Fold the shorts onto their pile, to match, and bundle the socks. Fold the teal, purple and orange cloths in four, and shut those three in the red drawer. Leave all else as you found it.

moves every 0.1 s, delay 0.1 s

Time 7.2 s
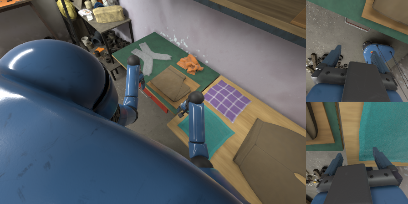C562 R555689317500600500578500438094e551647239 L471683378500600500578500438094e467649302 E538561

hold
E491499
E469498
E438496
E405495
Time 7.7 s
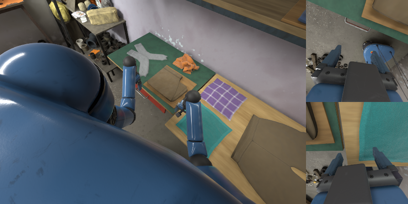C562 R548689321500600500582500443094e550647243 L461683375500600500582500443094e462649299 E534561

E378493
E362492
E358492
E366492
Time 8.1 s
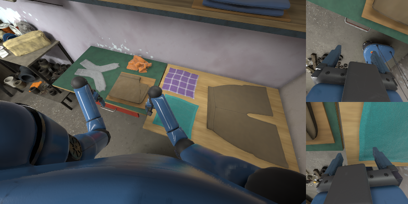C560 R494690332500600500600500492094e535648265 L391684335500600500600500492094e430650270 E504559

E385493
E415495
hold
hold
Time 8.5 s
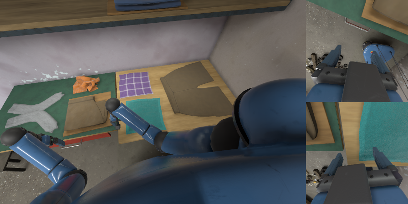C558 R443691316500600500591500541094e511649277 L351685269500600500591500541094e417651231 E476557

hold
hold
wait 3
E501497
E513479
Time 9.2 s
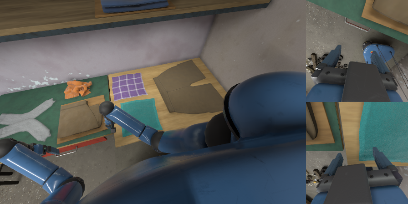C558 R441691314500600500590500543094e509649277 L350685265500600500590500543094e417651228 E474557

E532449
E552418
E563400
E562403
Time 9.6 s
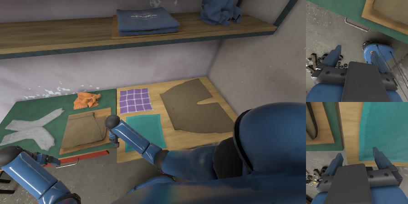C548 R451696319500600500594500533094e515653274 L355690280500600500594500533094e418655236 E481547

E548426
hold
hold
hold
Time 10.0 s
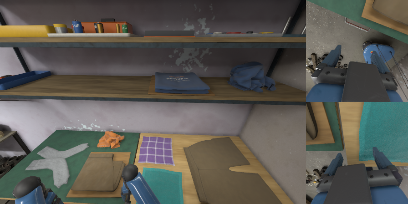C527 R474706326500600500599500511094e526664268 L372700310500600500599500511094e423666253 E494527

hold
hold
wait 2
E494501
E474508
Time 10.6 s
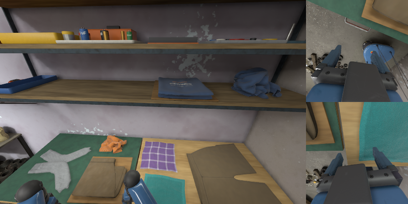C527 R475706327500600500599500510094e527664268 L373700311500600500599500510094e423666254 E494526

E443518
E410529
E381537
E363543
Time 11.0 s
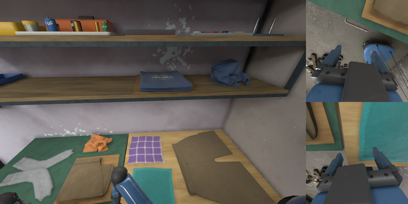C530 R455704320500600500595500530094e517662273 L358698284500600500596500530094e418664238 E483529

E357545
E365543
E385537
E415527
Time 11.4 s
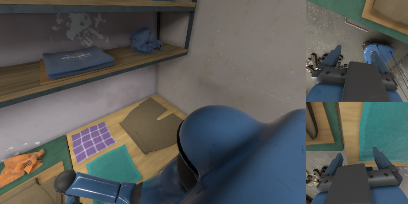C541 R407699277500600500562500578094e485657274 L347693193500600500562500578094e423659189 E449540

E450516
hold
hold
hold
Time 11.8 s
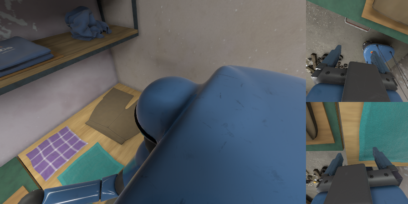C547 R395696249500600500537500593094e471654268 L362690151500600500537500593094e436656169 E432546

hold
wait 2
E503501
E518506
E547516
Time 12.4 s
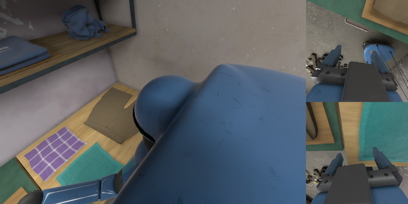C547 R395696249500600500537500593094e471654268 L362690151500600500537500593094e436656169 E432546

E581527
E611537
E631544
E639546
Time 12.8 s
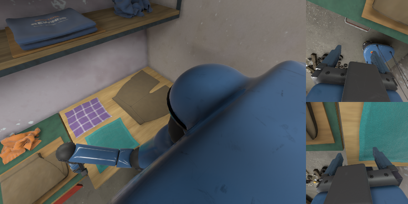C555 R416692292500600500573500569094e493650277 L345686217500600500573500569094e419652202 E456554

E634545
E615539
E586529
E550517
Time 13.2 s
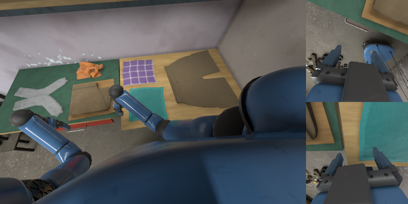C565 R457688325500600500596500527094e518646276 L359682292500600500596500527094e418648244 E484564

hold
hold
hold
hold
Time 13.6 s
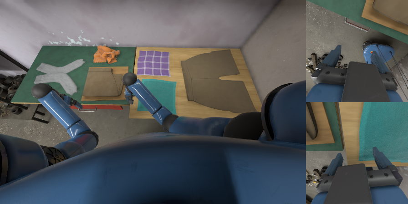C567 R470687330500600500599500515094e525645274 L369681310500600500599500515094e421647255 E491566

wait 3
B501495501
B502486502
B503477504
B505468505
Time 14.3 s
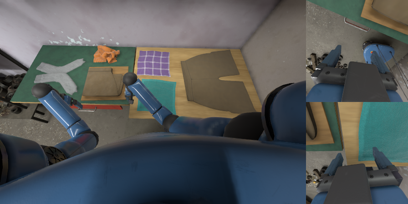C567 R471687330500600500599500515094e526645274 L369682310500600500599500515094e423647255 E491566

B506460506
B507453507
B508447509
B509442510
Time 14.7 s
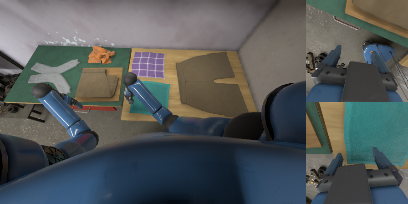C567 R470687330500600500599500515094e528645275 L369681310500600500599500515094e424647255 E491566

B509439510
B510436510
L501499500 B510433511
B510432511
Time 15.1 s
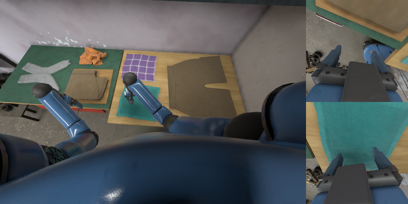C567 R470687330500600500599500515094e525645274 L369681310500600500599500515094e422647255 E491566

B510433511
B511435511
B510438510
B509442509
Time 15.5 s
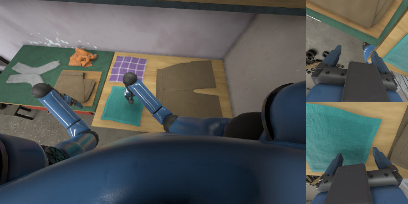C567 R470687330500600500599500515094e524645274 L368681310500600500599500515094e421647255 E491566

B508447508
B507453508
B505460507
B504468505
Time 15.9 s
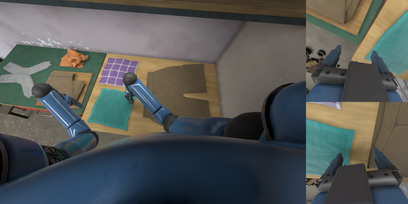C567 R470687330500600500599500515094e524645274 L368681309500600500599500515094e421647254 E491566

B504476504
B503485503
B501494501
hold
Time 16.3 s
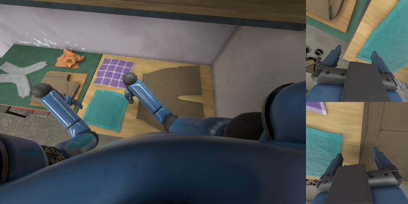C567 R469687330500600500599500515094e524645274 L368681309500600500599500515094e420647254 E491566

hold
hold
hold
hold
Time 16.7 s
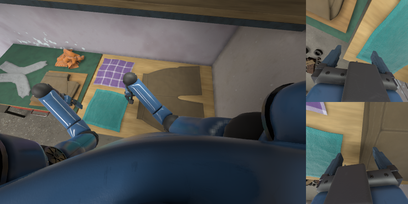C567 R470687330500600500599500515094e525645274 L369681310500600500599500515094e422647255 E491566

hold
hold
hold
E499499
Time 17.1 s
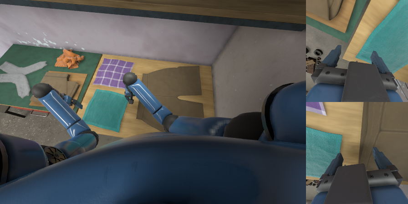C567 R470687330500600500599500515094e524645274 L369681310500600500599500515094e421647255 E491566

E486491
E463478
E445467
E445467
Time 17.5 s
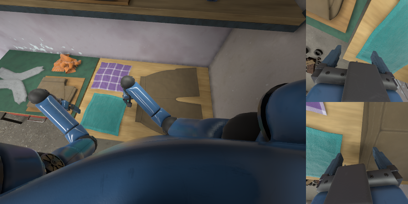C565 R464688328500600500598500520094e522646275 L364682302500600500598500520094e420648250 E488564

hold
hold
hold
hold
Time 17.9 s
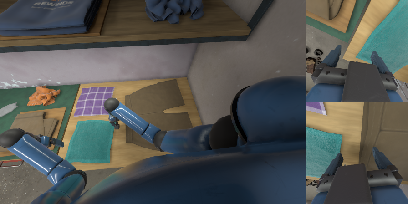C558 R446691318500600500592500538094e512649277 L352685273500600500592500538094e417651233 E477558

hold
hold
hold
R506498505500503500500 L505499506501503501500
R513497512500506500497 L510498512502506503497
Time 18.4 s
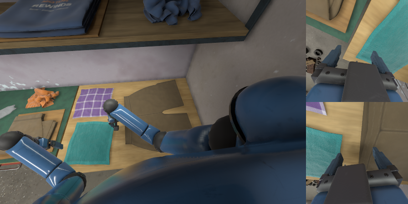C558 R446691318500600500592500538094e512649277 L352685273500600500592500538094e417651233 E477557

R521495519500510500500 L517496520502510503500
R527494525500514500494 L523495526501513502494
R531493529500516500500 L527494530501516502500
R532491531500516500491 L528494532502517502491
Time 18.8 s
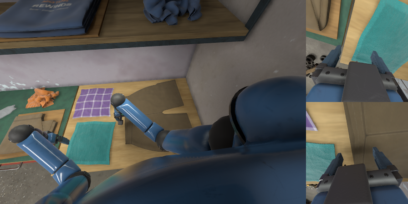C558 R457688328500600500598500518088e517650279 L362683284496600503598504519088e422652234 E477557

R532490532500517500500 L529493532502517502500
R533490532501517500497 L529493532502517502497
R533489532502517500500 L529492532502517502500
R532489532502517501500 L529491533502517502500
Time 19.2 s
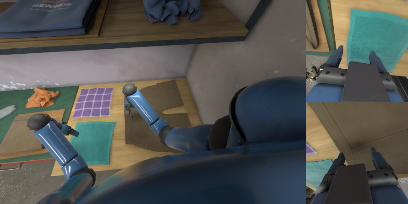C558 R470684341499600500600501496082e520650283 L373680297494600507600506496082e425652237 E477557

R532488533503517502500 L528490533502517502500
R532488532503517502495 L528490532502517501495
R532488532503517502500 L529490532501517501500
R532487532503517501497 L529490532501517501497
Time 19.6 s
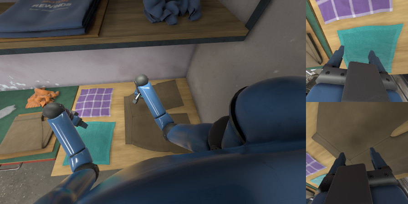C558 R484679355497600505595505470077e524649288 L386676311493599511595510470077e428651242 E477557

R532487532503517501500 L528489532501517501500
R532487532502517501496 L529489532501516501496
R531486533502516501500 L529488532501516501500
R531485533502515501497 L529488532501516501497
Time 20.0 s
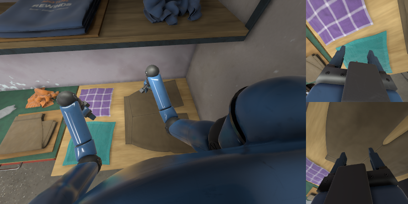C558 R500673371496599509583508444070e529646298 L401671328494599514582512445070e430648253 E477557

R532485532502515501500 L529487531501515501500
R532484531501516501497 L528485531501515501497
R532483531500516501500 L528485531500515501500
R532483531500515501497 L529485531500515501497
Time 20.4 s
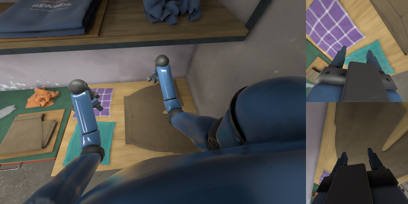C558 R512667384497599511569510428064e531642305 L412665340496599515569514429064e432644260 E477557

R531483531500515500500 L529484531499516501500
R531481531499515500496 L528482531499516501496
R531480531497515500500 L528482531498515500500
R532480530496516500497 L528482530497515500497
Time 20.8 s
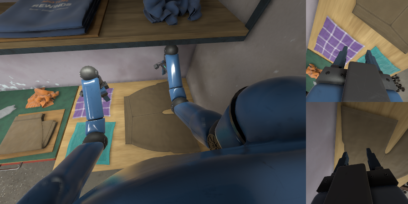C558 R528658399499600509548508413057e537630321 L426657355498599513547513413057e437633276 E477557

R531480530495516500500 L528481529495515501500
R530480529494515500497 L529481529494515500497
R529480528496514500500 L527481527494515500500
R526482526498513500500 L523482524495513500500
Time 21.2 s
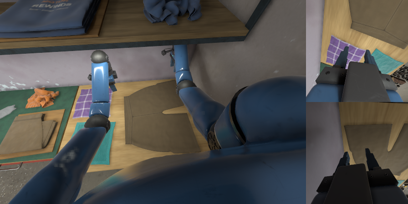C558 R540650411500600501529501404051e541617332 L437650367500600506529506404051e440622287 E477557

R520485519499510500500 L518486519496510500500
R514489513500507500500 L513490513497507500500
R507494506 L506494505
L501497501
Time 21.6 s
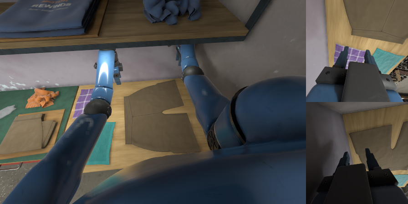C558 R548645419500600500515500401051e546601340 L444645374500600499515499401051e444606297 E477557

hold
R499500500
hold
hold
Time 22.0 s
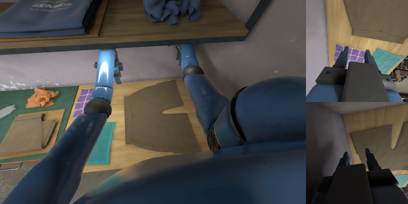C558 R548645419500600500515500401051e547601340 L444645374500600500515500401051e445606297 E477557

L500501500
R500502499 L500503500
R500507499e500507500 L500507499e500508500
R500513500e500514501 L500513499e500515500
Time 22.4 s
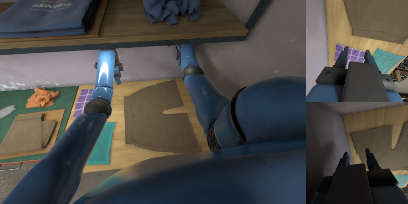C558 R548645419500600500515500401051e546601340 L444646374500600500515500401051e445606297 E477557

R500518500e500519501 L500518500e500520500
R500522500e500521500 L500522501e500521500
R500527500e500522499 L500526500e500522499
R500523500e500520500 L500522499e500521499
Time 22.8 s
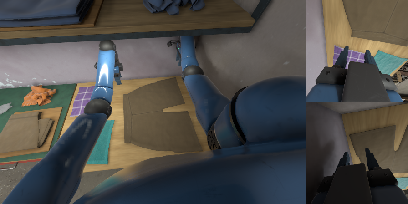C558 R548647419500600500515500401051e546602340 L444647374500600500515500401051e445607296 E477557

R500518499e500519500 L500518499e500520500
R500517499e500519500 L500518500e500519500
R500518499e500519500 L500518500e500519500
R500519500e500519500 L500519500e500519500
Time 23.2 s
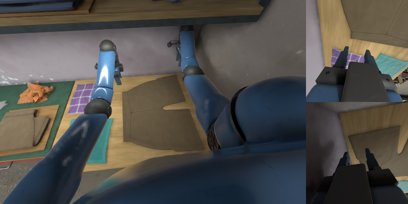C558 R548647419500600500515500401051e546601340 L444647374500600500515500401051e445606297 E477557

R500519500e500518501 L500519500e500519500
R500518500e500518501 L500518499e500519500
R500518500e500518500 L500518499e500519500
R500518499e500518500 L500518499e500519500
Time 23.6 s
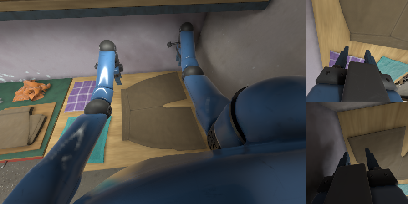C558 R548647419500600500515500401051e546601340 L444647374500600500515500401051e445606296 E477557

R500517499e500518500 L500517500e500518500
R500516500e500518501 L500516500e500518501
R500518500e500519501 L500519500e500519500
R500519500e500519500 L500519500e500519500
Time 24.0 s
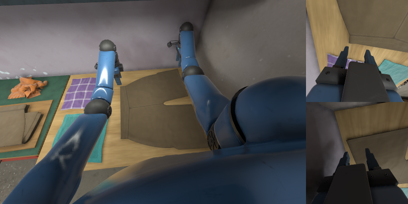C558 R548646419500600500515500401051e546601340 L444646374500600500515500401051e445606297 E477557

R500519500e500519500 L500518500e500519500
R500518499e500519500 L500518500e500520500
R500519499e500519500 L500519499e500520500
R500517500e500518500 L500518499e500519500
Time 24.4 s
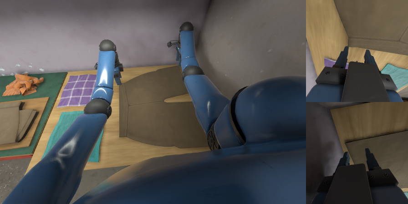C558 R548647419500600500515500401051e546602340 L444647374500600500515500401051e445607296 E477557

R500513500e500517501 L500513500e500517501
R500507500e500512501 L500507500e500511501
hold
hold
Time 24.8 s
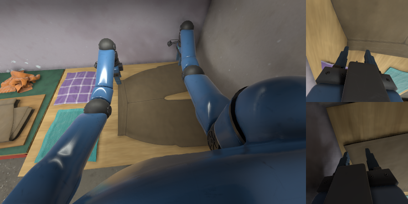C558 R548645419500600500515500401051e546601340 L444645374500600500515500401051e445606297 E477557

hold
hold
hold
R500502500 L500502500500501500500
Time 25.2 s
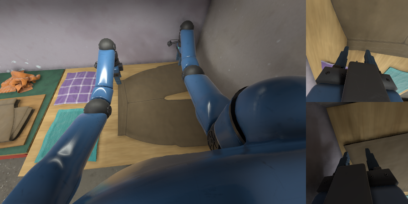C558 R548645419500600500515500401051e546601340 L444645374500600500515500401051e445606297 E477557

R500505500 L500505500
R500508501500501500500 L501508500
R499510501 L501510500
R499511502 L501512500
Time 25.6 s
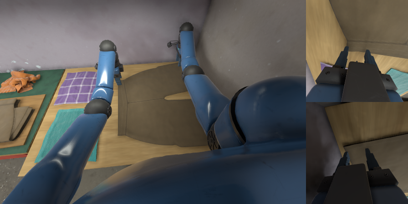C558 R548648419500600500514500401051e546601341 L444648374500600500514500401051e445607297 E477557

R500513501 L501513500
R500512502 L501512501
R500511501 L501510501
R500508502 L501507500
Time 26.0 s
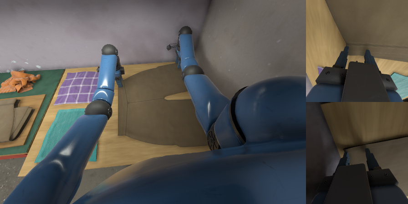C558 R548654420500600500514500401051e546601341 L445654375500600500514500401051e445608296 E477557

R500505501 L500505500
R500502500 L500503500
R500500500500500499497 L500501500500500499497
R500500500 L500500500500500499509
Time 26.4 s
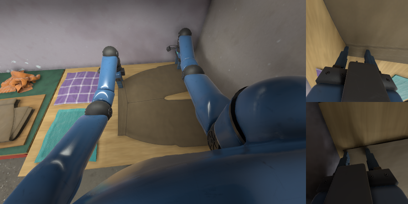C558 R548655420500600500514500401051e546601341 L445655375500600500514500401051e445608296 E477557

hold
R500500500500500500509
hold
hold
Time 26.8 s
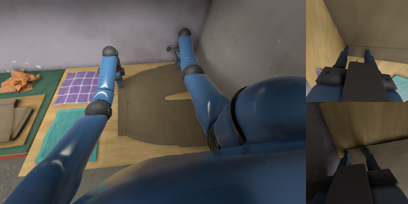C558 R548655421501600500514500401048e546601341 L445655375501600500514500401050e445608296 E477557

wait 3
R500500500 L500501499
R500502500 L500502499
L500503500
R500502499 L500503500
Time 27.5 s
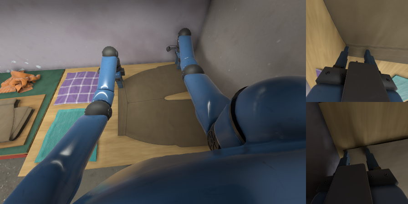C558 R548656421501600500514500401050e546600341 L445655375501600500514500401050e445608296 E477557

R500503500 L500503500
hold
hold
R500502499500500500493 L500503499500500501493
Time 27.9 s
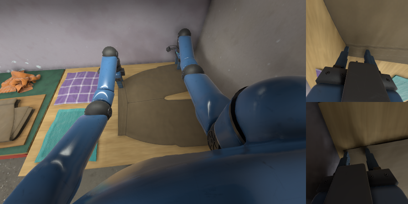C558 R548656421501600500514500401050e546600341 L445655375501600500514500401050e445608296 E477557

R500502497500500500490 L501503497500500501490
R500502497 L501503496
R500502497499500500490 L500503496499500500490
R500502497500500500492 L500503497499500500492
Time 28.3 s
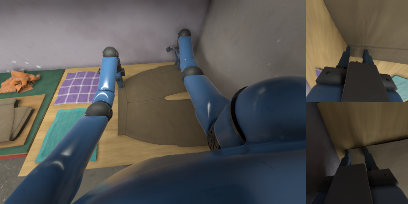C558 R548656420501600500514500401040e546602340 L445655374500600500514500401040e445610295 E477557

R501502497500500500490 L500503498500500500490
R501502497500500500495 L500503497
R501503497499500500490 L500503497500500500495
R501502497 L501503496
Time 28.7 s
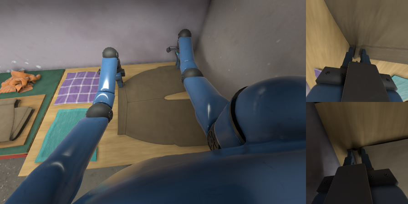C558 R548656419501600500514500401021e546605339 L445655373500600500514500401022e445612294 E477557

R501502497500500500496 L501504496499500500494
R501502497
R501502497500500500494 L500504497500500500494
R501502497 L500504496
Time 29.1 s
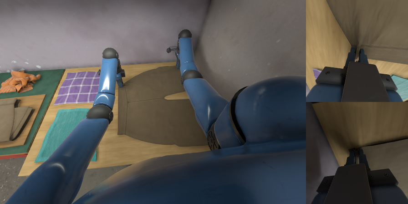C558 R548656418501600500514500401016e546607338 L445655372500600500514500401016e445612294 E477557

R501502497500500500495 L500504496499500500497
R501502497 L500504496
R501502497 L500504496
hold
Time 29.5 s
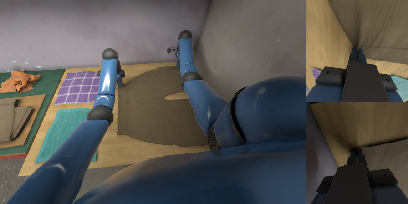C558 R548656416500600500515500401011e546609337 L446655371500600501514501401008e445614293 E477557

hold
L500504498
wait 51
R500503499
hold
R501503500e500494500 L500505499e500496498
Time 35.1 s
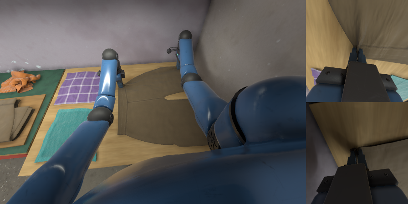C558 R548656416500600501514501401011e546610337 L446655370501600501514500401008e445615292 E477557

Re501489499 Le500492497
Re500488498 Le500490497
Re500487498 Le500489497
Re500485498 Le500487497
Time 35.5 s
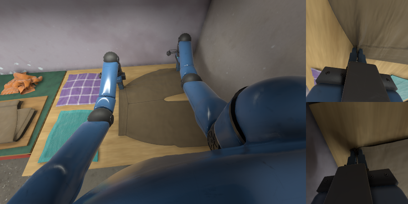C558 R548661416500600500515500401011e546611337 L446660370501600501514500401008e445617292 E477557

Re500483499 Le500485497
Re500481499 Le500484497
Re500481500 Le500484497
Re500481500 Le500484498
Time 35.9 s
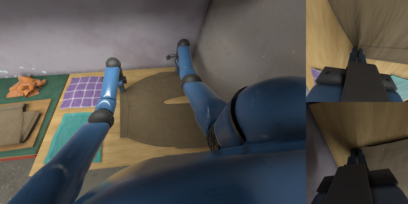C558 R548670416500600500514500401011e546612336 L446669371501600500514500401007e445618291 E477557

Re500481501 Le500485498
Re500483501 Le500486499
Re500486501 L499504499e500489499
R500502500e500489501 Le500492499
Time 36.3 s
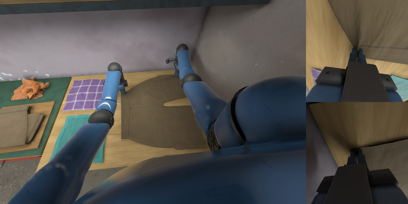C558 R548677416500600500514500401011e546611337 L446677371501600500514500401007e445618291 E477557

Re500493501 L500504499
hold
hold
hold
R501497499501500501500 L500501498501500501500
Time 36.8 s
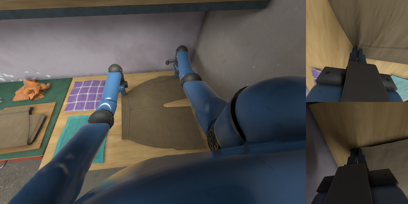C558 R548679416500600500514500401011e546609337 L446679371501600500514500401007e445618291 E477557

R501491496504500501500 L500498496504500501500
R502484493507499501490 L500494495507499501500
R502477490509498502500 L501489493509498502500
R502472488511498502500 L501486491510498503500
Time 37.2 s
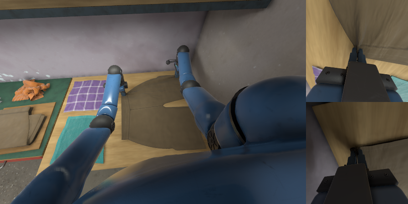C558 R549674413499600508515508402011e547623327 L446677368499600508516508402007e446627282 E477557

R503471486511498502500 L501485491511498503500
R503472484510498502500 L501485491510498502500
R502473483509498502500 L501486491509498502500
R502474483508498502500 L501487491508498502500
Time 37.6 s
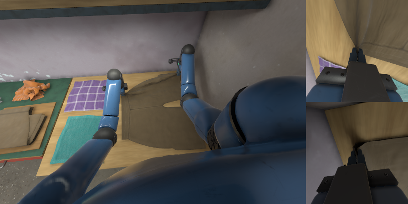C558 R550664409496597522518523404009e548631320 L446671365496597522518522404007e447634275 E477557

R503474482508498502500 L501487490508498502500
R504474480508498501500 L501486490508498502500
R503476479508498501500 L502487489508498501500
R503478479508498502500 L502488489508498502500
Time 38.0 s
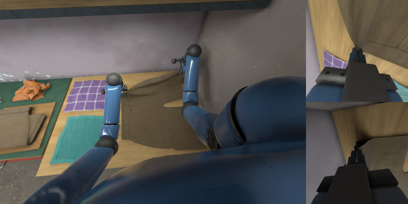C558 R551652400492594534520535409009e549638312 L447665361492594534520535408007e448641267 E477557

R503479478508498502500 L501489488508498502500
R503480478507498502500 L501490488508498502500
R503483480506498502500 L501491489507498502500
R503487484505498502500 L501493492505498501500
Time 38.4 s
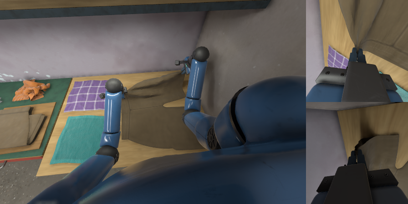C558 R552642390488588546521548415009e551644303 L448660355488588546521548415007e449647257 E477557

R502492489504499501500 L501495494503499501500
R501496494 L501498497502499501500
hold
L500500500500500500500
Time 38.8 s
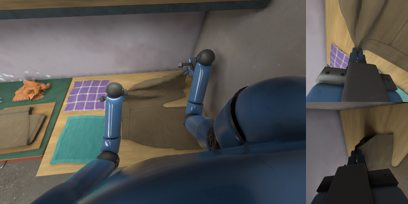C558 R553639386486585550522552417009e552645301 L448658353486585550522552418007e449648255 E477557

hold
hold
hold
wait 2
B497504496
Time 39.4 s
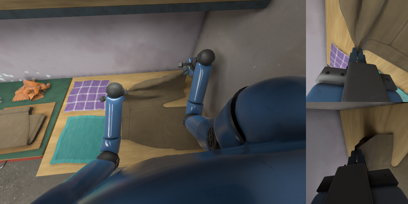C558 R553639386486586550522552417009e552645301 L448658353486585550522552417007e449648255 E477557

B491512489
B484521481
B478529475
B473536469
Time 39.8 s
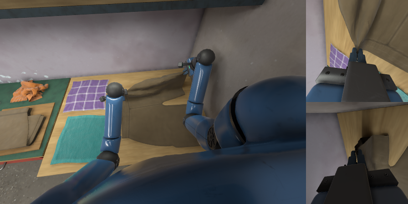C559 R553640385486586550522551417009e551645297 L448659353486586550522552417007e448648252 E477557

B470540465
L499499499 B469543462
B468544460
B468544460
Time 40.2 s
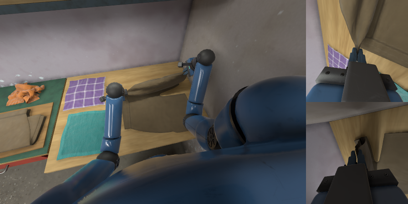C558 R553639386486585550522552417009e552645301 L448658353486585550522552418007e449648255 E477557

B470542463
B473538466
B476532471
B481525477
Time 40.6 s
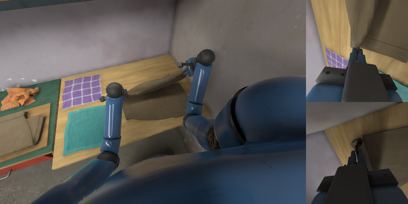C558 R553639386486585550522552418009e552646299 L448658354486585550522552418007e449648255 E477557

B487518484
B493509491
hold
hold
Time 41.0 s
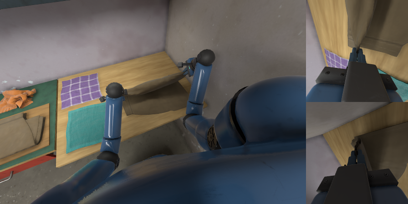C558 R553639386487585550522552417009e552646301 L448658354486585550522552418007e450648256 E477557

hold
hold
hold
hold
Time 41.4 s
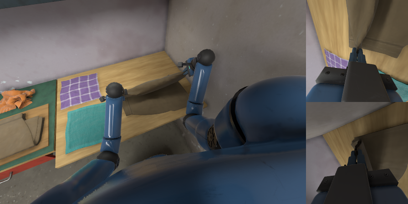C558 R553639385486586550522552417009e551645300 L448658353486586550522552417007e449648254 E477557

hold
hold
hold
hold
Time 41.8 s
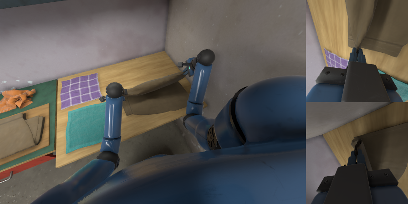C558 R553639386486586550522552417009e552645301 L448658353486585550522552417007e449648255 E477557

hold
hold
hold
hold
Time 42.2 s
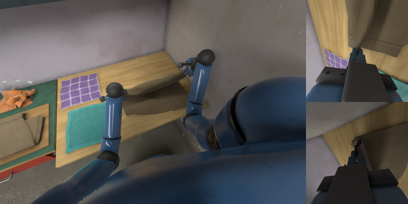C558 R553639386486586550522552417009e552645301 L448658353486585550522552417007e449648255 E477557

R502502496501500500500 L501501498501500500500
R505505491502499501500 L503502495502499501500
R508509485504498501500 L505503491504498501500
R510513481506498502500 L506504489506498501500
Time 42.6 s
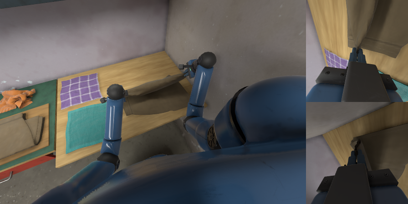C558 R555642382485584552523555419003e552648295 L449659351485584552523555420007e450649251 E477557

R511516480506498502500 L506507488506498502500
R511518480506497502500 L506508489506498502500
R511520481507497502500 L506508490507497502500
R510521482507498502500 L506509490507497502500
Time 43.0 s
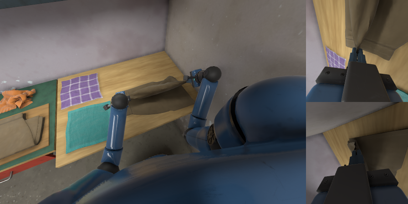C558 R559649375480579559524562425003e552653284 L452662347481579559524562425007e450652244 E477557

R509522483506498501500 L505509490506498502500
R508522485506498501500 L505509491505498502500
R508524486505499502500 L505510491505498502500
R507526487505499502500 L504511492505499502500
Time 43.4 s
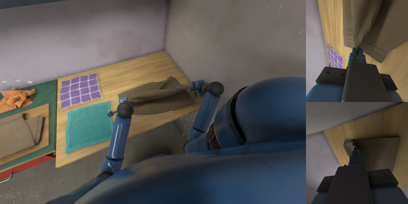C558 R563658367477572565524569432003e549656268 L454666343476572565525569432007e450655235 E477557

R506526489505498501500 L504511493505499502500
R505524491505499501500 L503510494504499501500
R504519493503499501500 L502508495503499501500
R503514495502499501500 L502506497502499501500
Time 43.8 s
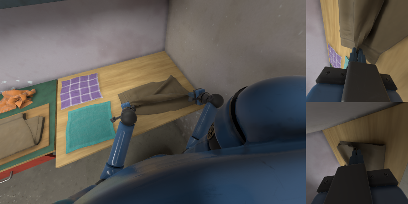C558 R565670363474567569524574437003e545657257 L456671340474567569524574437007e449656228 E477557

R502507498
L500501499
L500500500501500500500
hold
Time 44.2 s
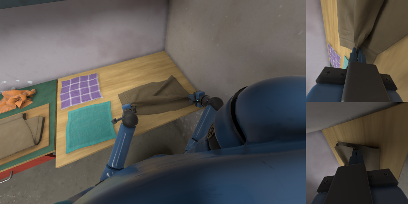C558 R566672362473566570524575438003e544657255 L456672340473566570524575438007e448656226 E477557

hold
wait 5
R501500497
R503500494
R506500491
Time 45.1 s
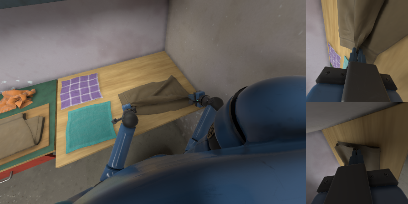C558 R566672361473566570524575438003e543657254 L456672340473566570524575439007e448656225 E477557

R507501489
R508501488
R509501487
R509501487
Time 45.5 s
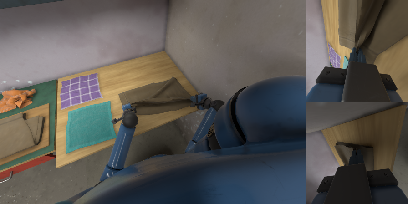C558 R569673357473566570524575439003e542657253 L456672340473566570524575439007e448656226 E477557

R508501488 L499499499
R506500491
R505500494
R504500497
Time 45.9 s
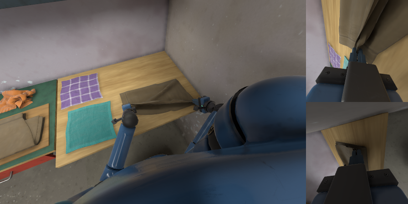C558 R572673352472566570524575439003e540657251 L456672340473566570524575439007e448656225 E477557

hold
hold
R500492502 L498499500
R498484504 L498497501
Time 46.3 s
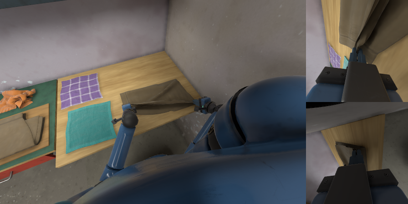C558 R572673351472566570524575438003e540657251 L456672340474566571524575439007e448656225 E477557

R496475507 L498494502
R494467510 L498493502
R492463512 L498492503
R491461514 L498490504
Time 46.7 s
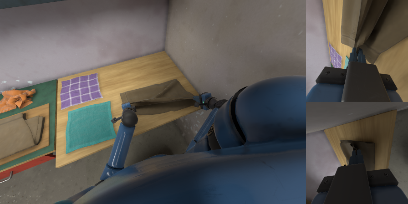C558 R570663354473566570524575438003e543657254 L456670340473566571524575439007e449656227 E477557

R490461516 L498489505
R489462517 L498489506
R488463518 L497488507
R488464519 L497488507
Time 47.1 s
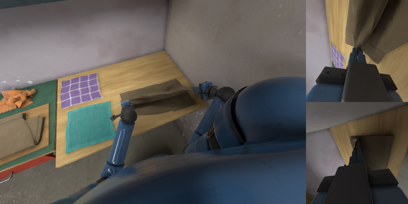C558 R565645362473566570524575438003e551656269 L455665343473566570524575439007e450656231 E477557

R488466520 L497487507
R487467521 L497487508
R486468523 L496486509500499500500
R486469525 L494486510
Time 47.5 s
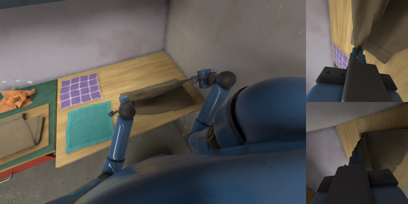C558 R560630371473566570524575438003e556652285 L454659347473566570524575439007e451654236 E477557

R485471526 L494485512
R485472527 L494484512
R485474526 L493485512
R487476524 L494486512
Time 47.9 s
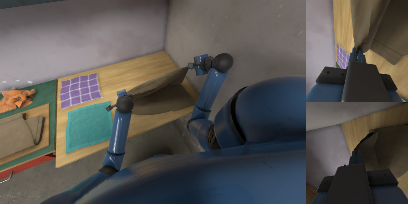C558 R553618383473566570524575438003e557644301 L451653352473566570524575439007e451652243 E477557

R490482519 L496489509
R493488514 L497492506
R496493507 L498495503
hold
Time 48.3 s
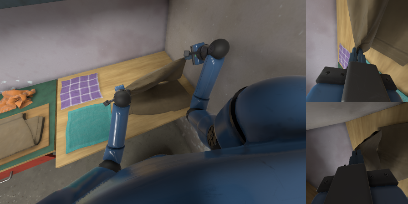C558 R549612390473566570524575438003e556640308 L449649355473566570524575439007e452651247 E477557

hold
hold
hold
hold
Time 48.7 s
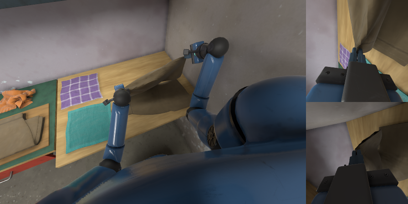C558 R549611390473566570524575438003e556640309 L449648356472566570524575439007e452651247 E477557

hold
hold
hold
hold
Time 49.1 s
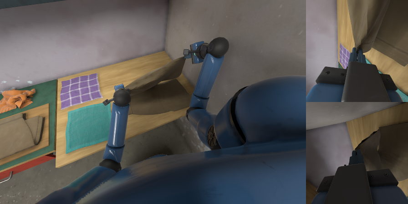C558 R549611390473566570524575438003e556640308 L449648356472566570524575439007e452651247 E477557

hold
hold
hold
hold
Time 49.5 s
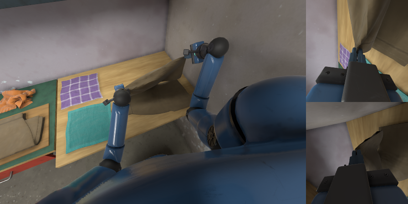C558 R549611390473566570524575438003e556640308 L449648356472566570524575439007e452651247 E477557

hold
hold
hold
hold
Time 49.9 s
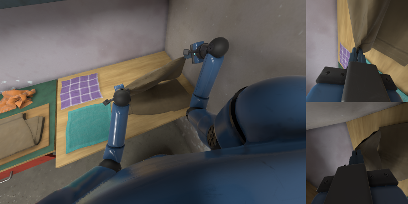C558 R549611390473566570524575438003e556640308 L449648356472566570524575439007e452651247 E477557

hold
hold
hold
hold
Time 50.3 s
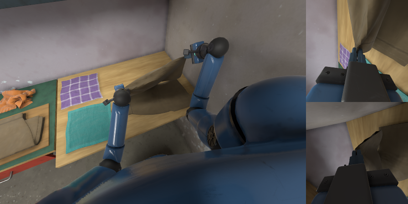C558 R549611390473566570524575438003e556640308 L449648356472566570524575439007e452651247 E477557

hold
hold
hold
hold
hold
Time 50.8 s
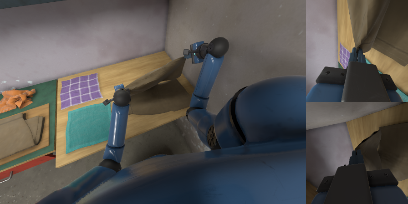C558 R549611390473566570524575438003e556640308 L449648356472566570524575439007e452651247 E477557

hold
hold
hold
R502503495 L500502498
R505507489 L502504495
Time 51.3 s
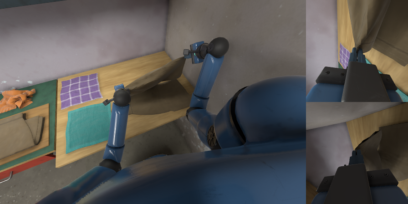C558 R549612390473566570524575438003e556641308 L449649355472566570524575439007e452651247 E477557

R509512482 L503506493
R511517477 L504508491
R512520475 L505510490
R513523475 L505511490
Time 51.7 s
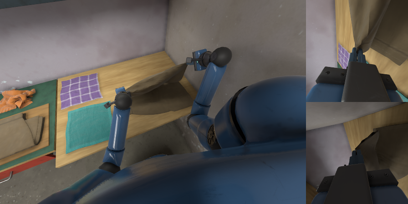C558 R553618382473566570524575438003e557645301 L451652352472566570524575439007e451652244 E477557

R513525476 L504511490
R512525477 L504510491
R512526478 L504511491
R511527479 L504511492
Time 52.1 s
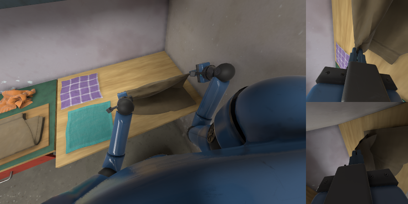C558 R558629372473566570524575439003e556651286 L453657348472566570524575439007e451654239 E477557

R510529480 L504511492
R510530482 L504511492
R510532483 L503511492
R510533484 L503511493
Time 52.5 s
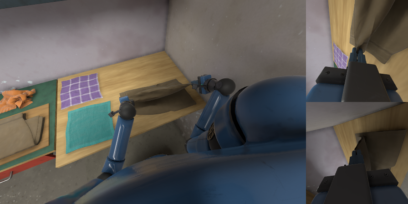C558 R563642363473566570524575439003e552656271 L454662345472566570524575439007e450655234 E477557

R510533485 L503511493
R509533486 L503512493
R508533487502500501500 L503511494502500501500
R508532488505500502500 L503510494504500502500
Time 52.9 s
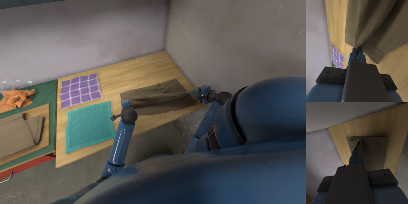C558 R567658356472565571523576440003e544657256 L456667342472565571524576440007e449656228 E477557

R507531490505501502500 L502509494505500502500
R506528492505501501500 L502508495505501502500
R505522494504500501500 L502506497504500501500
R503515496 L501505498502500501500
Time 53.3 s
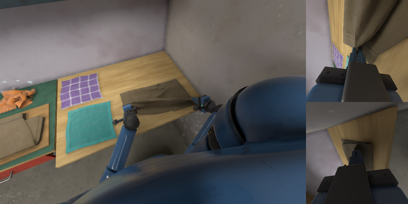C558 R570670353471559575521581445003e538657249 L457671340471559575522581445007e448657223 E477557

R502507499 L500502499501500501500
R501502500
hold
hold
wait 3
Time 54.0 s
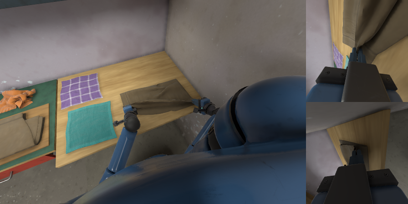C558 R570672352470559575521581445003e538656249 L457672339470558576521581446007e448657222 E477557

R500499502501500500510 L499499501
R499498503501500500515 L499498503500500500511
R499497503 L499497504
R499495503500500500528 L498496503500500500524
R499495502 L498495502
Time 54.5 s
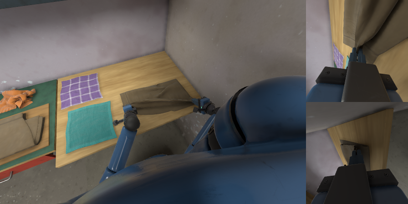C558 R570672353470558576521581446003e538657249 L457671340471558576521581446007e448657223 E477557

R500495499500500500522 L500494500500499500528
R503495492 L504495491
R505496489 L506496484
R503498492 L505497488
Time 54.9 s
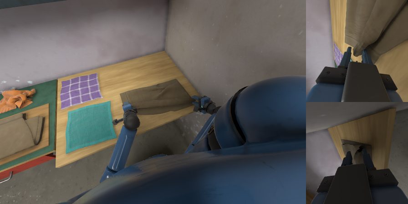C558 R570670352470558576521581446035e538657249 L457669339470558575521581446035e448657223 E477557

hold
hold
hold
hold
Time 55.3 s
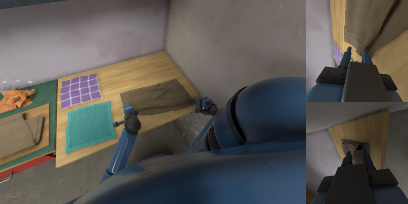C558 R571669350470558576521581446035e537656249 L458668336470558575521581446035e447657221 E477557

hold
hold
R500499500
R500495500e500496500 L500496500e499496499
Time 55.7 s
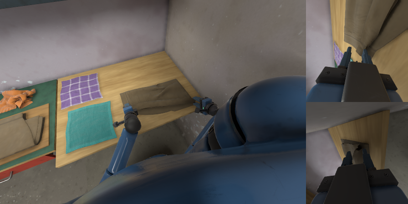C558 R571669350470558576521581446035e537656249 L458668336470558576521581446035e447657221 E477557

R500488500e500488500 L500488500e499488499
R500481500e500481500 L500480500e500481499
R500475500e501479501 L500475500e500479500
R500474500e501479501 L500474499e500479500
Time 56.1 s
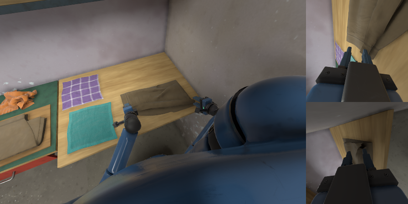C558 R571669350470558576521581446035e537655249 L458667336470558576521581446035e447656221 E477557

R500477500e500479500 L500477500e500479500
R500478500e500479500 L500478500e500479500
R500479500e500479500 L500479500e500480499
R500480500e500480500 L500480500e500480499
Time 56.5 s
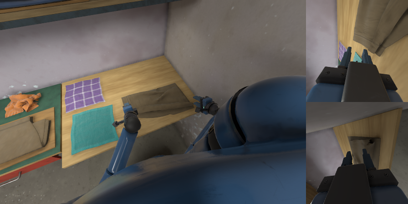C558 R571667350470558576521581446035e538657249 L458666336470558576521581446035e448657221 E477557

R500484500e499480499 L500484500e499480498
R500491500e498484498 L500491500e499484497
hold
hold
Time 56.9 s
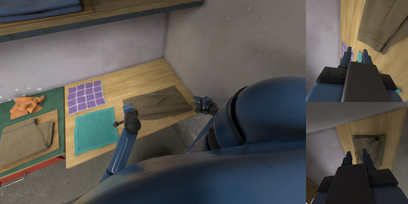C558 R571669351470558576521581446035e537656249 L458668336470558575521581446035e447657221 E477557

hold
hold
R500499500500500500503 L500499500500500500503
R498500500499498498500 L500501501500498498500
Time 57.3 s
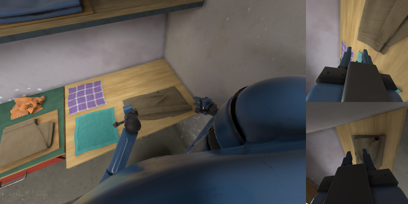C558 R571669350470558576521581446035e537656249 L458668336470558576521581446035e447657221 E477557

R494502501498495496507 L500503502499495496507
R490505503497492494500 L501505504497492494500
R487508505496489492505 L502507506495489492512
R486508506495487491500 L502508507495487491500
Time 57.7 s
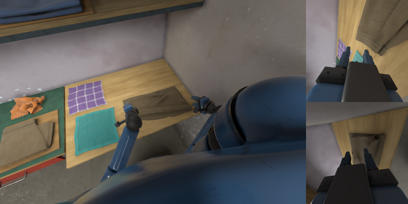C558 R567672352467564570534577446047e540657251 L459671338467564569535577446047e450656227 E477557

R485508505495486490505 L502508507495487490505
R484508504495486490500 L503509506495487490500
R484509504495486490505 L503509506495486489505
R485508505495486490500 L502509506495486489500
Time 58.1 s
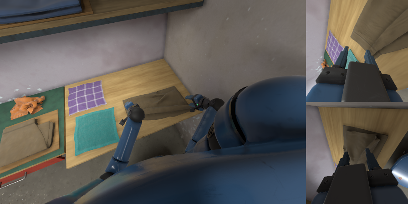C558 R561675354465573558554567449057e543657254 L460674341465573559554567449057e452655234 E477557

R485508505495486490505 L502508506494486490505
R485508505495486489500 L503509506494486490500
R485508505494486489505 L504509507495486490505
R485508505494486490500 L504509506495486490500
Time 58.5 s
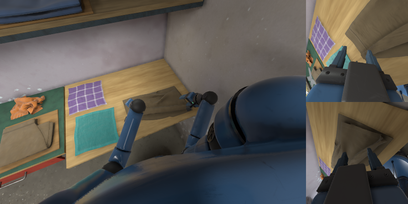C558 R554679356466583545574553458067e545657259 L461678343466583545574553458067e455652243 E477557

R486508504495486490505 L503508506495486489505
R486508504495486490500 L504508506495487489500
R486508505495487490506 L504508506495487490506
R486508505495487490500 L504508507495486490500
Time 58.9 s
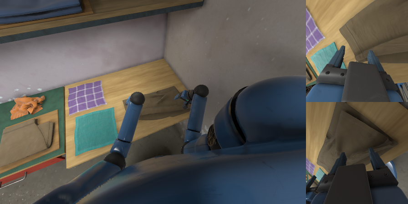C558 R547683358473592529590535473078e547656268 L463683347472591530590536474078e457647255 E477557

R486507505495486490505 L504508507495486489505
R486507505495486490500 L505508507495486489500
R487508505495486490505 L505508506495487490505
R487507506495486490500 L505508506495487490500
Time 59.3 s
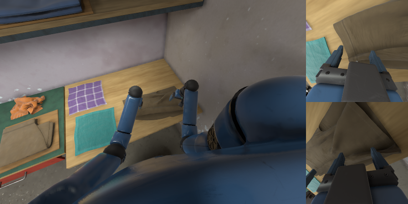C558 R542686360482597519597521489088e546656273 L465686349481596519597521490088e457644261 E477557

R487507505495486490504 L504507507495486490504
R487506505495487490500 L505507507495487490500
R489506505495488491500 L504506506496489491500
R492505504497491493500 L503505504497491493500
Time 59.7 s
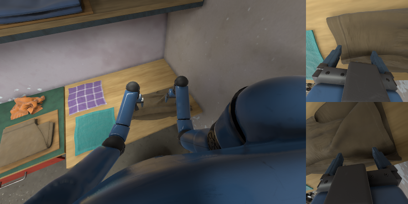C558 R536690363494599508599505509092e544654281 L467690352493599508599506509092e456639268 E477557

R494503502498494496500 L503503503498494495500
R497501500499497498500 L501501501499497497500
hold
R500499500 L500499500
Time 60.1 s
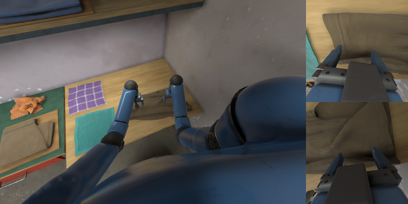C558 R534691364499600505599500517092e542653284 L467691353499600505599500516092e455637272 E477557

hold
R500500500 L500500500
R502505500 L500505500
R504510500 L501510499
R505513499 L501513498
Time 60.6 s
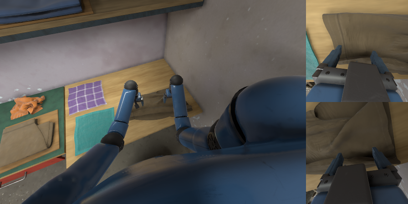C558 R535692364499600505599500516092e542653284 L467692354499600505599500516092e455637272 E477557

R506515497 L501515497
R505513493 L502513493
R504509488 L503509489
R504504485 L503504486
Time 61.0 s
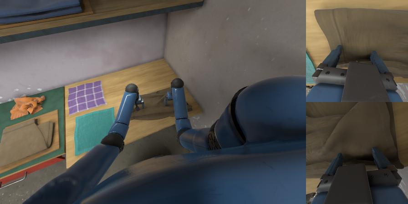C558 R537698362499600505599500516092e543654279 L468698351499600505599500516092e455639269 E477557

R504501483 L503501483
R504499482 L504500482
R504500481 L505500482
R505500481 L505500482
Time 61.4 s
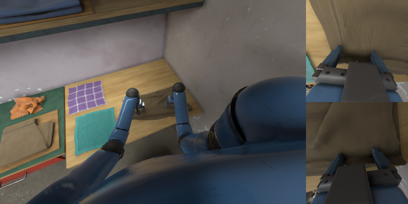C558 R539699355499600505599500516092e544655274 L470699345499600505599500516092e455643264 E477557

R505500481 L504500482
R504500480 L504500482
R504500480 L504500482
R504499482 L504500482
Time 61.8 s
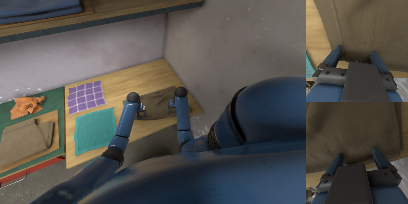C558 R541699347499600505599500516092e544657265 L471699337499600506599500516092e454647256 E477557

R504499483 L504500483
R504500484 L503500485
R504500485 L503499486
R503497488501500500500 L503497488501500500500
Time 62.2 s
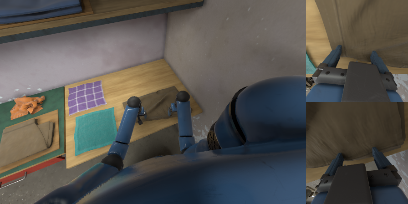C558 R542699339499600505599500516092e544657258 L473699330499600506599500516092e454650250 E477557

R502492490503500500500 L502492491503500501500
R501481493505500501500 L502482493505500501500
R501473495505500501500 L501473495506500501500
R501475497504500501500 L501474496505500501500
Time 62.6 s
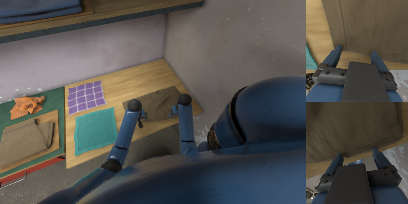C558 R543693334498599511599500516092e544657251 L474693325498599511599500516092e453652243 E477557

R501482498503500501500 L501481498
R501490499502500500500 L500491500501500500500
R500497500
L500500500
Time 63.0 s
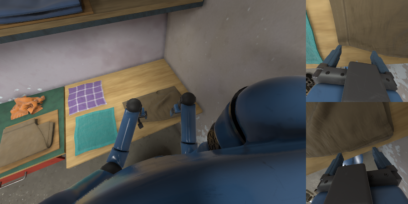C558 R544686334498599515599500516092e544657251 L474686325497599515599500516092e454652243 E477557

hold
hold
R498499504500503500500
R496498509500507500495
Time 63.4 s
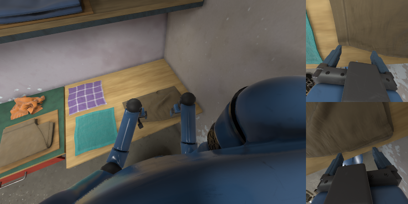C558 R544686334498599515599500516092e544657251 L475686325497599515599500516092e454652243 E477557

R495497514499511500500
R493496519499514500490
R492496522499516501500
R491496523499517501495
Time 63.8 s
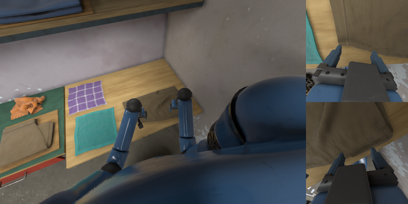C558 R541685341500599514600500498082e544657258 L475686325497599515599500516092e454652243 E477557

R491496522499518500500
R492497522499518500494
R492498521499518500500
R492498521500518500495
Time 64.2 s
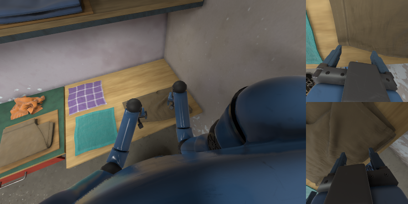C558 R537684351503599511596500470071e543656269 L475686325497599515599500516092e454652243 E477557

R492498520500518501500
R493499519499518501494
R493499519499518500500
R492499519499518500497
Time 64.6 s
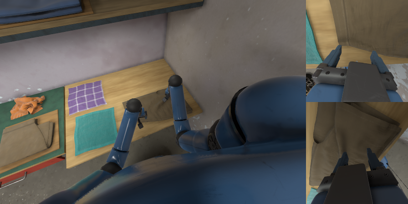C558 R534683360506599509584500445060e541654280 L474686325497599515599500516092e454652243 E477557

R492500518499518501500
R493500517500518502497
R493501517500518502500
R493502517499517502497
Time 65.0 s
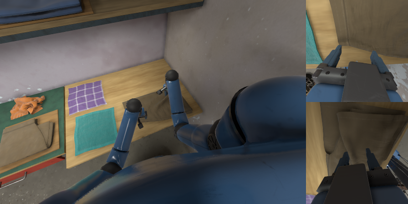C558 R531684368506600506565500424054e539651289 L475686325497599515599500516092e454652243 E477557

R493502516499517502500
R493503516500518502496
R493504516500518502500
R494505515500518502497
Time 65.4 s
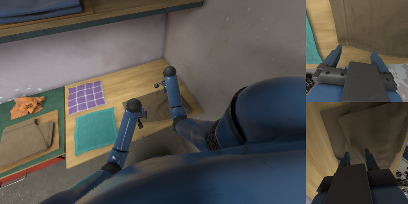C558 R528685375505600503542501409047e538648296 L475686325497599515599500516092e454652243 E477557

R494505515500518502500
R494506514499518502500
R494506513499517502500
R495505511500515502496
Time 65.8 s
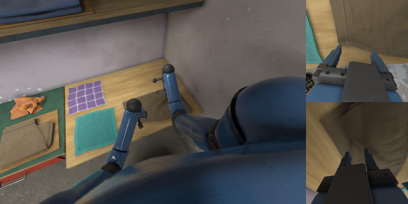C558 R525688382502600500512500401044e536643305 L474686325497599515599500516092e454652243 E477557

R496504509500511502500
R498503505500508501500
R499501503
hold
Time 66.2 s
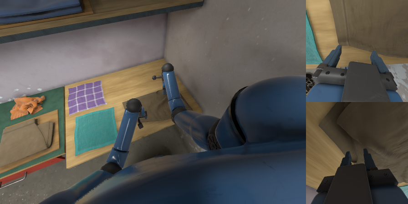C558 R523690385500600500500500400040e536641307 L475686325497599515599500516092e454652243 E477557

R500499500500500500500
hold
R500500500
R500503500
R500507500
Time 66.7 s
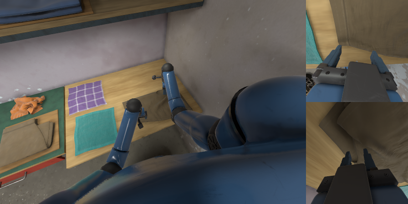C558 R523690385500600500500500400040e536641307 L474686325497599515599500516092e454652243 E477557

R500511500
R500514500
R500515500
R501515500
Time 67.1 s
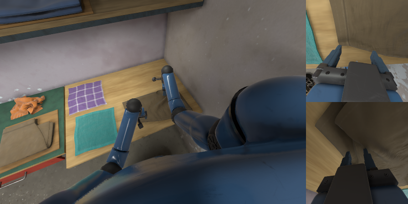C558 R523696385500600500500500400040e536642307 L475686325497599515599500516092e454652243 E477557

R501512500
R500508500
hold
hold
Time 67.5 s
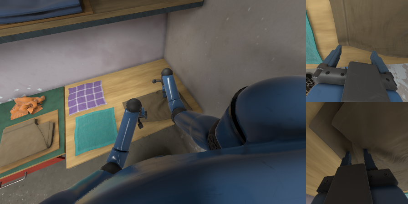C558 R524700385500600500500500400040e536642307 L474686325497599515599500516092e454652243 E477557

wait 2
R500500499500500500493
R500500498500500500487
R500500497
R500499497500500500488
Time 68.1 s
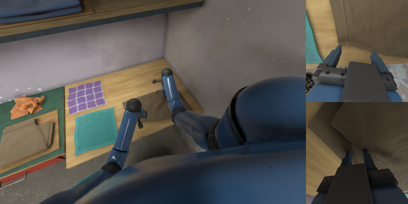C558 R523700385500600500500500400031e536642306 L474686325497599515599500516092e454652243 E477557

R500499497
R500500496500500500492
R500500496
R500500496500500500496
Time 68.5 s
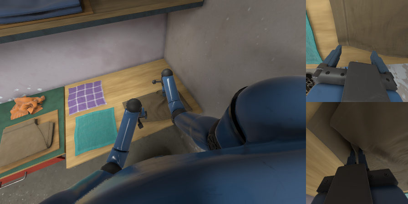C558 R523700384500600500500500400011e536643305 L475686325497599515599500516092e454652243 E477557

R500500497
R500500497
hold
hold
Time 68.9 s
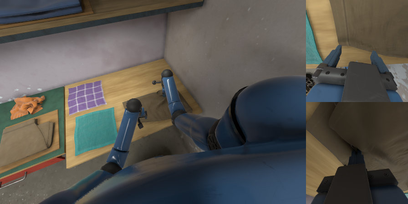C558 R523700382500600500500500400005e537644304 L475686325497599515599500516092e454652243 E477557

R500500499500500500495
hold
hold
hold
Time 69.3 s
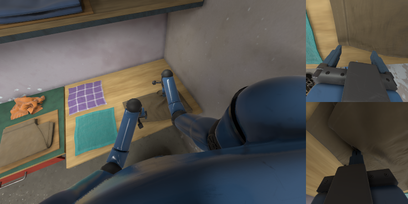C558 R523700382500600500500500400002e537644304 L475686325497599515599500516092e454652243 E477557

R501498502501498500500
R500494503502496500500
R500490504504495501500
R499488506506493501500
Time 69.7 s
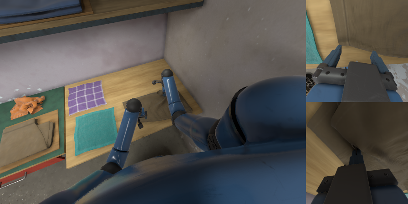C558 R523698383500600502504502400002e537644303 L474686325497599515599500516092e454652243 E477557

R499489508506491500500
R499491509506489500500
R498494510505488501500
R498497511504488502500
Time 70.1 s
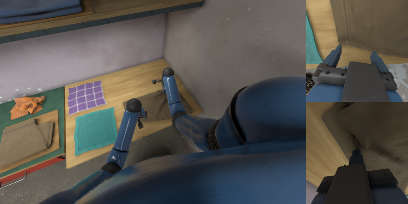C558 R523694386498599511518511402002e537645302 L475686325497599515599500516092e454652243 E477557

R497497512504487502500
R497497513505487502500
R497498513505487502500
R497498514505487502500
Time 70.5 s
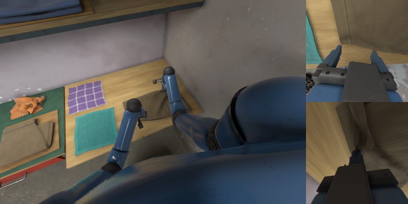C558 R522693392493598516536518408002e537644303 L474686325497599515599500516092e454652243 E477557

R497498514504488501500
R497498513504489501500
R497499510503491501500
R498499508502494501500
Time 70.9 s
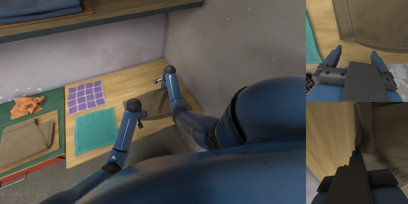C558 R520692397488597520551523418002e538642306 L475686325497599515599500516092e454652243 E477557

hold
R500500501
hold
hold
hold
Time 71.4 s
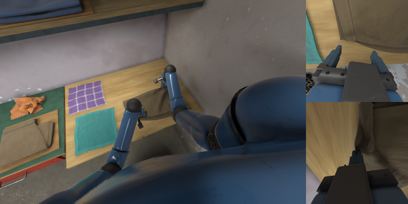C558 R520692399486597521554525420002e538641308 L475686325497599515599500516092e454652243 E477557

R501503498499501499500
R502507495497502498500
R503510493494504497500
R503512493493505496510
R502509495493505496505
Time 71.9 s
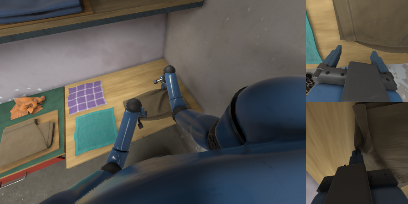C558 R521695397489598516552519417002e537640309 L474686325497599515599500516092e454652243 E477557

R501504497494504496513
R500501499
R499500502499501499519
R498499504
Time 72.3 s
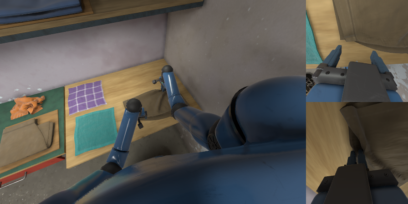C558 R521698396495600509548510413005e536638312 L475686325497599515599500516092e454652243 E477557

R498497505500500500516
R497491506
R496484506501500501504
R496479503
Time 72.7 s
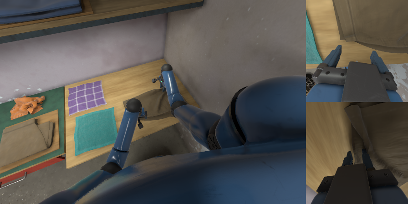C558 R520696398496600508547509412032e535636314 L474686325497599515599500516092e454652243 E477557

R497478498502500501500
R496477488503500501500
R496478477504500502504
R496479469504500502500
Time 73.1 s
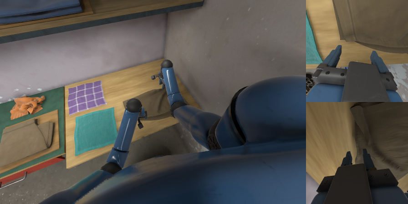C558 R518685395494599512547514413040e535640308 L475687325497599515599500516092e454652243 E477557

R496481464503500502500
R496484468502500502500
R498489476501500501500
R499495487
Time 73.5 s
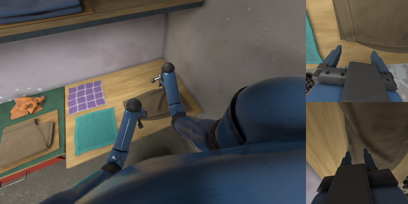C558 R517678383491598517547519414040e536646299 L474686325497599515599500516092e454652243 E477557

R500499496500500500500
R500500500
hold
R499500499 L499499500
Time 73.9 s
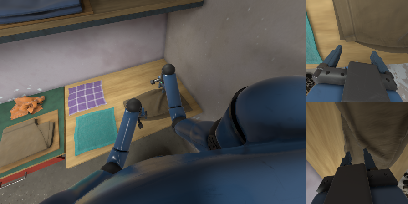C558 R517677380491598518547520414040e537648296 L475686325497599515599500516092e454652243 E477557

R496500493500498500500 L495499501500502500500
R492502486499496499500 L491499502499504500494
R486504477499494499500 L485499504498506500500
R482505469499492499500 L480498505498508501488
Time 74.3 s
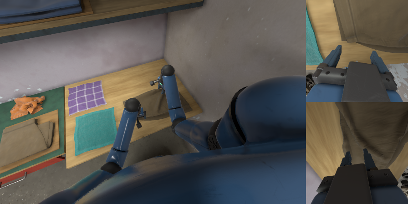C558 R515677377491598517549519415040e536649294 L472686325498599515599500513092e453652243 E477557

R480505464498491499500 L477498506498510501500
R479505461498490499503 L475498507498511500493
R478506460498489498500 L475498507497511500500
R477506461498489498500 L475498507497511501494
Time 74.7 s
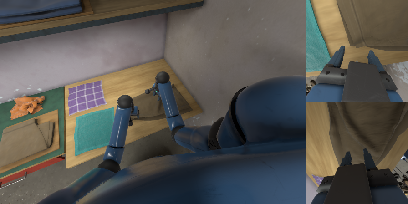C558 R506680362490599514561517422040e535652284 L463686328499599512600501499073e450651246 E477557

R477506461498490499500 L474498507498511501500
R478506461498490499500 L474498507498511501493
R478506461499490499500 L475497507497511501500
R478506461498490499500 L475497507497511501493
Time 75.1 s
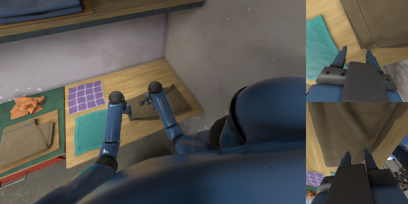C558 R495683342491599509574513434043e536656271 L450685332500600507598501480060e446649252 E477557

R478506461498490499500 L475498507498511500500
R478506461498490499503 L475498507498511500495
R479506463498490499500 L476498506497511501500
R481505467498491499500 L478498505497510501497
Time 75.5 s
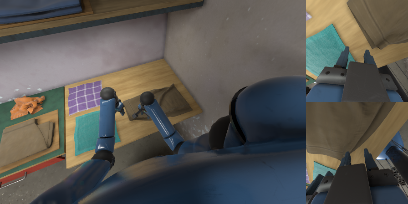C558 R485686325492600506584510446043e538657264 L439684335501600503593500463048e442647257 E477557

R485503475499493499500 L483498505499507501500
R490503482499495499500 L488499504499504500500
R496502491 L495499502499502500500
R499500497
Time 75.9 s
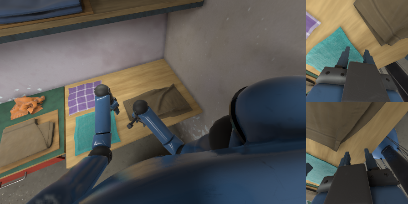C558 R480687315494600504588508454046e538657262 L433683337500600500589500454045e440645260 E477557

L500500500
hold
hold
B503499494
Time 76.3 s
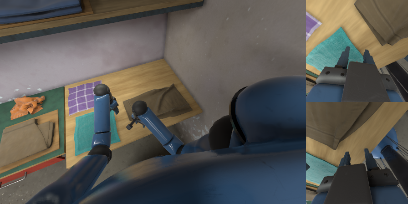C558 R479687315493600504588508454046e538657262 L432683337500600500589500454045e440645260 E477557

B508498483
B514496470
L501501502 B519494458
B524492448
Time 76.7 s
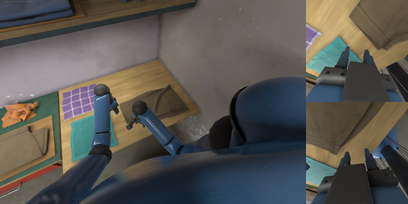C558 R479687315493600504588508454046e538657263 L432683337500600500589500454045e440645259 E477557

B527491440
B530490434
B532489429
B534488425
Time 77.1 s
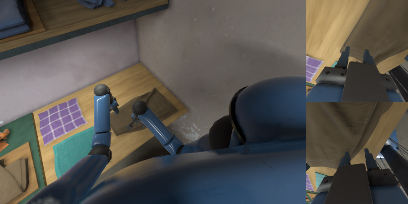C558 R480687315493600504588508454046e539657262 L432683337500600500589500454045e441645260 E477557

B534488424
B533488426
B531489430
B529490435
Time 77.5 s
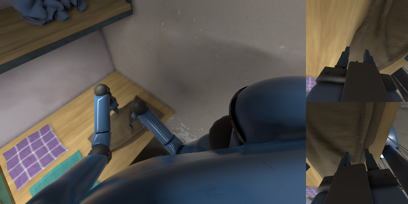C558 R479687314493600504588507454046e539657261 L432684336500600500589500454045e440645259 E477557

B526491442
B522493451
B517495462
B512496473
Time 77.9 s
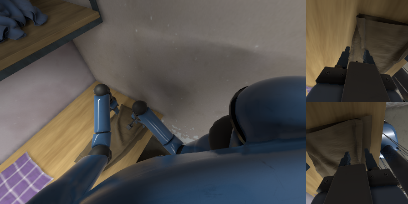C558 R479687314493600503588508454046e538657261 L432684336500600500589500454045e440645259 E477557

B506498485
hold
hold
hold
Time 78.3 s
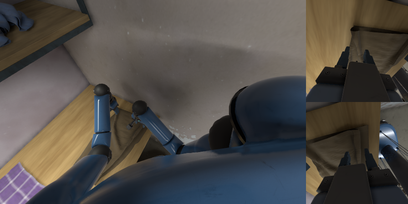C558 R479687315493600504588508454046e538657262 L432683336500600500589500454045e440645260 E477557

hold
hold
E501500
E516505
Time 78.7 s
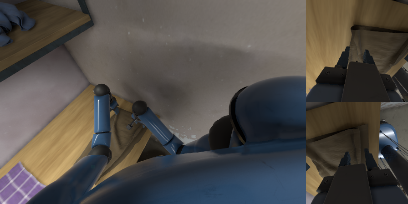C558 R479687315493600504588508454046e538657262 L432683337500600500589500454045e440645259 E477557

E544514
E575524
E595531
E595531
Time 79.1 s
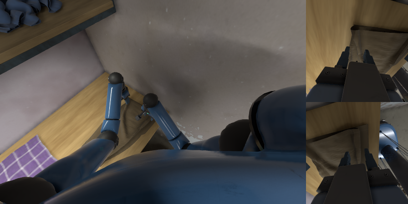C562 R498685318494600505577508437046e545655254 L456682349500600500578500437045e449644272 E489561

E574524
hold
hold
hold
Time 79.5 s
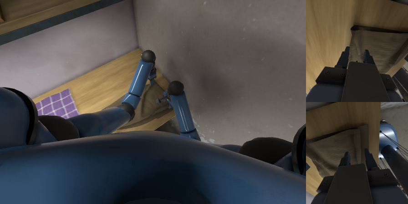C568 R526683315496600507555508417046e552653241 L495679358500600500555500417045e465641286 E506567

hold
hold
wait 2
R502502502499500500500 L496504503500500500497
R505504504498500499496 L493509506500500500492
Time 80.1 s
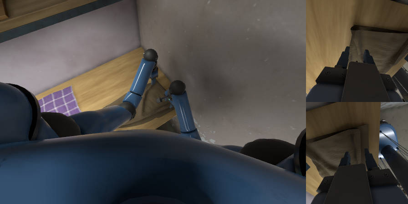C568 R527683315496600507554508416046e552653240 L497679358500600500554500416045e466641287 E507567

R507507507498500498500 L490514510
R509510508497500498494 L488517511500500500487
R509512507496499498500 L490518509
R507512504497499498500 L494517506
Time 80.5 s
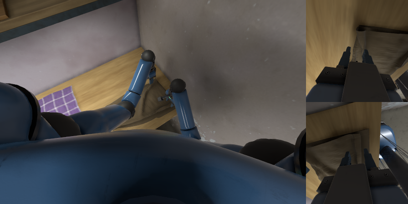C568 R530687318498600502554502416040e551652244 L492686362500600500554500416032e464641289 E507567

R504513502 L498516502
R503513501 L500514500
R502510500 L500511499
R500508500 L501509498
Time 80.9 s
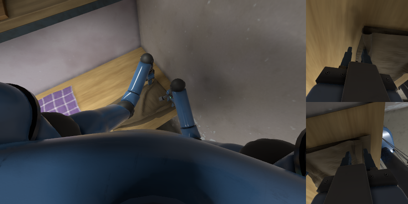C568 R532693319500600500555500416040e552652244 L491693363500600500554500416032e463641288 E507567

R500507500 L501507497
R500505500 L502505497
R500503500 L502503497
L502501497
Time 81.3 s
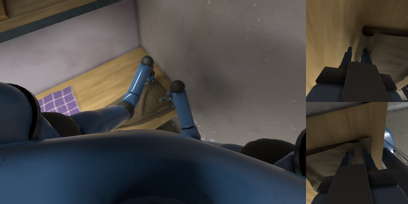C568 R532695319500600500555500416040e552652243 L492696362500600500554500416032e463641287 E507567

L501500498
hold
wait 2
R500500500
R500500500500500500493 L501499499500500500495
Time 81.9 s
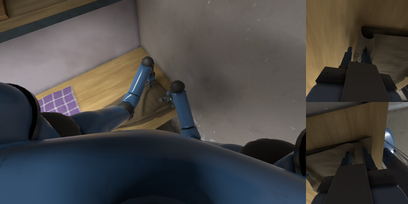C568 R532695319500600500555500416040e552652243 L492696361500600500554500416032e463642287 E507567

hold
R499500501500500500487 L501500498500500500490
L501500497
R499499500500500500490 L501500498500500500493
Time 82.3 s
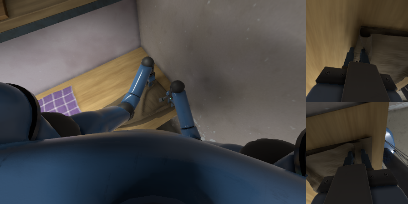C568 R532696320500600500555500416027e552652244 L493696361500600500554500416022e463642287 E507567

R500499500500500500490 L501500498
R500500501500500500495 L502500498500500500496
L502500498
R499500500500500500494 L501500498500500500497
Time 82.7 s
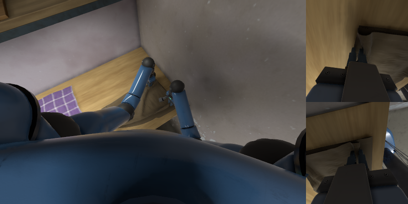C568 R532696320500600500555500416013e552652244 L493696360500600500554500416011e464642286 E507567

L501500498
L501500498
hold
hold
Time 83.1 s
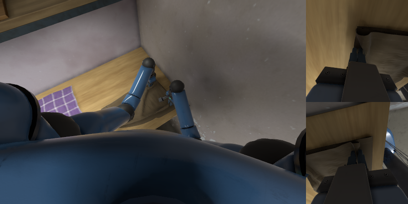C568 R532696320500600500555500416010e552652244 L494696359500600500554500416006e464642285 E507567

L500500500500500500495
hold
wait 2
R500499501
L500502500
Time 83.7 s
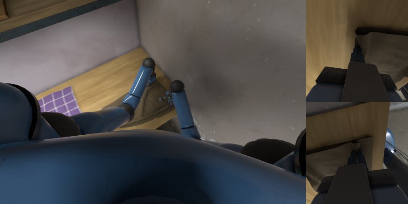C568 R532695320500600500555500416010e551652244 L494696359500600500554500416001e464642285 E507567

R500499500 L500503500
R500498499 L500503499
R500497499
R501497499
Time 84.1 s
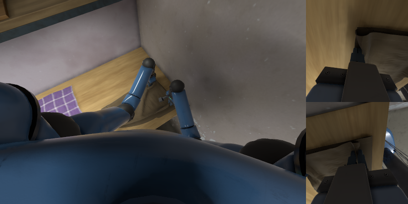C568 R532695320500600500555500416010e552652244 L494696359500600500554500416001e464642286 E507567

R502497497
R503497496
R504498495
R504499494
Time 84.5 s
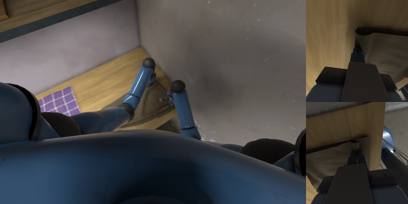C568 R533694319500600500555500416010e552652243 L494696359500600500554500416001e464642286 E507567

R505500494
R505500494
R505500494
R505500494
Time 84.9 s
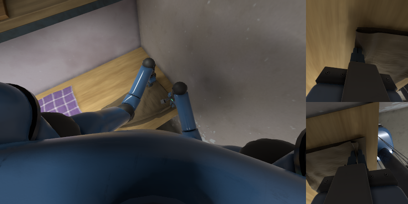C568 R535694316500600500555500416010e553653240 L494696359500600500554500416001e464642286 E507567

R505500495
R503500496
hold
hold
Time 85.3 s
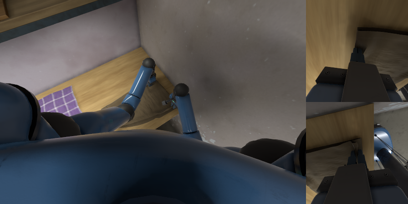C568 R537694314500600500555500416010e553653238 L494696359500600500554500416001e464642286 E507567

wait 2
R502500498
R504500497
R504501496
R504501496
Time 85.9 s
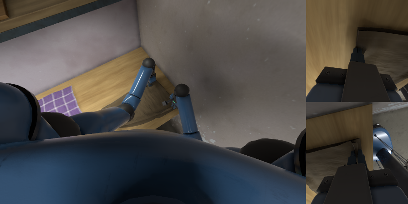C568 R537694313500600500555500416010e554653237 L494696359500600500554500416001e464642285 E507567

R504501496
R504501496
R503500497 L499503500
hold
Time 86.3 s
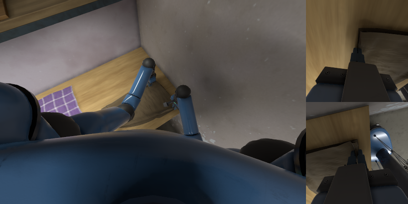C568 R539694311500600501555501416010e554653235 L494696359500600500554500416001e464642285 E507567

hold
hold
R500501501
R499503502499500499504
R499503502
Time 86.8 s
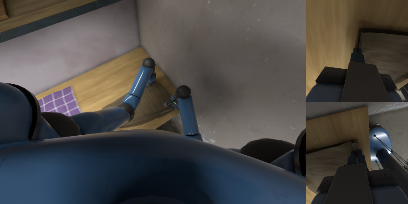C568 R539694312500600501555501416010e554653235 L494696359500600500554500416001e464642286 E507567

R499502501500500500510
R501501499500500500509
R503500497500500500511
R503499495
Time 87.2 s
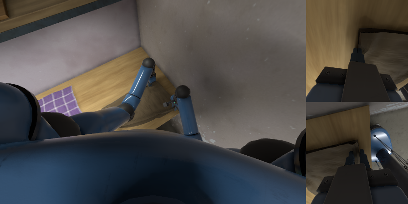C568 R539695312500600500555500416020e554653235 L494696359500600500554500416001e464642286 E507567

R504500493500500500511 L499503500500500500510
R506500489 L499503500500500500506
R508500486 L499502500500500500507
R508500485
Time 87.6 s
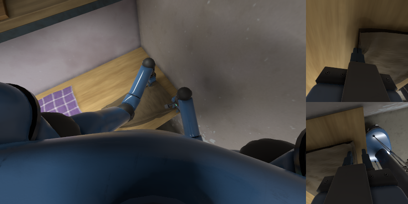C568 R541695307500600500555500416030e555653230 L494697359500600500554500416005e464642286 E507567

R507500485500500500503 L499499501500500500512
R504496489 L498496503
R500492494501500501500 L497494504500500500525
R496487496503500502500 L497490505
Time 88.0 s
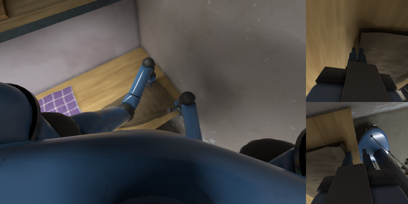C568 R543694302500600501555501416033e556653225 L493696360500600500554500416016e464642286 E507567

R493483497503500502504 L496486505500500500505
R487483499503500502500 L495482500
R481485501503500502500 L493480495500500500503
R475487503503500502500 L491479491
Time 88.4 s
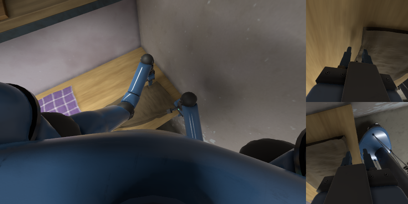C568 R540688301497600505555506416037e556652223 L491690361500600500554500416035e463642287 E507567

R471488505503500502503 L490478488
R474491505502500502500 L491482489
R481495504 L493487491501500500500
R490498503501500501500 L496493495
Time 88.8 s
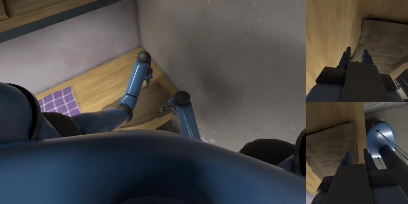C568 R528682303494599509554511417040e556653228 L487681356500600500554500416038e461644283 E507567

R497499501 L499498498500500500503
hold
hold
hold
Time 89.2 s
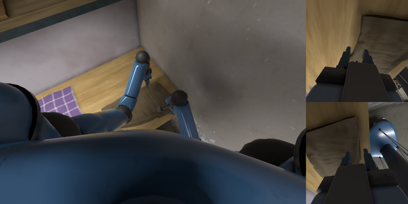C568 R526682303493599510554512417040e556653228 L486680355500600501554500416041e461644283 E507567

hold
R501501500500497500500 L501500501500497500500
R502501501500494500500 L503501501500494501500
R503501503500490500500 L505502501500490501500
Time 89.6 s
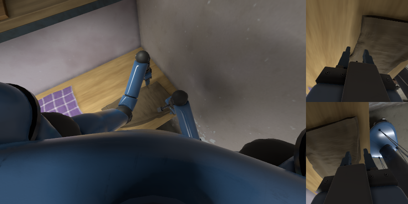C568 R527682304493599510558512419040e556653228 L487680356500600501558501419041e461644283 E507567

R504502504500487500500 L506503501500487501500
R505502505500485499500 L507503502500485501500
R505502505500483499500 L508503503500483501500
R505502505500483499500 L508503503500483500500
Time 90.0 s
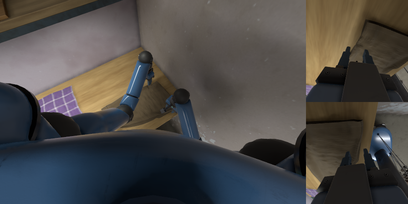C568 R528683305492599508572512432040e556653229 L490681356498600500572502431041e462643284 E507567

R505503505500483500500 L508503502501483500500
R505503505500483500500 L507504501500483501500
R505502504500483499500 L507503502500483501500
R505502504500483499500 L508503502500483501500
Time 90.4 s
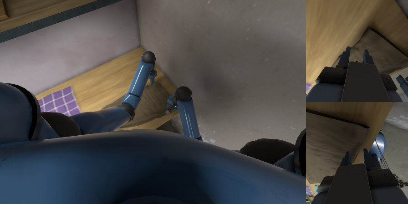C568 R531684308490599506588511453040e555653231 L493683357497600500588503453041e464642285 E507567

R505502505500484499500 L508503502500483501497
R506503505500484499500 L508503502500484501500
R506503505500483500500 L508503502501484501500
R505502505500483500500 L508504502501483500500
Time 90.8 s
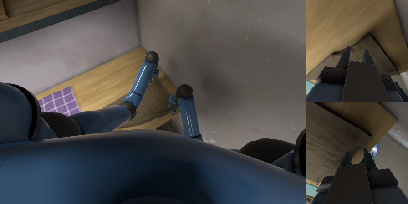C568 R533686310490599503598510480040e554653234 L497685358495600499598504480038e467641287 E507567

R505502505500483499500 L508503502500483500500
R505502505500483499500 L508503502500483501500
R505503505500483499500 L508503502500483501500
R505503504501483500500 L507503502500483501500
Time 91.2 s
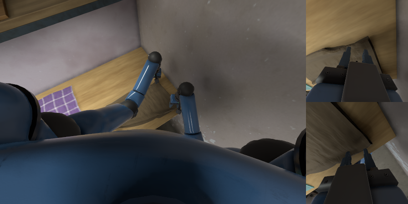C568 R535687312491600501600509503040e554653236 L500686359495600499600505503038e468639289 E507567

R506502505501484500500 L508503502500483501500
R506502505501484499500 L508503501500484501500
R505502505501483499500 L508504501500484500500
R505502505500483499500 L508503502501483500500
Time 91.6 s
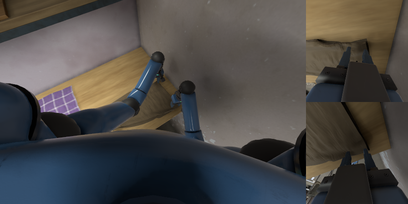C568 R538688314491600500595509529040e554653239 L504688360494600497596507528038e471638291 E507567

R506503505500483499500 L507503502500483501500
R506503504501484499500 L507503502500484501500
R505502504501486499497 L507503502500486501500
R503501503501489500500 L506502501500489500500
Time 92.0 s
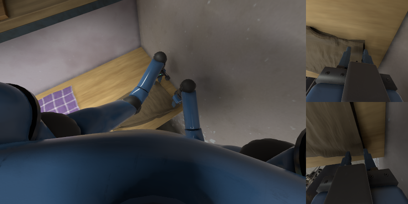C568 R541689317493600498584507554040e553653241 L507689361493600495584508553038e473635293 E507567

R502501502500493500500 L504501500500493500500
R501500501500496499500 L502500500500496500500
hold
R500500500500500500500
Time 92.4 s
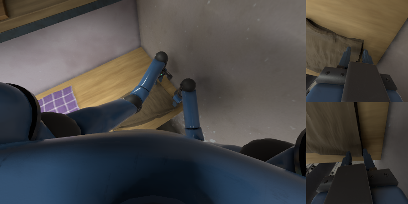C568 R541690317494600498580506560037e553652242 L508690361494600495580508559038e474634294 E507567

hold
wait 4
R500499499 L499500499
hold
hold
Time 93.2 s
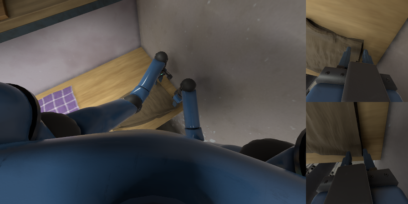C568 R541690317493600498580507560037e553652242 L508690361494600495580508559038e474635294 E507567

hold
R500501500 L500501500
R500504500 L501503500
R501507500499500500500 L501506501
R501508500 L501508501500500501500
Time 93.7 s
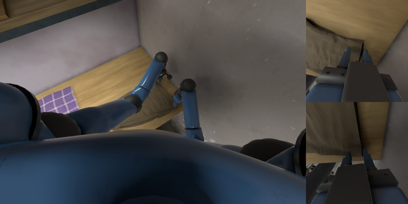C568 R541691317493600498580507560037e554652242 L508691361494600495580508559038e474634294 E507567

R501509501499500501500 L502509501
R502510501498500501500 L502510501
R502510501 L501510502
R501509501499500500500 L501509501499500501500
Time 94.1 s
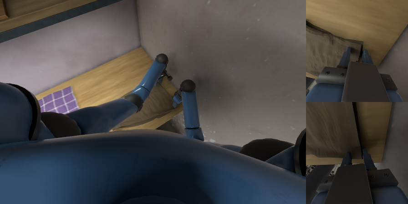C568 R542695317492600495580509559037e554652242 L509695362493600495580509559038e475634295 E507567

R500507501 L501507501
R501504501499500500500 L501504501
R501502500
R500501500500500500500 L500502500
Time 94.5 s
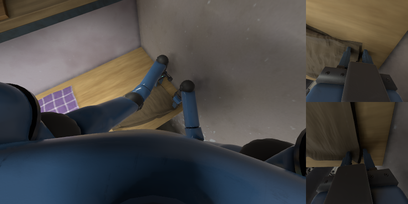C568 R542698318492600494580510559037e554652243 L510697362492599493580510559038e476632296 E507567

R500501500
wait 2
R499501499500500500494 L499502500500500500493
R498501498500500500487 L498502499500500500486
R497501497 L497502498
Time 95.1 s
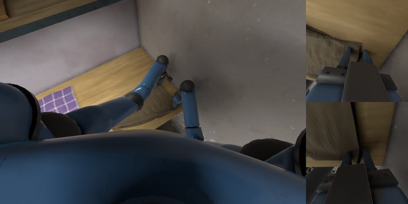C568 R542698318492599494580510559036e554652243 L509697362492600494580510559038e476633296 E507567

R497501497500500500490 L496502497500500500479
R497502497500500500490 L496501497
R497502497500500500490 L496502497500500500491
R497502497 L496502497
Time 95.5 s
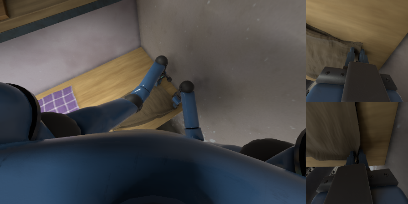C568 R540697317492599494580510559011e554653242 L508697361492600495580509559011e474634295 E507567

R497503497 L496503497
hold
hold
R500502499499500500494 L498503499499500500494
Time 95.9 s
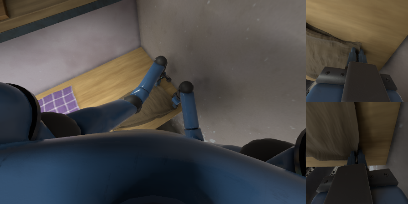C568 R540697317492600495580510559011e553653242 L508697361492600495580509559011e474635294 E507567

R500502499499500500494 L498503499499500500494
hold
hold
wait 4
R498498498501500498500 L497498499501501499500
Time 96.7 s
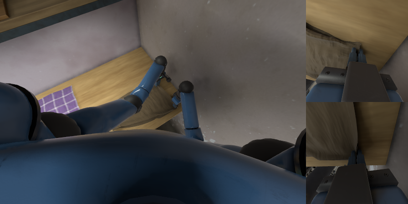C568 R540697317492599494580510559007e553653242 L507697361493600494580509559009e474635294 E507567

R496492497502500496500 L495492497502501498500
R494484495504500495500 L493484495503500496500
R493476494506500493500 L492476494505500494500
R491472493509500491500 L491472492507500491500
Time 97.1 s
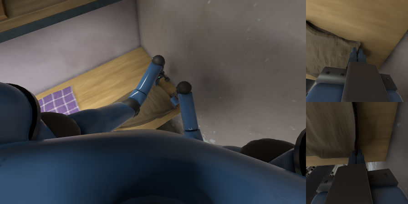C568 R538692314498600499581503559007e553653239 L505692359497600498581503559008e471638290 E507567

R489472493512500491500 L489471491508500490500
R487472492514501491500 L488472491508500489500
R486472492514501491500 L487473491508500489500
R486475492513501492500 L487475490507500490500
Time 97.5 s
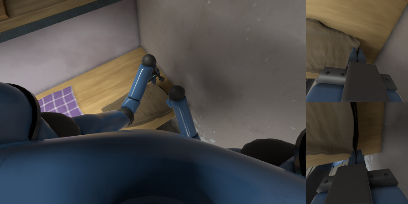C568 R532678311514597520580477556007e554653233 L500678355515598512579481558008e461646278 E507567

R487478492512501493500 L488478491506500490500
R490483493510501495500 L490483493505500492500
R493488495507501497500 L493489494504500495500
R496494498 L496495497
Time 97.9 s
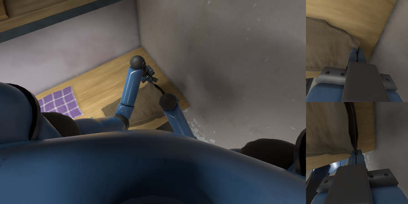C568 R528670309522592533578463551006e556653231 L496671352526595519576468556008e457648273 E507567

R499499500501500500500
R500500500 L500500500
hold
hold
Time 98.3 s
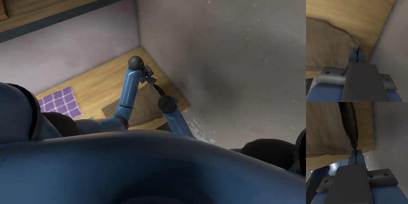C568 R527670308522591535578462550006e556653230 L495670351527594520576466556008e456649271 E507567

hold
hold
hold
hold
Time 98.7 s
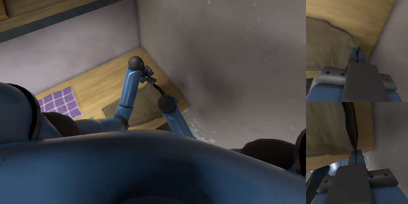C568 R527670308522591535578462550006e556653230 L495670351527594520576467556008e456649271 E507567

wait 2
B499500500
B497503500
B493508500
B488514500
R498499499 B482519500
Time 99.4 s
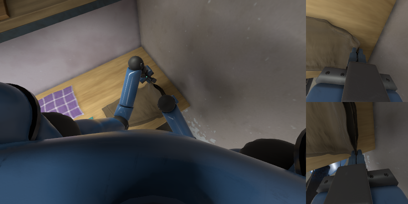C568 R527670308522591535578462550006e555653230 L494670351527594520576467556008e455649271 E507567

B477524500
B473528500
B470532500
B468534500
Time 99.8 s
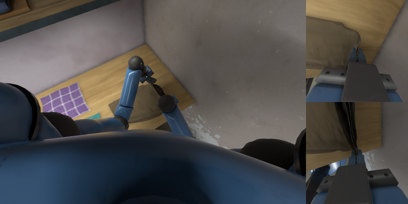C568 R527670308522591535578462550006e556653230 L495670351527594520576467556008e456649271 E507567

B466536500
B465537500
B465538500
B466537500
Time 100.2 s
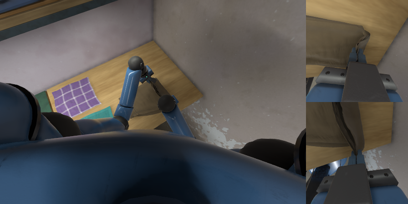C568 R527670308522591535578462550006e556653230 L495670351527594520576467556008e456649271 E507567

B467536500
B469533500
B472529500
B476525500
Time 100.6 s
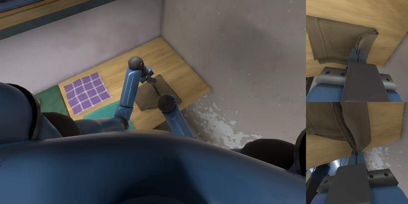C568 R527670308522591535578462550006e555653229 L495670351527594520576466556008e455649270 E507567

B481521500
B486516500
B491510500
B496505500
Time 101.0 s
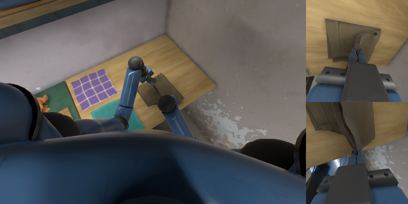C568 R527670308522591535578462550006e557653231 L495670352527594520576466556008e457649272 E507567

hold
hold
hold
hold
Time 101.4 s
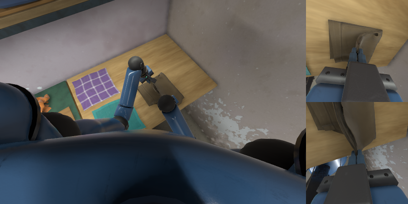C568 R527670308522591535578462550006e556653230 L495670351527594520576467556008e456649271 E507567

hold
hold
hold
hold
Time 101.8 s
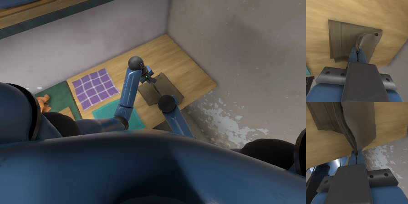C568 R527670308522591535578462550006e556653230 L495670351527594520576466556008e456649271 E507567

R498503499 L498503499501500499500
R495506497499500499500 L495506499502500497500
R493511495498501497500 L492510498503500496500
R491514495498501496500 L491513497504501495500
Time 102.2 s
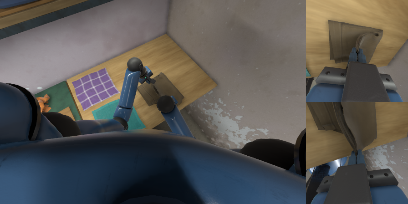C568 R526671308522591534578462550006e556653230 L494671351529593521575464555008e455650269 E507567

R490517494497501497500 L490516497505501494500
R490519495497501497500 L491517498505501493500
R491520496497501497500 L491518498504500493500
R491520496498500498500 L491519497504500494500
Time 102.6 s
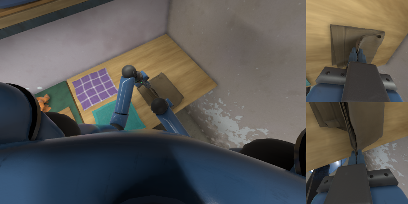C568 R522680305529591530576459550006e555653232 L489679350539588527572453551008e450652258 E507567

R492520497498500498500 L493518497504500496500
R494518498497500498500 L494516498503500496500
R496514499 L495513499503500497500
R497510499499500500500 L496509499502500498500
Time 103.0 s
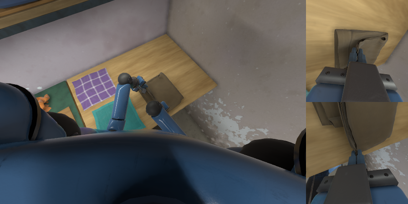C568 R519687304532591527575459551006e554653233 L487686349544584531569446549008e449653253 E507567

R499505499 L499504499
L500501500
R500500500
hold
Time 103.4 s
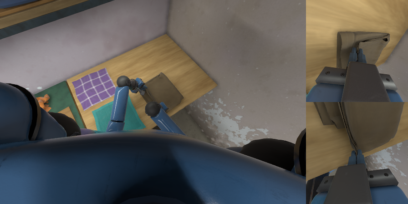C568 R518690304532591526575459552006e554653233 L486689349546583533568444548008e448653251 E507567

hold
hold
hold
L500500501
R500500501
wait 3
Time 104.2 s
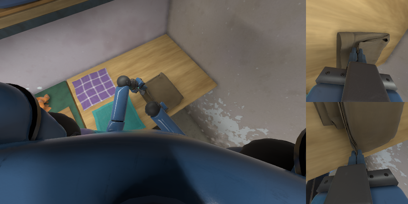C568 R518690304532591526575459552006e554653233 L486689349546583533568444548008e448653252 E507567

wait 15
R501499500 L500499500
R501499500500500500511 L501499500500500500509
R501499500 L501499501
R501499500500500500522 L501499501500500500520
R500499500499500500500 L500499500
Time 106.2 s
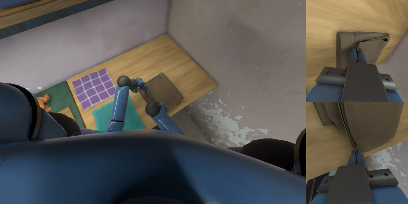C568 R518690304532591526575459552020e554653233 L486688349546583533568444548008e448653252 E507567

R499500499498500501500 L499499499499500502516
R494500496496500504500 L493500495497500504500
R488501492495500506500 L488501492495500506500
R484501489494500507500 L484502489495500507500
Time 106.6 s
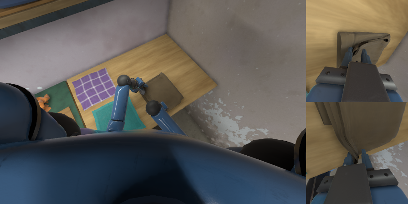C568 R517690304529593523576463553028e553653233 L485688348543585531569447549029e449653252 E507567

R482501488493500508505 L482502488495500507504
R485500490494499508500 L485502489495500507500
R490498493495499507509 L490498493495500508504
R494491497498500506500 L494491496495500507500
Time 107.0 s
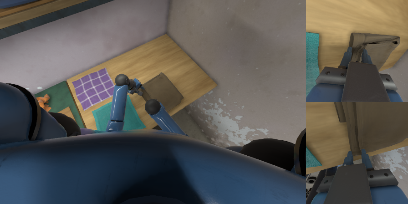C568 R510690299518597514579477556028e553653234 L478689344534591524574458553033e448653252 E507567

R497484500501500506500 L497485498495500506500
R499484500502500505500 L498484499496500505500
R499488500502500504500 L499487499498500503500
R499493500 L500493500499500501500
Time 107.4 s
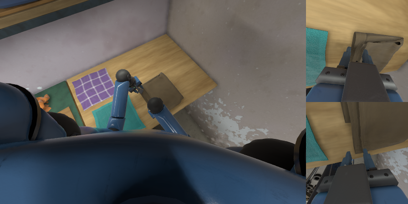C568 R508685298510599514581484557037e553653234 L476684342525595518578469555037e449652257 E507567

R500497500500500501503 L500497500499500501503
R500500500500500500500
L500500500500500500500
hold
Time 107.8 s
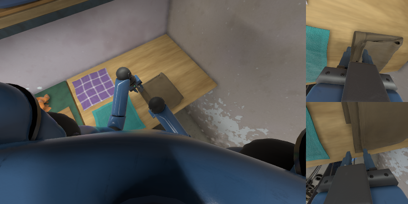C568 R508683298507599515581485556037e554653234 L476682343524596517578471556037e450652258 E507567

hold
hold
hold
R505499504499500501500 L505499504499500501500
R511498509499501502506 L512498509498501502506
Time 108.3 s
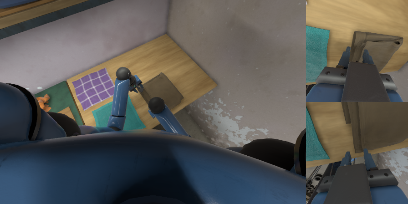C568 R508683298508599515581485556040e554653234 L476682343524596517578471555040e450652258 E507567

R517498515498501503500 L519498515498501504500
R522498520497501504510 L525498519497501506510
R526497523497501505500 L529497522496502507500
R528498524498501505505 L531497523495502507505
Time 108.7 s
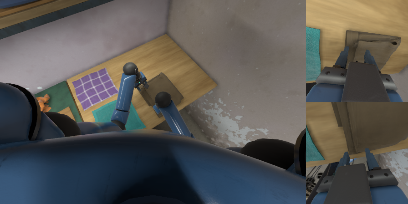C568 R515683305503599512582491556050e553653235 L484682349518597513580477555050e453650268 E507567

R529499524498501504500 L532498524495502506500
R528499525497501504503 L531499524495502506503
R528500525498501505500 L530500524495501507500
R528501525499500505503 L531501524495500508503
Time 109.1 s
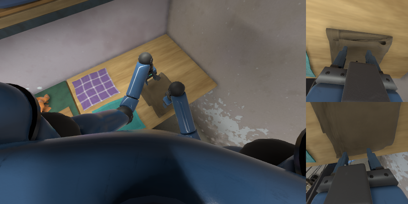C568 R528682315496600507584499555058e552653240 L497681359508600505584490554058e463643284 E507567

R528502525499500504500 L531501525496500508500
R527502524498500504500 L530502524496500507500
R523503520498499503500 L526503520496500506500
R520503517498499502500 L521503517496500506500
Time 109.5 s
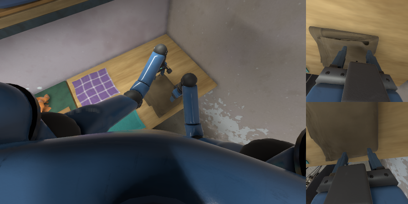C568 R540683326488599505583507555061e553652248 L511682370496600498584505554061e476629300 E507567

R516502514498500502503 L518503514497500505503
R513501512498500502500 L515502512499500503500
R509501508 L510502508
R504501504
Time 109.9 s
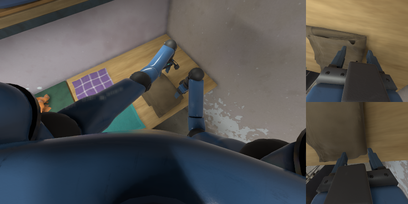C568 R547684333484599501583512555064e555650256 L519683376489599493583513554064e486610312 E507567

R501500501500500500500
hold
hold
R499500499
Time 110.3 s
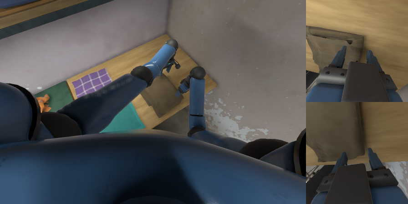C568 R549684334484599501582513555064e555650257 L520683377489599493583513554064e488607314 E507567

R499500499 L499500499 B501499500
R498500498 L498500498 B502498500
R496500497 L497500497 B503496501
R495500496 L496500496 B504495501
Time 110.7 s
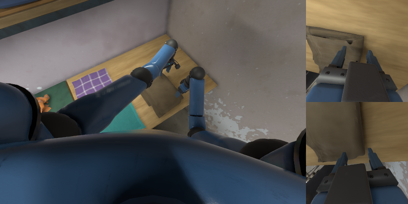C568 R548684334484599501582513555064e555650257 L520683377489599493583513554064e487608313 E507567

R495499495500501500500 L495500495 B505494501
R494500494 L494500494 B506493501
R493500493 L493500494500501501500 B507492501
R491500493 L492500493 B508492501
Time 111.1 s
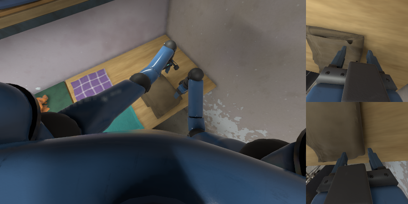C568 R546684331484599501583513555064e555650255 L518683375489599493583513554064e485615310 E507567

R491500493 L491500492 B509491502
R490500492 L490500492 B509490502
R489500491 L489500492 B510489502
R489499490 L489500491 B510489502
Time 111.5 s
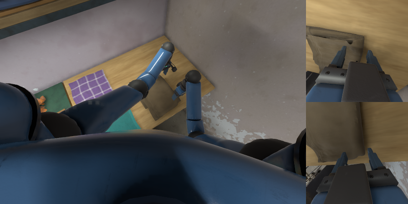C568 R542685328484599501583513554064e554651251 L514683372488599494584513553064e482621306 E507567

R489499490500501500500 L489500491500500500500 B511488502
R488500490 L489500491 B511488502
R488500491 L489500490500501500500 B511488502
R488500491 L489500491 B510488502
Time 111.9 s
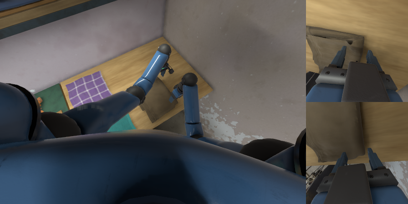C568 R536684323485599501583512554064e553652248 L508683367488599494584513553064e477629300 E507567

R488500490 L489499490 B510488502
R488500489 L489499490 B511488502
R489500490500501500500 L489500491 B510489501
R490500492 L490500492 B510489501
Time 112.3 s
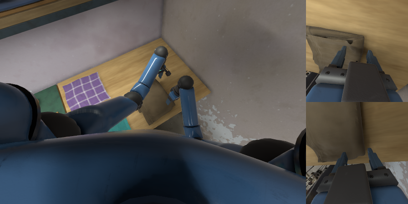C568 R531684320485599501583512554064e553652244 L504683364488599494584513552064e474633297 E507567

R490499492 L490500492 B509490502
R490499492 L491500493500501500500 B509490502
R491500493 L491500493 B508491501
R492500493 L492499493 B507492501
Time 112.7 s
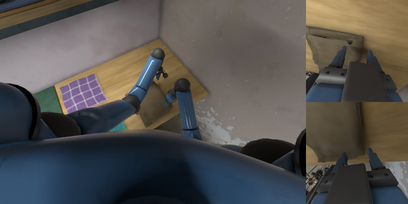C568 R526684316485599501584512553064e553653241 L499683360488599494585513552064e471637292 E507567

R494500494 L494500494 B506493501
R494499495 L495500496 B505494501
R495499496 L495499496 B504496501
R496500497500501501500 L496500497 B503497501
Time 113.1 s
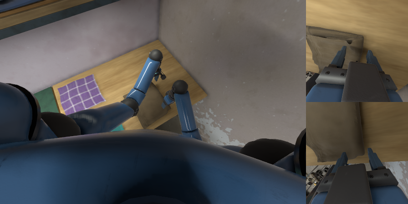C568 R523684313485599501584512553064e552653240 L497683358488599494585513552064e469639290 E507567

R497500498 L497500498 B502497501
R498499499500500500500
hold
hold
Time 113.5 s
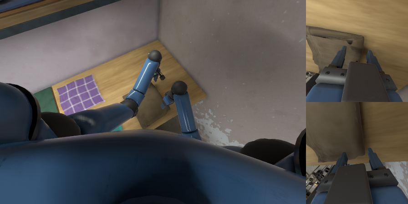C568 R523684313484599501584513552064e553653239 L496683357488599494585513552064e469639289 E507567

R500500500
hold
hold
hold
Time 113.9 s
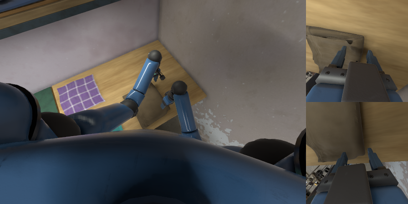C568 R523684313484599501584513553064e553653239 L496683357488599494585513552064e469639290 E507567

R501501501499500502500 L501501500499500502500
R502502502499500504497 L502503501498500504497
R503503503498499506500 L504505502497500506500
R503505504498499509500 L505507502496500507500
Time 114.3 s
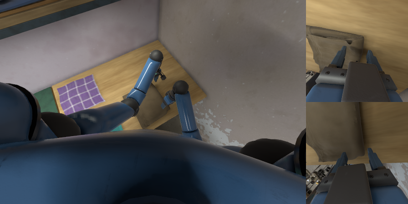C568 R523685313480598500583517553064e553653240 L496684358484598492584518551064e470638291 E507567

R503506504497499510500 L505508502495500509500
R503506503497499511495 L503508502495500510500
R501506502497498511500 L502508501495500509500
R500507501497499510500 L501508500496500509500
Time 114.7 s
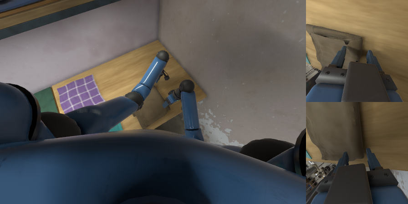C568 R524688315465593495578532553056e553653241 L498688358471594484580533549064e476632297 E507567

R500508501498499507500 L500508500497500506495
R500509500 L500509500
R499509499 L500509500
R499508499500500500500 L500508500
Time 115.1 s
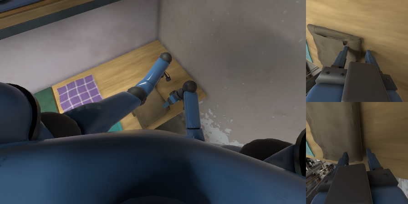C568 R524692315457590492574540553056e554653241 L498693358464591481578541548056e480627301 E507567

R500506499 L500506500
R500504500 L500504500
R500502500 L500502500
hold
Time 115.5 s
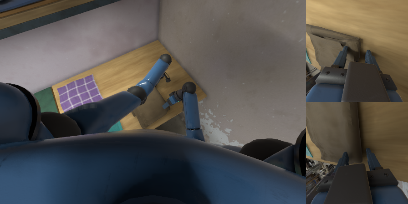C568 R524694315457590492574540553056e554653241 L498694359464591481578540548056e480626302 E507567

L500501500500500501500
hold
hold
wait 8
R500503500501501496496 L500503500502500496496
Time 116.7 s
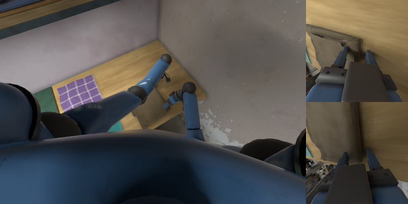C568 R524694315457590492575540553056e554653241 L498694359464591481577541548056e480626302 E507567

R499505500503502492492 L499505499505500492492
R499505499504502491500 L498505499505501492500
R499505499504501492487 L497505499504501493491
R498503499 L498503499503500496500
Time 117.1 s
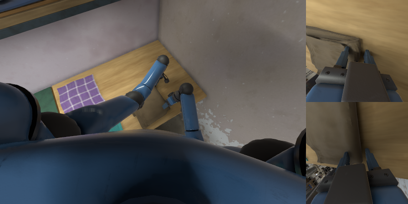C568 R524695315466594496579531553048e554653239 L498695358472595486581531549048e476632297 E507567

R498501499500500500494 L498501498501500500494
R497501498498500502500 L497501498499500502500
R496500498498500503494 L497500498498500503494
R496500498497499505500 L496500498497499505500
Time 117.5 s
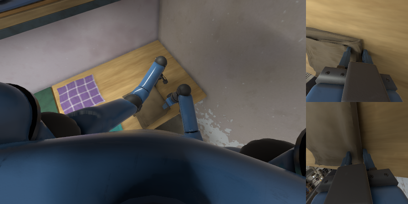C568 R523696315468595497580528553037e554653238 L497696358474596488582528550037e474634295 E507567

R496500498497499506493 L497500498496499506492
R497500498497499506500 L497501498496500506500
R497500498496499506493 L497500498496500506494
R496501499497499506500 L496501498497500505500
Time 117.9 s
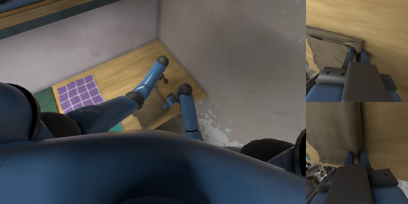C568 R522696314461592493577536553024e554653239 L496696357467593483579537549024e477631298 E507567

R497500499498499504500 L496501498498500504500
R497501499
R498501499499500501500 L498501499
R498501500500500501491 L498501499500500500491
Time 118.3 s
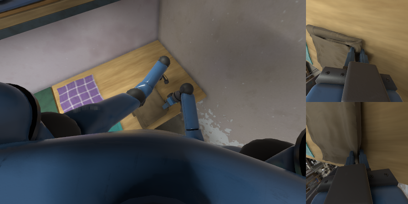C568 R521696313456589489574543552018e553653241 L495696356462590480577543548018e478629300 E507567

R498501500500500500491 L498501500500500500491
R499501499500500500494 L499502500500500500494
R500502500500500500495 L499502500500500500494
R500503500 L500504500500500500495
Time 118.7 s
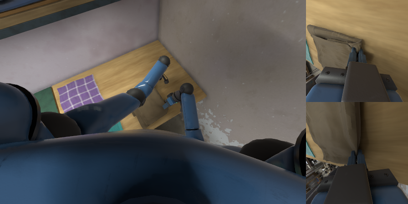C568 R521695313455589490573543552009e554653241 L495695357461590480576544548009e478628301 E507567

hold
hold
hold
hold
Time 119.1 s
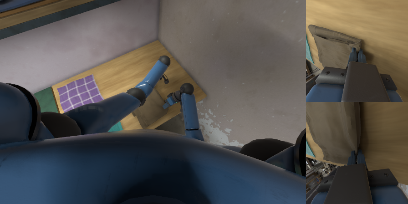C568 R521695313455589490573543552009e554653241 L494695356460589479576545547008e479628301 E507567

hold
R500500500500500498500 L500502501501500497500
R500497500501501496500 L500499501502500496500
R499492500502501495500 L500494500503500495500
R499487500503501494500 L499489500505501493500
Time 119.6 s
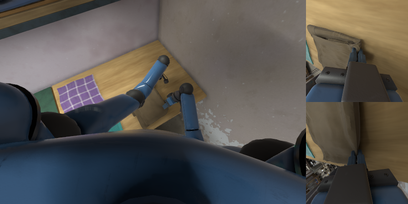C568 R520693313459591491576539552008e554653240 L494694356464592481578540548007e477631298 E507567

R500484500504501493500 L499486501507501491500
R499483499505501492500 L500484500508500491500
R499483499505501492500 L500482501508500491500
R499483500504501493500 L500482501509501491500
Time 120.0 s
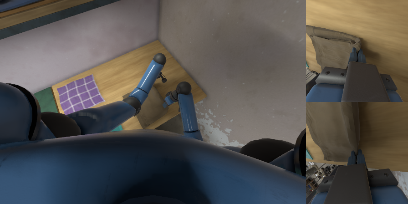C568 R520686313470595498580527553008e553653239 L494687356477597492582523551007e471638290 E507567

R500484500503502493500 L500484501508501491500
R500485500504502494500 L499485500507501492500
R500489500504501495500 L500488500505500494500
R499492500503500497500 L500492500503500496500
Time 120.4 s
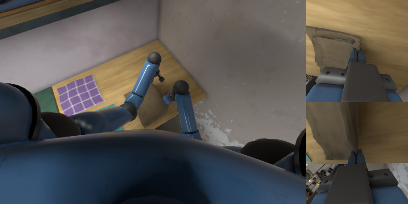C568 R520680313479598504584516553008e553653239 L494680356489599503585508552007e467642285 E507567

hold
hold
R501500500
L500499500501500500500
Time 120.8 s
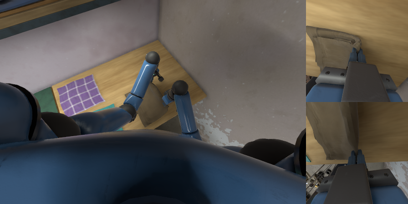C568 R520679313479598505583515553008e553653239 L494680356490599504585506552007e466642284 E507567

L500499500
hold
hold
hold
R502504501499500500500 L502503501499500500500
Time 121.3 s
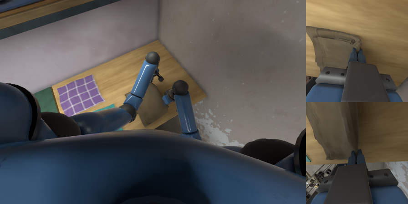C568 R520679313479598505583515553008e553653239 L494679356490599505585506552007e466642284 E507567

R503510502498500502500 L503507502498500501500
R505515504497500504500 L505511503497500503500
R507519505496499506500 L506514503496500504500
R508521506495499506500 L506516503496500505500
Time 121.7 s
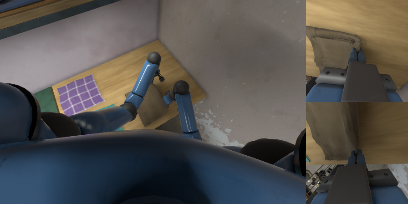C568 R521683314476597502583519553008e553653239 L495682357488599502585509552007e468641286 E507567

R507521506495499507500 L506516504496500505500
R506518504495499507500 L506514503495500504500
R505515503494499507500 L504511502495500504500
R503511502494499507500 L503507501495500505500
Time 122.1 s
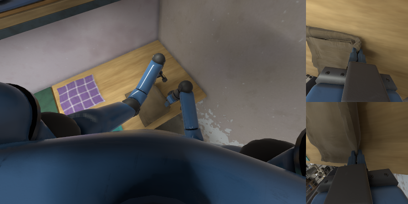C568 R524692316466594494579532552008e553653241 L498689359481598494584519551007e472637291 E507567

R501507501495499506503 L502505500495500505500
R500504499497499504500 L501502500497500503500
R499503499499499501515 L500501500
R499502499500500499500
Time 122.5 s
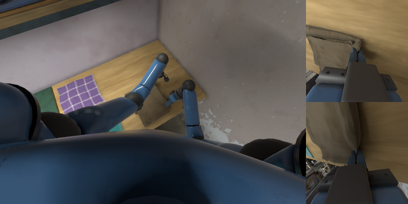C568 R525696317458590487575543551019e554652245 L499692359474596488582528550007e475633296 E507567

R499500500500500499513
R499500499500500499500
R501502501501501498512
R499502500
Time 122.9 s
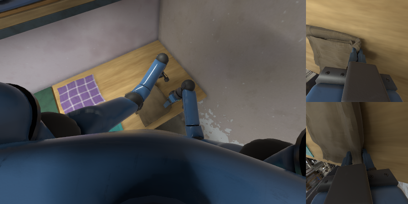C568 R525695316458590486575542551040e554652245 L499692359475596488582528550007e476633297 E507567

R501503501501500499507
R500503500
R501503501501500499500
R501503501
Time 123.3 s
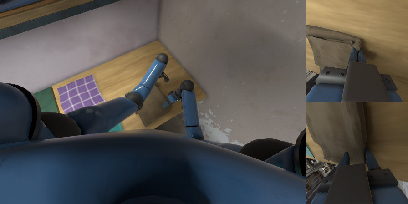C568 R524694316459590487576541551050e554652245 L499692359475596488582528550007e476633297 E507567

hold
hold
hold
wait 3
R498504501502501495508
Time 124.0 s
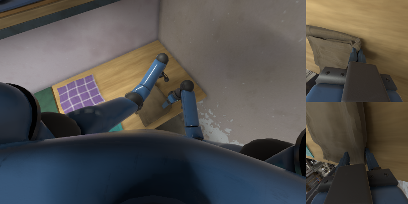C568 R523694316460591487576541551051e554652245 L499692359475596488582528550007e475633296 E507567

R496506500504501491500
R496507500506501489500 L500501501
R499507501506501489500
R499506501504500495495
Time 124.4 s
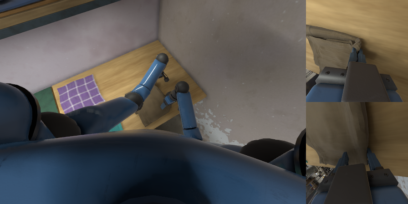C568 R522695315473596493581527551058e553652243 L499692359475596488582528550007e475633297 E507567

R498504501501500501488
R497504500499500503500
R496503498498499505487
R494503497497499506500
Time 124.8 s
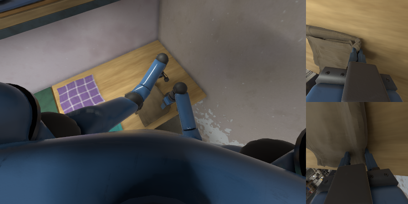C568 R521696315474596494582526552040e552653241 L498692359474596488582528550007e475633296 E507567

R493502497496499506492
R492503496496499507500
R494502497496499508494
R494503496495499509500
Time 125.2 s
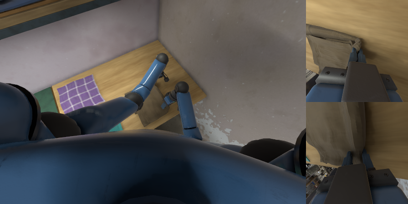C568 R520696314466593489579535551027e553652243 L499692359474596488582528550007e475633296 E507567

R494502497495499510494
R493503496494499511500
R494502497493499512496
R494503497492498513500
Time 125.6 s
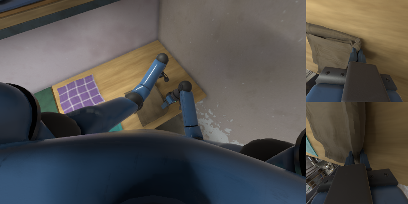C568 R519695313452585480571551548018e553652246 L499692359474596488582528550007e475633296 E507567

R494502498493498512491
R494503498496499508491
R496502498498500503494
R497502499500500501494
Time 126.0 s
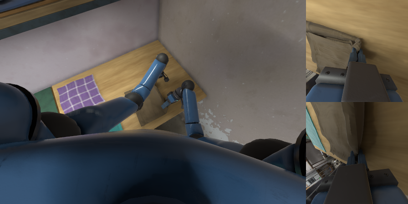C568 R518695313443578474564562545010e554652249 L499692359474596488582528550007e475633296 E507567

R498502499500500500495
R498502499500500500495
R498502499500500500495
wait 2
R499499499502501498500 L499497500
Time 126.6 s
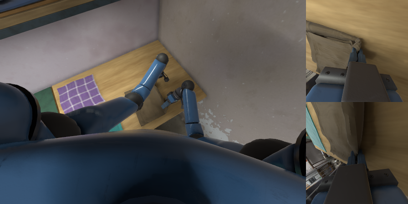C568 R518696313443578474564562546010e554652249 L499692359474596488582528550007e475633296 E507567

R499496499503501496500 L498494500501499499500
R500491500505501493500 L497491499502499498500
R502486500507501490500 L496488498502500497500
R502483499508501489500 L495485497502500496500
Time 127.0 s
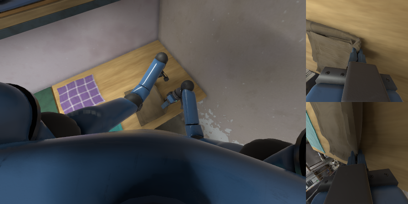C568 R518693313449583479569554548010e553652245 L498689359477597489582525551007e473635294 E507567

R501481499509502488500 L495483497503500496500
R500480499510503489500 L495482497506500494500
R500479499510503490500 L494481497509500492500
R499478498510502490500 L493480497510501492500
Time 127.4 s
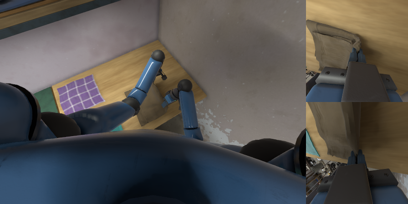C568 R518686312462592491577537552010e553653241 L496683358483598495584517552007e470638290 E507567

R497478497511502490500 L493479497509501491500
R495477497512503491500 L493478497509501491500
R493476497513503491500 L492477497510501492500
R492475496513503492500 L491476496510501492500
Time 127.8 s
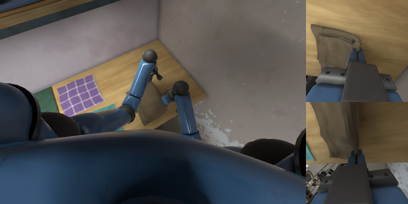C568 R517675311478597511584513553009e553653237 L493672356499599511586496551007e463645281 E507567

R492475495513503492500 L491476495509501491500
R491475494513503493500 L491476495508501492500
R491476494513503495500 L490477496508501493500
R493481495510503496500 L492482497507500495500
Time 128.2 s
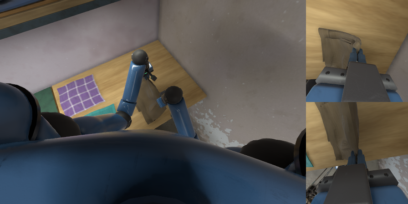C568 R513664309490595531587493549009e553653235 L489661353511597524585478548007e458647275 E507567

R495487497507502497500 L495488498505500497500
R497493499 L498493500
hold
hold
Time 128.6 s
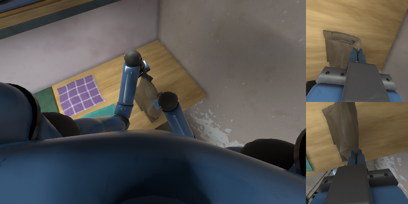C568 R511659309494592539587486546008e553653235 L487657352515595529584472547007e457648274 E507567

hold
hold
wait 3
R501497499e501496498 L500497502e500496500
R500489499e501489498 L500489502e500489500
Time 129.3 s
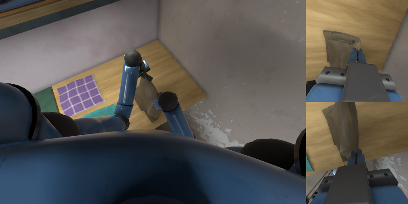C568 R511659308494592539587486546008e553653235 L487657352515595529584472547007e457648274 E507567

R500481499e500482500 L500481501e500482500
R500475499e499479501 L500476501e500479502
R501474499e499479502 L500475501e500478503
R501477500e500479500 L500477502e500479502
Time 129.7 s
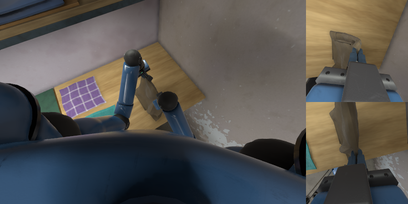C568 R510658308494592539587486546008e552652235 L487656352515595529584472547007e457647275 E507567

R500480500e501479499 L500479502e500479500
R500484500e503479496 L500484502e499480498
R500491499e503486495 L500492502e498487497
L500498501
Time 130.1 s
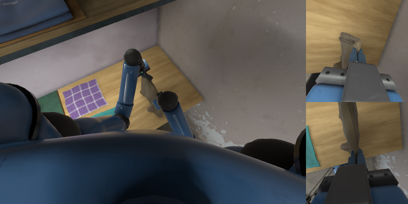C568 R511658308494592539587486546008e552653235 L487656352515595529584472547007e457648274 E507567

hold
hold
hold
hold
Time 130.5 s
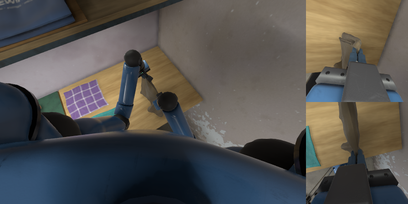C568 R510659308494592539587486546008e553653234 L487657352515595529584472547007e457648274 E507567

hold
hold
hold
hold
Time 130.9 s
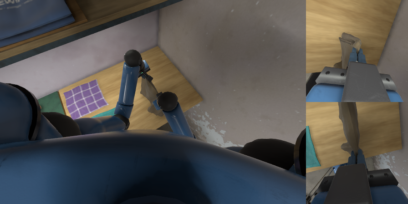C568 R510659308494592539587486546008e553653235 L487657352515595529584472547007e457648274 E507567

hold
hold
hold
hold
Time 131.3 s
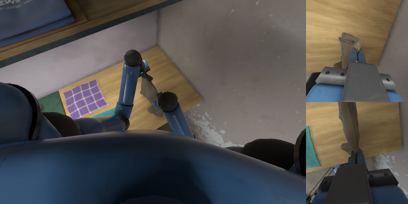C568 R510659308494592539587486546008e553653234 L487657352515595529584472547007e457648274 E507567

hold
hold
hold
R501499500 L499499502
R501494500e501494499 L499493502e499494500
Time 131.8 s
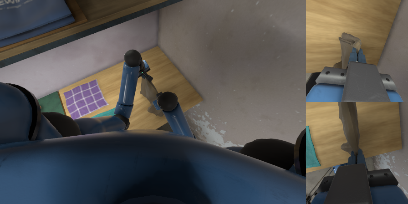C568 R510659308494592539587486546008e553653234 L487657352515595529584472547007e457648274 E507567

R500485499e501485499 L500485501e500485500
R500478499e500479500 L500478501e500479500
R500475499e499478501 L500475501e500478502
R500475499e499479501 L500475501e500478502
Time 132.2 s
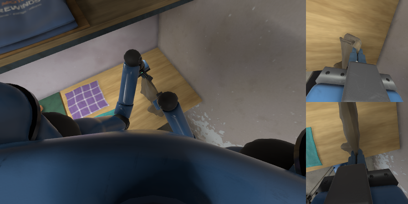C568 R511658308494592539587486546008e553653235 L487656352515595529584472547007e457648274 E507567

R500479499e501479499 L500479502e500479500
R501487500e503481496 L500487502e499482497
hold
hold
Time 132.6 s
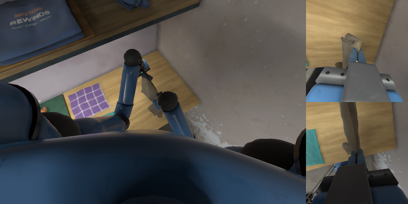C568 R511659308494592539587486546008e553653235 L487656352515595529584472547007e457648274 E507567

R500500499
L500499502
hold
hold
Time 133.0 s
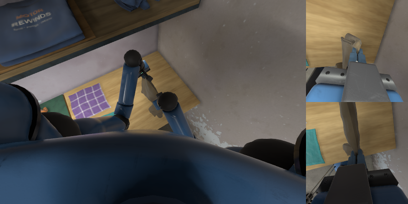C568 R511659308494592539587486546008e553653234 L487657352515595529584472547007e457648274 E507567

hold
R503499501500499499500 L499500501501498499500
R506499504500497497500 L499500501502496498500
R510499507500494495500 L498500501501494497500
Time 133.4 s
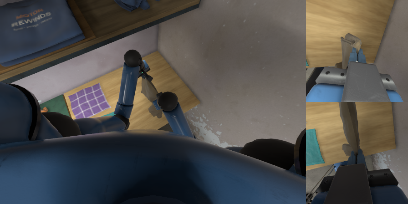C568 R511659309494592539587486547008e553653234 L487657352516594529583472547007e457648273 E507567

R513500510501493494500 L498501500500492497500
R514500511501492493500 L498501499499490496500
R515499512501491492500 L499501499500489496500
R514499513501490491500 L499501499500489496500
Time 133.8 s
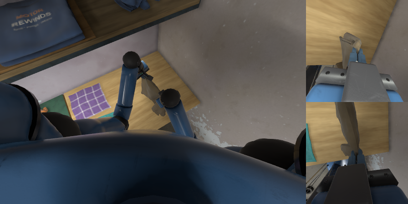C568 R516659313498592539580478555008e552653236 L486657352517594531576468557007e456649272 E507567

R514499513501490491500 L499501498500490496500
R514499512500491491500 L499500498500490496500
R514499512500491491500 L499500498500489496500
R513499513500490491500 L500500498501489496500
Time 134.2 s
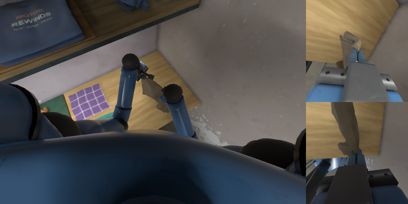C568 R523659319505592540566467567008e551653239 L485658351517593534562463569007e455650269 E507567

R513498513500490492500 L501500498501489496500
R513499513502490493500 L501500499502489496500
R512499513503490494500 L501500499504489497500
R511499513504489495500 L501499498504489497500
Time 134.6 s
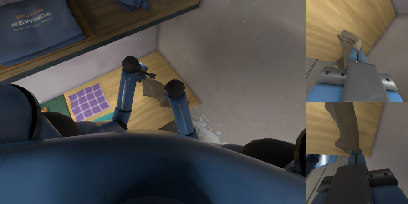C568 R528659324509591541553460575008e550652241 L486658351517591537549459577007e455650266 E507567

R510498514504489495500 L502499497504489497500
R510499514504489494500 L502499496505489497500
R510499514504489494500 L502500496505489497500
R510500514504489495500 L503499496504489497500
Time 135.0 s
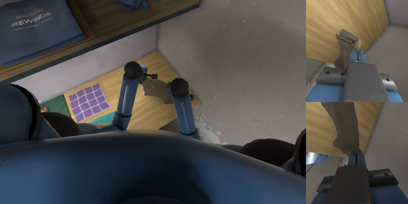C568 R533659331509587548536453580008e551652241 L486658350514588546534452581007e454651261 E507567

R510500514504490495500 L504499495504489497500
R508500513503490495500 L505499495504489497500
R507499512503491495500 L504499495504490497500
R506499510503493496500 L503499496503492498500
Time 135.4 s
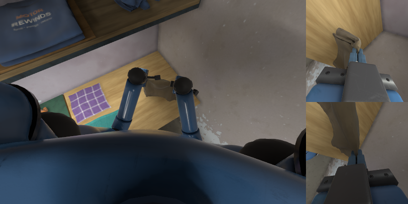C568 R537659337507584553519447582008e552653241 L488658348509584553518446582007e453652256 E507567

R503499506502495497500 L502499498502495499500
R502499503501497499500
L500500499501499500500
hold
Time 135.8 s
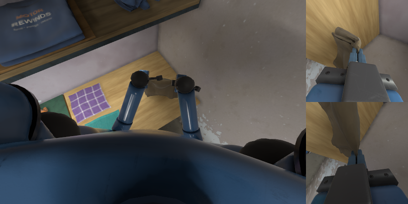C568 R539659340506583556511444582008e552652241 L489658347507582556510443582007e452652254 E507567

L500499499
hold
hold
L499499499
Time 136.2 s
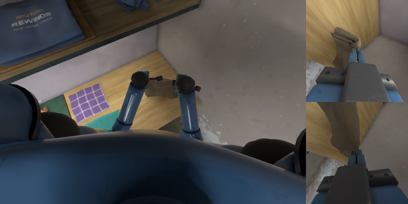C568 R539659340506583556511444582008e552652241 L489658347506582557510443581007e452652254 E507567

L499498499
hold
hold
hold
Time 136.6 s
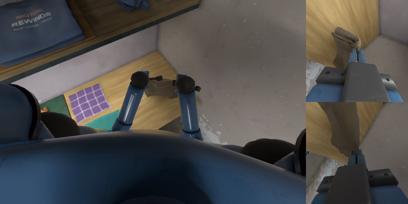C568 R539659340506583556511444582008e552652241 L489658346506582557510443581007e452652254 E507567

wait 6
R500498499 L500498499
R500493499e500494500 L500492499e500494500
R500486500e500487500 L500486500e500487500
R500485500e500484499 L500485500e499484499
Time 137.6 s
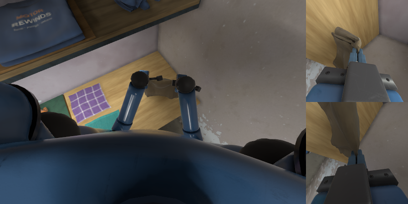C568 R539659340506583556511444582008e552652241 L489657346506582557510443582007e452652254 E507567

R500490499e500489499 L500490499e499489499
hold
hold
hold
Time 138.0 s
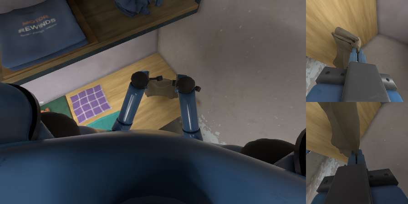C568 R539659340506583556511444582008e552653241 L489658346506582557510443582007e452653254 E507567

hold
hold
hold
B500501500
B498503502
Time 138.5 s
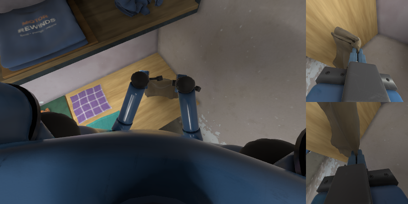C568 R539659340506583556511444582008e552652241 L489658346506582557510443581007e452652254 E507567

L499500500 B496506505
B494510508
B492513510
B490517512
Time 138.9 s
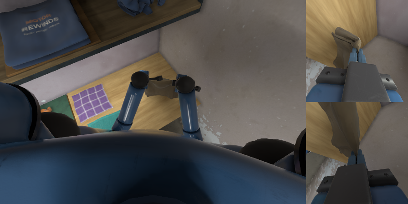C568 R538659340506583556511444582008e551652241 L489658346506582557510443582007e451652254 E507567

R498499499 B488520514
B486523517
B485525519
B483528521
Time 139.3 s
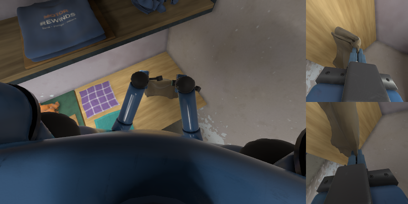C568 R539659340506583556511444582008e550652241 L489658346506582557510443582007e450652253 E507567

B481531523
B479533526
B478535527
B477538528
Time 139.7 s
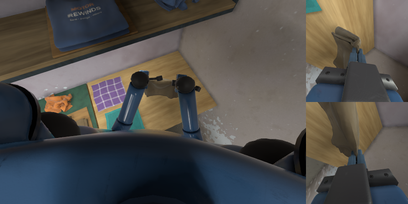C568 R539659340506583556511444582008e552652241 L489658346506582557510443582007e452652254 E507567

B476540530
B475541531
B474542532
B473543533
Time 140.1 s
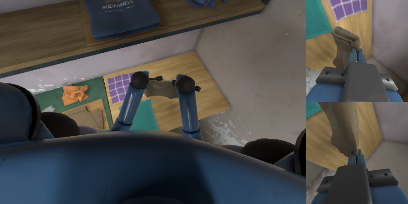C568 R539659340506583556511444582008e549652241 L489658346506582557510443582007e449652252 E507567

B472544534
B471545534
B471545534
B472545534
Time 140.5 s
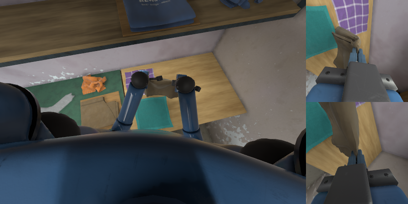C568 R539659340506583556511444582008e552652241 L489658346506582557510443582007e452652254 E507567

B472545534
B472545534
B472545534
B473543533
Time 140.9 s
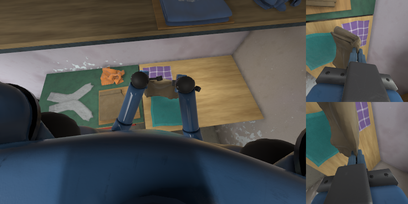C568 R539659340506583556511444582008e552652241 L489658346506582557510443581007e452652254 E507567

B474542532
B475541531
B476539529
B477537528
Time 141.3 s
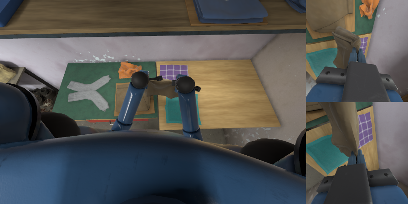C568 R539659340506583556511444582008e553653241 L489658346506582557510443581007e453653254 E507567

B478535527
B480533525
B481530523
B483528521
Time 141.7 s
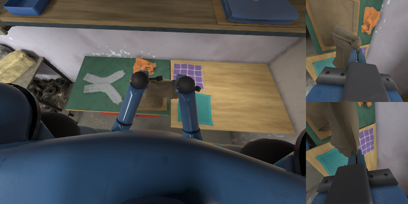C568 R539659340506583556511444582008e553652241 L489658346506582557510443581007e453652254 E507567

B485525519
B487522517
B489519514
B491516512
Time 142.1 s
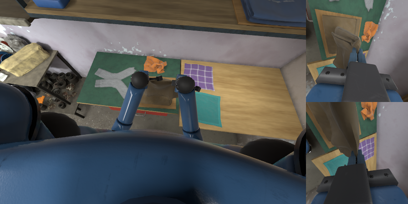C568 R539659340506583556511444582008e552653241 L489658346506582557510443581007e452653254 E507567

B492513509
B494510507
B497506504
hold
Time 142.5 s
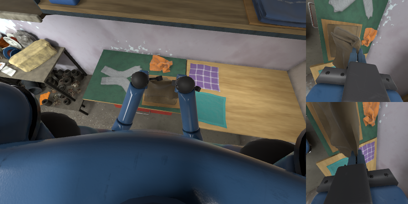C568 R539659340506583556511444582008e552653242 L489658346506582557510443581007e453653254 E507567

hold
hold
L501499500
hold
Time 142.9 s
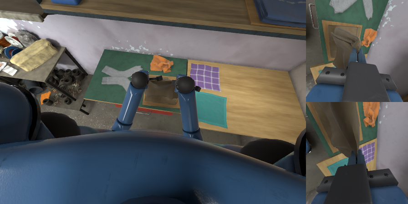C568 R539659340506583556511444582008e552652241 L489658346506582557510443581007e452652254 E507567

hold
hold
hold
hold
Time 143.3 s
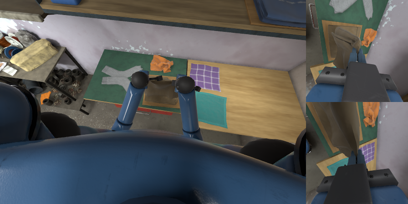C568 R539659340506583556511444582008e553653242 L489658346506582557510443581007e453652254 E507567

hold
hold
E496494
E485478
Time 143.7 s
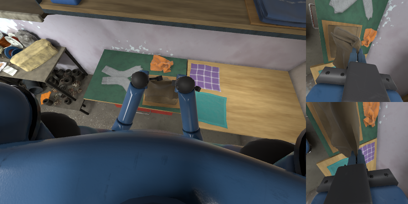C568 R539659340506583556511444582008e552652241 L489658346506582557510443581007e452652254 E507567

E473462
E471460
hold
hold
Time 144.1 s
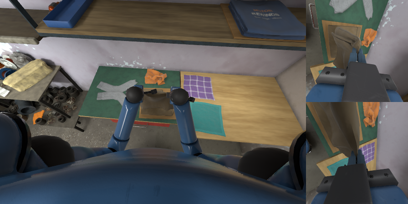C561 R529662341501583556504444582008e551655244 L479661343501582557503443582007e450655248 E502560

hold
hold
hold
hold
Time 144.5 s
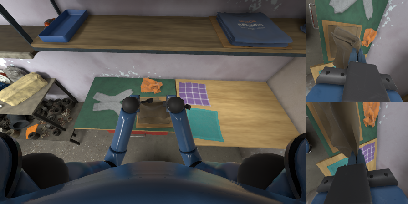C558 R525663342499583556501444583008e550657245 L475662342499582557500443582007e449657246 E500557

hold
hold
hold
hold
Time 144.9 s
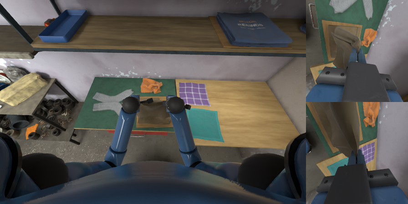C558 R525663342499583556501444583008e550657245 L475662342499582557500443582007e449657246 E500557

hold
hold
R501500508 L500500508
R502500517 L501501517
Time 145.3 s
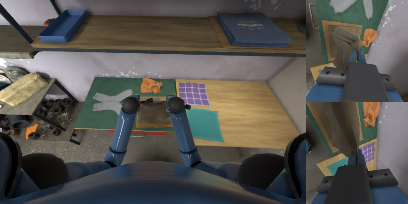C558 R525663342499583556501444583008e550657245 L475662342499582557500443582007e449657246 E500557

R502501528 L502501527
R503503536 L503502535
R503503541 L503503541
R503503542 L502503541
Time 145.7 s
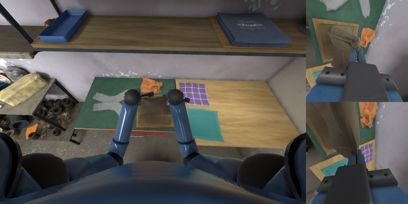C558 R526665358499583556501444583008e547654258 L476663358499582557500443582007e453654258 E500557

R503503540500499499500 L502503539
R503502537 L502503537500499499500
R503502535 L502503535
R503503533 L501503533500500500500
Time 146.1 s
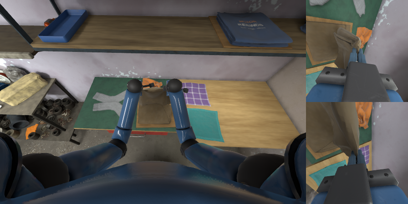C558 R527666373499583556500444583008e545651268 L477665373499583556499444583007e456651268 E500557

R502504531501499500500 L501503531500500500500
R501504530 L501503529
R501503529500500499500 L501503528
R501503528499500499500 L500503528499500500500
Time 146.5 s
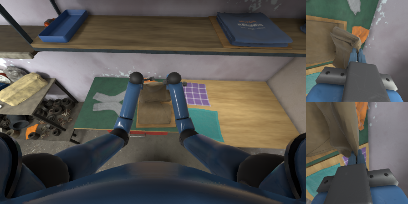C558 R528668387499583556499444583008e544646279 L477667387499583556500444583007e457646280 E500557

R500503527 L500503528
R500504527499500500500 L500504527499499500500
R500504524499500500500 L499504524499499500500
R500504521499500500500 L499504521499500499500
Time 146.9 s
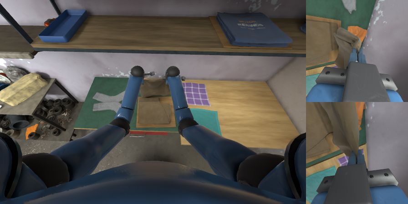C558 R528670399499584554499446584008e543639290 L477669399499584554499446584007e459639290 E500557

R500505516499500500500 L500505516499500499500
R500506511499500500500 L499506511499500500500
R500509504 L499509504
R500512499 L500512499
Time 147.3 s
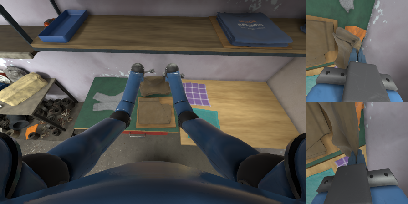C558 R528673406499585552500448585008e542633297 L477672406500585552500448585007e460633297 E500557

R500516494 L500517494
R500521491 L500521491
R500523489 L500522489
R500521489 L500521489
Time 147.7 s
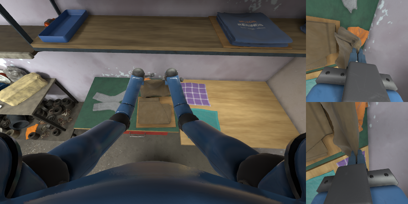C558 R528683403499585553500447585008e543636294 L477682403500585552500448585007e459636294 E500557

R500517488 L499518488
R500514487501499500500 L499515486501499500500
R500513484502499500500 L500512485502500500500
R500512483503500499500 L500512483502500500500
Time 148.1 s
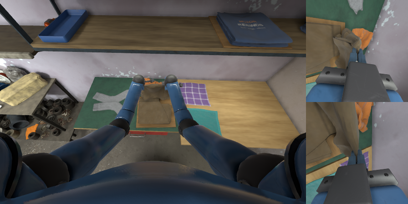C558 R528689398499585553499447585008e543639289 L477689398499584553499447584007e459639290 E500557

R500511481 L500511480502500500500
R501510480502500500500 L500510479503500500500
R501509479502500500500 L500508480
R500507480502500500500 L500506481502499500500
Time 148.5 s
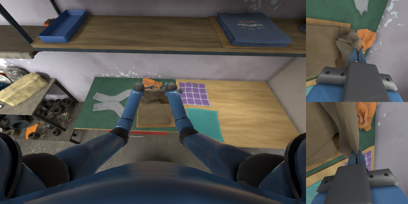C558 R528694390499583556499444583008e544645280 L477694390500582557500443582007e457645280 E500557

R500504484502500500500 L499504484
R500502489 L499503488
R500501495 L500501494
hold
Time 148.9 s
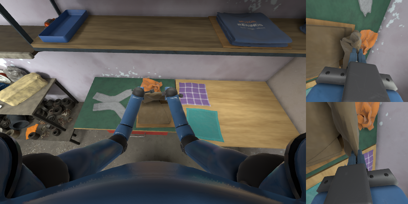C558 R528696384499581558499442581008e545649273 L477695384499582558499442582007e456649273 E500557

R500500500
hold
hold
hold
hold
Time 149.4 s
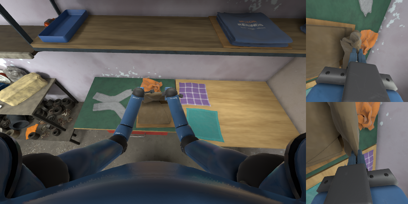C558 R528696384499582558499442582008e546650272 L477695383499582558499442582007e456649272 E500557

hold
R500501496501500500500 L500501496501500500500
R500503492 L500503492502500500500
R500505487502500500500 L500505487502500500500
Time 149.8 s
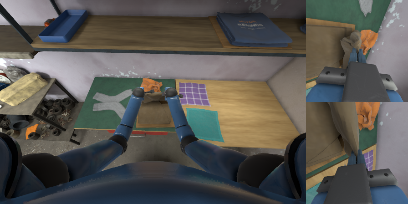C558 R528697383499581558500442581008e546650270 L477696382499581558499442581007e455650270 E500557

R500506483503499500500 L500506483503500500500
R501509480503499499500 L499508480503500500500
R500509480504500499500 L499509479503499500500
R500510480504500500500 L500510480504499500500
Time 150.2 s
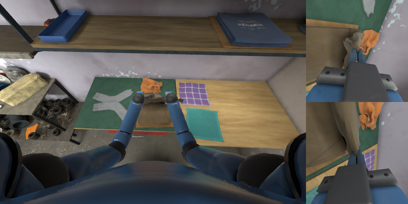C558 R528700377499579561499439579008e547653263 L477699376499579561500439579007e454653264 E500557

R500511481503500500500 L500511481504500500500
R500511481503500500500 L500511481503500500500
R500511481504500500500 L499511481503500500500
R500511481504500500500 L500511481503500500500
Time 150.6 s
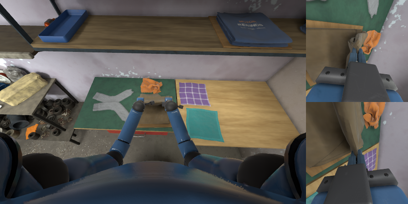C558 R528705368499576565499435576008e549656253 L477704367499576565500435576007e452655254 E500557

R500512481503500500500 L500512482503500500500
R500512482503500500500 L500512482504500500500
R500512483504500500500 L500513482504500499500
R500513483504499500500 L500513482503500499500
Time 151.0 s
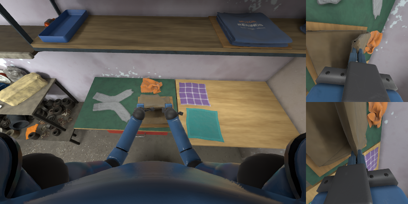C558 R528710360499573569500431573008e551657244 L477709360499573569500431573007e449657245 E500557

R500513482503499500500 L499513483503499500500
R500513483503500500500 L499514483504499500500
R500514483503500500500 L500515483503500500500
R501515483503500500500 L500516483503500500500
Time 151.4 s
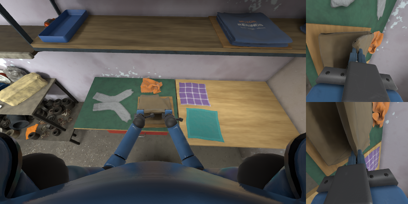C558 R528717352499569573499427569008e554657235 L477716351499569573499427569007e446657237 E500557

R500515484504500500500 L500516484503500500500
R500514485503500500500 L500515485503500500500
R500513487503500500500 L500513487503500500500
R500510490 L500511490502500500500
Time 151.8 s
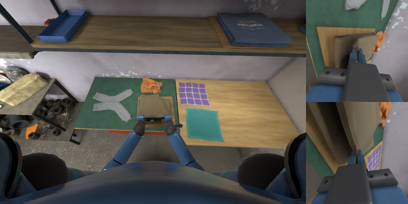C558 R528722346499566575499425566008e555657231 L477722345499566575499425566007e444657234 E500557

R500507493501500500500 L500508493502500500500
R500503496 L499504496
hold
hold
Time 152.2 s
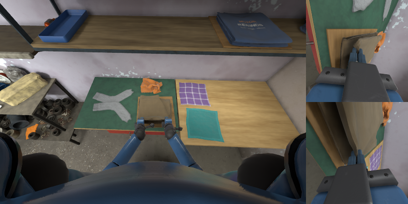C558 R528726343499564577500423564008e556657230 L477726342499564577500423564007e443657232 E500557

hold
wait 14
L500500499
R500500498 L500501497
R501501495 L500502495
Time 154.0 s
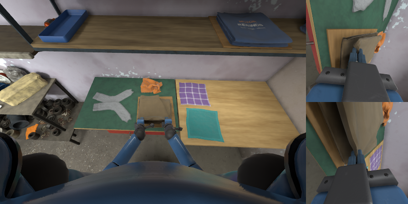C558 R528726342499564577500423564008e556657229 L477726342499564577500423564007e443657232 E500557

R501502492 L500502493
R500502491 L500501491
R500501492 L499501492
R500501495501500500505 L499501494500500500506
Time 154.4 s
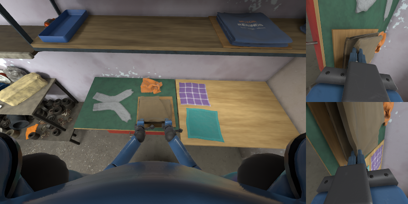C558 R528727340499564577499423564008e557657228 L477727339499564577500423564007e442657230 E500557

R500500498 L500499498
R500498501500500500518 L500498501500499500520
R500496503 L500496503
R500495503500500500509 L500495503500500500503
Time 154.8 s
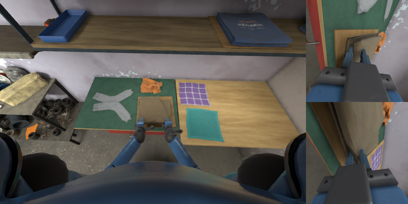C558 R528727339499564577500423564026e558656227 L477727339499564577499423564027e441657230 E500557

R500496499499500500500 L500496499498501500500
R500498494497500500500 L500498494497501500500
R500499488496501500500 L500499488497500500500
R500499483497501500504 L500499483497500500504
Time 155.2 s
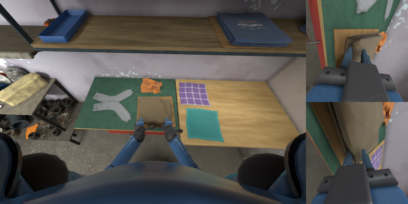C558 R528725338499566575500425566029e558656226 L477725337500566575500425566029e441657229 E500557

R500499481497500500500 L500499481497500500500
R500498480496500500503 L501498481496501500503
R500494482492501500500 L500494482492500500500
R500489483488501499500 L500489483488500500500
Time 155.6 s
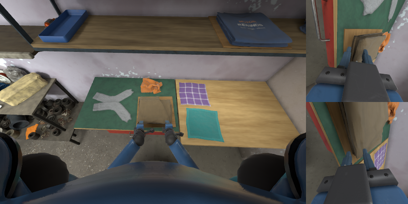C558 R528725329500570571500429570036e561656222 L477724329500571571500429571036e438656224 E500557

R500482485487500500500 L500483484486500500500
R500479485487499500504 L500479485487500500504
R500481488489499500500 L500480488490500500500
R500485492493500500500 L500485492493500500500
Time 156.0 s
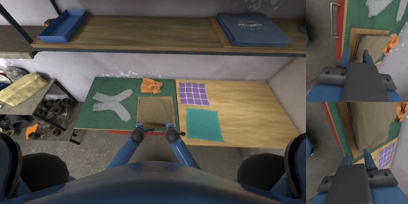C558 R528717323500583556500444583040e562655219 L477717322500583556500444583040e436655221 E500557

R500491496 L500492496496500500500
R500497499499500500500
hold
hold
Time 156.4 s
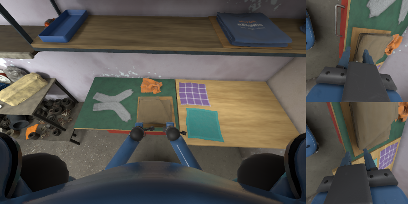C558 R528714321500585553500447585040e562655219 L477714320500585552500448585040e436655222 E500557

hold
hold
hold
L500500501
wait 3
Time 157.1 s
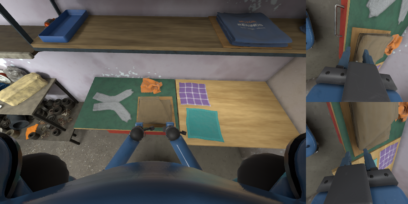C558 R528714321500585553500447585040e562655219 L477714321500585552500448585040e437655222 E500557

R500497506498498499500 L499497505498501500500
R501494513496496499497 L497494511496502500497
R502491522494494498500 L496490519494503501500
R502488529492492497500 L494488524492504502500
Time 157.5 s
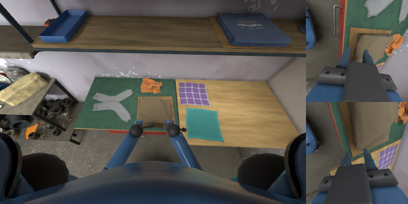C558 R528711327498588548494452588040e558656225 L476711326501588548503452588040e440656226 E500557

R502485534490490497500 L493486528490504502500
R502484536490489496500 L492484530489504501500
R502483536490489496500 L492483531490505501500
R503483535490490496500 L492483530490505502500
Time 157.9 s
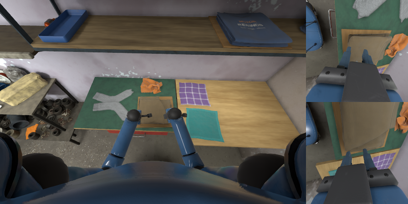C558 R529705340497593536479464591037e553657239 L473705336502594535509465593037e446657238 E500557

R503482535490489496500 L493483529489505502500
R503482535490489497497 L492482529489505502497
R503483536490489497500 L492482530490505502500
R503483536490489496496 L492483530490505502496
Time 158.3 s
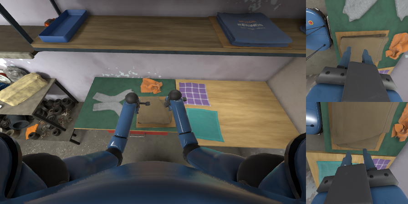C558 R530697358497598518461482590037e547651269 L469697351501598518519482597034e452653264 E500557

R503482535490489496500 L492483530489505501500
R503482535490490496500 L492483530489504501500
R503483533490490497500 L492483528491504502500
R504484530492491497500 L493484525492504502500
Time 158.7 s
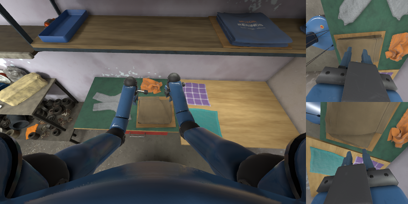C558 R532691371501600504447497585033e545641287 L466691363500600503525497597033e453646280 E500557

R503487522494493498500 L495487519493503501500
R502491514496495499500 L497491512495502501500
R501495507498497499500 L498495505
L499498501500501500500
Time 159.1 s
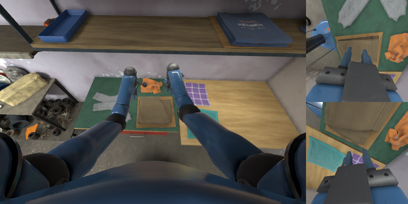C558 R533686380503600495439506579033e543627303 L464686370498600494529507596033e454636294 E500557

hold
hold
hold
hold
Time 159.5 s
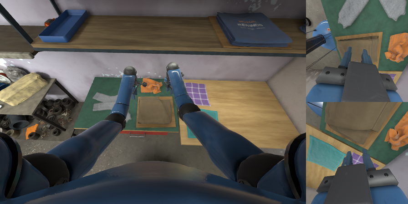C558 R533686380504600495439506579033e543626304 L464686371498600494530506595033e454635296 E500557

R500501500
hold
hold
hold
B501502500
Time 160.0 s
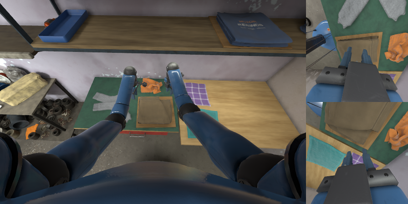C558 R533686380504600495439506579033e543626304 L464686371498600494529506595033e454635295 E500557

R500500500 B503507500
B506515499
B509524498
B513532498
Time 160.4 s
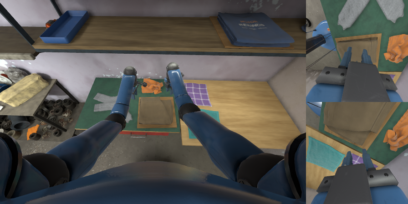C558 R532686381503600495439505579033e542626304 L463686371498600494529506595033e453635295 E500557

B516539499
B518545498
B520551497
B522555497
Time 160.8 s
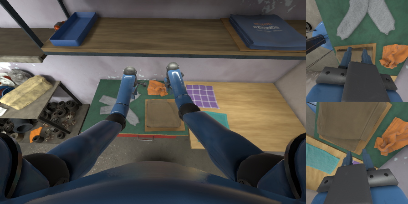C558 R533686380503600495439506579033e546626303 L464686371498600494529506595033e457635294 E500557

B523558497
B524561497
B525563496
B526564496
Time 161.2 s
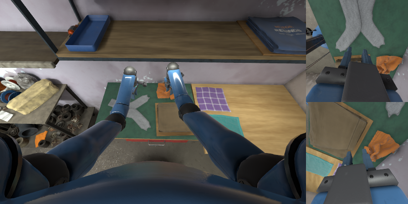C558 R533686381503600495439506579033e546626303 L464686371498600494529506595033e457635294 E500557

B526564497
B525562497
B524560497
B522556497
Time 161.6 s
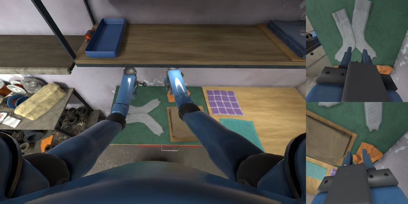C558 R533686380504600495439506579033e547626303 L464686370498600494529506595033e458635294 E500557

B520552497
B519547497
B517541498
B514534499
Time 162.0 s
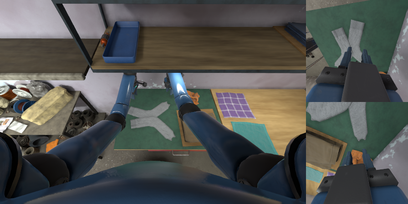C558 R533686380504600495439506579033e546626303 L464686371498600494529506595033e457635294 E500557

B510527499
B507519499
B504511499
hold
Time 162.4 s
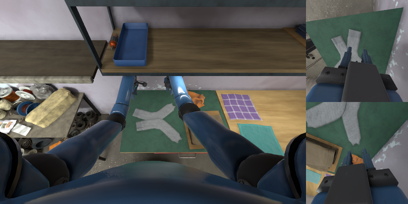C558 R533686380504600495439506579033e544626304 L464686370498600494529506595033e455635295 E500557

hold
hold
hold
hold
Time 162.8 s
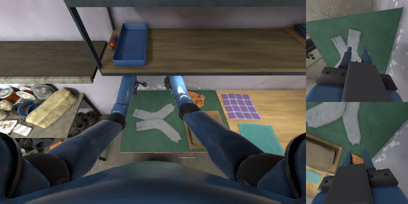C558 R532686381503600495439506579033e542626305 L464686371498600494529506595033e453635296 E500557

hold
hold
hold
hold
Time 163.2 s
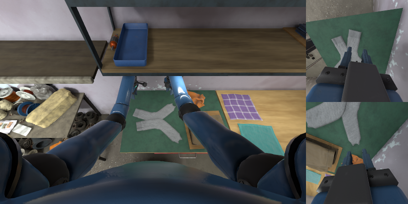C558 R533686380504600495439506579033e544626304 L464686371498600494529506595033e455635295 E500557

hold
R500502500 L500502500
R500507500e500507500 L500507500e500507500
R499512500e500515500 L499513500e500514500
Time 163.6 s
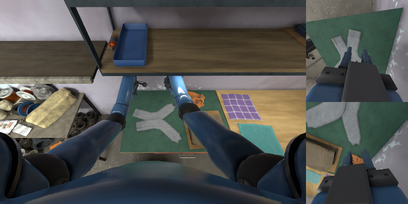C558 R533687381503600495439506579033e543626304 L464687371498600494529506595033e454635296 E500557

R500518500e500520500 L499518500e500520500
R500523500e500521500 L500522500e500521500
R500526500e500521500 L501525500e500521499
R500524500e500520500 L501524499e500521499
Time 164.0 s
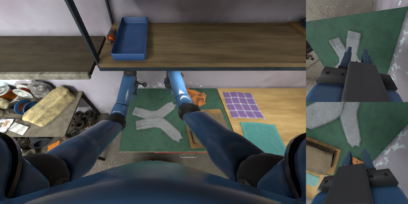C558 R533687380504600495439506579033e543625304 L464687371498600494529506595033e454634295 E500557

R500521500e500520500 L500521499e500521500
R500520499e500521500 L500520500e500520500
R500518499e500521499 L500518500e500520500
R500518500e500520500 L500519500e500520500
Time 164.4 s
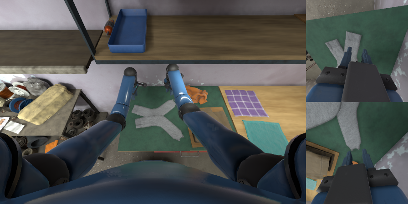C558 R533688380504600495439506579033e543626304 L464688371498600494529506595033e454636295 E500557

R500520500e500520500 L500520500e500520500
R500520500e500520500 L500520500e500520500
R500519500e500520500 L500519500e500520500
R500519500e500520500 L500519499e500520500
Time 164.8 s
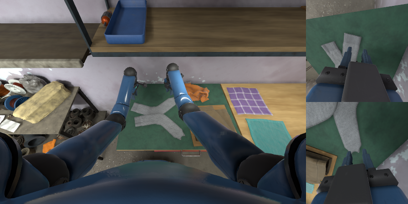C558 R533688380504600495439506579033e543626304 L464688371498600494529506595033e454635295 E500557

R500520499e500520500 L500519499e500520500
R500520499e500520500 L500519500e500520500
R500519500e500521500 L500519500e500520500
R500516500e500521500 L500517500e500521500
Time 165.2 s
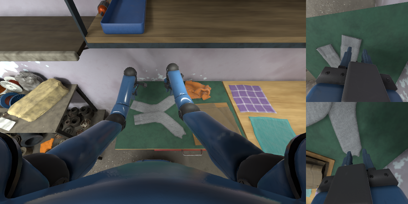C558 R533688380504600495439506579033e543625304 L464688371498600494529506595033e454634295 E500557

R500512500e500519500 L500512500e500519500
L500505500
hold
L500500499
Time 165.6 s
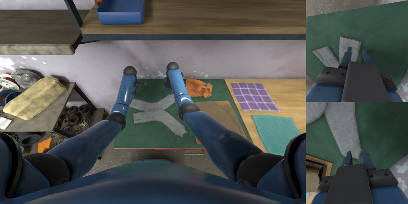C558 R533686380504600495439506579033e543626304 L464686371498600494529506595033e454635295 E500557

R500501499
hold
hold
R500504501 L500504501
R500509502 L500509501
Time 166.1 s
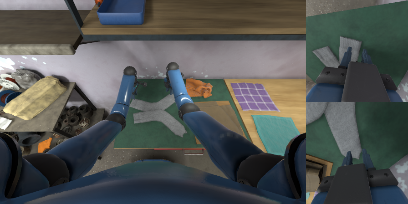C558 R533686381504600495439506579033e543626304 L464686371498600494529506595033e454635295 E500557

R500515504 L501515501
R500520505 L502520502501500500500
R499519505 L502519502
R499516503501500501500 L501516501501500500500
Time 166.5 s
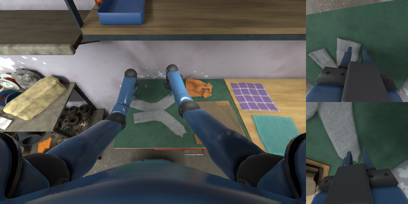C558 R533692382504600495439506579033e543623307 L464692371498600494529506595033e454635296 E500557

R500512502 L500512501
R501509500 L500509500
R500505500 L500505500
L500503499
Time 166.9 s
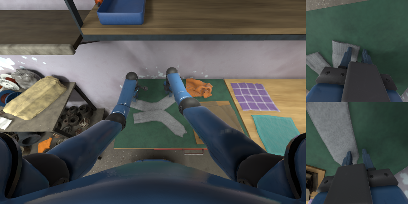C558 R533698383503600496439505579033e543621309 L465698372498600495529505595033e454635296 E500557

R500502500
hold
hold
R501502498500500499495 L499503498499500500495
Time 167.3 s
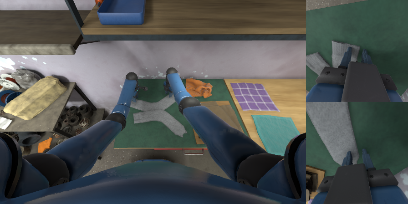C558 R533699383503600496439505579033e543620309 L465698372498600495529505595033e454635296 E500557

R502502497499500499489 L499503496499500500489
R503502496 L498503495
R503502495498500499482 L498503494498500500482
R503502495 L498502493
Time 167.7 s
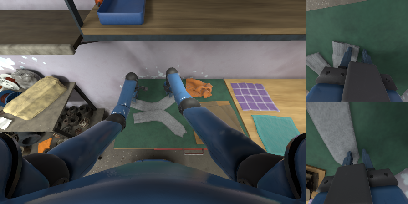C558 R534698382504600495439507579017e543621309 L464698371498600494529506595021e454636295 E500557

R502502497499500499493 L499502496498500501489
R502503497498500499500 L499503497498500501500
R502503498498500499497 L499503497498500501497
R503503497 L499503496498500500500
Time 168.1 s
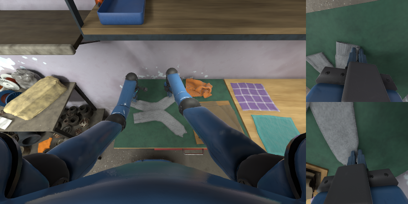C558 R534698381505600493439509579005e543621309 L464698369497600492529509595006e454636295 E500557

R503503496499500499503 L499503497
hold
hold
R501503498499500500495 L499503498499500500495
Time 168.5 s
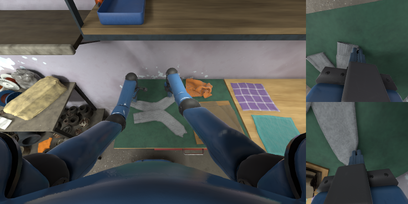C558 R535698381506600493439509579004e543622308 L464698369497600491530509595005e454636295 E500557

hold
hold
hold
hold
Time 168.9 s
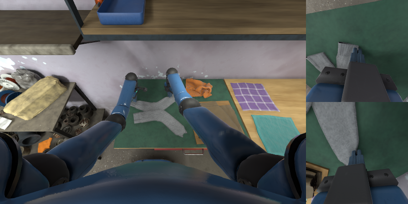C558 R535698381506600492439510579002e543621308 L464698369497600491530509595002e454636295 E500557

hold
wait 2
R501498498501502500500 L500498497501499500500
R501492496502505501500 L500492495502498500500
R500483493503507502500 L501483494503496499500
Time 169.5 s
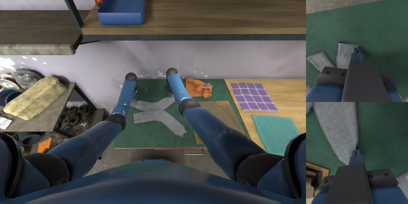C558 R535698380505600492440509579002e543623307 L464698368497600492529509595002e454637294 E500557

R500475490504508503500 L502476492505495499500
R500473486505510503500 L502473490506494499500
R500473484506511503500 L502473489506494499500
R502474483506511503500 L501474490506494499500
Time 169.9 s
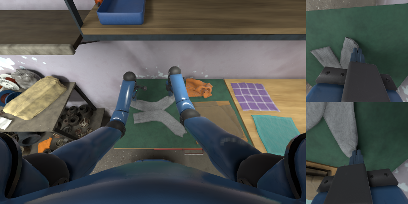C558 R535687375501600500452501588002e545636295 L464687364499600500521500598002e453643286 E500557

R503475482505511502500 L501475490506494499500
R503476480505511502500 L502476490505494499500
R504477478506511502500 L502478489506494499500
R504478477507511502500 L501478489508493499500
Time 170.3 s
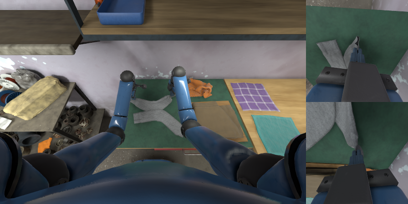C558 R536677368498600508465492593002e547641287 L465677360501600508513492599002e453645281 E500557

R504478477507511502500 L501478490510493499500
R503478477509511503500 L501478490510494499500
R502479478510511503500 L501479490510495498500
R502480478510512502500 L502480489509497498500
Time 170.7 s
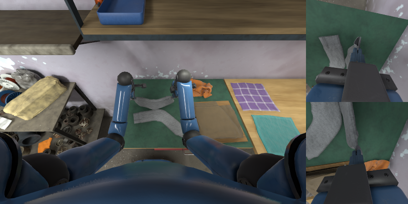C558 R537666357496597523484477596002e549649273 L465666355501597524502476597002e452650272 E500557

R501480478510513502500 L502480489508499499500
R501481479510513502500 L501481490508500500500
R501484480508512502500 L501484490507500500500
R501488484506509502500 L501488492505500500500
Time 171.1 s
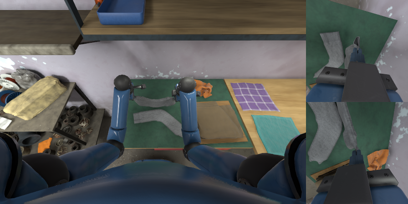C558 R538659348499593536501464593002e549653264 L466659351502594535500465594002e452651268 E500557

R500491490505506501500 L501492495504500500500
R500496496503503501500 L501496498
R500499499 L500499500
hold
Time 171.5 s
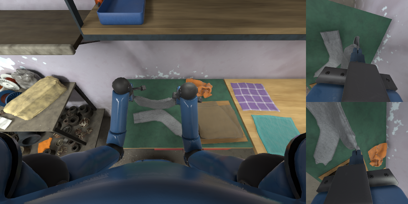C558 R538655343501590543511457590002e549654259 L466655349502591540500460591002e452652265 E500557

R500500500
hold
hold
hold
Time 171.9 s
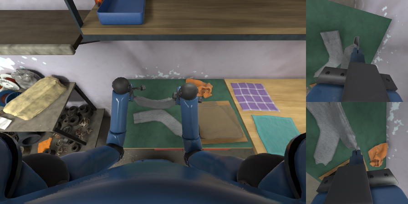C558 R538655343501590543511457590002e549654259 L466655349502592540500460592002e452652265 E500557

hold
hold
hold
hold
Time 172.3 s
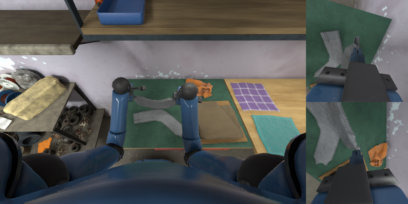C558 R538655343501590543511457590002e549654259 L466655349502592540500460592002e452652265 E500557

R504501498500503499500 L506501503501501500500
R509503495499505499500 L512503507501503500500
R515506492499508499500 L518506510500505500500
R518508490499511499500 L523508511500507500500
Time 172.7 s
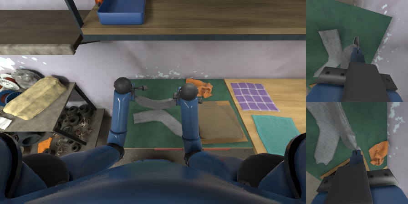C558 R540655342503590542514458589002e550655258 L469656350503591541502459591002e453652266 E500557

R517510487499512499500 L523509509501508501500
R515512485499512498500 L519510507501507501500
R510513484499512498500 L512512503501505500500
R504513484499511499500 L505513499501503500500
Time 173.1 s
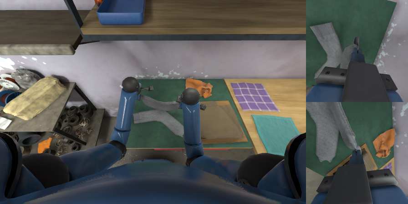C558 R547660337512591540528459587002e551656251 L478660354506591540512459590002e455651268 E500557

R499514483500508499500 L500515492501499500500
R496515482501506500500 L497516487501496500500
R495516480501506500500 L494516481501494500500
R494517480501506500500 L493516478501494500500
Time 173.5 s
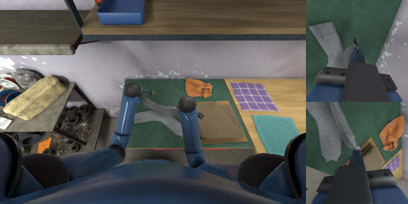C558 R547667328518591538540458581002e553657239 L479667351505591542511458590002e453654259 E500557

R493518480501505500500 L493518476501494500500
R493519481500505500500 L493519476501494500500
R493519482500506499500 L494518478501494500500
R494519482501507499500 L494518481501494500500
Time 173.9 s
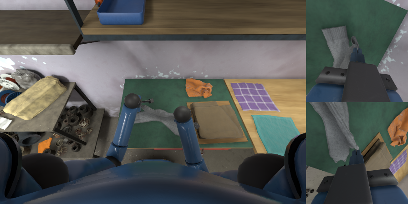C558 R545674321522590537546457578002e555657232 L476674342502590543503457590002e450656249 E500557

R495518483502507499500 L495518483502494500500
R495518483501508500500 L495519483502494500500
R495519483501508500500 L495519483502494500500
R495519483501508499500 L495519484502494500500
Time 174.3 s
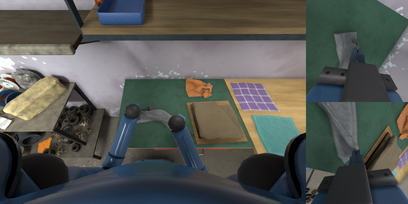C558 R542683313527589536553455572002e560656224 L474683334498589545495455589002e446657238 E500557

R495518485501507499500 L496518485502495500500
R496516486501506499500 L496516486501495500500
R497513489501505500500 L497513489501496500500
R498509493501504500500 L498509493
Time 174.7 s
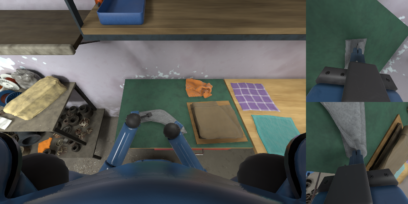C558 R540691306532588534560453565002e564655221 L472691327494588547488453587002e442657229 E500557

R499505497 L499504497500499500500
R500501499
L500500500
hold
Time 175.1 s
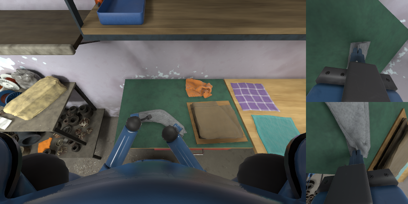C558 R540693304534588534562452562002e565655220 L471693325492588547486452587002e441656227 E500557

hold
hold
hold
R499499500
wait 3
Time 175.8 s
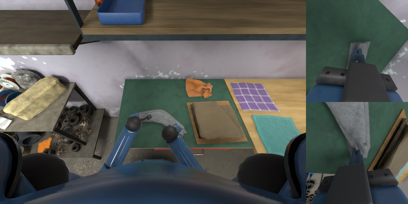C558 R539693304534588534562452562002e565655220 L471693325492588547486452587002e441656227 E500557

R499501499 L500501498
R498502498500500500510 L501502497500500500510
R499501498500500500507 L501501498500500500507
hold
hold
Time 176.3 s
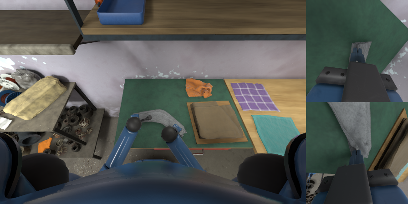C558 R539693304534588534562452562002e566655220 L471694324492588547486452587002e440656226 E500557

hold
hold
R500499500500500500513 L500499500500500500513
hold
R500499500500500500516 L500498500500500500516
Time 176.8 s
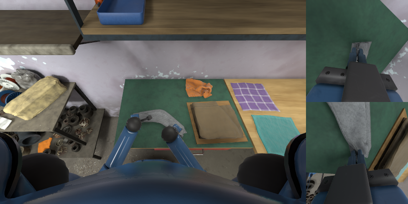C558 R539693304534588534562452562008e566655220 L471693324492588547486452587009e440656226 E500557

R498499498 L500499497
R495499495500500500508 L501499493500500500517
R491500491 L502500487
R488499488499500500503 L502499483500500500503
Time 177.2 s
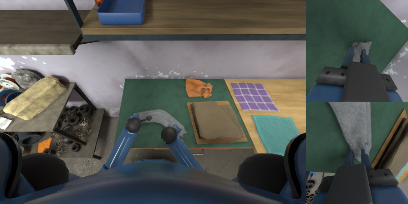C558 R538693303534588534562452562026e566655220 L471693323492588547486452587026e440656225 E500557

R488497488497500502500 L502497484497500500500
R491493491495500505504 L502493488493500499504
R493484494493500507500 L502484491490500498500
R495476495493500508500 L502476493489500498500
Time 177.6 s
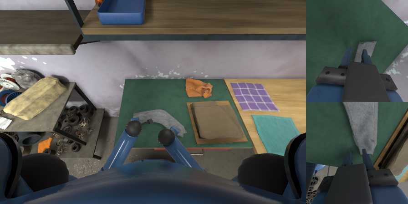C558 R533691298531590531564457564033e567655222 L472692316493590543486457589033e438656224 E500557

R496476497495500508500 L501476495491500499500
R498481499498500506500 L500481497493500499500
R499489500500500503500 L500489498
R500497499500501501503 L500496499499500500503
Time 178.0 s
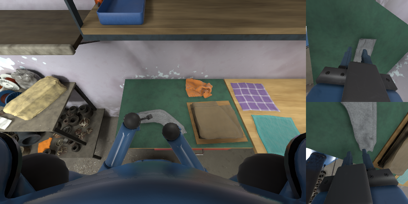C558 R531681297520595524568469567033e564655223 L473681314495595530485470594033e442657231 E500557

R500500500
R500500500
hold
hold
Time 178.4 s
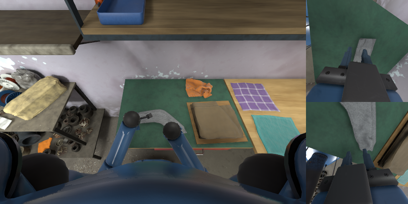C558 R531681297519595524568469566036e563656223 L473681314495595530485470594033e443657231 E500557

hold
hold
R500498500 L500498500
R500493500e501494499 L500493500e501494501
R500486500e501486499 L500486500e500486501
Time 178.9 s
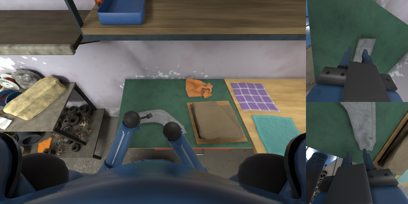C558 R531681297519595524568469566036e563656223 L473681314495595529485470594036e443657231 E500557

R500480500e501480499 L500480500e500481501
R500476500e500479501 L500476500e501479502
R500474500e499479501 L500474500e501479503
R500476500e500479501 L500476500e501479502
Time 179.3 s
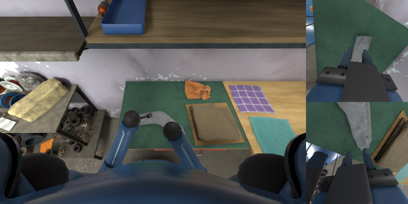C558 R531680297519595524568469566036e563657223 L473680314495595530485470594036e443658231 E500557

R500479500e501479500 L500479500e500479501
R500480500e501479499 L500480500e500479500
R500480500e501479499 L500480500e500479500
R500479500e501479499 L500479500e500479500
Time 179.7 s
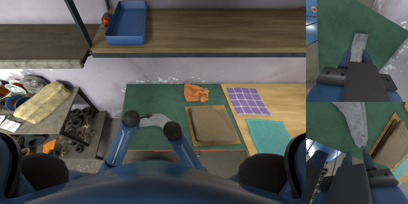C558 R531679297519595524568469566036e563657224 L473679314495595530485470594036e443658232 E500557

R500479500e501479499 L500480500e500479500
R500479500e501479499 L500479500e500479500
R500481500e501479499 L500480500e500479500
R500485500e502479497 L500484500e499479498
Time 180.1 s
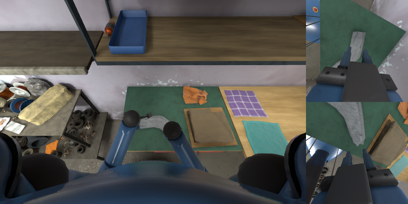C558 R531679297519595524568469566036e563657224 L473679314495595530485470594036e443658232 E500557

R500491500e502485497 L500491499e499485498
hold
hold
hold
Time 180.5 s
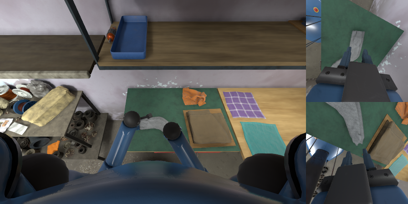C558 R531681297519595524568469566036e564656223 L473681314495595529485470594036e443657231 E500557

hold
hold
R501502500500502501500
R503505500500506502500
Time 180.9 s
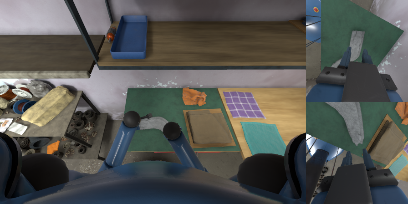C558 R531681297519595524569469566036e563656223 L473681314495595529485470594036e443657231 E500557

R505509501500510503500 L500500500
R505512502500513504500
R506514503500515504500
R507515503499516505503
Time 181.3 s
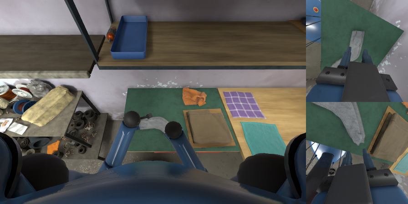C558 R534687298518596520582474551036e563655221 L473681314495595530485470594036e443657231 E500557

R507516502499517505500
R507516502500517505500
R507515503500516505500
R507515503499516505500
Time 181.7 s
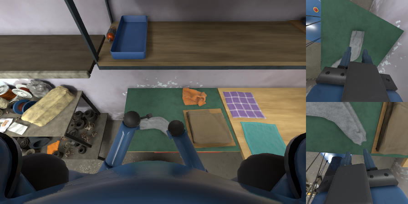C558 R537693299515598515593480531039e562655220 L473681314495595530485470594036e443657231 E500557

R507515503500517505500
R507516503500517505500
R507516502499516505500
R507515503500516505503
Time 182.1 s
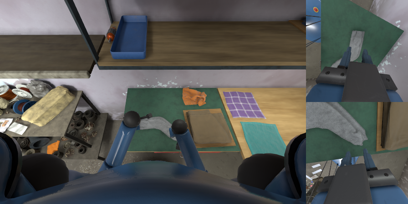C558 R540700300511599511599488507039e560655219 L473681314495595530485470594036e443657231 E500557

R507515503500517505500
R506515503499517505504
R506515503500517505500
R507515503500516505500
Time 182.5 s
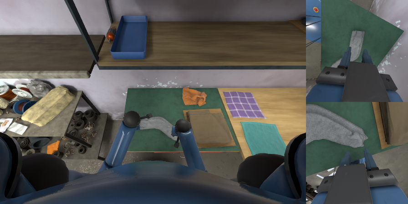C558 R543707301506600508598496481043e558655219 L473681314495595530485470594036e443657231 E500557

R507516503500516505500
R506515504500517505500
R506515503499517505500
R507515503499516505503
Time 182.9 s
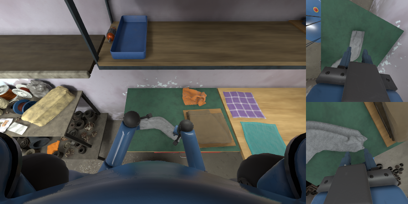C558 R546714303500600507590503457043e556655219 L473681314495595530485470594036e443657231 E500557

R506514503500515505500
R506513503500514504500
R504510502500511503500
R503507501500508502500
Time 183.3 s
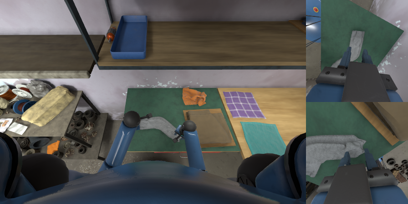C558 R548721304494600506577509436046e554656221 L473681314495595530485470594036e443657231 E500557

hold
hold
R500500500
R500500500
R500500500
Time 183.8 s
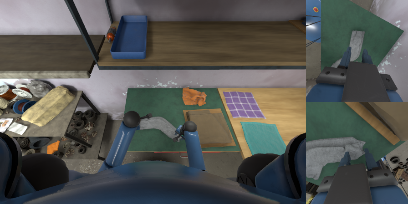C558 R549722304493600507574510434046e554656221 L473681314495595530485470594036e443657231 E500557

R500502500
R501505499500500500503
R501509499
R502512499500500500505
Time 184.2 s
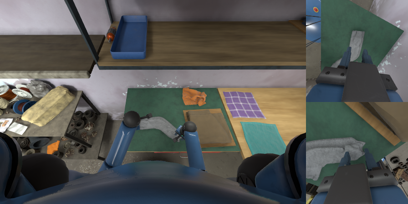C558 R549723304493600507574510434046e554656221 L473681314495595530485470594036e443657231 E500557

R502513498
R502512498
R501510499
R500507500
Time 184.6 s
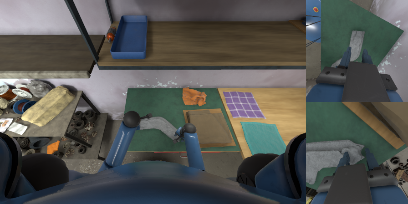C558 R550729303493600507575510434051e553656221 L473681314495595530485470594036e443657231 E500557

R500503499
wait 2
R499501501500500500495
R498501502500500500488
R497501503
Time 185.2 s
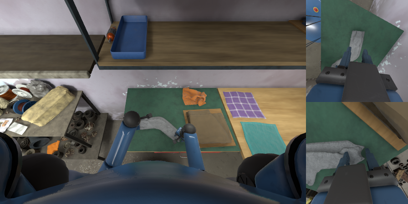C558 R550730304494600507575509434051e554656221 L473681314495595530485470594036e443657231 E500557

R496501503500500501481
R496500503
R497500503500500500492
R497501502
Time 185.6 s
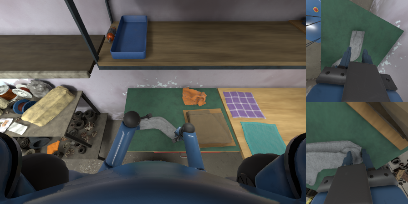C558 R548730305493600506575510434026e554656223 L473681314495595530485470594036e443657231 E500557

R498501502500500500493
R497500502
R497501502500500500494
R497501503
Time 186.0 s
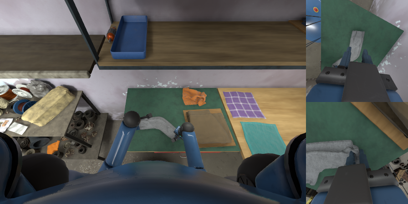C558 R547730306493600507575510434012e554656224 L473681314495595530485470594036e443657231 E500557

R498501503500500500495
R497501503
R497501503
hold
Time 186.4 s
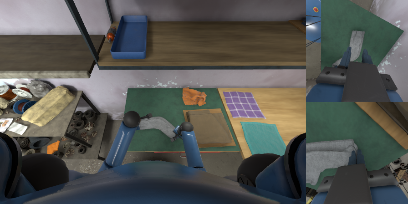C558 R546730307493600507575510434006e554656225 L473681314495595530485470594036e443657231 E500557

hold
hold
hold
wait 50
R499496502499500499500
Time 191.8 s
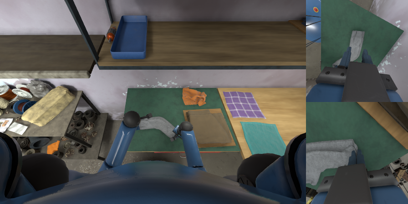C558 R546730307493600507575510434006e554656225 L473681314495595530485470594036e443657231 E500557

R499490502498500498500
R498484503498500497500
R497480503497500496500
R494478504495500495500
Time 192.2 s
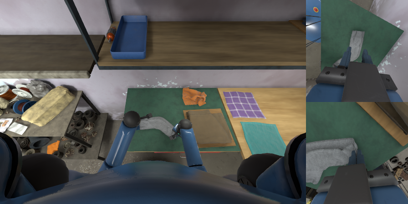C558 R545725308497600504575505434005e554656226 L473681314495595529485470594036e443657231 E500557

R492478506494500494500
R490478509494500493500
R488480512493500492500
R485484514492500492500
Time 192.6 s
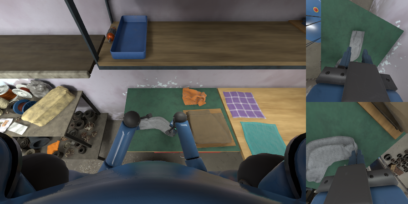C558 R540714312508599494574490434005e553657238 L473681314495595530485470594036e442657231 E500557

R484489514492500492500
R485495513492500491500
R485500513492500491500
R485503513492500491500
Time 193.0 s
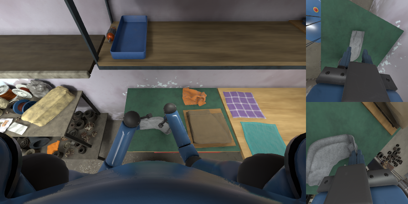C558 R534712318521596482572472436005e548655253 L473681314495595530485470594036e443657231 E500557

R485504513492500491500
R486505513492500491500
R487507512492500491500
R488509511492500491500
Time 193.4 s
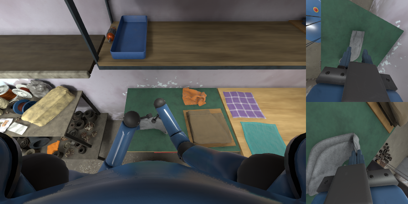C558 R528714323533590471567456440005e541652265 L473681314495595530485470594036e443657231 E500557

R489510510492500491500
R491510508493500492500
R493510506494500494500
R494510504496500495500
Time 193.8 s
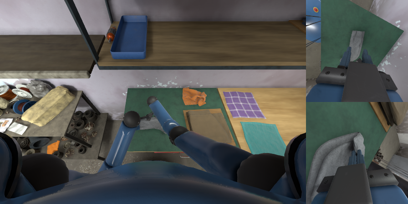C558 R524718327544581461560441446005e532642281 L473681314495595530485470594036e443657231 E500557

R495508503499500497500
R497506502501500499500
hold
hold
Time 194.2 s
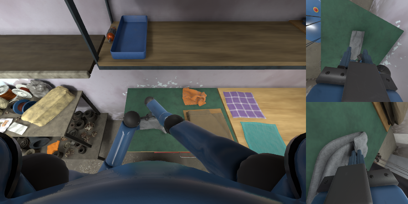C558 R522721328548578460558438447005e525632292 L473681314495595530485470594036e443657231 E500557

R501500499
hold
hold
hold
hold
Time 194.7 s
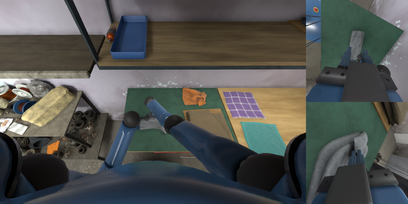C558 R522721328547578460558438447005e525633292 L473681314495595530485470594036e443657231 E500557

R500499500500500500508
hold
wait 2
R500500500500500500511
R500499500
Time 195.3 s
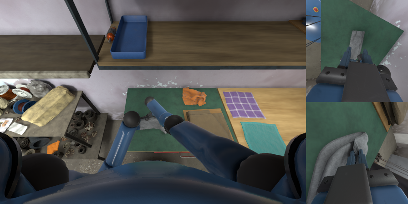C558 R522721328547578460558438447013e525633292 L473681314495595530485470594036e443657231 E500557

R500498500500500500503
R496498503503500503500
R490496509506500508503
R487493511508500511500
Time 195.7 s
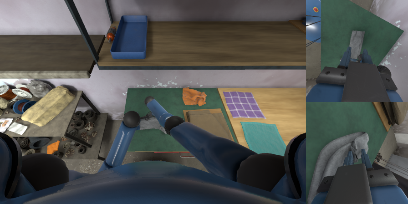C558 R521721329546580461559440446027e526635290 L473681314495595529485470594036e443657231 E500557

R487490511509500512500
R491485507509500512500
R496480503510500511503
R501476499510500511500
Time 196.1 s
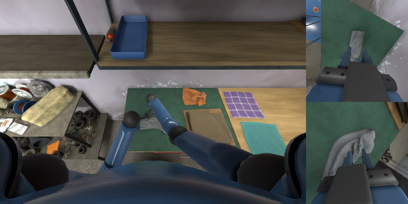C558 R516715334529592474569461439033e534646277 L473681314495595529485470594036e443657231 E500557

R504474497510500511500
R509476494509497509500
R515480492508493506500
R524483488507490503500
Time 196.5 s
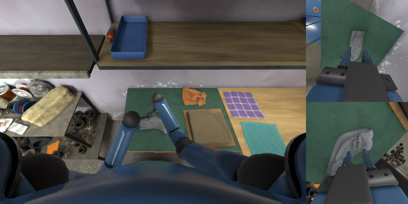C558 R518705333516598488574480436033e540651267 L473681314495595530485470594036e443657231 E500557

R533484485507489502503
R541485482508489503500
R545486480508489503500
R547488479507489502500
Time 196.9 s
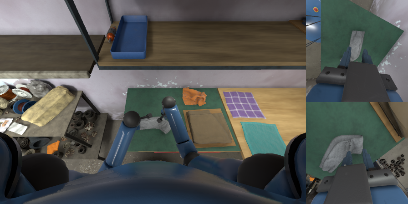C558 R531698326511599502584491447036e549656251 L473681314495595529485470594036e443657231 E500557

R546490481507489502500
R544491483506489501500
R542492485503488500500
R541493485500488499500
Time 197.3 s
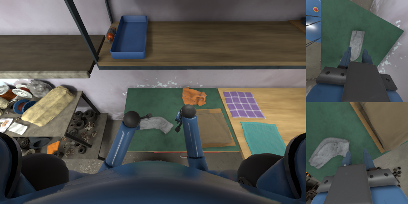C558 R553692317506599514593500464036e553657231 L473681314495595530485470594036e442657231 E500557

R541494486499488499500
R543495486499488499500
R543495486500488500500
R542496488500488500500
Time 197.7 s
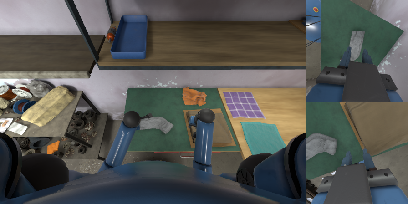C558 R569690311503599515598500480036e552657228 L473681314495595530485470594036e443657231 E500557

R540497489499489499500
R533498491499491499500
R524500494500493499500
R515500497500496499500
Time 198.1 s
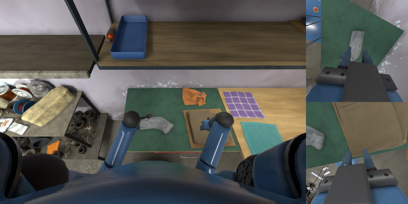C558 R587688306500599516600500497036e550657231 L473681314495595530485470594036e442657231 E500557

hold
hold
hold
L503500501499503501500
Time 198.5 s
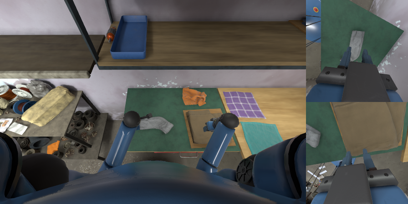C558 R590688305501599516600499500036e550657232 L473681314495595530485470594036e443657231 E500557

L507500501498506501500
L512500502498510502500
L516501503497514503503
L518502503497516504500
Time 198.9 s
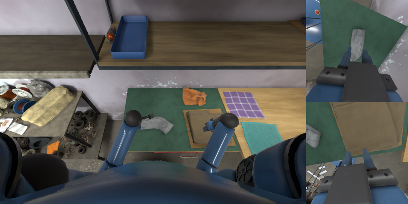C558 R590688305501599516600499499036e551657232 L476681314496596528494472596036e444657233 E500557

L518502503497517504500
L518503503496518504500
R500500500 L518503503496518504500
L518504503496517504500
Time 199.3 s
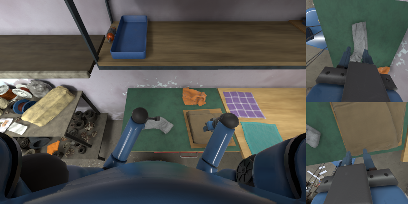C558 R590688305501599515600499499036e550657232 L484682316497597524521478595039e447657239 E500557

L518505503496517503503
L518505503497518503500
L517506502497518504500
L517506502496517504500
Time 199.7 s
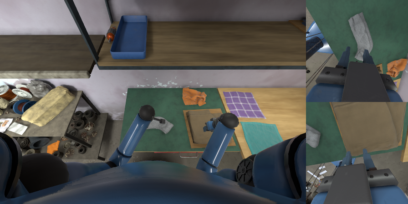C558 R590688305501599515600499499036e550657232 L493685317496598519550485585042e452656246 E500557

L517506502496517504503
L516507502497518504500
L516507502497518503500
L516508502496517503500
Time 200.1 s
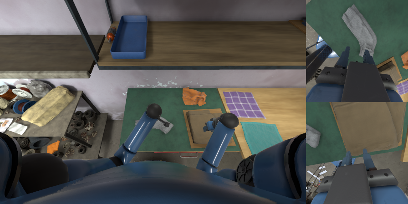C558 R590688305501599515600499499036e550657232 L499688318495599515569493572045e456656250 E500557

L516508502496517504503
L515508501497518504500
L515508502497518504500
L515508502496517504500
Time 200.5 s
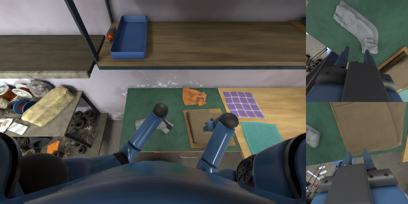C558 R590688305501599515600499499036e550657232 L506691319492599511586501551048e460654254 E500557

L515508501496517504500
L514508501497518503500
L514509501497518503503
L514509501498518503500
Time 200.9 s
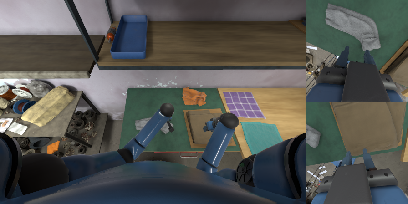C558 R590688305501599515600499499036e550657232 L513695319489599508596509525048e465653257 E500557

L514510502499518502504
L514511502499518502500
L514513501498518502500
L513514501498518502500
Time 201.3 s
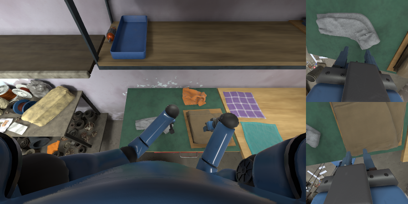C558 R590688305501599515600499499036e550657232 L519700320487599509599513498052e469651260 E500557

L513514502499518502500
L513515502499518503500
L513516501499518503503
L513517500499518502500
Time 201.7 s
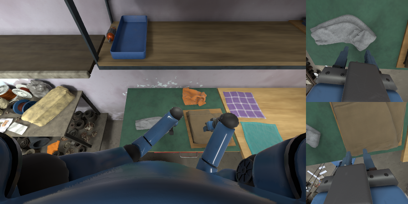C558 R590688305501599515600499499036e550657232 L525707321485598510594517470052e474649262 E500557

L512518501499518502504
L511517501499517502500
L510515500498515502500
L508511501499512501500
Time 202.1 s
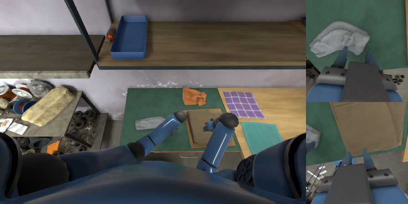C558 R590688305501599515600499499036e550657232 L530715321485598513582520446056e478647263 E500557

L505508500500508500500
L503504500500504500500
hold
hold
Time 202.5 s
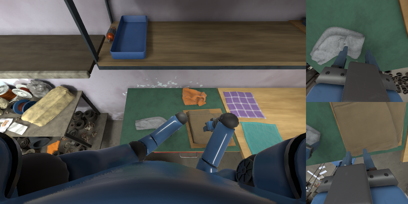C558 R590688305501599515600499499036e550657232 L533718321485598513573520435056e480646264 E500557

hold
L500502500
L500505500
L500509500
L500511499
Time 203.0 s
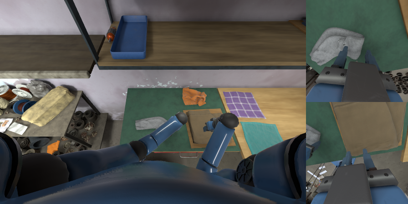C558 R590688305501599515600499499036e550657232 L533720321485598513573520435056e481645265 E500557

L500513499
L500513500
L500513500
L500512500
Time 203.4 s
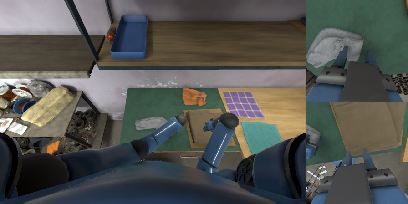C558 R590688305501599515600499499036e550657232 L533725321485598513573520435056e482645266 E500557

L500509500
L500506500
hold
hold
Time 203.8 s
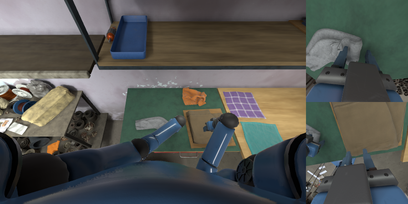C558 R590688305501599516600499499036e550657232 L533729321485598513573520435055e483644267 E500557

hold
L499502501500500500492
L497502502500500500483
L496502503
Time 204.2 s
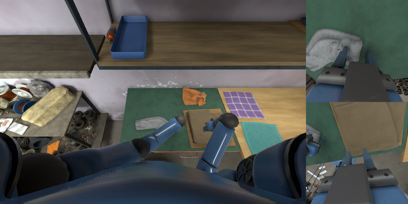C558 R590688305501599516600499499036e551657232 L533729321486598513573519435056e483644267 E500557

L495502504501500501474
L494502505
L495502505500500500476
L496501503500500500500
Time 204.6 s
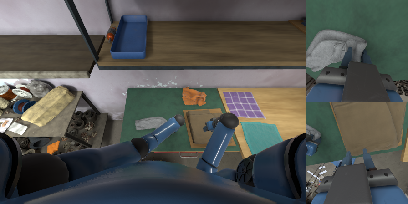C558 R590688305501599515600499499036e551657232 L531730323485598513573520435022e482644267 E500557

L497501502500500500490
L496501502
L496502502
hold
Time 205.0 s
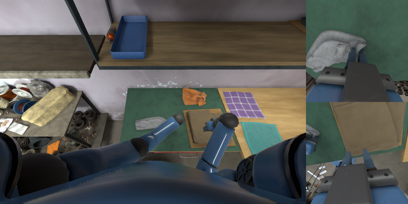C558 R590688305501599516600499499036e550657232 L530729324485598513573520435012e482644268 E500557

L498502501
L498502500500500500494
L498502500500500500494
L499502500
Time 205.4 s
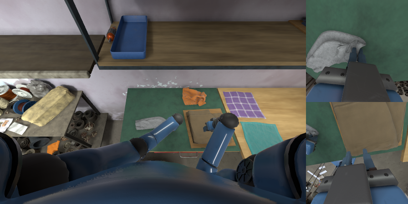C558 R590688305501599516600499499036e551657232 L530729325485598514573520435008e481644268 E500557

hold
hold
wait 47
L498497500499499499500
L498491501498499498500
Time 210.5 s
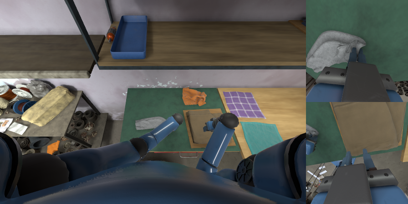C558 R590688305501599516600499499036e550657232 L530729325486598513573520435008e481644268 E500557

L497485502497498497500
L497479502497498496500
L495478503496497496500
L494480503495495495500
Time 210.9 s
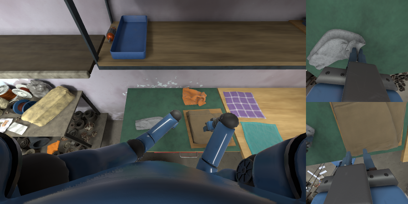C558 R590688305501599515600499499036e550657232 L528721326491599508577512437008e477646267 E500557

L493483504495493493500
L491486504495491493500
L489487505495490493500
L489487505496490492500
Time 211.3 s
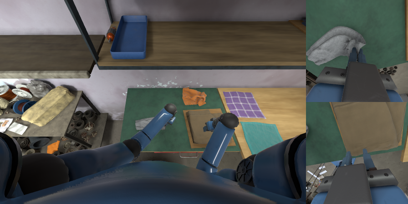C558 R590688305501599516600499499036e550657232 L525715327500600501584501445008e473648267 E500557

L488490504496490492500
L488493504495490492500
L488496504495490492500
L489498503497490492500
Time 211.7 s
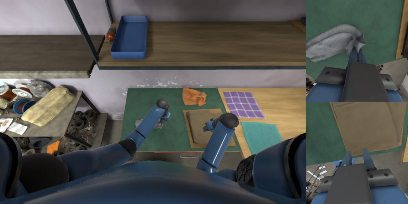C558 R590688305501599516600499499036e551657232 L519711329512599495590487459008e467649267 E500557

L489500503498490492500
L489500503498490492500
L490501503498490491500
L490501503498490491500
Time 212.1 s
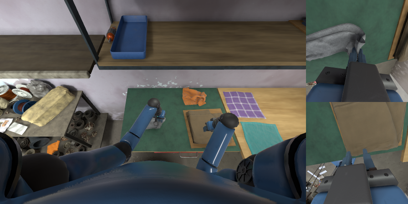C558 R590688305501599515600499499036e550657232 L515710331525597494593474473008e461651265 E500557

L489501503498490492500
L489502502498490492500
L489503501498490491500
L489502501498490491500
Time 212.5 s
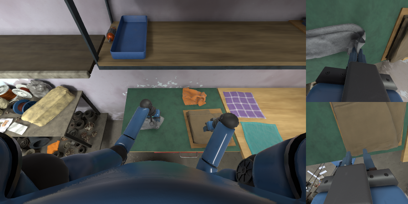C558 R590688305501599515600499499036e550657232 L510711332538592496592461489008e456653261 E500557

L489504501499491490500
L489506501500493489500
L489509501501493488500
L489511500500493488500
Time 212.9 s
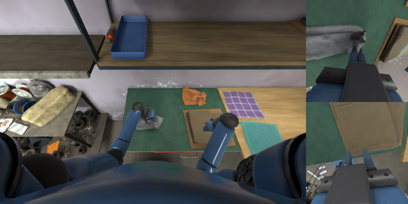C558 R590688305501599516600499499036e550657232 L504714332555584502584445502008e451655255 E500557

L489512500500493489500
L490512500501494491500
L492510500501495493500
L495507500500497495500
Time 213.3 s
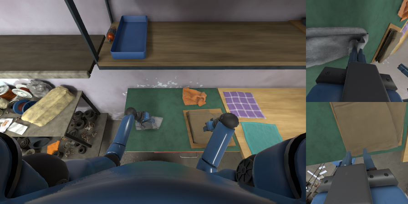C558 R590688305501599515600499499036e551657232 L500719333565576507575435508008e449656252 E500557

L497504500500499497500
L499501500
hold
hold
L500501499500500498500
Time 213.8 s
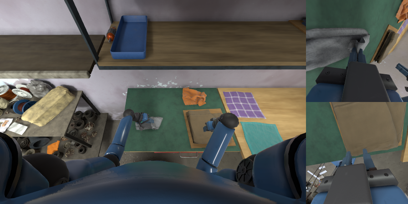C558 R590688305501599515600499499036e550657232 L499720333568573508573432509008e448656252 E500557

L500503499500500496500
L499504500500499496500
L499503501501499496500
L499504500501500496500
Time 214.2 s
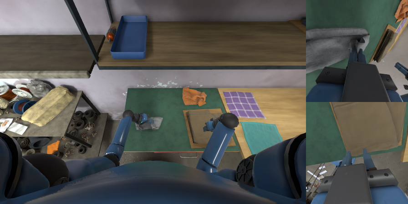C558 R590688305501599515600499499036e550657232 L499721332571570508570429509008e448656252 E500557

L499504499500500496500
L499501500500500497500
hold
L500500500
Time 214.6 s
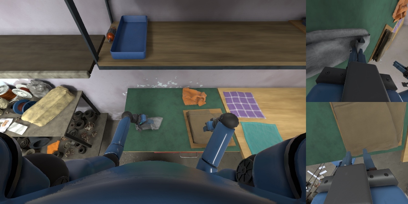C558 R590688305501599515600499499036e550657232 L499723332574566509566425509008e447656253 E500557

hold
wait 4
L500499500500500500508
hold
L500498499500500500521
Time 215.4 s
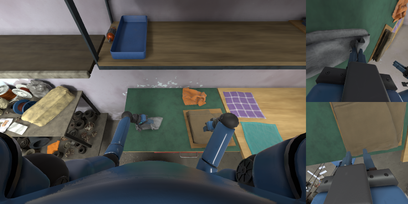C558 R590688305501599515600499499036e550657232 L499723333574566509566425509009e447656253 E500557

L499497500
L498496500
L491494499500500503500
L483492498499500507505
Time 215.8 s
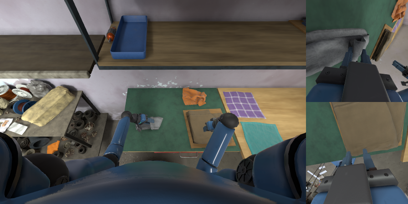C558 R590688305501599515600499499036e550657232 L498721332574567509566426509029e447656252 E500557

L479489497499500509500
L479486497499500509503
L486484498498501511500
L495483499498501513504
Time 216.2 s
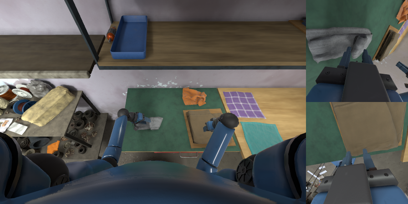C558 R590688305501599516600499499036e551657232 L489715331562578507577437510037e447656248 E500557

L501481501499501514500
L504480501498502515504
L506481502498502515500
L506486501498501515505
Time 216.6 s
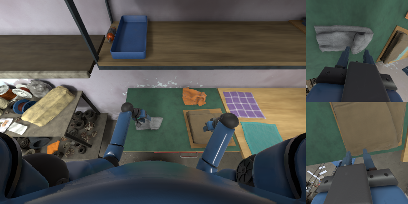C558 R590688305501599515600499499036e550657232 L490708332546589505588454509045e448656249 E500557

L507492501499502515500
L509498501499503515505
L511502501499504515500
L513503501500504516504
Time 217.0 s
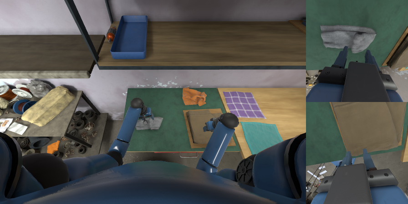C558 R590688305501599515600499499036e551657232 L493705332524597502597476507055e452655255 E500557

L515503502500504515500
L517503502500504515505
L519505502500503515500
L521507502499503515504
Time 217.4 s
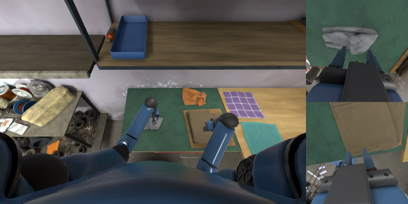C558 R590688305501599515600499499036e550657232 L500707333501600501600499501064e459653262 E500557

L522509502499504514500
L522510502500504513500
L518509502500503510500
L513507501500502507500
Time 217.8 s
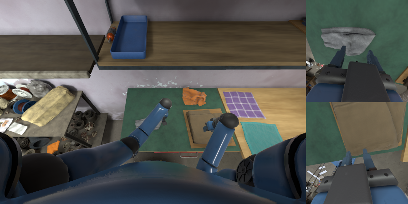C558 R590688305501599515600499499036e550657231 L510711334479598501598521495068e473646271 E500557

L507504500500501504500
L502501500500500501503
L500500500
hold
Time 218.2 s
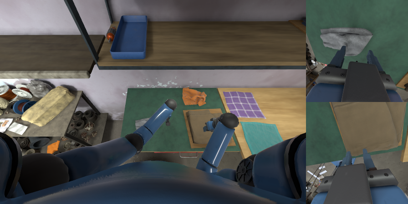C558 R590688305501599515600499499036e550657232 L512712334475597501597525495068e476644273 E500557

hold
hold
hold
L500503500
L500507500500501500500
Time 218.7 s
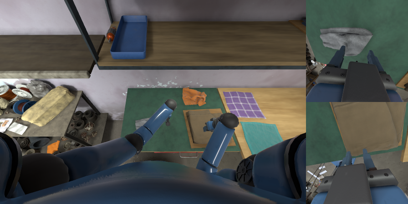C558 R590688305501599515600499499036e550657232 L512713334475597501597525495071e476644273 E500557

L500512499500501500497
L500517499500501500500
L501519499500502500500
L502520498
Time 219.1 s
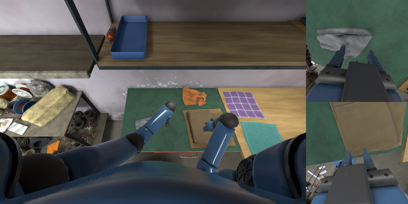C558 R590688305501599516600499499036e551657232 L512718334475597501597525493071e477644273 E500557

L501519498501502500500
L501517499
L501513499500501499500
L501509499500501499500
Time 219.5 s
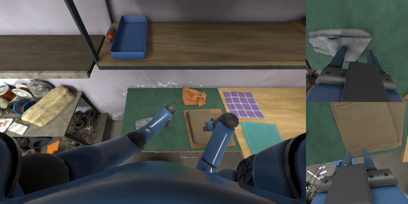C558 R590688305501599515600499499036e550657232 L513727333475597502596525491068e479642275 E500557

L500505500
hold
hold
hold
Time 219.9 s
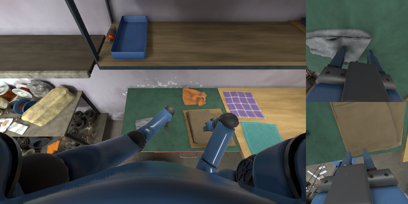C558 R590688306501599516600499499036e551657232 L513728333476597503597524490067e479642276 E500557

hold
hold
L497502500500500501489
L495502500500500501479
L494503501
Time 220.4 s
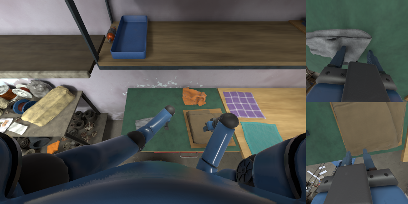C558 R590688305501599516600499499036e550657232 L513728333476597503597524490068e478642275 E500557

L492503501500500501468
L490503501
L491502500500500501471
L494501500
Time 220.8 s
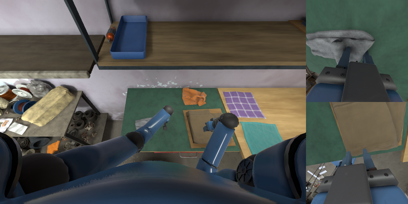C558 R590688305501599516600499499036e550657232 L510729333476597502596524490034e477643275 E500557

L496500500500500500490
L495501500
L495502500500500501497
L496502500
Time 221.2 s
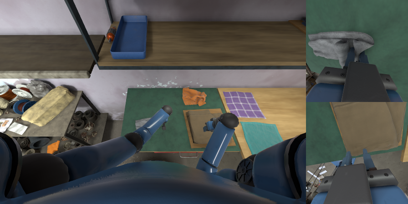C558 R590688305501599516600499499036e550657232 L508729334476597503596525490016e475644274 E500557

L497502499
L497502499500500500492
L498502499500500500492
L498502499499500500495
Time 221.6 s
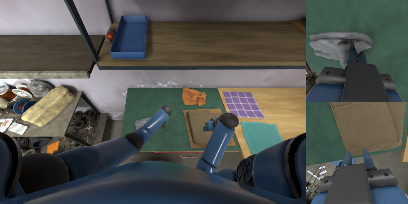C558 R590688305501599516600499499036e550657232 L508729334475597503596525490010e475644274 E500557

L498502499499500500495
hold
hold
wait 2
L498498499500499499500
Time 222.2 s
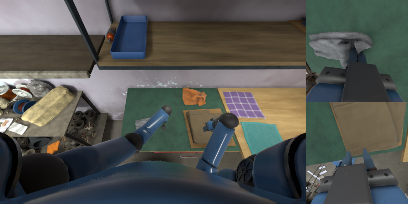C558 R590688305501599516600499499036e550657232 L508729334475597503596525490008e475644274 E500557

L498492500500499497500
L497485500499499495500
L496480500499499493500
L494478500499499491500
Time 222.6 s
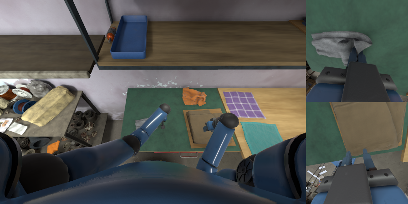C558 R590688305501599515600499499036e550657231 L507723334483598502598517491008e470647270 E500557

L492478499499498490500
L489478499499497489500
L486479499499496488500
L483482499499496487500
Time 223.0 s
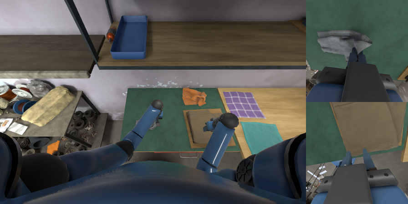C558 R590688305501599516600499499036e550657232 L502713334499600500600501495008e462651265 E500557

L481486498499496487500
L482491498500496487500
L483496498500497487500
L483500498500497487500
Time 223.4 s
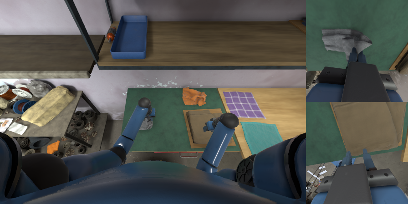C558 R590688305501599515600499499036e551657232 L495709333517599500599483500008e456654260 E500557

L483502498501497487500
L484503498501497487500
L484503497500497487500
L485504497500497487500
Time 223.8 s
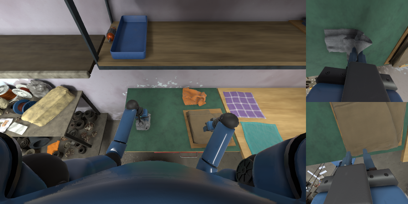C558 R590688305501599516600499499036e550657232 L487710332536593502593464504008e450656253 E500557

L486505498501497487500
L487506498501497487500
L488508498501498486500
L489511498501498486500
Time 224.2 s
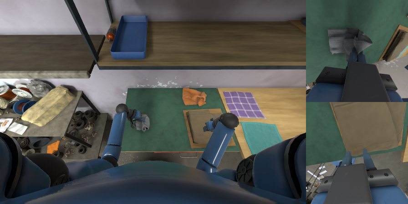C558 R590688305501599516600499499036e551657232 L481712331554584505584446507008e446656249 E500557

L490513499501498487500
L490514499501498488500
L491513499501498489500
L494511499501498491500
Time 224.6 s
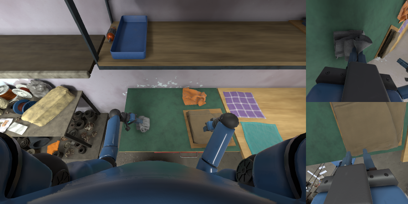C558 R590688305501599516600499499036e551657232 L476719330571570508570429508008e444656249 E500557

L496508499501499494500
L498504499
L500501500500500499500
hold
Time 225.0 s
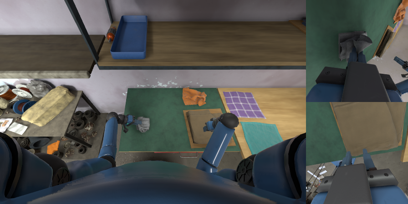C558 R590688305501599515600499499036e551657232 L475721330574566509566425508008e444656250 E500557

hold
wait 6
L499500499500500499500
L498500499500500497500
L496501499501500495500
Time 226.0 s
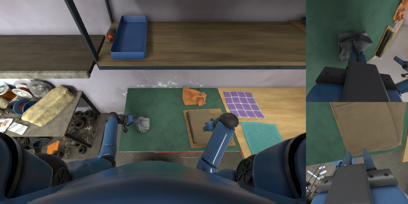C558 R590688305501599515600499499036e550657232 L475721330575566509565425508008e443656250 E500557

L495501500501500494500
L494501500501500493500
L495501499501500493500
L496502499500500495500
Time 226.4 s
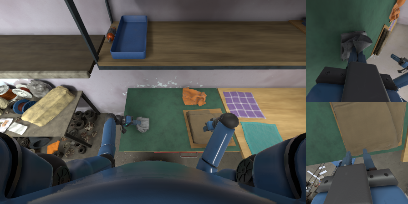C558 R590688305501599516600499499036e550657232 L473721330580559510558419507008e442656252 E500557

L497501499500500497500
hold
L500500500500500499500
L500500500
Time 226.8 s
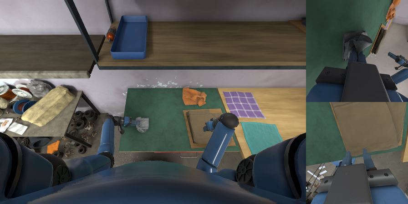C558 R590688305501599515600499499036e551657232 L472722330583555510554416507008e441655254 E500557

hold
L500499500500500500507
hold
L500500499500500500510
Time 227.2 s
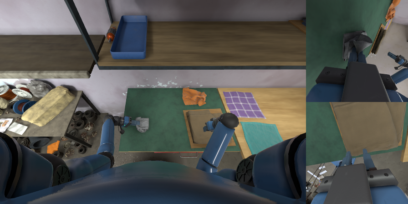C558 R590688305501599515600499499036e551657232 L472722330583554510554416507009e441655254 E500557

L500499499
L499498500500500500511
L498497500
L495495500500500501503
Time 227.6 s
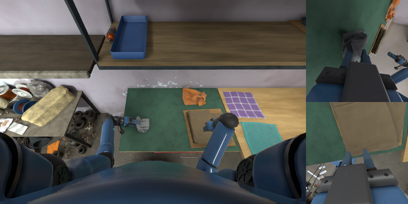C558 R590688305501599515600499499036e550657232 L471721330583554510554416507029e441655254 E500557

L486493499500500503500
L478491498500500505504
L475490497499500506500
L478488496499500506500
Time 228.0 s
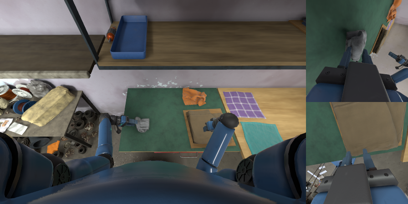C558 R590688305501599515600499499036e550657232 L465718329580559510558419507036e441656252 E500557

L486487496499501510500
L493486496498501514500
L497483497498501516500
L498482496498502516500
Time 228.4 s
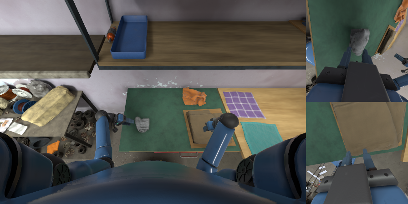C558 R590688305501599515600499499036e551657232 L459712327569572508571431509036e442656248 E500557

L497481496498502516500
L496481496499501516500
L497482495500501516500
L500483494502502516500
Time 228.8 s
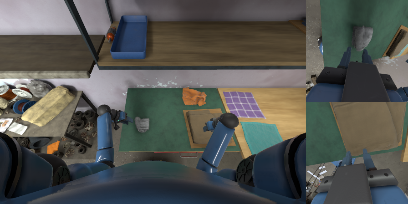C558 R590688305501599515600499499036e550657232 L457704326549587505587451508036e444657245 E500557

L504483493503502516500
L507483492504502516500
L511483491504502516500
L513484489504502516500
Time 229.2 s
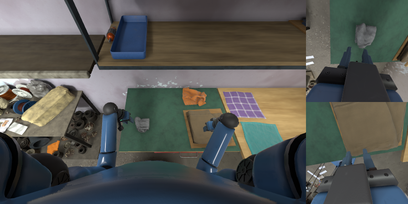C558 R590688305501599515600499499036e550657232 L459696322526596509596474504036e446657240 E500557

L514485489504502515500
L514486490503502513500
L512488492502501510500
L509492494502501507500
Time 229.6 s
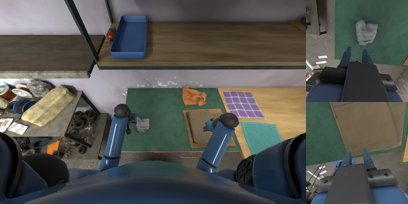C558 R590688305501599515600499499036e550657232 L465690318505599514600495500036e445657236 E500557

L505497496
L501499499500500501500
hold
L500500500
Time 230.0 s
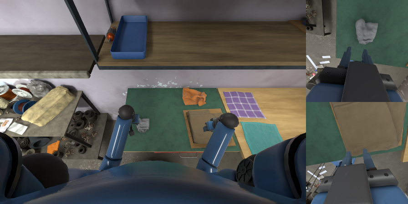C558 R590688305501599515600499499036e550657232 L467688317500599515600500500036e445657236 E500557

hold
B500499500
B499496500
B499492500
B499488500
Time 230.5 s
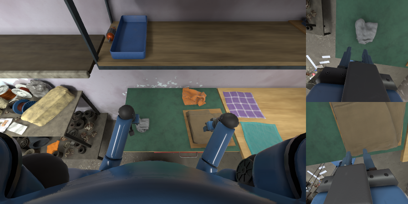C558 R590688305501599515600499499036e551657232 L468688316500599515600500500036e446657236 E500557

B498485500
B497482500
B497479500
B497476500
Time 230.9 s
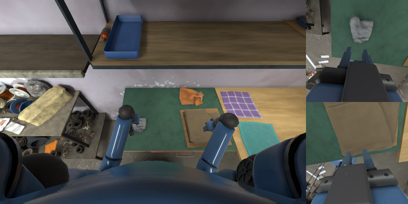C558 R590688305501599515600499499036e549657232 L467688316500599515600500500036e444657236 E500557

B496474500
B496471500
B496468500
B496465500
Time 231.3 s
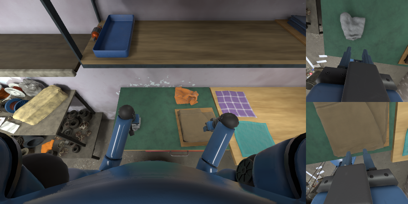C558 R590688305501599515600499499036e549657232 L467688317500599515600500500036e444657236 E500557

B495463499
B494460499
B494458500
B494456500
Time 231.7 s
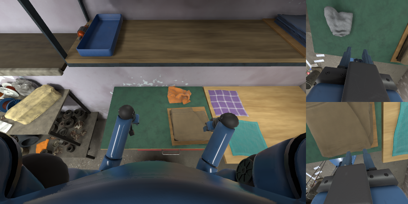C558 R590688305501599515600499499036e548657232 L467688316500599515600500500036e443657236 E500557

B494454500
B493452500
B493451500
B493450499
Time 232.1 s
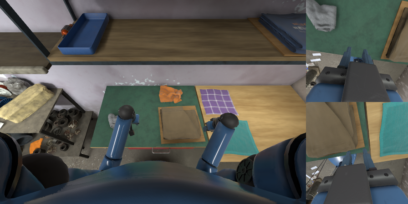C558 R590688305501599515600499499036e548657232 L467688317500599515600500500036e443657236 E500557

B493448499
B493446500
B493445500
B493445500
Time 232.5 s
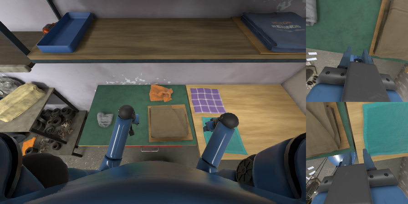C558 R590688305501599516600499499036e548657232 L467688317500599515600500500036e443657236 E500557

B492445500
B492444500
B492444499
B492444499
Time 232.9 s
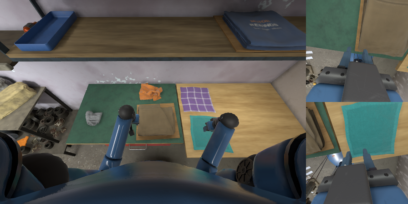C558 R590688305501599515600499499036e547657232 L467688317500599515600500500036e442657236 E500557

B492444500
B493444500
B493445500
B493446499
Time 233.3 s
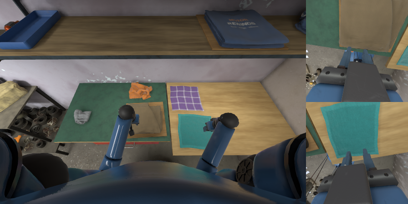C558 R590688305501599516600499499036e547657232 L467688317500599515600500500036e442657236 E500557

B492447500
B493447500
B493448500
B493450499
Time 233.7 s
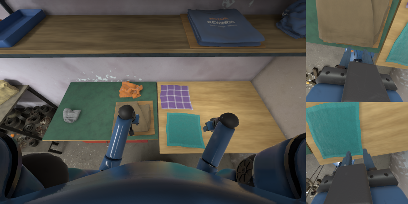C558 R590688305501599516600499499036e548657232 L467688317500599515600500500036e442657236 E500557

B493452499
B494454500
B494456500
B494458500
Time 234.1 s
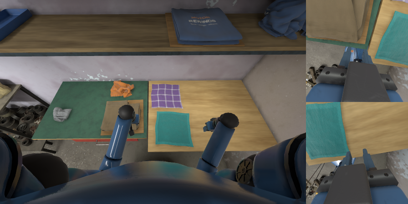C558 R589688305501599516600499499036e548657232 L467688317500599515600500500036e442657236 E500557

B494460500
B495463500
B495465500
B496467500
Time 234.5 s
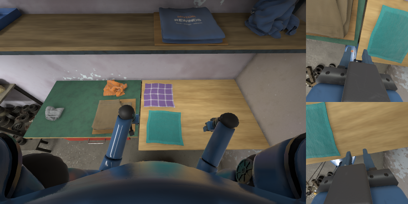C558 R589688305501599516600499499036e550657232 L467688317500599515600500500036e445657236 E500557

B496470500
B497474499
B497476499
B497479500
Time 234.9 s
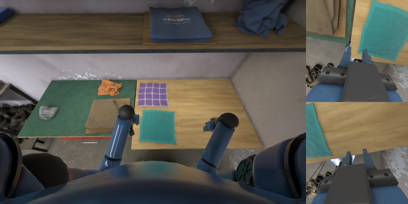C558 R589688305501599516600499499036e549657232 L467688317500599515600500500036e443657236 E500557

B497482500
B498485500
B498488500
B499492500
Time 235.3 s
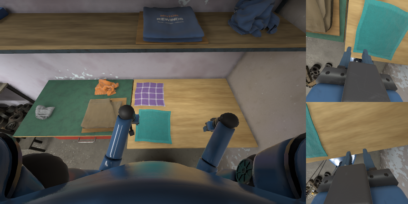C558 R589688305501599516600499499036e549657232 L467688317500599515600500500036e444657236 E500557

B499495500
hold
hold
hold
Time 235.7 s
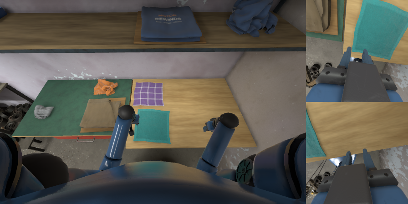C558 R589688305501599515600499499036e550657232 L467688317500599515600500500036e445657236 E500557

hold
hold
hold
R500502500 L500502500
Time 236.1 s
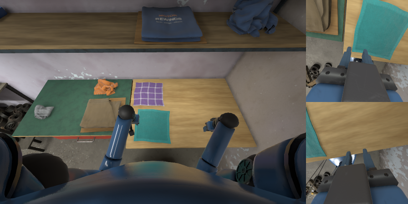C558 R590688305501599515600499499036e551657232 L467688317500599515600500500036e445657236 E500557

R500508500e500509500 L500508500e500509500
R500517500e500518500 L500517500e500518500
R500522500e500522500 L500523500e500522500
R500524500e499521499 L500524500e500521499
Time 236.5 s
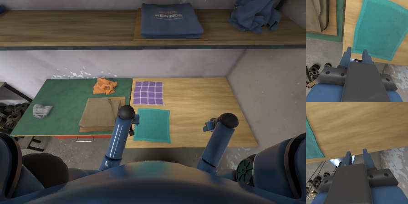C558 R590689305501599516600499499036e550656232 L467689317500599515600500500036e445656236 E500557

R500523500e499520499 L500523500e500521499
R500518500e500520500 L500518499e500520500
R500510500e501517502 L500510499e501517502
hold
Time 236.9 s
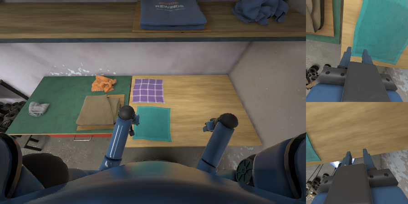C558 R590689305501599515600499499036e550656231 L467689316500599515600500500036e445656235 E500557

hold
hold
hold
hold
R496502503500497500500 L500502503500503500500
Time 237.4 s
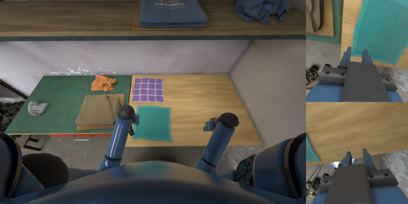C558 R590688305501599516600499499036e551657232 L467688317500599515600500500036e445657236 E500557

R492503507499494500500 L500503507499506500500
R487504512499491499500 L501504511499510501500
R483506516499488499500 L502506514499513501500
R481507519498485500500 L502507516499515501500
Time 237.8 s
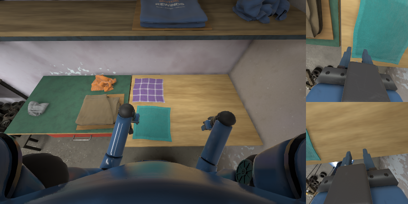C558 R586689308500599515600499508036e551657233 L467689319501599514600501491036e446657239 E500557

R479507520498484500500 L502507517498517501500
R479507520499484500500 L502507518498517501500
R479507520499485499497 L502507518499517500500
R479507519498485499497 L502507517499517500500
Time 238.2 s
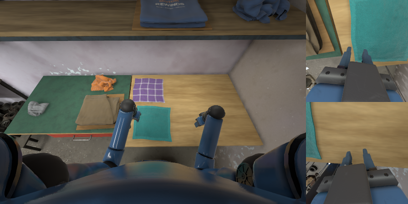C558 R577692317498599512595498531036e554657238 L468693327502599511594502467036e448657246 E500557

R479507519498484500497 L502507517498517501500
R479507520499484500500 L501507517498516501500
R479507520499484500500 L501507518499516501497
R479507520498484499500 L502507518499517501497
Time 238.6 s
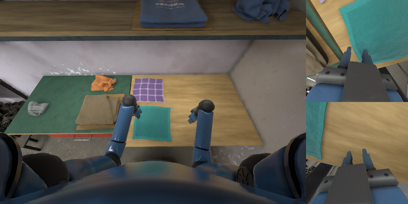C558 R568696326497600508585498553033e555657245 L469696334504600507583501444036e450655254 E500557

R479507520498484499500 L502506517499517501500
R479507520499484500500 L502507517499517501500
R479507519499485500500 L502507517498516501500
R479507519499485499500 L502507517498516501500
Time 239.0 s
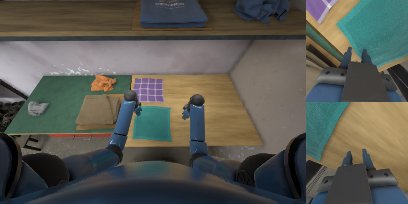C558 R559699335496600505569499572033e555655254 L470699342504600504565501424033e451653262 E500557

R479507520498484499500 L501507518499517501500
R479507520498484500500 L501507518499517500500
R479506520499484500500 L501507517499516500500
R480507519499485500500 L501507517499516501500
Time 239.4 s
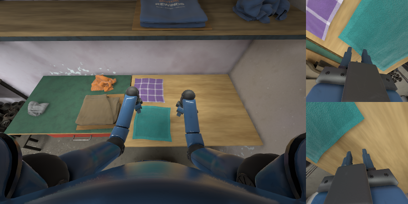C558 R548703344497600500548501588033e552652266 L471703351504600500541499409033e453649274 E500557

R480507519498485499500 L501506517499517501500
R479507520498484499500 L502506517498517501500
R479506520499484500500 L502507517498516501500
R481506518499485500500 L501506517499516501500
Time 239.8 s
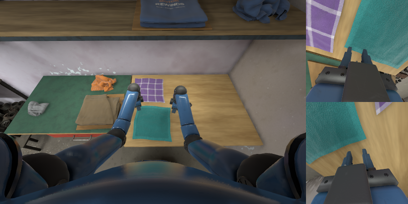C558 R540706352498600497528503596033e550649275 L471706358502600497519497402033e454645281 E500557

R483506516499487499500 L501505515499514501500
R487504513499490500500 L501504511500511501500
R491502508499493500500 L501503508500508500500
R495501504500496500500
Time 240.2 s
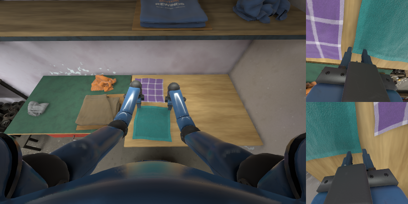C558 R533709359499600495508505600033e546644284 L472708364500600495498495400033e456640289 E500557

hold
hold
hold
hold
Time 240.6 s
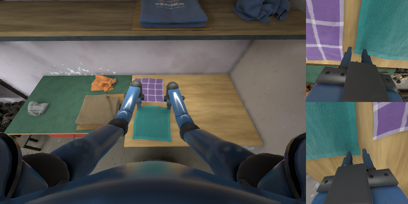C558 R532709361500600495505505600033e545643285 L472709365500600495495495400033e456639290 E500557

hold
R500502500 L500502500
R500505500 L500505500
R500508500 L500508499
R499510500 L500510498
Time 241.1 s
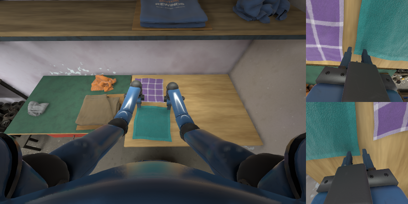C558 R532710361500600495505505600033e545642285 L472710365500600495495495400033e456639291 E500557

R499511500 L500511498
R499510501 L500511498
R499508501 L500508499
R500505500 L500505500
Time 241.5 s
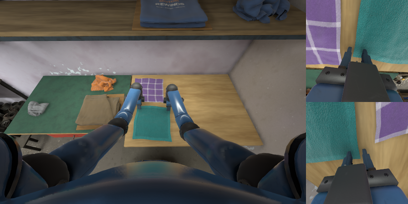C558 R531715361500600495505505600033e545642286 L472715364500600495495495400033e457639291 E500557

R500503500 L500504500
hold
hold
R500503499500500500492 L500503498500500500492
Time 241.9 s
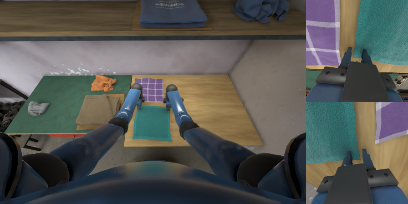C558 R531716362500600495505505600033e545641288 L472716365500600495495495400033e457638292 E500557

R500503497500500500485 L500503496500500500485
R500503495 L500503495
R500503494500500500478 L500503495500500500479
R500503495 L499503495
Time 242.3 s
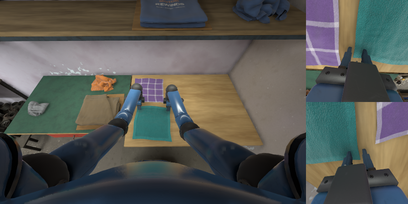C558 R531716360500600495505505600028e545642286 L472715364500600495495495400030e457639290 E500557

R500504496500500500493 L499504496500500500492
R500504495 L499504496500500500495
R500505494 L499504496
L499504496
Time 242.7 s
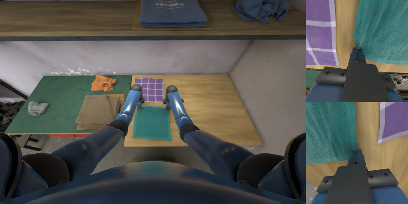C558 R531715359499600496505504600007e545643285 L472715362500600496495496400005e456641289 E500557

hold
hold
hold
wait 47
R501500496500500500500 L500500497
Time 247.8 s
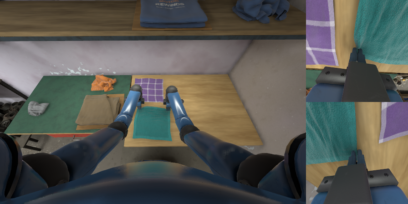C558 R531715359499600496505504600007e545644284 L472715362500600496495496400005e456641288 E500557

R500495494501500500500 L500494495501500500500
R500488492502500499500 L499487493503500500500
R500480490503499499495 L499481491503500500500
R500477488504499500500 L500478488504500500500
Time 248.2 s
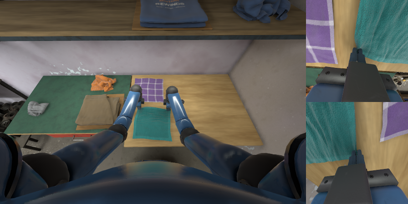C558 R531711355500600498505502600005e546647277 L472711359500600498495498400005e455645281 E500557

R500478486504500500500 L499477486504500500500
R500479485505500500500 L499479485505500500500
R500480484506500500500 L499480484506500500500
R499481482506500500500 L499481482506500500500
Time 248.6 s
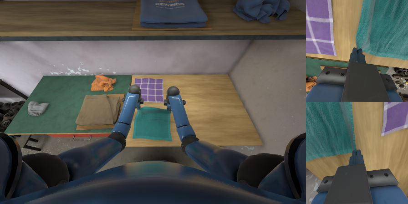C558 R531701350500600505504495600002e547652267 L471702353500600506495506400005e453650271 E500557

R499481480506500499500 L499481480506500500495
R499482478506500499500 L499482479506500500500
R499483477506500500500 L499484478506500499500
R500486477506500500500 L499487477506500499500
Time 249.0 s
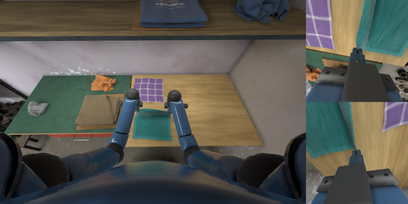C558 R530694342501599514504486599002e548654258 L471694346500599514495514401003e452654261 E500557

R500490477507500500500 L499490477506500500500
R499495477507500500500 L499494477506500500500
R499499477507500499500 L498499477507500500500
R499503476507500499500 L499503477507500500500
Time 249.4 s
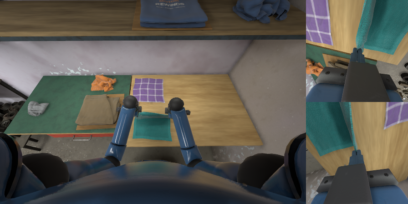C558 R530689330501597525504475597002e552657241 L470690334501597525495525403003e448657244 E500557

R499506475507500500500 L499506476507500500500
R499508475508500500500 L498508475508500499500
R499510475508499500500 L499509475508500499500
R499511476508500499500 L499511476508500500500
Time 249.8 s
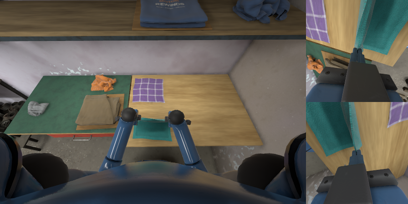C558 R530692321501594534504466594002e557657229 L470692325502594534496534406003e444657231 E500557

R499512478508500499500 L499513478508500500500
R500514480507500500500 L499514480507501499500
R500515482506500500500 L499515482506501499500
R500517484505500500500 L499517484505500500500
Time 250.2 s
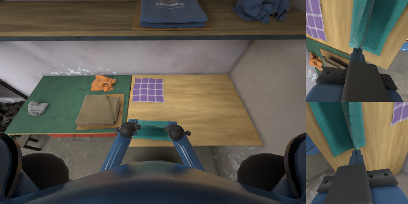C558 R529698310502589546504454589002e567653213 L469698314503589545495546411003e435653213 E500557

R500518486505500500500 L499517487505499500500
R500515490 L499514491504500500500
R500511494502500500500 L499511494
R500506497 L499506497501500500500
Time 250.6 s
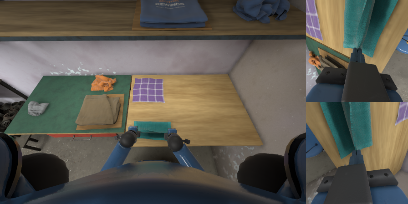C558 R529704305502586550504450586002e572651209 L469704309503586551495551414003e431651209 E500557

hold
hold
hold
R500500498502500500500 L500500498501500500500
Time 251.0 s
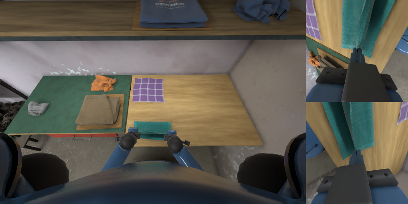C558 R529706304502586551504449586002e573650208 L469706308503586551495551414003e430651208 E500557

R499501496 L499501495502500500500
R499502492503500500500 L499502492503500500500
R499503490504500499500 L499503491504500500500
R498505490505501499500 L498504490505500500500
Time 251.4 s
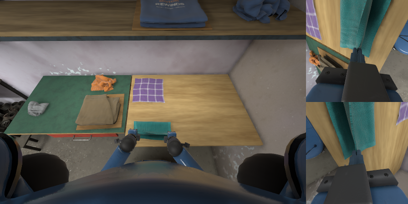C558 R529707301502584555503445584002e577649207 L469707305503584555495555416003e427649205 E500557

R498506490505501500500 L499506490505500500500
R499507491504500500500 L499507491505500500500
R500507492504500500500 L499507492505500500500
R500508493505500500500 L500508493504500499500
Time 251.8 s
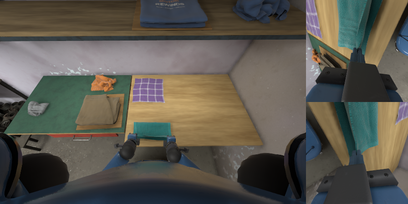C558 R528709298503580560504440580002e582648208 L468709302503580560495560420003e422647203 E500557

R500508494504500500500 L500508494504500499500
R500507497503500500500 L500507496503500500500
R500505498502500500500 L500505498502500500500
R500502499 L500503499
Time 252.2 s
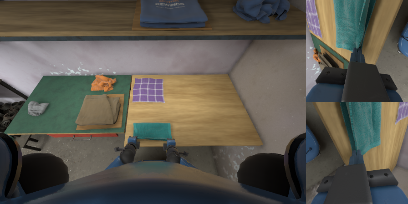C558 R528713295503577564504436577002e587647211 L468713300503577564496564423003e417645203 E500557

hold
hold
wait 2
R500500500500500500510 L500500501500500500510
R500500500500500500505 L500500500500500500504
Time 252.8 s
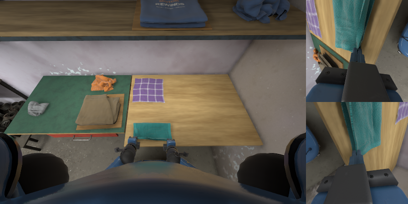C558 R528713295503577564504436577002e587647211 L468713299504577564496564423003e417646203 E500557

R501500500500501500511 L500499500501500500510
R501499500 L499498500
R500498500500500500508 L499498500500500500508
R499496499 L500497499499500500500
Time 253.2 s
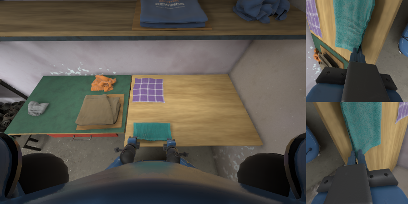C558 R528713295503577564505436577005e587647211 L468712299504576565496565424005e417645203 E500557

R499495497498500500512 L500496497497500500512
R500494491494500500500 L500494491494500501500
R500492487492500500503 L499492487492500501504
R500488489489500500500 L499488489489500500500
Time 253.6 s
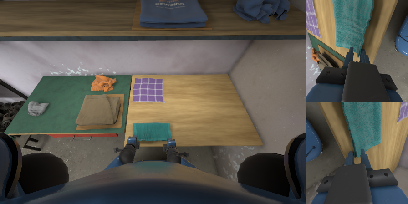C558 R528710293503580559504441580027e588646210 L468710297503580560495560420027e417645202 E500557

R500485494487500500504 L499485494487499500503
R499481498486500501500 L501481498486500501500
R500479500486500501500 L501479500486500501500
R500482502489500501500 L500481502489500501500
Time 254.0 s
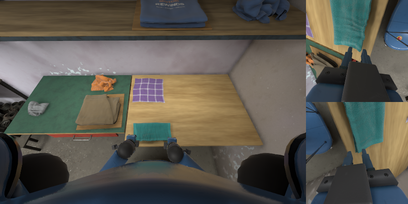C558 R528702290502591540505459591031e580648207 L468702294502591541495541409030e424648203 E500557

R500486502493500500500 L500486503493500500500
R500492501 L500493501496500500500
R500497501499500500500 L500497500
R500500500
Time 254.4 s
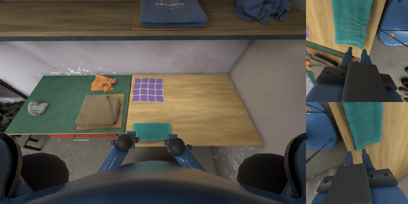C558 R528698291502594534505466594031e576649208 L468698295502594534495534406030e428649205 E500557

L500500500
hold
hold
R505499502 L502500501499497499500
R510498503499500500500 L505499503498494498503
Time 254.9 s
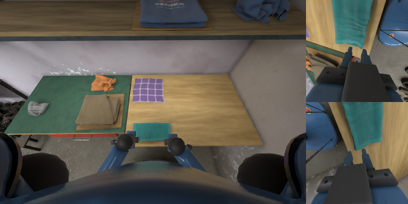C558 R528698291502594534505466594031e576650208 L468698295502594534495534406030e428650205 E500557

R516497505498500500500 L509497504497491497500
R521497508498500500500 L512497505496488496500
R524496510497500500500 L514498507495486495500
R525496510497499500500 L516498507495484495500
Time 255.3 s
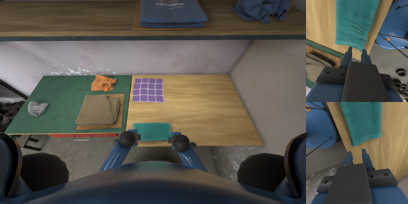C558 R534697293501595532505468595031e571649204 L472697297502595530509530405033e430652211 E500557

R526496510497499500500 L517498507495484495500
R526496510497500500500 L518498507495484495500
R526496511498500500500 L519498506495484494500
R525496511498500499500 L520499506495484494503
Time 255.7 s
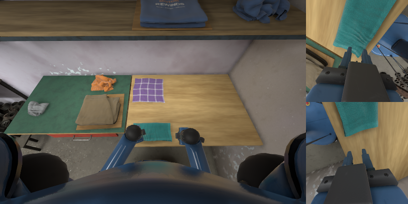C558 R546695298501596527504473596031e560651204 L479696300502597523534521408033e435655220 E500557

R525496511497500499500 L520500506494485495500
R525496511497499500500 L521499506494485495500
R524496511497499500500 L522499506495484494500
R524497512497500500500 L522500506495484495500
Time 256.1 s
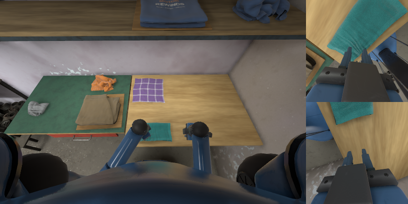C558 R557693302500597524503476597031e552653211 L488696302506599516557510418033e440657229 E500557

R524497512497500500500 L522500505495484496500
R523496511497500499500 L522500505496484498500
R523496511497500499500 L523502506497484500500
R523497512498500500500 L524504506497483502500
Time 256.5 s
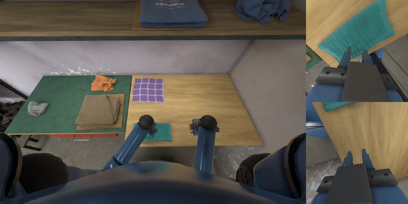C558 R567692307500598519503481598031e550656221 L498696305508599511575501434036e446657237 E500557

R523497513498500500500 L524505505497483503500
R522497513498499500500 L525506505498483503500
R522497513498499500500 L526508505498483503500
R521497513498500499500 L527509505498483502500
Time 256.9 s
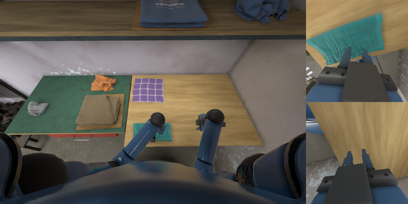C558 R579691314500599516502484599031e553657235 L510699307500600508591503459036e456656248 E500557

R521496513498500499500 L528510504498483502500
R521496513497500500500 L529511504497483503500
R520497513498500500500 L528511503497484503500
R517498512498499500500 L526510503498486502500
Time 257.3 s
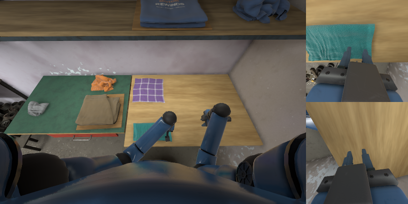C558 R587689319500599512502488599031e556657243 L521703309495600504598506481036e465654254 E500557

R513498509 L520508502499489501500
R509498506 L514505501499492500500
R504499502 L507502500499496500500
R501499500 L501501500500499500500
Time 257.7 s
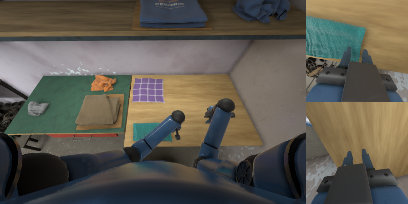C558 R593689323500599510501490599031e559656249 L530707310492600500600508498036e473650259 E500557

hold
hold
L500502500500500500503
L500505500500500501500
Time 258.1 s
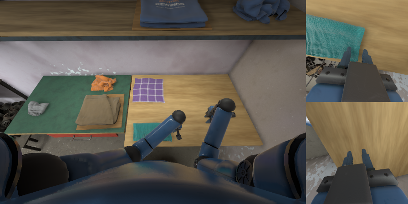C558 R593689323500599510501490599031e560656249 L531707310492600500600508499036e473650260 E500557

L500508500
L500511499500500501500
L499512499500500502500
L499512499500500502500
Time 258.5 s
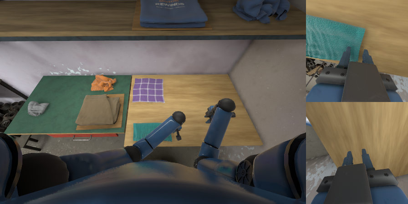C558 R593689323500599510501490599031e560656249 L530711310490600500600510499039e474650260 E500557

L500510499
L500507499500500501500
hold
hold
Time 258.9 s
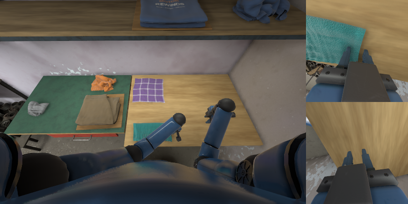C558 R593689323500599510501490599031e560656249 L530715310488599500599512500039e475649260 E500557

R500500501499500500500 L498502500500500500493
L496502500500500500485
L494502500
L493502499500500500477
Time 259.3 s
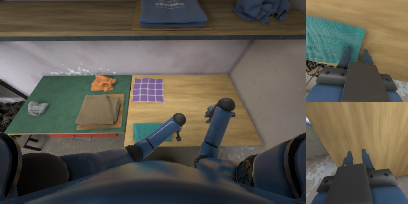C558 R593689323500600510501490600031e560656250 L530715310488599500599512500039e475649260 E500557

L494503499
L494504499500500500491
L494503500
R500500500 L494504500499500500494
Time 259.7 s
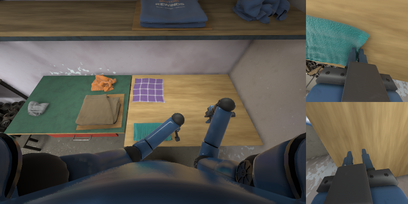C558 R593689323500600510501490600031e560656250 L528715310488599501599512500012e473650260 E500557

L495504499499500500494
L496504499500500500495
L497504499500500500495
L498504499499500500495
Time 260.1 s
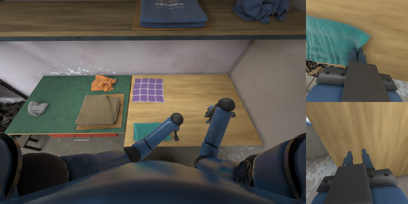C558 R593689323500600510501490600031e560656250 L527715310488599501599512499009e472650259 E500557

hold
hold
L497500499500500500500
L495494499500500499500
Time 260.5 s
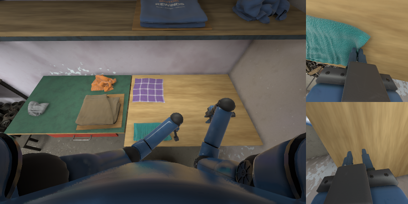C558 R593689323500600510501490600031e560656250 L527715310489599500599511499009e472650259 E500557

L493487499500500497500
L493481500500500495500
L491478500500500494500
L490477500500500494500
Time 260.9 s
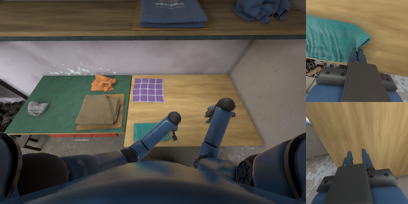C558 R593689323500600510501490600031e560656250 L524708310494600500600506499009e467653256 E500557

L488478499500500494500
L487479500500500494500
L485479500499500494500
L483479500499500493500
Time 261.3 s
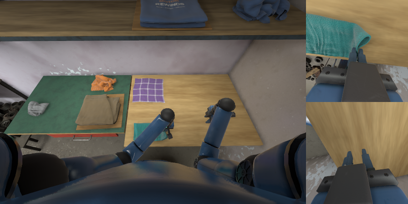C558 R593689323500600510501490600031e560656250 L519698310504600500600496499008e461654253 E500557

L482480500500500492500
L480481500500500493500
L479483500500500493500
L479485500500500493500
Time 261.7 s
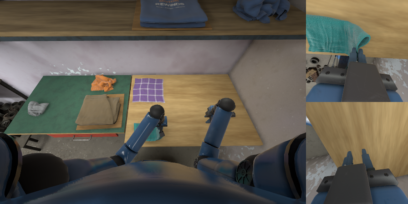C558 R593689323500600510501490600031e560656250 L511691310514599500599486499008e456656250 E500557

L479490500500500493500
L479494500500500493500
L479498500500500492500
L479501500500500492500
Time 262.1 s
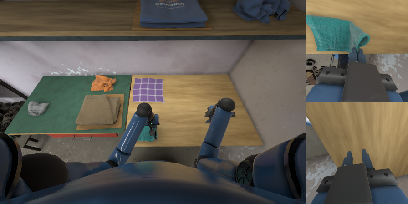C558 R593689323500600510501490600031e560656250 L502686310525597500597475499008e450657245 E500557

L478503500500500492500
L478505500500500492500
L478508500500500492500
L478510500500500492500
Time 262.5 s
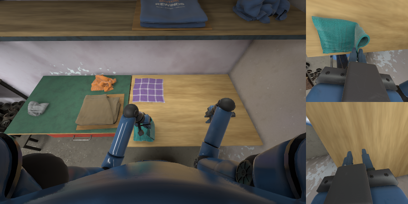C558 R593689323500600510501490600031e560656250 L492687310538593500593462499008e446657238 E500557

L478511500500500492500
L480512500500500493500
L484511500500499495500
L489508500500499497500
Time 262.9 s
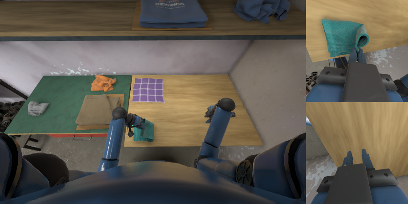C558 R593689323500600510501490600031e560656250 L482692310550587500587450499008e445657232 E500557

L495505500
hold
hold
L500499500
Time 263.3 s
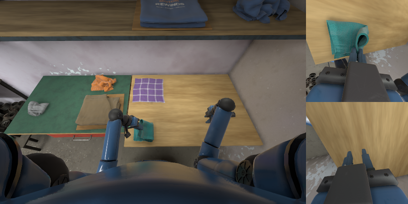C558 R593689323500600510501490600031e560656250 L480694310551586500586449500008e445657231 E500557

hold
L498502500500500499500
L496504500500500498500
L493507500500500497500
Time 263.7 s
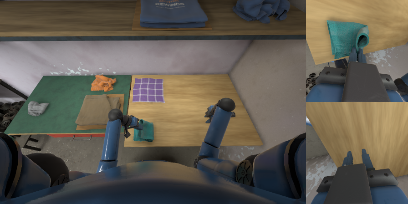C558 R593689323500600510501490600031e560656250 L479695310552585500585448499008e445657231 E500557

L491510499500500497500
L491512499500500497500
L491512500500500496500
L491512500500500496500
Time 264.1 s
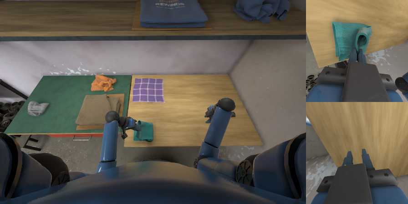C558 R593689323500600510501490600031e560656250 L475700310557582500582443499008e446657230 E500557

L490513500500500496500
L491514500500500495500
L492513500500500495500
L493512500500500495500
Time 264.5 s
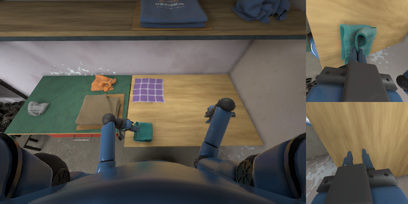C558 R593689323500600510501490600031e560656250 L472705310563578500578437499008e446657231 E500557

L494512500500500495500
L495510500500500496500
L497506499500500498500
L499503499500500499500
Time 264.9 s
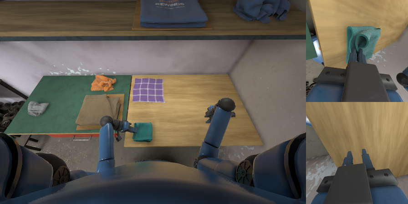C558 R593689323500600510501490600031e560656250 L469710310568574500574432499008e447657233 E500557

hold
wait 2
L500499500500500500506
R499500500 L500499500500500500510
R497501501 L500499500500500500507
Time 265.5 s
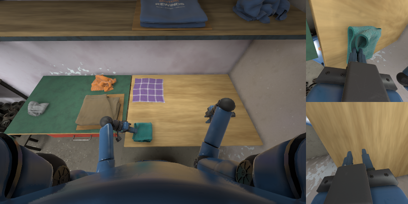C558 R593689323500600510501490600031e560656250 L469710310568573500573432499008e447657233 E500557

R495501502 L500498500500500500518
R493501503 L499497500
R491502504 L498496500500500501513
R488502504 L492494500500500505500
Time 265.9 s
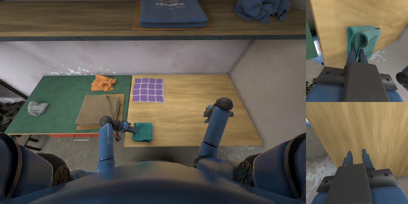C558 R591689324500600510501490600031e559656250 L469709310568573500573432499020e447657233 E500557

R485503505 L487492500500500508503
R481504507 L489487500500500511500
R477505509 L494482500500500512500
R472506512 L498477500499500513500
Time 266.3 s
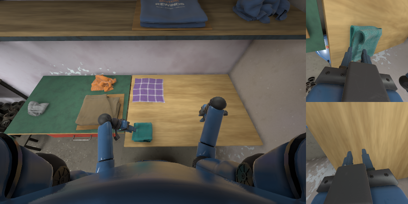C558 R583691327500600510501490600031e558656249 L465705310558582500582442499030e447657232 E500557

R468507513 L500475500500500514500
R469506512 L501481500501503513500
R472506511 L501490500502507510500
R475505510 L501497501503511507500
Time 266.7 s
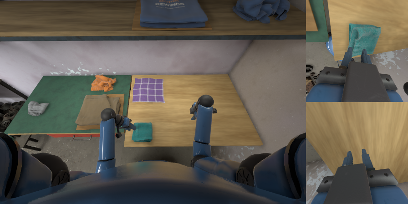C558 R569694333500600509501491600031e556656251 L465696310539592499592461494030e446657232 E500557

R477505509 L502500502504515505500
R478505509 L502500503504517504500
R478504509 L502500505504517504503
R478504509 L501501507504517504500
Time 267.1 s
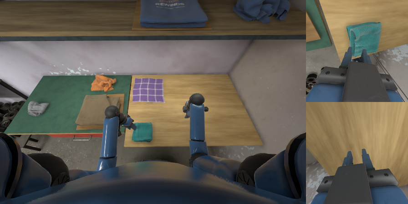C558 R560696337500600509501491600031e555656253 L465696311532595497591468473030e446657234 E500557

R478505508 L501501508504517504500
R479505508 L501501510504517504500
R479504508 L501501510504517504500
R480504508 L502501512504517504500
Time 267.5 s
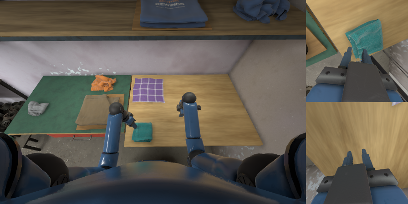C558 R550698340500600509501491600031e553655256 L466696315525597495582476448033e446657239 E500557

R481504507499500500503 L501502514504517504500
R482503507 L501502515505517504500
R482503507 L501502516505517504500
R483504507 L501502518504517505500
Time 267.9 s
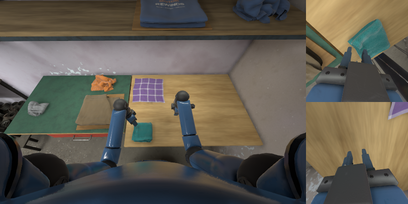C558 R542700344500600509501491600032e551654260 L466697321518598496567485427033e447657245 E500557

R484504506 L501503519504517505500
R485503506 L501503520505517504500
R485503506 L501503521505517504500
R486502505 L501504522504517504500
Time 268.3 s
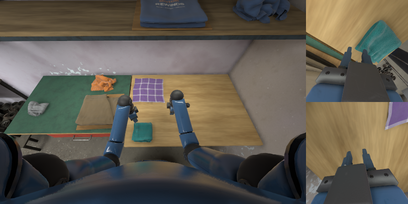C558 R534702347500600509501491600034e548653264 L467699331509600499543495410033e449655254 E500557

R487502504 L501505524504516504500
R489502504 L500506525505516504500
R491502504 L501506525505517504500
R492502503 L501505525504516504500
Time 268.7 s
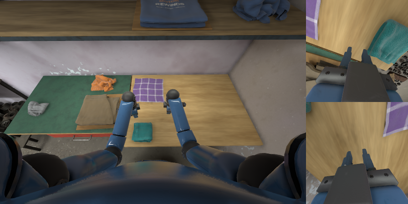C558 R529703349500600508501492600034e547652266 L467701342503600504518503402033e450653262 E500557

R493501503 L501505523504514504500
R495500502499500500500 L500505518503511503500
R497500500 L500503513502508501500
R499500500 L500501507
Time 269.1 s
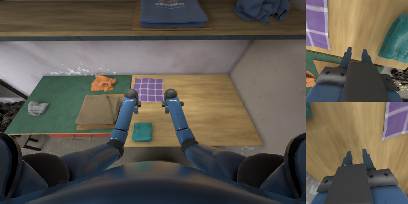C558 R527704350500600508501492600034e546651268 L467704350500600507502507400033e452652267 E500557

L500500501501501500500
hold
hold
L500500500
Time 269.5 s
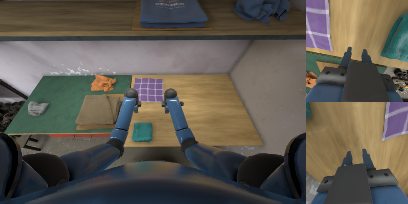C558 R527704350500600508501492600034e546651268 L468704351500600508499508400033e452652268 E500557

hold
B502501500
B507502500
B514504500
B521505500
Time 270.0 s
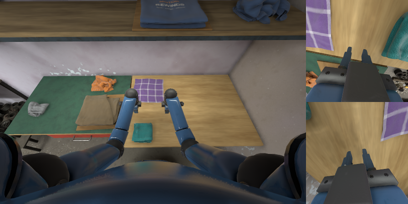C558 R526703350500600508501492600034e546651268 L467703351500600509500509400033e452652268 E500557

B526507499
B530508499
B531508499
B530508500
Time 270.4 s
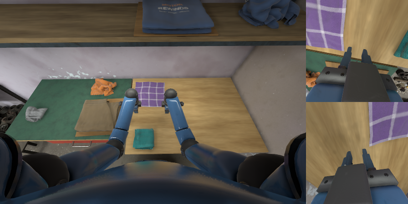C558 R527704350500600508501492600034e546651267 L468704351500600508500508400033e452652267 E500557

B527507500
B523506500
B517504499
B510503499
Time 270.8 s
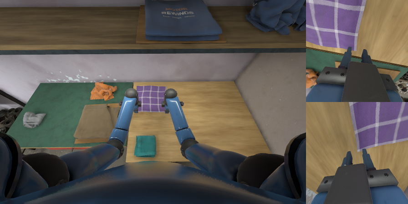C558 R527704349500600507501493600034e546651267 L468704350501600508500508400033e452651267 E500557

hold
hold
R500501498 L500501498 B500500500
R500505500 L500505499
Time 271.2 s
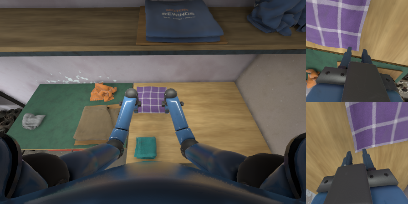C558 R527704350500600508501492600034e546651268 L468704351500600508500508400033e452652268 E500557

R500509502 L500509501
R500512504499500500500 L500513503499500500500
R500514503 L500514502
R500514502500500500503 L499514500499500500503
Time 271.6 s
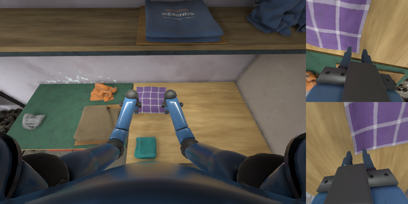C558 R527708350500600507501493600034e546651268 L468708351500600507500507400033e452651268 E500557

R500513501500500500500 L499513500
R500512501 L500511500
R500510501 L500509501
R500507501500500500503 L500507501
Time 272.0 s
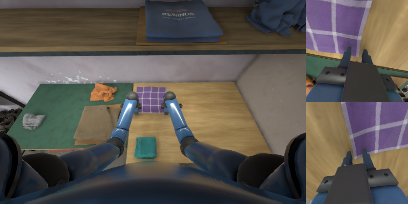C558 R527714352500600507501493600037e545650270 L467714352500600507500507400036e452651269 E500557

L500503501500500501500
hold
L500500499500500500500
L500500499
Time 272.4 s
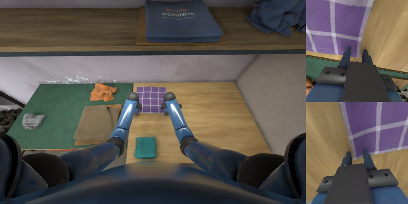C558 R527715352500600506501494600037e545650270 L467716352500600506499506400036e452651270 E500557

R500500500
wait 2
R500500499
L500500499
R500501498 L500501498
R500501498499499500500
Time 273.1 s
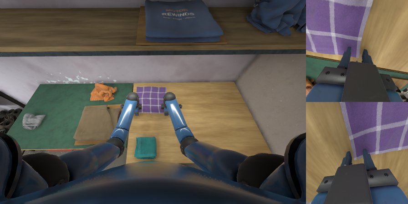C558 R527716351500600507501493600037e545650270 L467716351500600506500506400036e452651269 E500557

L500501498499500500500
hold
R500501499
L500501499
R500501499500500500492 L500501499500500500492
R500501501 L500501501
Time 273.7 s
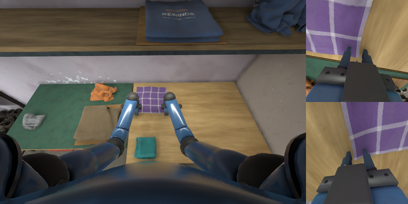C558 R527716351500600506500494600037e545650270 L467716351500600506500506400036e452651270 E500557

R500501503500500500484 L500501503500500500484
R500501505 L500501504
R500501506500500500491 L500501506500500500483
R500501506 L500501506500500500500
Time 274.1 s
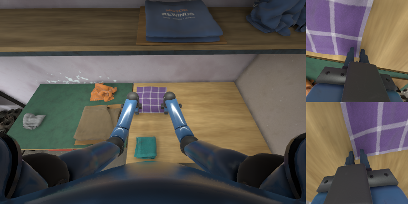C558 R526716353500600506500494600013e545649273 L467716353500600506500506400013e452650272 E500557

R500500505500500500494 L500500506500500500493
R500500505 L500500505
R500501504500500500503 L500501505500500500504
R501501503
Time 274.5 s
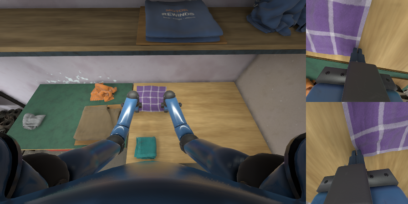C558 R526716355500600506500494600004e545649274 L467716355500600506500506400003e453649274 E500557

hold
hold
R500500500500500500495 L500501500500500500495
hold
hold
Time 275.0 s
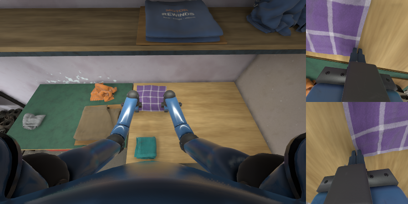C558 R527716355500600506500494600005e545648275 L467716355500600506500506400005e453649274 E500557

hold
hold
hold
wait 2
R500498500500500500510 L500498500500500500510
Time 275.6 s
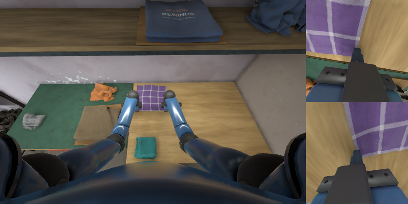C558 R527716355500600506500494600000e545648274 L467716355500600506500506400000e453649274 E500557

R500496500500500500509 L500496500500500500509
R500495501 L500495500
R500495503499500500517 L500495501499500500517
R499496508498500500500 L501497506498500500500
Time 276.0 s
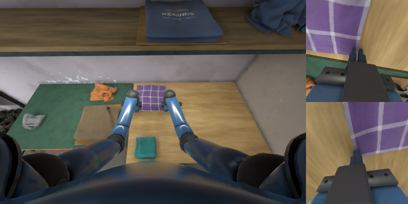C558 R527714356500600505500495600008e545648275 L467714355500600505500505400008e453649274 E500557

R499498512497500500518 L501498510497500500518
R500499514497500500500 L500499511497500500500
R500500513497500500503 L500500510497500500513
R499502507 L500502506
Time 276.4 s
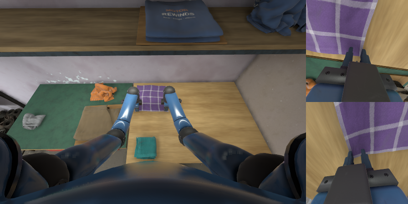C558 R527714360500600501500499600028e544645281 L467714359500600501500501400028e453646279 E500557

R499504501 L500504502
R500505499 L500505499500500500500
R500505499 L501505499
R500504500
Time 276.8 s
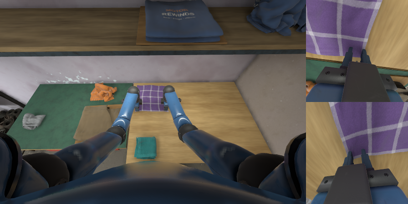C558 R526716362500600500500500600028e543643285 L468716360500600500500500400028e454645283 E500557

hold
L500502500
hold
R500502500500500500493 L500502500500500500493
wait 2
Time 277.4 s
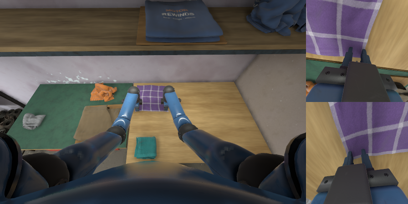C558 R526716362500600500500500600028e543643285 L468716361500600500500500400028e454645283 E500557

hold
R500502500500500500494 L500502500500500500494
hold
R500502500500500500494 L500502500500500500494
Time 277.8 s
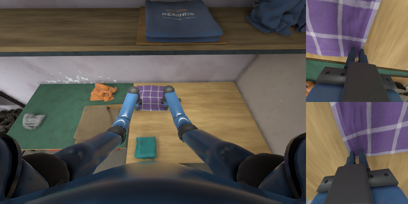C558 R526716362500600500500500600015e543643285 L468716361500600500500500400015e454645283 E500557

hold
R500502500500501500497 L500502500500500500497
hold
R500502500500500500504
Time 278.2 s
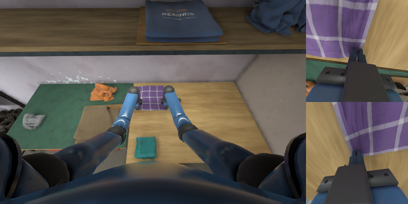C558 R526716362500600500501500600003e543643285 L468716361500600501500501400008e454645283 E500557

R500502500500499500495
hold
hold
hold
hold
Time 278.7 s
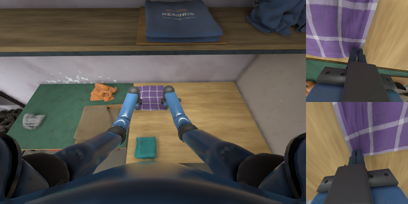C558 R526716362500600500500500600005e543643285 L468716361500600501500501400008e454645283 E500557

hold
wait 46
R500499499499500500510
R500497499
R500496501
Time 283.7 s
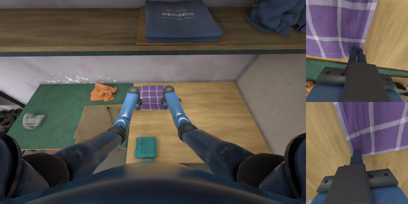C558 R526716362500600500500500600000e543643285 L468716361500600501500501400008e454645283 E500557

R500496501500501500521
R500496502
R499498502500500500521
R499499503
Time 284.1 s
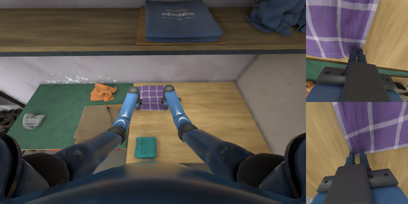C558 R526714362500600500501500600028e543642285 L468716360500600500500500400008e454645283 E500557

R499500502499500500500
R499503502
R500506501
R500507500
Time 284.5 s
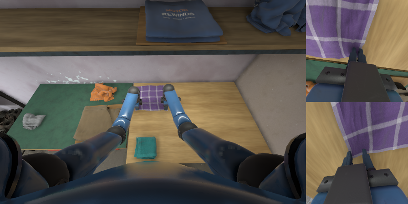C558 R526714363500600499501501600033e543641287 L468716360500600500500500400008e454645283 E500557

R500506500
hold
hold
L500502499499500500500
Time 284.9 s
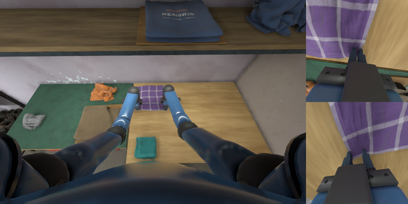C558 R526716363500600499501501600033e543641287 L468716361500600501500501400008e454645283 E500557

hold
R500503499499500500492
hold
hold
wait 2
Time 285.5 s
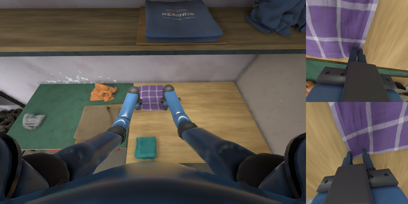C558 R526716363500600499501501600032e543641287 L468716361500600500500500400008e454645283 E500557

hold
R500503499500499500493
hold
R500503498499500500500
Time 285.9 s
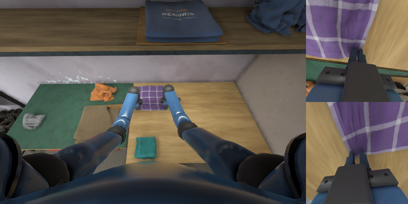C558 R526716363500600500500500600018e543641287 L468716360500600500500500400008e454645283 E500557

R500503499499500500492
hold
hold
hold
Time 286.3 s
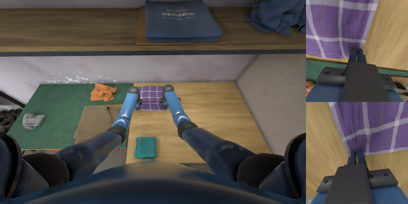C558 R526716363500600499500501600011e542641287 L468716360500600500500500400008e454645283 E500557

R500503498499500500496
hold
R501503499500500500504
R501503499500500500495
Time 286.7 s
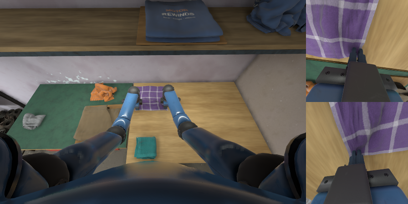C558 R526716363500600500500500600004e543641287 L468716360500600500500500400008e454645283 E500557

hold
hold
hold
hold
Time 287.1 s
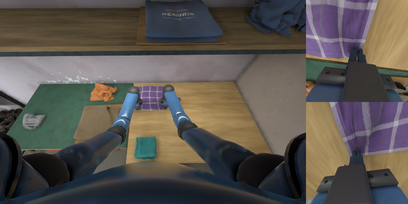C558 R526716363500600500500500600001e543641287 L468716360500600500500500400008e454645283 E500557

hold
R501500499 L500499499500500500500
R501497499 L500496499
R501492499501501500500 L500492499501500500495
R500487498502501500500 L500488498
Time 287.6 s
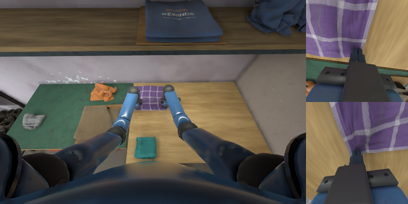C558 R526715362500600499500501600001e543642285 L468714360500600500500500400005e454645281 E500557

R500485496502500500500 L500486496501500500500
R500485494502500500500 L500485494502500500500
R500485492503500500500 L500486492503500500500
R500487489504500500500 L500487489504500500500
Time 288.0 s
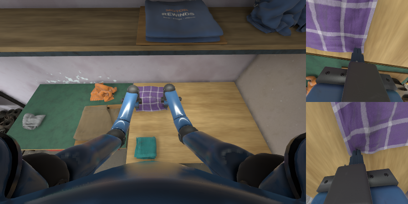C558 R526709361500600502500498600001e543644282 L468709359500600503500503400000e453647278 E500557

R500492492 L500492492
hold
hold
hold
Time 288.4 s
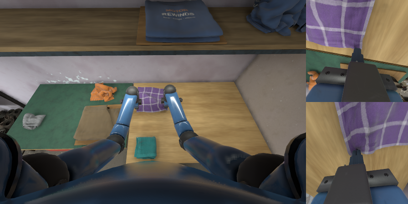C558 R526705358500600506500494600001e544647277 L468705356500600506500506400000e453649274 E500557

R500500500
hold
L500499499
hold
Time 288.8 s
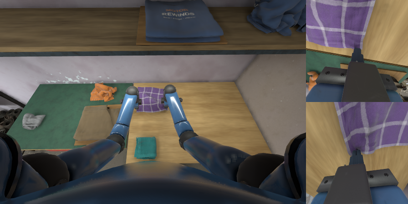C558 R526706358500600506500494600001e544647276 L468706355500600506500506400000e453649273 E500557

hold
hold
L501502501500500500510
L503503502499500500519
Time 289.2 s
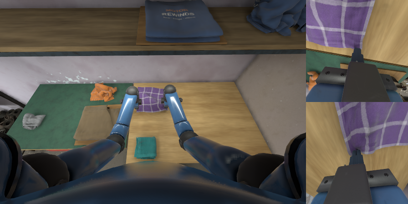C558 R526706358500600506500494600001e544647277 L468706356500600506500506400000e453649273 E500557

L505505503498500500500
L505507504497500500533
L505509504497500500500
L504510503497500500514
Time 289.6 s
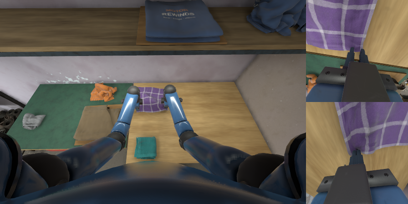C558 R526706358500600506500494600001e544647277 L469708357500600503500503400026e454648277 E500557

L503510502498500500500
L501510500499500500500
L500510499
L500510499
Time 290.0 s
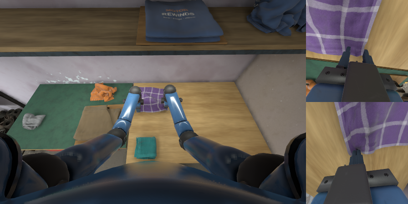C558 R526706358500600506500494600001e544647277 L471713358500600500500500400040e455646280 E500557

L500508500
L500506500
hold
L500504500499500500500
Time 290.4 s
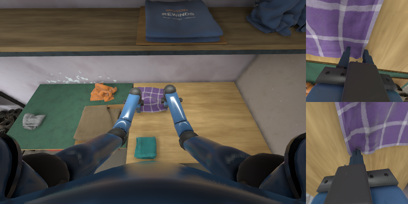C558 R526706358500600506500494600001e544647277 L471716358500600500500500400040e455646281 E500557

hold
L500504499
hold
L500504499500500500490
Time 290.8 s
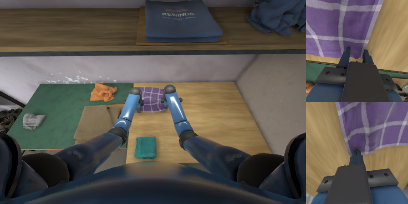C558 R526706358500600506500494600001e544647277 L471716358500600500500500400040e455645281 E500557

L500504499500500500490
L500504499499500499490
hold
hold
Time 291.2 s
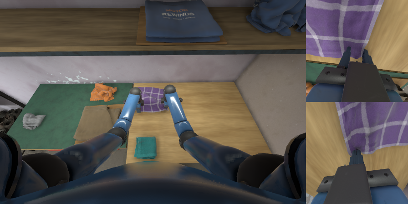C558 R526706358500600506500494600001e544647277 L471716359500600500500500400031e455645281 E500557

L500504498499500500503
L500504498500500500495
hold
L500504498499500500500
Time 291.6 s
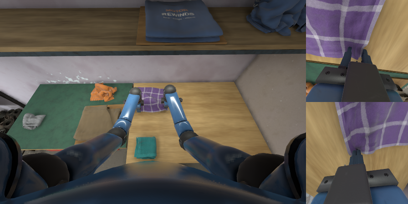C558 R526706358500600506500494600001e544647277 L471716358500600500500500400033e455645281 E500557

L500504498499500500492
hold
hold
L499504498499500500493
hold
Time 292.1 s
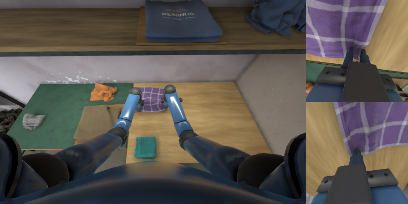C558 R526706358500600506500494600001e544647277 L471716358500600500500500400024e455645281 E500557

hold
hold
L499504499500500500493
hold
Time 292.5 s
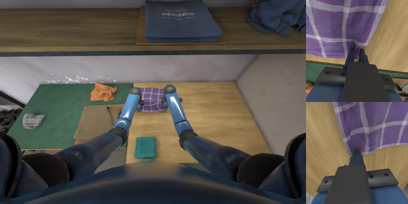C558 R526706358500600506500494600001e544647277 L471716358500600500500500400011e455645281 E500557

L500504498499500500496
hold
hold
hold
hold
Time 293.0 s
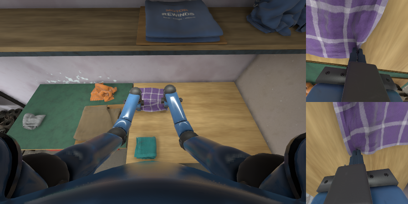C558 R526706358500600506500494600001e544647277 L471716358500600500500500400006e455645281 E500557

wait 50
L499500498500500500500
L499496498
L499490499501500500495
R500499499 L499485500502500500500
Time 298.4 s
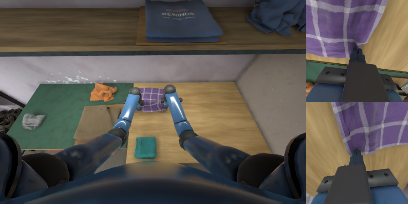C558 R526706358500600506500494600001e544647277 L471714358500600500500500400005e455646280 E500557

L498483499502500500500
R500498498499500500500 L498483498502500500500
R500498498 L498486498502500500500
R500498497 L498488498502500500500
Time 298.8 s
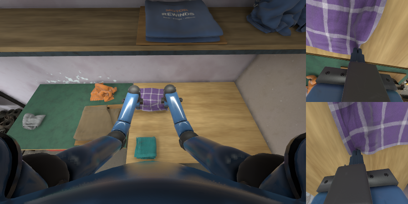C558 R526705358500600505500495600001e544647277 L470707357500600503500503400002e454647277 E500557

R500498494501500499500 L498489494503500500500
R500496490503500499500 L497490489504500500500
R500493482504500500500 L497491483504500500500
R500492476503500500500 L497492478503500500500
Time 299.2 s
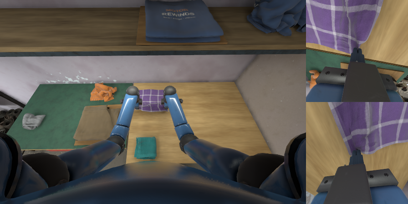C558 R526704354500600508500492600001e545649273 L469703354500600508500508400002e453650272 E500557

R500491473503500500500 L498493474503500500500
R500492472503500500500 L498494473503500500500
R500493472503500500500 L499495473503500500500
R500494472503500500500 L499496473503500500500
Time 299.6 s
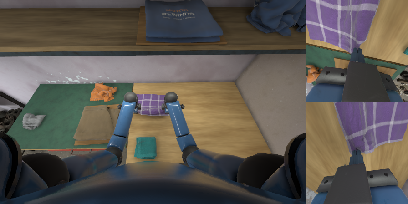C558 R526700341500599514500486599001e548655257 L468699341500599514500514401002e450655256 E500557

R500495472502500500500 L499496473502500500500
R500496473502500500500 L500495473502500500500
R500496473 L500496472
R500496471501500500500 L500496471501500500500
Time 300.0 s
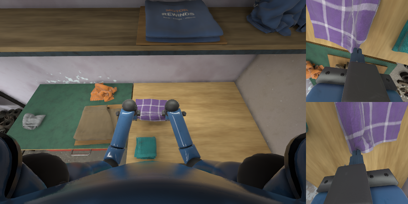C558 R526698330500599517500483599001e550656248 L468698331500599517500517401002e448657247 E500557

R500496470501500500500 L500496471502500500500
R500497470501500500500 L500497470
R500497469502501500500 L500497469501500500500
R500497468 L500497468501500500500
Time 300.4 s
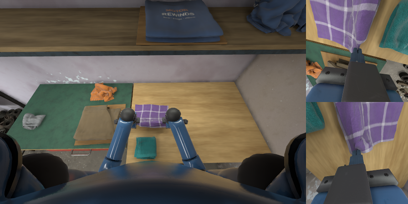C558 R526696317500598519500481598001e554657236 L468696317500598519500519402002e445657234 E500557

R500498469501500500500 L500498469502500500500
R500498472 L500498472
R500499478501500500500 L500498478501500500500
R500499485 L499499485
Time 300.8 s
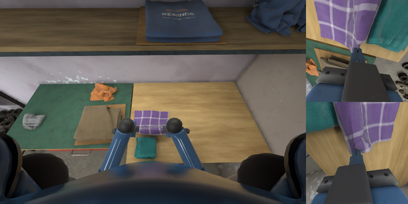C558 R526695304500598521501479598001e560656224 L468695305500598521500521402002e439655221 E500557

R500500493 L499500492
hold
hold
R501500500
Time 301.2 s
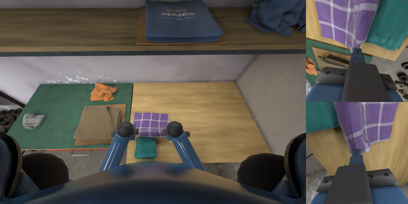C558 R526695301500598522501478598001e562655220 L467695301500598522500522402002e437654217 E500557

L500500501
R500499502499500500500 L500500503499500500500
R500499506498500500500 L500499507498500500500
R500499511496500500500 L500499512496500500500
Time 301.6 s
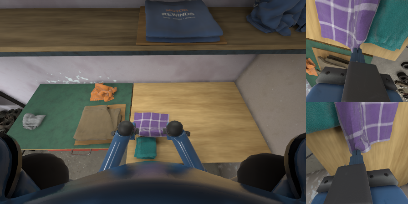C558 R526695302500598520501480598001e562655221 L467695303500598520500520402002e438655218 E500557

R500499514494500500500 L500499516495500500500
R500499516494500500500 L500499518494500500500
R501499517494500500500 L500499519493500501500
R501499517493500500500 L500499518493500501500
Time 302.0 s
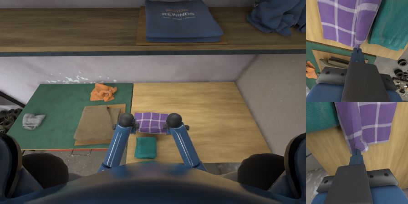C558 R526694308500599512501488599001e557657228 L468694309500599512500512401002e442656227 E500557

R501500516493500500500 L500500518493500500500
R500501516492500500500 L500501518493500500500
R501503516492500499500 L500502518492500500500
R501505517492500500500 L500505518492500500500
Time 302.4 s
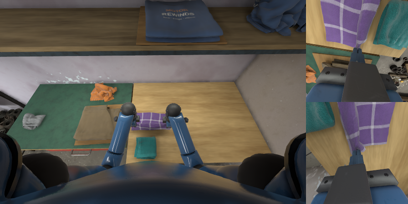C558 R526695316500600501500499600001e552657241 L468695318500600501500501400002e447657241 E500557

R501507516493500501500 L500508518493500500500
R501509516494500500500 L501509517494500499500
R501510515494500500500 L501510517494500499500
R500510514493500501500 L500511516493500500500
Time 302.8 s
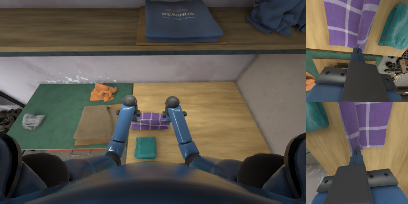C558 R526699323499599490500510599001e549656252 L468698325501599490500490401002e449656253 E500557

R500511513493500500500 L500511514493500500500
R501512513492500500500 L500511513492500500500
R501513512492500500500 L500512513491500501500
R500513511491500499500 L499513512490500501500
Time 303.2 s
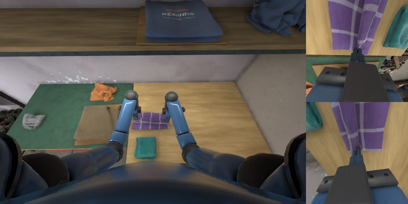C558 R527705329499597477500523597001e546652266 L468705332500597476500476403002e452651268 E500557

R500514510489500498500 L499514511490500501500
R500514509491500499500 L500514510492500500500
R501514508494500500500 L500514509494500500500
R501511505496500500500 L500511506496500500500
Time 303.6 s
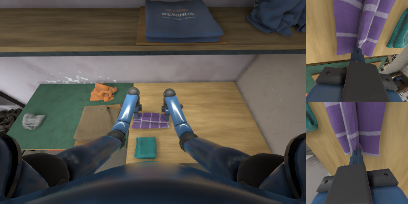C558 R527710333500594465500535594001e545648275 L468710336500593464500464407002e453647278 E500557

R500507503497500500500 L500507503497500500500
R500503501 L500503501
hold
L499500500
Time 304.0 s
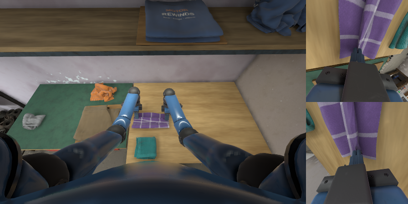C558 R527713334500592461500539592001e544645280 L468713338500592461500461408002e454644284 E500557

R500500500
hold
L500499500
R501497499501500500500 L500497498501500500500
R501493497502500500500 L500493496503500500500
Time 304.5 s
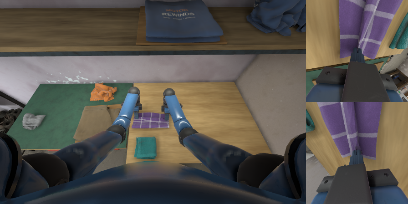C558 R527713334500592461500539592001e544645280 L468713338500592461500461408002e454644284 E500557

R500489495504500499500 L500489495504500501500
R499487494506500499500 L500487494505500501500
R500488492506500500500 L500488494506500500500
R500489492507500500500 L500489494507500500500
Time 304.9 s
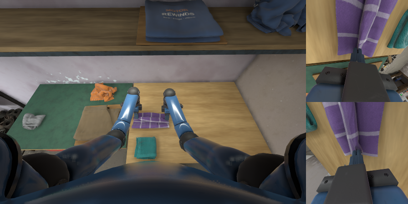C558 R526709333500594467501533594001e545648274 L468709336500594467500467406002e453647277 E500557

R499492491507500500500 L500491496507500500500
R499495490507500500500 L499494496507500500500
R499497488507500500500 L499498497508500500500
R499499487508500500500 L500500499509500500500
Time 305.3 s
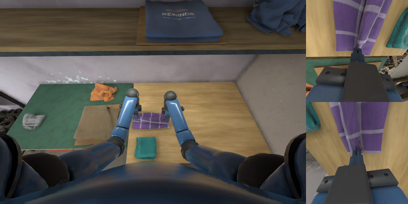C558 R526705329500597478501522597001e546652265 L468705334500597477500477403002e452651269 E500557

R500502490508500500500 L500502500508500500500
R500504493507500499500 L500504501507500500500
R500507498505500499500 L500507502505500500500
R500510501504500500500 L499510503504500500500
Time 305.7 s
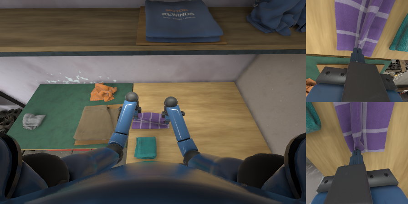C558 R526706325500599489501511599001e548655255 L468706334500599489500489401002e451653263 E500557

R501513504 L499513506503500500500
R501514505502500500500 L500514507502500500500
R500512506 L500511506502500500500
R500509505 L500508505
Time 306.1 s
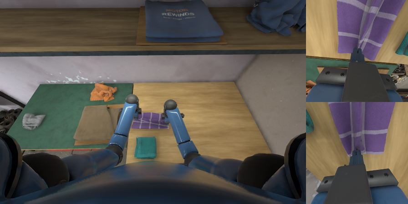C558 R526711326500600494501506600001e549655253 L468711336500600493500493400002e451653262 E500557

R501505503501500500500 L499504502
hold
hold
L500500500
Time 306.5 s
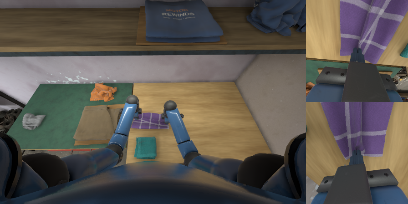C558 R526714327500600495501505600001e548655254 L468713337500600495500495400002e451653262 E500557

R500500499500499500510 L500500500501500500510
R500499500501499500506 L500500501502500500505
R501498501503500499513 L499499501503500501512
R501498502505500499500 L500498502505500501500
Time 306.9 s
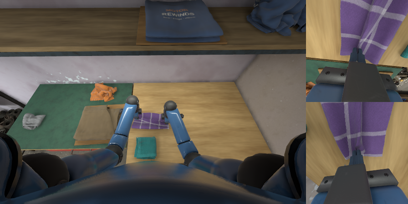C558 R526714327500600496500504600001e549655253 L468714338500600496500496400011e451654262 E500557

R500497503507500500521 L501498503507500500510
R499498504507500500500 L500498504507500499500
R499499506507500500500 L500498505506500500509
R500499510505500500500 L500499507505500500500
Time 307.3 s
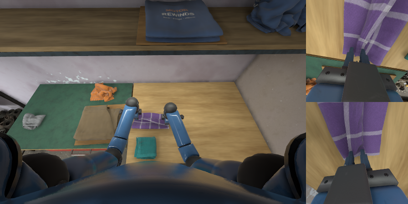C558 R526713329500600506500494600022e549656250 L468713339500600506500506400023e450655258 E500557

R500500514503500500500 L500501508
R500501518 L500502510501500500500
R500501520501500500500 L500501512502500500500
R500500520502500500500 L500500512502500500500
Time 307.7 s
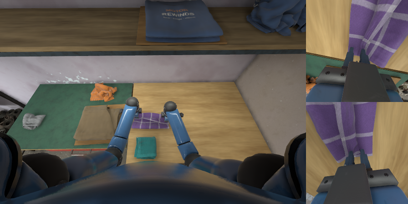C558 R526713337500599510500490599022e548655254 L468713344500599510500510401023e451654260 E500557

R500500519 L500500511
R500500519 L500499511501500500500
R500500518 L500499511
R500499518 L500500511
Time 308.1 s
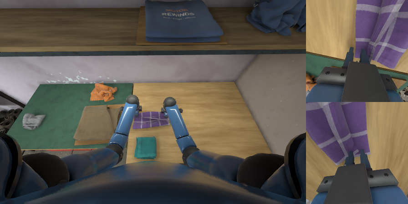C558 R526713344500599511500489599022e547654260 L468713348500599512500512401023e451653263 E500557

R500499518 L500500512
R500500517 L500499512
R500499514501500500503 L500499510500500500503
R500494511 L500494509
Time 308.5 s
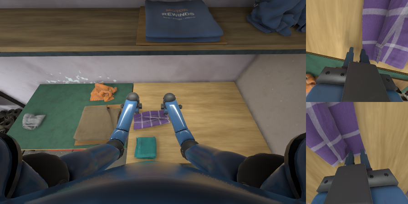C558 R526713352500599511500489599022e546652267 L468713353500599512500512401023e452652267 E500557

R500488508500500500505 L500488507500500500504
R500481506 L500481506
R500476505500500500503 L500476505
R500478504 L500478504
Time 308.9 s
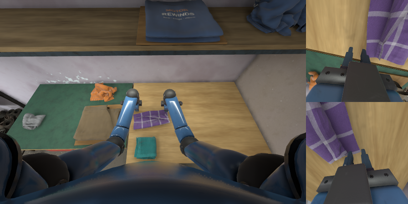C558 R526706356500599512500488599028e545650271 L468705357500599512500512401027e452650271 E500557

R500484502 L500484503
R500491500 L500491502
hold
hold
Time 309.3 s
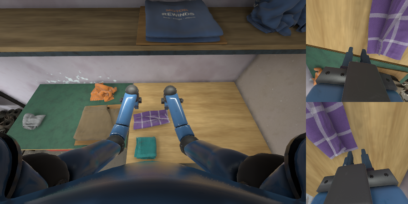C558 R526701356500599512500488599028e545650272 L468701358500599512500512401027e453650273 E500557

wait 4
R501500499
hold
R500500500
hold
R500499499 L500500499501500500500
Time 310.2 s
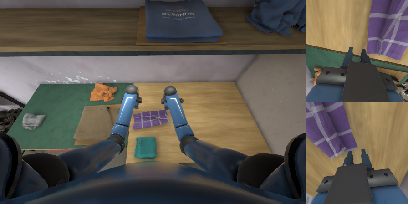C558 R526701356500599512500488599028e545650272 L468701358500599512500512401027e453650273 E500557

R499499494503500500500 L500499494503500500500
R498498489506500500497 L500497487505500500500
R496497482509500500500 L500496479508500500500
R495497477511500500500 L501496474512500500500
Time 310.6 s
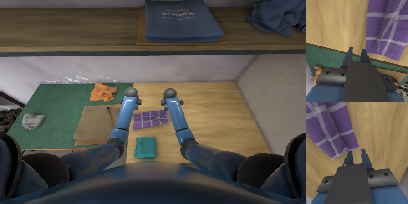C558 R525701351500598520500480598028e546653263 L468700352500598519500519402027e451653263 E500557

R495498474513500500500 L501497472514500500500
R495498474514500500497 L501498473514500500500
R495501475515500500500 L501501475514500500500
R495505476515500500500 L502504476515500500500
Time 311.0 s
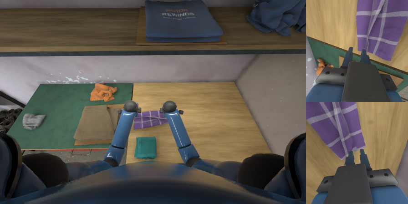C558 R523700342501593537500463593022e549656249 L468699342500593537500537407027e448657247 E500557

R495512478515500500500 L502509478515500500500
R496516481514500500500 L501513481514500500500
R497516488511500500500 L501514488511500500500
R499514496508500500500 L501514496508500500500
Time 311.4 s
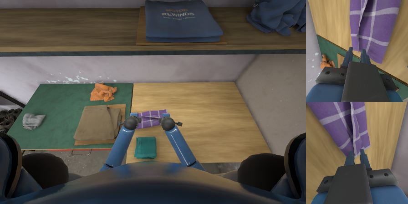C558 R521705333501583556500444583022e557657230 L469704333500583556500556417027e442656227 E500557

R500512502 L500513502
R500510505 L500510505
R500506506 L500507507
R500503505 L500505506
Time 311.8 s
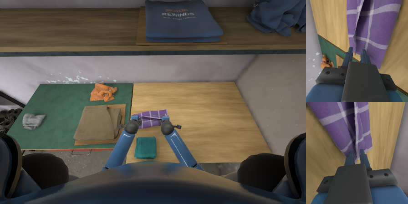C558 R521710333501580560500440580022e558657227 L469709334500580560500560420027e441656224 E500557

R500501503 L500502503
R500500501
hold
hold
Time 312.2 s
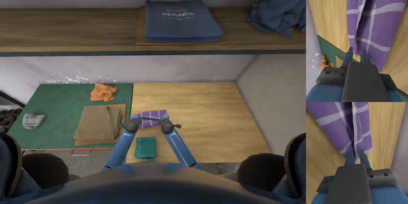C558 R521711335501580560500440580022e558657229 L469710335500580560500560420027e441656225 E500557

R500500501500500500497 L500500501500500500497
R500501503 L500501502
R500501504 L500503503
R500501505 L500504504
R500502505 L500503504500500500496
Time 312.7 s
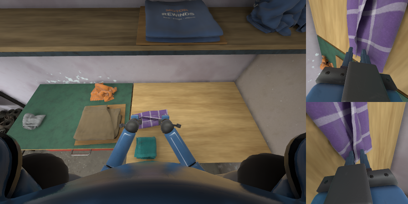C558 R521711336501580560500440580019e557657230 L469711336500580560500560420024e442656227 E500557

R500502505 L500503504500500500494
R500501504 L500503503
R500501503 L500502502
hold
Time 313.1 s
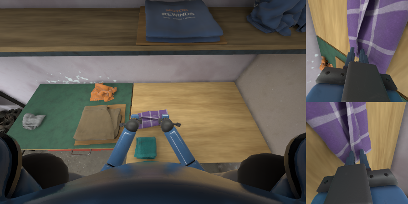C558 R521712338501580560500440580019e556657231 L469712338500580560500560420018e442657228 E500557

L500500500
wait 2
R500500501500500500490 L500501501500500500491
R500500502500500500481 L500502502500500500482
R500500502
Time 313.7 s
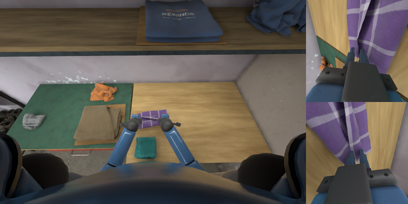C558 R521712338501580560500440580019e556657232 L469712338500580560500560420018e442657228 E500557

hold
hold
hold
hold
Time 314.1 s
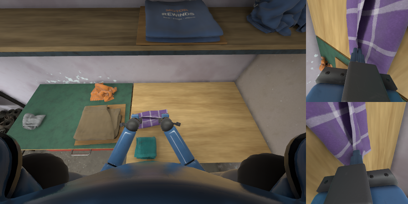C558 R521712339501580560500440580000e556657232 L469713339500580560500560420002e443657228 E500557

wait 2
R500497499500500500510 L500497500498501500500
R501494498500500500509 L500494499496501500500
R501491495 L499491498494500500500
R501490494500500500515 L499490498491499500500
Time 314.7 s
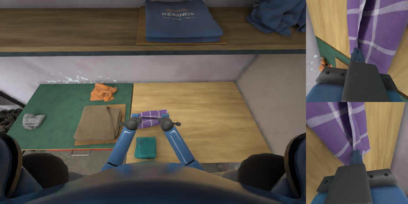C558 R521710338501580560500440580003e556657231 L469711338501582557499557418002e443657230 E500557

R501490493 L498488498489499500500
R501492492500500500512 L498487497488500500500
R501494491 L498486497486500500500
R501495491500500500504 L498486497486500500500
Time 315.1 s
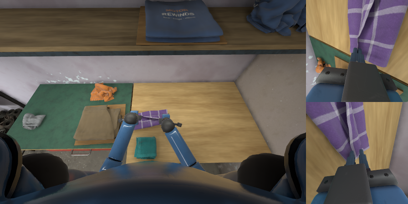C558 R522707335501580560500440580020e557657229 L468706337500589545500545411002e445657235 E500557

R501496491 L499487496486500500500
R501498491 L499489496487500500500
R500498492 L498491497490500500500
R500499495 L499493497493500500500
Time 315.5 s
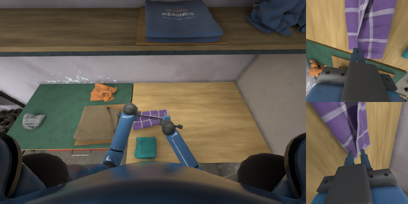C558 R522705331501580560500440580024e559656226 L468701336500597526500526403002e448657244 E500557

R500500497
R500500499500500500503
hold
hold
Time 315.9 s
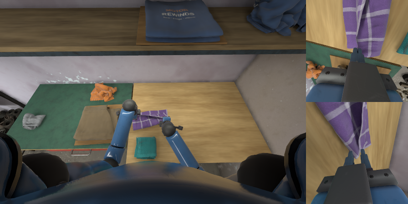C558 R522705330501580560500440580024e560656224 L468699335500598520500520402002e448656247 E500557

hold
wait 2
R498501501
R497503502501500500500
R496504504
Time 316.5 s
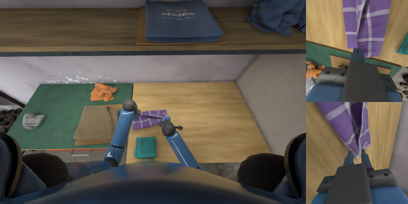C558 R522705330501580560500440580027e560656225 L468699335500598520500520402002e448657247 E500557

R495505505502500500500
R494506507
R494506508502500500500
R496505509502500501500
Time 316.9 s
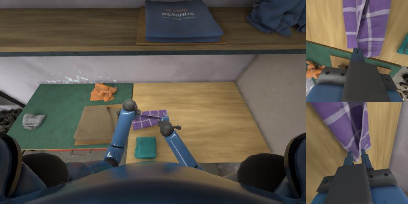C558 R519708333501578562500438578027e559657228 L468699335500598520500520402002e448657247 E500557

R497506509502499500497
R498505509
R499504510
R500504510
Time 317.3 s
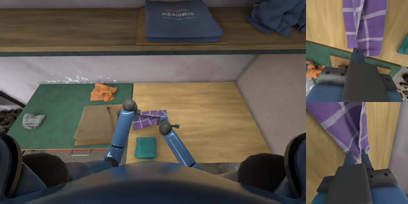C558 R518710336500577564500436577025e557657230 L468699335500598520500520402002e448657247 E500557

R500503509
R500502507
R500501505
hold
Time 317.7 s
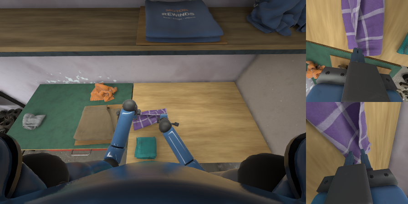C558 R518712340500577564500436577024e556657233 L468699335500598520500520402002e448656247 E500557

hold
R500500500
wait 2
R500500500500500500490
R500501500500500500484
hold
R500501500
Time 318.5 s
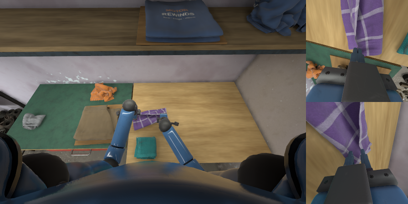C558 R518712341500577564500436577024e555657233 L468699335500598520500520402002e448657247 E500557

R500501500500500500483
hold
hold
hold
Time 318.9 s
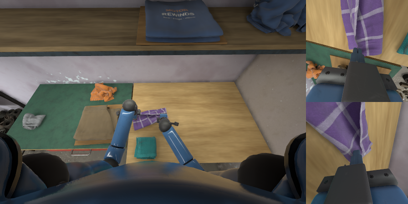C558 R518712341500577564500436577000e555657233 L468699335500598520500520402002e448657247 E500557

R500496497499500501506 L500496500
R501493494497500502508 L500491501
R503490492495500503500 L501487502
R504487491493500504512 L502483502
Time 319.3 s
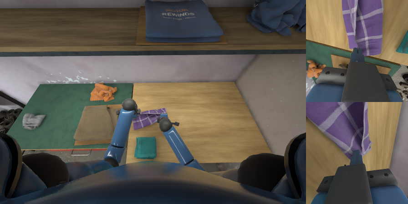C558 R518710339499579562501438579000e556657233 L468697335500598520500520402002e448656248 E500557

R505486490492500504500 L503481501
R506486491491499504505 L503481501
R507486493491499505500 L503482502
R507487496491499506505 L503482502
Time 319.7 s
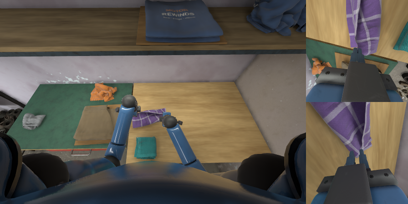C558 R521704335493585551504449586017e556657231 L469689336500598520500520402002e449656250 E500557

R508488498490498507500 L503483502
R509489500490498509506 L504484501501500500500
R510489501490498510500 L505485501
R511489501490497510505 L505486501501500500500
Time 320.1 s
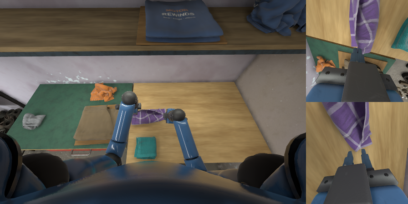C558 R525699335481590538507463592028e554657234 L470681337500598521500521402002e450655253 E500557

R512489503491497510500 L505486501501500500500
R514491505491498509505 L505487501502500500500
R514492506491498509500 L505488501
R513492506491498508500 L505490501501500500500
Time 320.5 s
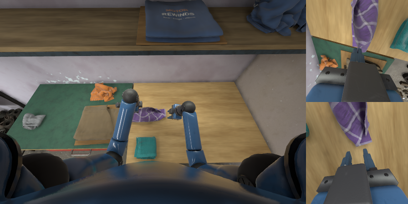C558 R531694337464590523508479597038e553657245 L473675337500597524500524403002e452655256 E500557

R511494506493498506500 L504492501
R508497505496498504500 L503495501
R504498502498499502500 L501498500
R501499500499500501503
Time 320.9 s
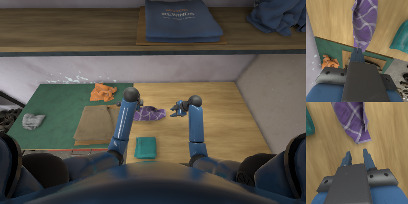C558 R534693338457589515506486599038e554656251 L474672338500597524500524403002e452655257 E500557

hold
hold
hold
hold
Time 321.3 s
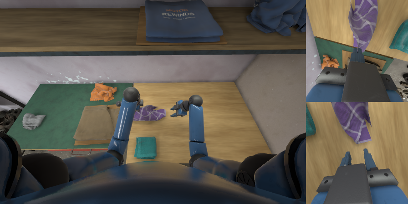C558 R534692338457589515507487599041e555656252 L474672338500597524500524403002e452655257 E500557

hold
hold
hold
hold
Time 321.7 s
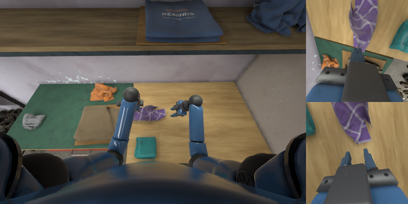C558 R534692338457589515507487599041e554656252 L474672338500597524500524403002e452655257 E500557

hold
hold
hold
hold
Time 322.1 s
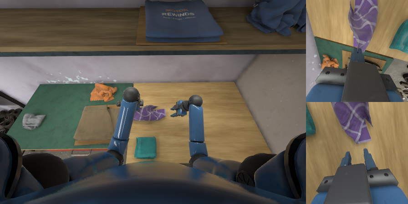C558 R534693338457589515507487599041e554656252 L474672338500597524500524403002e452655257 E500557

hold
R496499506500498500500
R492500512501496501497
R489500519501493502500
R486501523501491503500
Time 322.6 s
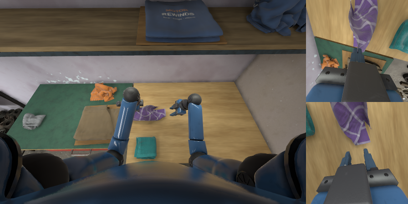C558 R533693341456589514504486599041e554655255 L474672338500597524500524403002e452655257 E500557

R483501525501489504500
R481502524501488504497
R482502521502489504500
R482503518502489504500
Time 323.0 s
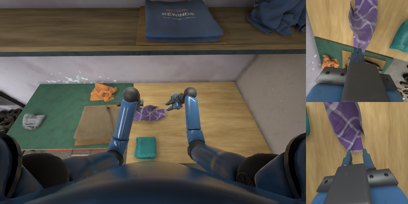C558 R526693351450586507488485598035e554652268 L474672338500597524500524403002e452655257 E500557

R482505515501488504500
R482505512501489504497
R483507508502490503500
R484509505502492502500
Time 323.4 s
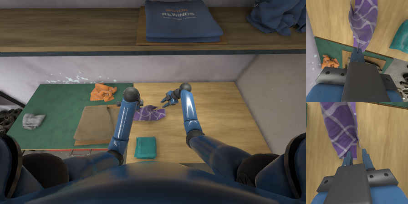C558 R518696359444583499473482595032e552647279 L474672338500597524500524403002e452655257 E500557

R485513504501496501500
R487516502
R490515501
R493512501500500500500
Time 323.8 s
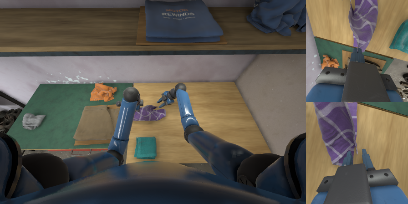C558 R511701360442581496466480592032e550644283 L474672338500597524500524403002e452655257 E500557

R497506500
hold
hold
hold
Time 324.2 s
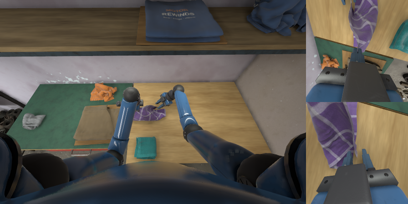C558 R509705360442581496466480592032e549644284 L474672338500597524500524403002e452655257 E500557

R499501500
R498503500500500500497
R496505499
R495506498
R496507498
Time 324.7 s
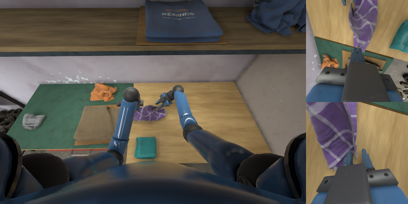C558 R508706360442581496466480592029e549643284 L474672338500597524500524403002e452655257 E500557

R496506498
R497505499
R498504499
hold
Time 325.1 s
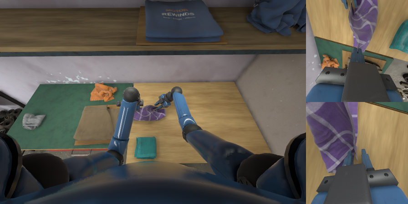C558 R506709360442581496466480592029e548643284 L474672338500597524500524403002e452655257 E500557

hold
hold
R500500499500500500485
hold
R500499500
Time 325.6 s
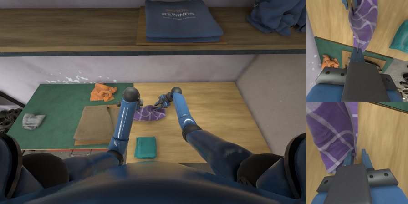C558 R506709359442581496466480592029e548643284 L474672338500597524500524403002e452655257 E500557

hold
hold
R500500500
R500500500500500500486
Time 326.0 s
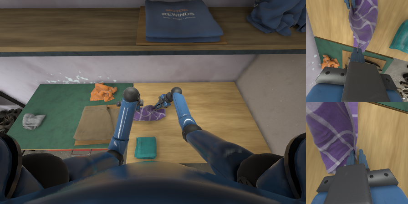C558 R506709359442581496466480592014e548643284 L474672338500597524500524403002e452655257 E500557

hold
hold
hold
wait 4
R502496499501502499500 L500499500501500500500
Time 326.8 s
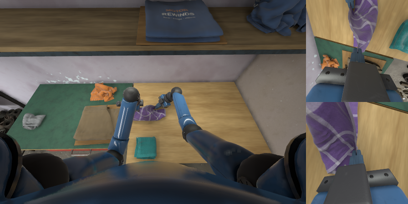C558 R506709359442581496466480592002e548643284 L474672338500597524500524403002e452655257 E500557

R505491498502504497500 L499498501502500500500
R509486496503506495500 L498497502502500500500
R511481495504509493500 L497496502503500500500
R512477494504510492500 L497496503503500500500
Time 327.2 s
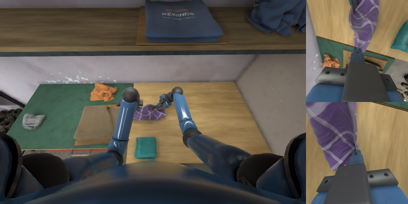C558 R509705358447585503471479593002e549646279 L474672338500596527500527404002e452655257 E500557

R513475494505511492500 L497495504503500500500
R513475494505511492500 L497495505504500500500
R512476495505511492500 L497495505504500500500
R511475495505510491500 L497494506504500500500
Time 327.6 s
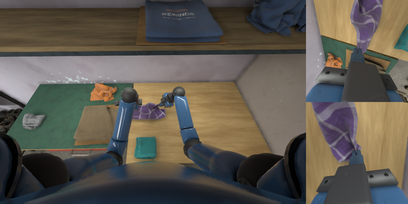C558 R515694356460590518484474595002e549651268 L472670340500595532500532405002e452655256 E500557

R510474494506509491500 L497494506504500500500
R510473493508507490500 L497494507505500500500
R510473493508507490500 L498494508506500500500
R510472492508507490500 L498493509506500500500
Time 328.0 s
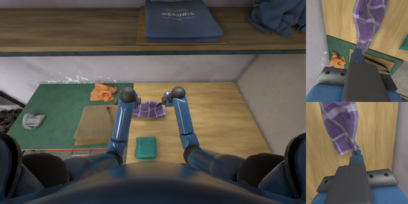C558 R520682353476592532492466594002e549654261 L471667343500592538500538408002e451655256 E500557

R509471492508506490500 L497493510506500500500
R509472493508506489500 L497493509507500500500
R508472494508507489500 L498492508507500500500
R507472495509507490500 L498490506506500500500
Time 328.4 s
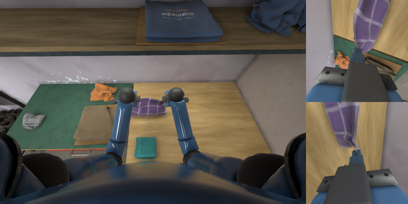C558 R524669350495589544495455589002e548655257 L470664347500588547500547412002e451655255 E500557

R507473496509506491500 L498488504507500500500
R506475498510503495500 L498484502510500500500
R503478499512500498500 L498481500511500500500
R502483499510499499500 L499483499509500500500
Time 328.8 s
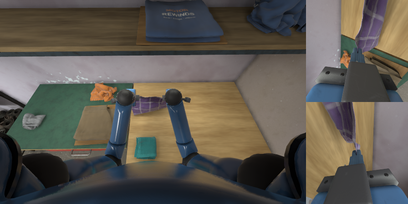C558 R526658348507582557496443582002e547655254 L469658349501582558500558418002e450656253 E500557

R501488500507500500500 L499487499507500501500
L499493500
R500499501 L499498501501500500500
hold
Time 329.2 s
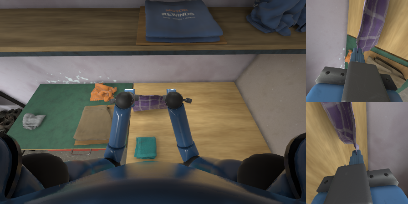C558 R527654349507577564495436577002e547656252 L469654349500577564499564423002e450656250 E500557

L500500500
R500499499501500500500
R500499499
hold
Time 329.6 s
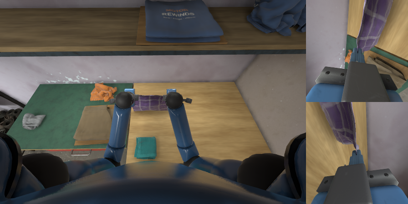C558 R527654348507576564495436577002e547656251 L469654349500577564500564423002e450656250 E500557

hold
hold
hold
R500502496499500500500 L500502496
R500505491498500500500 L500505491499500500500
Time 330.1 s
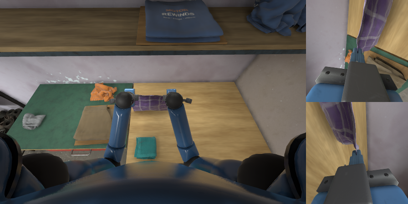C558 R527654348507576564495436577002e548656251 L469654349500577564500564423002e449656249 E500557

R500508485497500500500 L500508485497500500500
R500510480496500500500 L500510480495500500500
R500512478495500500500 L500512477495500500500
R500514477495500500500 L500514477495500500500
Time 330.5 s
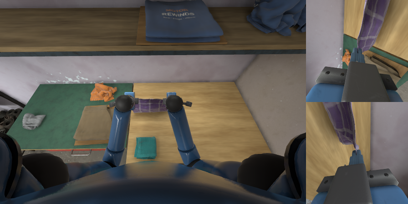C558 R527657342507579561495439579002e549656247 L468657343500579561500561421002e448657245 E500557

R500515476495501500500 L500515477495500500500
R500515477494501500500 L500515477494500500500
R500516478494500500500 L500516477494500500500
R500517478494500500500 L500517478494500500500
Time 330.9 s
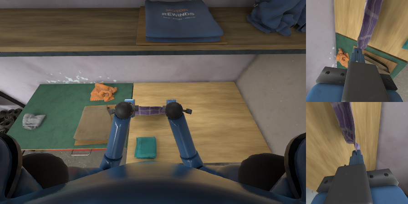C558 R527664332507584554496446584002e552657240 L468663333500584554500554416002e446657237 E500557

R500517478493501500500 L500517479493500500500
R500518479493501500500 L500517479493500500500
R500519479493501501500 L499519479493500500500
R500519479492500501500 L500519479493500500500
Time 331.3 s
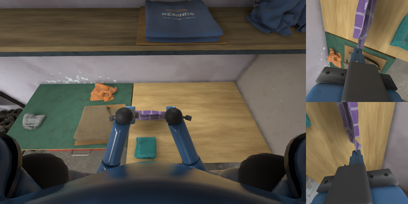C558 R526671323508589546497454589002e555657234 L468671323500589546500546411002e443657231 E500557

R500519480492500500500 L500519479493500500500
R500519480493501500500 L500519480492500500500
R500519480492501500500 L500519480491500500500
R500519480491501500500 L500519480491500500500
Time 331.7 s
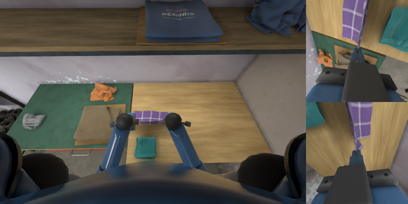C558 R527681313508594534498466594002e558657228 L468681313500594534500534406002e440656224 E500557

R500518481491501500500 L500519481492500500500
R500517483492500500500 L500517483492500500500
R500513487494500500500 L500513487493500500500
R500509491496500500500 L500509491495500500500
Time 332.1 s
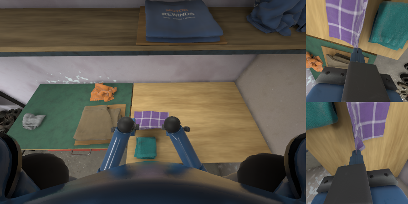C558 R526688306508597524498477597002e560656226 L468688306500597524500524403002e439656222 E500557

R500504495497500500500
R500501498 L500501499
hold
hold
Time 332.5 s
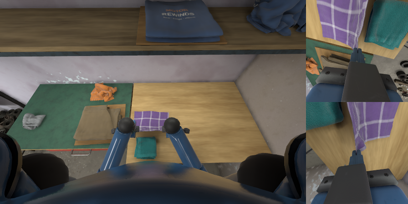C558 R526690303508598519499481598002e560656225 L468691303500598520500520402002e439655221 E500557

hold
R500499504 L500499504499500500500
R500499507498500500500 L500498508498500500500
R500499511496501500500 L499499513496500500500
R500499515495501500500 L500500516495500500500
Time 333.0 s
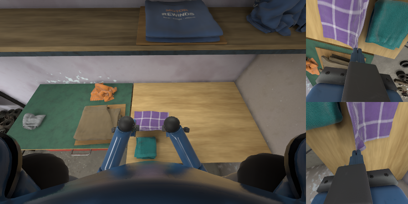C558 R526690305508598518499482598002e559657228 L468690305500598519500519402002e440656224 E500557

R500499518495500500500 L500499519495500500500
R500499518495500500500 L500499520495500500500
R500499517496501500500 L500499519494500500500
R500500517496501501500 L500499518494500500500
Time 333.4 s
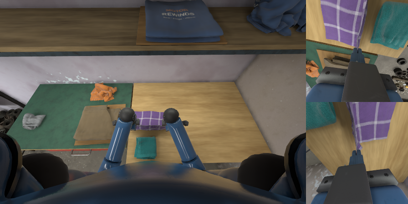C558 R526690311508599511499489599002e554657236 L468690313500599511500511401002e445657234 E500557

R500501517496500501500 L500501518495500500500
R500503517497500501500 L500503518496500500500
R500506516497501501500 L500506517496500499500
R500510515495501501500 L500510516495500499500
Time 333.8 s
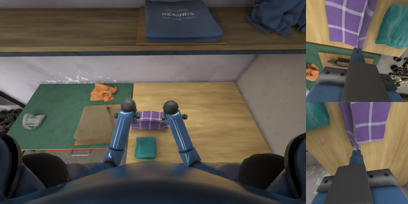C558 R526691319507600505500495600002e550657245 L468691321500600503500503400002e448657246 E500557

R500512515493500500500 L500512515494500500500
R500514514492500500500 L500514515493500500500
R500515514492501500500 L500515515492500500500
R500515514491501499500 L500515515491500501500
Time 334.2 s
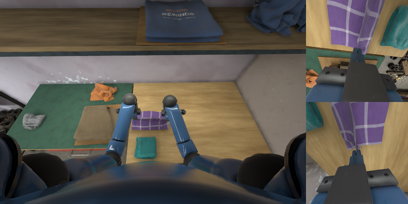C558 R526696326506600495501505600002e547655255 L468696328501600494500494400002e450655256 E500557

R500513514490500499500 L500514515490500501500
R500512514490500499500 L500512515490500501500
R500512515491501499500 L500511515492500500500
R501511515491501500500 L500511515493500500500
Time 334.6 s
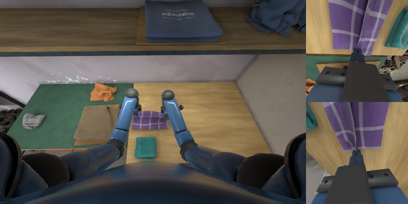C558 R526702332507598480502520598002e544651267 L468702335500598479500479402002e452651269 E500557

R501511514492500500500 L500511515493500500500
R500511515493500500500 L500511515493500500500
R500510515494501500500 L499511514494500500500
R501509513494501500500 L499509513495500500500
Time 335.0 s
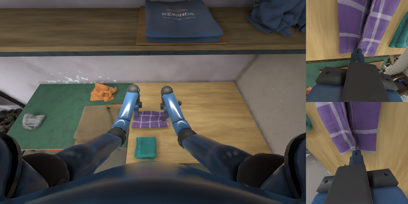C558 R527708339508594468503532595002e542645281 L468708341500595468500468405002e454645282 E500557

R501507510496500500500 L500507510496500500500
R500504507497500500500 L500505507497500500500
R500502503
hold
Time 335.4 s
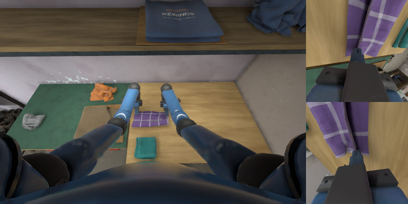C558 R527711343507592461503539592002e541638290 L468711346500592461500461408002e455638292 E500557

hold
hold
R500501500499500500500 L500501500498500500500
R500503501498500500500 L500503501
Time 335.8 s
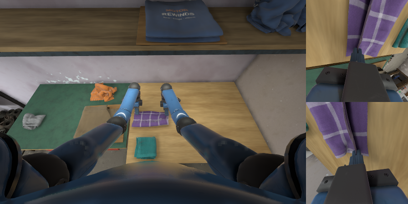C558 R527711344507592461503539592002e540638291 L468711346500592461500461408002e455638293 E500557

R501503503497500500500 L500503502498500500500
R500503503 L500503502498500500500
R500503503498501500500 L500503501498500500500
R500502502498501500500 L500502501498500500500
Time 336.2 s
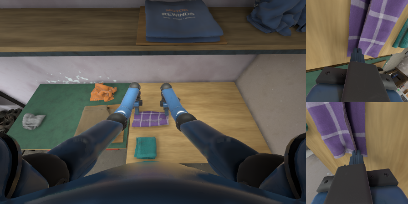C558 R527713345507591458503542591002e540634295 L468713347500591458500458409002e456634296 E500557

R500501501499500500500
hold
hold
hold
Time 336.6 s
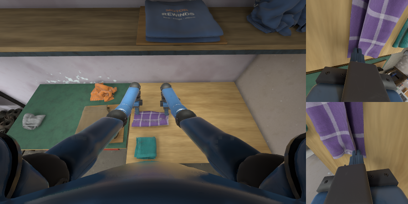C558 R527714345507590456504543590002e539631298 L468713347500590457500457410002e456632299 E500557

R500499500500500500510 L500500500500500500510
hold
R500499500501500500500 L499499501501500500500
R500498501502500500516 L499498501502500500517
R500497502503500500500 L500497501502500500500
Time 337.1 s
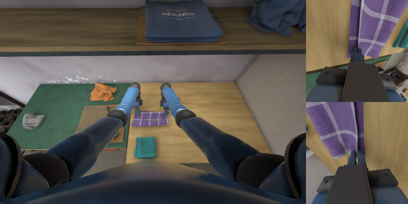C558 R527713345507590457504543590012e539632298 L468713347500590457500457410002e456633298 E500557

R500496503504500500503 L501496503503500500507
R500494508506499500500 L500494509506500500500
R501492513508499500503 L500492513509500500500
R500490513510499500500 L500490512511500500500
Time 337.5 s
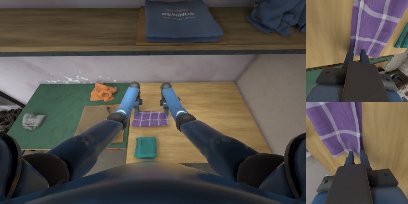C558 R527711348507593465503535594025e540636294 L468711351500594465500465406023e455636294 E500557

R500489508511499500500 L500489508511500500505
R501486504513499500500 L498486504513500500500
R503484502514499500504 L497484502514500500500
R504484500513499500500 L497484500513500500500
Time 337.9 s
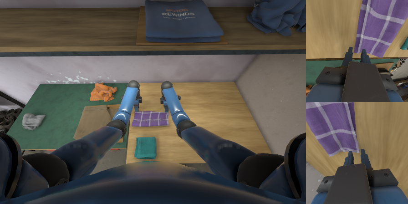C558 R527707352508598480502520598025e541641286 L468706354500598480500480402028e454642287 E500557

R503485499511499500500 L497484499511500500500
R503488499509499500500 L497487499509500501500
R502491499506500500500 L498491499506500501503
R501495499503500500500 L499496500503500500500
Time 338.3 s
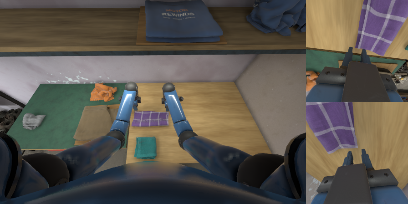C558 R529700352508600497500503600029e544648276 L466700354500600497500497400028e453648277 E500557

hold
L500500500
hold
hold
hold
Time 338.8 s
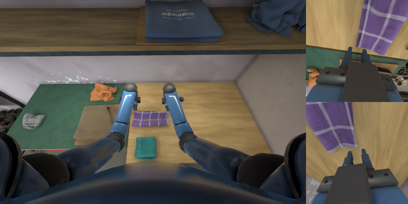C558 R529699351508600500500500600029e544648274 L466699353500600500500500400031e452648275 E500557

R505499499 L504498498500497500500
R510498497500500501500 L508497497500494499500
R516497495501500502500 L513497495500490499500
R521497494501500503500 L518497493500486499503
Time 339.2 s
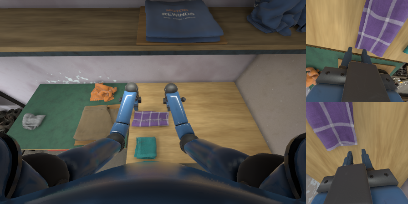C558 R532698351507600500500500600029e545649274 L469698353501600500506500400031e453649275 E500557

R524497493501500504500 L521496492500484499500
R526496493501500504500 L523496491501483499505
R525497493501500504500 L523498492501483499500
R524497492501500504500 L523499492500483499500
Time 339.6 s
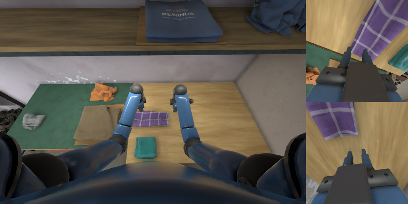C558 R542697348501600502500498600029e549651269 L478697349502600501531501405036e455649273 E500557

R524497491501500504500 L523498493500483499500
R524497491501500504500 L523499493500482499503
R523497491501500504500 L523499493500482499500
R523497491501500504500 L524499493501483499500
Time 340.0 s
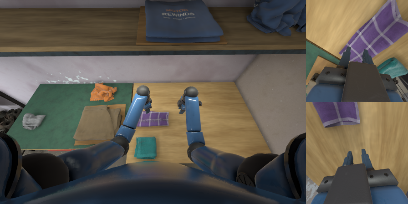C558 R553696344494600504501496600029e554653264 L488696346503600502555500416039e458650271 E500557

R522498491501500503500 L524500494501483499500
R521499490501500502500 L524501494500483499500
R521498490501500502500 L524501494499483500500
R521498490501500501500 L524503494499483501503
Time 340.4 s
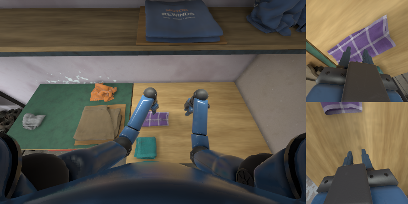C558 R564695339489599506501494600029e557654259 L500697343502600503577500436039e463649271 E500557

R520499489501500501500 L524505495499482501500
R520499489501501501500 L525505495499482501500
R520498489501501501500 L525507494500483501500
R520498488 L525508494500483501500
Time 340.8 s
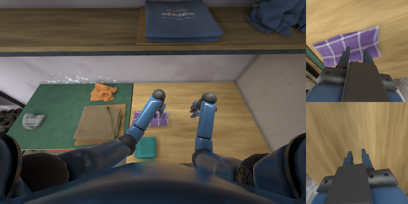C558 R572694335488599507502493600029e559655256 L510699341500600502590501456042e467647272 E500557

R519499488501500501500 L525509495499483500500
R518499488 L526510495499483500500
R516499488501500501500 L525510496499483501500
R514500489 L522509496500485501503
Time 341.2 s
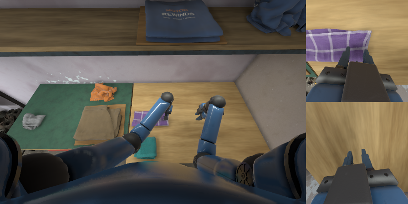C558 R580694330486599509502491600029e560655253 L521703338498600501598502481042e473645274 E500557

R511500492501500500500 L517507497500489500500
R508499494 L512505498500492500500
R504499497500500500500 L506503499
R501500499
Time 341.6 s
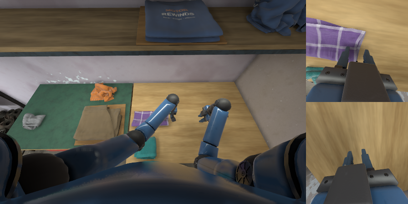C558 R584694327485598510502490599029e560656251 L528706337497600500600503496045e478642276 E500557

hold
hold
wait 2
L500502499
L500505499
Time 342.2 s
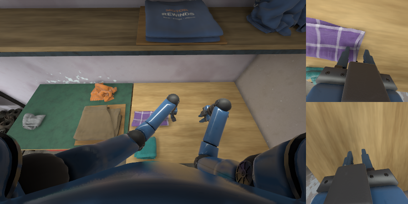C558 R585694327485598510502490600029e560656251 L528706338497600500600503496045e479641276 E500557

L499507500
L499509500
L500512500
L500512499
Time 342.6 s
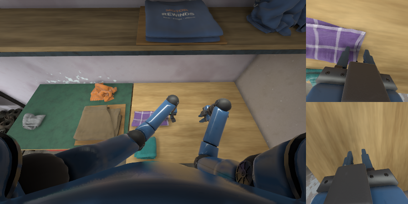C558 R585694327485598510502490600029e560656251 L528710337497600500600503496045e479641276 E500557

L500511499
L499511499
L500508500
L500506500
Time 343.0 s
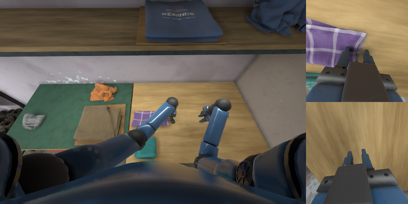C558 R585694327485598510502490600029e560656251 L528715337497600500600503496045e479641277 E500557

hold
hold
hold
L498502500500500500495
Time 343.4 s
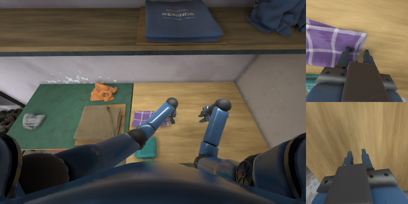C558 R585694327485598510502490600029e560656251 L528716338497600500600503496045e479641277 E500557

R500500500 L496502500500500500488
L495502500
L495502499500499500485
L495502499
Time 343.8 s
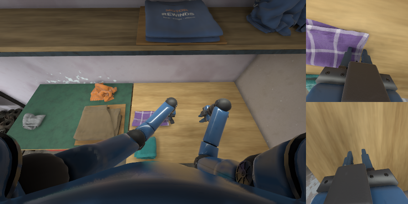C558 R584694327485598510502490600029e560656251 L527716338497600501600503496027e479641277 E500557

L495502500499500500492
L495502500
L496503500500500500493
L495503499
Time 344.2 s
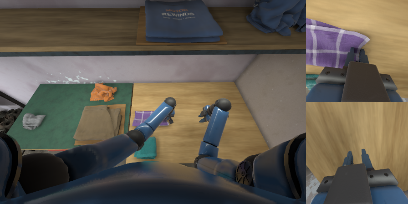C558 R584694327485598510502490600029e560656251 L525716338497600500600503497013e477642277 E500557

L494503499500500500495
L494503499
L495504499
L496504499
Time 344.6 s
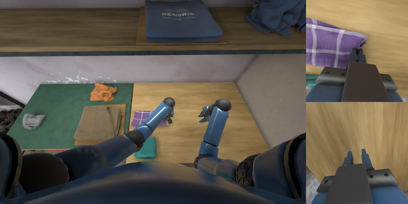C558 R585694327485598510502490600029e560656251 L524715338498600501600502497008e476643276 E500557

hold
hold
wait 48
L498501499
L498498499
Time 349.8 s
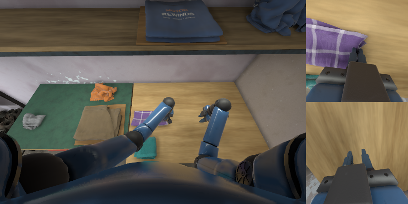C558 R584694327485598510502490600029e560656251 L523715338498600500600502497007e476643276 E500557

L498493499500500499500
L498489499500500498495
L497487500500500498500
L497486500500500498500
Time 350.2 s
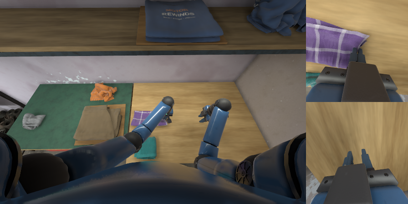C558 R584694326485598510502490600029e560656251 L522712337499600500600501497006e474644274 E500557

L496486500500500498500
L495487500500500497500
L493488500499500497500
L492488500499500497500
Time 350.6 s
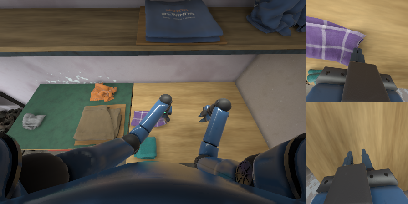C558 R584694326485598510502490600029e560656251 L520705337504600500600496497002e471646272 E500557

L491489499500500497500
L491491499
L492493500500500499500
L495495501500500499500
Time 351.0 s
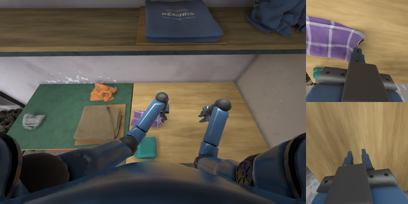C558 R585694326485598510502490600029e560656251 L517702337507600500600493497002e469647271 E500557

L497498500500500499500
hold
hold
hold
L497495500500500499500
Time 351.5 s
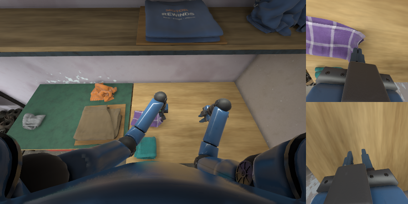C558 R584694326485598510502490600029e560656251 L515701337508600500600492497002e467648270 E500557

L494491500500500498500
L489487500500500497500
L486484500500500496500
L484483500499500495500
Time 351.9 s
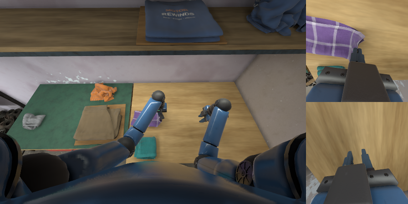C558 R584694326485598510502490600029e560656251 L513697337511599500599489497002e465649269 E500557

L482485500499501495500
L482487500500500495500
L482489500500500495500
L482493500500500495500
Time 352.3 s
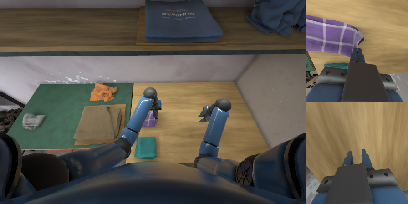C558 R585694326485598510502490600029e560656251 L505690338518598500598482497002e460650268 E500557

L482495500500500495500
L482499501499501494500
L481502501499502493500
L481506501500502493500
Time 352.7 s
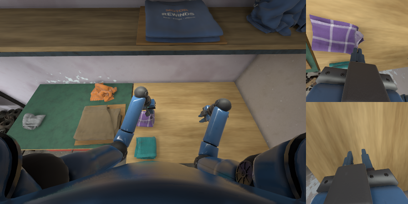C558 R584694326485598510502490600029e560656251 L497688338526596499596474496002e456652266 E500557

L482509501500503493500
L482511501499503493500
L481512501499503492500
L481514501500503492500
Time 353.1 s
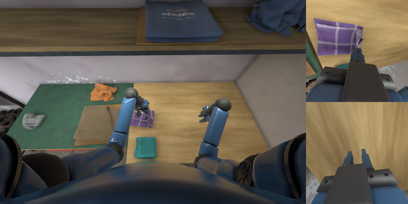C558 R584694326485598510502490600029e560656251 L488693338538592496592462492002e450653263 E500557

L482514501500502493500
L483513501499501493500
L483512501499501492500
L483511501499501492500
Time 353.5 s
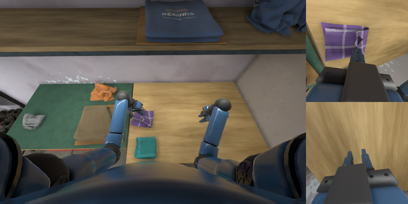C558 R585694326485598510502490600029e560656251 L481698339547588494587452490002e447653263 E500557

L483512501499501492500
L483513501499500492500
L483513501499500492500
L484512501499500492500
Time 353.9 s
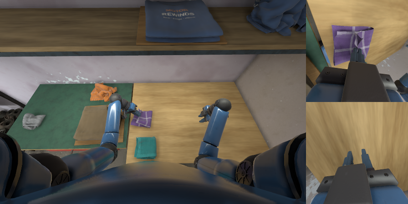C558 R584694326485598510502490600029e560656251 L472704339559580492580440490002e443653265 E500557

L486510501499500493500
L490508501500500495500
L493506500500500496500
L496503500
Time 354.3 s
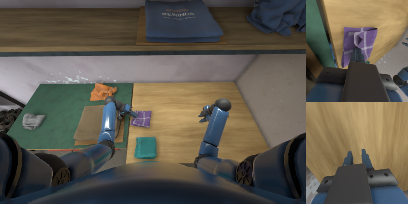C558 R585694326485598510502490600029e560656251 L467708340566574492574433491002e441652267 E500557

hold
hold
hold
L499501500
L497502500500500501500
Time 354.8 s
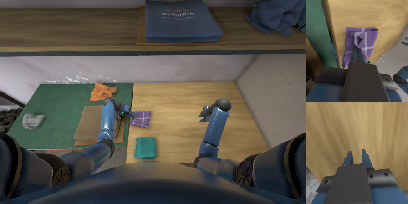C558 R584694326485598510502490600029e560656251 L466709340568573491573432491002e440652268 E500557

L495502500500500502500
L494503500500500502500
L494504500500500502500
L494504500501500502500
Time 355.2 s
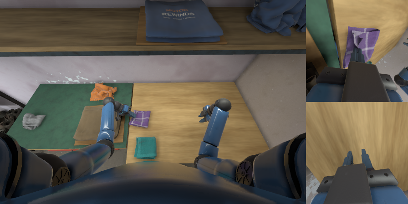C558 R584694326485598510502490600029e560656251 L464711340566575491574434491002e440651268 E500557

L495502500
L497502500500500501500
L498501500
hold
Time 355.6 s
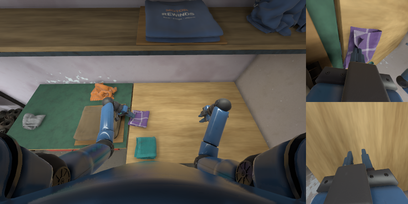C558 R585694326485598510502490600029e560656251 L462712340564576492576435490002e440652268 E500557

hold
hold
L500500500500500501510
L500499500
L500498500500500502500
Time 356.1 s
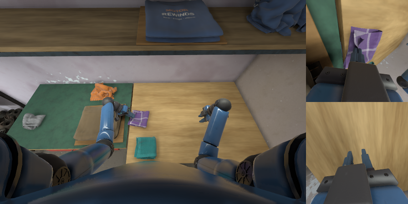C558 R584694326485598510502490600029e560656251 L462712340564577492576436490002e440651268 E500557

L500498499500500503519
L499497499501500503500
L497495500501500505503
L492493501501500508500
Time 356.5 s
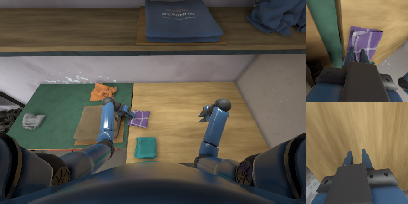C558 R584694326485598510502490600029e560656251 L462711340560580493579440490024e441652266 E500557

L489491502501500511503
L491488501501500512500
L494485501502500513500
L496483500502500513500
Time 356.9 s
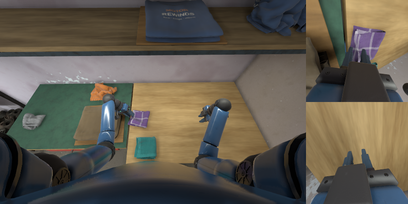C558 R585694326485598510502490600029e560656251 L458707341548588494587452489027e442653265 E500557

L498480500501500513504
L500479500501500513500
L501480500501500512500
L502483500501500509500
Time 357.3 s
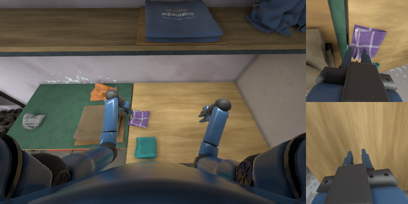C558 R584694326485598510502490600029e560656251 L457697341527596497595473488031e445653264 E500557

L502487500501500506500
L501493499
hold
hold
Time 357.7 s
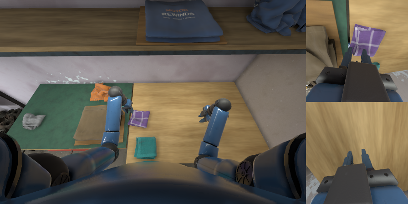C558 R584694326485598510502490600029e560656251 L458693341520598498597480488031e446653264 E500557

hold
R496499502 L501500502501503501500
R492499505500499500500 L502499503501506501500
R487498508501498499500 L504498504502510502500
R483498510501497499503 L505498506503513502503
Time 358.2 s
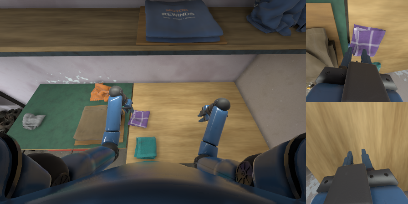C558 R583693328485598510501490600029e560656251 L458693341519598498597481484031e446653265 E500557

R481498512501497499500 L506498507503515502500
R479497513501497498500 L506498507503515503500
R478497513501496498500 L506498508503516503500
R479497513501496499500 L507498508503516503500
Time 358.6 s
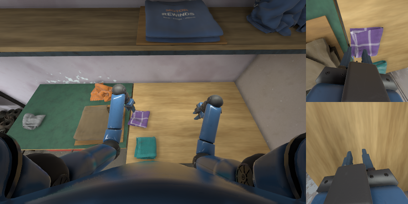C558 R573692333488599510496489599032e558655254 L461692344514599498590487460034e448652268 E500557

R479498513501497499500 L506498508503516503500
R479497513501497499500 L506498507503516503500
R478497513501496498500 L507497507504516503500
R478497513501496498503 L507497508504516503500
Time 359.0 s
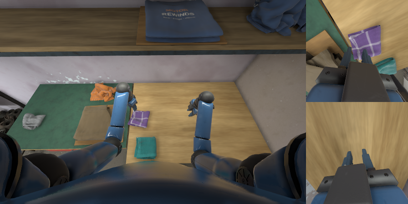C558 R565691338489599511491488599032e557655256 L463691348510600500580492440034e449651270 E500557

R478497513501497499500 L507497508503516502500
R479497513501497499500 L506498507503516502500
R479498513501497499500 L506498508503516503500
R479497513501496499500 L507497508503516503503
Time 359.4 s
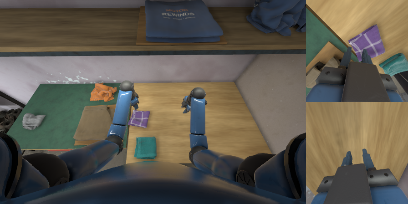C558 R556690344491599512485487598035e555654261 L466690351506600503563498422034e451650272 E500557

R479497513501496499500 L507497508504516503500
R479497513501497498500 L506498507504516503500
R478497513501497498500 L507498508503516503500
R478497513501496499503 L507497508503516503500
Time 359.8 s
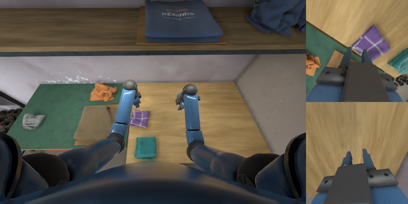C558 R546689350493599512480486597035e553652266 L469689355503600507542505409037e453649274 E500557

R479497513501496499500 L507497508503516502500
R479498513501497499500 L507497508503516502500
R480498512501497499500 L506498507503515503500
R482497511501497498500 L505498506503514503500
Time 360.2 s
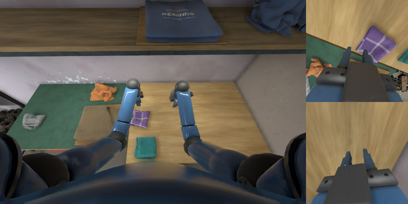C558 R537688356494599513474486596038e549650271 L473688358501599511518511402037e455648276 E500557

R486497509 L505498505503511502500
R490498506500499500500 L504498504502507501500
R495499502500499500500
L500500500500501500500
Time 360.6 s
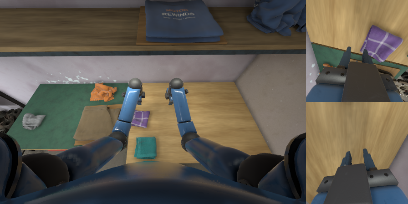C558 R530688360496599514471486595038e547648276 L475688361500599515500515401037e456647276 E500557

L500500500
hold
R500500500
B500506500
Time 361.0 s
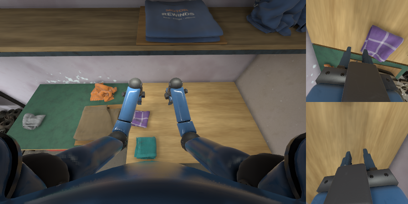C558 R530687360496599514471485594038e546648276 L475688361500599515500515401037e456647277 E500557

B500517500
B501529500
B501539500
B501547500
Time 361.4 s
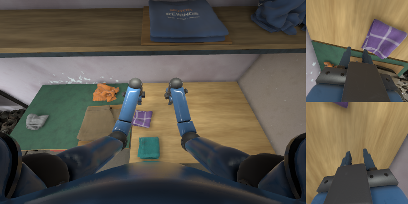C558 R529688360495599514471485594038e546648276 L474687361499599515499515401037e456647277 E500557

B501553500
B501557500
B501558500
B501556500
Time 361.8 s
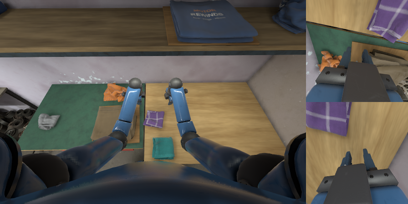C558 R530688360496599514471485594038e546648276 L475688361500599515500515401037e456647277 E500557

B501552500
B501546500
B501539500
B501529500
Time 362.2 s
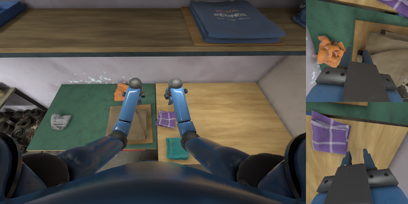C558 R530687360496599514471486594038e550648276 L475688361500599515500515401037e459647277 E500557

B501518500
B501508500
B502508500
B505518500
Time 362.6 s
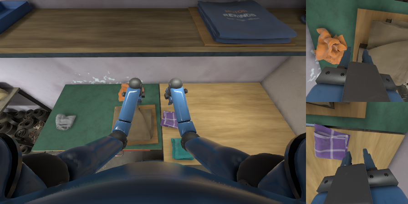C558 R530688360496599514471485594038e546648276 L475688361500599515500515401037e455647277 E500557

B510533500
B514546500
B516554500
B517558500
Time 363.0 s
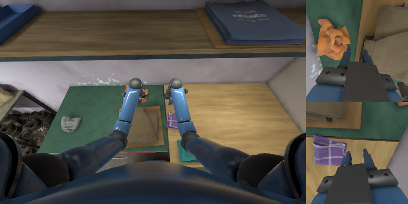C558 R530688360495599514471485594038e546648276 L475687361500599515500515401037e455647277 E500557

L499500500 B517557500
B515551500
B513543499
B510532499
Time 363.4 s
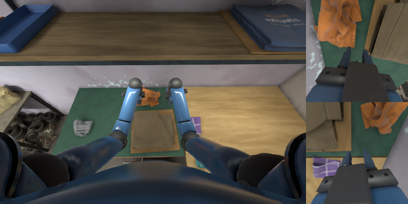C558 R530688360496599514471486595038e550648275 L475688361500599514500514401037e459647275 E500557

B506520500
B502507501
hold
hold
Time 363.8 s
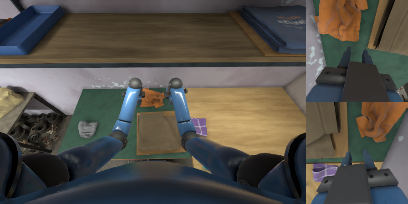C558 R530688360496599514471486595038e548648275 L475688361500599514500514401037e457647276 E500557

hold
hold
hold
hold
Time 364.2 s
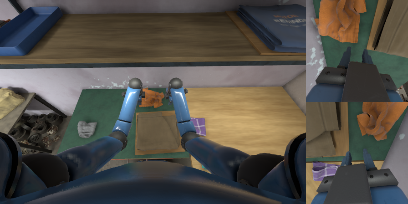C558 R530688360495599514471485594038e546648276 L474687361500599515500515401037e455647277 E500557

hold
hold
hold
L502508502499500500500
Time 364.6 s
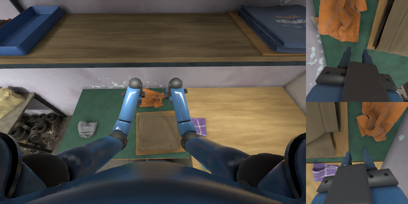C558 R530688360496599514471485594038e546648276 L475688361500599515500515401037e456647277 E500557

L502519505498499500503
L504529508497499500500
L506535509496499500500
L506536508495499500500
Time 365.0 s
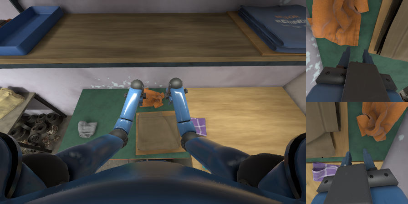C558 R530688360496599514471485594038e547648276 L476697363500599511501511401040e457646279 E500557

L505533506494498500500
L503527504495498500500
L501522502497499500500
L500517500
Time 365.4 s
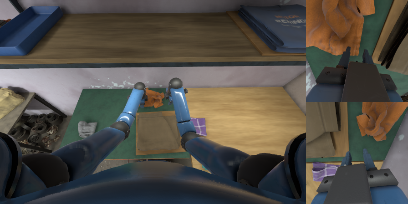C558 R530688360496599514471485594038e546648276 L478711366499600503503503400040e458641287 E500557

L500512500
L500507500
L500503500
hold
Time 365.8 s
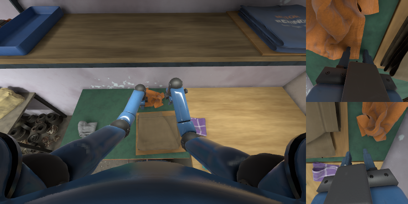C558 R530688360496599514471485594038e546648276 L478716366499600502503502400040e459639289 E500557

hold
L500502501500500499493
L500502503500500499486
L500502504
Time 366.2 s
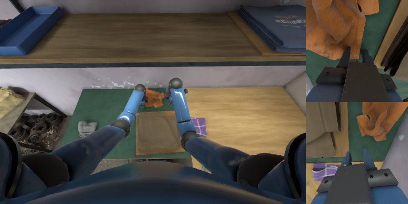C558 R530688360496599514471485594038e546648276 L478716367500600502503502400039e459639290 E500557

L500502505500500500479
L500502504
L500502502499500500492
L499502504
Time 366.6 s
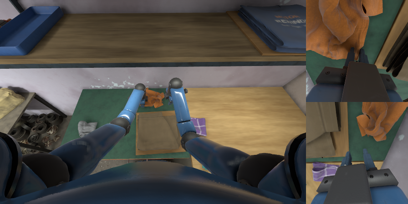C558 R530688360496599514471485594038e546648276 L478716369500600503503503400012e459638291 E500557

L499502503499500500496
L499502505
L500502504500500500504
L500502504501500500495
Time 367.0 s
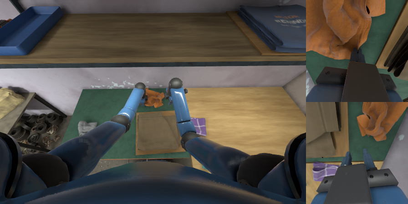C558 R530687361496599514471485594038e546648276 L478716370500600502503502400003e460636294 E500557

hold
L499502501500500500500
hold
hold
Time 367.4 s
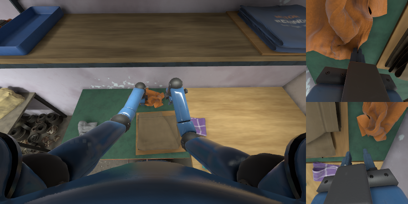C558 R530688360496599514471485594038e546648276 L478716371500600502503502400002e460635295 E500557

hold
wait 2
L500498500501500500500
L499492500
L498485499502500500500
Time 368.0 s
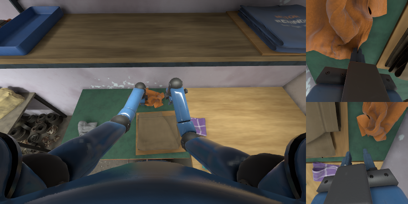C558 R530688360496599514471485594038e546648276 L478714370500600503503503400002e459637293 E500557

L498479499503500500500
L497476497503500500500
L496475497504500500500
L495476497505500500500
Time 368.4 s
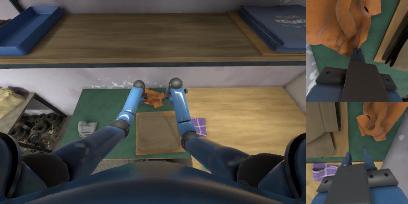C558 R530688360496599514471485594038e546648276 L477706370500600507503507400002e458640289 E500557

L495476497505500500500
L493476497505500501500
L491477497506500501500
L490477496507500500500
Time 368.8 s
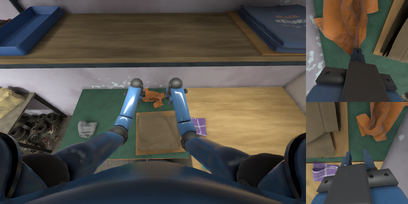C558 R530688360496599514471485594038e546648276 L474695368499599515503515401002e456644282 E500557

L489477496507500500500
L488477496506500500500
L488477496506500500500
L489477496507500501500
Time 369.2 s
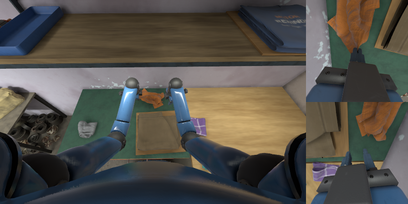C558 R530688360496599514471485594038e546648276 L469685367500597525503525403002e454648276 E500557

L490477496507500501500
L490477496507500500500
L490477496507500500500
L491478497506500500500
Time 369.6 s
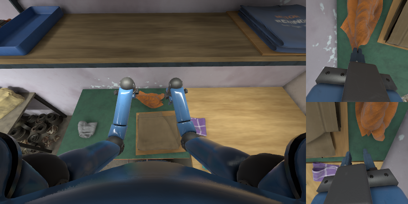C558 R530688360496599514471485594038e546648276 L464675365499593536503536407002e452650272 E500557

L492480497506500500500
L494484497505500501500
L495489498503500501500
L498495499
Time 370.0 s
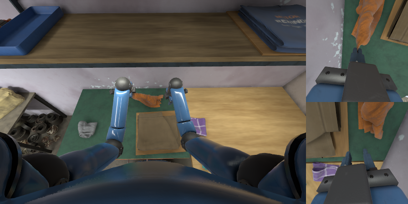C558 R530688360496599514471485594038e546648276 L461667363499590543502543410002e451651269 E500557

hold
hold
hold
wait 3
R499500499500501501500 L498496500502500500500
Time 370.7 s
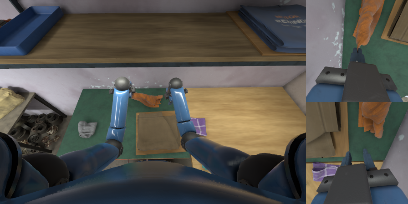C558 R530688360496599514471485594038e546648276 L461666363498590543502543410002e451651269 E500557

R498500499499502503500 L497492499504500500500
R496499499499503504500 L495487498505500500500
R494499498499504505500 L494483498506500500500
R493499497499504506500 L493481498507500500500
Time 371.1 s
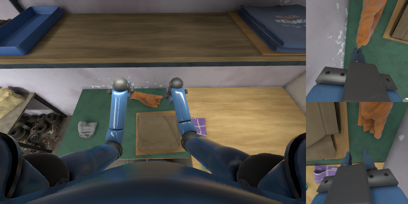C558 R528688360491599513476485596038e547648276 L459661363499587549503549413002e450652267 E500557

R491499498499505507500 L492480498508500500500
R490499498498505507500 L491480498509500500500
R489498498498505507500 L491480498509500501500
R487497498499505507500 L492479498508500501500
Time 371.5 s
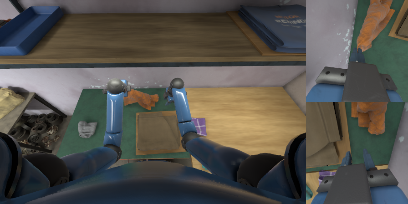C558 R524687359483598512483485598038e547648275 L456653362499581559502559419002e449653264 E500557

R485496498499505507500 L492479498508500500500
R484496498499504507500 L492481498508500500500
R485496498500504507500 L493482498508499500500
R487496498500503505500 L495486499506499500500
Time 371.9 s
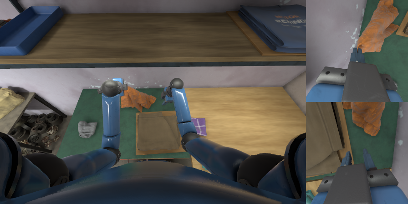C558 R518686358473596512492485599038e547648275 L452644361498573568502568427002e448654262 E500557

R491497498499502503500 L496490499504500500500
R495498500
R498499500500501501500 L500498500501500500500
R500500500 L500500500
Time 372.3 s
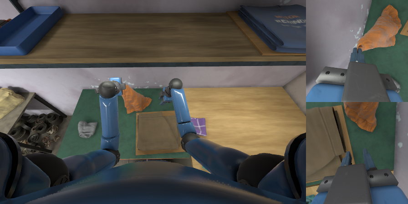C558 R514685358470595512495486599038e546649275 L451641361498570571503571430002e448654260 E500557

hold
hold
hold
hold
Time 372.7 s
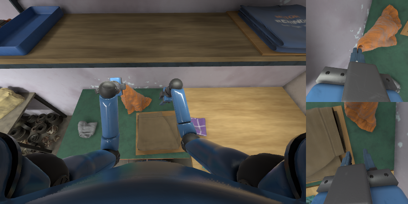C558 R515685358469594513496486599038e547649274 L451641361498570572503572430002e447654260 E500557

hold
L500499500
hold
hold
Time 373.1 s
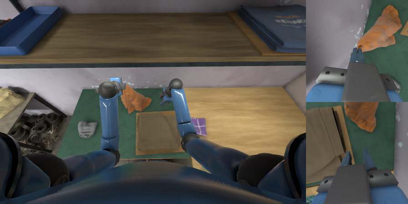C558 R515685358469594512496486599038e547649274 L451641361498570572503572430002e448654260 E500557

hold
hold
hold
hold
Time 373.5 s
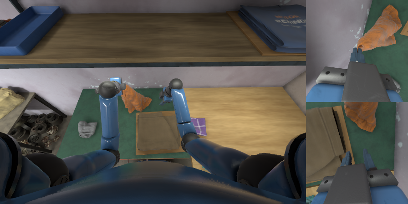C558 R515685358469594513496486599038e547649274 L451641361498570572503572430002e448654260 E500557

hold
hold
hold
hold
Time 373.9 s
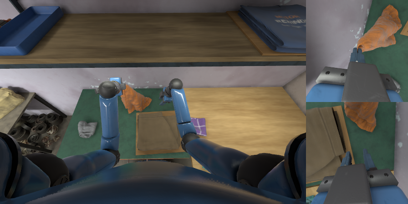C558 R515685358469594513496486599038e547649274 L451641361498570572503572430002e448654260 E500557

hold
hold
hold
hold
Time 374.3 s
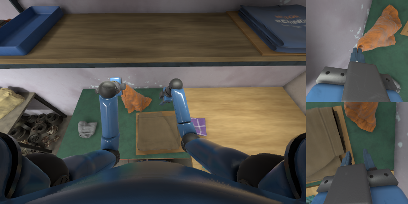C558 R515685358469594513496486599038e547649274 L451641361498570572503572430002e448654260 E500557

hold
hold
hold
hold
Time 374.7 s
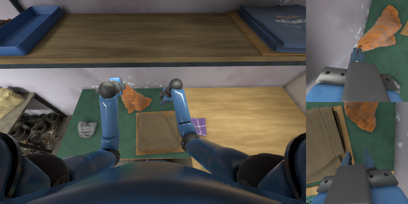C558 R515685358469594513496486599038e547649274 L451641361498570572503572430002e448654260 E500557

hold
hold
R497499497500502499500 L497502503
R494499493499504498500 L493504507499500500500
R490500489498507497500 L488507510497500500500
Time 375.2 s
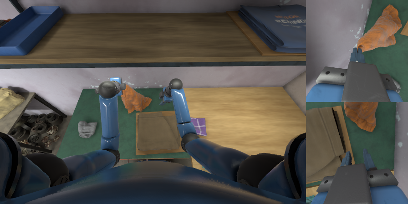C558 R514685357470595513497486599038e546649274 L450641361498570572503572430002e447654260 E500557

R487500487498509496500 L484510513496500500500
R484500486498510495500 L482511514496500500500
R482500486497512495500 L481512514495500500500
R480500487497512496500 L480513512495500500500
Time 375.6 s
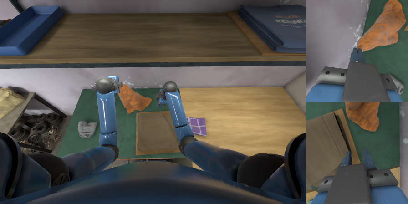C558 R508685351479597513511489599038e542650270 L443646368498574567502567426002e445652267 E500557

R479500488497512497500 L480514510495500500500
R477500488497512497500 L481514509495500500500
R475501489498512497500 L481514509495500500500
R473501490498512498500 L480514508496500500500
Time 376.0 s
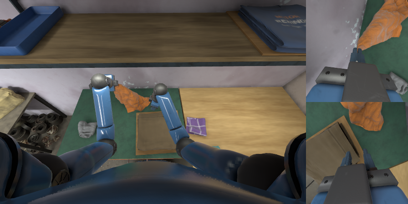C558 R499685347485598513527492596038e539650269 L435652372498579561502561421002e443651270 E500557

R473501490497512498500 L480514507496500500500
R473501492497512498500 L482513506495500500500
R473501495497512498500 L483513505495500500500
R474502497497511498500 L485513503496500500500
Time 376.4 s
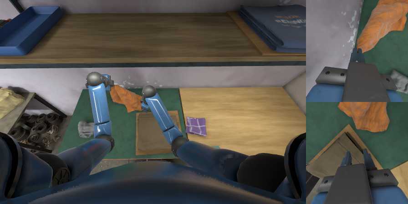C558 R487685343491599511544494590038e533648270 L427658375498583556502556417002e439649274 E500557

R473503498498510499500 L486512503496500500500
R473504499498509499500 L487512502496500500500
R473505500498508499500 L487511501496500500500
R473506501499508500500 L488511501497499500500
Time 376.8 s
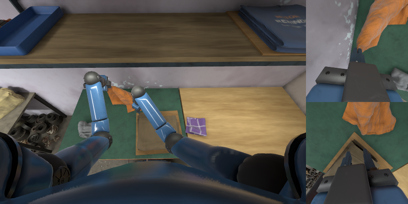C558 R476687342496600508557496582038e525644274 L420664377499587550502550413002e437647277 E500557

R474507501499508500500 L489511502497500500500
R475507502498508500500 L490510501497500500500
R477507503498507500503 L492508500497500500500
R483505502499505500500 L495506500498500500500
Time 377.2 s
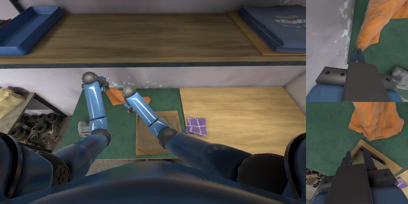C558 R463691343497600506568498573038e516637280 L415669377499589545503545411002e435646279 E500557

R488503501500503500500 L496504500498500500500
R494502501500502500500
hold
hold
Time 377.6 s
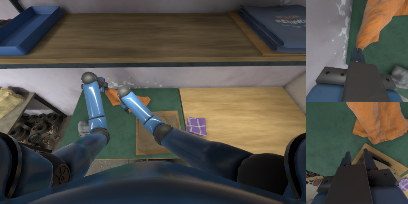C558 R458692343498600505571498570041e513634281 L414671378499590543503543410002e434646280 E500557

hold
hold
hold
hold
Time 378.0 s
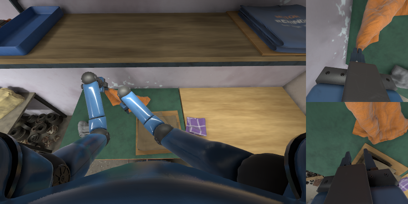C558 R458692343498600505571498570041e513634281 L413671378499590543503543410002e434646280 E500557

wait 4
L501500499 B500501500
R501499500 L502500499 B500502500
R502499500 L503499500 B500503500
R503500500 L503499500 B500503500
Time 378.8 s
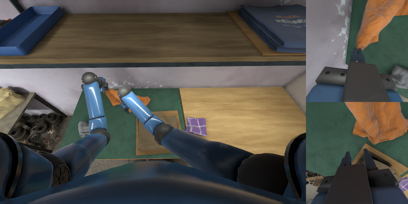C558 R459692343498600505571498570041e513635281 L414671377499590543503543410002e434646279 E500557

R504500500 L504499500 B501504500
R505500499 L505500499 B501505500
R506500499 L506500499 B500506500
R507500500 L506500500 B500506500
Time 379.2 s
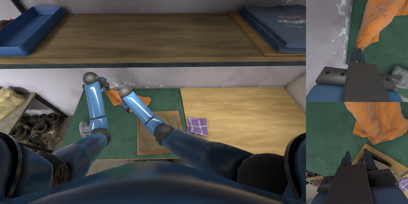C558 R461692343498600505571498570041e515636280 L416671377499590543503543410002e435646279 E500557

R507500499 L507499499 B501507500
R507499499 L508499499 B501508500
R508500499 L508500499 B500509500
R509500499 L509501499 B500509500
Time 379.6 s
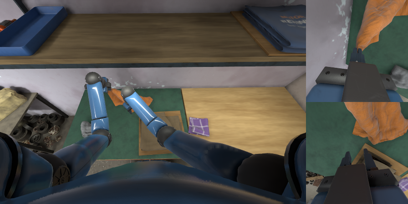C558 R464692343498600505571498570041e517638279 L420671377499590543503543410002e436647278 E500557

R510500499 L510500499 B501510500
R511499499 L510499499 B501510500
R511500499 L511500499 B501511500
R512500499 L512500499 B501512500
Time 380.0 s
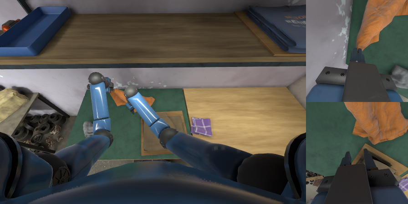C558 R468692343498600505571498570041e520640278 L424671377499590544503544410002e438647278 E500557

R512500499 L512500499 B501513500
R512500499 L512500499 B501513500
R513500499 L513499498 B501513500
R514499499 L514499498 B501514500
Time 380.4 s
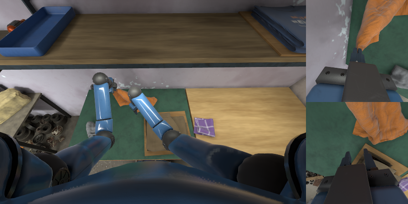C558 R474692342498600505571498570041e524642276 L429671376499590543503543410002e441647277 E500557

R515500499 L515500499 B501514500
R515500499 L515500499 B501515500
R515500499 L515500499 B501515500
R515500498 L515500498 B501516500
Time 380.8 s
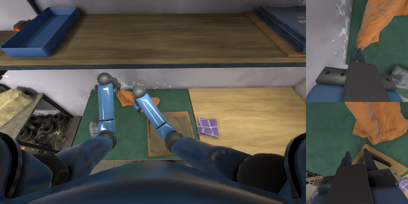C558 R481692342498600505571498570041e527645274 L436671376499590544503544410002e443648276 E500557

R516500498 L515500498 B501516500
R516500499 L516499499 B501516500
R516500499 L517499499 B501516500
R517499499 L517500499 B501517500
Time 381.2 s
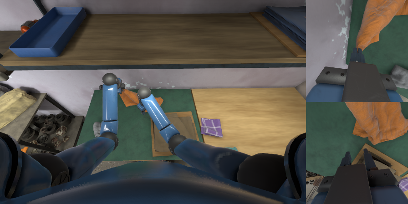C558 R488692341498600505571498570041e531647272 L444671375499590543503543410002e445648276 E500557

R517500498 L516500498 B501517500
R516500498 L516499498 B501517500
R517500499 L517499499 B501517500
R517499499 L518500499 B501517499
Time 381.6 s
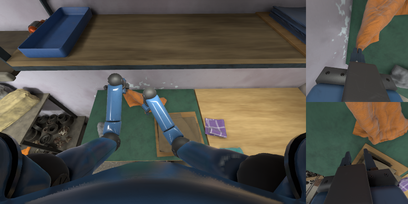C558 R495692341498600505571498570041e535649270 L450671375499590543503544410002e448649275 E500557

R517500499 L517500499 B501517500
R517500498 L517500498 B502517500
R517500498 L517499498 B502517500
R517500499 L516499499 B501517500
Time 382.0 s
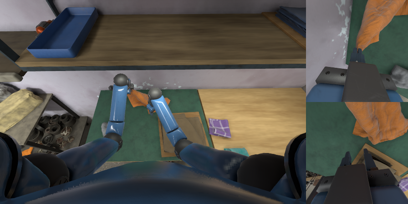C558 R503692340498600505571498570041e539651267 L459671374499590543503544410002e450649275 E500557

R517500499 L517500499 B501517500
R516499499 L517500498 B501517500
R516499498 L516499498 B501517500
R516500498 L516499499 B501516500
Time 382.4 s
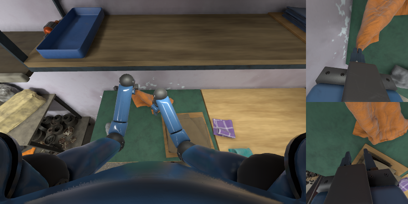C558 R509692340498600505571498570041e542652265 L465671374499590543503544410002e453648275 E500557

R516500499 L516500499 B501516500
R516500499 L515500499 B501516500
R515500499 L515500499 B501515500
R514500499 L515500498 B501515499
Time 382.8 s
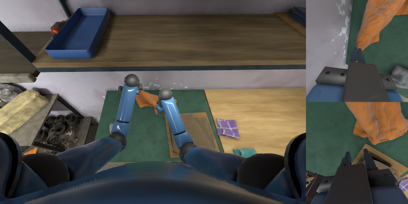C558 R516692339498600505571498570041e544653263 L472671373499590544503544410002e456648275 E500557

R514500499 L515500498 B501514500
R514499499 L514499499 B501514500
R514499499 L513499499 B501514500
R513500498 L513499499 B501513500
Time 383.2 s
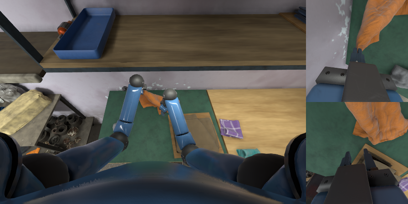C558 R523692339498600505571498570041e547653262 L478671373499590543503543410002e458648276 E500557

R512500498 L512500499 B501512500
R512500499 L512500499 B501512500
R512500500 L512500499 B501512500
R510500500 L511500499 B501511500
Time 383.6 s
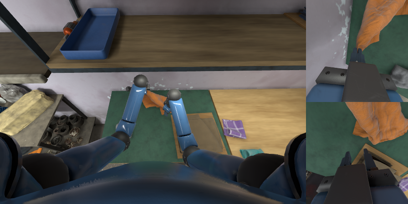C558 R528692338498600505571498570041e548654260 L484671372499590544503544410002e460647276 E500557

R510500499 L509499499 B500510500
R510500499 L509499499 B500509500
R509499499 L509500499 B501509500
R508499499 L508500499 B501508500
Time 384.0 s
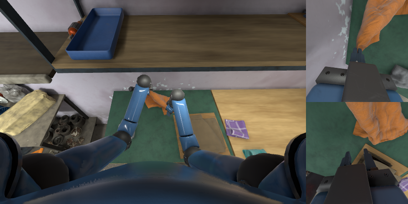C558 R533692338498600505571498570041e549654259 L488671372499590543503543410002e462646277 E500557

R507500499 L507500499 B501507500
R506500499 L506500500 B500506500
R506500500 L506499500 B500506500
R505500500 L505499499 B500505500
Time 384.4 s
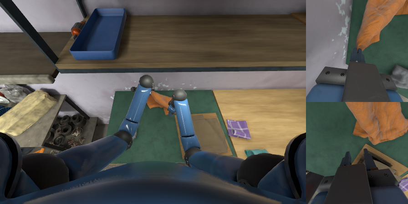C558 R535692338498600505571498570041e550654259 L491671372499590543503543410002e463646277 E500557

R504499499 L504499498 B501504500
R503499499 L504500499 B500503500
R503500500 L503500500 B500503500
hold
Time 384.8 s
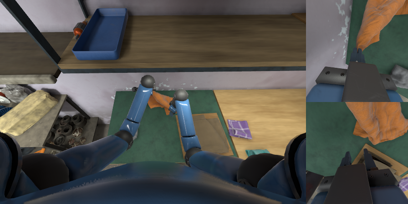C558 R537692338498600505571498570041e550654258 L493671372499590543503543410002e463646277 E500557

L501499500
hold
R501500500
L500500499
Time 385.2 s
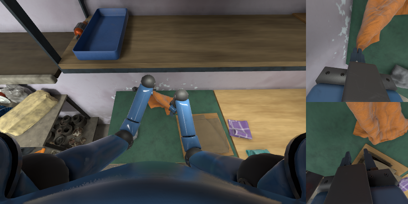C558 R537692338498600505571498570041e550654258 L493671372499590543503544410002e464646278 E500557

hold
hold
hold
R498503503500502500500
R496506507500505500500
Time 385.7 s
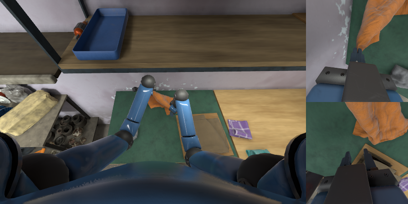C558 R538692338498600505571498570041e550654258 L493671372499590543503543410002e464646277 E500557

R494510511499509500500
R492513514499511499500
R491514515499513499500
R491515515499514500500
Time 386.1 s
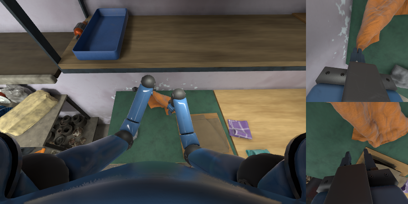C558 R534697343500600504581498559041e548653264 L493671372499590543503543410002e463646277 E500557

R492515514499514500500
R493515512499514499500
R495514509499514499500
R496514507500513500500
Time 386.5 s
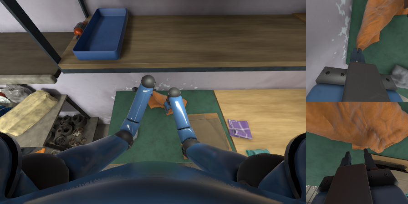C558 R531704349501600502592498540041e546650270 L493671372499590543503543410002e463646277 E500557

R497514505500513500500
R498513503499512499500
R499512501499508499500
R500512500
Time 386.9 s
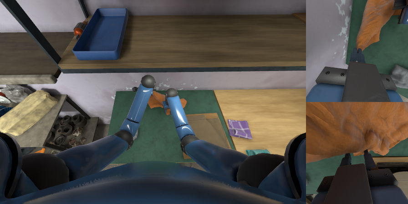C558 R530711351502600500597498522041e546649273 L493671372499590543503543410002e463646277 E500557

R500511499
R500510500
R500507500
R500504500
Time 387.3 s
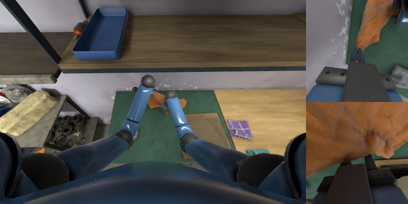C558 R530715351502600500598498521041e545649273 L493671372499590543503543410002e463646277 E500557

R500502500
hold
hold
hold
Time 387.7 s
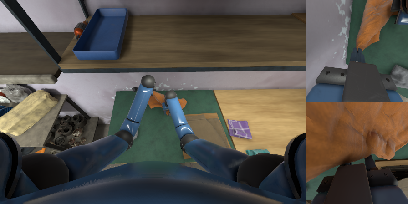C558 R530716351503600500598497521041e546649274 L493671372499590544503544410002e463646278 E500557

R501502500500500501495
R503502500500500501489
R504502501
R503502500500499500490
R503502500
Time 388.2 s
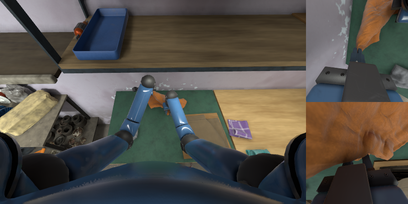C558 R531716352502600500598498521023e546649274 L493671372499590544503544410002e463646278 E500557

R503502500500500500495
R504502500
R504502500500500501494
R505502501
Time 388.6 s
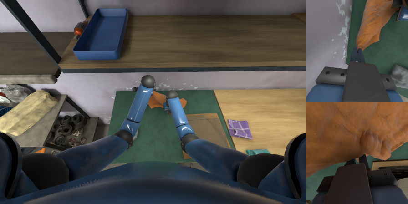C558 R532716352503600501598497521016e546649274 L493671372499590544503544410002e464646278 E500557

R504502500500500500497
R505502501
R505502501
hold
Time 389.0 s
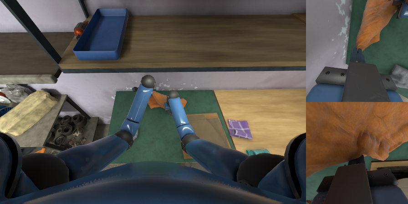C558 R534716352502600501598498521006e547649274 L493671372499590544503544410002e464646278 E500557

hold
hold
hold
hold
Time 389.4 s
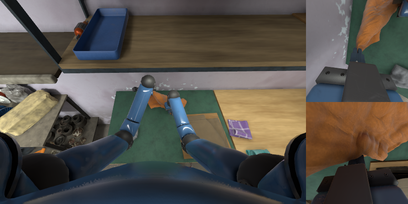C558 R534716352502600501598498521006e547649274 L493671372499590544503544410002e464646278 E500557

hold
hold
hold
hold
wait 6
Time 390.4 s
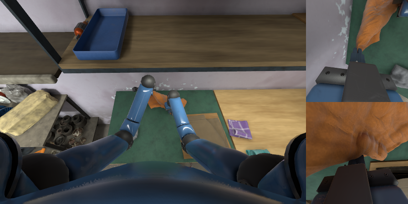C558 R534716352502600501598498521006e547649274 L493671372499590544503544410002e464646278 E500557

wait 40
R502502499
R501499498500498500500 L500499500
R501495497500496499500 L498499499
R499490496500493499495 L496498497
R498485495500491499500 L495497496
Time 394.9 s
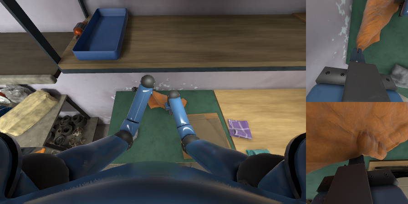C558 R534714351503600501597497526004e547649272 L492671371499590543503543410002e463646277 E500557

R497482494500489499500 L494496495
R497481494501488498500 L494495495
R498481495502488497500 L493495495
R499481496502487497500 L493496495501500500500
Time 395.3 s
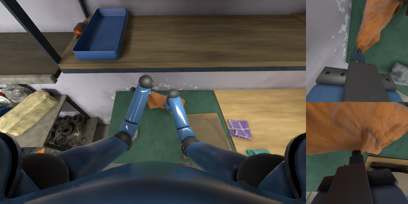C558 R533705349505600503590494543002e547651269 L489668369499590544503544410002e462647276 E500557

R499480496503486497500 L492496494
R500481496504485496500 L491495494502501500500
R500481496505485495500 L491494493502501500500
R499481497505485495500 L491494493502501500500
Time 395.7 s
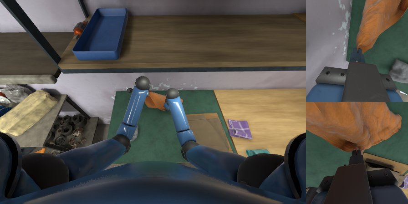C558 R533697347510599511577486562002e546652264 L486666366500589546502546411002e459649272 E500557

R499481497505484495500 L491494493502501500500
R500481498505484495500 L491495493502501501500
R500480498505485495500 L491495493502501501500
R500480498505485495500 L491494493502500500500
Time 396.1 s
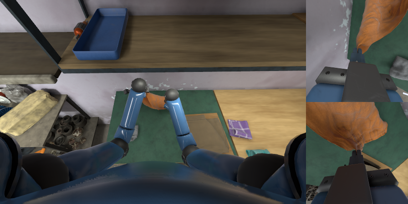C558 R533688346513597521559475577002e547654260 L482664363500587549500549413002e457651268 E500557

R499478499505485495500 L491493492502500500500
R500477500505485495500 L491492492503501500500
R500476502506485496500 L491492493504501500500
R500474503509487496500 L491491493504501500500
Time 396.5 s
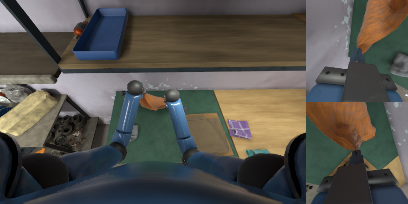C558 R533678346513594532538465585002e547655257 L478661360500585553500553415002e455652264 E500557

R500471505511488497500 L491490493505500500500
R500469507511488497500 L491488493506500500500
R500467508511488497500 L491487493506500500500
R500466508512488498500 L492486493506500500500
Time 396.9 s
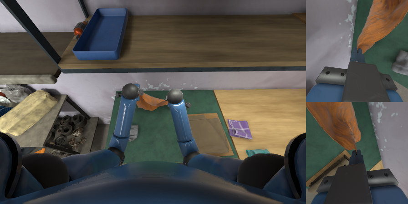C558 R533665349510586550520449584002e548655255 L474656357501580560500560420002e453654259 E500557

R500466508512488498500 L492485492506500500500
R500467507512488497500 L493484492506500500500
R500468505512490497500 L495483491506500500500
R501469502512492498500 L496481491507500500500
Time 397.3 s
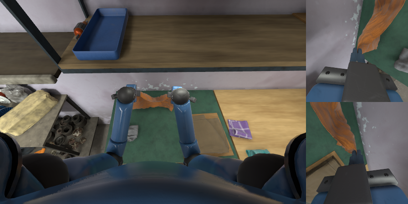C558 R533652352504577564506436577002e548655254 L471650354501575566500566425002e452655256 E500557

R501471498511495499500 L496478490509500500500
R502473493510498500500 L497476490510500500500
R502474490510500500500 L498475490510500500500
R502477488509500500500 L498476490509500500500
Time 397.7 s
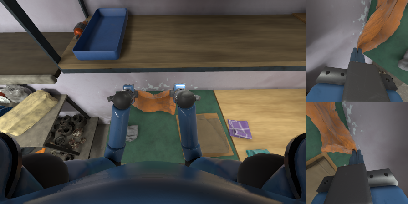C558 R533639350501566575501425566002e549656251 L469640350501566575500575434002e450656251 E500557

R502483489507500500500 L499480492507500500500
R501488493505500500500 L500486494505500500500
R500495497 L500493498
L499498500
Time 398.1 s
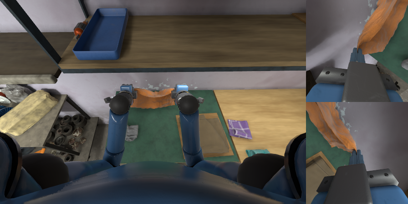C558 R534632346501558581501419558002e550656247 L469632346501558581500581442002e450656248 E500557

R500500500
L500500500
hold
hold
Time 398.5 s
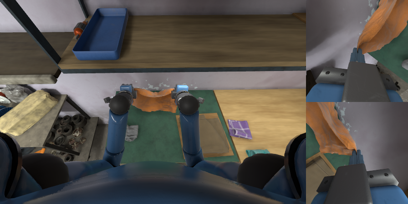C558 R534632346501558581501419558002e550656247 L469632346501558581500581442002e450656248 E500557

hold
R501500500 L501500500
hold
hold
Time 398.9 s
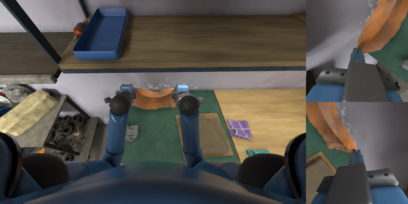C558 R534632346501558581501419558002e550657247 L469632346501558581500581442002e450656248 E500557

hold
hold
hold
hold
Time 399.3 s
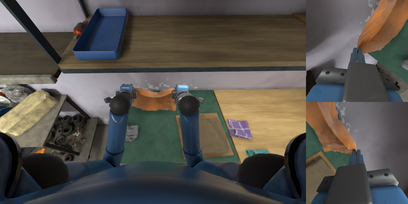C558 R534632346501558581501419558002e550657247 L469632346501558581500581442002e450656248 E500557

hold
hold
hold
hold
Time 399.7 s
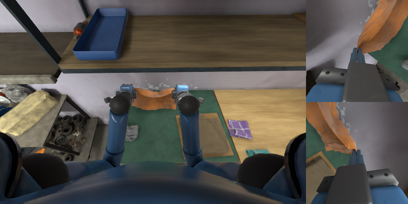C558 R534632346501558581501419558002e550657247 L469632346501558581500581442002e450656248 E500557

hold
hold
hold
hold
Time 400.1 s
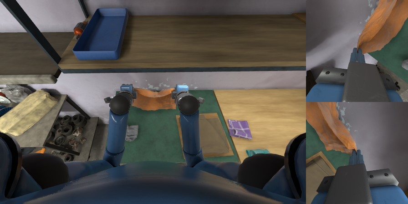C558 R534632346501558581501419558002e550657247 L469632346501558581500581442002e450656248 E500557

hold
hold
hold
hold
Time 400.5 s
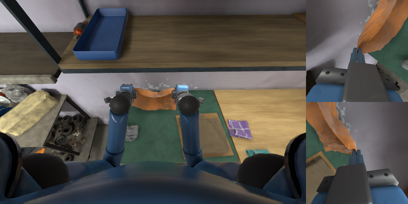C558 R534632346501558581501419558002e550657247 L469632346501558581500581442002e450656248 E500557

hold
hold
R500501498 L499501498
R500503496 L498502496
R500504493499500500500 L496504493499500500500
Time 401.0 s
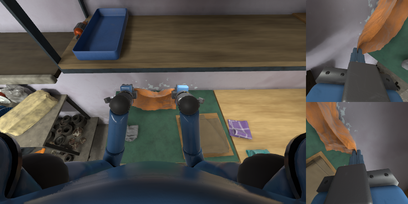C558 R534633346501559581501419559002e550657246 L469633346501559581500581441002e449656247 E500557

R501506491498500500500 L495506491498500500500
R501508491497500500500 L494508491497500500500
R501508491497500500500 L494509491497500500500
R501508490497500500500 L494509490497500500500
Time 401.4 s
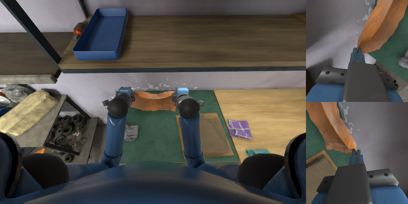C558 R534635342501561579501421561002e551657243 L467635343501561579500579439002e448657244 E500557

R501509490497500500500 L494508490497500500500
R501508490498500500500 L494507490497500501500
R501507491498500500500 L495507491
R501505493498500500500 L496506493498500500500
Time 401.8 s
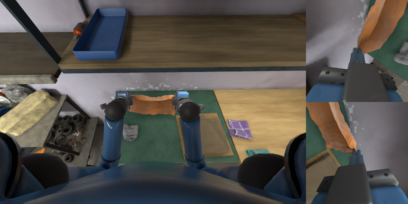C558 R535639338501564577501423564002e553657239 L464639339501565576499576435002e446657239 E500557

R500504495 L497504495
hold
hold
hold
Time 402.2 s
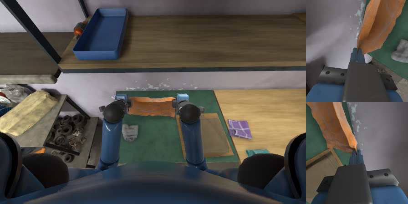C558 R535641336501566575501425566002e554657236 L463641336501566575499575434002e446657237 E500557

hold
hold
hold
hold
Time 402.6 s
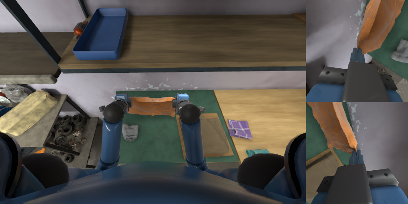C558 R535641336501566575501425566002e554657236 L463641336501566575499575434002e446657237 E500557

L500500500
hold
hold
hold
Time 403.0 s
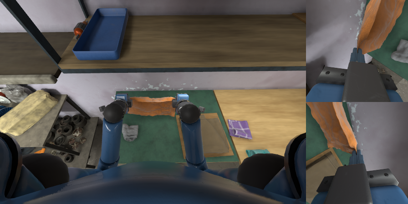C558 R535641336501566576501424566002e554657236 L463641336501566575499575434002e446657237 E500557

hold
hold
R500503497498500500500 L499503497499500500500
R501508493496500500500 L498507493497500500500
R501512491495500500500 L498512491495500500500
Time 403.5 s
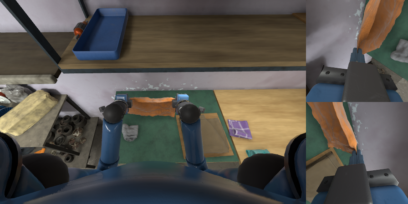C558 R535643334501568573501427568002e554657236 L463643335501568574499574432002e445657235 E500557

R501514491493500500500 L497515491493500500500
R501516494492500500500 L497516494492500500500
R500516499492500500500 L499516499492500500500
R500514507493500500500 L500514507493500500500
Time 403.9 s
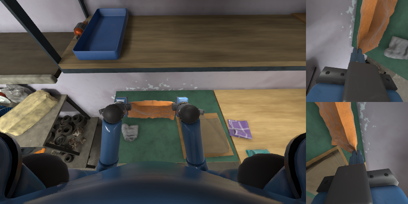C558 R535649332501575566501434575002e554657236 L462649333501575566499566425002e445657236 E500557

R500512514495500500500 L500512514494500500500
R500512520495500500500 L500511520495500500500
R500511524495500500500 L500511524495500500500
R501510525495500500500 L500511525495500500500
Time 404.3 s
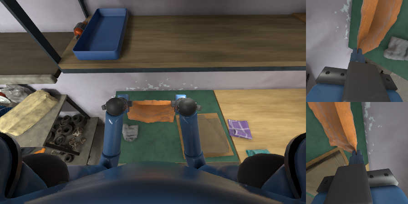C558 R535654339501580560501440580002e552657242 L462654339501580560499560420002e447657242 E500557

R501511524495500500500 L500511524495500500500
R500512523495499500500 L500512523495500500500
R500513522494500500500 L500513522494500500500
R500513522494500500500 L500513522494500500500
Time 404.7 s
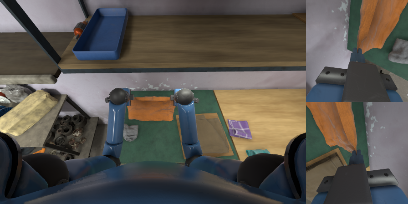C558 R535660351500585553501447585002e549655255 L462660351501585552500552415002e449655256 E500557

R500513522494500500500 L500513522494500501500
R500514523494500500500 L500514522494500501500
R500515522494500500500 L500515522494500500500
R500515521495500500500 L500515521495500500500
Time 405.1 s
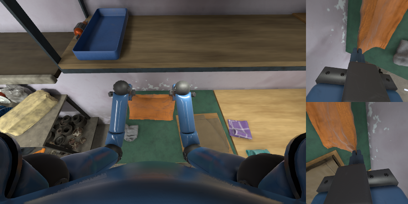C558 R535666360500589545501455589002e548653263 L462666360500589545499545411002e450653263 E500557

R500514520495500500500 L500514520495500500500
R500514518494500500500 L500514519494500500500
R500515517494500500500 L500515518494500500500
R500516517494500500500 L500516517494500500500
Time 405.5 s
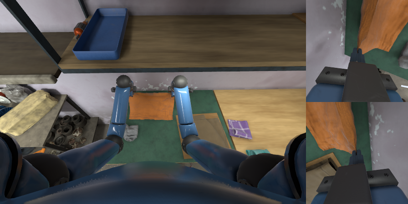C558 R535673368500593537501463593002e547649273 L462673369500593537499537407002e451649273 E500557

R500516517493500500500 L500516516494500500500
R500516516493500500500 L500516515493500500500
R501516514494500500500 L500516514493500500500
R501515513495500500500 L500515513494500500500
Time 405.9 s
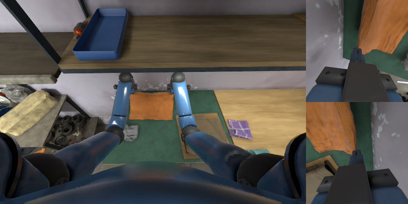C558 R536680376500596527501473596002e547645282 L462680376500596527499527404002e452645282 E500557

R500514511495500500500 L501514512495500500500
R500511508496500500500 L501511508496500500500
R500507506497500500500 L500507505497500500500
R500503502 L500503502
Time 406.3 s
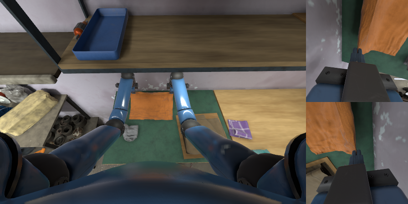C558 R536687381500598520501480598002e546639290 L462686381500598520499520402002e452639291 E500557

hold
hold
hold
L500500500
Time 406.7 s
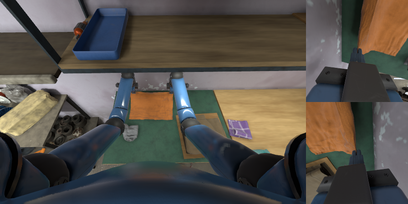C558 R536687381500598520501480598002e546639290 L462687381500598520499520402002e452639291 E500557

hold
hold
R499500497499500502500 L499499496500500498500
R499500493499500504500 L498499492499500496500
R499500488498500507500 L496501488498500493500
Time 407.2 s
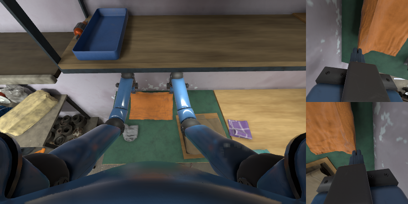C558 R535687380499598520501480598002e546639290 L462687381501598520499520402002e452639290 E500557

R499501484498500509500 L496501485498500491500
R498502482498499510500 L497502482497500490500
R498503481498499510500 L497503482497500490500
R498504483500500507500 L498504483501500493500
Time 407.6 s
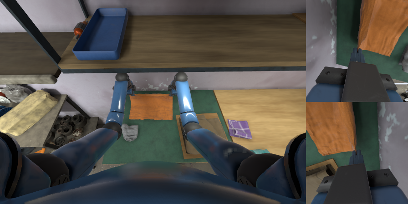C558 R535688373485597517503483599002e550644284 L460687374515597516502516401002e447644285 E500557

R499505485504501503500 L498505484505499497500
R500506485507502501500 L498506484506499499500
R499508484507502500500 L498507485507498500500
R499510485507502500500 L499510486508498500500
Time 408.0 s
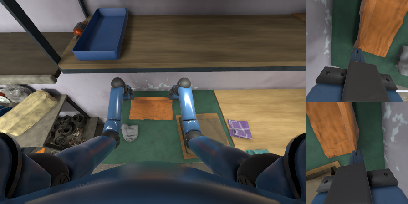C558 R534690366481595524506477597002e551650272 L459690367520595523504523403002e446650273 E500557

R499512487508501500500 L499512486508499500500
R499512488508501500500 L499513488507499500500
R499512489507502500500 L499512489506498500500
R499510492505501500500 L500510492505498500500
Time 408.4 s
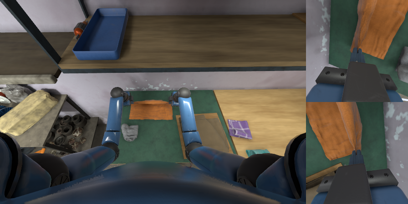C558 R534695360481592535507466594002e551654260 L459695361519592534506534406002e446654261 E500557

R499507495503501500500 L500507494504499500500
R499503497502501500500
L500501499501500500500
hold
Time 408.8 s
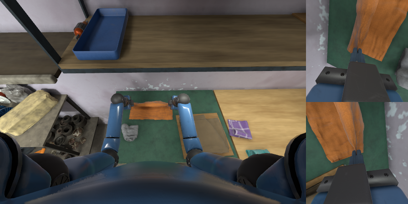C558 R533698358482590539509462592002e552655256 L459698359519590539507538408002e446655257 E500557

L500500500
hold
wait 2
R500502498 L500502498
R500505496 L500504496
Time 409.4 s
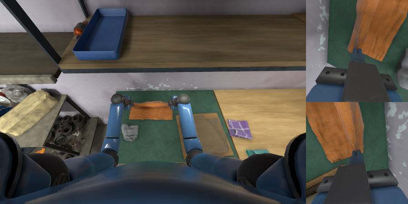C558 R533698358482590539509462592002e552655256 L459698359519590539507538408002e446655257 E500557

R500507493501500499500 L499506493501500501500
R500508491501500498500 L499508491
R500510489 L500510489501500501500
R500511488501500499500 L500511488501499502500
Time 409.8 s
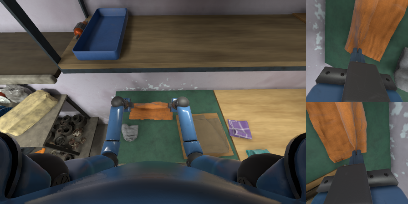C558 R533702354484590540508461592002e552656252 L459702355518590540507539408002e446656252 E500557

R501511488501500499500 L500511488501499502500
R501511488501500498500 L500511489
R500511488500500498500 L499511488500500502500
R500511488499500498500 L499511488499500503500
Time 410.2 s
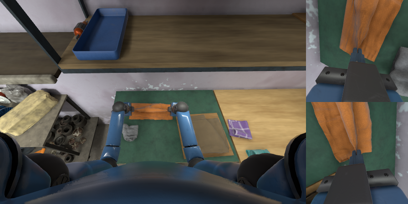C558 R533707350486590541507460591002e552656247 L459706351515590540506540409002e446657248 E500557

R500511489499500497500 L499511489499500503500
R501510490 L499510490
R500507492499500499500 L500507492499500501500
R500504494499500499500 L500505494499500501500
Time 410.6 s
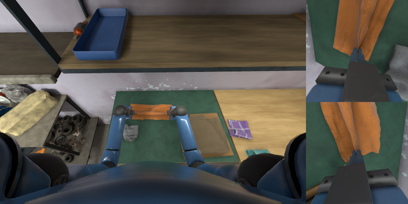C558 R534711345488591539506461592002e553657243 L458711346512591539505539408002e446657243 E500557

R500503497500500499500 L500503497500500501500
hold
hold
hold
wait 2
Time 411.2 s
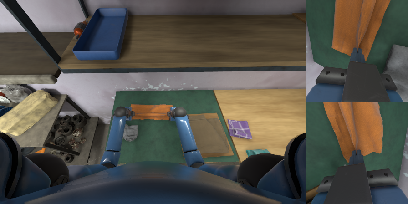C558 R533712344489591539505461592002e553657242 L458712345511591539504539408002e446657242 E500557

L499499500
hold
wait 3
R501500499 L500500498
R501501497 L499501496
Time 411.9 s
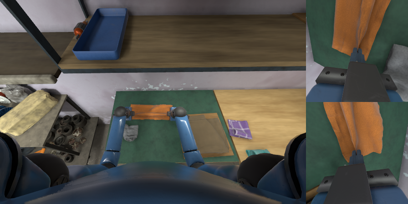C558 R534712344489591539505461592002e553657242 L458712344511591539504539408002e446657242 E500557

R501501496 L499501495
R501501497 L499501495
R501501497 L499502495
R501501497 L499501496
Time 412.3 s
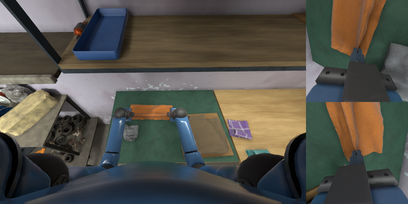C558 R534713343489591539505461592002e553657241 L458713343511591539504539408002e446657240 E500557

L499500498
hold
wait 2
R500500499499500499510 L500500500500500500510
L500499500499500501500
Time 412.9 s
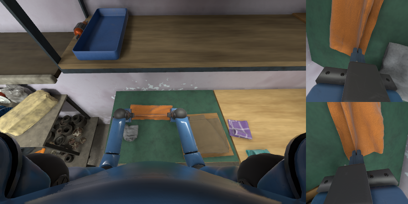C558 R534713342489591539505461592002e553657240 L458713342512591539504539408002e446657239 E500557

R501499499499500499500 L499498500498501501500
R501498499498500499518 L499498499498501501518
R500497498497500499500 L500497497497500501500
R499496496496500499522 L501496495496500502504
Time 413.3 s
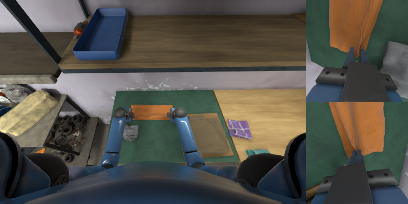C558 R534712342491593536505464593002e553657241 L458712341511593536503536407020e446657240 E500557

R499494491494499499500 L500494490494501502500
R500491486492499498518 L500492485492501502503
R501487487491499498500 L499487488491500502500
R502483491492499498500 L498483494492500502500
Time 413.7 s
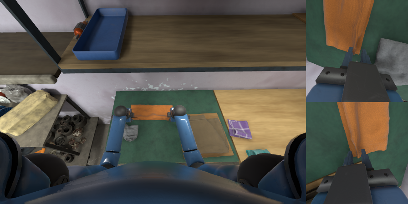C558 R534709337493596527503473596028e552657243 L458709337508596527501527404027e446657241 E500557

R505480494493500498500 L495479498493501501500
R507477497494500499500 L493478499494501501500
R506480498495500499500 L494480499495500502500
R505485498497500499503 L495485499497500501503
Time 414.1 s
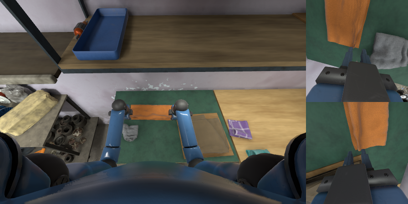C558 R536700335494598517502483598028e552657246 L455700336506598517500517402027e446657246 E500557

R503491499 L497491499
L499497500499500500500
hold
hold
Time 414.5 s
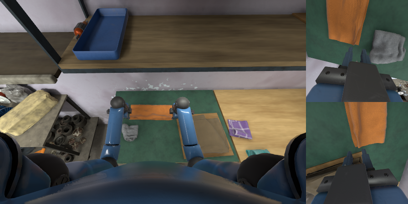C558 R537697335495599516502484599031e552656248 L454697336505599515500515401030e446656249 E500557

hold
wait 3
L500500499
hold
hold
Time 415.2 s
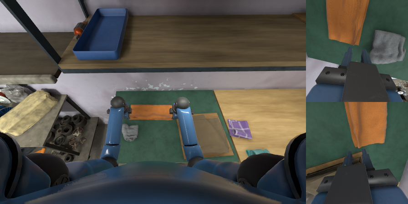C558 R537697335495599516502484599031e552656248 L454697335505599515500515401030e446656249 E500557

hold
R502498499 L504498501500497500500
R506496498 L509497503499494500500
R510494497 L514496505498490499500
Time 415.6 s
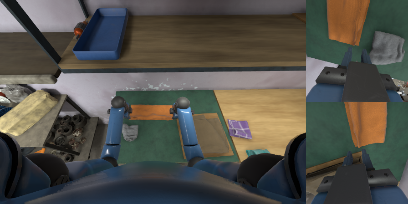C558 R538697334495599516502484599031e552656248 L456697336505599515503514401030e447656249 E500557

R513492496 L518495507497486499504
R515491496 L521495509497484499500
R516491496 L522496509497483499505
R516491495 L523496508497482499500
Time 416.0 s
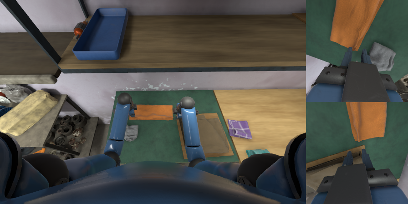C558 R545693332495599516502484599031e553657246 L465695339503599511528510404035e449655256 E500557

R516492494 L523496508497482498500
R516492494 L522497507497483498500
R516492495 L522498507497483498504
R516493495 L523499508497483498500
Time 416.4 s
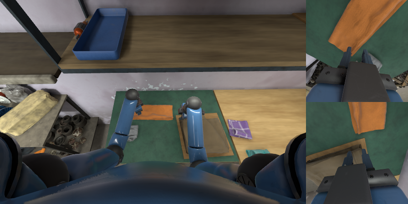C558 R551690330495599516502484599031e553657245 L474694342503600507550505413039e452653262 E500557

R516494494 L523499507496482499500
R516494494 L522499507497482499500
R516494495 L522500507498482500500
R515495495 L522501507499483500500
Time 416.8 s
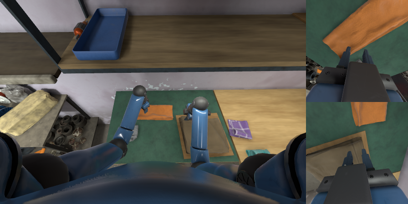C558 R558687328495599516502484599031e554657244 L484694346503600503571500430039e456651269 E500557

R515495494501500500500 L522502507500483501503
R516495494 L522503506500482501500
R516495494501500499500 L522504506499482501500
R515496494501500499500 L522505506499482501500
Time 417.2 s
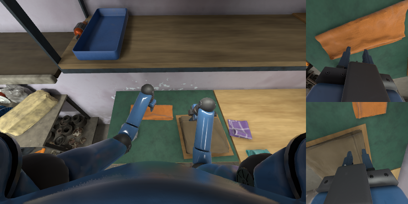C558 R565685325495598517502483599031e555657243 L494695349500600503588501452040e461648274 E500557

R515496495501500500500 L522505506500482501500
R515496495501500500500 L521507506500482501500
R515496494501500500500 L521508506499483501500
R514497494501500500500 L521507505499484500500
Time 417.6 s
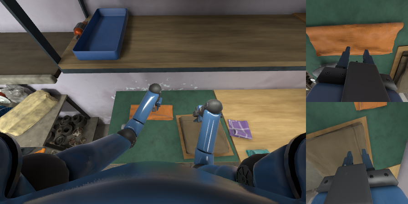C558 R572683323495598518502482598031e555657241 L503698351498600502597503477042e467644279 E500557

R513498495 L519507504500485500500
R510498496501500500500 L514506502500488501500
R507498497 L509504502500492501500
L505501501500496500500
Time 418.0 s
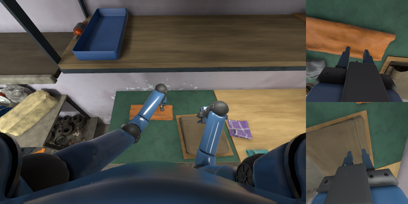C558 R577682321495598520502480598031e555657240 L511701353496600500600504499042e473639284 E500557

hold
L500500500
R500500500
B500499500
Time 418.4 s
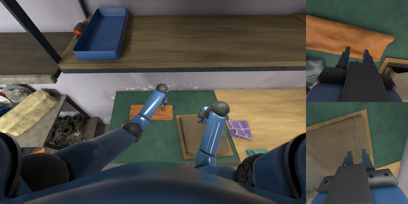C558 R577682321495598520502480598031e555657240 L511701353496600500600504500042e473639284 E500557

B500493500
B499481500
B498469499
B498461499
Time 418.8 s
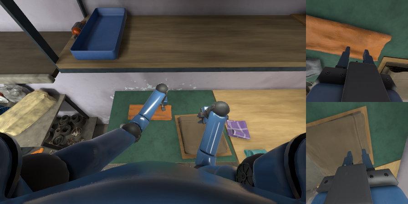C558 R578682321496598520501480598031e556657240 L513701353497600500600503500042e474639284 E500557

B498458499
B498461499
B498470499
B499483500
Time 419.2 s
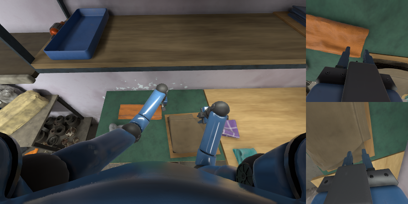C558 R576683321494598520502480598031e552657241 L510701353496600500600504500042e471639284 E500557

hold
hold
hold
hold
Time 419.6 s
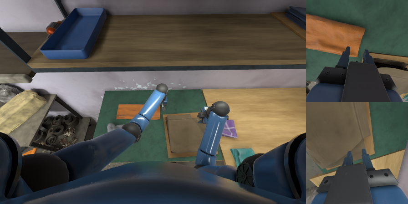C558 R578682321495598520501480598031e556657241 L512701353496600500600504500042e474639284 E500557

hold
hold
hold
hold
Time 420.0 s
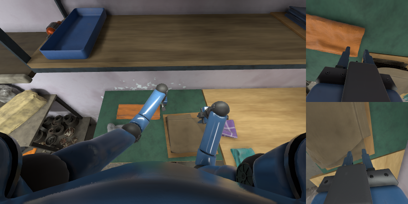C558 R577682321495598520502480598031e554657241 L511701353496600500600504500042e472639284 E500557

hold
hold
L501503500
L502507500
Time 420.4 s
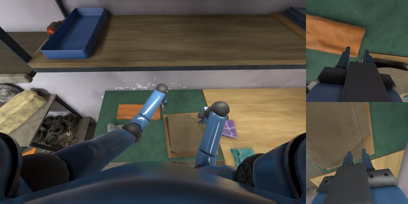C558 R577682321495598520502480598031e555657240 L512701353496600500600504500042e474639284 E500557

L502511499
L501514500
L501517500
L501518500500500500497
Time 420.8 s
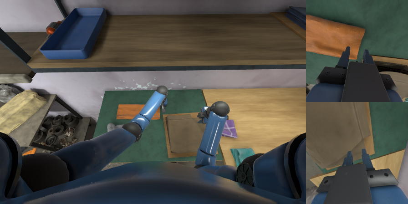C558 R577682321495598520502480598031e555657241 L512708353496600500600504500042e474638285 E500557

L501518500500500500497
L502516500
L502512500
L501508500
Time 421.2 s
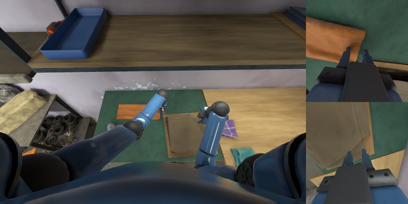C558 R577682321495598520502480598031e555657240 L513715353496600500600504500039e475637286 E500557

hold
hold
hold
L498502500500500499494
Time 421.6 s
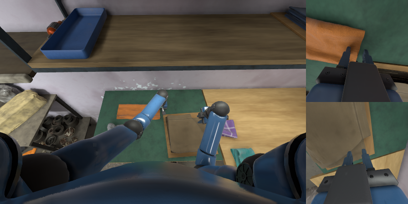C558 R577682321495598520502480598031e555657241 L513716353496600500600504500039e476636287 E500557

L496502499500500499487
L495502499
L495502500500500500480
L495502500
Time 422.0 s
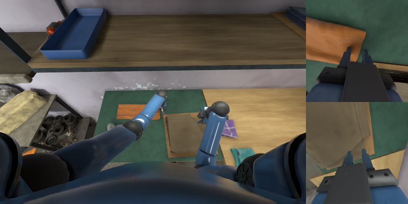C558 R577682321495598520502480598031e555657241 L511716354496600500600504500023e474637287 E500557

L496502499500500500490
L495503499
L494503499499500500493
L493503498
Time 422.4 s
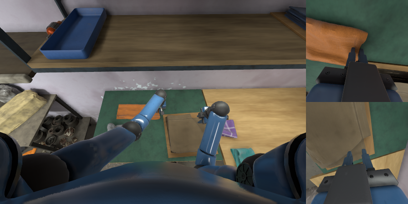C558 R577682321495598520502480598031e555657241 L510715354497600501600503500009e473638286 E500557

L492505497
L495505497
hold
hold
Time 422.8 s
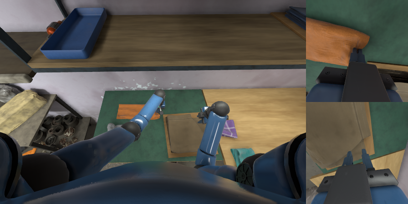C558 R577682321495598520502480598031e555657241 L509715354497600500600503499004e473638286 E500557

hold
hold
hold
hold
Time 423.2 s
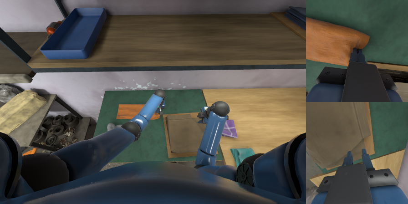C558 R577682321495598520502480598031e555657241 L509715354497600500600503500004e473638286 E500557

hold
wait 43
L497500498
L496497498
L495491499500500499495
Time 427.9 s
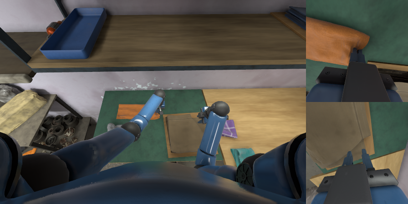C558 R577682321495598520502480598031e555657241 L509715353497600500600503500004e472638285 E500557

L494485499500500498500
L492483499500500498500
L491482500500500498500
L489481500500500498500
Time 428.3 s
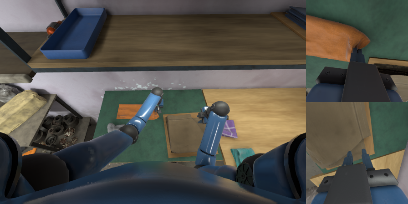C558 R577682321495598520502480598031e555657241 L505708353500600500600500499003e469642282 E500557

L487480500500500497500
L484480500499500496500
L481480500499500496500
L480480499500500497500
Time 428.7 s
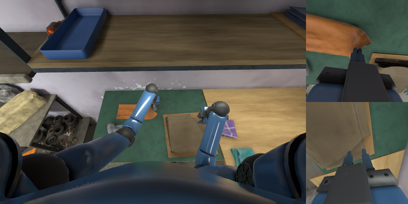C558 R577682321495598520502480598031e555657240 L498699353506600500600494499003e464644280 E500557

L479481499500500497500
L478481500500500495500
L476482500500500494500
L475482500500500494500
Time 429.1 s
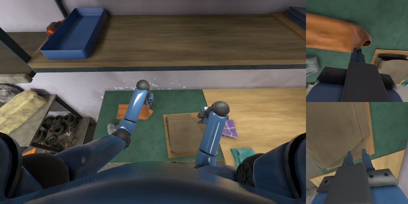C558 R577682321495598520502480598031e555657241 L488690353513599500599487499003e458647278 E500557

L474482500499500494500
L474484500499500495500
L474487500500500495500
L474492500500500494500
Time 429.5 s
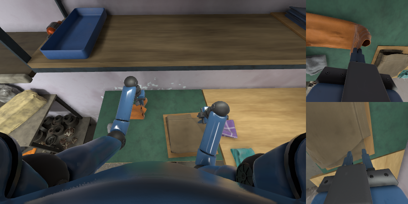C558 R577682321495598520502480598031e555657240 L477683353521598500598479499003e452648277 E500557

L475496500500500493500
L476502500500500493500
L477507500500500493500
L477511500500500493500
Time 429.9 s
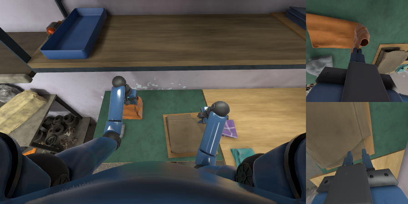C558 R577682321495598520502480598031e555657241 L467683353530595500595470499003e448648276 E500557

L478514500500500493500
L478516500500500493500
L478516500500500493500
L479516500500500492500
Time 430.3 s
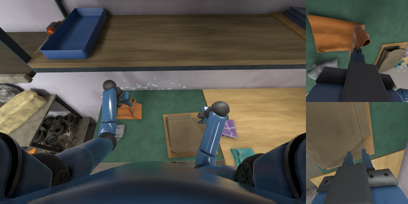C558 R577682321495598520502480598031e555657241 L456691353542591500591458499003e441649275 E500557

L480515500500500492500
L481514500500500493500
L482514500500500493500
L482514500500500493500
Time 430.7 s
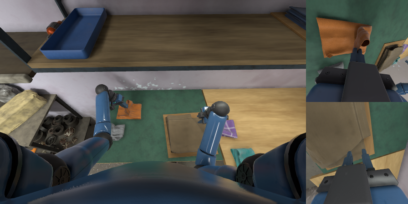C558 R577682321495598520502480598031e555657241 L449697353551586499586449499003e437648276 E500557

L483514500500500492500
L484513500501499492500
L484514499500499493500
L485514500500500493500
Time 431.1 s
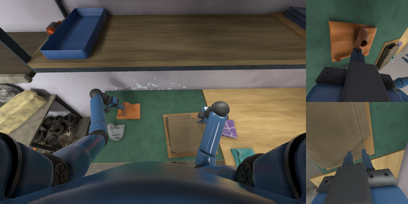C558 R577682321495598520502480598031e555657240 L441704353562578500578438500003e431646279 E500557

L487512500500500494500
L490509500500500496500
L494506500500500497500
L497503500
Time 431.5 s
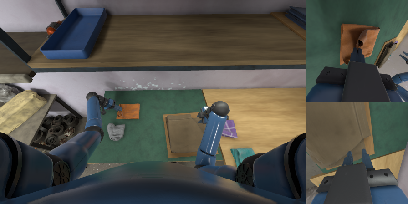C558 R577682321495598520502480598031e555657240 L436708353567574500574433500003e427643282 E500557

hold
hold
L499501499500500499500
L497502500
L495502500500500498500
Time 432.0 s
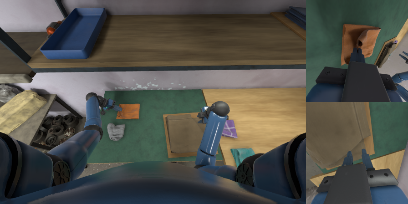C558 R577682321495598520502480598031e555657241 L435709353569573500573431500003e425642284 E500557

L494503500500500498500
L494504499500500498500
L494503499500500498500
L495502500500500498500
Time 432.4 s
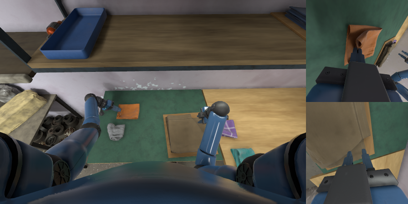C558 R577682321495598520502480598031e555657240 L433710353570571500571430500003e423640285 E500557

L497502500
hold
hold
hold
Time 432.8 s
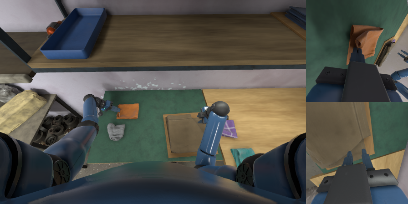C558 R577682321495598520502480598031e555657240 L432711353572570500570428500003e421638287 E500557

L500500499
L500500499500500500510
L500500500500500500504
L499499500500500501510
L499498500500500502500
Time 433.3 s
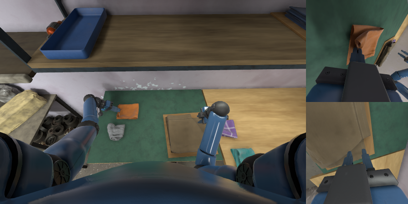C558 R577682321495598520502480598031e555657241 L432711353571570500570429500003e422638287 E500557

L499497500500500504519
L497496500500500505500
L493494498500500508517
L487492497500500511500
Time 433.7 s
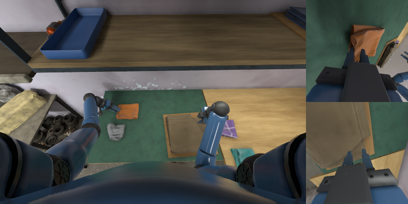C558 R577682321495598520502480598031e555657240 L430710353566575500575434500025e423640285 E500557

L487491497500500512500
L491488498500500513500
L496485498500500514504
L499483498500500515500
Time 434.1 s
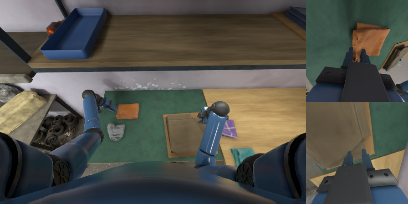C558 R577682321495598520502480598031e555657241 L426705352550586500586450500029e427644280 E500557

L500481499500500515500
L502481500500500513500
L503483500500500511503
L503486499500500508500
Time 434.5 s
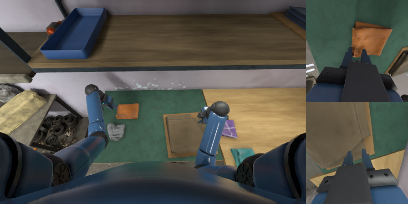C558 R577682321495598520502480598031e555657241 L426697352531595500595469500032e432647276 E500557

L502490500500501505500
hold
hold
hold
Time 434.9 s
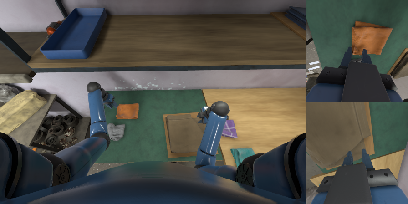C558 R577682321495598520502480598031e555657240 L427694352525597500597475499032e434648275 E500557

hold
R493499502500503501500 L498498500501499501500
R485499504499507501500 L496495499502497501500
R475498506498510502500 L493492499503496502500
R467498508498513503503 L491489499504495503500
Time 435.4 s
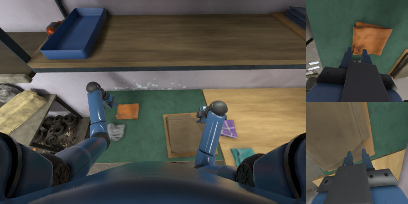C558 R574682322495598520507481598031e555657241 L426693352524597502597476501032e434648275 E500557

R462498510497516503500 L490487498505494504500
R459498511497517504505 L489487497506493504500
R458499511497517504500 L489487497506493504500
R458499511497518504500 L489487497505494504500
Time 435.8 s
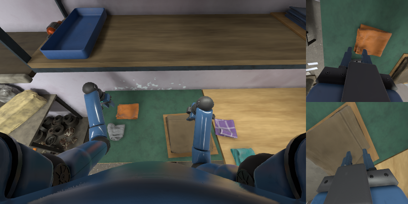C558 R556681326495599516533486594036e554657245 L421687351517598513598482509032e435651269 E500557

R458499512497518504500 L489487496505494504500
R457499512498517505503 L489487495506493504500
R457499512498517505500 L489487495506493504500
R457499512497518504500 L489487495505494504500
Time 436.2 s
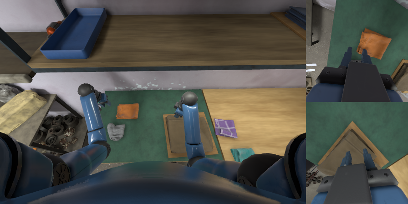C558 R539681331493599514554492584039e552656251 L417682349510597521598486516032e436652266 E500557

R457499512497518504500 L489488495505494504500
R457500512497517504503 L489488494506493504500
R457502513498517504500 L489488494506493504500
R457504513498518503500 L489488493505493504500
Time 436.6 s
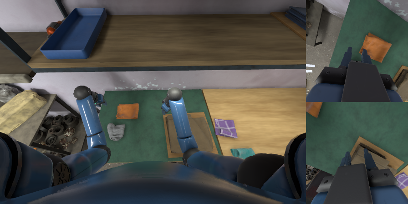C558 R520681336492599511575499566042e547654259 L412676347502595530596490525032e437653261 E500557

R456508513498518502500 L489488492504493505500
R456512514498517502504 L490488491504493505500
R456516514498517502500 L490488491505493505500
R456519514499517503500 L489489491505493505500
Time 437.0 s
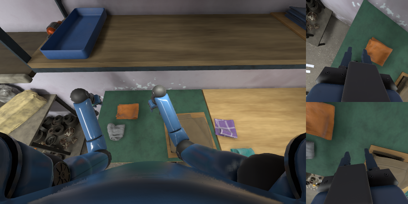C558 R498686343492599510591503541046e536649270 L407670343490592538593495536032e438655255 E500557

R456522514499517503500 L489489490505493504500
R456524514498517502504 L490488489505493504500
R458524514499516502500 L491489488504493505500
R462523512499515502500 L491491490504493504500
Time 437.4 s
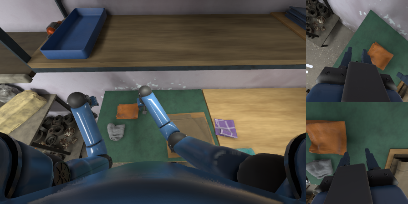C558 R481694349492599510598506519050e528644276 L402666339481589542590498544032e440656251 E500557

R471518510499511502500 L493493492503495503500
R480512507500508501500 L495495494502497502500
R490506504500504501500
L500499499
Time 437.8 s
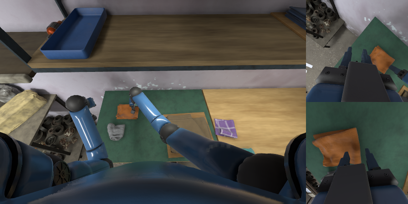C558 R467703353492599510600508501050e519636284 L399663335474585545586500551032e441656247 E500557

hold
hold
hold
hold
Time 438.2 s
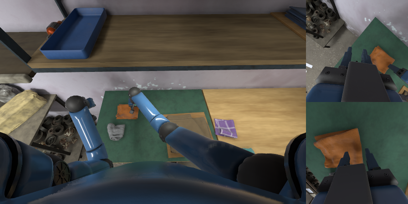C558 R467703353491599509600509501050e519636284 L399662335473585545586500551032e441656248 E500557

hold
R501500501
hold
R500500500
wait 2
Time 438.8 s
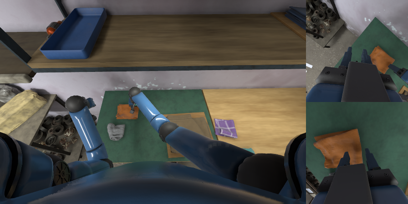C558 R467703354491599509600509501050e519636284 L399662335474585545586500551032e441656248 E500557

R500502500
R501506500
R502510500
R502512500
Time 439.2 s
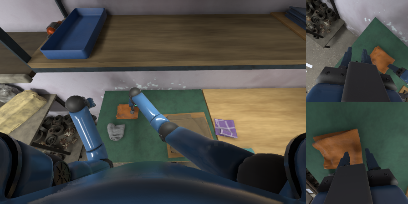C558 R467706354491599509600509501050e519636284 L399662335474585545586500551032e441656248 E500557

R502514501
R502515501500500499500
R501514500
R501513500
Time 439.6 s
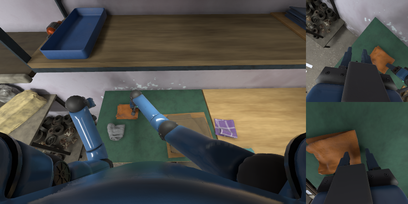C558 R468711354492599509600508501050e518634285 L399662335474585545586500551032e441656248 E500557

R501511500
R501507500
hold
hold
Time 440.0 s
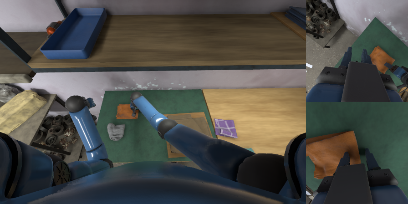C558 R468715354492599509600508501049e517633287 L399662335474585545586500551032e441656248 E500557

R501502500499500500500
hold
hold
R499501500500500500491
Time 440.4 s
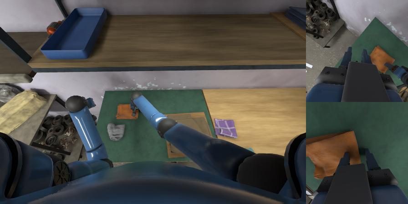C558 R468715354492599509600508501049e517632288 L399662335474585545586500551032e441656248 E500557

R497501500500500500483
R495501500
R493501500501500501474
R493501500
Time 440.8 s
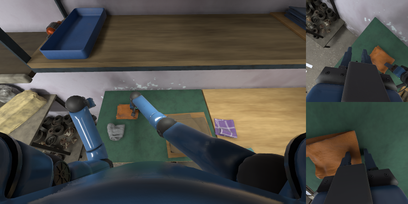C558 R466715354492599509600508501027e515631288 L399662335473585545586500551032e441656248 E500557

R496501500500500500489
R496501500
R497501500500500500492
R496501499
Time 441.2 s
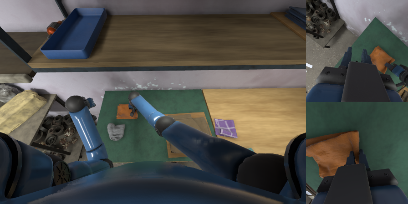C558 R465715355492599509600508501012e515630289 L399662335474585545586500551032e441656248 E500557

R495502499
hold
R497501499
hold
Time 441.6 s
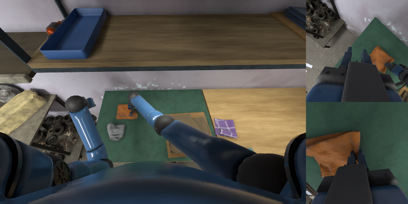C558 R464715354492599509600508501012e513628290 L399662335473585545586500551032e441656248 E500557

R499502500500500500490
hold
hold
hold
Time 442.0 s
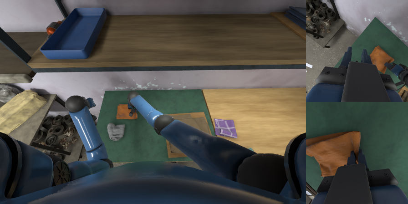C558 R464715355492599509600508501010e513628290 L399662335473585545586500551032e441656248 E500557

R499502499500500500495
R498502499500500500495
R499502499500500500495
hold
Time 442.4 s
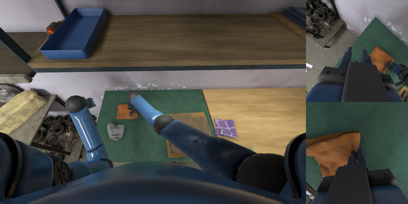C558 R463715355493599509600507501009e513628290 L399662335473585545586500551032e441656248 E500557

R499502499
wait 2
R499500499500500502500
R498497499500500503500
R498493500499500503500
R499489500499500504500
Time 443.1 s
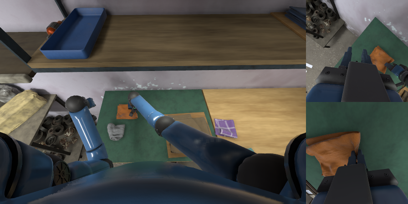C558 R463715354490599509600510501008e514630289 L399662335474585545586500551032e441656248 E500557

R500485500500500506500
R501483499500500506500
R499480499499499507500
R498479499499499509500
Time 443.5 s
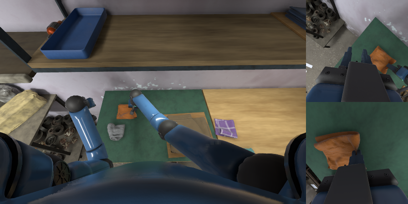C558 R463708354483598509598517501003e519634286 L399662335474585545586500551032e441656248 E500557

R498477500499499510490
R498475500499499511500
R498474499499499511500
R499475499499500510500
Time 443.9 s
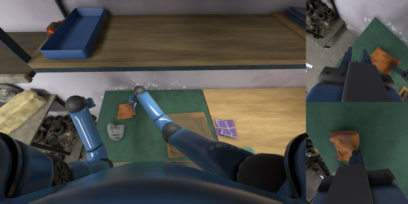C558 R462698354468595507595532502003e524639283 L399662335474585545586500551032e441656248 E500557

R499479499499500507500
R499485499499499505500
R499492500
R500498500500500501500
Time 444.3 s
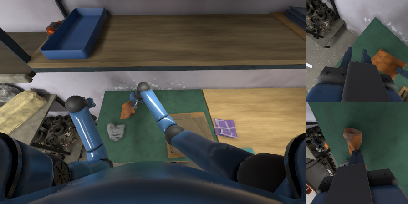C558 R461689354457590505590543502003e527640282 L399662335474585545586500551032e441656248 E500557

hold
hold
hold
hold
R501494499500501501500 L503501499501499498500
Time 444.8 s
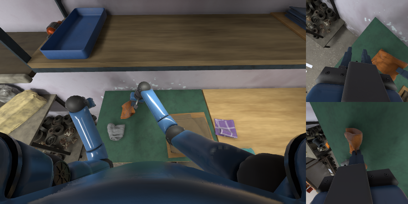C558 R461688354457590505590543502003e527641282 L399662335474585545586500551032e441656248 E500557

R502486499500502501500 L506502499501499496503
R504478498500503501500 L510503498502498493500
R506472497500504501500 L513504498503498490504
R508469496500505501500 L515505498503498488500
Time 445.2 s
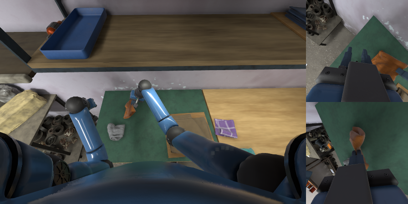C558 R463681353456590507590544499003e528641281 L402664335479586546584491553033e442657246 E500557

R509469496500505502500 L516505497503498487500
R511471496500505502500 L517505497503498487500
R513475496500506502500 L518505498504497487504
R513480495500506501500 L518505498504497487500
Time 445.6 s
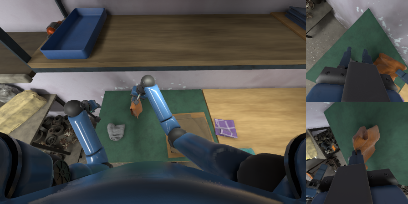C558 R468667351454588512588547491003e531644279 L411666334496586551578471555040e443657242 E500557

R514485494500505501500 L518505497503498488500
R515489494500505502500 L517505497502499490500
R515491495500505502500 L516505498502499491500
R510494497500503501500 L510502499502499495500
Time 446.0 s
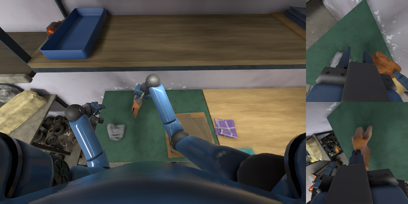C558 R474662349454587515586549485003e533645276 L417668333508584554571458556040e445657239 E500557

hold
R500500500 L500500500
hold
hold
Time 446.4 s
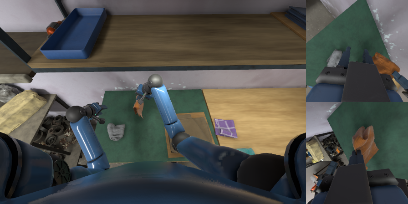C558 R475661348453587516586549484003e534646275 L419669332510583555570455556040e446657237 E500557

hold
R500499500500501500500
hold
hold
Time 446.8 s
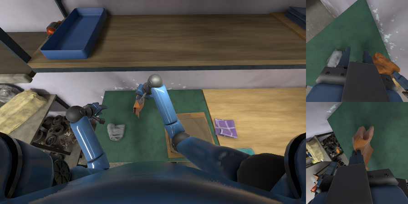C558 R475661348454587516586549483003e534646275 L419669333510583555570455556040e445657237 E500557

hold
hold
hold
hold
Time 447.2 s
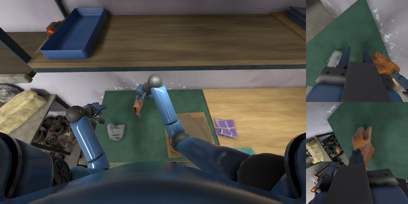C558 R475661348454587516586549483003e534646275 L419669332510583555570455556040e446657237 E500557

hold
hold
hold
hold
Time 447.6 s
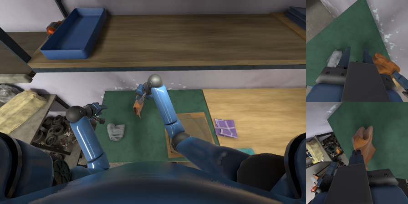C558 R475661348454587516586549483003e534646275 L419669333510583555570455556040e446657237 E500557

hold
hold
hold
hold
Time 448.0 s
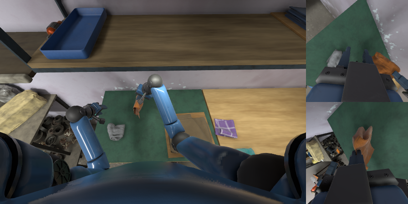C558 R475661348454587516586549483003e534646275 L419669332510583555570455556040e446657237 E500557

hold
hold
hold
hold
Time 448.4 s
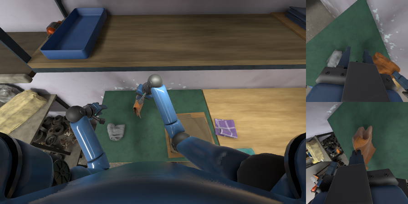C558 R475661348454587516586549483003e534646275 L419669332510583555570455556040e446657237 E500557

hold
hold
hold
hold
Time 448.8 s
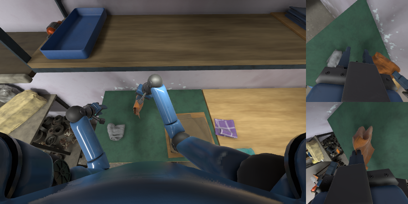C558 R475661348454587516586549483003e534646275 L419669332510583555570455556040e446657237 E500557

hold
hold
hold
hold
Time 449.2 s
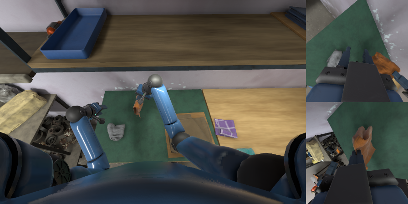C558 R475661348454587516586549483003e534646275 L419669332510583555570455556040e446657237 E500557

R502499499 L502500500500500499503
R509496497501502501500 L508502499501499496500
R517493494501505502500 L514504498502499492500
R523493492500506502500 L517504497502498491500
R525493492500506501500 L519504497502498491500
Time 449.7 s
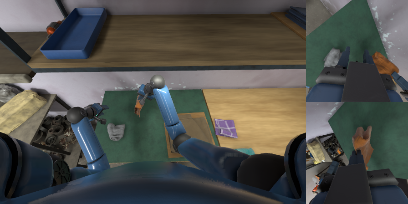C558 R479660347453586519584550481003e537648273 L422670332514582556566450556043e447657235 E500557

R526493492500506501500 L519504498503498491500
R527493492500506502500 L518505498503498491503
R528494492500506502500 L518505498502499491500
R530495491500506501500 L518504498502499491500
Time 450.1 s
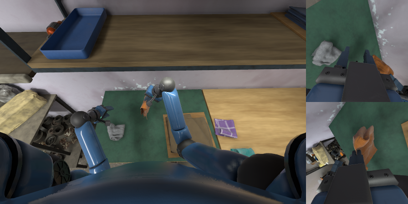C558 R491656344453585523581552473003e542651268 L430672331523577560557440556046e449657230 E500557

R532496490500506501500 L518504498502498491500
R533496490500506502500 L519504498502498491500
R534497490500505502500 L519504498503499491500
R535498490500505501500 L519504498503499491503
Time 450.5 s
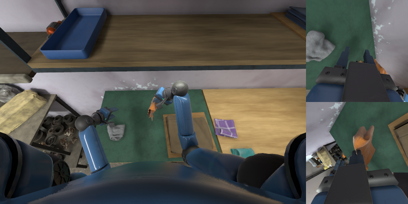C558 R504654340453584528577554466003e547653261 L438674331532571562547431555046e451656225 E500557

R535498490500506501500 L518503498502498492500
R532498491500505501500 L516503498502498493504
R525499493500504501500 L512502499502499494500
R518500495500503501500 L508502499501500495500
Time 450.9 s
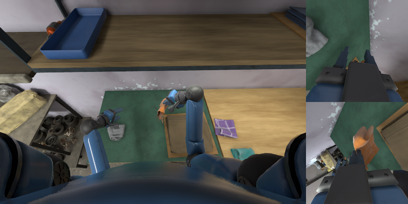C558 R519654335454583532573556461003e552655255 L446675330539565566536424554050e453655219 E500557

R509500497 L504501500
hold
R500500500
hold
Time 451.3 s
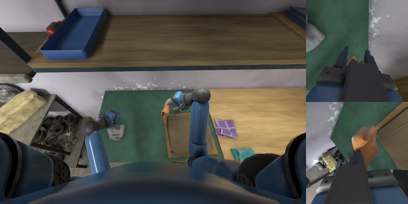C558 R524653334454582533572557459003e553656253 L448676330542562566533422553050e453655218 E500557

R500500500
hold
hold
hold
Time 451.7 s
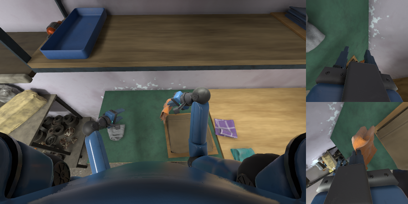C558 R524654334454582533572556459003e553656253 L448676330541562566533422553050e453655218 E500557

hold
hold
hold
hold
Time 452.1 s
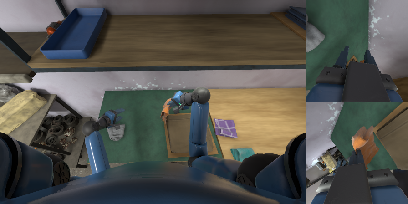C558 R524654334454582533572556459003e553656253 L448676330541562566533422553050e453655218 E500557

hold
hold
hold
hold
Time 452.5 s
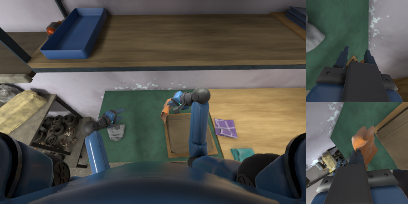C558 R524654334454582533572556459003e553656253 L448676330541562566533422553050e453655218 E500557

hold
hold
hold
hold
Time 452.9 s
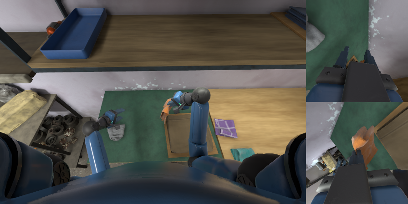C558 R524654334454582533572556459003e553656253 L448676330541562566533422553050e453655218 E500557

hold
B498498501
B496495503
B493491506
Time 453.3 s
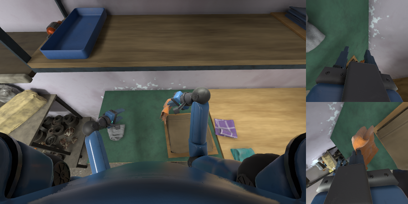C558 R525654334454582533572556459003e553656252 L449676329542562566533422553050e454655218 E500557

B490488508
B487485510
B485482512
L501499499 B482479514
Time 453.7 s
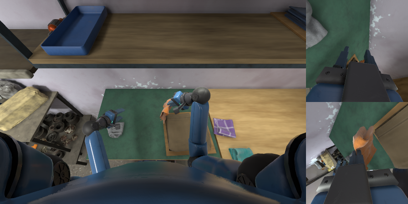C558 R525654334454582533572556459003e553656252 L448676329542562566533422553050e454655218 E500557

B480476516
B478473518
B476470520
B474468522
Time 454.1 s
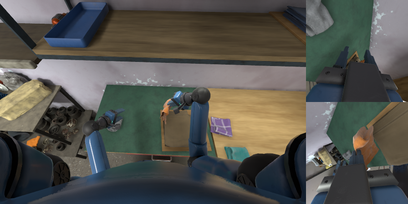C558 R525654334454582533572556459003e554656252 L449676329542562566533422553050e454655218 E500557

B472466523
B470464524
B469462525
B468461527
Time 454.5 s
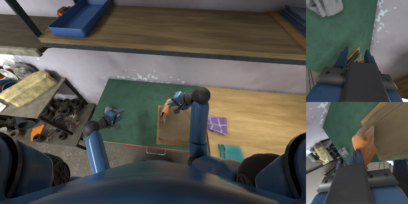C558 R525654334454582533572556459003e555656251 L449676330542562566533422553050e456655215 E500557

B467459528
B466458528
B466458528
B466458528
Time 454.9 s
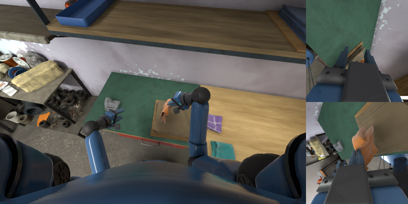C558 R525654334454582533572556459003e553656253 L449676330542562566533422553050e454655218 E500557

B465457528
B465457529
B466458529
B467459528
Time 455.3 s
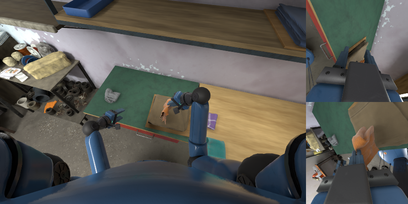C558 R525654334454582533572556459003e553656253 L449676330542562566533422553050e454655218 E500557

B467460527
B468461526
B469463525
B471464524
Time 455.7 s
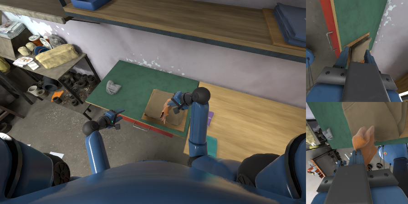C558 R524654334454582533571556459003e555656252 L449676330541562566533422553050e455655216 E500557

B472466523
B474469521
B476472519
B479474517
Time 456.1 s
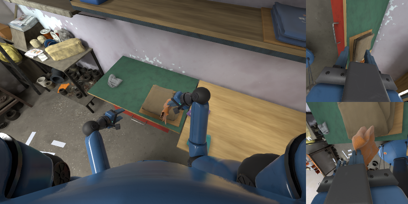C558 R524654334454582533571557459003e553656253 L448676330541562566533422553050e453655218 E500557

B481476516
B483480514
B485483512
B488486510
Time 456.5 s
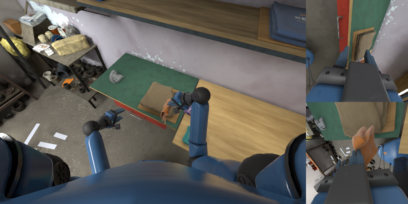C558 R524654334454582533571557459003e553656253 L448676330541562566533422553050e453655218 E500557

B491489507
B494493505
B497496503
hold
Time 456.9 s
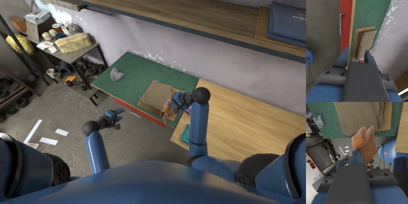C558 R524654334454582533571557459003e553656253 L448676330541562566533422553050e453655218 E500557

hold
hold
hold
hold
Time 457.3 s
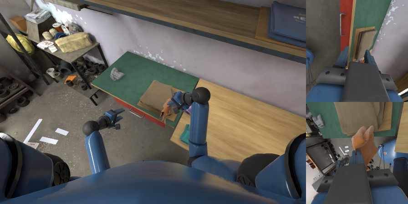C558 R525654334454582533571556459003e553656252 L449676329541562566533422553050e454655218 E500557

hold
hold
hold
hold
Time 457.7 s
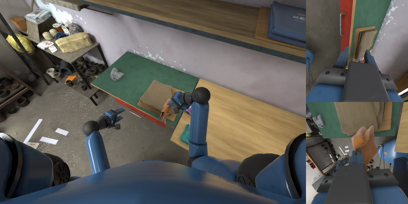C558 R524654334454582533571557459003e553656253 L448676330541562566533422553050e453655218 E500557

hold
hold
hold
hold
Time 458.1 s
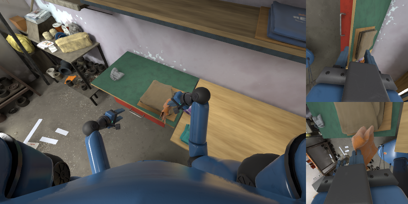C558 R524654334454582533571556459003e553656253 L449676330541562566533422553050e453655218 E500557

hold
hold
hold
hold
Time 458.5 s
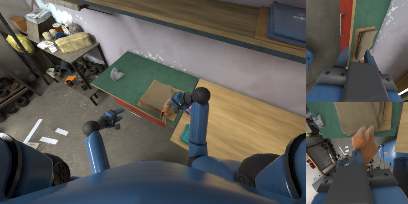C558 R524654334454582533571556459003e553656253 L449676330541562566533422553050e453655218 E500557

L500506501
L500514502501500500497
L500523503501499499500
L500529504501499499500
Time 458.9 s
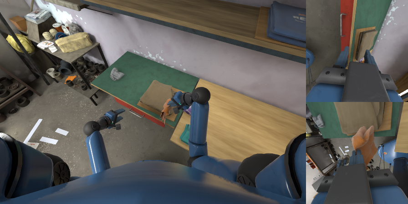C558 R524654334454582533571556459003e553656253 L449679330542562567533421552050e453655218 E500557

L501533506501499499500
L501535508502499499500
L502535510
L503535510501499500496
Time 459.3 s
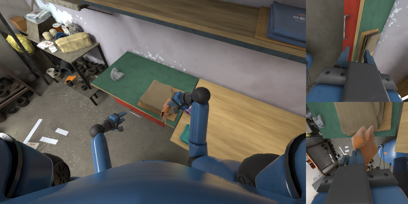C558 R524654334454582533571556459003e553656253 L449695333542559569530420551047e452655219 E500557

L504534511502499499500
L504533512502499499500
L504533512
L505533512501499500497
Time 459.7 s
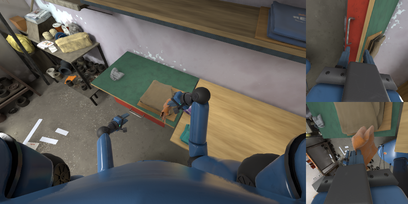C558 R524654334454582533571556459003e553656253 L451711339542557571529418549043e450656225 E500557

L506531514
L507530516
L508528517
L508525517
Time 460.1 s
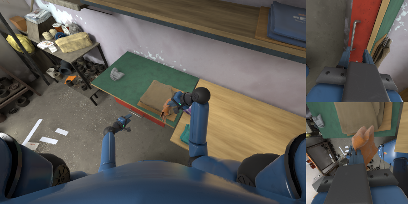C558 R524654334454582533571556459003e553656253 L453723344541557572529418549040e447657232 E500557

L506519514
L505513509500500500497
L503506504
hold
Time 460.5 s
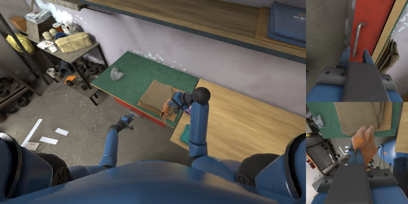C558 R524654334454582533571556459003e553656252 L456732350541557572528418549040e445657241 E500557

hold
L499500500
hold
hold
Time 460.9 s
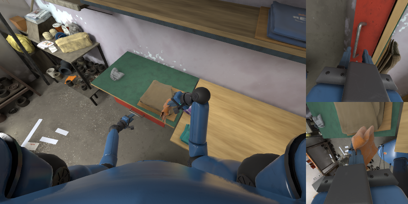C558 R524654334454582533571557459003e553656253 L456732351541557572529418549037e445657242 E500557

hold
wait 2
L500499501
hold
hold
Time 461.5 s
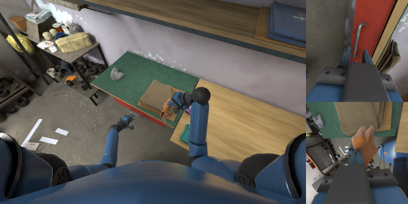C558 R524654334454582533571556459003e553656253 L456732351541557572529418549037e445657242 E500557

hold
L501501502
L503503504
L505505507
L506508509500500500497
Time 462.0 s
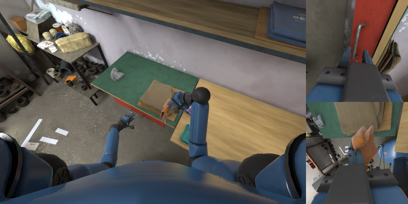C558 R524654334454582533571556459003e553656253 L457734353541557572528418549037e444657245 E500557

L507509512
L507509512
L506508512
L506508511
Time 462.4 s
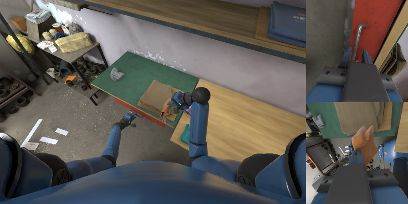C558 R524654334454582533571556459003e553656253 L460738358541556572528417549034e444656253 E500557

L505506508
L504504505
L502502503
hold
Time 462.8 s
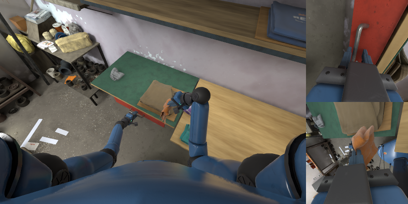C558 R524654334454582533571556459003e553656253 L462740361541556572529417549034e444655258 E500557

hold
L500499500500500500466
hold
hold
hold
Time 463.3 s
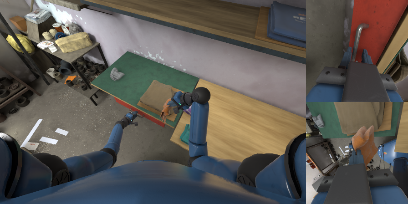C558 R524654334454582533571556459003e553656253 L462740361541556572529417549027e444655259 E500557

hold
L501495503500500499500
hold
hold
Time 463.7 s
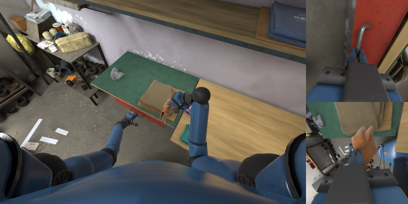C558 R525654334454582533571556459003e553656253 L462741360541557571529418549012e444654258 E500557

hold
hold
hold
hold
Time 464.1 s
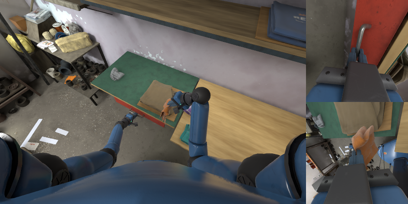C558 R525654334454582533571556459003e553656252 L462741360541558571529418550012e444655258 E500557

hold
L501496502
L500496500
L498498497
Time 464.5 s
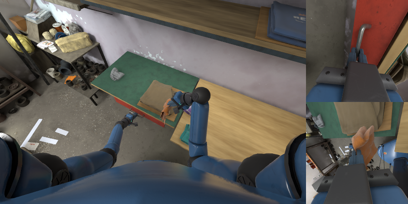C558 R525654334454582533571556459003e553656252 L462741360541558571529418550012e444655258 E500557

L497499493
L495499488
L492499484
L491499481
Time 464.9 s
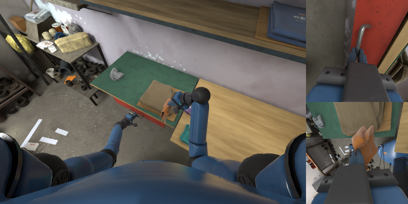C558 R524654333454582533571556459003e553656252 L461741358541557571529418549012e443655256 E500557

L490499480
L490499479
L489499479
L489499478
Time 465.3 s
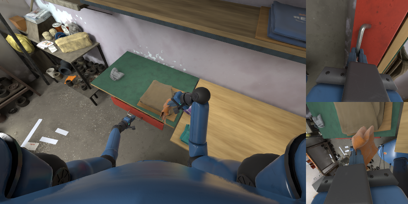C558 R524654334454582533571556459003e553656252 L457741351541557571529418549012e444656248 E500557

L488499477
L487499475
L487499474
L486499473
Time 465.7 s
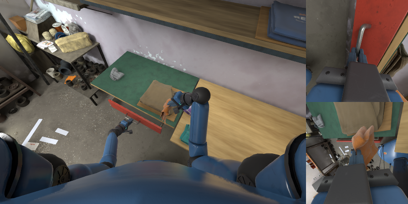C558 R524654333454582533571556459003e553656252 L452741343542557571529418549012e444657240 E500557

L485499472
L484499470
L484499470
L484499471
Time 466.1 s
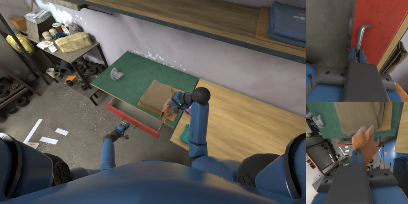C558 R524654333454582533571556459003e553656252 L446741332542557571529418549012e447657233 E500557

L485499472
L488499477
L491499483
L495499489
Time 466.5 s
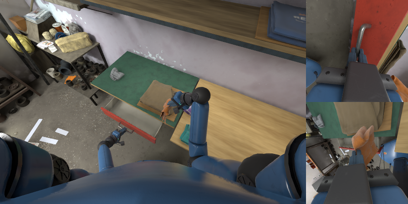C558 R524654334454582533571556459003e553656252 L441741324542557571529418549012e450657230 E500557

hold
hold
L495499491
L492499486
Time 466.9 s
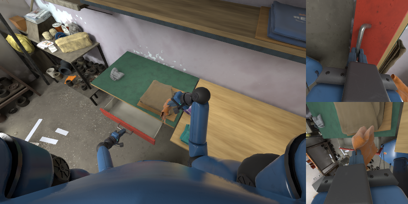C558 R524654334454582533571556459003e553656252 L440741322542557571529418549012e450657230 E500557

L491500483
L492499485
L494499489
hold
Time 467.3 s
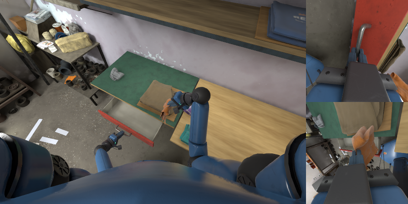C558 R524654334454582533571557459003e553656252 L437741317542557571529418549012e452657229 E500557

hold
hold
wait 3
L496499492502499499500
L493499487503499498500
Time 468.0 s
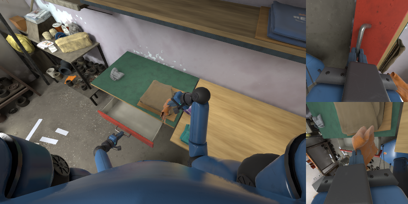C558 R524654334454582533571556459003e553656252 L436741316542557571529418549012e452656229 E500557

L492499485504499498500
L492499485504499498500
L492499485504499498500
L493499487503499498500
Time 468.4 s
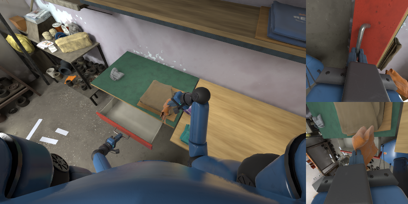C558 R524654334454582533571556459003e553656252 L434741312544551574526414544012e453657230 E500557

L495499491502499498500
hold
hold
hold
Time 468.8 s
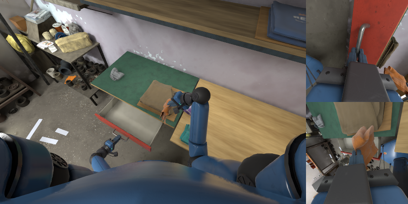C558 R524654334454582533571556459003e553656252 L432741309544548576525412541012e453657232 E500557

L496499493501499499500
L494499489502499498500
L493499487503499498500
L493499487503499498500
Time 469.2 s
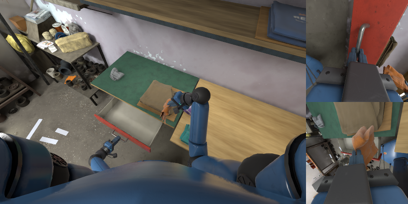C558 R524654334454582533571556459003e553656252 L431741307545546577523411540012e453657232 E500557

L493499487503500498500
L493498488503500498500
L495498491
hold
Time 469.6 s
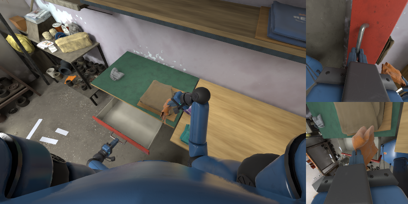C558 R524654334454582533571556459003e553656252 L428740303546542578521409536012e451657234 E500557

hold
L500499499501499499524
hold
L498497497
L495495494
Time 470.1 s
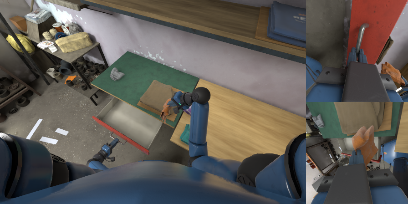C558 R524654334454582533571556459003e553656253 L428740303546541579521409535012e450657235 E500557

L492495491
L489494491
L486493492
L486494493
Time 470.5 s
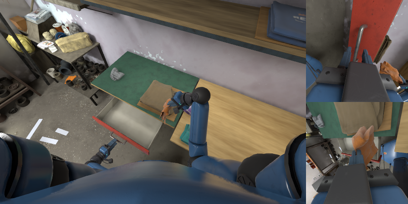C558 R524654334454582533571557459003e553656253 L425738300546541579520409535036e451657235 E500557

L489496495
L492497497
L495498499
hold
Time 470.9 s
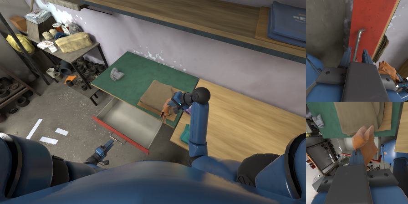C558 R524654334454582533571556459003e553656253 L420736297546541579520409535036e449657236 E500557

hold
hold
B502504504
B507515514
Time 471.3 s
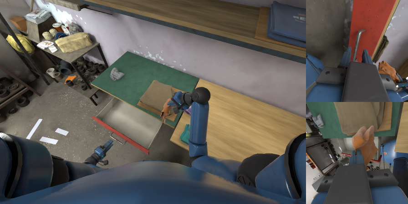C558 R524654334454582533571557459003e552656253 L419736298546541579520409535036e448657236 E500557

B513530527
L496502501 B518542538
B520546542
B519543540
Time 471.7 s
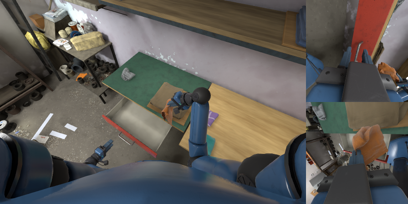C558 R524654334454582533571557459003e553656252 L419736297545541579520409535036e449657236 E500557

B514533531
B507518517
hold
hold
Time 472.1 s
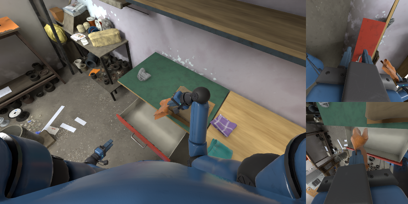C559 R526654333455583533572556458003e556656251 L421737297546541579520409536036e452657235 E500557

L504497499500500501500
hold
hold
hold
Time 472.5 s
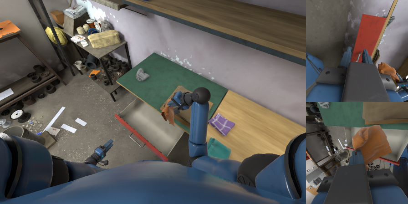C558 R524654334454582533571557459003e553656252 L419736297546541579521409535036e448657236 E500557

hold
hold
hold
hold
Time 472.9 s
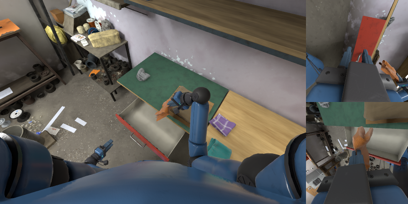C558 R524654334454582533571556459003e553656253 L419736297546541579520409535036e449657236 E500557

hold
hold
hold
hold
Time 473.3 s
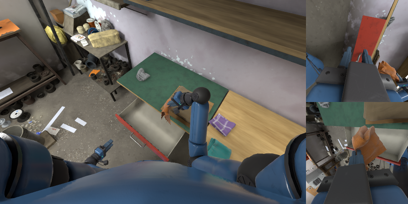C558 R525654334454582533571556459003e553656252 L420736297546541579520409535036e449657236 E500557

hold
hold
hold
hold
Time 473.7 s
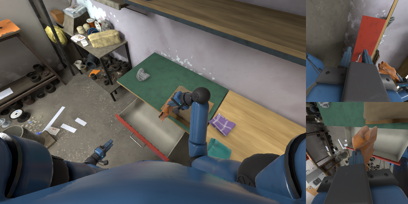C558 R524654334454582533571557459003e553656253 L419736297546541579521409535036e449657236 E500557

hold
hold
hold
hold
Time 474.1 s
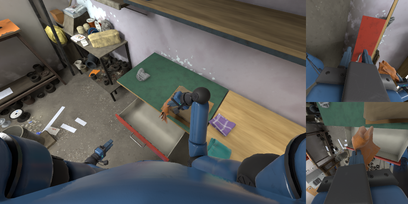C558 R524654334454582533571556459003e553656253 L419736297546541579520409535036e449657236 E500557

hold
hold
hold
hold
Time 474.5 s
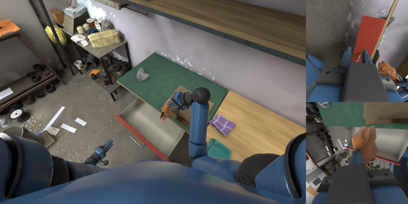C558 R524654334454582533571557459003e553656253 L419736297546541579521409535036e449657236 E500557

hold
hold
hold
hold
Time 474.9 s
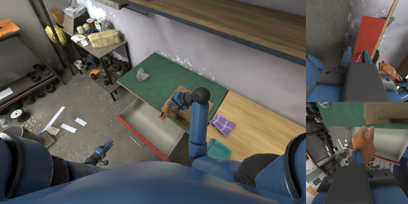C558 R524654334454582533571557459003e553656253 L419736297546541579521409535036e449657236 E500557

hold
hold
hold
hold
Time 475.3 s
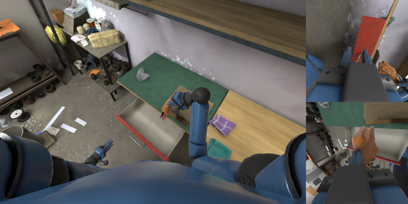C558 R524654334454582533571557459003e553656253 L419736297546541579521409535036e449657236 E500557

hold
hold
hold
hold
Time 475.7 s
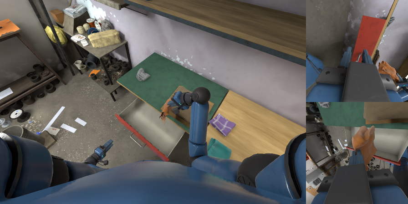C558 R524654334454582533571557459003e553656253 L419736297546541579521409535036e449657236 E500557

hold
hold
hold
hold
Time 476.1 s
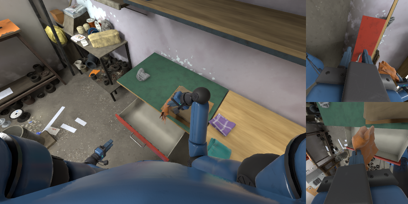C558 R524654334454582533571557459003e553656253 L419736297546541579521409535036e449657236 E500557

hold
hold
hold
R494500500
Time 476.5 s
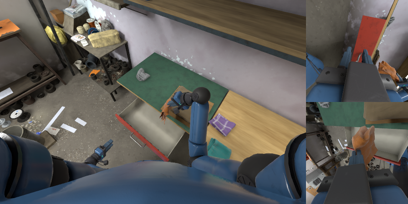C558 R524654334454582533571557459003e553656253 L419736297546541579521409535036e449657236 E500557

R486500500500501501500
R477501501500503501500
R471502502500504501500
R468503502500503502500
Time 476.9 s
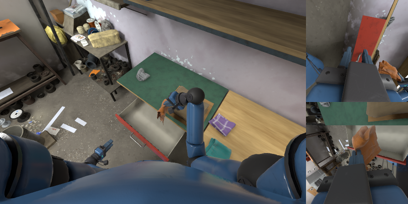C558 R517654334454582534570557456003e552656252 L419736297546541579521409535036e449657236 E500557

R467505503500503502500
R467506504500504502500
R468507506500504502500
R470508507500504502500
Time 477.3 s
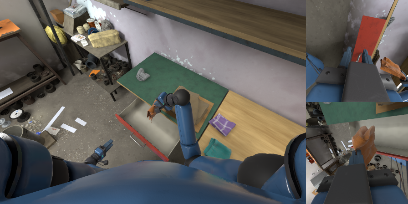C558 R502657336454581536566558452003e549656252 L419736297546541579521409535036e449657236 E500557

R472509508500504502500
R474510510500503502500
R476512512
R476515513501500502500
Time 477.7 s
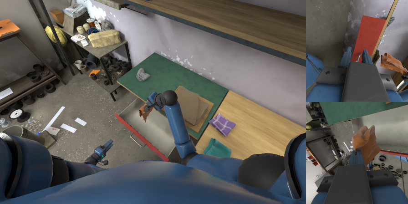C558 R490661340454580538562560449003e546655255 L419736297546541579521409535036e449657236 E500557

R476518513
R477521514501500501500
R477523514502500501500
R478525514502500502500
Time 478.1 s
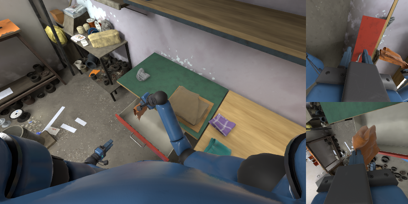C558 R478671347453579539561562450003e542654258 L419736297546541579521409535036e449657236 E500557

R479525513
R480525513501500501500
R481524513501500501500
R483522513501500502500
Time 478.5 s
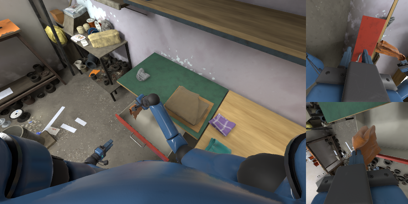C558 R469682353451577540559563450003e538652262 L419736297546541579521409535036e449657236 E500557

R485521512
R486519511
R487518511501500500500
R487518511
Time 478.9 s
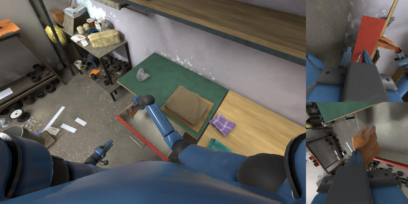C558 R463690358450577541559564451003e535650266 L419736297546541579521409535036e449657236 E500557

R487517510
R488517509
R489516509
R490516509
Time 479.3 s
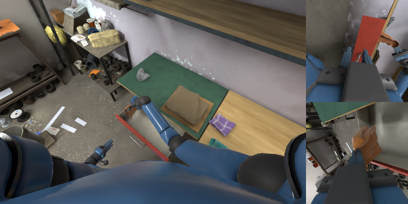C558 R458699362451577541559564451003e531647271 L419736297546541579521409535036e449657236 E500557

R490515508
R491513507
R493512506
R495510505
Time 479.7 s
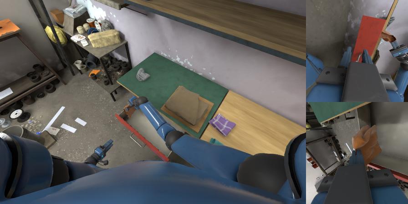C558 R453706366451576541559564451003e526643277 L419736297546541579521409535036e449657236 E500557

R497506503
R499502501
hold
hold
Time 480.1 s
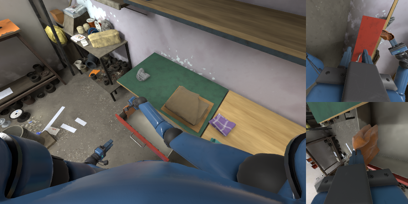C558 R452708367451576541559564451003e525641279 L419736297546541579520409535036e449657236 E500557

hold
R500500500
R499500500
hold
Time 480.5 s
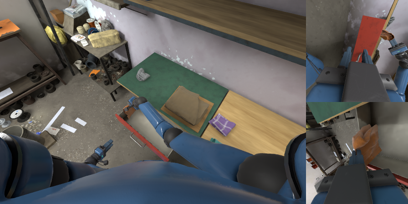C558 R452708367451576541559564451003e525641279 L419736297546541579521409535036e449657236 E500557

hold
hold
hold
hold
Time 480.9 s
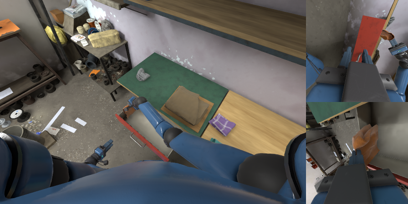C558 R452708367451576541559564451003e524641279 L419736297546541579521409535036e449657236 E500557

R502501498
R505503495
R508505493
R510506492
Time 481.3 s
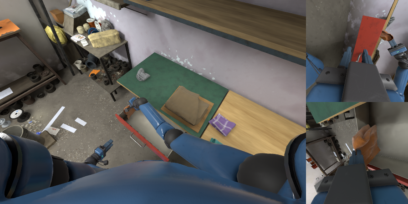C558 R454709365451577541559564451003e526643277 L419736297546541579520409535036e449657236 E500557

R512507490
R513508489
R513510489
R513510489
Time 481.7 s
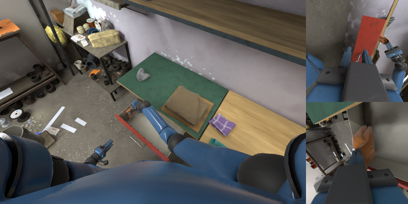C558 R459712361451576541559564451003e530646273 L419736297546541579521409535036e449657236 E500557

R512509490501500501500
R512510490
R512511490501500501500
R511510490
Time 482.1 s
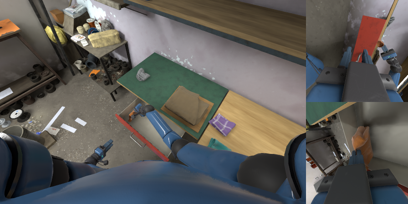C558 R464717357450576542558565451003e534649268 L419736297546541579520409535036e449657236 E500557

R507506494
hold
hold
hold
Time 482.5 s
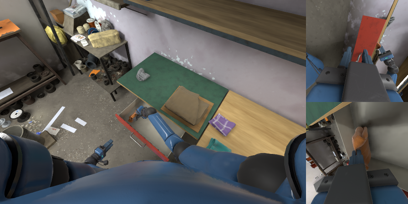C558 R467719355450575542558566452003e536651265 L419736297546541579521409535036e449657236 E500557

hold
hold
hold
R505505496500500501500
R509510492
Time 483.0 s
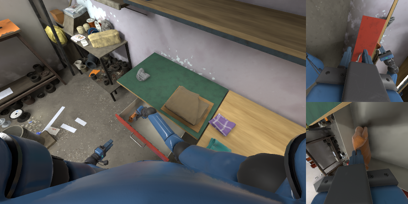C558 R467719355450575542558566452003e536651265 L419736297546541579521409535036e449657236 E500557

R511512491501500501500
R511513491
R511514491501500501500
R510514491501500501500
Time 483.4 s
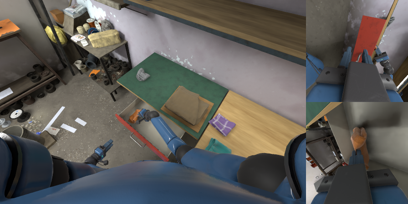C558 R472725351449574543557567452003e539652261 L419736297546541579521409535036e449657236 E500557

R510513491501500501500
R510513492501500502500
R510515492502500502500
R509515493
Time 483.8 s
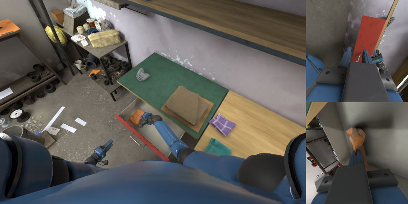C558 R476731347447572544555569453003e542654258 L419736297546541579520409535036e449657236 E500557

R508514493501500501500
R508514493501500502500
R508515493502500502500
R508515493502500502500
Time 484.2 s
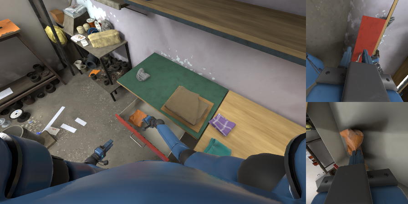C558 R480738344445570545554571455003e543654257 L419736297546541579521409535036e449657236 E500557

R507514494502500503500
R506513495502500503500
R505510496502500502500
R503507497
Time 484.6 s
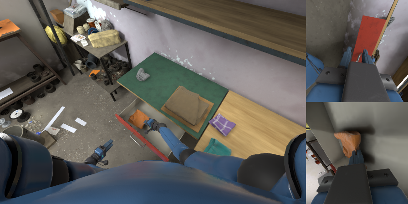C558 R483744341443567548551574457003e543654258 L419736297546541579521409535036e449657236 E500557

R501504499
hold
hold
hold
R500499500501500501510
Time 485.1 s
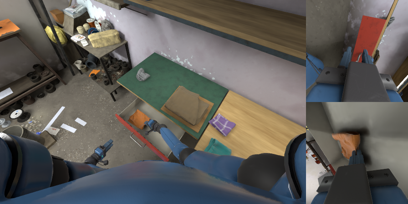C558 R483745341443566548551575457003e543654259 L419736297546541579520409535036e449657236 E500557

R500499500501500501504
R501499499500500500509
R500498500
R500497500500500500517
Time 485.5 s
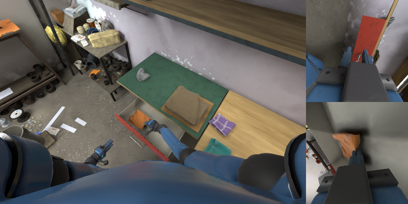C558 R483745341442566548551575458006e543654258 L419736297546541579521409535036e449657236 E500557

R501497499
R504496496499500498503
R508495492497500497500
R510492491496500496503
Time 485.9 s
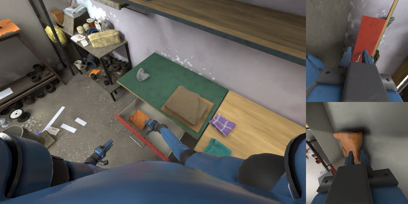C558 R484744340443567548551574457023e544655256 L419736297546541579520409535036e449657236 E500557

R509489492495500494500
R506484495494500493504
R504478497493500492500
R504473497493500492503
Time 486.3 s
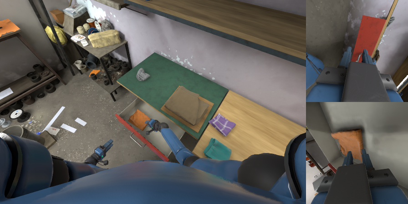C558 R488738337450576541558565451030e548656248 L419736297546541579521409535036e449657236 E500557

R505470497494500492500
R507470495495500494500
R510470493496500495500
R514469491497500496504
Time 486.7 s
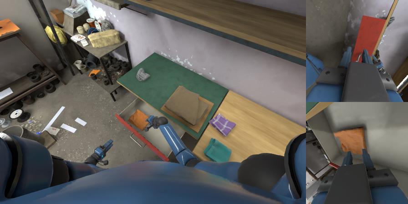C558 R491725335459584535564554446033e550657244 L419736297546541579520409535036e449657236 E500557

R517469488497500496500
R519469487497500496500
R520470486497500497500
R518475487497499497503
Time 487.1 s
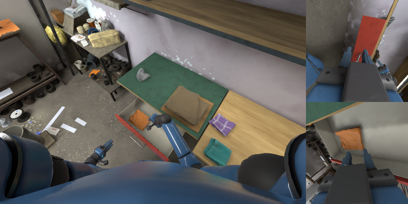C558 R497712330464588531567548444037e552657240 L419736297546541579520409535036e449657236 E500557

R514481491498499498500
R509489494498500499500
hold
R500499500
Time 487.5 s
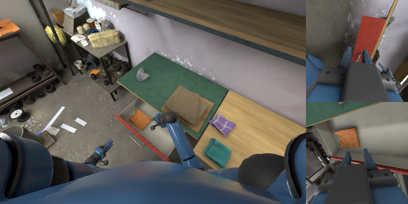C558 R504704326466590528569544442040e554657236 L419736297546541579521409535036e449657236 E500557

hold
hold
R500498500 L500498500
R500492500e500492500 L500492500e500492500
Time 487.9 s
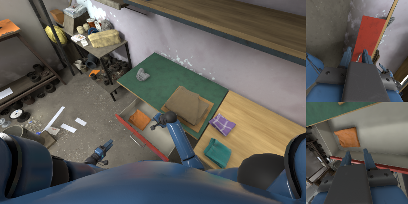C558 R504703326466590528569544442040e554657236 L419736297546541579521409535036e449657236 E500557

R500484500e500483500 L500484500e499483500
R500477500e500479500 L500477500e501479500
R500474500e500480500 L500473500e505479499
R500476500e500480500 L500476500e503480499
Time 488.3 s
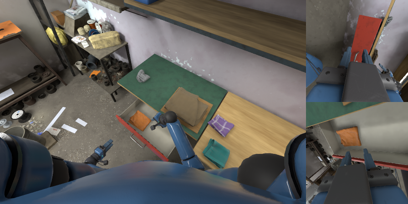C558 R504703326466590528569544442040e554657236 L419735297546541579521409535036e450657236 E500557

R500479500e500480500 L501480500e500480500
R500481500e500480500 L500481500e499480500
R500481500e500480500 L500481500e499480500
R500482500e500480500 L500481499e499480500
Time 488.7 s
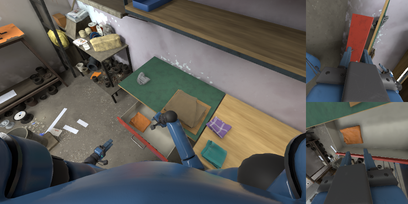C558 R504702326466590528569544442040e554657236 L419734297546541579521409535036e450657236 E500557

R500485500e500480499 L500485499e495480501
R500492500e500486499 L500492500e494487501
hold
hold
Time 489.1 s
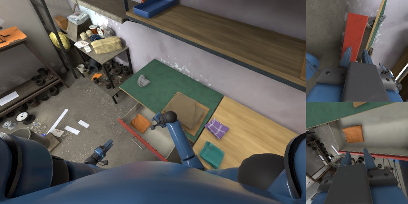C558 R504704326466590528569544442040e554657236 L419736297546541579520409535036e449657236 E500557

hold
hold
R509500499500500499500
R519500499499500498503
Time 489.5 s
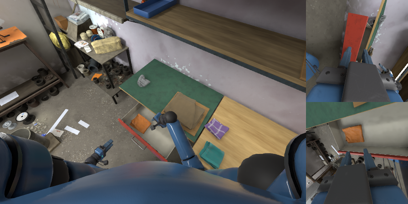C558 R504704326466590528569544442040e554657235 L419736297546541579520409535036e449657236 E500557

R529500498499500498500
R537500497498500498505
R544501495498500497500
R547501494498500497500
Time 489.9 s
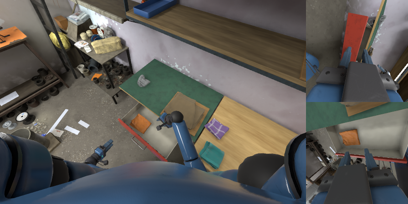C558 R518704325469592526570540441045e555657232 L419736297546541579520409535036e449657236 E500557

R547502492498500497500 L500500500
R547502492497500496504
R546502490497500496500
R545502488498500496500
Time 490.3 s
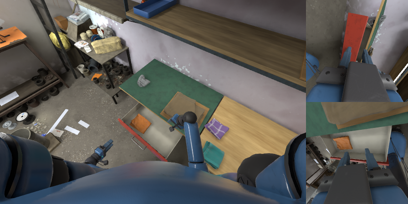C558 R539705321473594522572535440049e553657229 L419736297546541579521409535036e449657236 E500557

R544503487498500496500
R544503486497500496504
R543503484497500496500
R542503482497500496500
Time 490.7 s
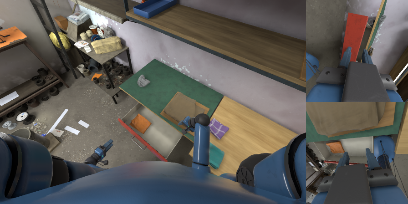C558 R556706316477595519573530439053e551657227 L419736297546541579521409535036e449657236 E500557

R542504481497500496500
R543506480498500497504
R543508479498500497500
R542509479497499496500
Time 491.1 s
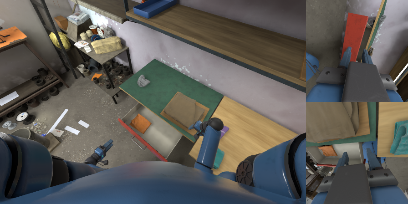C558 R577708307481597516575525438057e548657228 L419736297546541579520409535036e449657236 E500557

R542510478497499496500
R541510476497499496505
R539511474497500496500
R537511473497500496500
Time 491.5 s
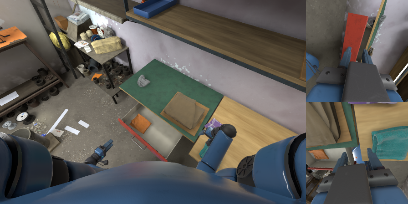C558 R592712298485598513576519439062e548657231 L419736297546541579521409535036e449657236 E500557

R534510470
R532510468498499498500
R529511466498500498500
R526512464
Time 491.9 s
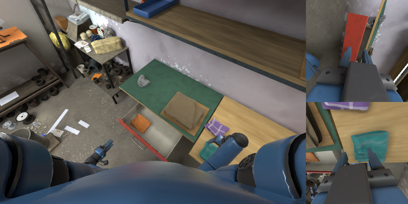C558 R607716285488599510577515438062e549657233 L419736297546541579521409535036e449657236 E500557

R522511463499500498500
R518510465
R513508472
R509506480499500499500
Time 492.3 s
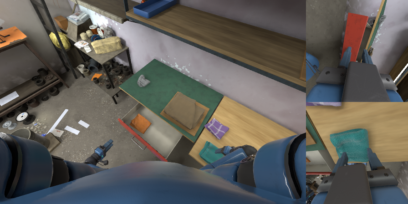C558 R618722268490599509577514438062e549657235 L419736297546541579521409535036e449657236 E500557

R505503489
hold
hold
hold
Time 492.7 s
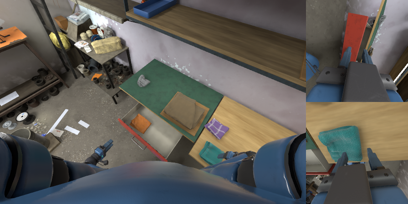C558 R619723264491599508577513438062e549657235 L419736297546541579521409535036e449657236 E500557

hold
R500504501
R500509503
R500514504
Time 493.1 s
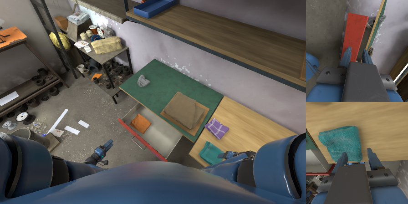C558 R619724264491599508577512438062e549657235 L419736297546541579521409535036e449657236 E500557

R499517504
R499517503
R500516502
R500514501
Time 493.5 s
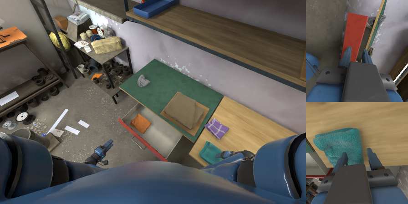C558 R619731265491599508577512438062e550657236 L419736297546541579521409535036e449657236 E500557

R500512500
R500510500
R500508500
R500505500
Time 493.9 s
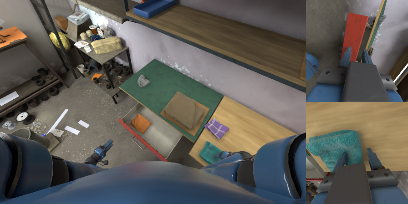C558 R619736266491599508577512438062e552657236 L419736297546541579521409535036e449657236 E500557

R500504500
hold
hold
R499503500499500500494
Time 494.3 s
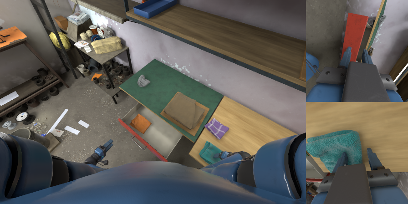C558 R620737266490599509577513438062e553657236 L420736298546541579520409535036e449657236 E500557

R498503501499500500488
R497504502
R496503502500500499483
R496503502
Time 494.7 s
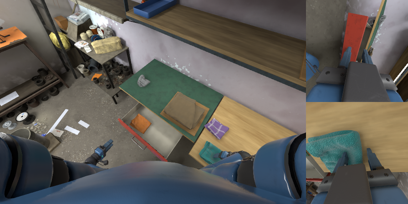C558 R619737267490599509577514438053e552657236 L419736298546541579520409535036e449657236 E500557

R497504502499500499493
R497504502
R497504501499500500493
R497505502
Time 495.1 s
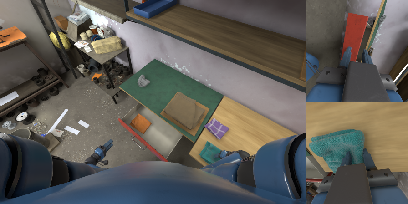C558 R617737268490599509577513438032e551657236 L420736298546541579520409535036e449657237 E500557

R497505502499500499494
R496504502
R497505502499500500493
R496506502
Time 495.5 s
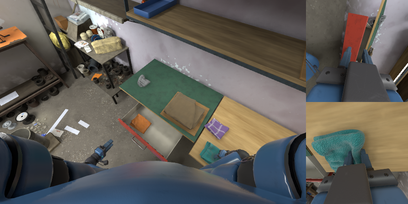C558 R617736269491599509578513438023e551657236 L420736298546541579520409535036e449657237 E500557

R497506502500500500492
R496506502
R497506502499500500491
R497506502499500500491
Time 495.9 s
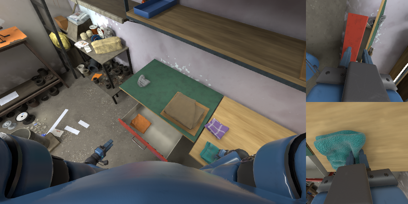C558 R616736269491599509578513438015e550657236 L420736298546541579520409535036e449657237 E500557

R498507501500500500493
R498507501500500500493
R498507500500500500493
hold
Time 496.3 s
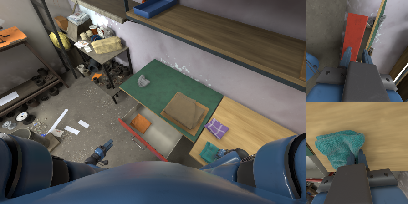C558 R616736270491599509578512438013e550657235 L420736298546541579520409535036e449657237 E500557

hold
hold
R498504502
R498499503
R497493505
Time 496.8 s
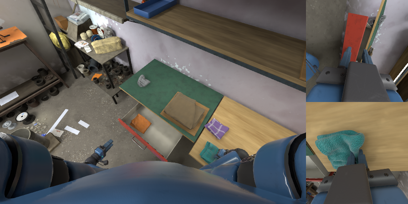C558 R615736270491599509578512438013e550657235 L420736298546541579520409535036e449657237 E500557

R497487507
R496482508
R496479509
R496477510
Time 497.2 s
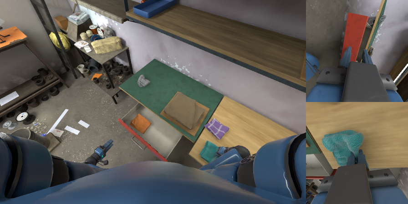C558 R613729272491599508578512438012e548657234 L419736297546541579521409535036e449657236 E500557

R496477510
R495477511500500501500
R495476512
R496474513501500500500
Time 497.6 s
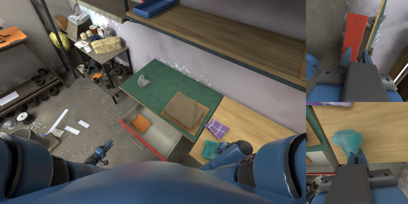C558 R611719277491599508578513438012e547657233 L419736297546541579521409535036e449657236 E500557

R496472514502500500500
R495471515502500500500
R495470516
R494471517501500500500
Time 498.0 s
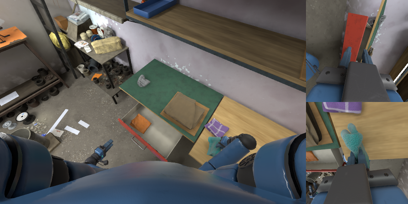C558 R609705285491599510578513439012e549657234 L419736297546541579520409535036e449657236 E500557

R493473517502500500500
R491476517502500500500
R489479516502500500500
R486484515
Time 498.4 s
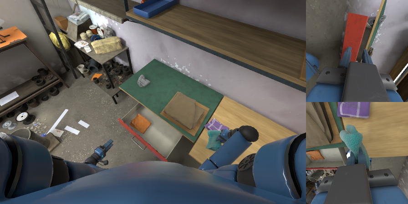C558 R606695291492599512578514439012e551657235 L419736297546541579521409535036e449657236 E500557

R485488514502500501500
R490494509
hold
R500500500
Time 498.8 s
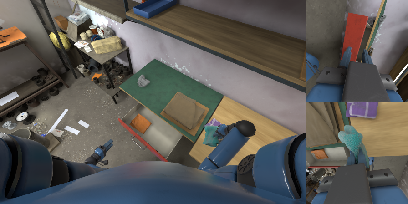C558 R601691296491599514578516439012e552657235 L419736297546541579520409535036e449657236 E500557

R500500499
hold
hold
hold
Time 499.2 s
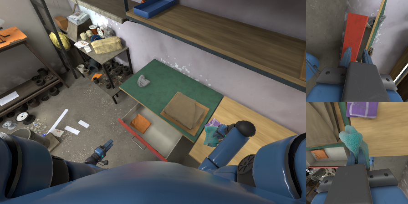C558 R601691296491599514578516439012e551657235 L419736297546541579521409535036e449657236 E500557

hold
hold
hold
hold
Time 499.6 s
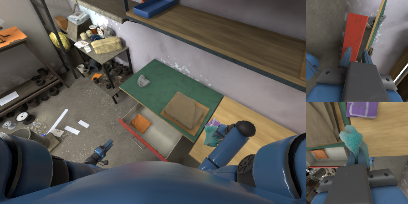C558 R601691296491599514578516439012e551657235 L419736297546541579521409535036e449657236 E500557

hold
hold
hold
hold
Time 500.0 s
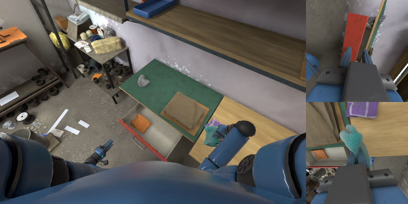C558 R601691296491599514578516439012e551657235 L419736297546541579521409535036e449657236 E500557

hold
hold
hold
hold
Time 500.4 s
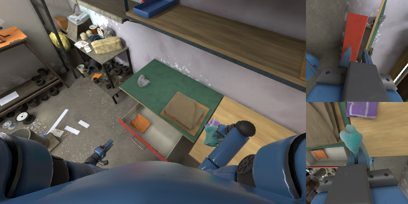C558 R601691296491599514578516439012e551657235 L419736297546541579521409535036e449657236 E500557

hold
hold
hold
hold
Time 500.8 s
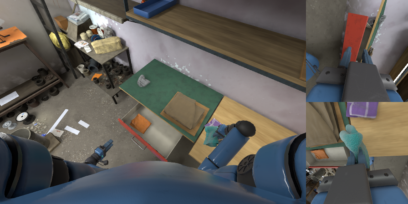C558 R601691296491599514578516439012e551657235 L419736297546541579521409535036e449657236 E500557

R489496507501501501500
R478492514502501501500
R471491517502500502500
R469491517503500502500
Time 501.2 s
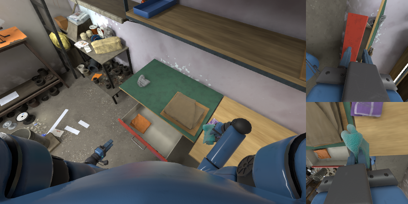C558 R595689300491598516577517439012e551657234 L419736297546541579521409535036e449657236 E500557

R468492516503500502500
R467494515503500502500
R467495515502501502500
R467496514502501502500
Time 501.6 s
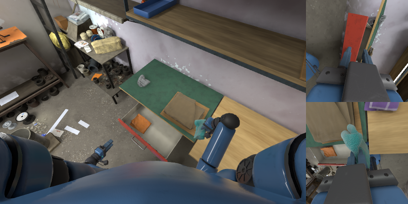C558 R579686308489597519576521439012e550657231 L419736297546541579521409535036e449657236 E500557

R468497513503500502500
R469499511502500503500
R468501509
R466502507500500502500
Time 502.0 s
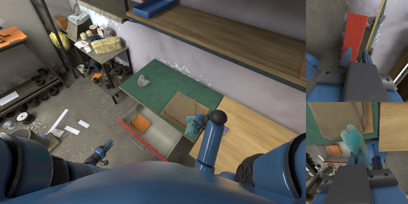C558 R566685312486597521576524439012e551657229 L419736297546541579521409535036e449657236 E500557

R464503504500500503500
R463505502
R462507500500500503500
R462508499500500503500
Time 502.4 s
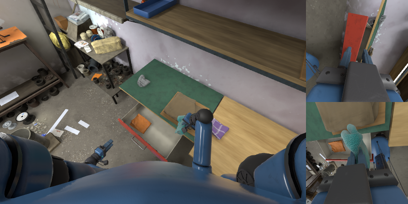C558 R548688314484596521575526439012e553657226 L419736297546541579521409535036e449657236 E500557

R463510499500500503500
R464511499500500503500
R467511499500500503500
R470512500500500503500
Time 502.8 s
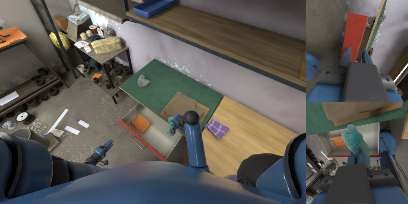C558 R534692313481596520574527439012e555656225 L419736297546541579521409535036e449657236 E500557

R475513501499500503500
R480513503
R484513504500500502500
R487515505
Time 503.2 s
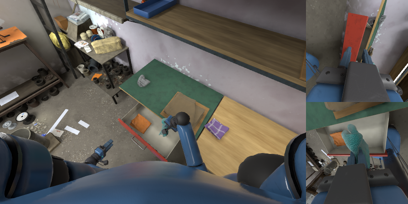C558 R523698314478596519573529439012e556657227 L419736297546541579521409535036e449657236 E500557

R489517506
R489519506
R490521505
R491523505
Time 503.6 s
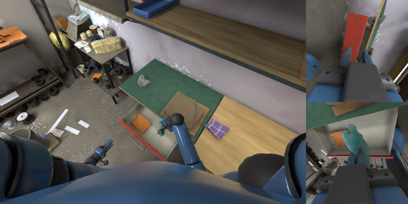C558 R518707317478596519573529439012e556657230 L419736297546541579521409535036e449657236 E500557

R491525505
R492527504
R494529503
R495530503
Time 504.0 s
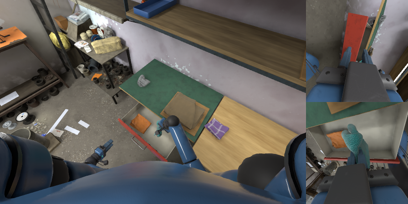C558 R515718319478596519573529438012e555657232 L419736297546541579521409535036e449657236 E500557

R496529502
R497527501
R499521500
R500514500
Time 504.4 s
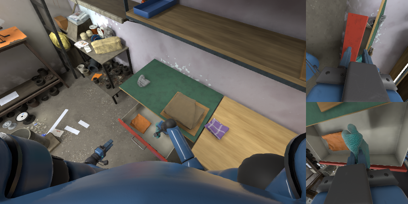C558 R513730319478596519573529439012e554657235 L419736297546541579521409535036e449657236 E500557

R500507500
hold
hold
hold
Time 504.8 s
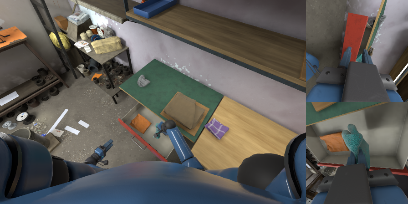C558 R513733320478596519573529439012e554657236 L419736297546541579521409535036e449657236 E500557

hold
hold
hold
hold
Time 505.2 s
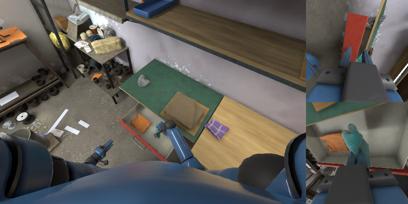C558 R513733320478596519573529439012e554657236 L419736297546541579521409535036e449657236 E500557

hold
hold
R500504500
R499509499
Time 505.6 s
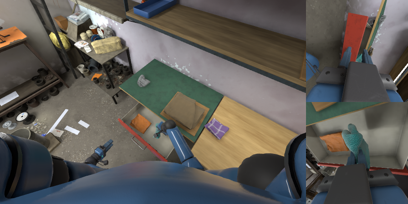C558 R513733320478596519573529439012e554657236 L419736297546541579521409535036e449657236 E500557

R498515498
R499518498
R499519497
R500519496
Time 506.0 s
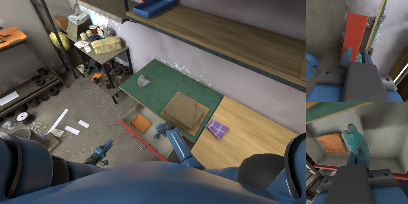C558 R513740319478596519573529438012e553657237 L419736297546541579521409535036e449657236 E500557

R502517494
R504514492500500500500
R508512489499500499500
R512511487
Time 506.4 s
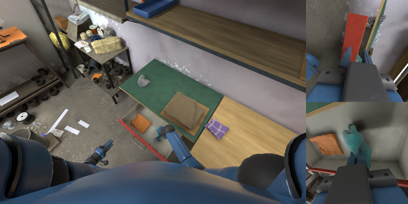C558 R514748316478596519574529439012e553657238 L419736297546541579521409535036e449657236 E500557

R514511486499500499500
R514511487499500498500
R513511489498500497500
R513512488498500497500
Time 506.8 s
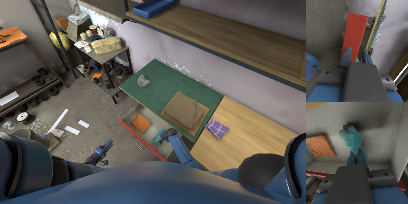C558 R520753310481597517574525438012e554657235 L419736297546541579521409535036e449657236 E500557

R513512489497500497500
R513512489497500497500
R513511490498500497500
R513510490498500497500
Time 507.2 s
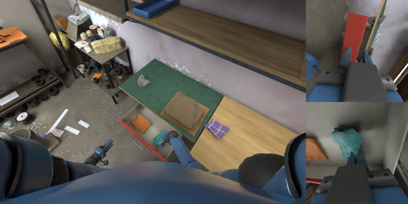C558 R526758305485598513575520437012e554657234 L419736297546541579521409535036e449657236 E500557

R512510490497500496500
R511510491497500496500
R509509492497500497500
R508507493497501497500
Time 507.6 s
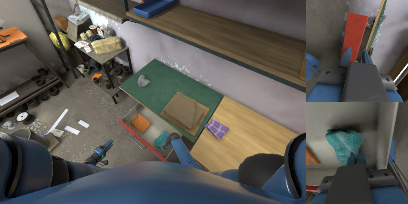C558 R531763301490599509576514437012e554657234 L419736297546541579521409535036e449657236 E500557

R506505495498500497500
R504503497499500498500
R502502498
hold
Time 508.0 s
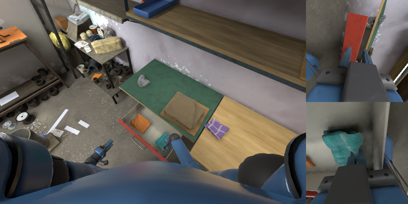C558 R533765299493599507576510436012e554657235 L419736297546541579521409535036e449657236 E500557

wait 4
R500500500500500500510
R499500501
R499500501499500500512
hold
R500499500
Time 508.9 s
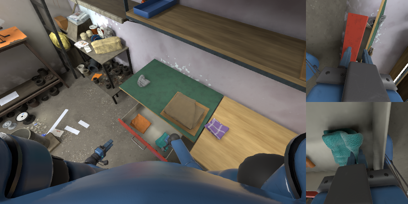C558 R533765300492599507576510436019e554657235 L419736297546541579521409535036e449657236 E500557

hold
R500500500500500500511
R500500500
hold
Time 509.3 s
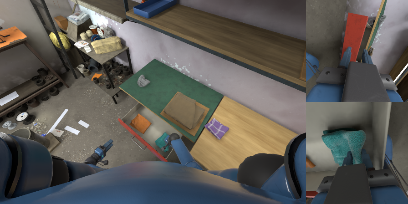C558 R533765300492600506576510436035e554657235 L419736297546541579521409535036e449657236 E500557

hold
R500497500
R501494499
R502488498500500499504
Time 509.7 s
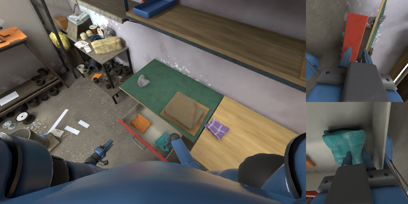C558 R533764299492599506576510436035e554657234 L419736297546541579521409535036e449657236 E500557

R502482498
R501478499501500500507
R501476500501500501500
R501474502501500502509
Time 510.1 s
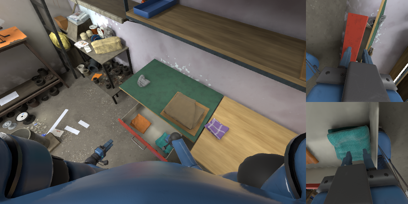C558 R533756299493599507576510436042e556657229 L419736297546541579520409535036e449657236 E500557

R501472504501500502500
R502470506501500501500
R502469507501500501500
R502472506501500501503
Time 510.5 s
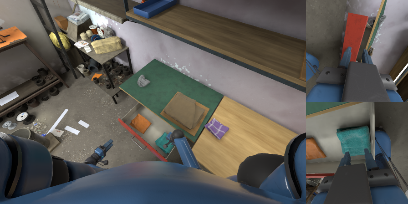C558 R534741301490599509576513437045e557656223 L419736297546541579521409535036e449657236 E500557

R502479505501500501500
R501487504
hold
hold
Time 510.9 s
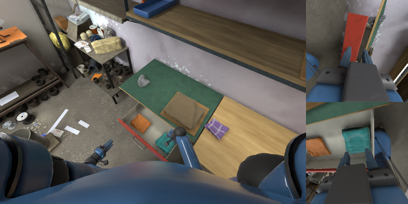C558 R535735303489599510576515437048e557656222 L419736297546541579521409535036e449657236 E500557

R500500500
hold
R501495501
R504488504
R509478507500500500503
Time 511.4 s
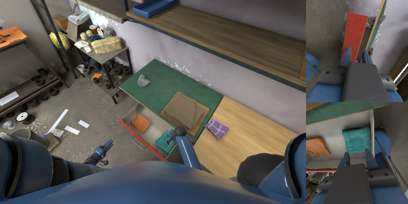C558 R535734303489599510576515437048e557656222 L419736297546541579521409535036e449657236 E500557

R514469510
R518466512
R522468513
R526473513
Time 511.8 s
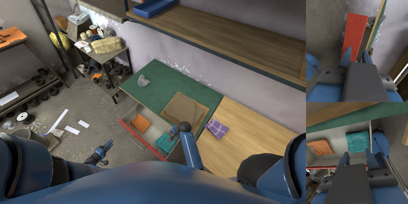C558 R542720308489599510576515437051e554656223 L419736297546541579520409535036e449657236 E500557

R530481513499501500500
R534487512499503499504
R539490510
R543491508499503499500
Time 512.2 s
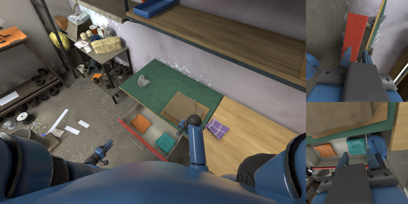C558 R554713313489599510575515435055e553657228 L419736297546541579520409535036e449657236 E500557

R547493506499503499500
R548494505500503499500
R548496504499503498500
R548498503499503498503
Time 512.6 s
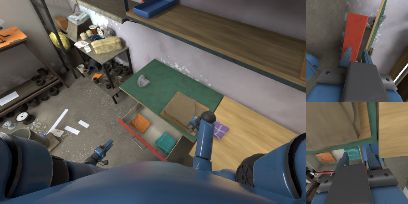C558 R574709316490599509572514432055e553657235 L419736297546541579521409535036e449657236 E500557

R546499503499503499500
R546501502499503499504
R546503501499502498500
R546504500499502498500
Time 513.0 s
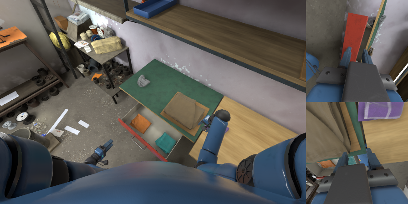C558 R594709317492599508569512429059e558657244 L419736297546541579520409535036e449657236 E500557

R546506499499503499500
R546508498499503499500
R545509498499503498500
R543510499499503498500
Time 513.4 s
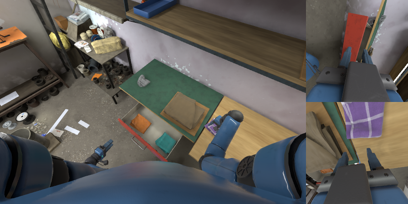C558 R615712316493600507567510426059e567655252 L419736297546541579520409535036e449657236 E500557

R541511498
R538514498499502499500
R533518498
R526519499
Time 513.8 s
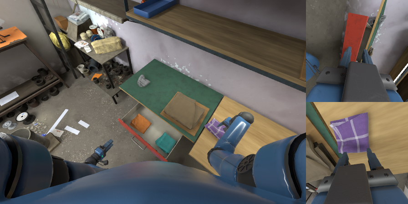C558 R633717316495600506564508424059e577651258 L419736297546541579521409535036e449657236 E500557

R519517499500500499500
R511511499
hold
R500500500
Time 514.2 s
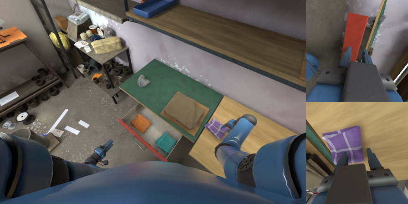C558 R642725315495600506564507423059e584648262 L419736297546541579521409535036e449657236 E500557

hold
hold
hold
R500505500
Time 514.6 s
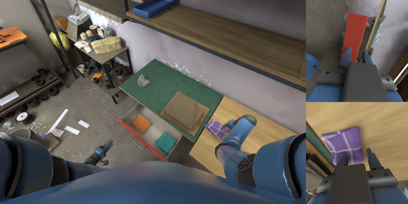C558 R642725315496600506564507423059e585648262 L419736297546541579521409535036e449657236 E500557

R501511499
R501516499
R501519499
R500519499
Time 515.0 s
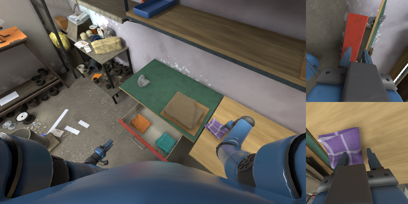C558 R642731315496600506564507423059e587646264 L419736297546541579521409535036e449657236 E500557

R500516500
R500513501
R500510500
R500506500
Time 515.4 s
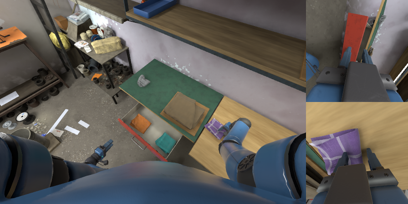C558 R642737315495600506564507423059e589645265 L419736297546541579521409535036e449657236 E500557

R500502500
hold
hold
R499502501499500499496
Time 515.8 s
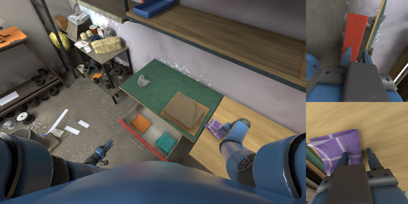C558 R643738315496600506564507423059e589644266 L419736297546541579520409535036e449657236 E500557

R498502502498500498490
R498502503
R498501503500500500484
R497501503
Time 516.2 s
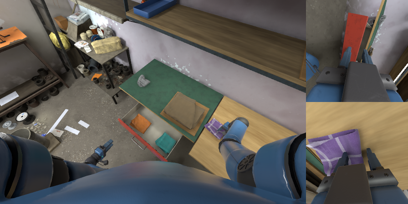C558 R642738316498600503564504423051e589644267 L419736298546541579520409535036e449657236 E500557

R497501502500500500494
R497501503
R498501502500500500493
R498501502
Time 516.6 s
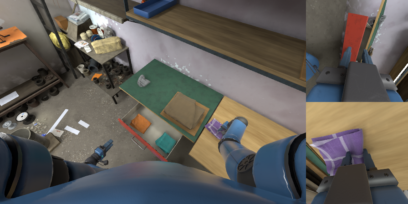C558 R641738317498600504564504423032e589644267 L419736297546541579520409535036e449657236 E500557

R498501502500500500494
R497501502
R497502502500500500494
R498501502
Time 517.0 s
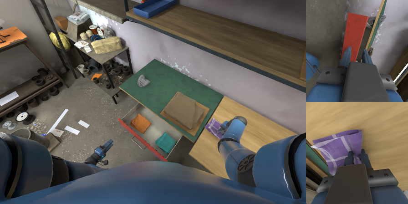C558 R640738318498600504564504423020e588644268 L419736297546541579521409535036e449657236 E500557

R498501502499500500494
R497502503
R497502503500500500495
R497502502
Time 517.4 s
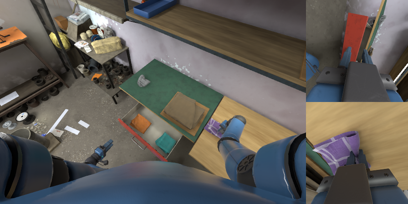C558 R639738319498600503564504423011e588644269 L419736297546541579520409535036e449657236 E500557

R498502502
hold
hold
R499502500500500500495
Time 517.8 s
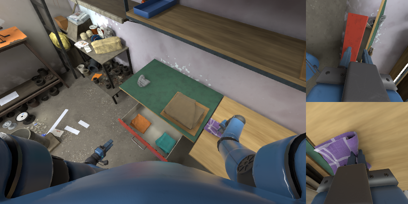C558 R639738320498600503564504423011e588644269 L419736298546541579520409535036e449657236 E500557

R499502500500500500495
hold
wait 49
R499498500
R498494501500500501500
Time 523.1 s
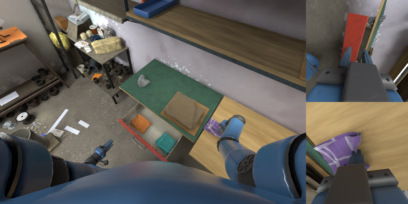C558 R639738320498600504564504423004e588644269 L419736298546541579520409535036e449657236 E500557

R497488503501500501500
R497482504
R495479504501500501500
R494477504
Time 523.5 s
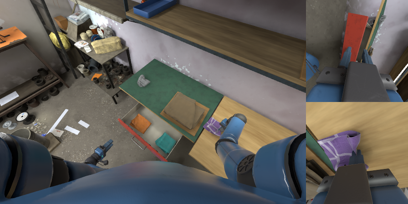C558 R637733321497600504564505423003e585646267 L419736297546541579521409535036e449657236 E500557

R494476505501500501500
R494476505501500501500
R494475506501500501500
R493474505502500501500
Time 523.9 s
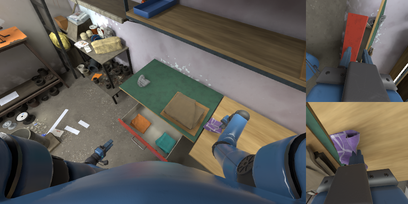C558 R634721323496600506564507424003e581648264 L419736297546541579521409535036e449657236 E500557

R491471504
R489469503502500500500
R487469502503500500500
R486469501503500501500
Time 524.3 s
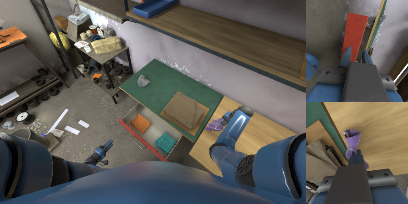C558 R630708325496599509564510424003e577651261 L419736297546541579521409535036e449657236 E500557

R484471501503500501500
R483474501
R482478501502500501500
R482483501503499501500
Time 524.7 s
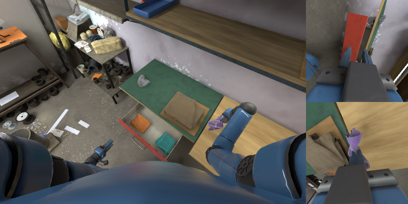C558 R623696325495599513564513424003e573652259 L419736297546541579521409535036e449657236 E500557

R489491500
hold
R500500500
hold
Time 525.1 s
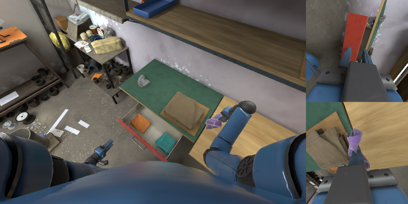C558 R619692326494599516564516425003e572653258 L419736297546541579520409535036e449657236 E500557

hold
hold
hold
hold
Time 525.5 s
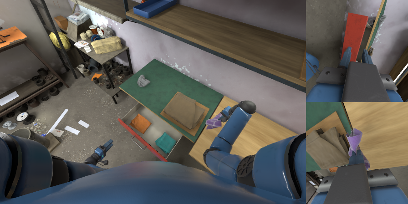C558 R619693326494599515564516425003e572653258 L419736297546541579521409535036e449657236 E500557

hold
hold
hold
hold
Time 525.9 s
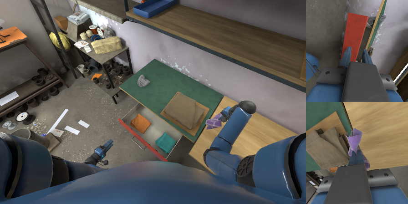C558 R619693326494599515564516425003e572653258 L419736297546541579521409535036e449657236 E500557

hold
hold
R488494500501499500500
R475489499502498501500
R468487497502498501500
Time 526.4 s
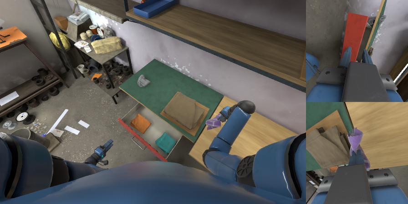C558 R614690325493598517565517426003e569654256 L419736297546541579521409535036e449657236 E500557

R466488496502498501500
R463490496502498502500
R462491496503498502500
R461492496503498501500
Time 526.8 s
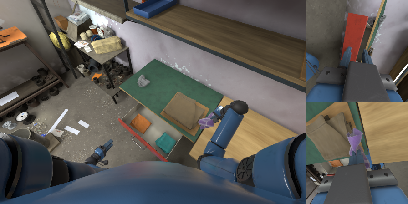C558 R598686324491598520567521429003e562656249 L419736297546541579520409535036e449657236 E500557

R461494496502498501500
R462496497502498502500
R463497498502498502500
R463499498501498502500
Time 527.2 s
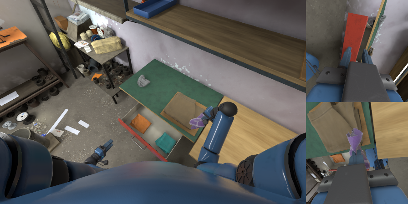C558 R583684323490597523569524431003e557657244 L419736297546541579521409535036e449657236 E500557

R463501498501498503500
R463502498501498503500
R463502498500498503500
R462502499500498503500
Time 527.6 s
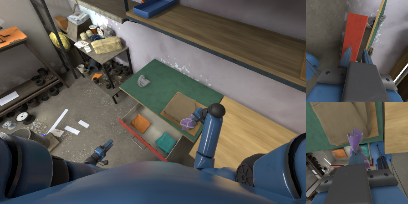C558 R566684322486596524570527433003e554657237 L419736297546541579521409535036e449657236 E500557

R462503499500498502500
R461503500500498502500
R461504500500498503500
R463505500501498503500
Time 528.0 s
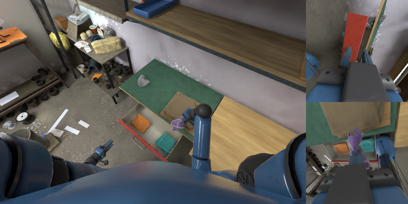C558 R549685322482596523571528435003e553657234 L419736297546541579521409535036e449657236 E500557

R464505501501498503500
R464505502500498503500
R465506503500498503500
R467506504500498503500
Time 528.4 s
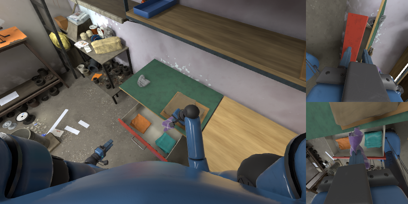C558 R531688322478595522572532438003e554657234 L419736297546541579521409535036e449657236 E500557

R468506505501498502500
R470507506501498502500
R472508507501499503500
R472509509501499503500
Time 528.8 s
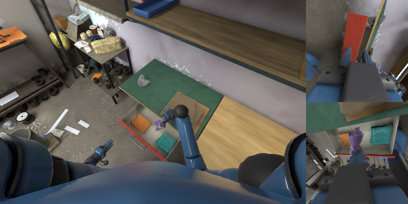C558 R520691325475594523572534440003e554657236 L419736297546541579521409535036e449657236 E500557

R472512510501499502500
R473515510502500502500
R473517511502500502500
R474519511502500502500
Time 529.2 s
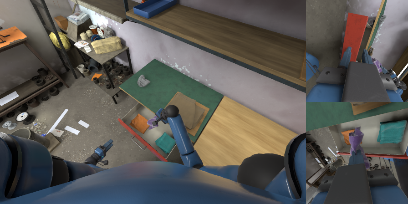C558 R507697329472593524571537441003e552657241 L419736297546541579521409535036e449657236 E500557

R475520511502500502500
R477521510501500502500
R480521510502500503500
R483521508
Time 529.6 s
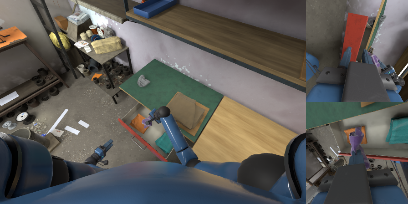C558 R496707334469591526570540441003e549657246 L419736297546541579521409535036e449657236 E500557

R486521507502500502500
R488520506
R491519505501500502500
R492519504501500502500
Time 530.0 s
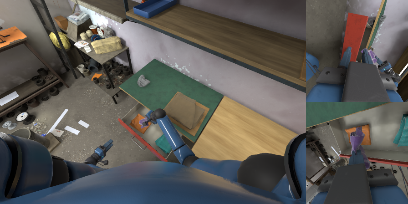C558 R490716337467590528569544442003e547656250 L419736297546541579521409535036e449657236 E500557

R493520504501500501500
R493520504502500501500
R494520503
R496520501501500501500
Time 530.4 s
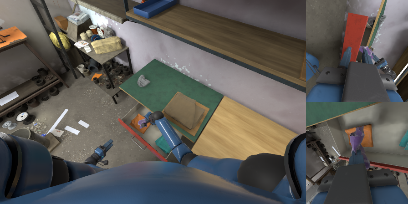C558 R487725339465589530568546443003e545655252 L419736297546541579521409535036e449657236 E500557

R497517501501500502500
R498514501
R500509501
R500504500
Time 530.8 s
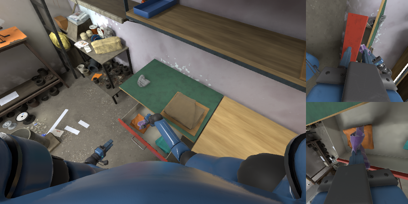C558 R486732339464588531568548444003e543655255 L419736297546541579521409535036e449657236 E500557

hold
hold
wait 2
R501501500
R502503499
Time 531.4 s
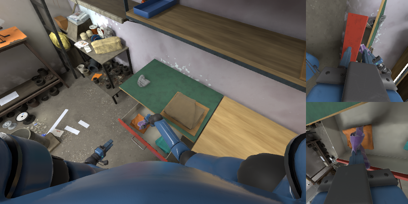C558 R486733339464588531568547444003e543655255 L419736297546541579521409535036e449657236 E500557

R503505497
R505509495
R507512494
R508513493
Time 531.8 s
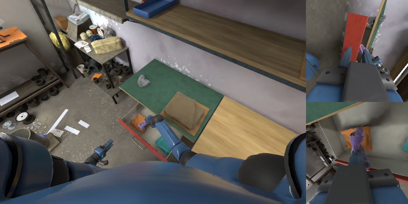C558 R488736338464588531568548444003e544655255 L419736297546541579521409535036e449657236 E500557

R509514492
R510514492
R510514492501500501500
R510513491
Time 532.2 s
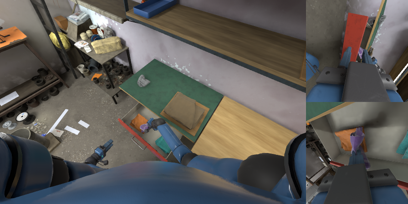C558 R492743334463588531567548444003e546655252 L419736297546541579521409535036e449657236 E500557

R511513490
R511513491501500501500
R511513492
R510513491
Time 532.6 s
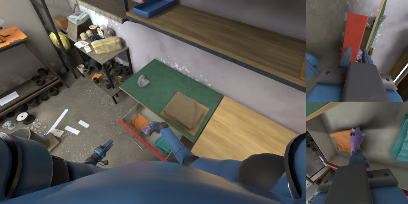C558 R497749330462587532567550444003e547656250 L419736297546541579521409535036e449657236 E500557

R510514492
R510514492501500501500
R510514492
R509514492
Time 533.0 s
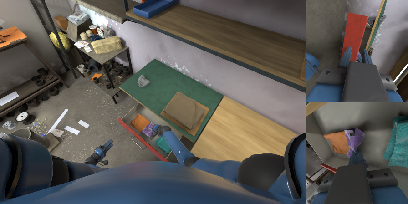C558 R501756327461586533566551445003e548656249 L419736297546541579521409535036e449657236 E500557

R508514493
R509514493501500501500
R509514493
R508513493
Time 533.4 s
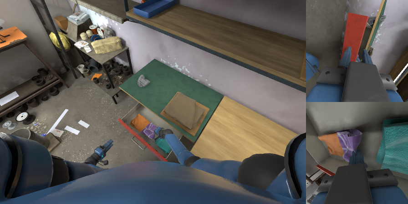C558 R505762323461586534566552445003e548656250 L419736297546541579521409535036e449657236 E500557

R508512494
R507512494
R505510495
R504507497
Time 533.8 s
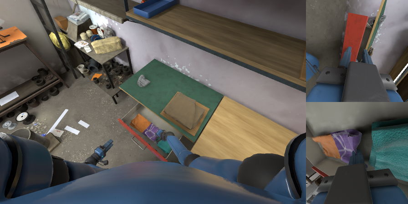C558 R508767321461586534566552445003e548656252 L419736297546541579521409535036e449657236 E500557

R503505498
hold
R500500499
hold
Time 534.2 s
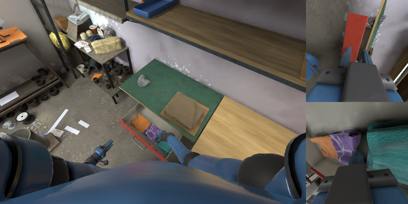C558 R509768321461586534566552445003e548655254 L419736297546541579521409535036e449657236 E500557

hold
hold
R500500500500500501504
hold
R500499500500500500510
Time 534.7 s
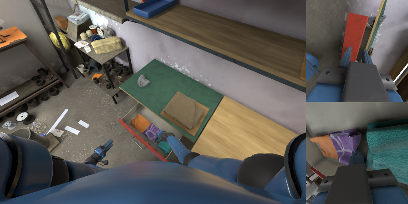C558 R509768320460585534566552445004e548655254 L419736297546541579521409535036e449657236 E500557

hold
R500498500500500500510
R500496500
R501495500
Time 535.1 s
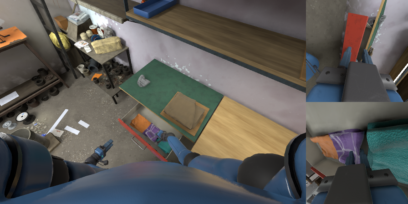C558 R508768320460585534566552445023e548655253 L419736297546541579521409535036e449657236 E500557

R503495498
R505493496499500499504
R508491493499500498500
R509488492499500498500
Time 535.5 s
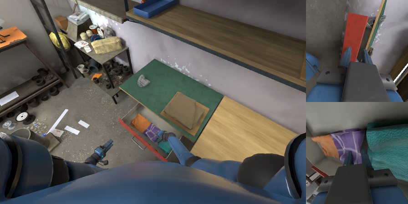C558 R510765319461586533566551445027e550657246 L419736297546541579521409535036e449657236 E500557

R508486492498500498500
R506483495498500497505
R505479496497500496500
R505475496496500496503
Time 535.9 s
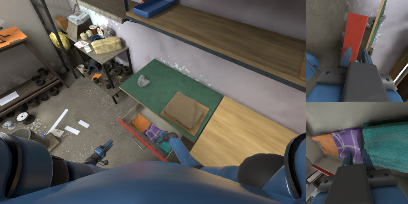C558 R513759317464588531568548444032e553657239 L419736297546541579521409535036e449657236 E500557

R506473495496500496500
R508472495496500495503
R510471495496500495500
R513470495496500496503
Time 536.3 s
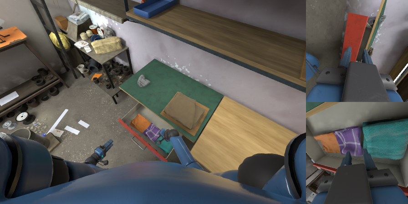C558 R516747314470592525571539441038e555657231 L419736297546541579520409535036e449657236 E500557

R516470495496500496500
R518470495496500495500
R519470496497500495500
R519472496497500496504
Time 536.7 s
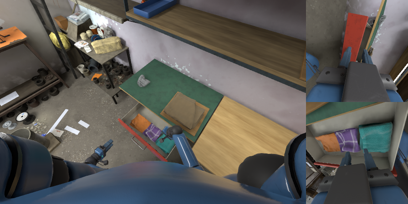C558 R524732312478595520573530439041e556656225 L419736297546541579520409535036e449657236 E500557

R516478496497500497500
R511485498498500498500
R505493499
hold
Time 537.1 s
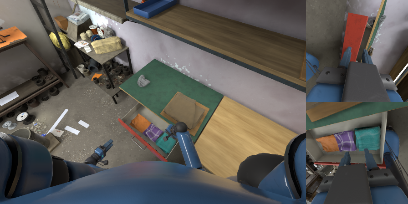C558 R530723311481597516574525438045e556656223 L419736297546541579521409535036e449657236 E500557

hold
hold
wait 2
L500502500
R500499500e500506500 L500505500e500506500
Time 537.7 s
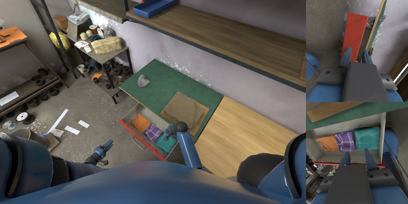C558 R530723310481597516574525438045e556656223 L419736297546541579521409535036e449657236 E500557

Re500510499 L500509500e501511500
Re500513499 L500512500e502513500
Re500515499 L500514500e501515500
Re500517500 L500516500e501517500
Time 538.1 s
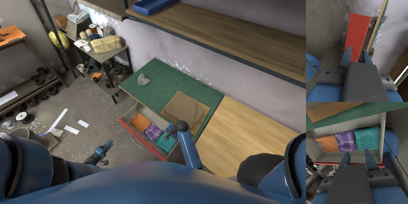C558 R530719310481597516574525438045e556655223 L419736297546541579521409535036e449656236 E500557

Re500519500 L500518500e501519500
Re500520501 L500519500e501520500
Re500521501 L500519500e501520500
Re500520502 L500519500e500520500
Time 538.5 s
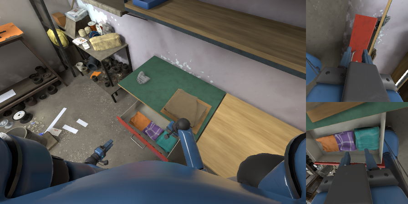C558 R530710310481597516574525438045e556655222 L419736297546541579520409535036e449656236 E500557

Re500520502 L500519500e500519500
Re499518503 L500517500e500518500
R500500500e499516503 L500515500e500516500
R500501500e500513503 L500513500e500513500
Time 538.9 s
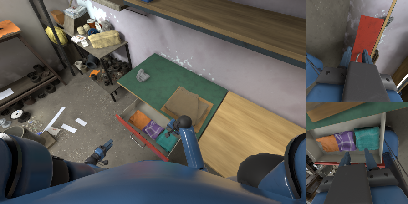C558 R530702310481597516574525438045e556655223 L419736297546541579520409535036e449656236 E500557

Re500510502 L500510500e500510500
L500506499e500506500
L500503499e500503500
L500501500
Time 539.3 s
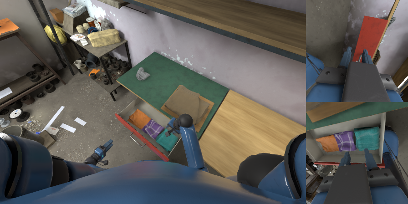C558 R530698310481597516574525438045e556656224 L419736297546541579520409535036e449657236 E500557

hold
hold
L505499503500501500496
L511498508500503500486
L518497512500504500500
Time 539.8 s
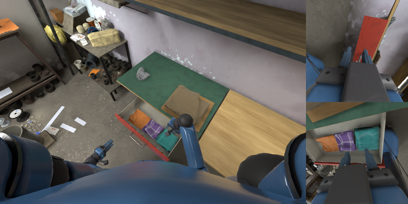C558 R530698310481597516574525438045e556656224 L420736298546541579521409535036e449657236 E500557

L523496515500505500480
L526495517500507500500
L525496518500507500490
L523497519500506501500
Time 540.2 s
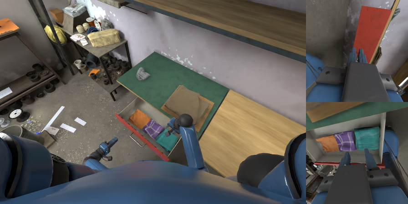C558 R530698310481597516574525438045e556656224 L431734306553541574524409533003e452657233 E500557

L522498519499506501500
L520498519499504501500
L517499519498501501500
L515500518498500501500
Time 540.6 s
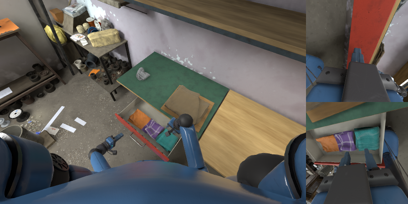C558 R530698310481597516574525438045e556656224 L439733313558543569528410533000e452657232 E500557

L513500517498500502500
L511499514
L509499511499500501500
L507500509
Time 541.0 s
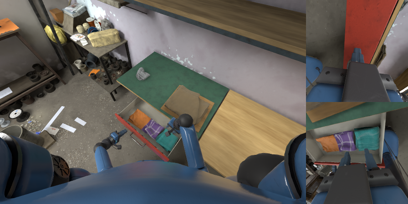C558 R530698310481597516574525438045e556656224 L445733320557546568530411535000e451657230 E500557

L507500509499500501500
L508500509
L509500511499500501500
L512500514498500501500
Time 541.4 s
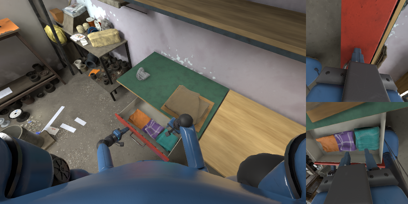C558 R530698310481597516574525438045e556656224 L449733324556548567531412537000e450657231 E500557

L515500519498500502500
L518500522498500502500
L519500523
L520500524498500501500
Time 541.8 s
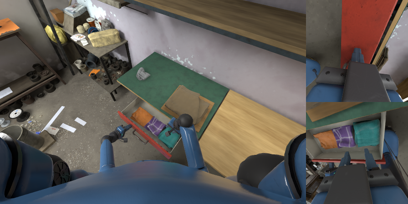C558 R530698311481597517574525438045e556656224 L455733332555552566533414539000e448657233 E500557

L520500524498500501500
L520500524498501502500
L520500524
L520500524499500501500
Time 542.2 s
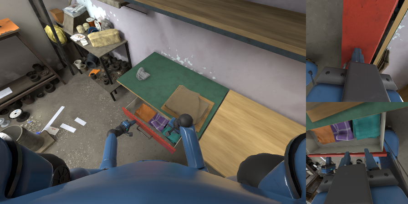C558 R530698311481597516574525438045e556656224 L463733341554555564535416542000e446657238 E500557

L519500523498500501500
L520500524498500501500
L520500524499500501500
L520500524499501501500
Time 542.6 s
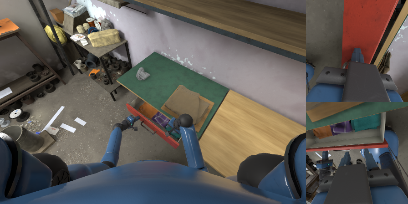C558 R530698311481597516574525438045e556656224 L470733350552557563537418544000e445657246 E500557

L520500524498501501500
L520500524498500502500
L519500523
L517501521499500501500
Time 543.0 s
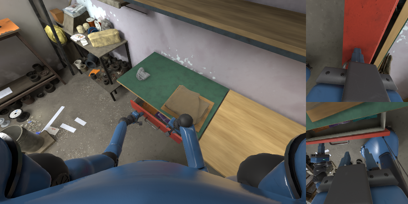C558 R530698311481597517574525438045e556656224 L478733360551560561539420546000e446655256 E500557

L516501519499500501500
L514501517499500501500
L512501515499501501500
L511501513499500501500
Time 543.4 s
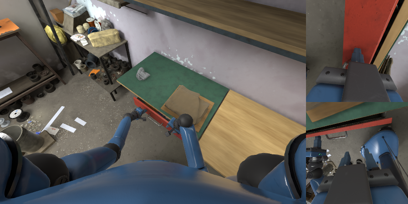C558 R530698311481597516574525438045e556656224 L484733367550562560540421548000e449653265 E500557

L509501511499500501500
L507501508
L505501506
L504501504499500500500
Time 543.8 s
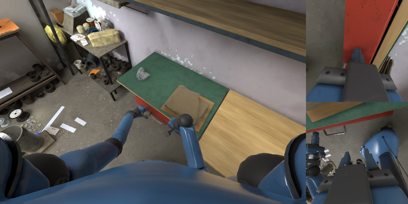C558 R530698311481597516574525438045e556656224 L487733371549563560541423548000e450651270 E500557

hold
hold
L504501505
L505501507
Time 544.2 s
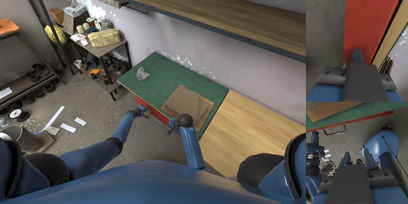C558 R530698311481597516574525438045e556656224 L488733371549564559541423549000e450651271 E500557

L506501507
L506501507
L506501508
L506501507
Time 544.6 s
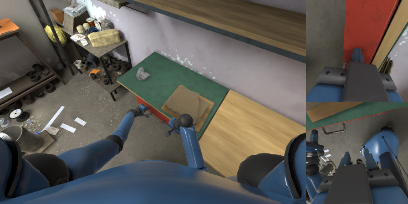C558 R530698311481597516574525438045e556656224 L490733373550564559541423549000e452649275 E500557

hold
hold
hold
L504501505
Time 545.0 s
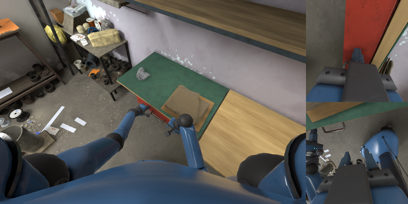C558 R530698311481597516574525438045e556656224 L490733374549564559541423549000e452649276 E500557

L506501507
hold
hold
hold
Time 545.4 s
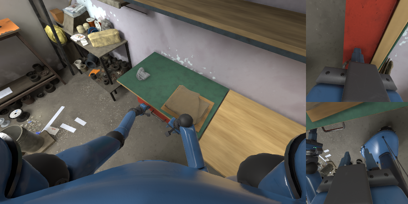C558 R530698311481597516574525438045e556656224 L491733375550564559541423549000e452648278 E500557

L504501505
L506501507
hold
hold
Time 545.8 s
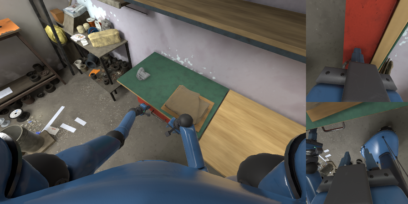C558 R530698311481597517574525438045e557656225 L492733376550564559541423549000e453647280 E500557

hold
L503501505
R501501502499500500503 L501501502500500500510
R499501501 L497501497500500500506
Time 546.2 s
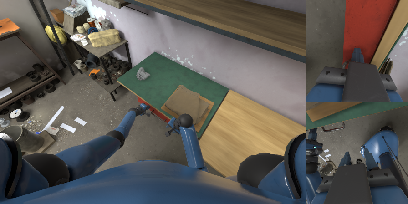C558 R530698311481597517574525438045e556656225 L491733376550564559541423549000e453647279 E500557

R498500499500500500506 L493501491500500500508
R496499496 L488500484
R494499494501500500513 L484498480501500500521
R493500493 L482499479502500499500
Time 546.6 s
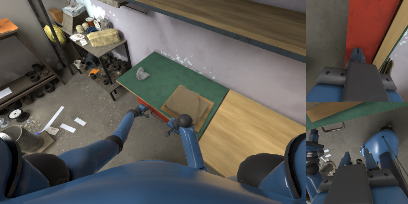C558 R529698309481597516574525438046e556656222 L487733370549564559541423549004e449652267 E500557

R492500494500500501516 L481500478502500498530
R491501495 L480500477502500498500
R489502494501500501510 L479500475502500499528
R486503492501500502500 L477500472502500498500
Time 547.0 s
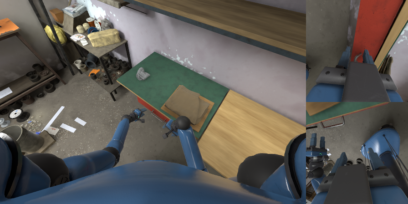C558 R526699307481597516574525438068e558656222 L480733362551561561539421547042e447655258 E500557

R484503490501500502508 L476500470502500498526
R483503490501500501500 L475500470503500498500
R484502491501500501504 L476500471502500498513
R487502492 L481500477501500499500
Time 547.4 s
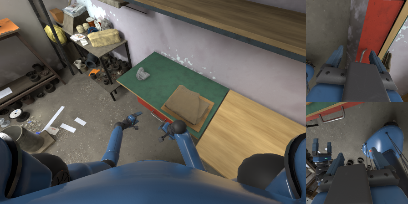C558 R519700303479596518574528438086e560655219 L469733349552558563537418544082e445657245 E500557

R491502495500500501500 L487500485501500499500
R495502498 L494501492
hold
L500500500
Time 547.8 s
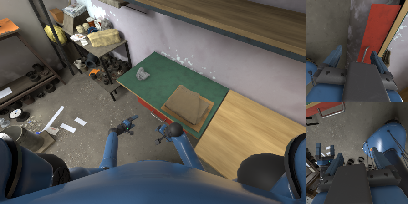C558 R515701301478596518573529438090e562655219 L463733341553556564536417543090e445657238 E500557

hold
hold
hold
hold
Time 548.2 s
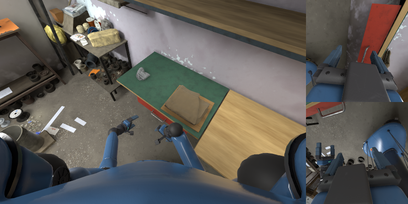C558 R515701301478596518573529439090e562655219 L463733341553556564536417543090e446657238 E500557

hold
hold
hold
hold
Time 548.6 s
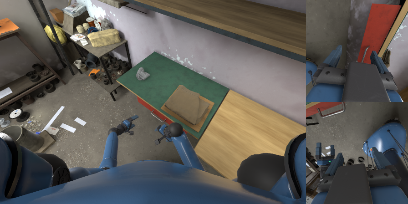C558 R514701301478596518573529439090e562655219 L463733341553556564536417543090e445657238 E500557

done
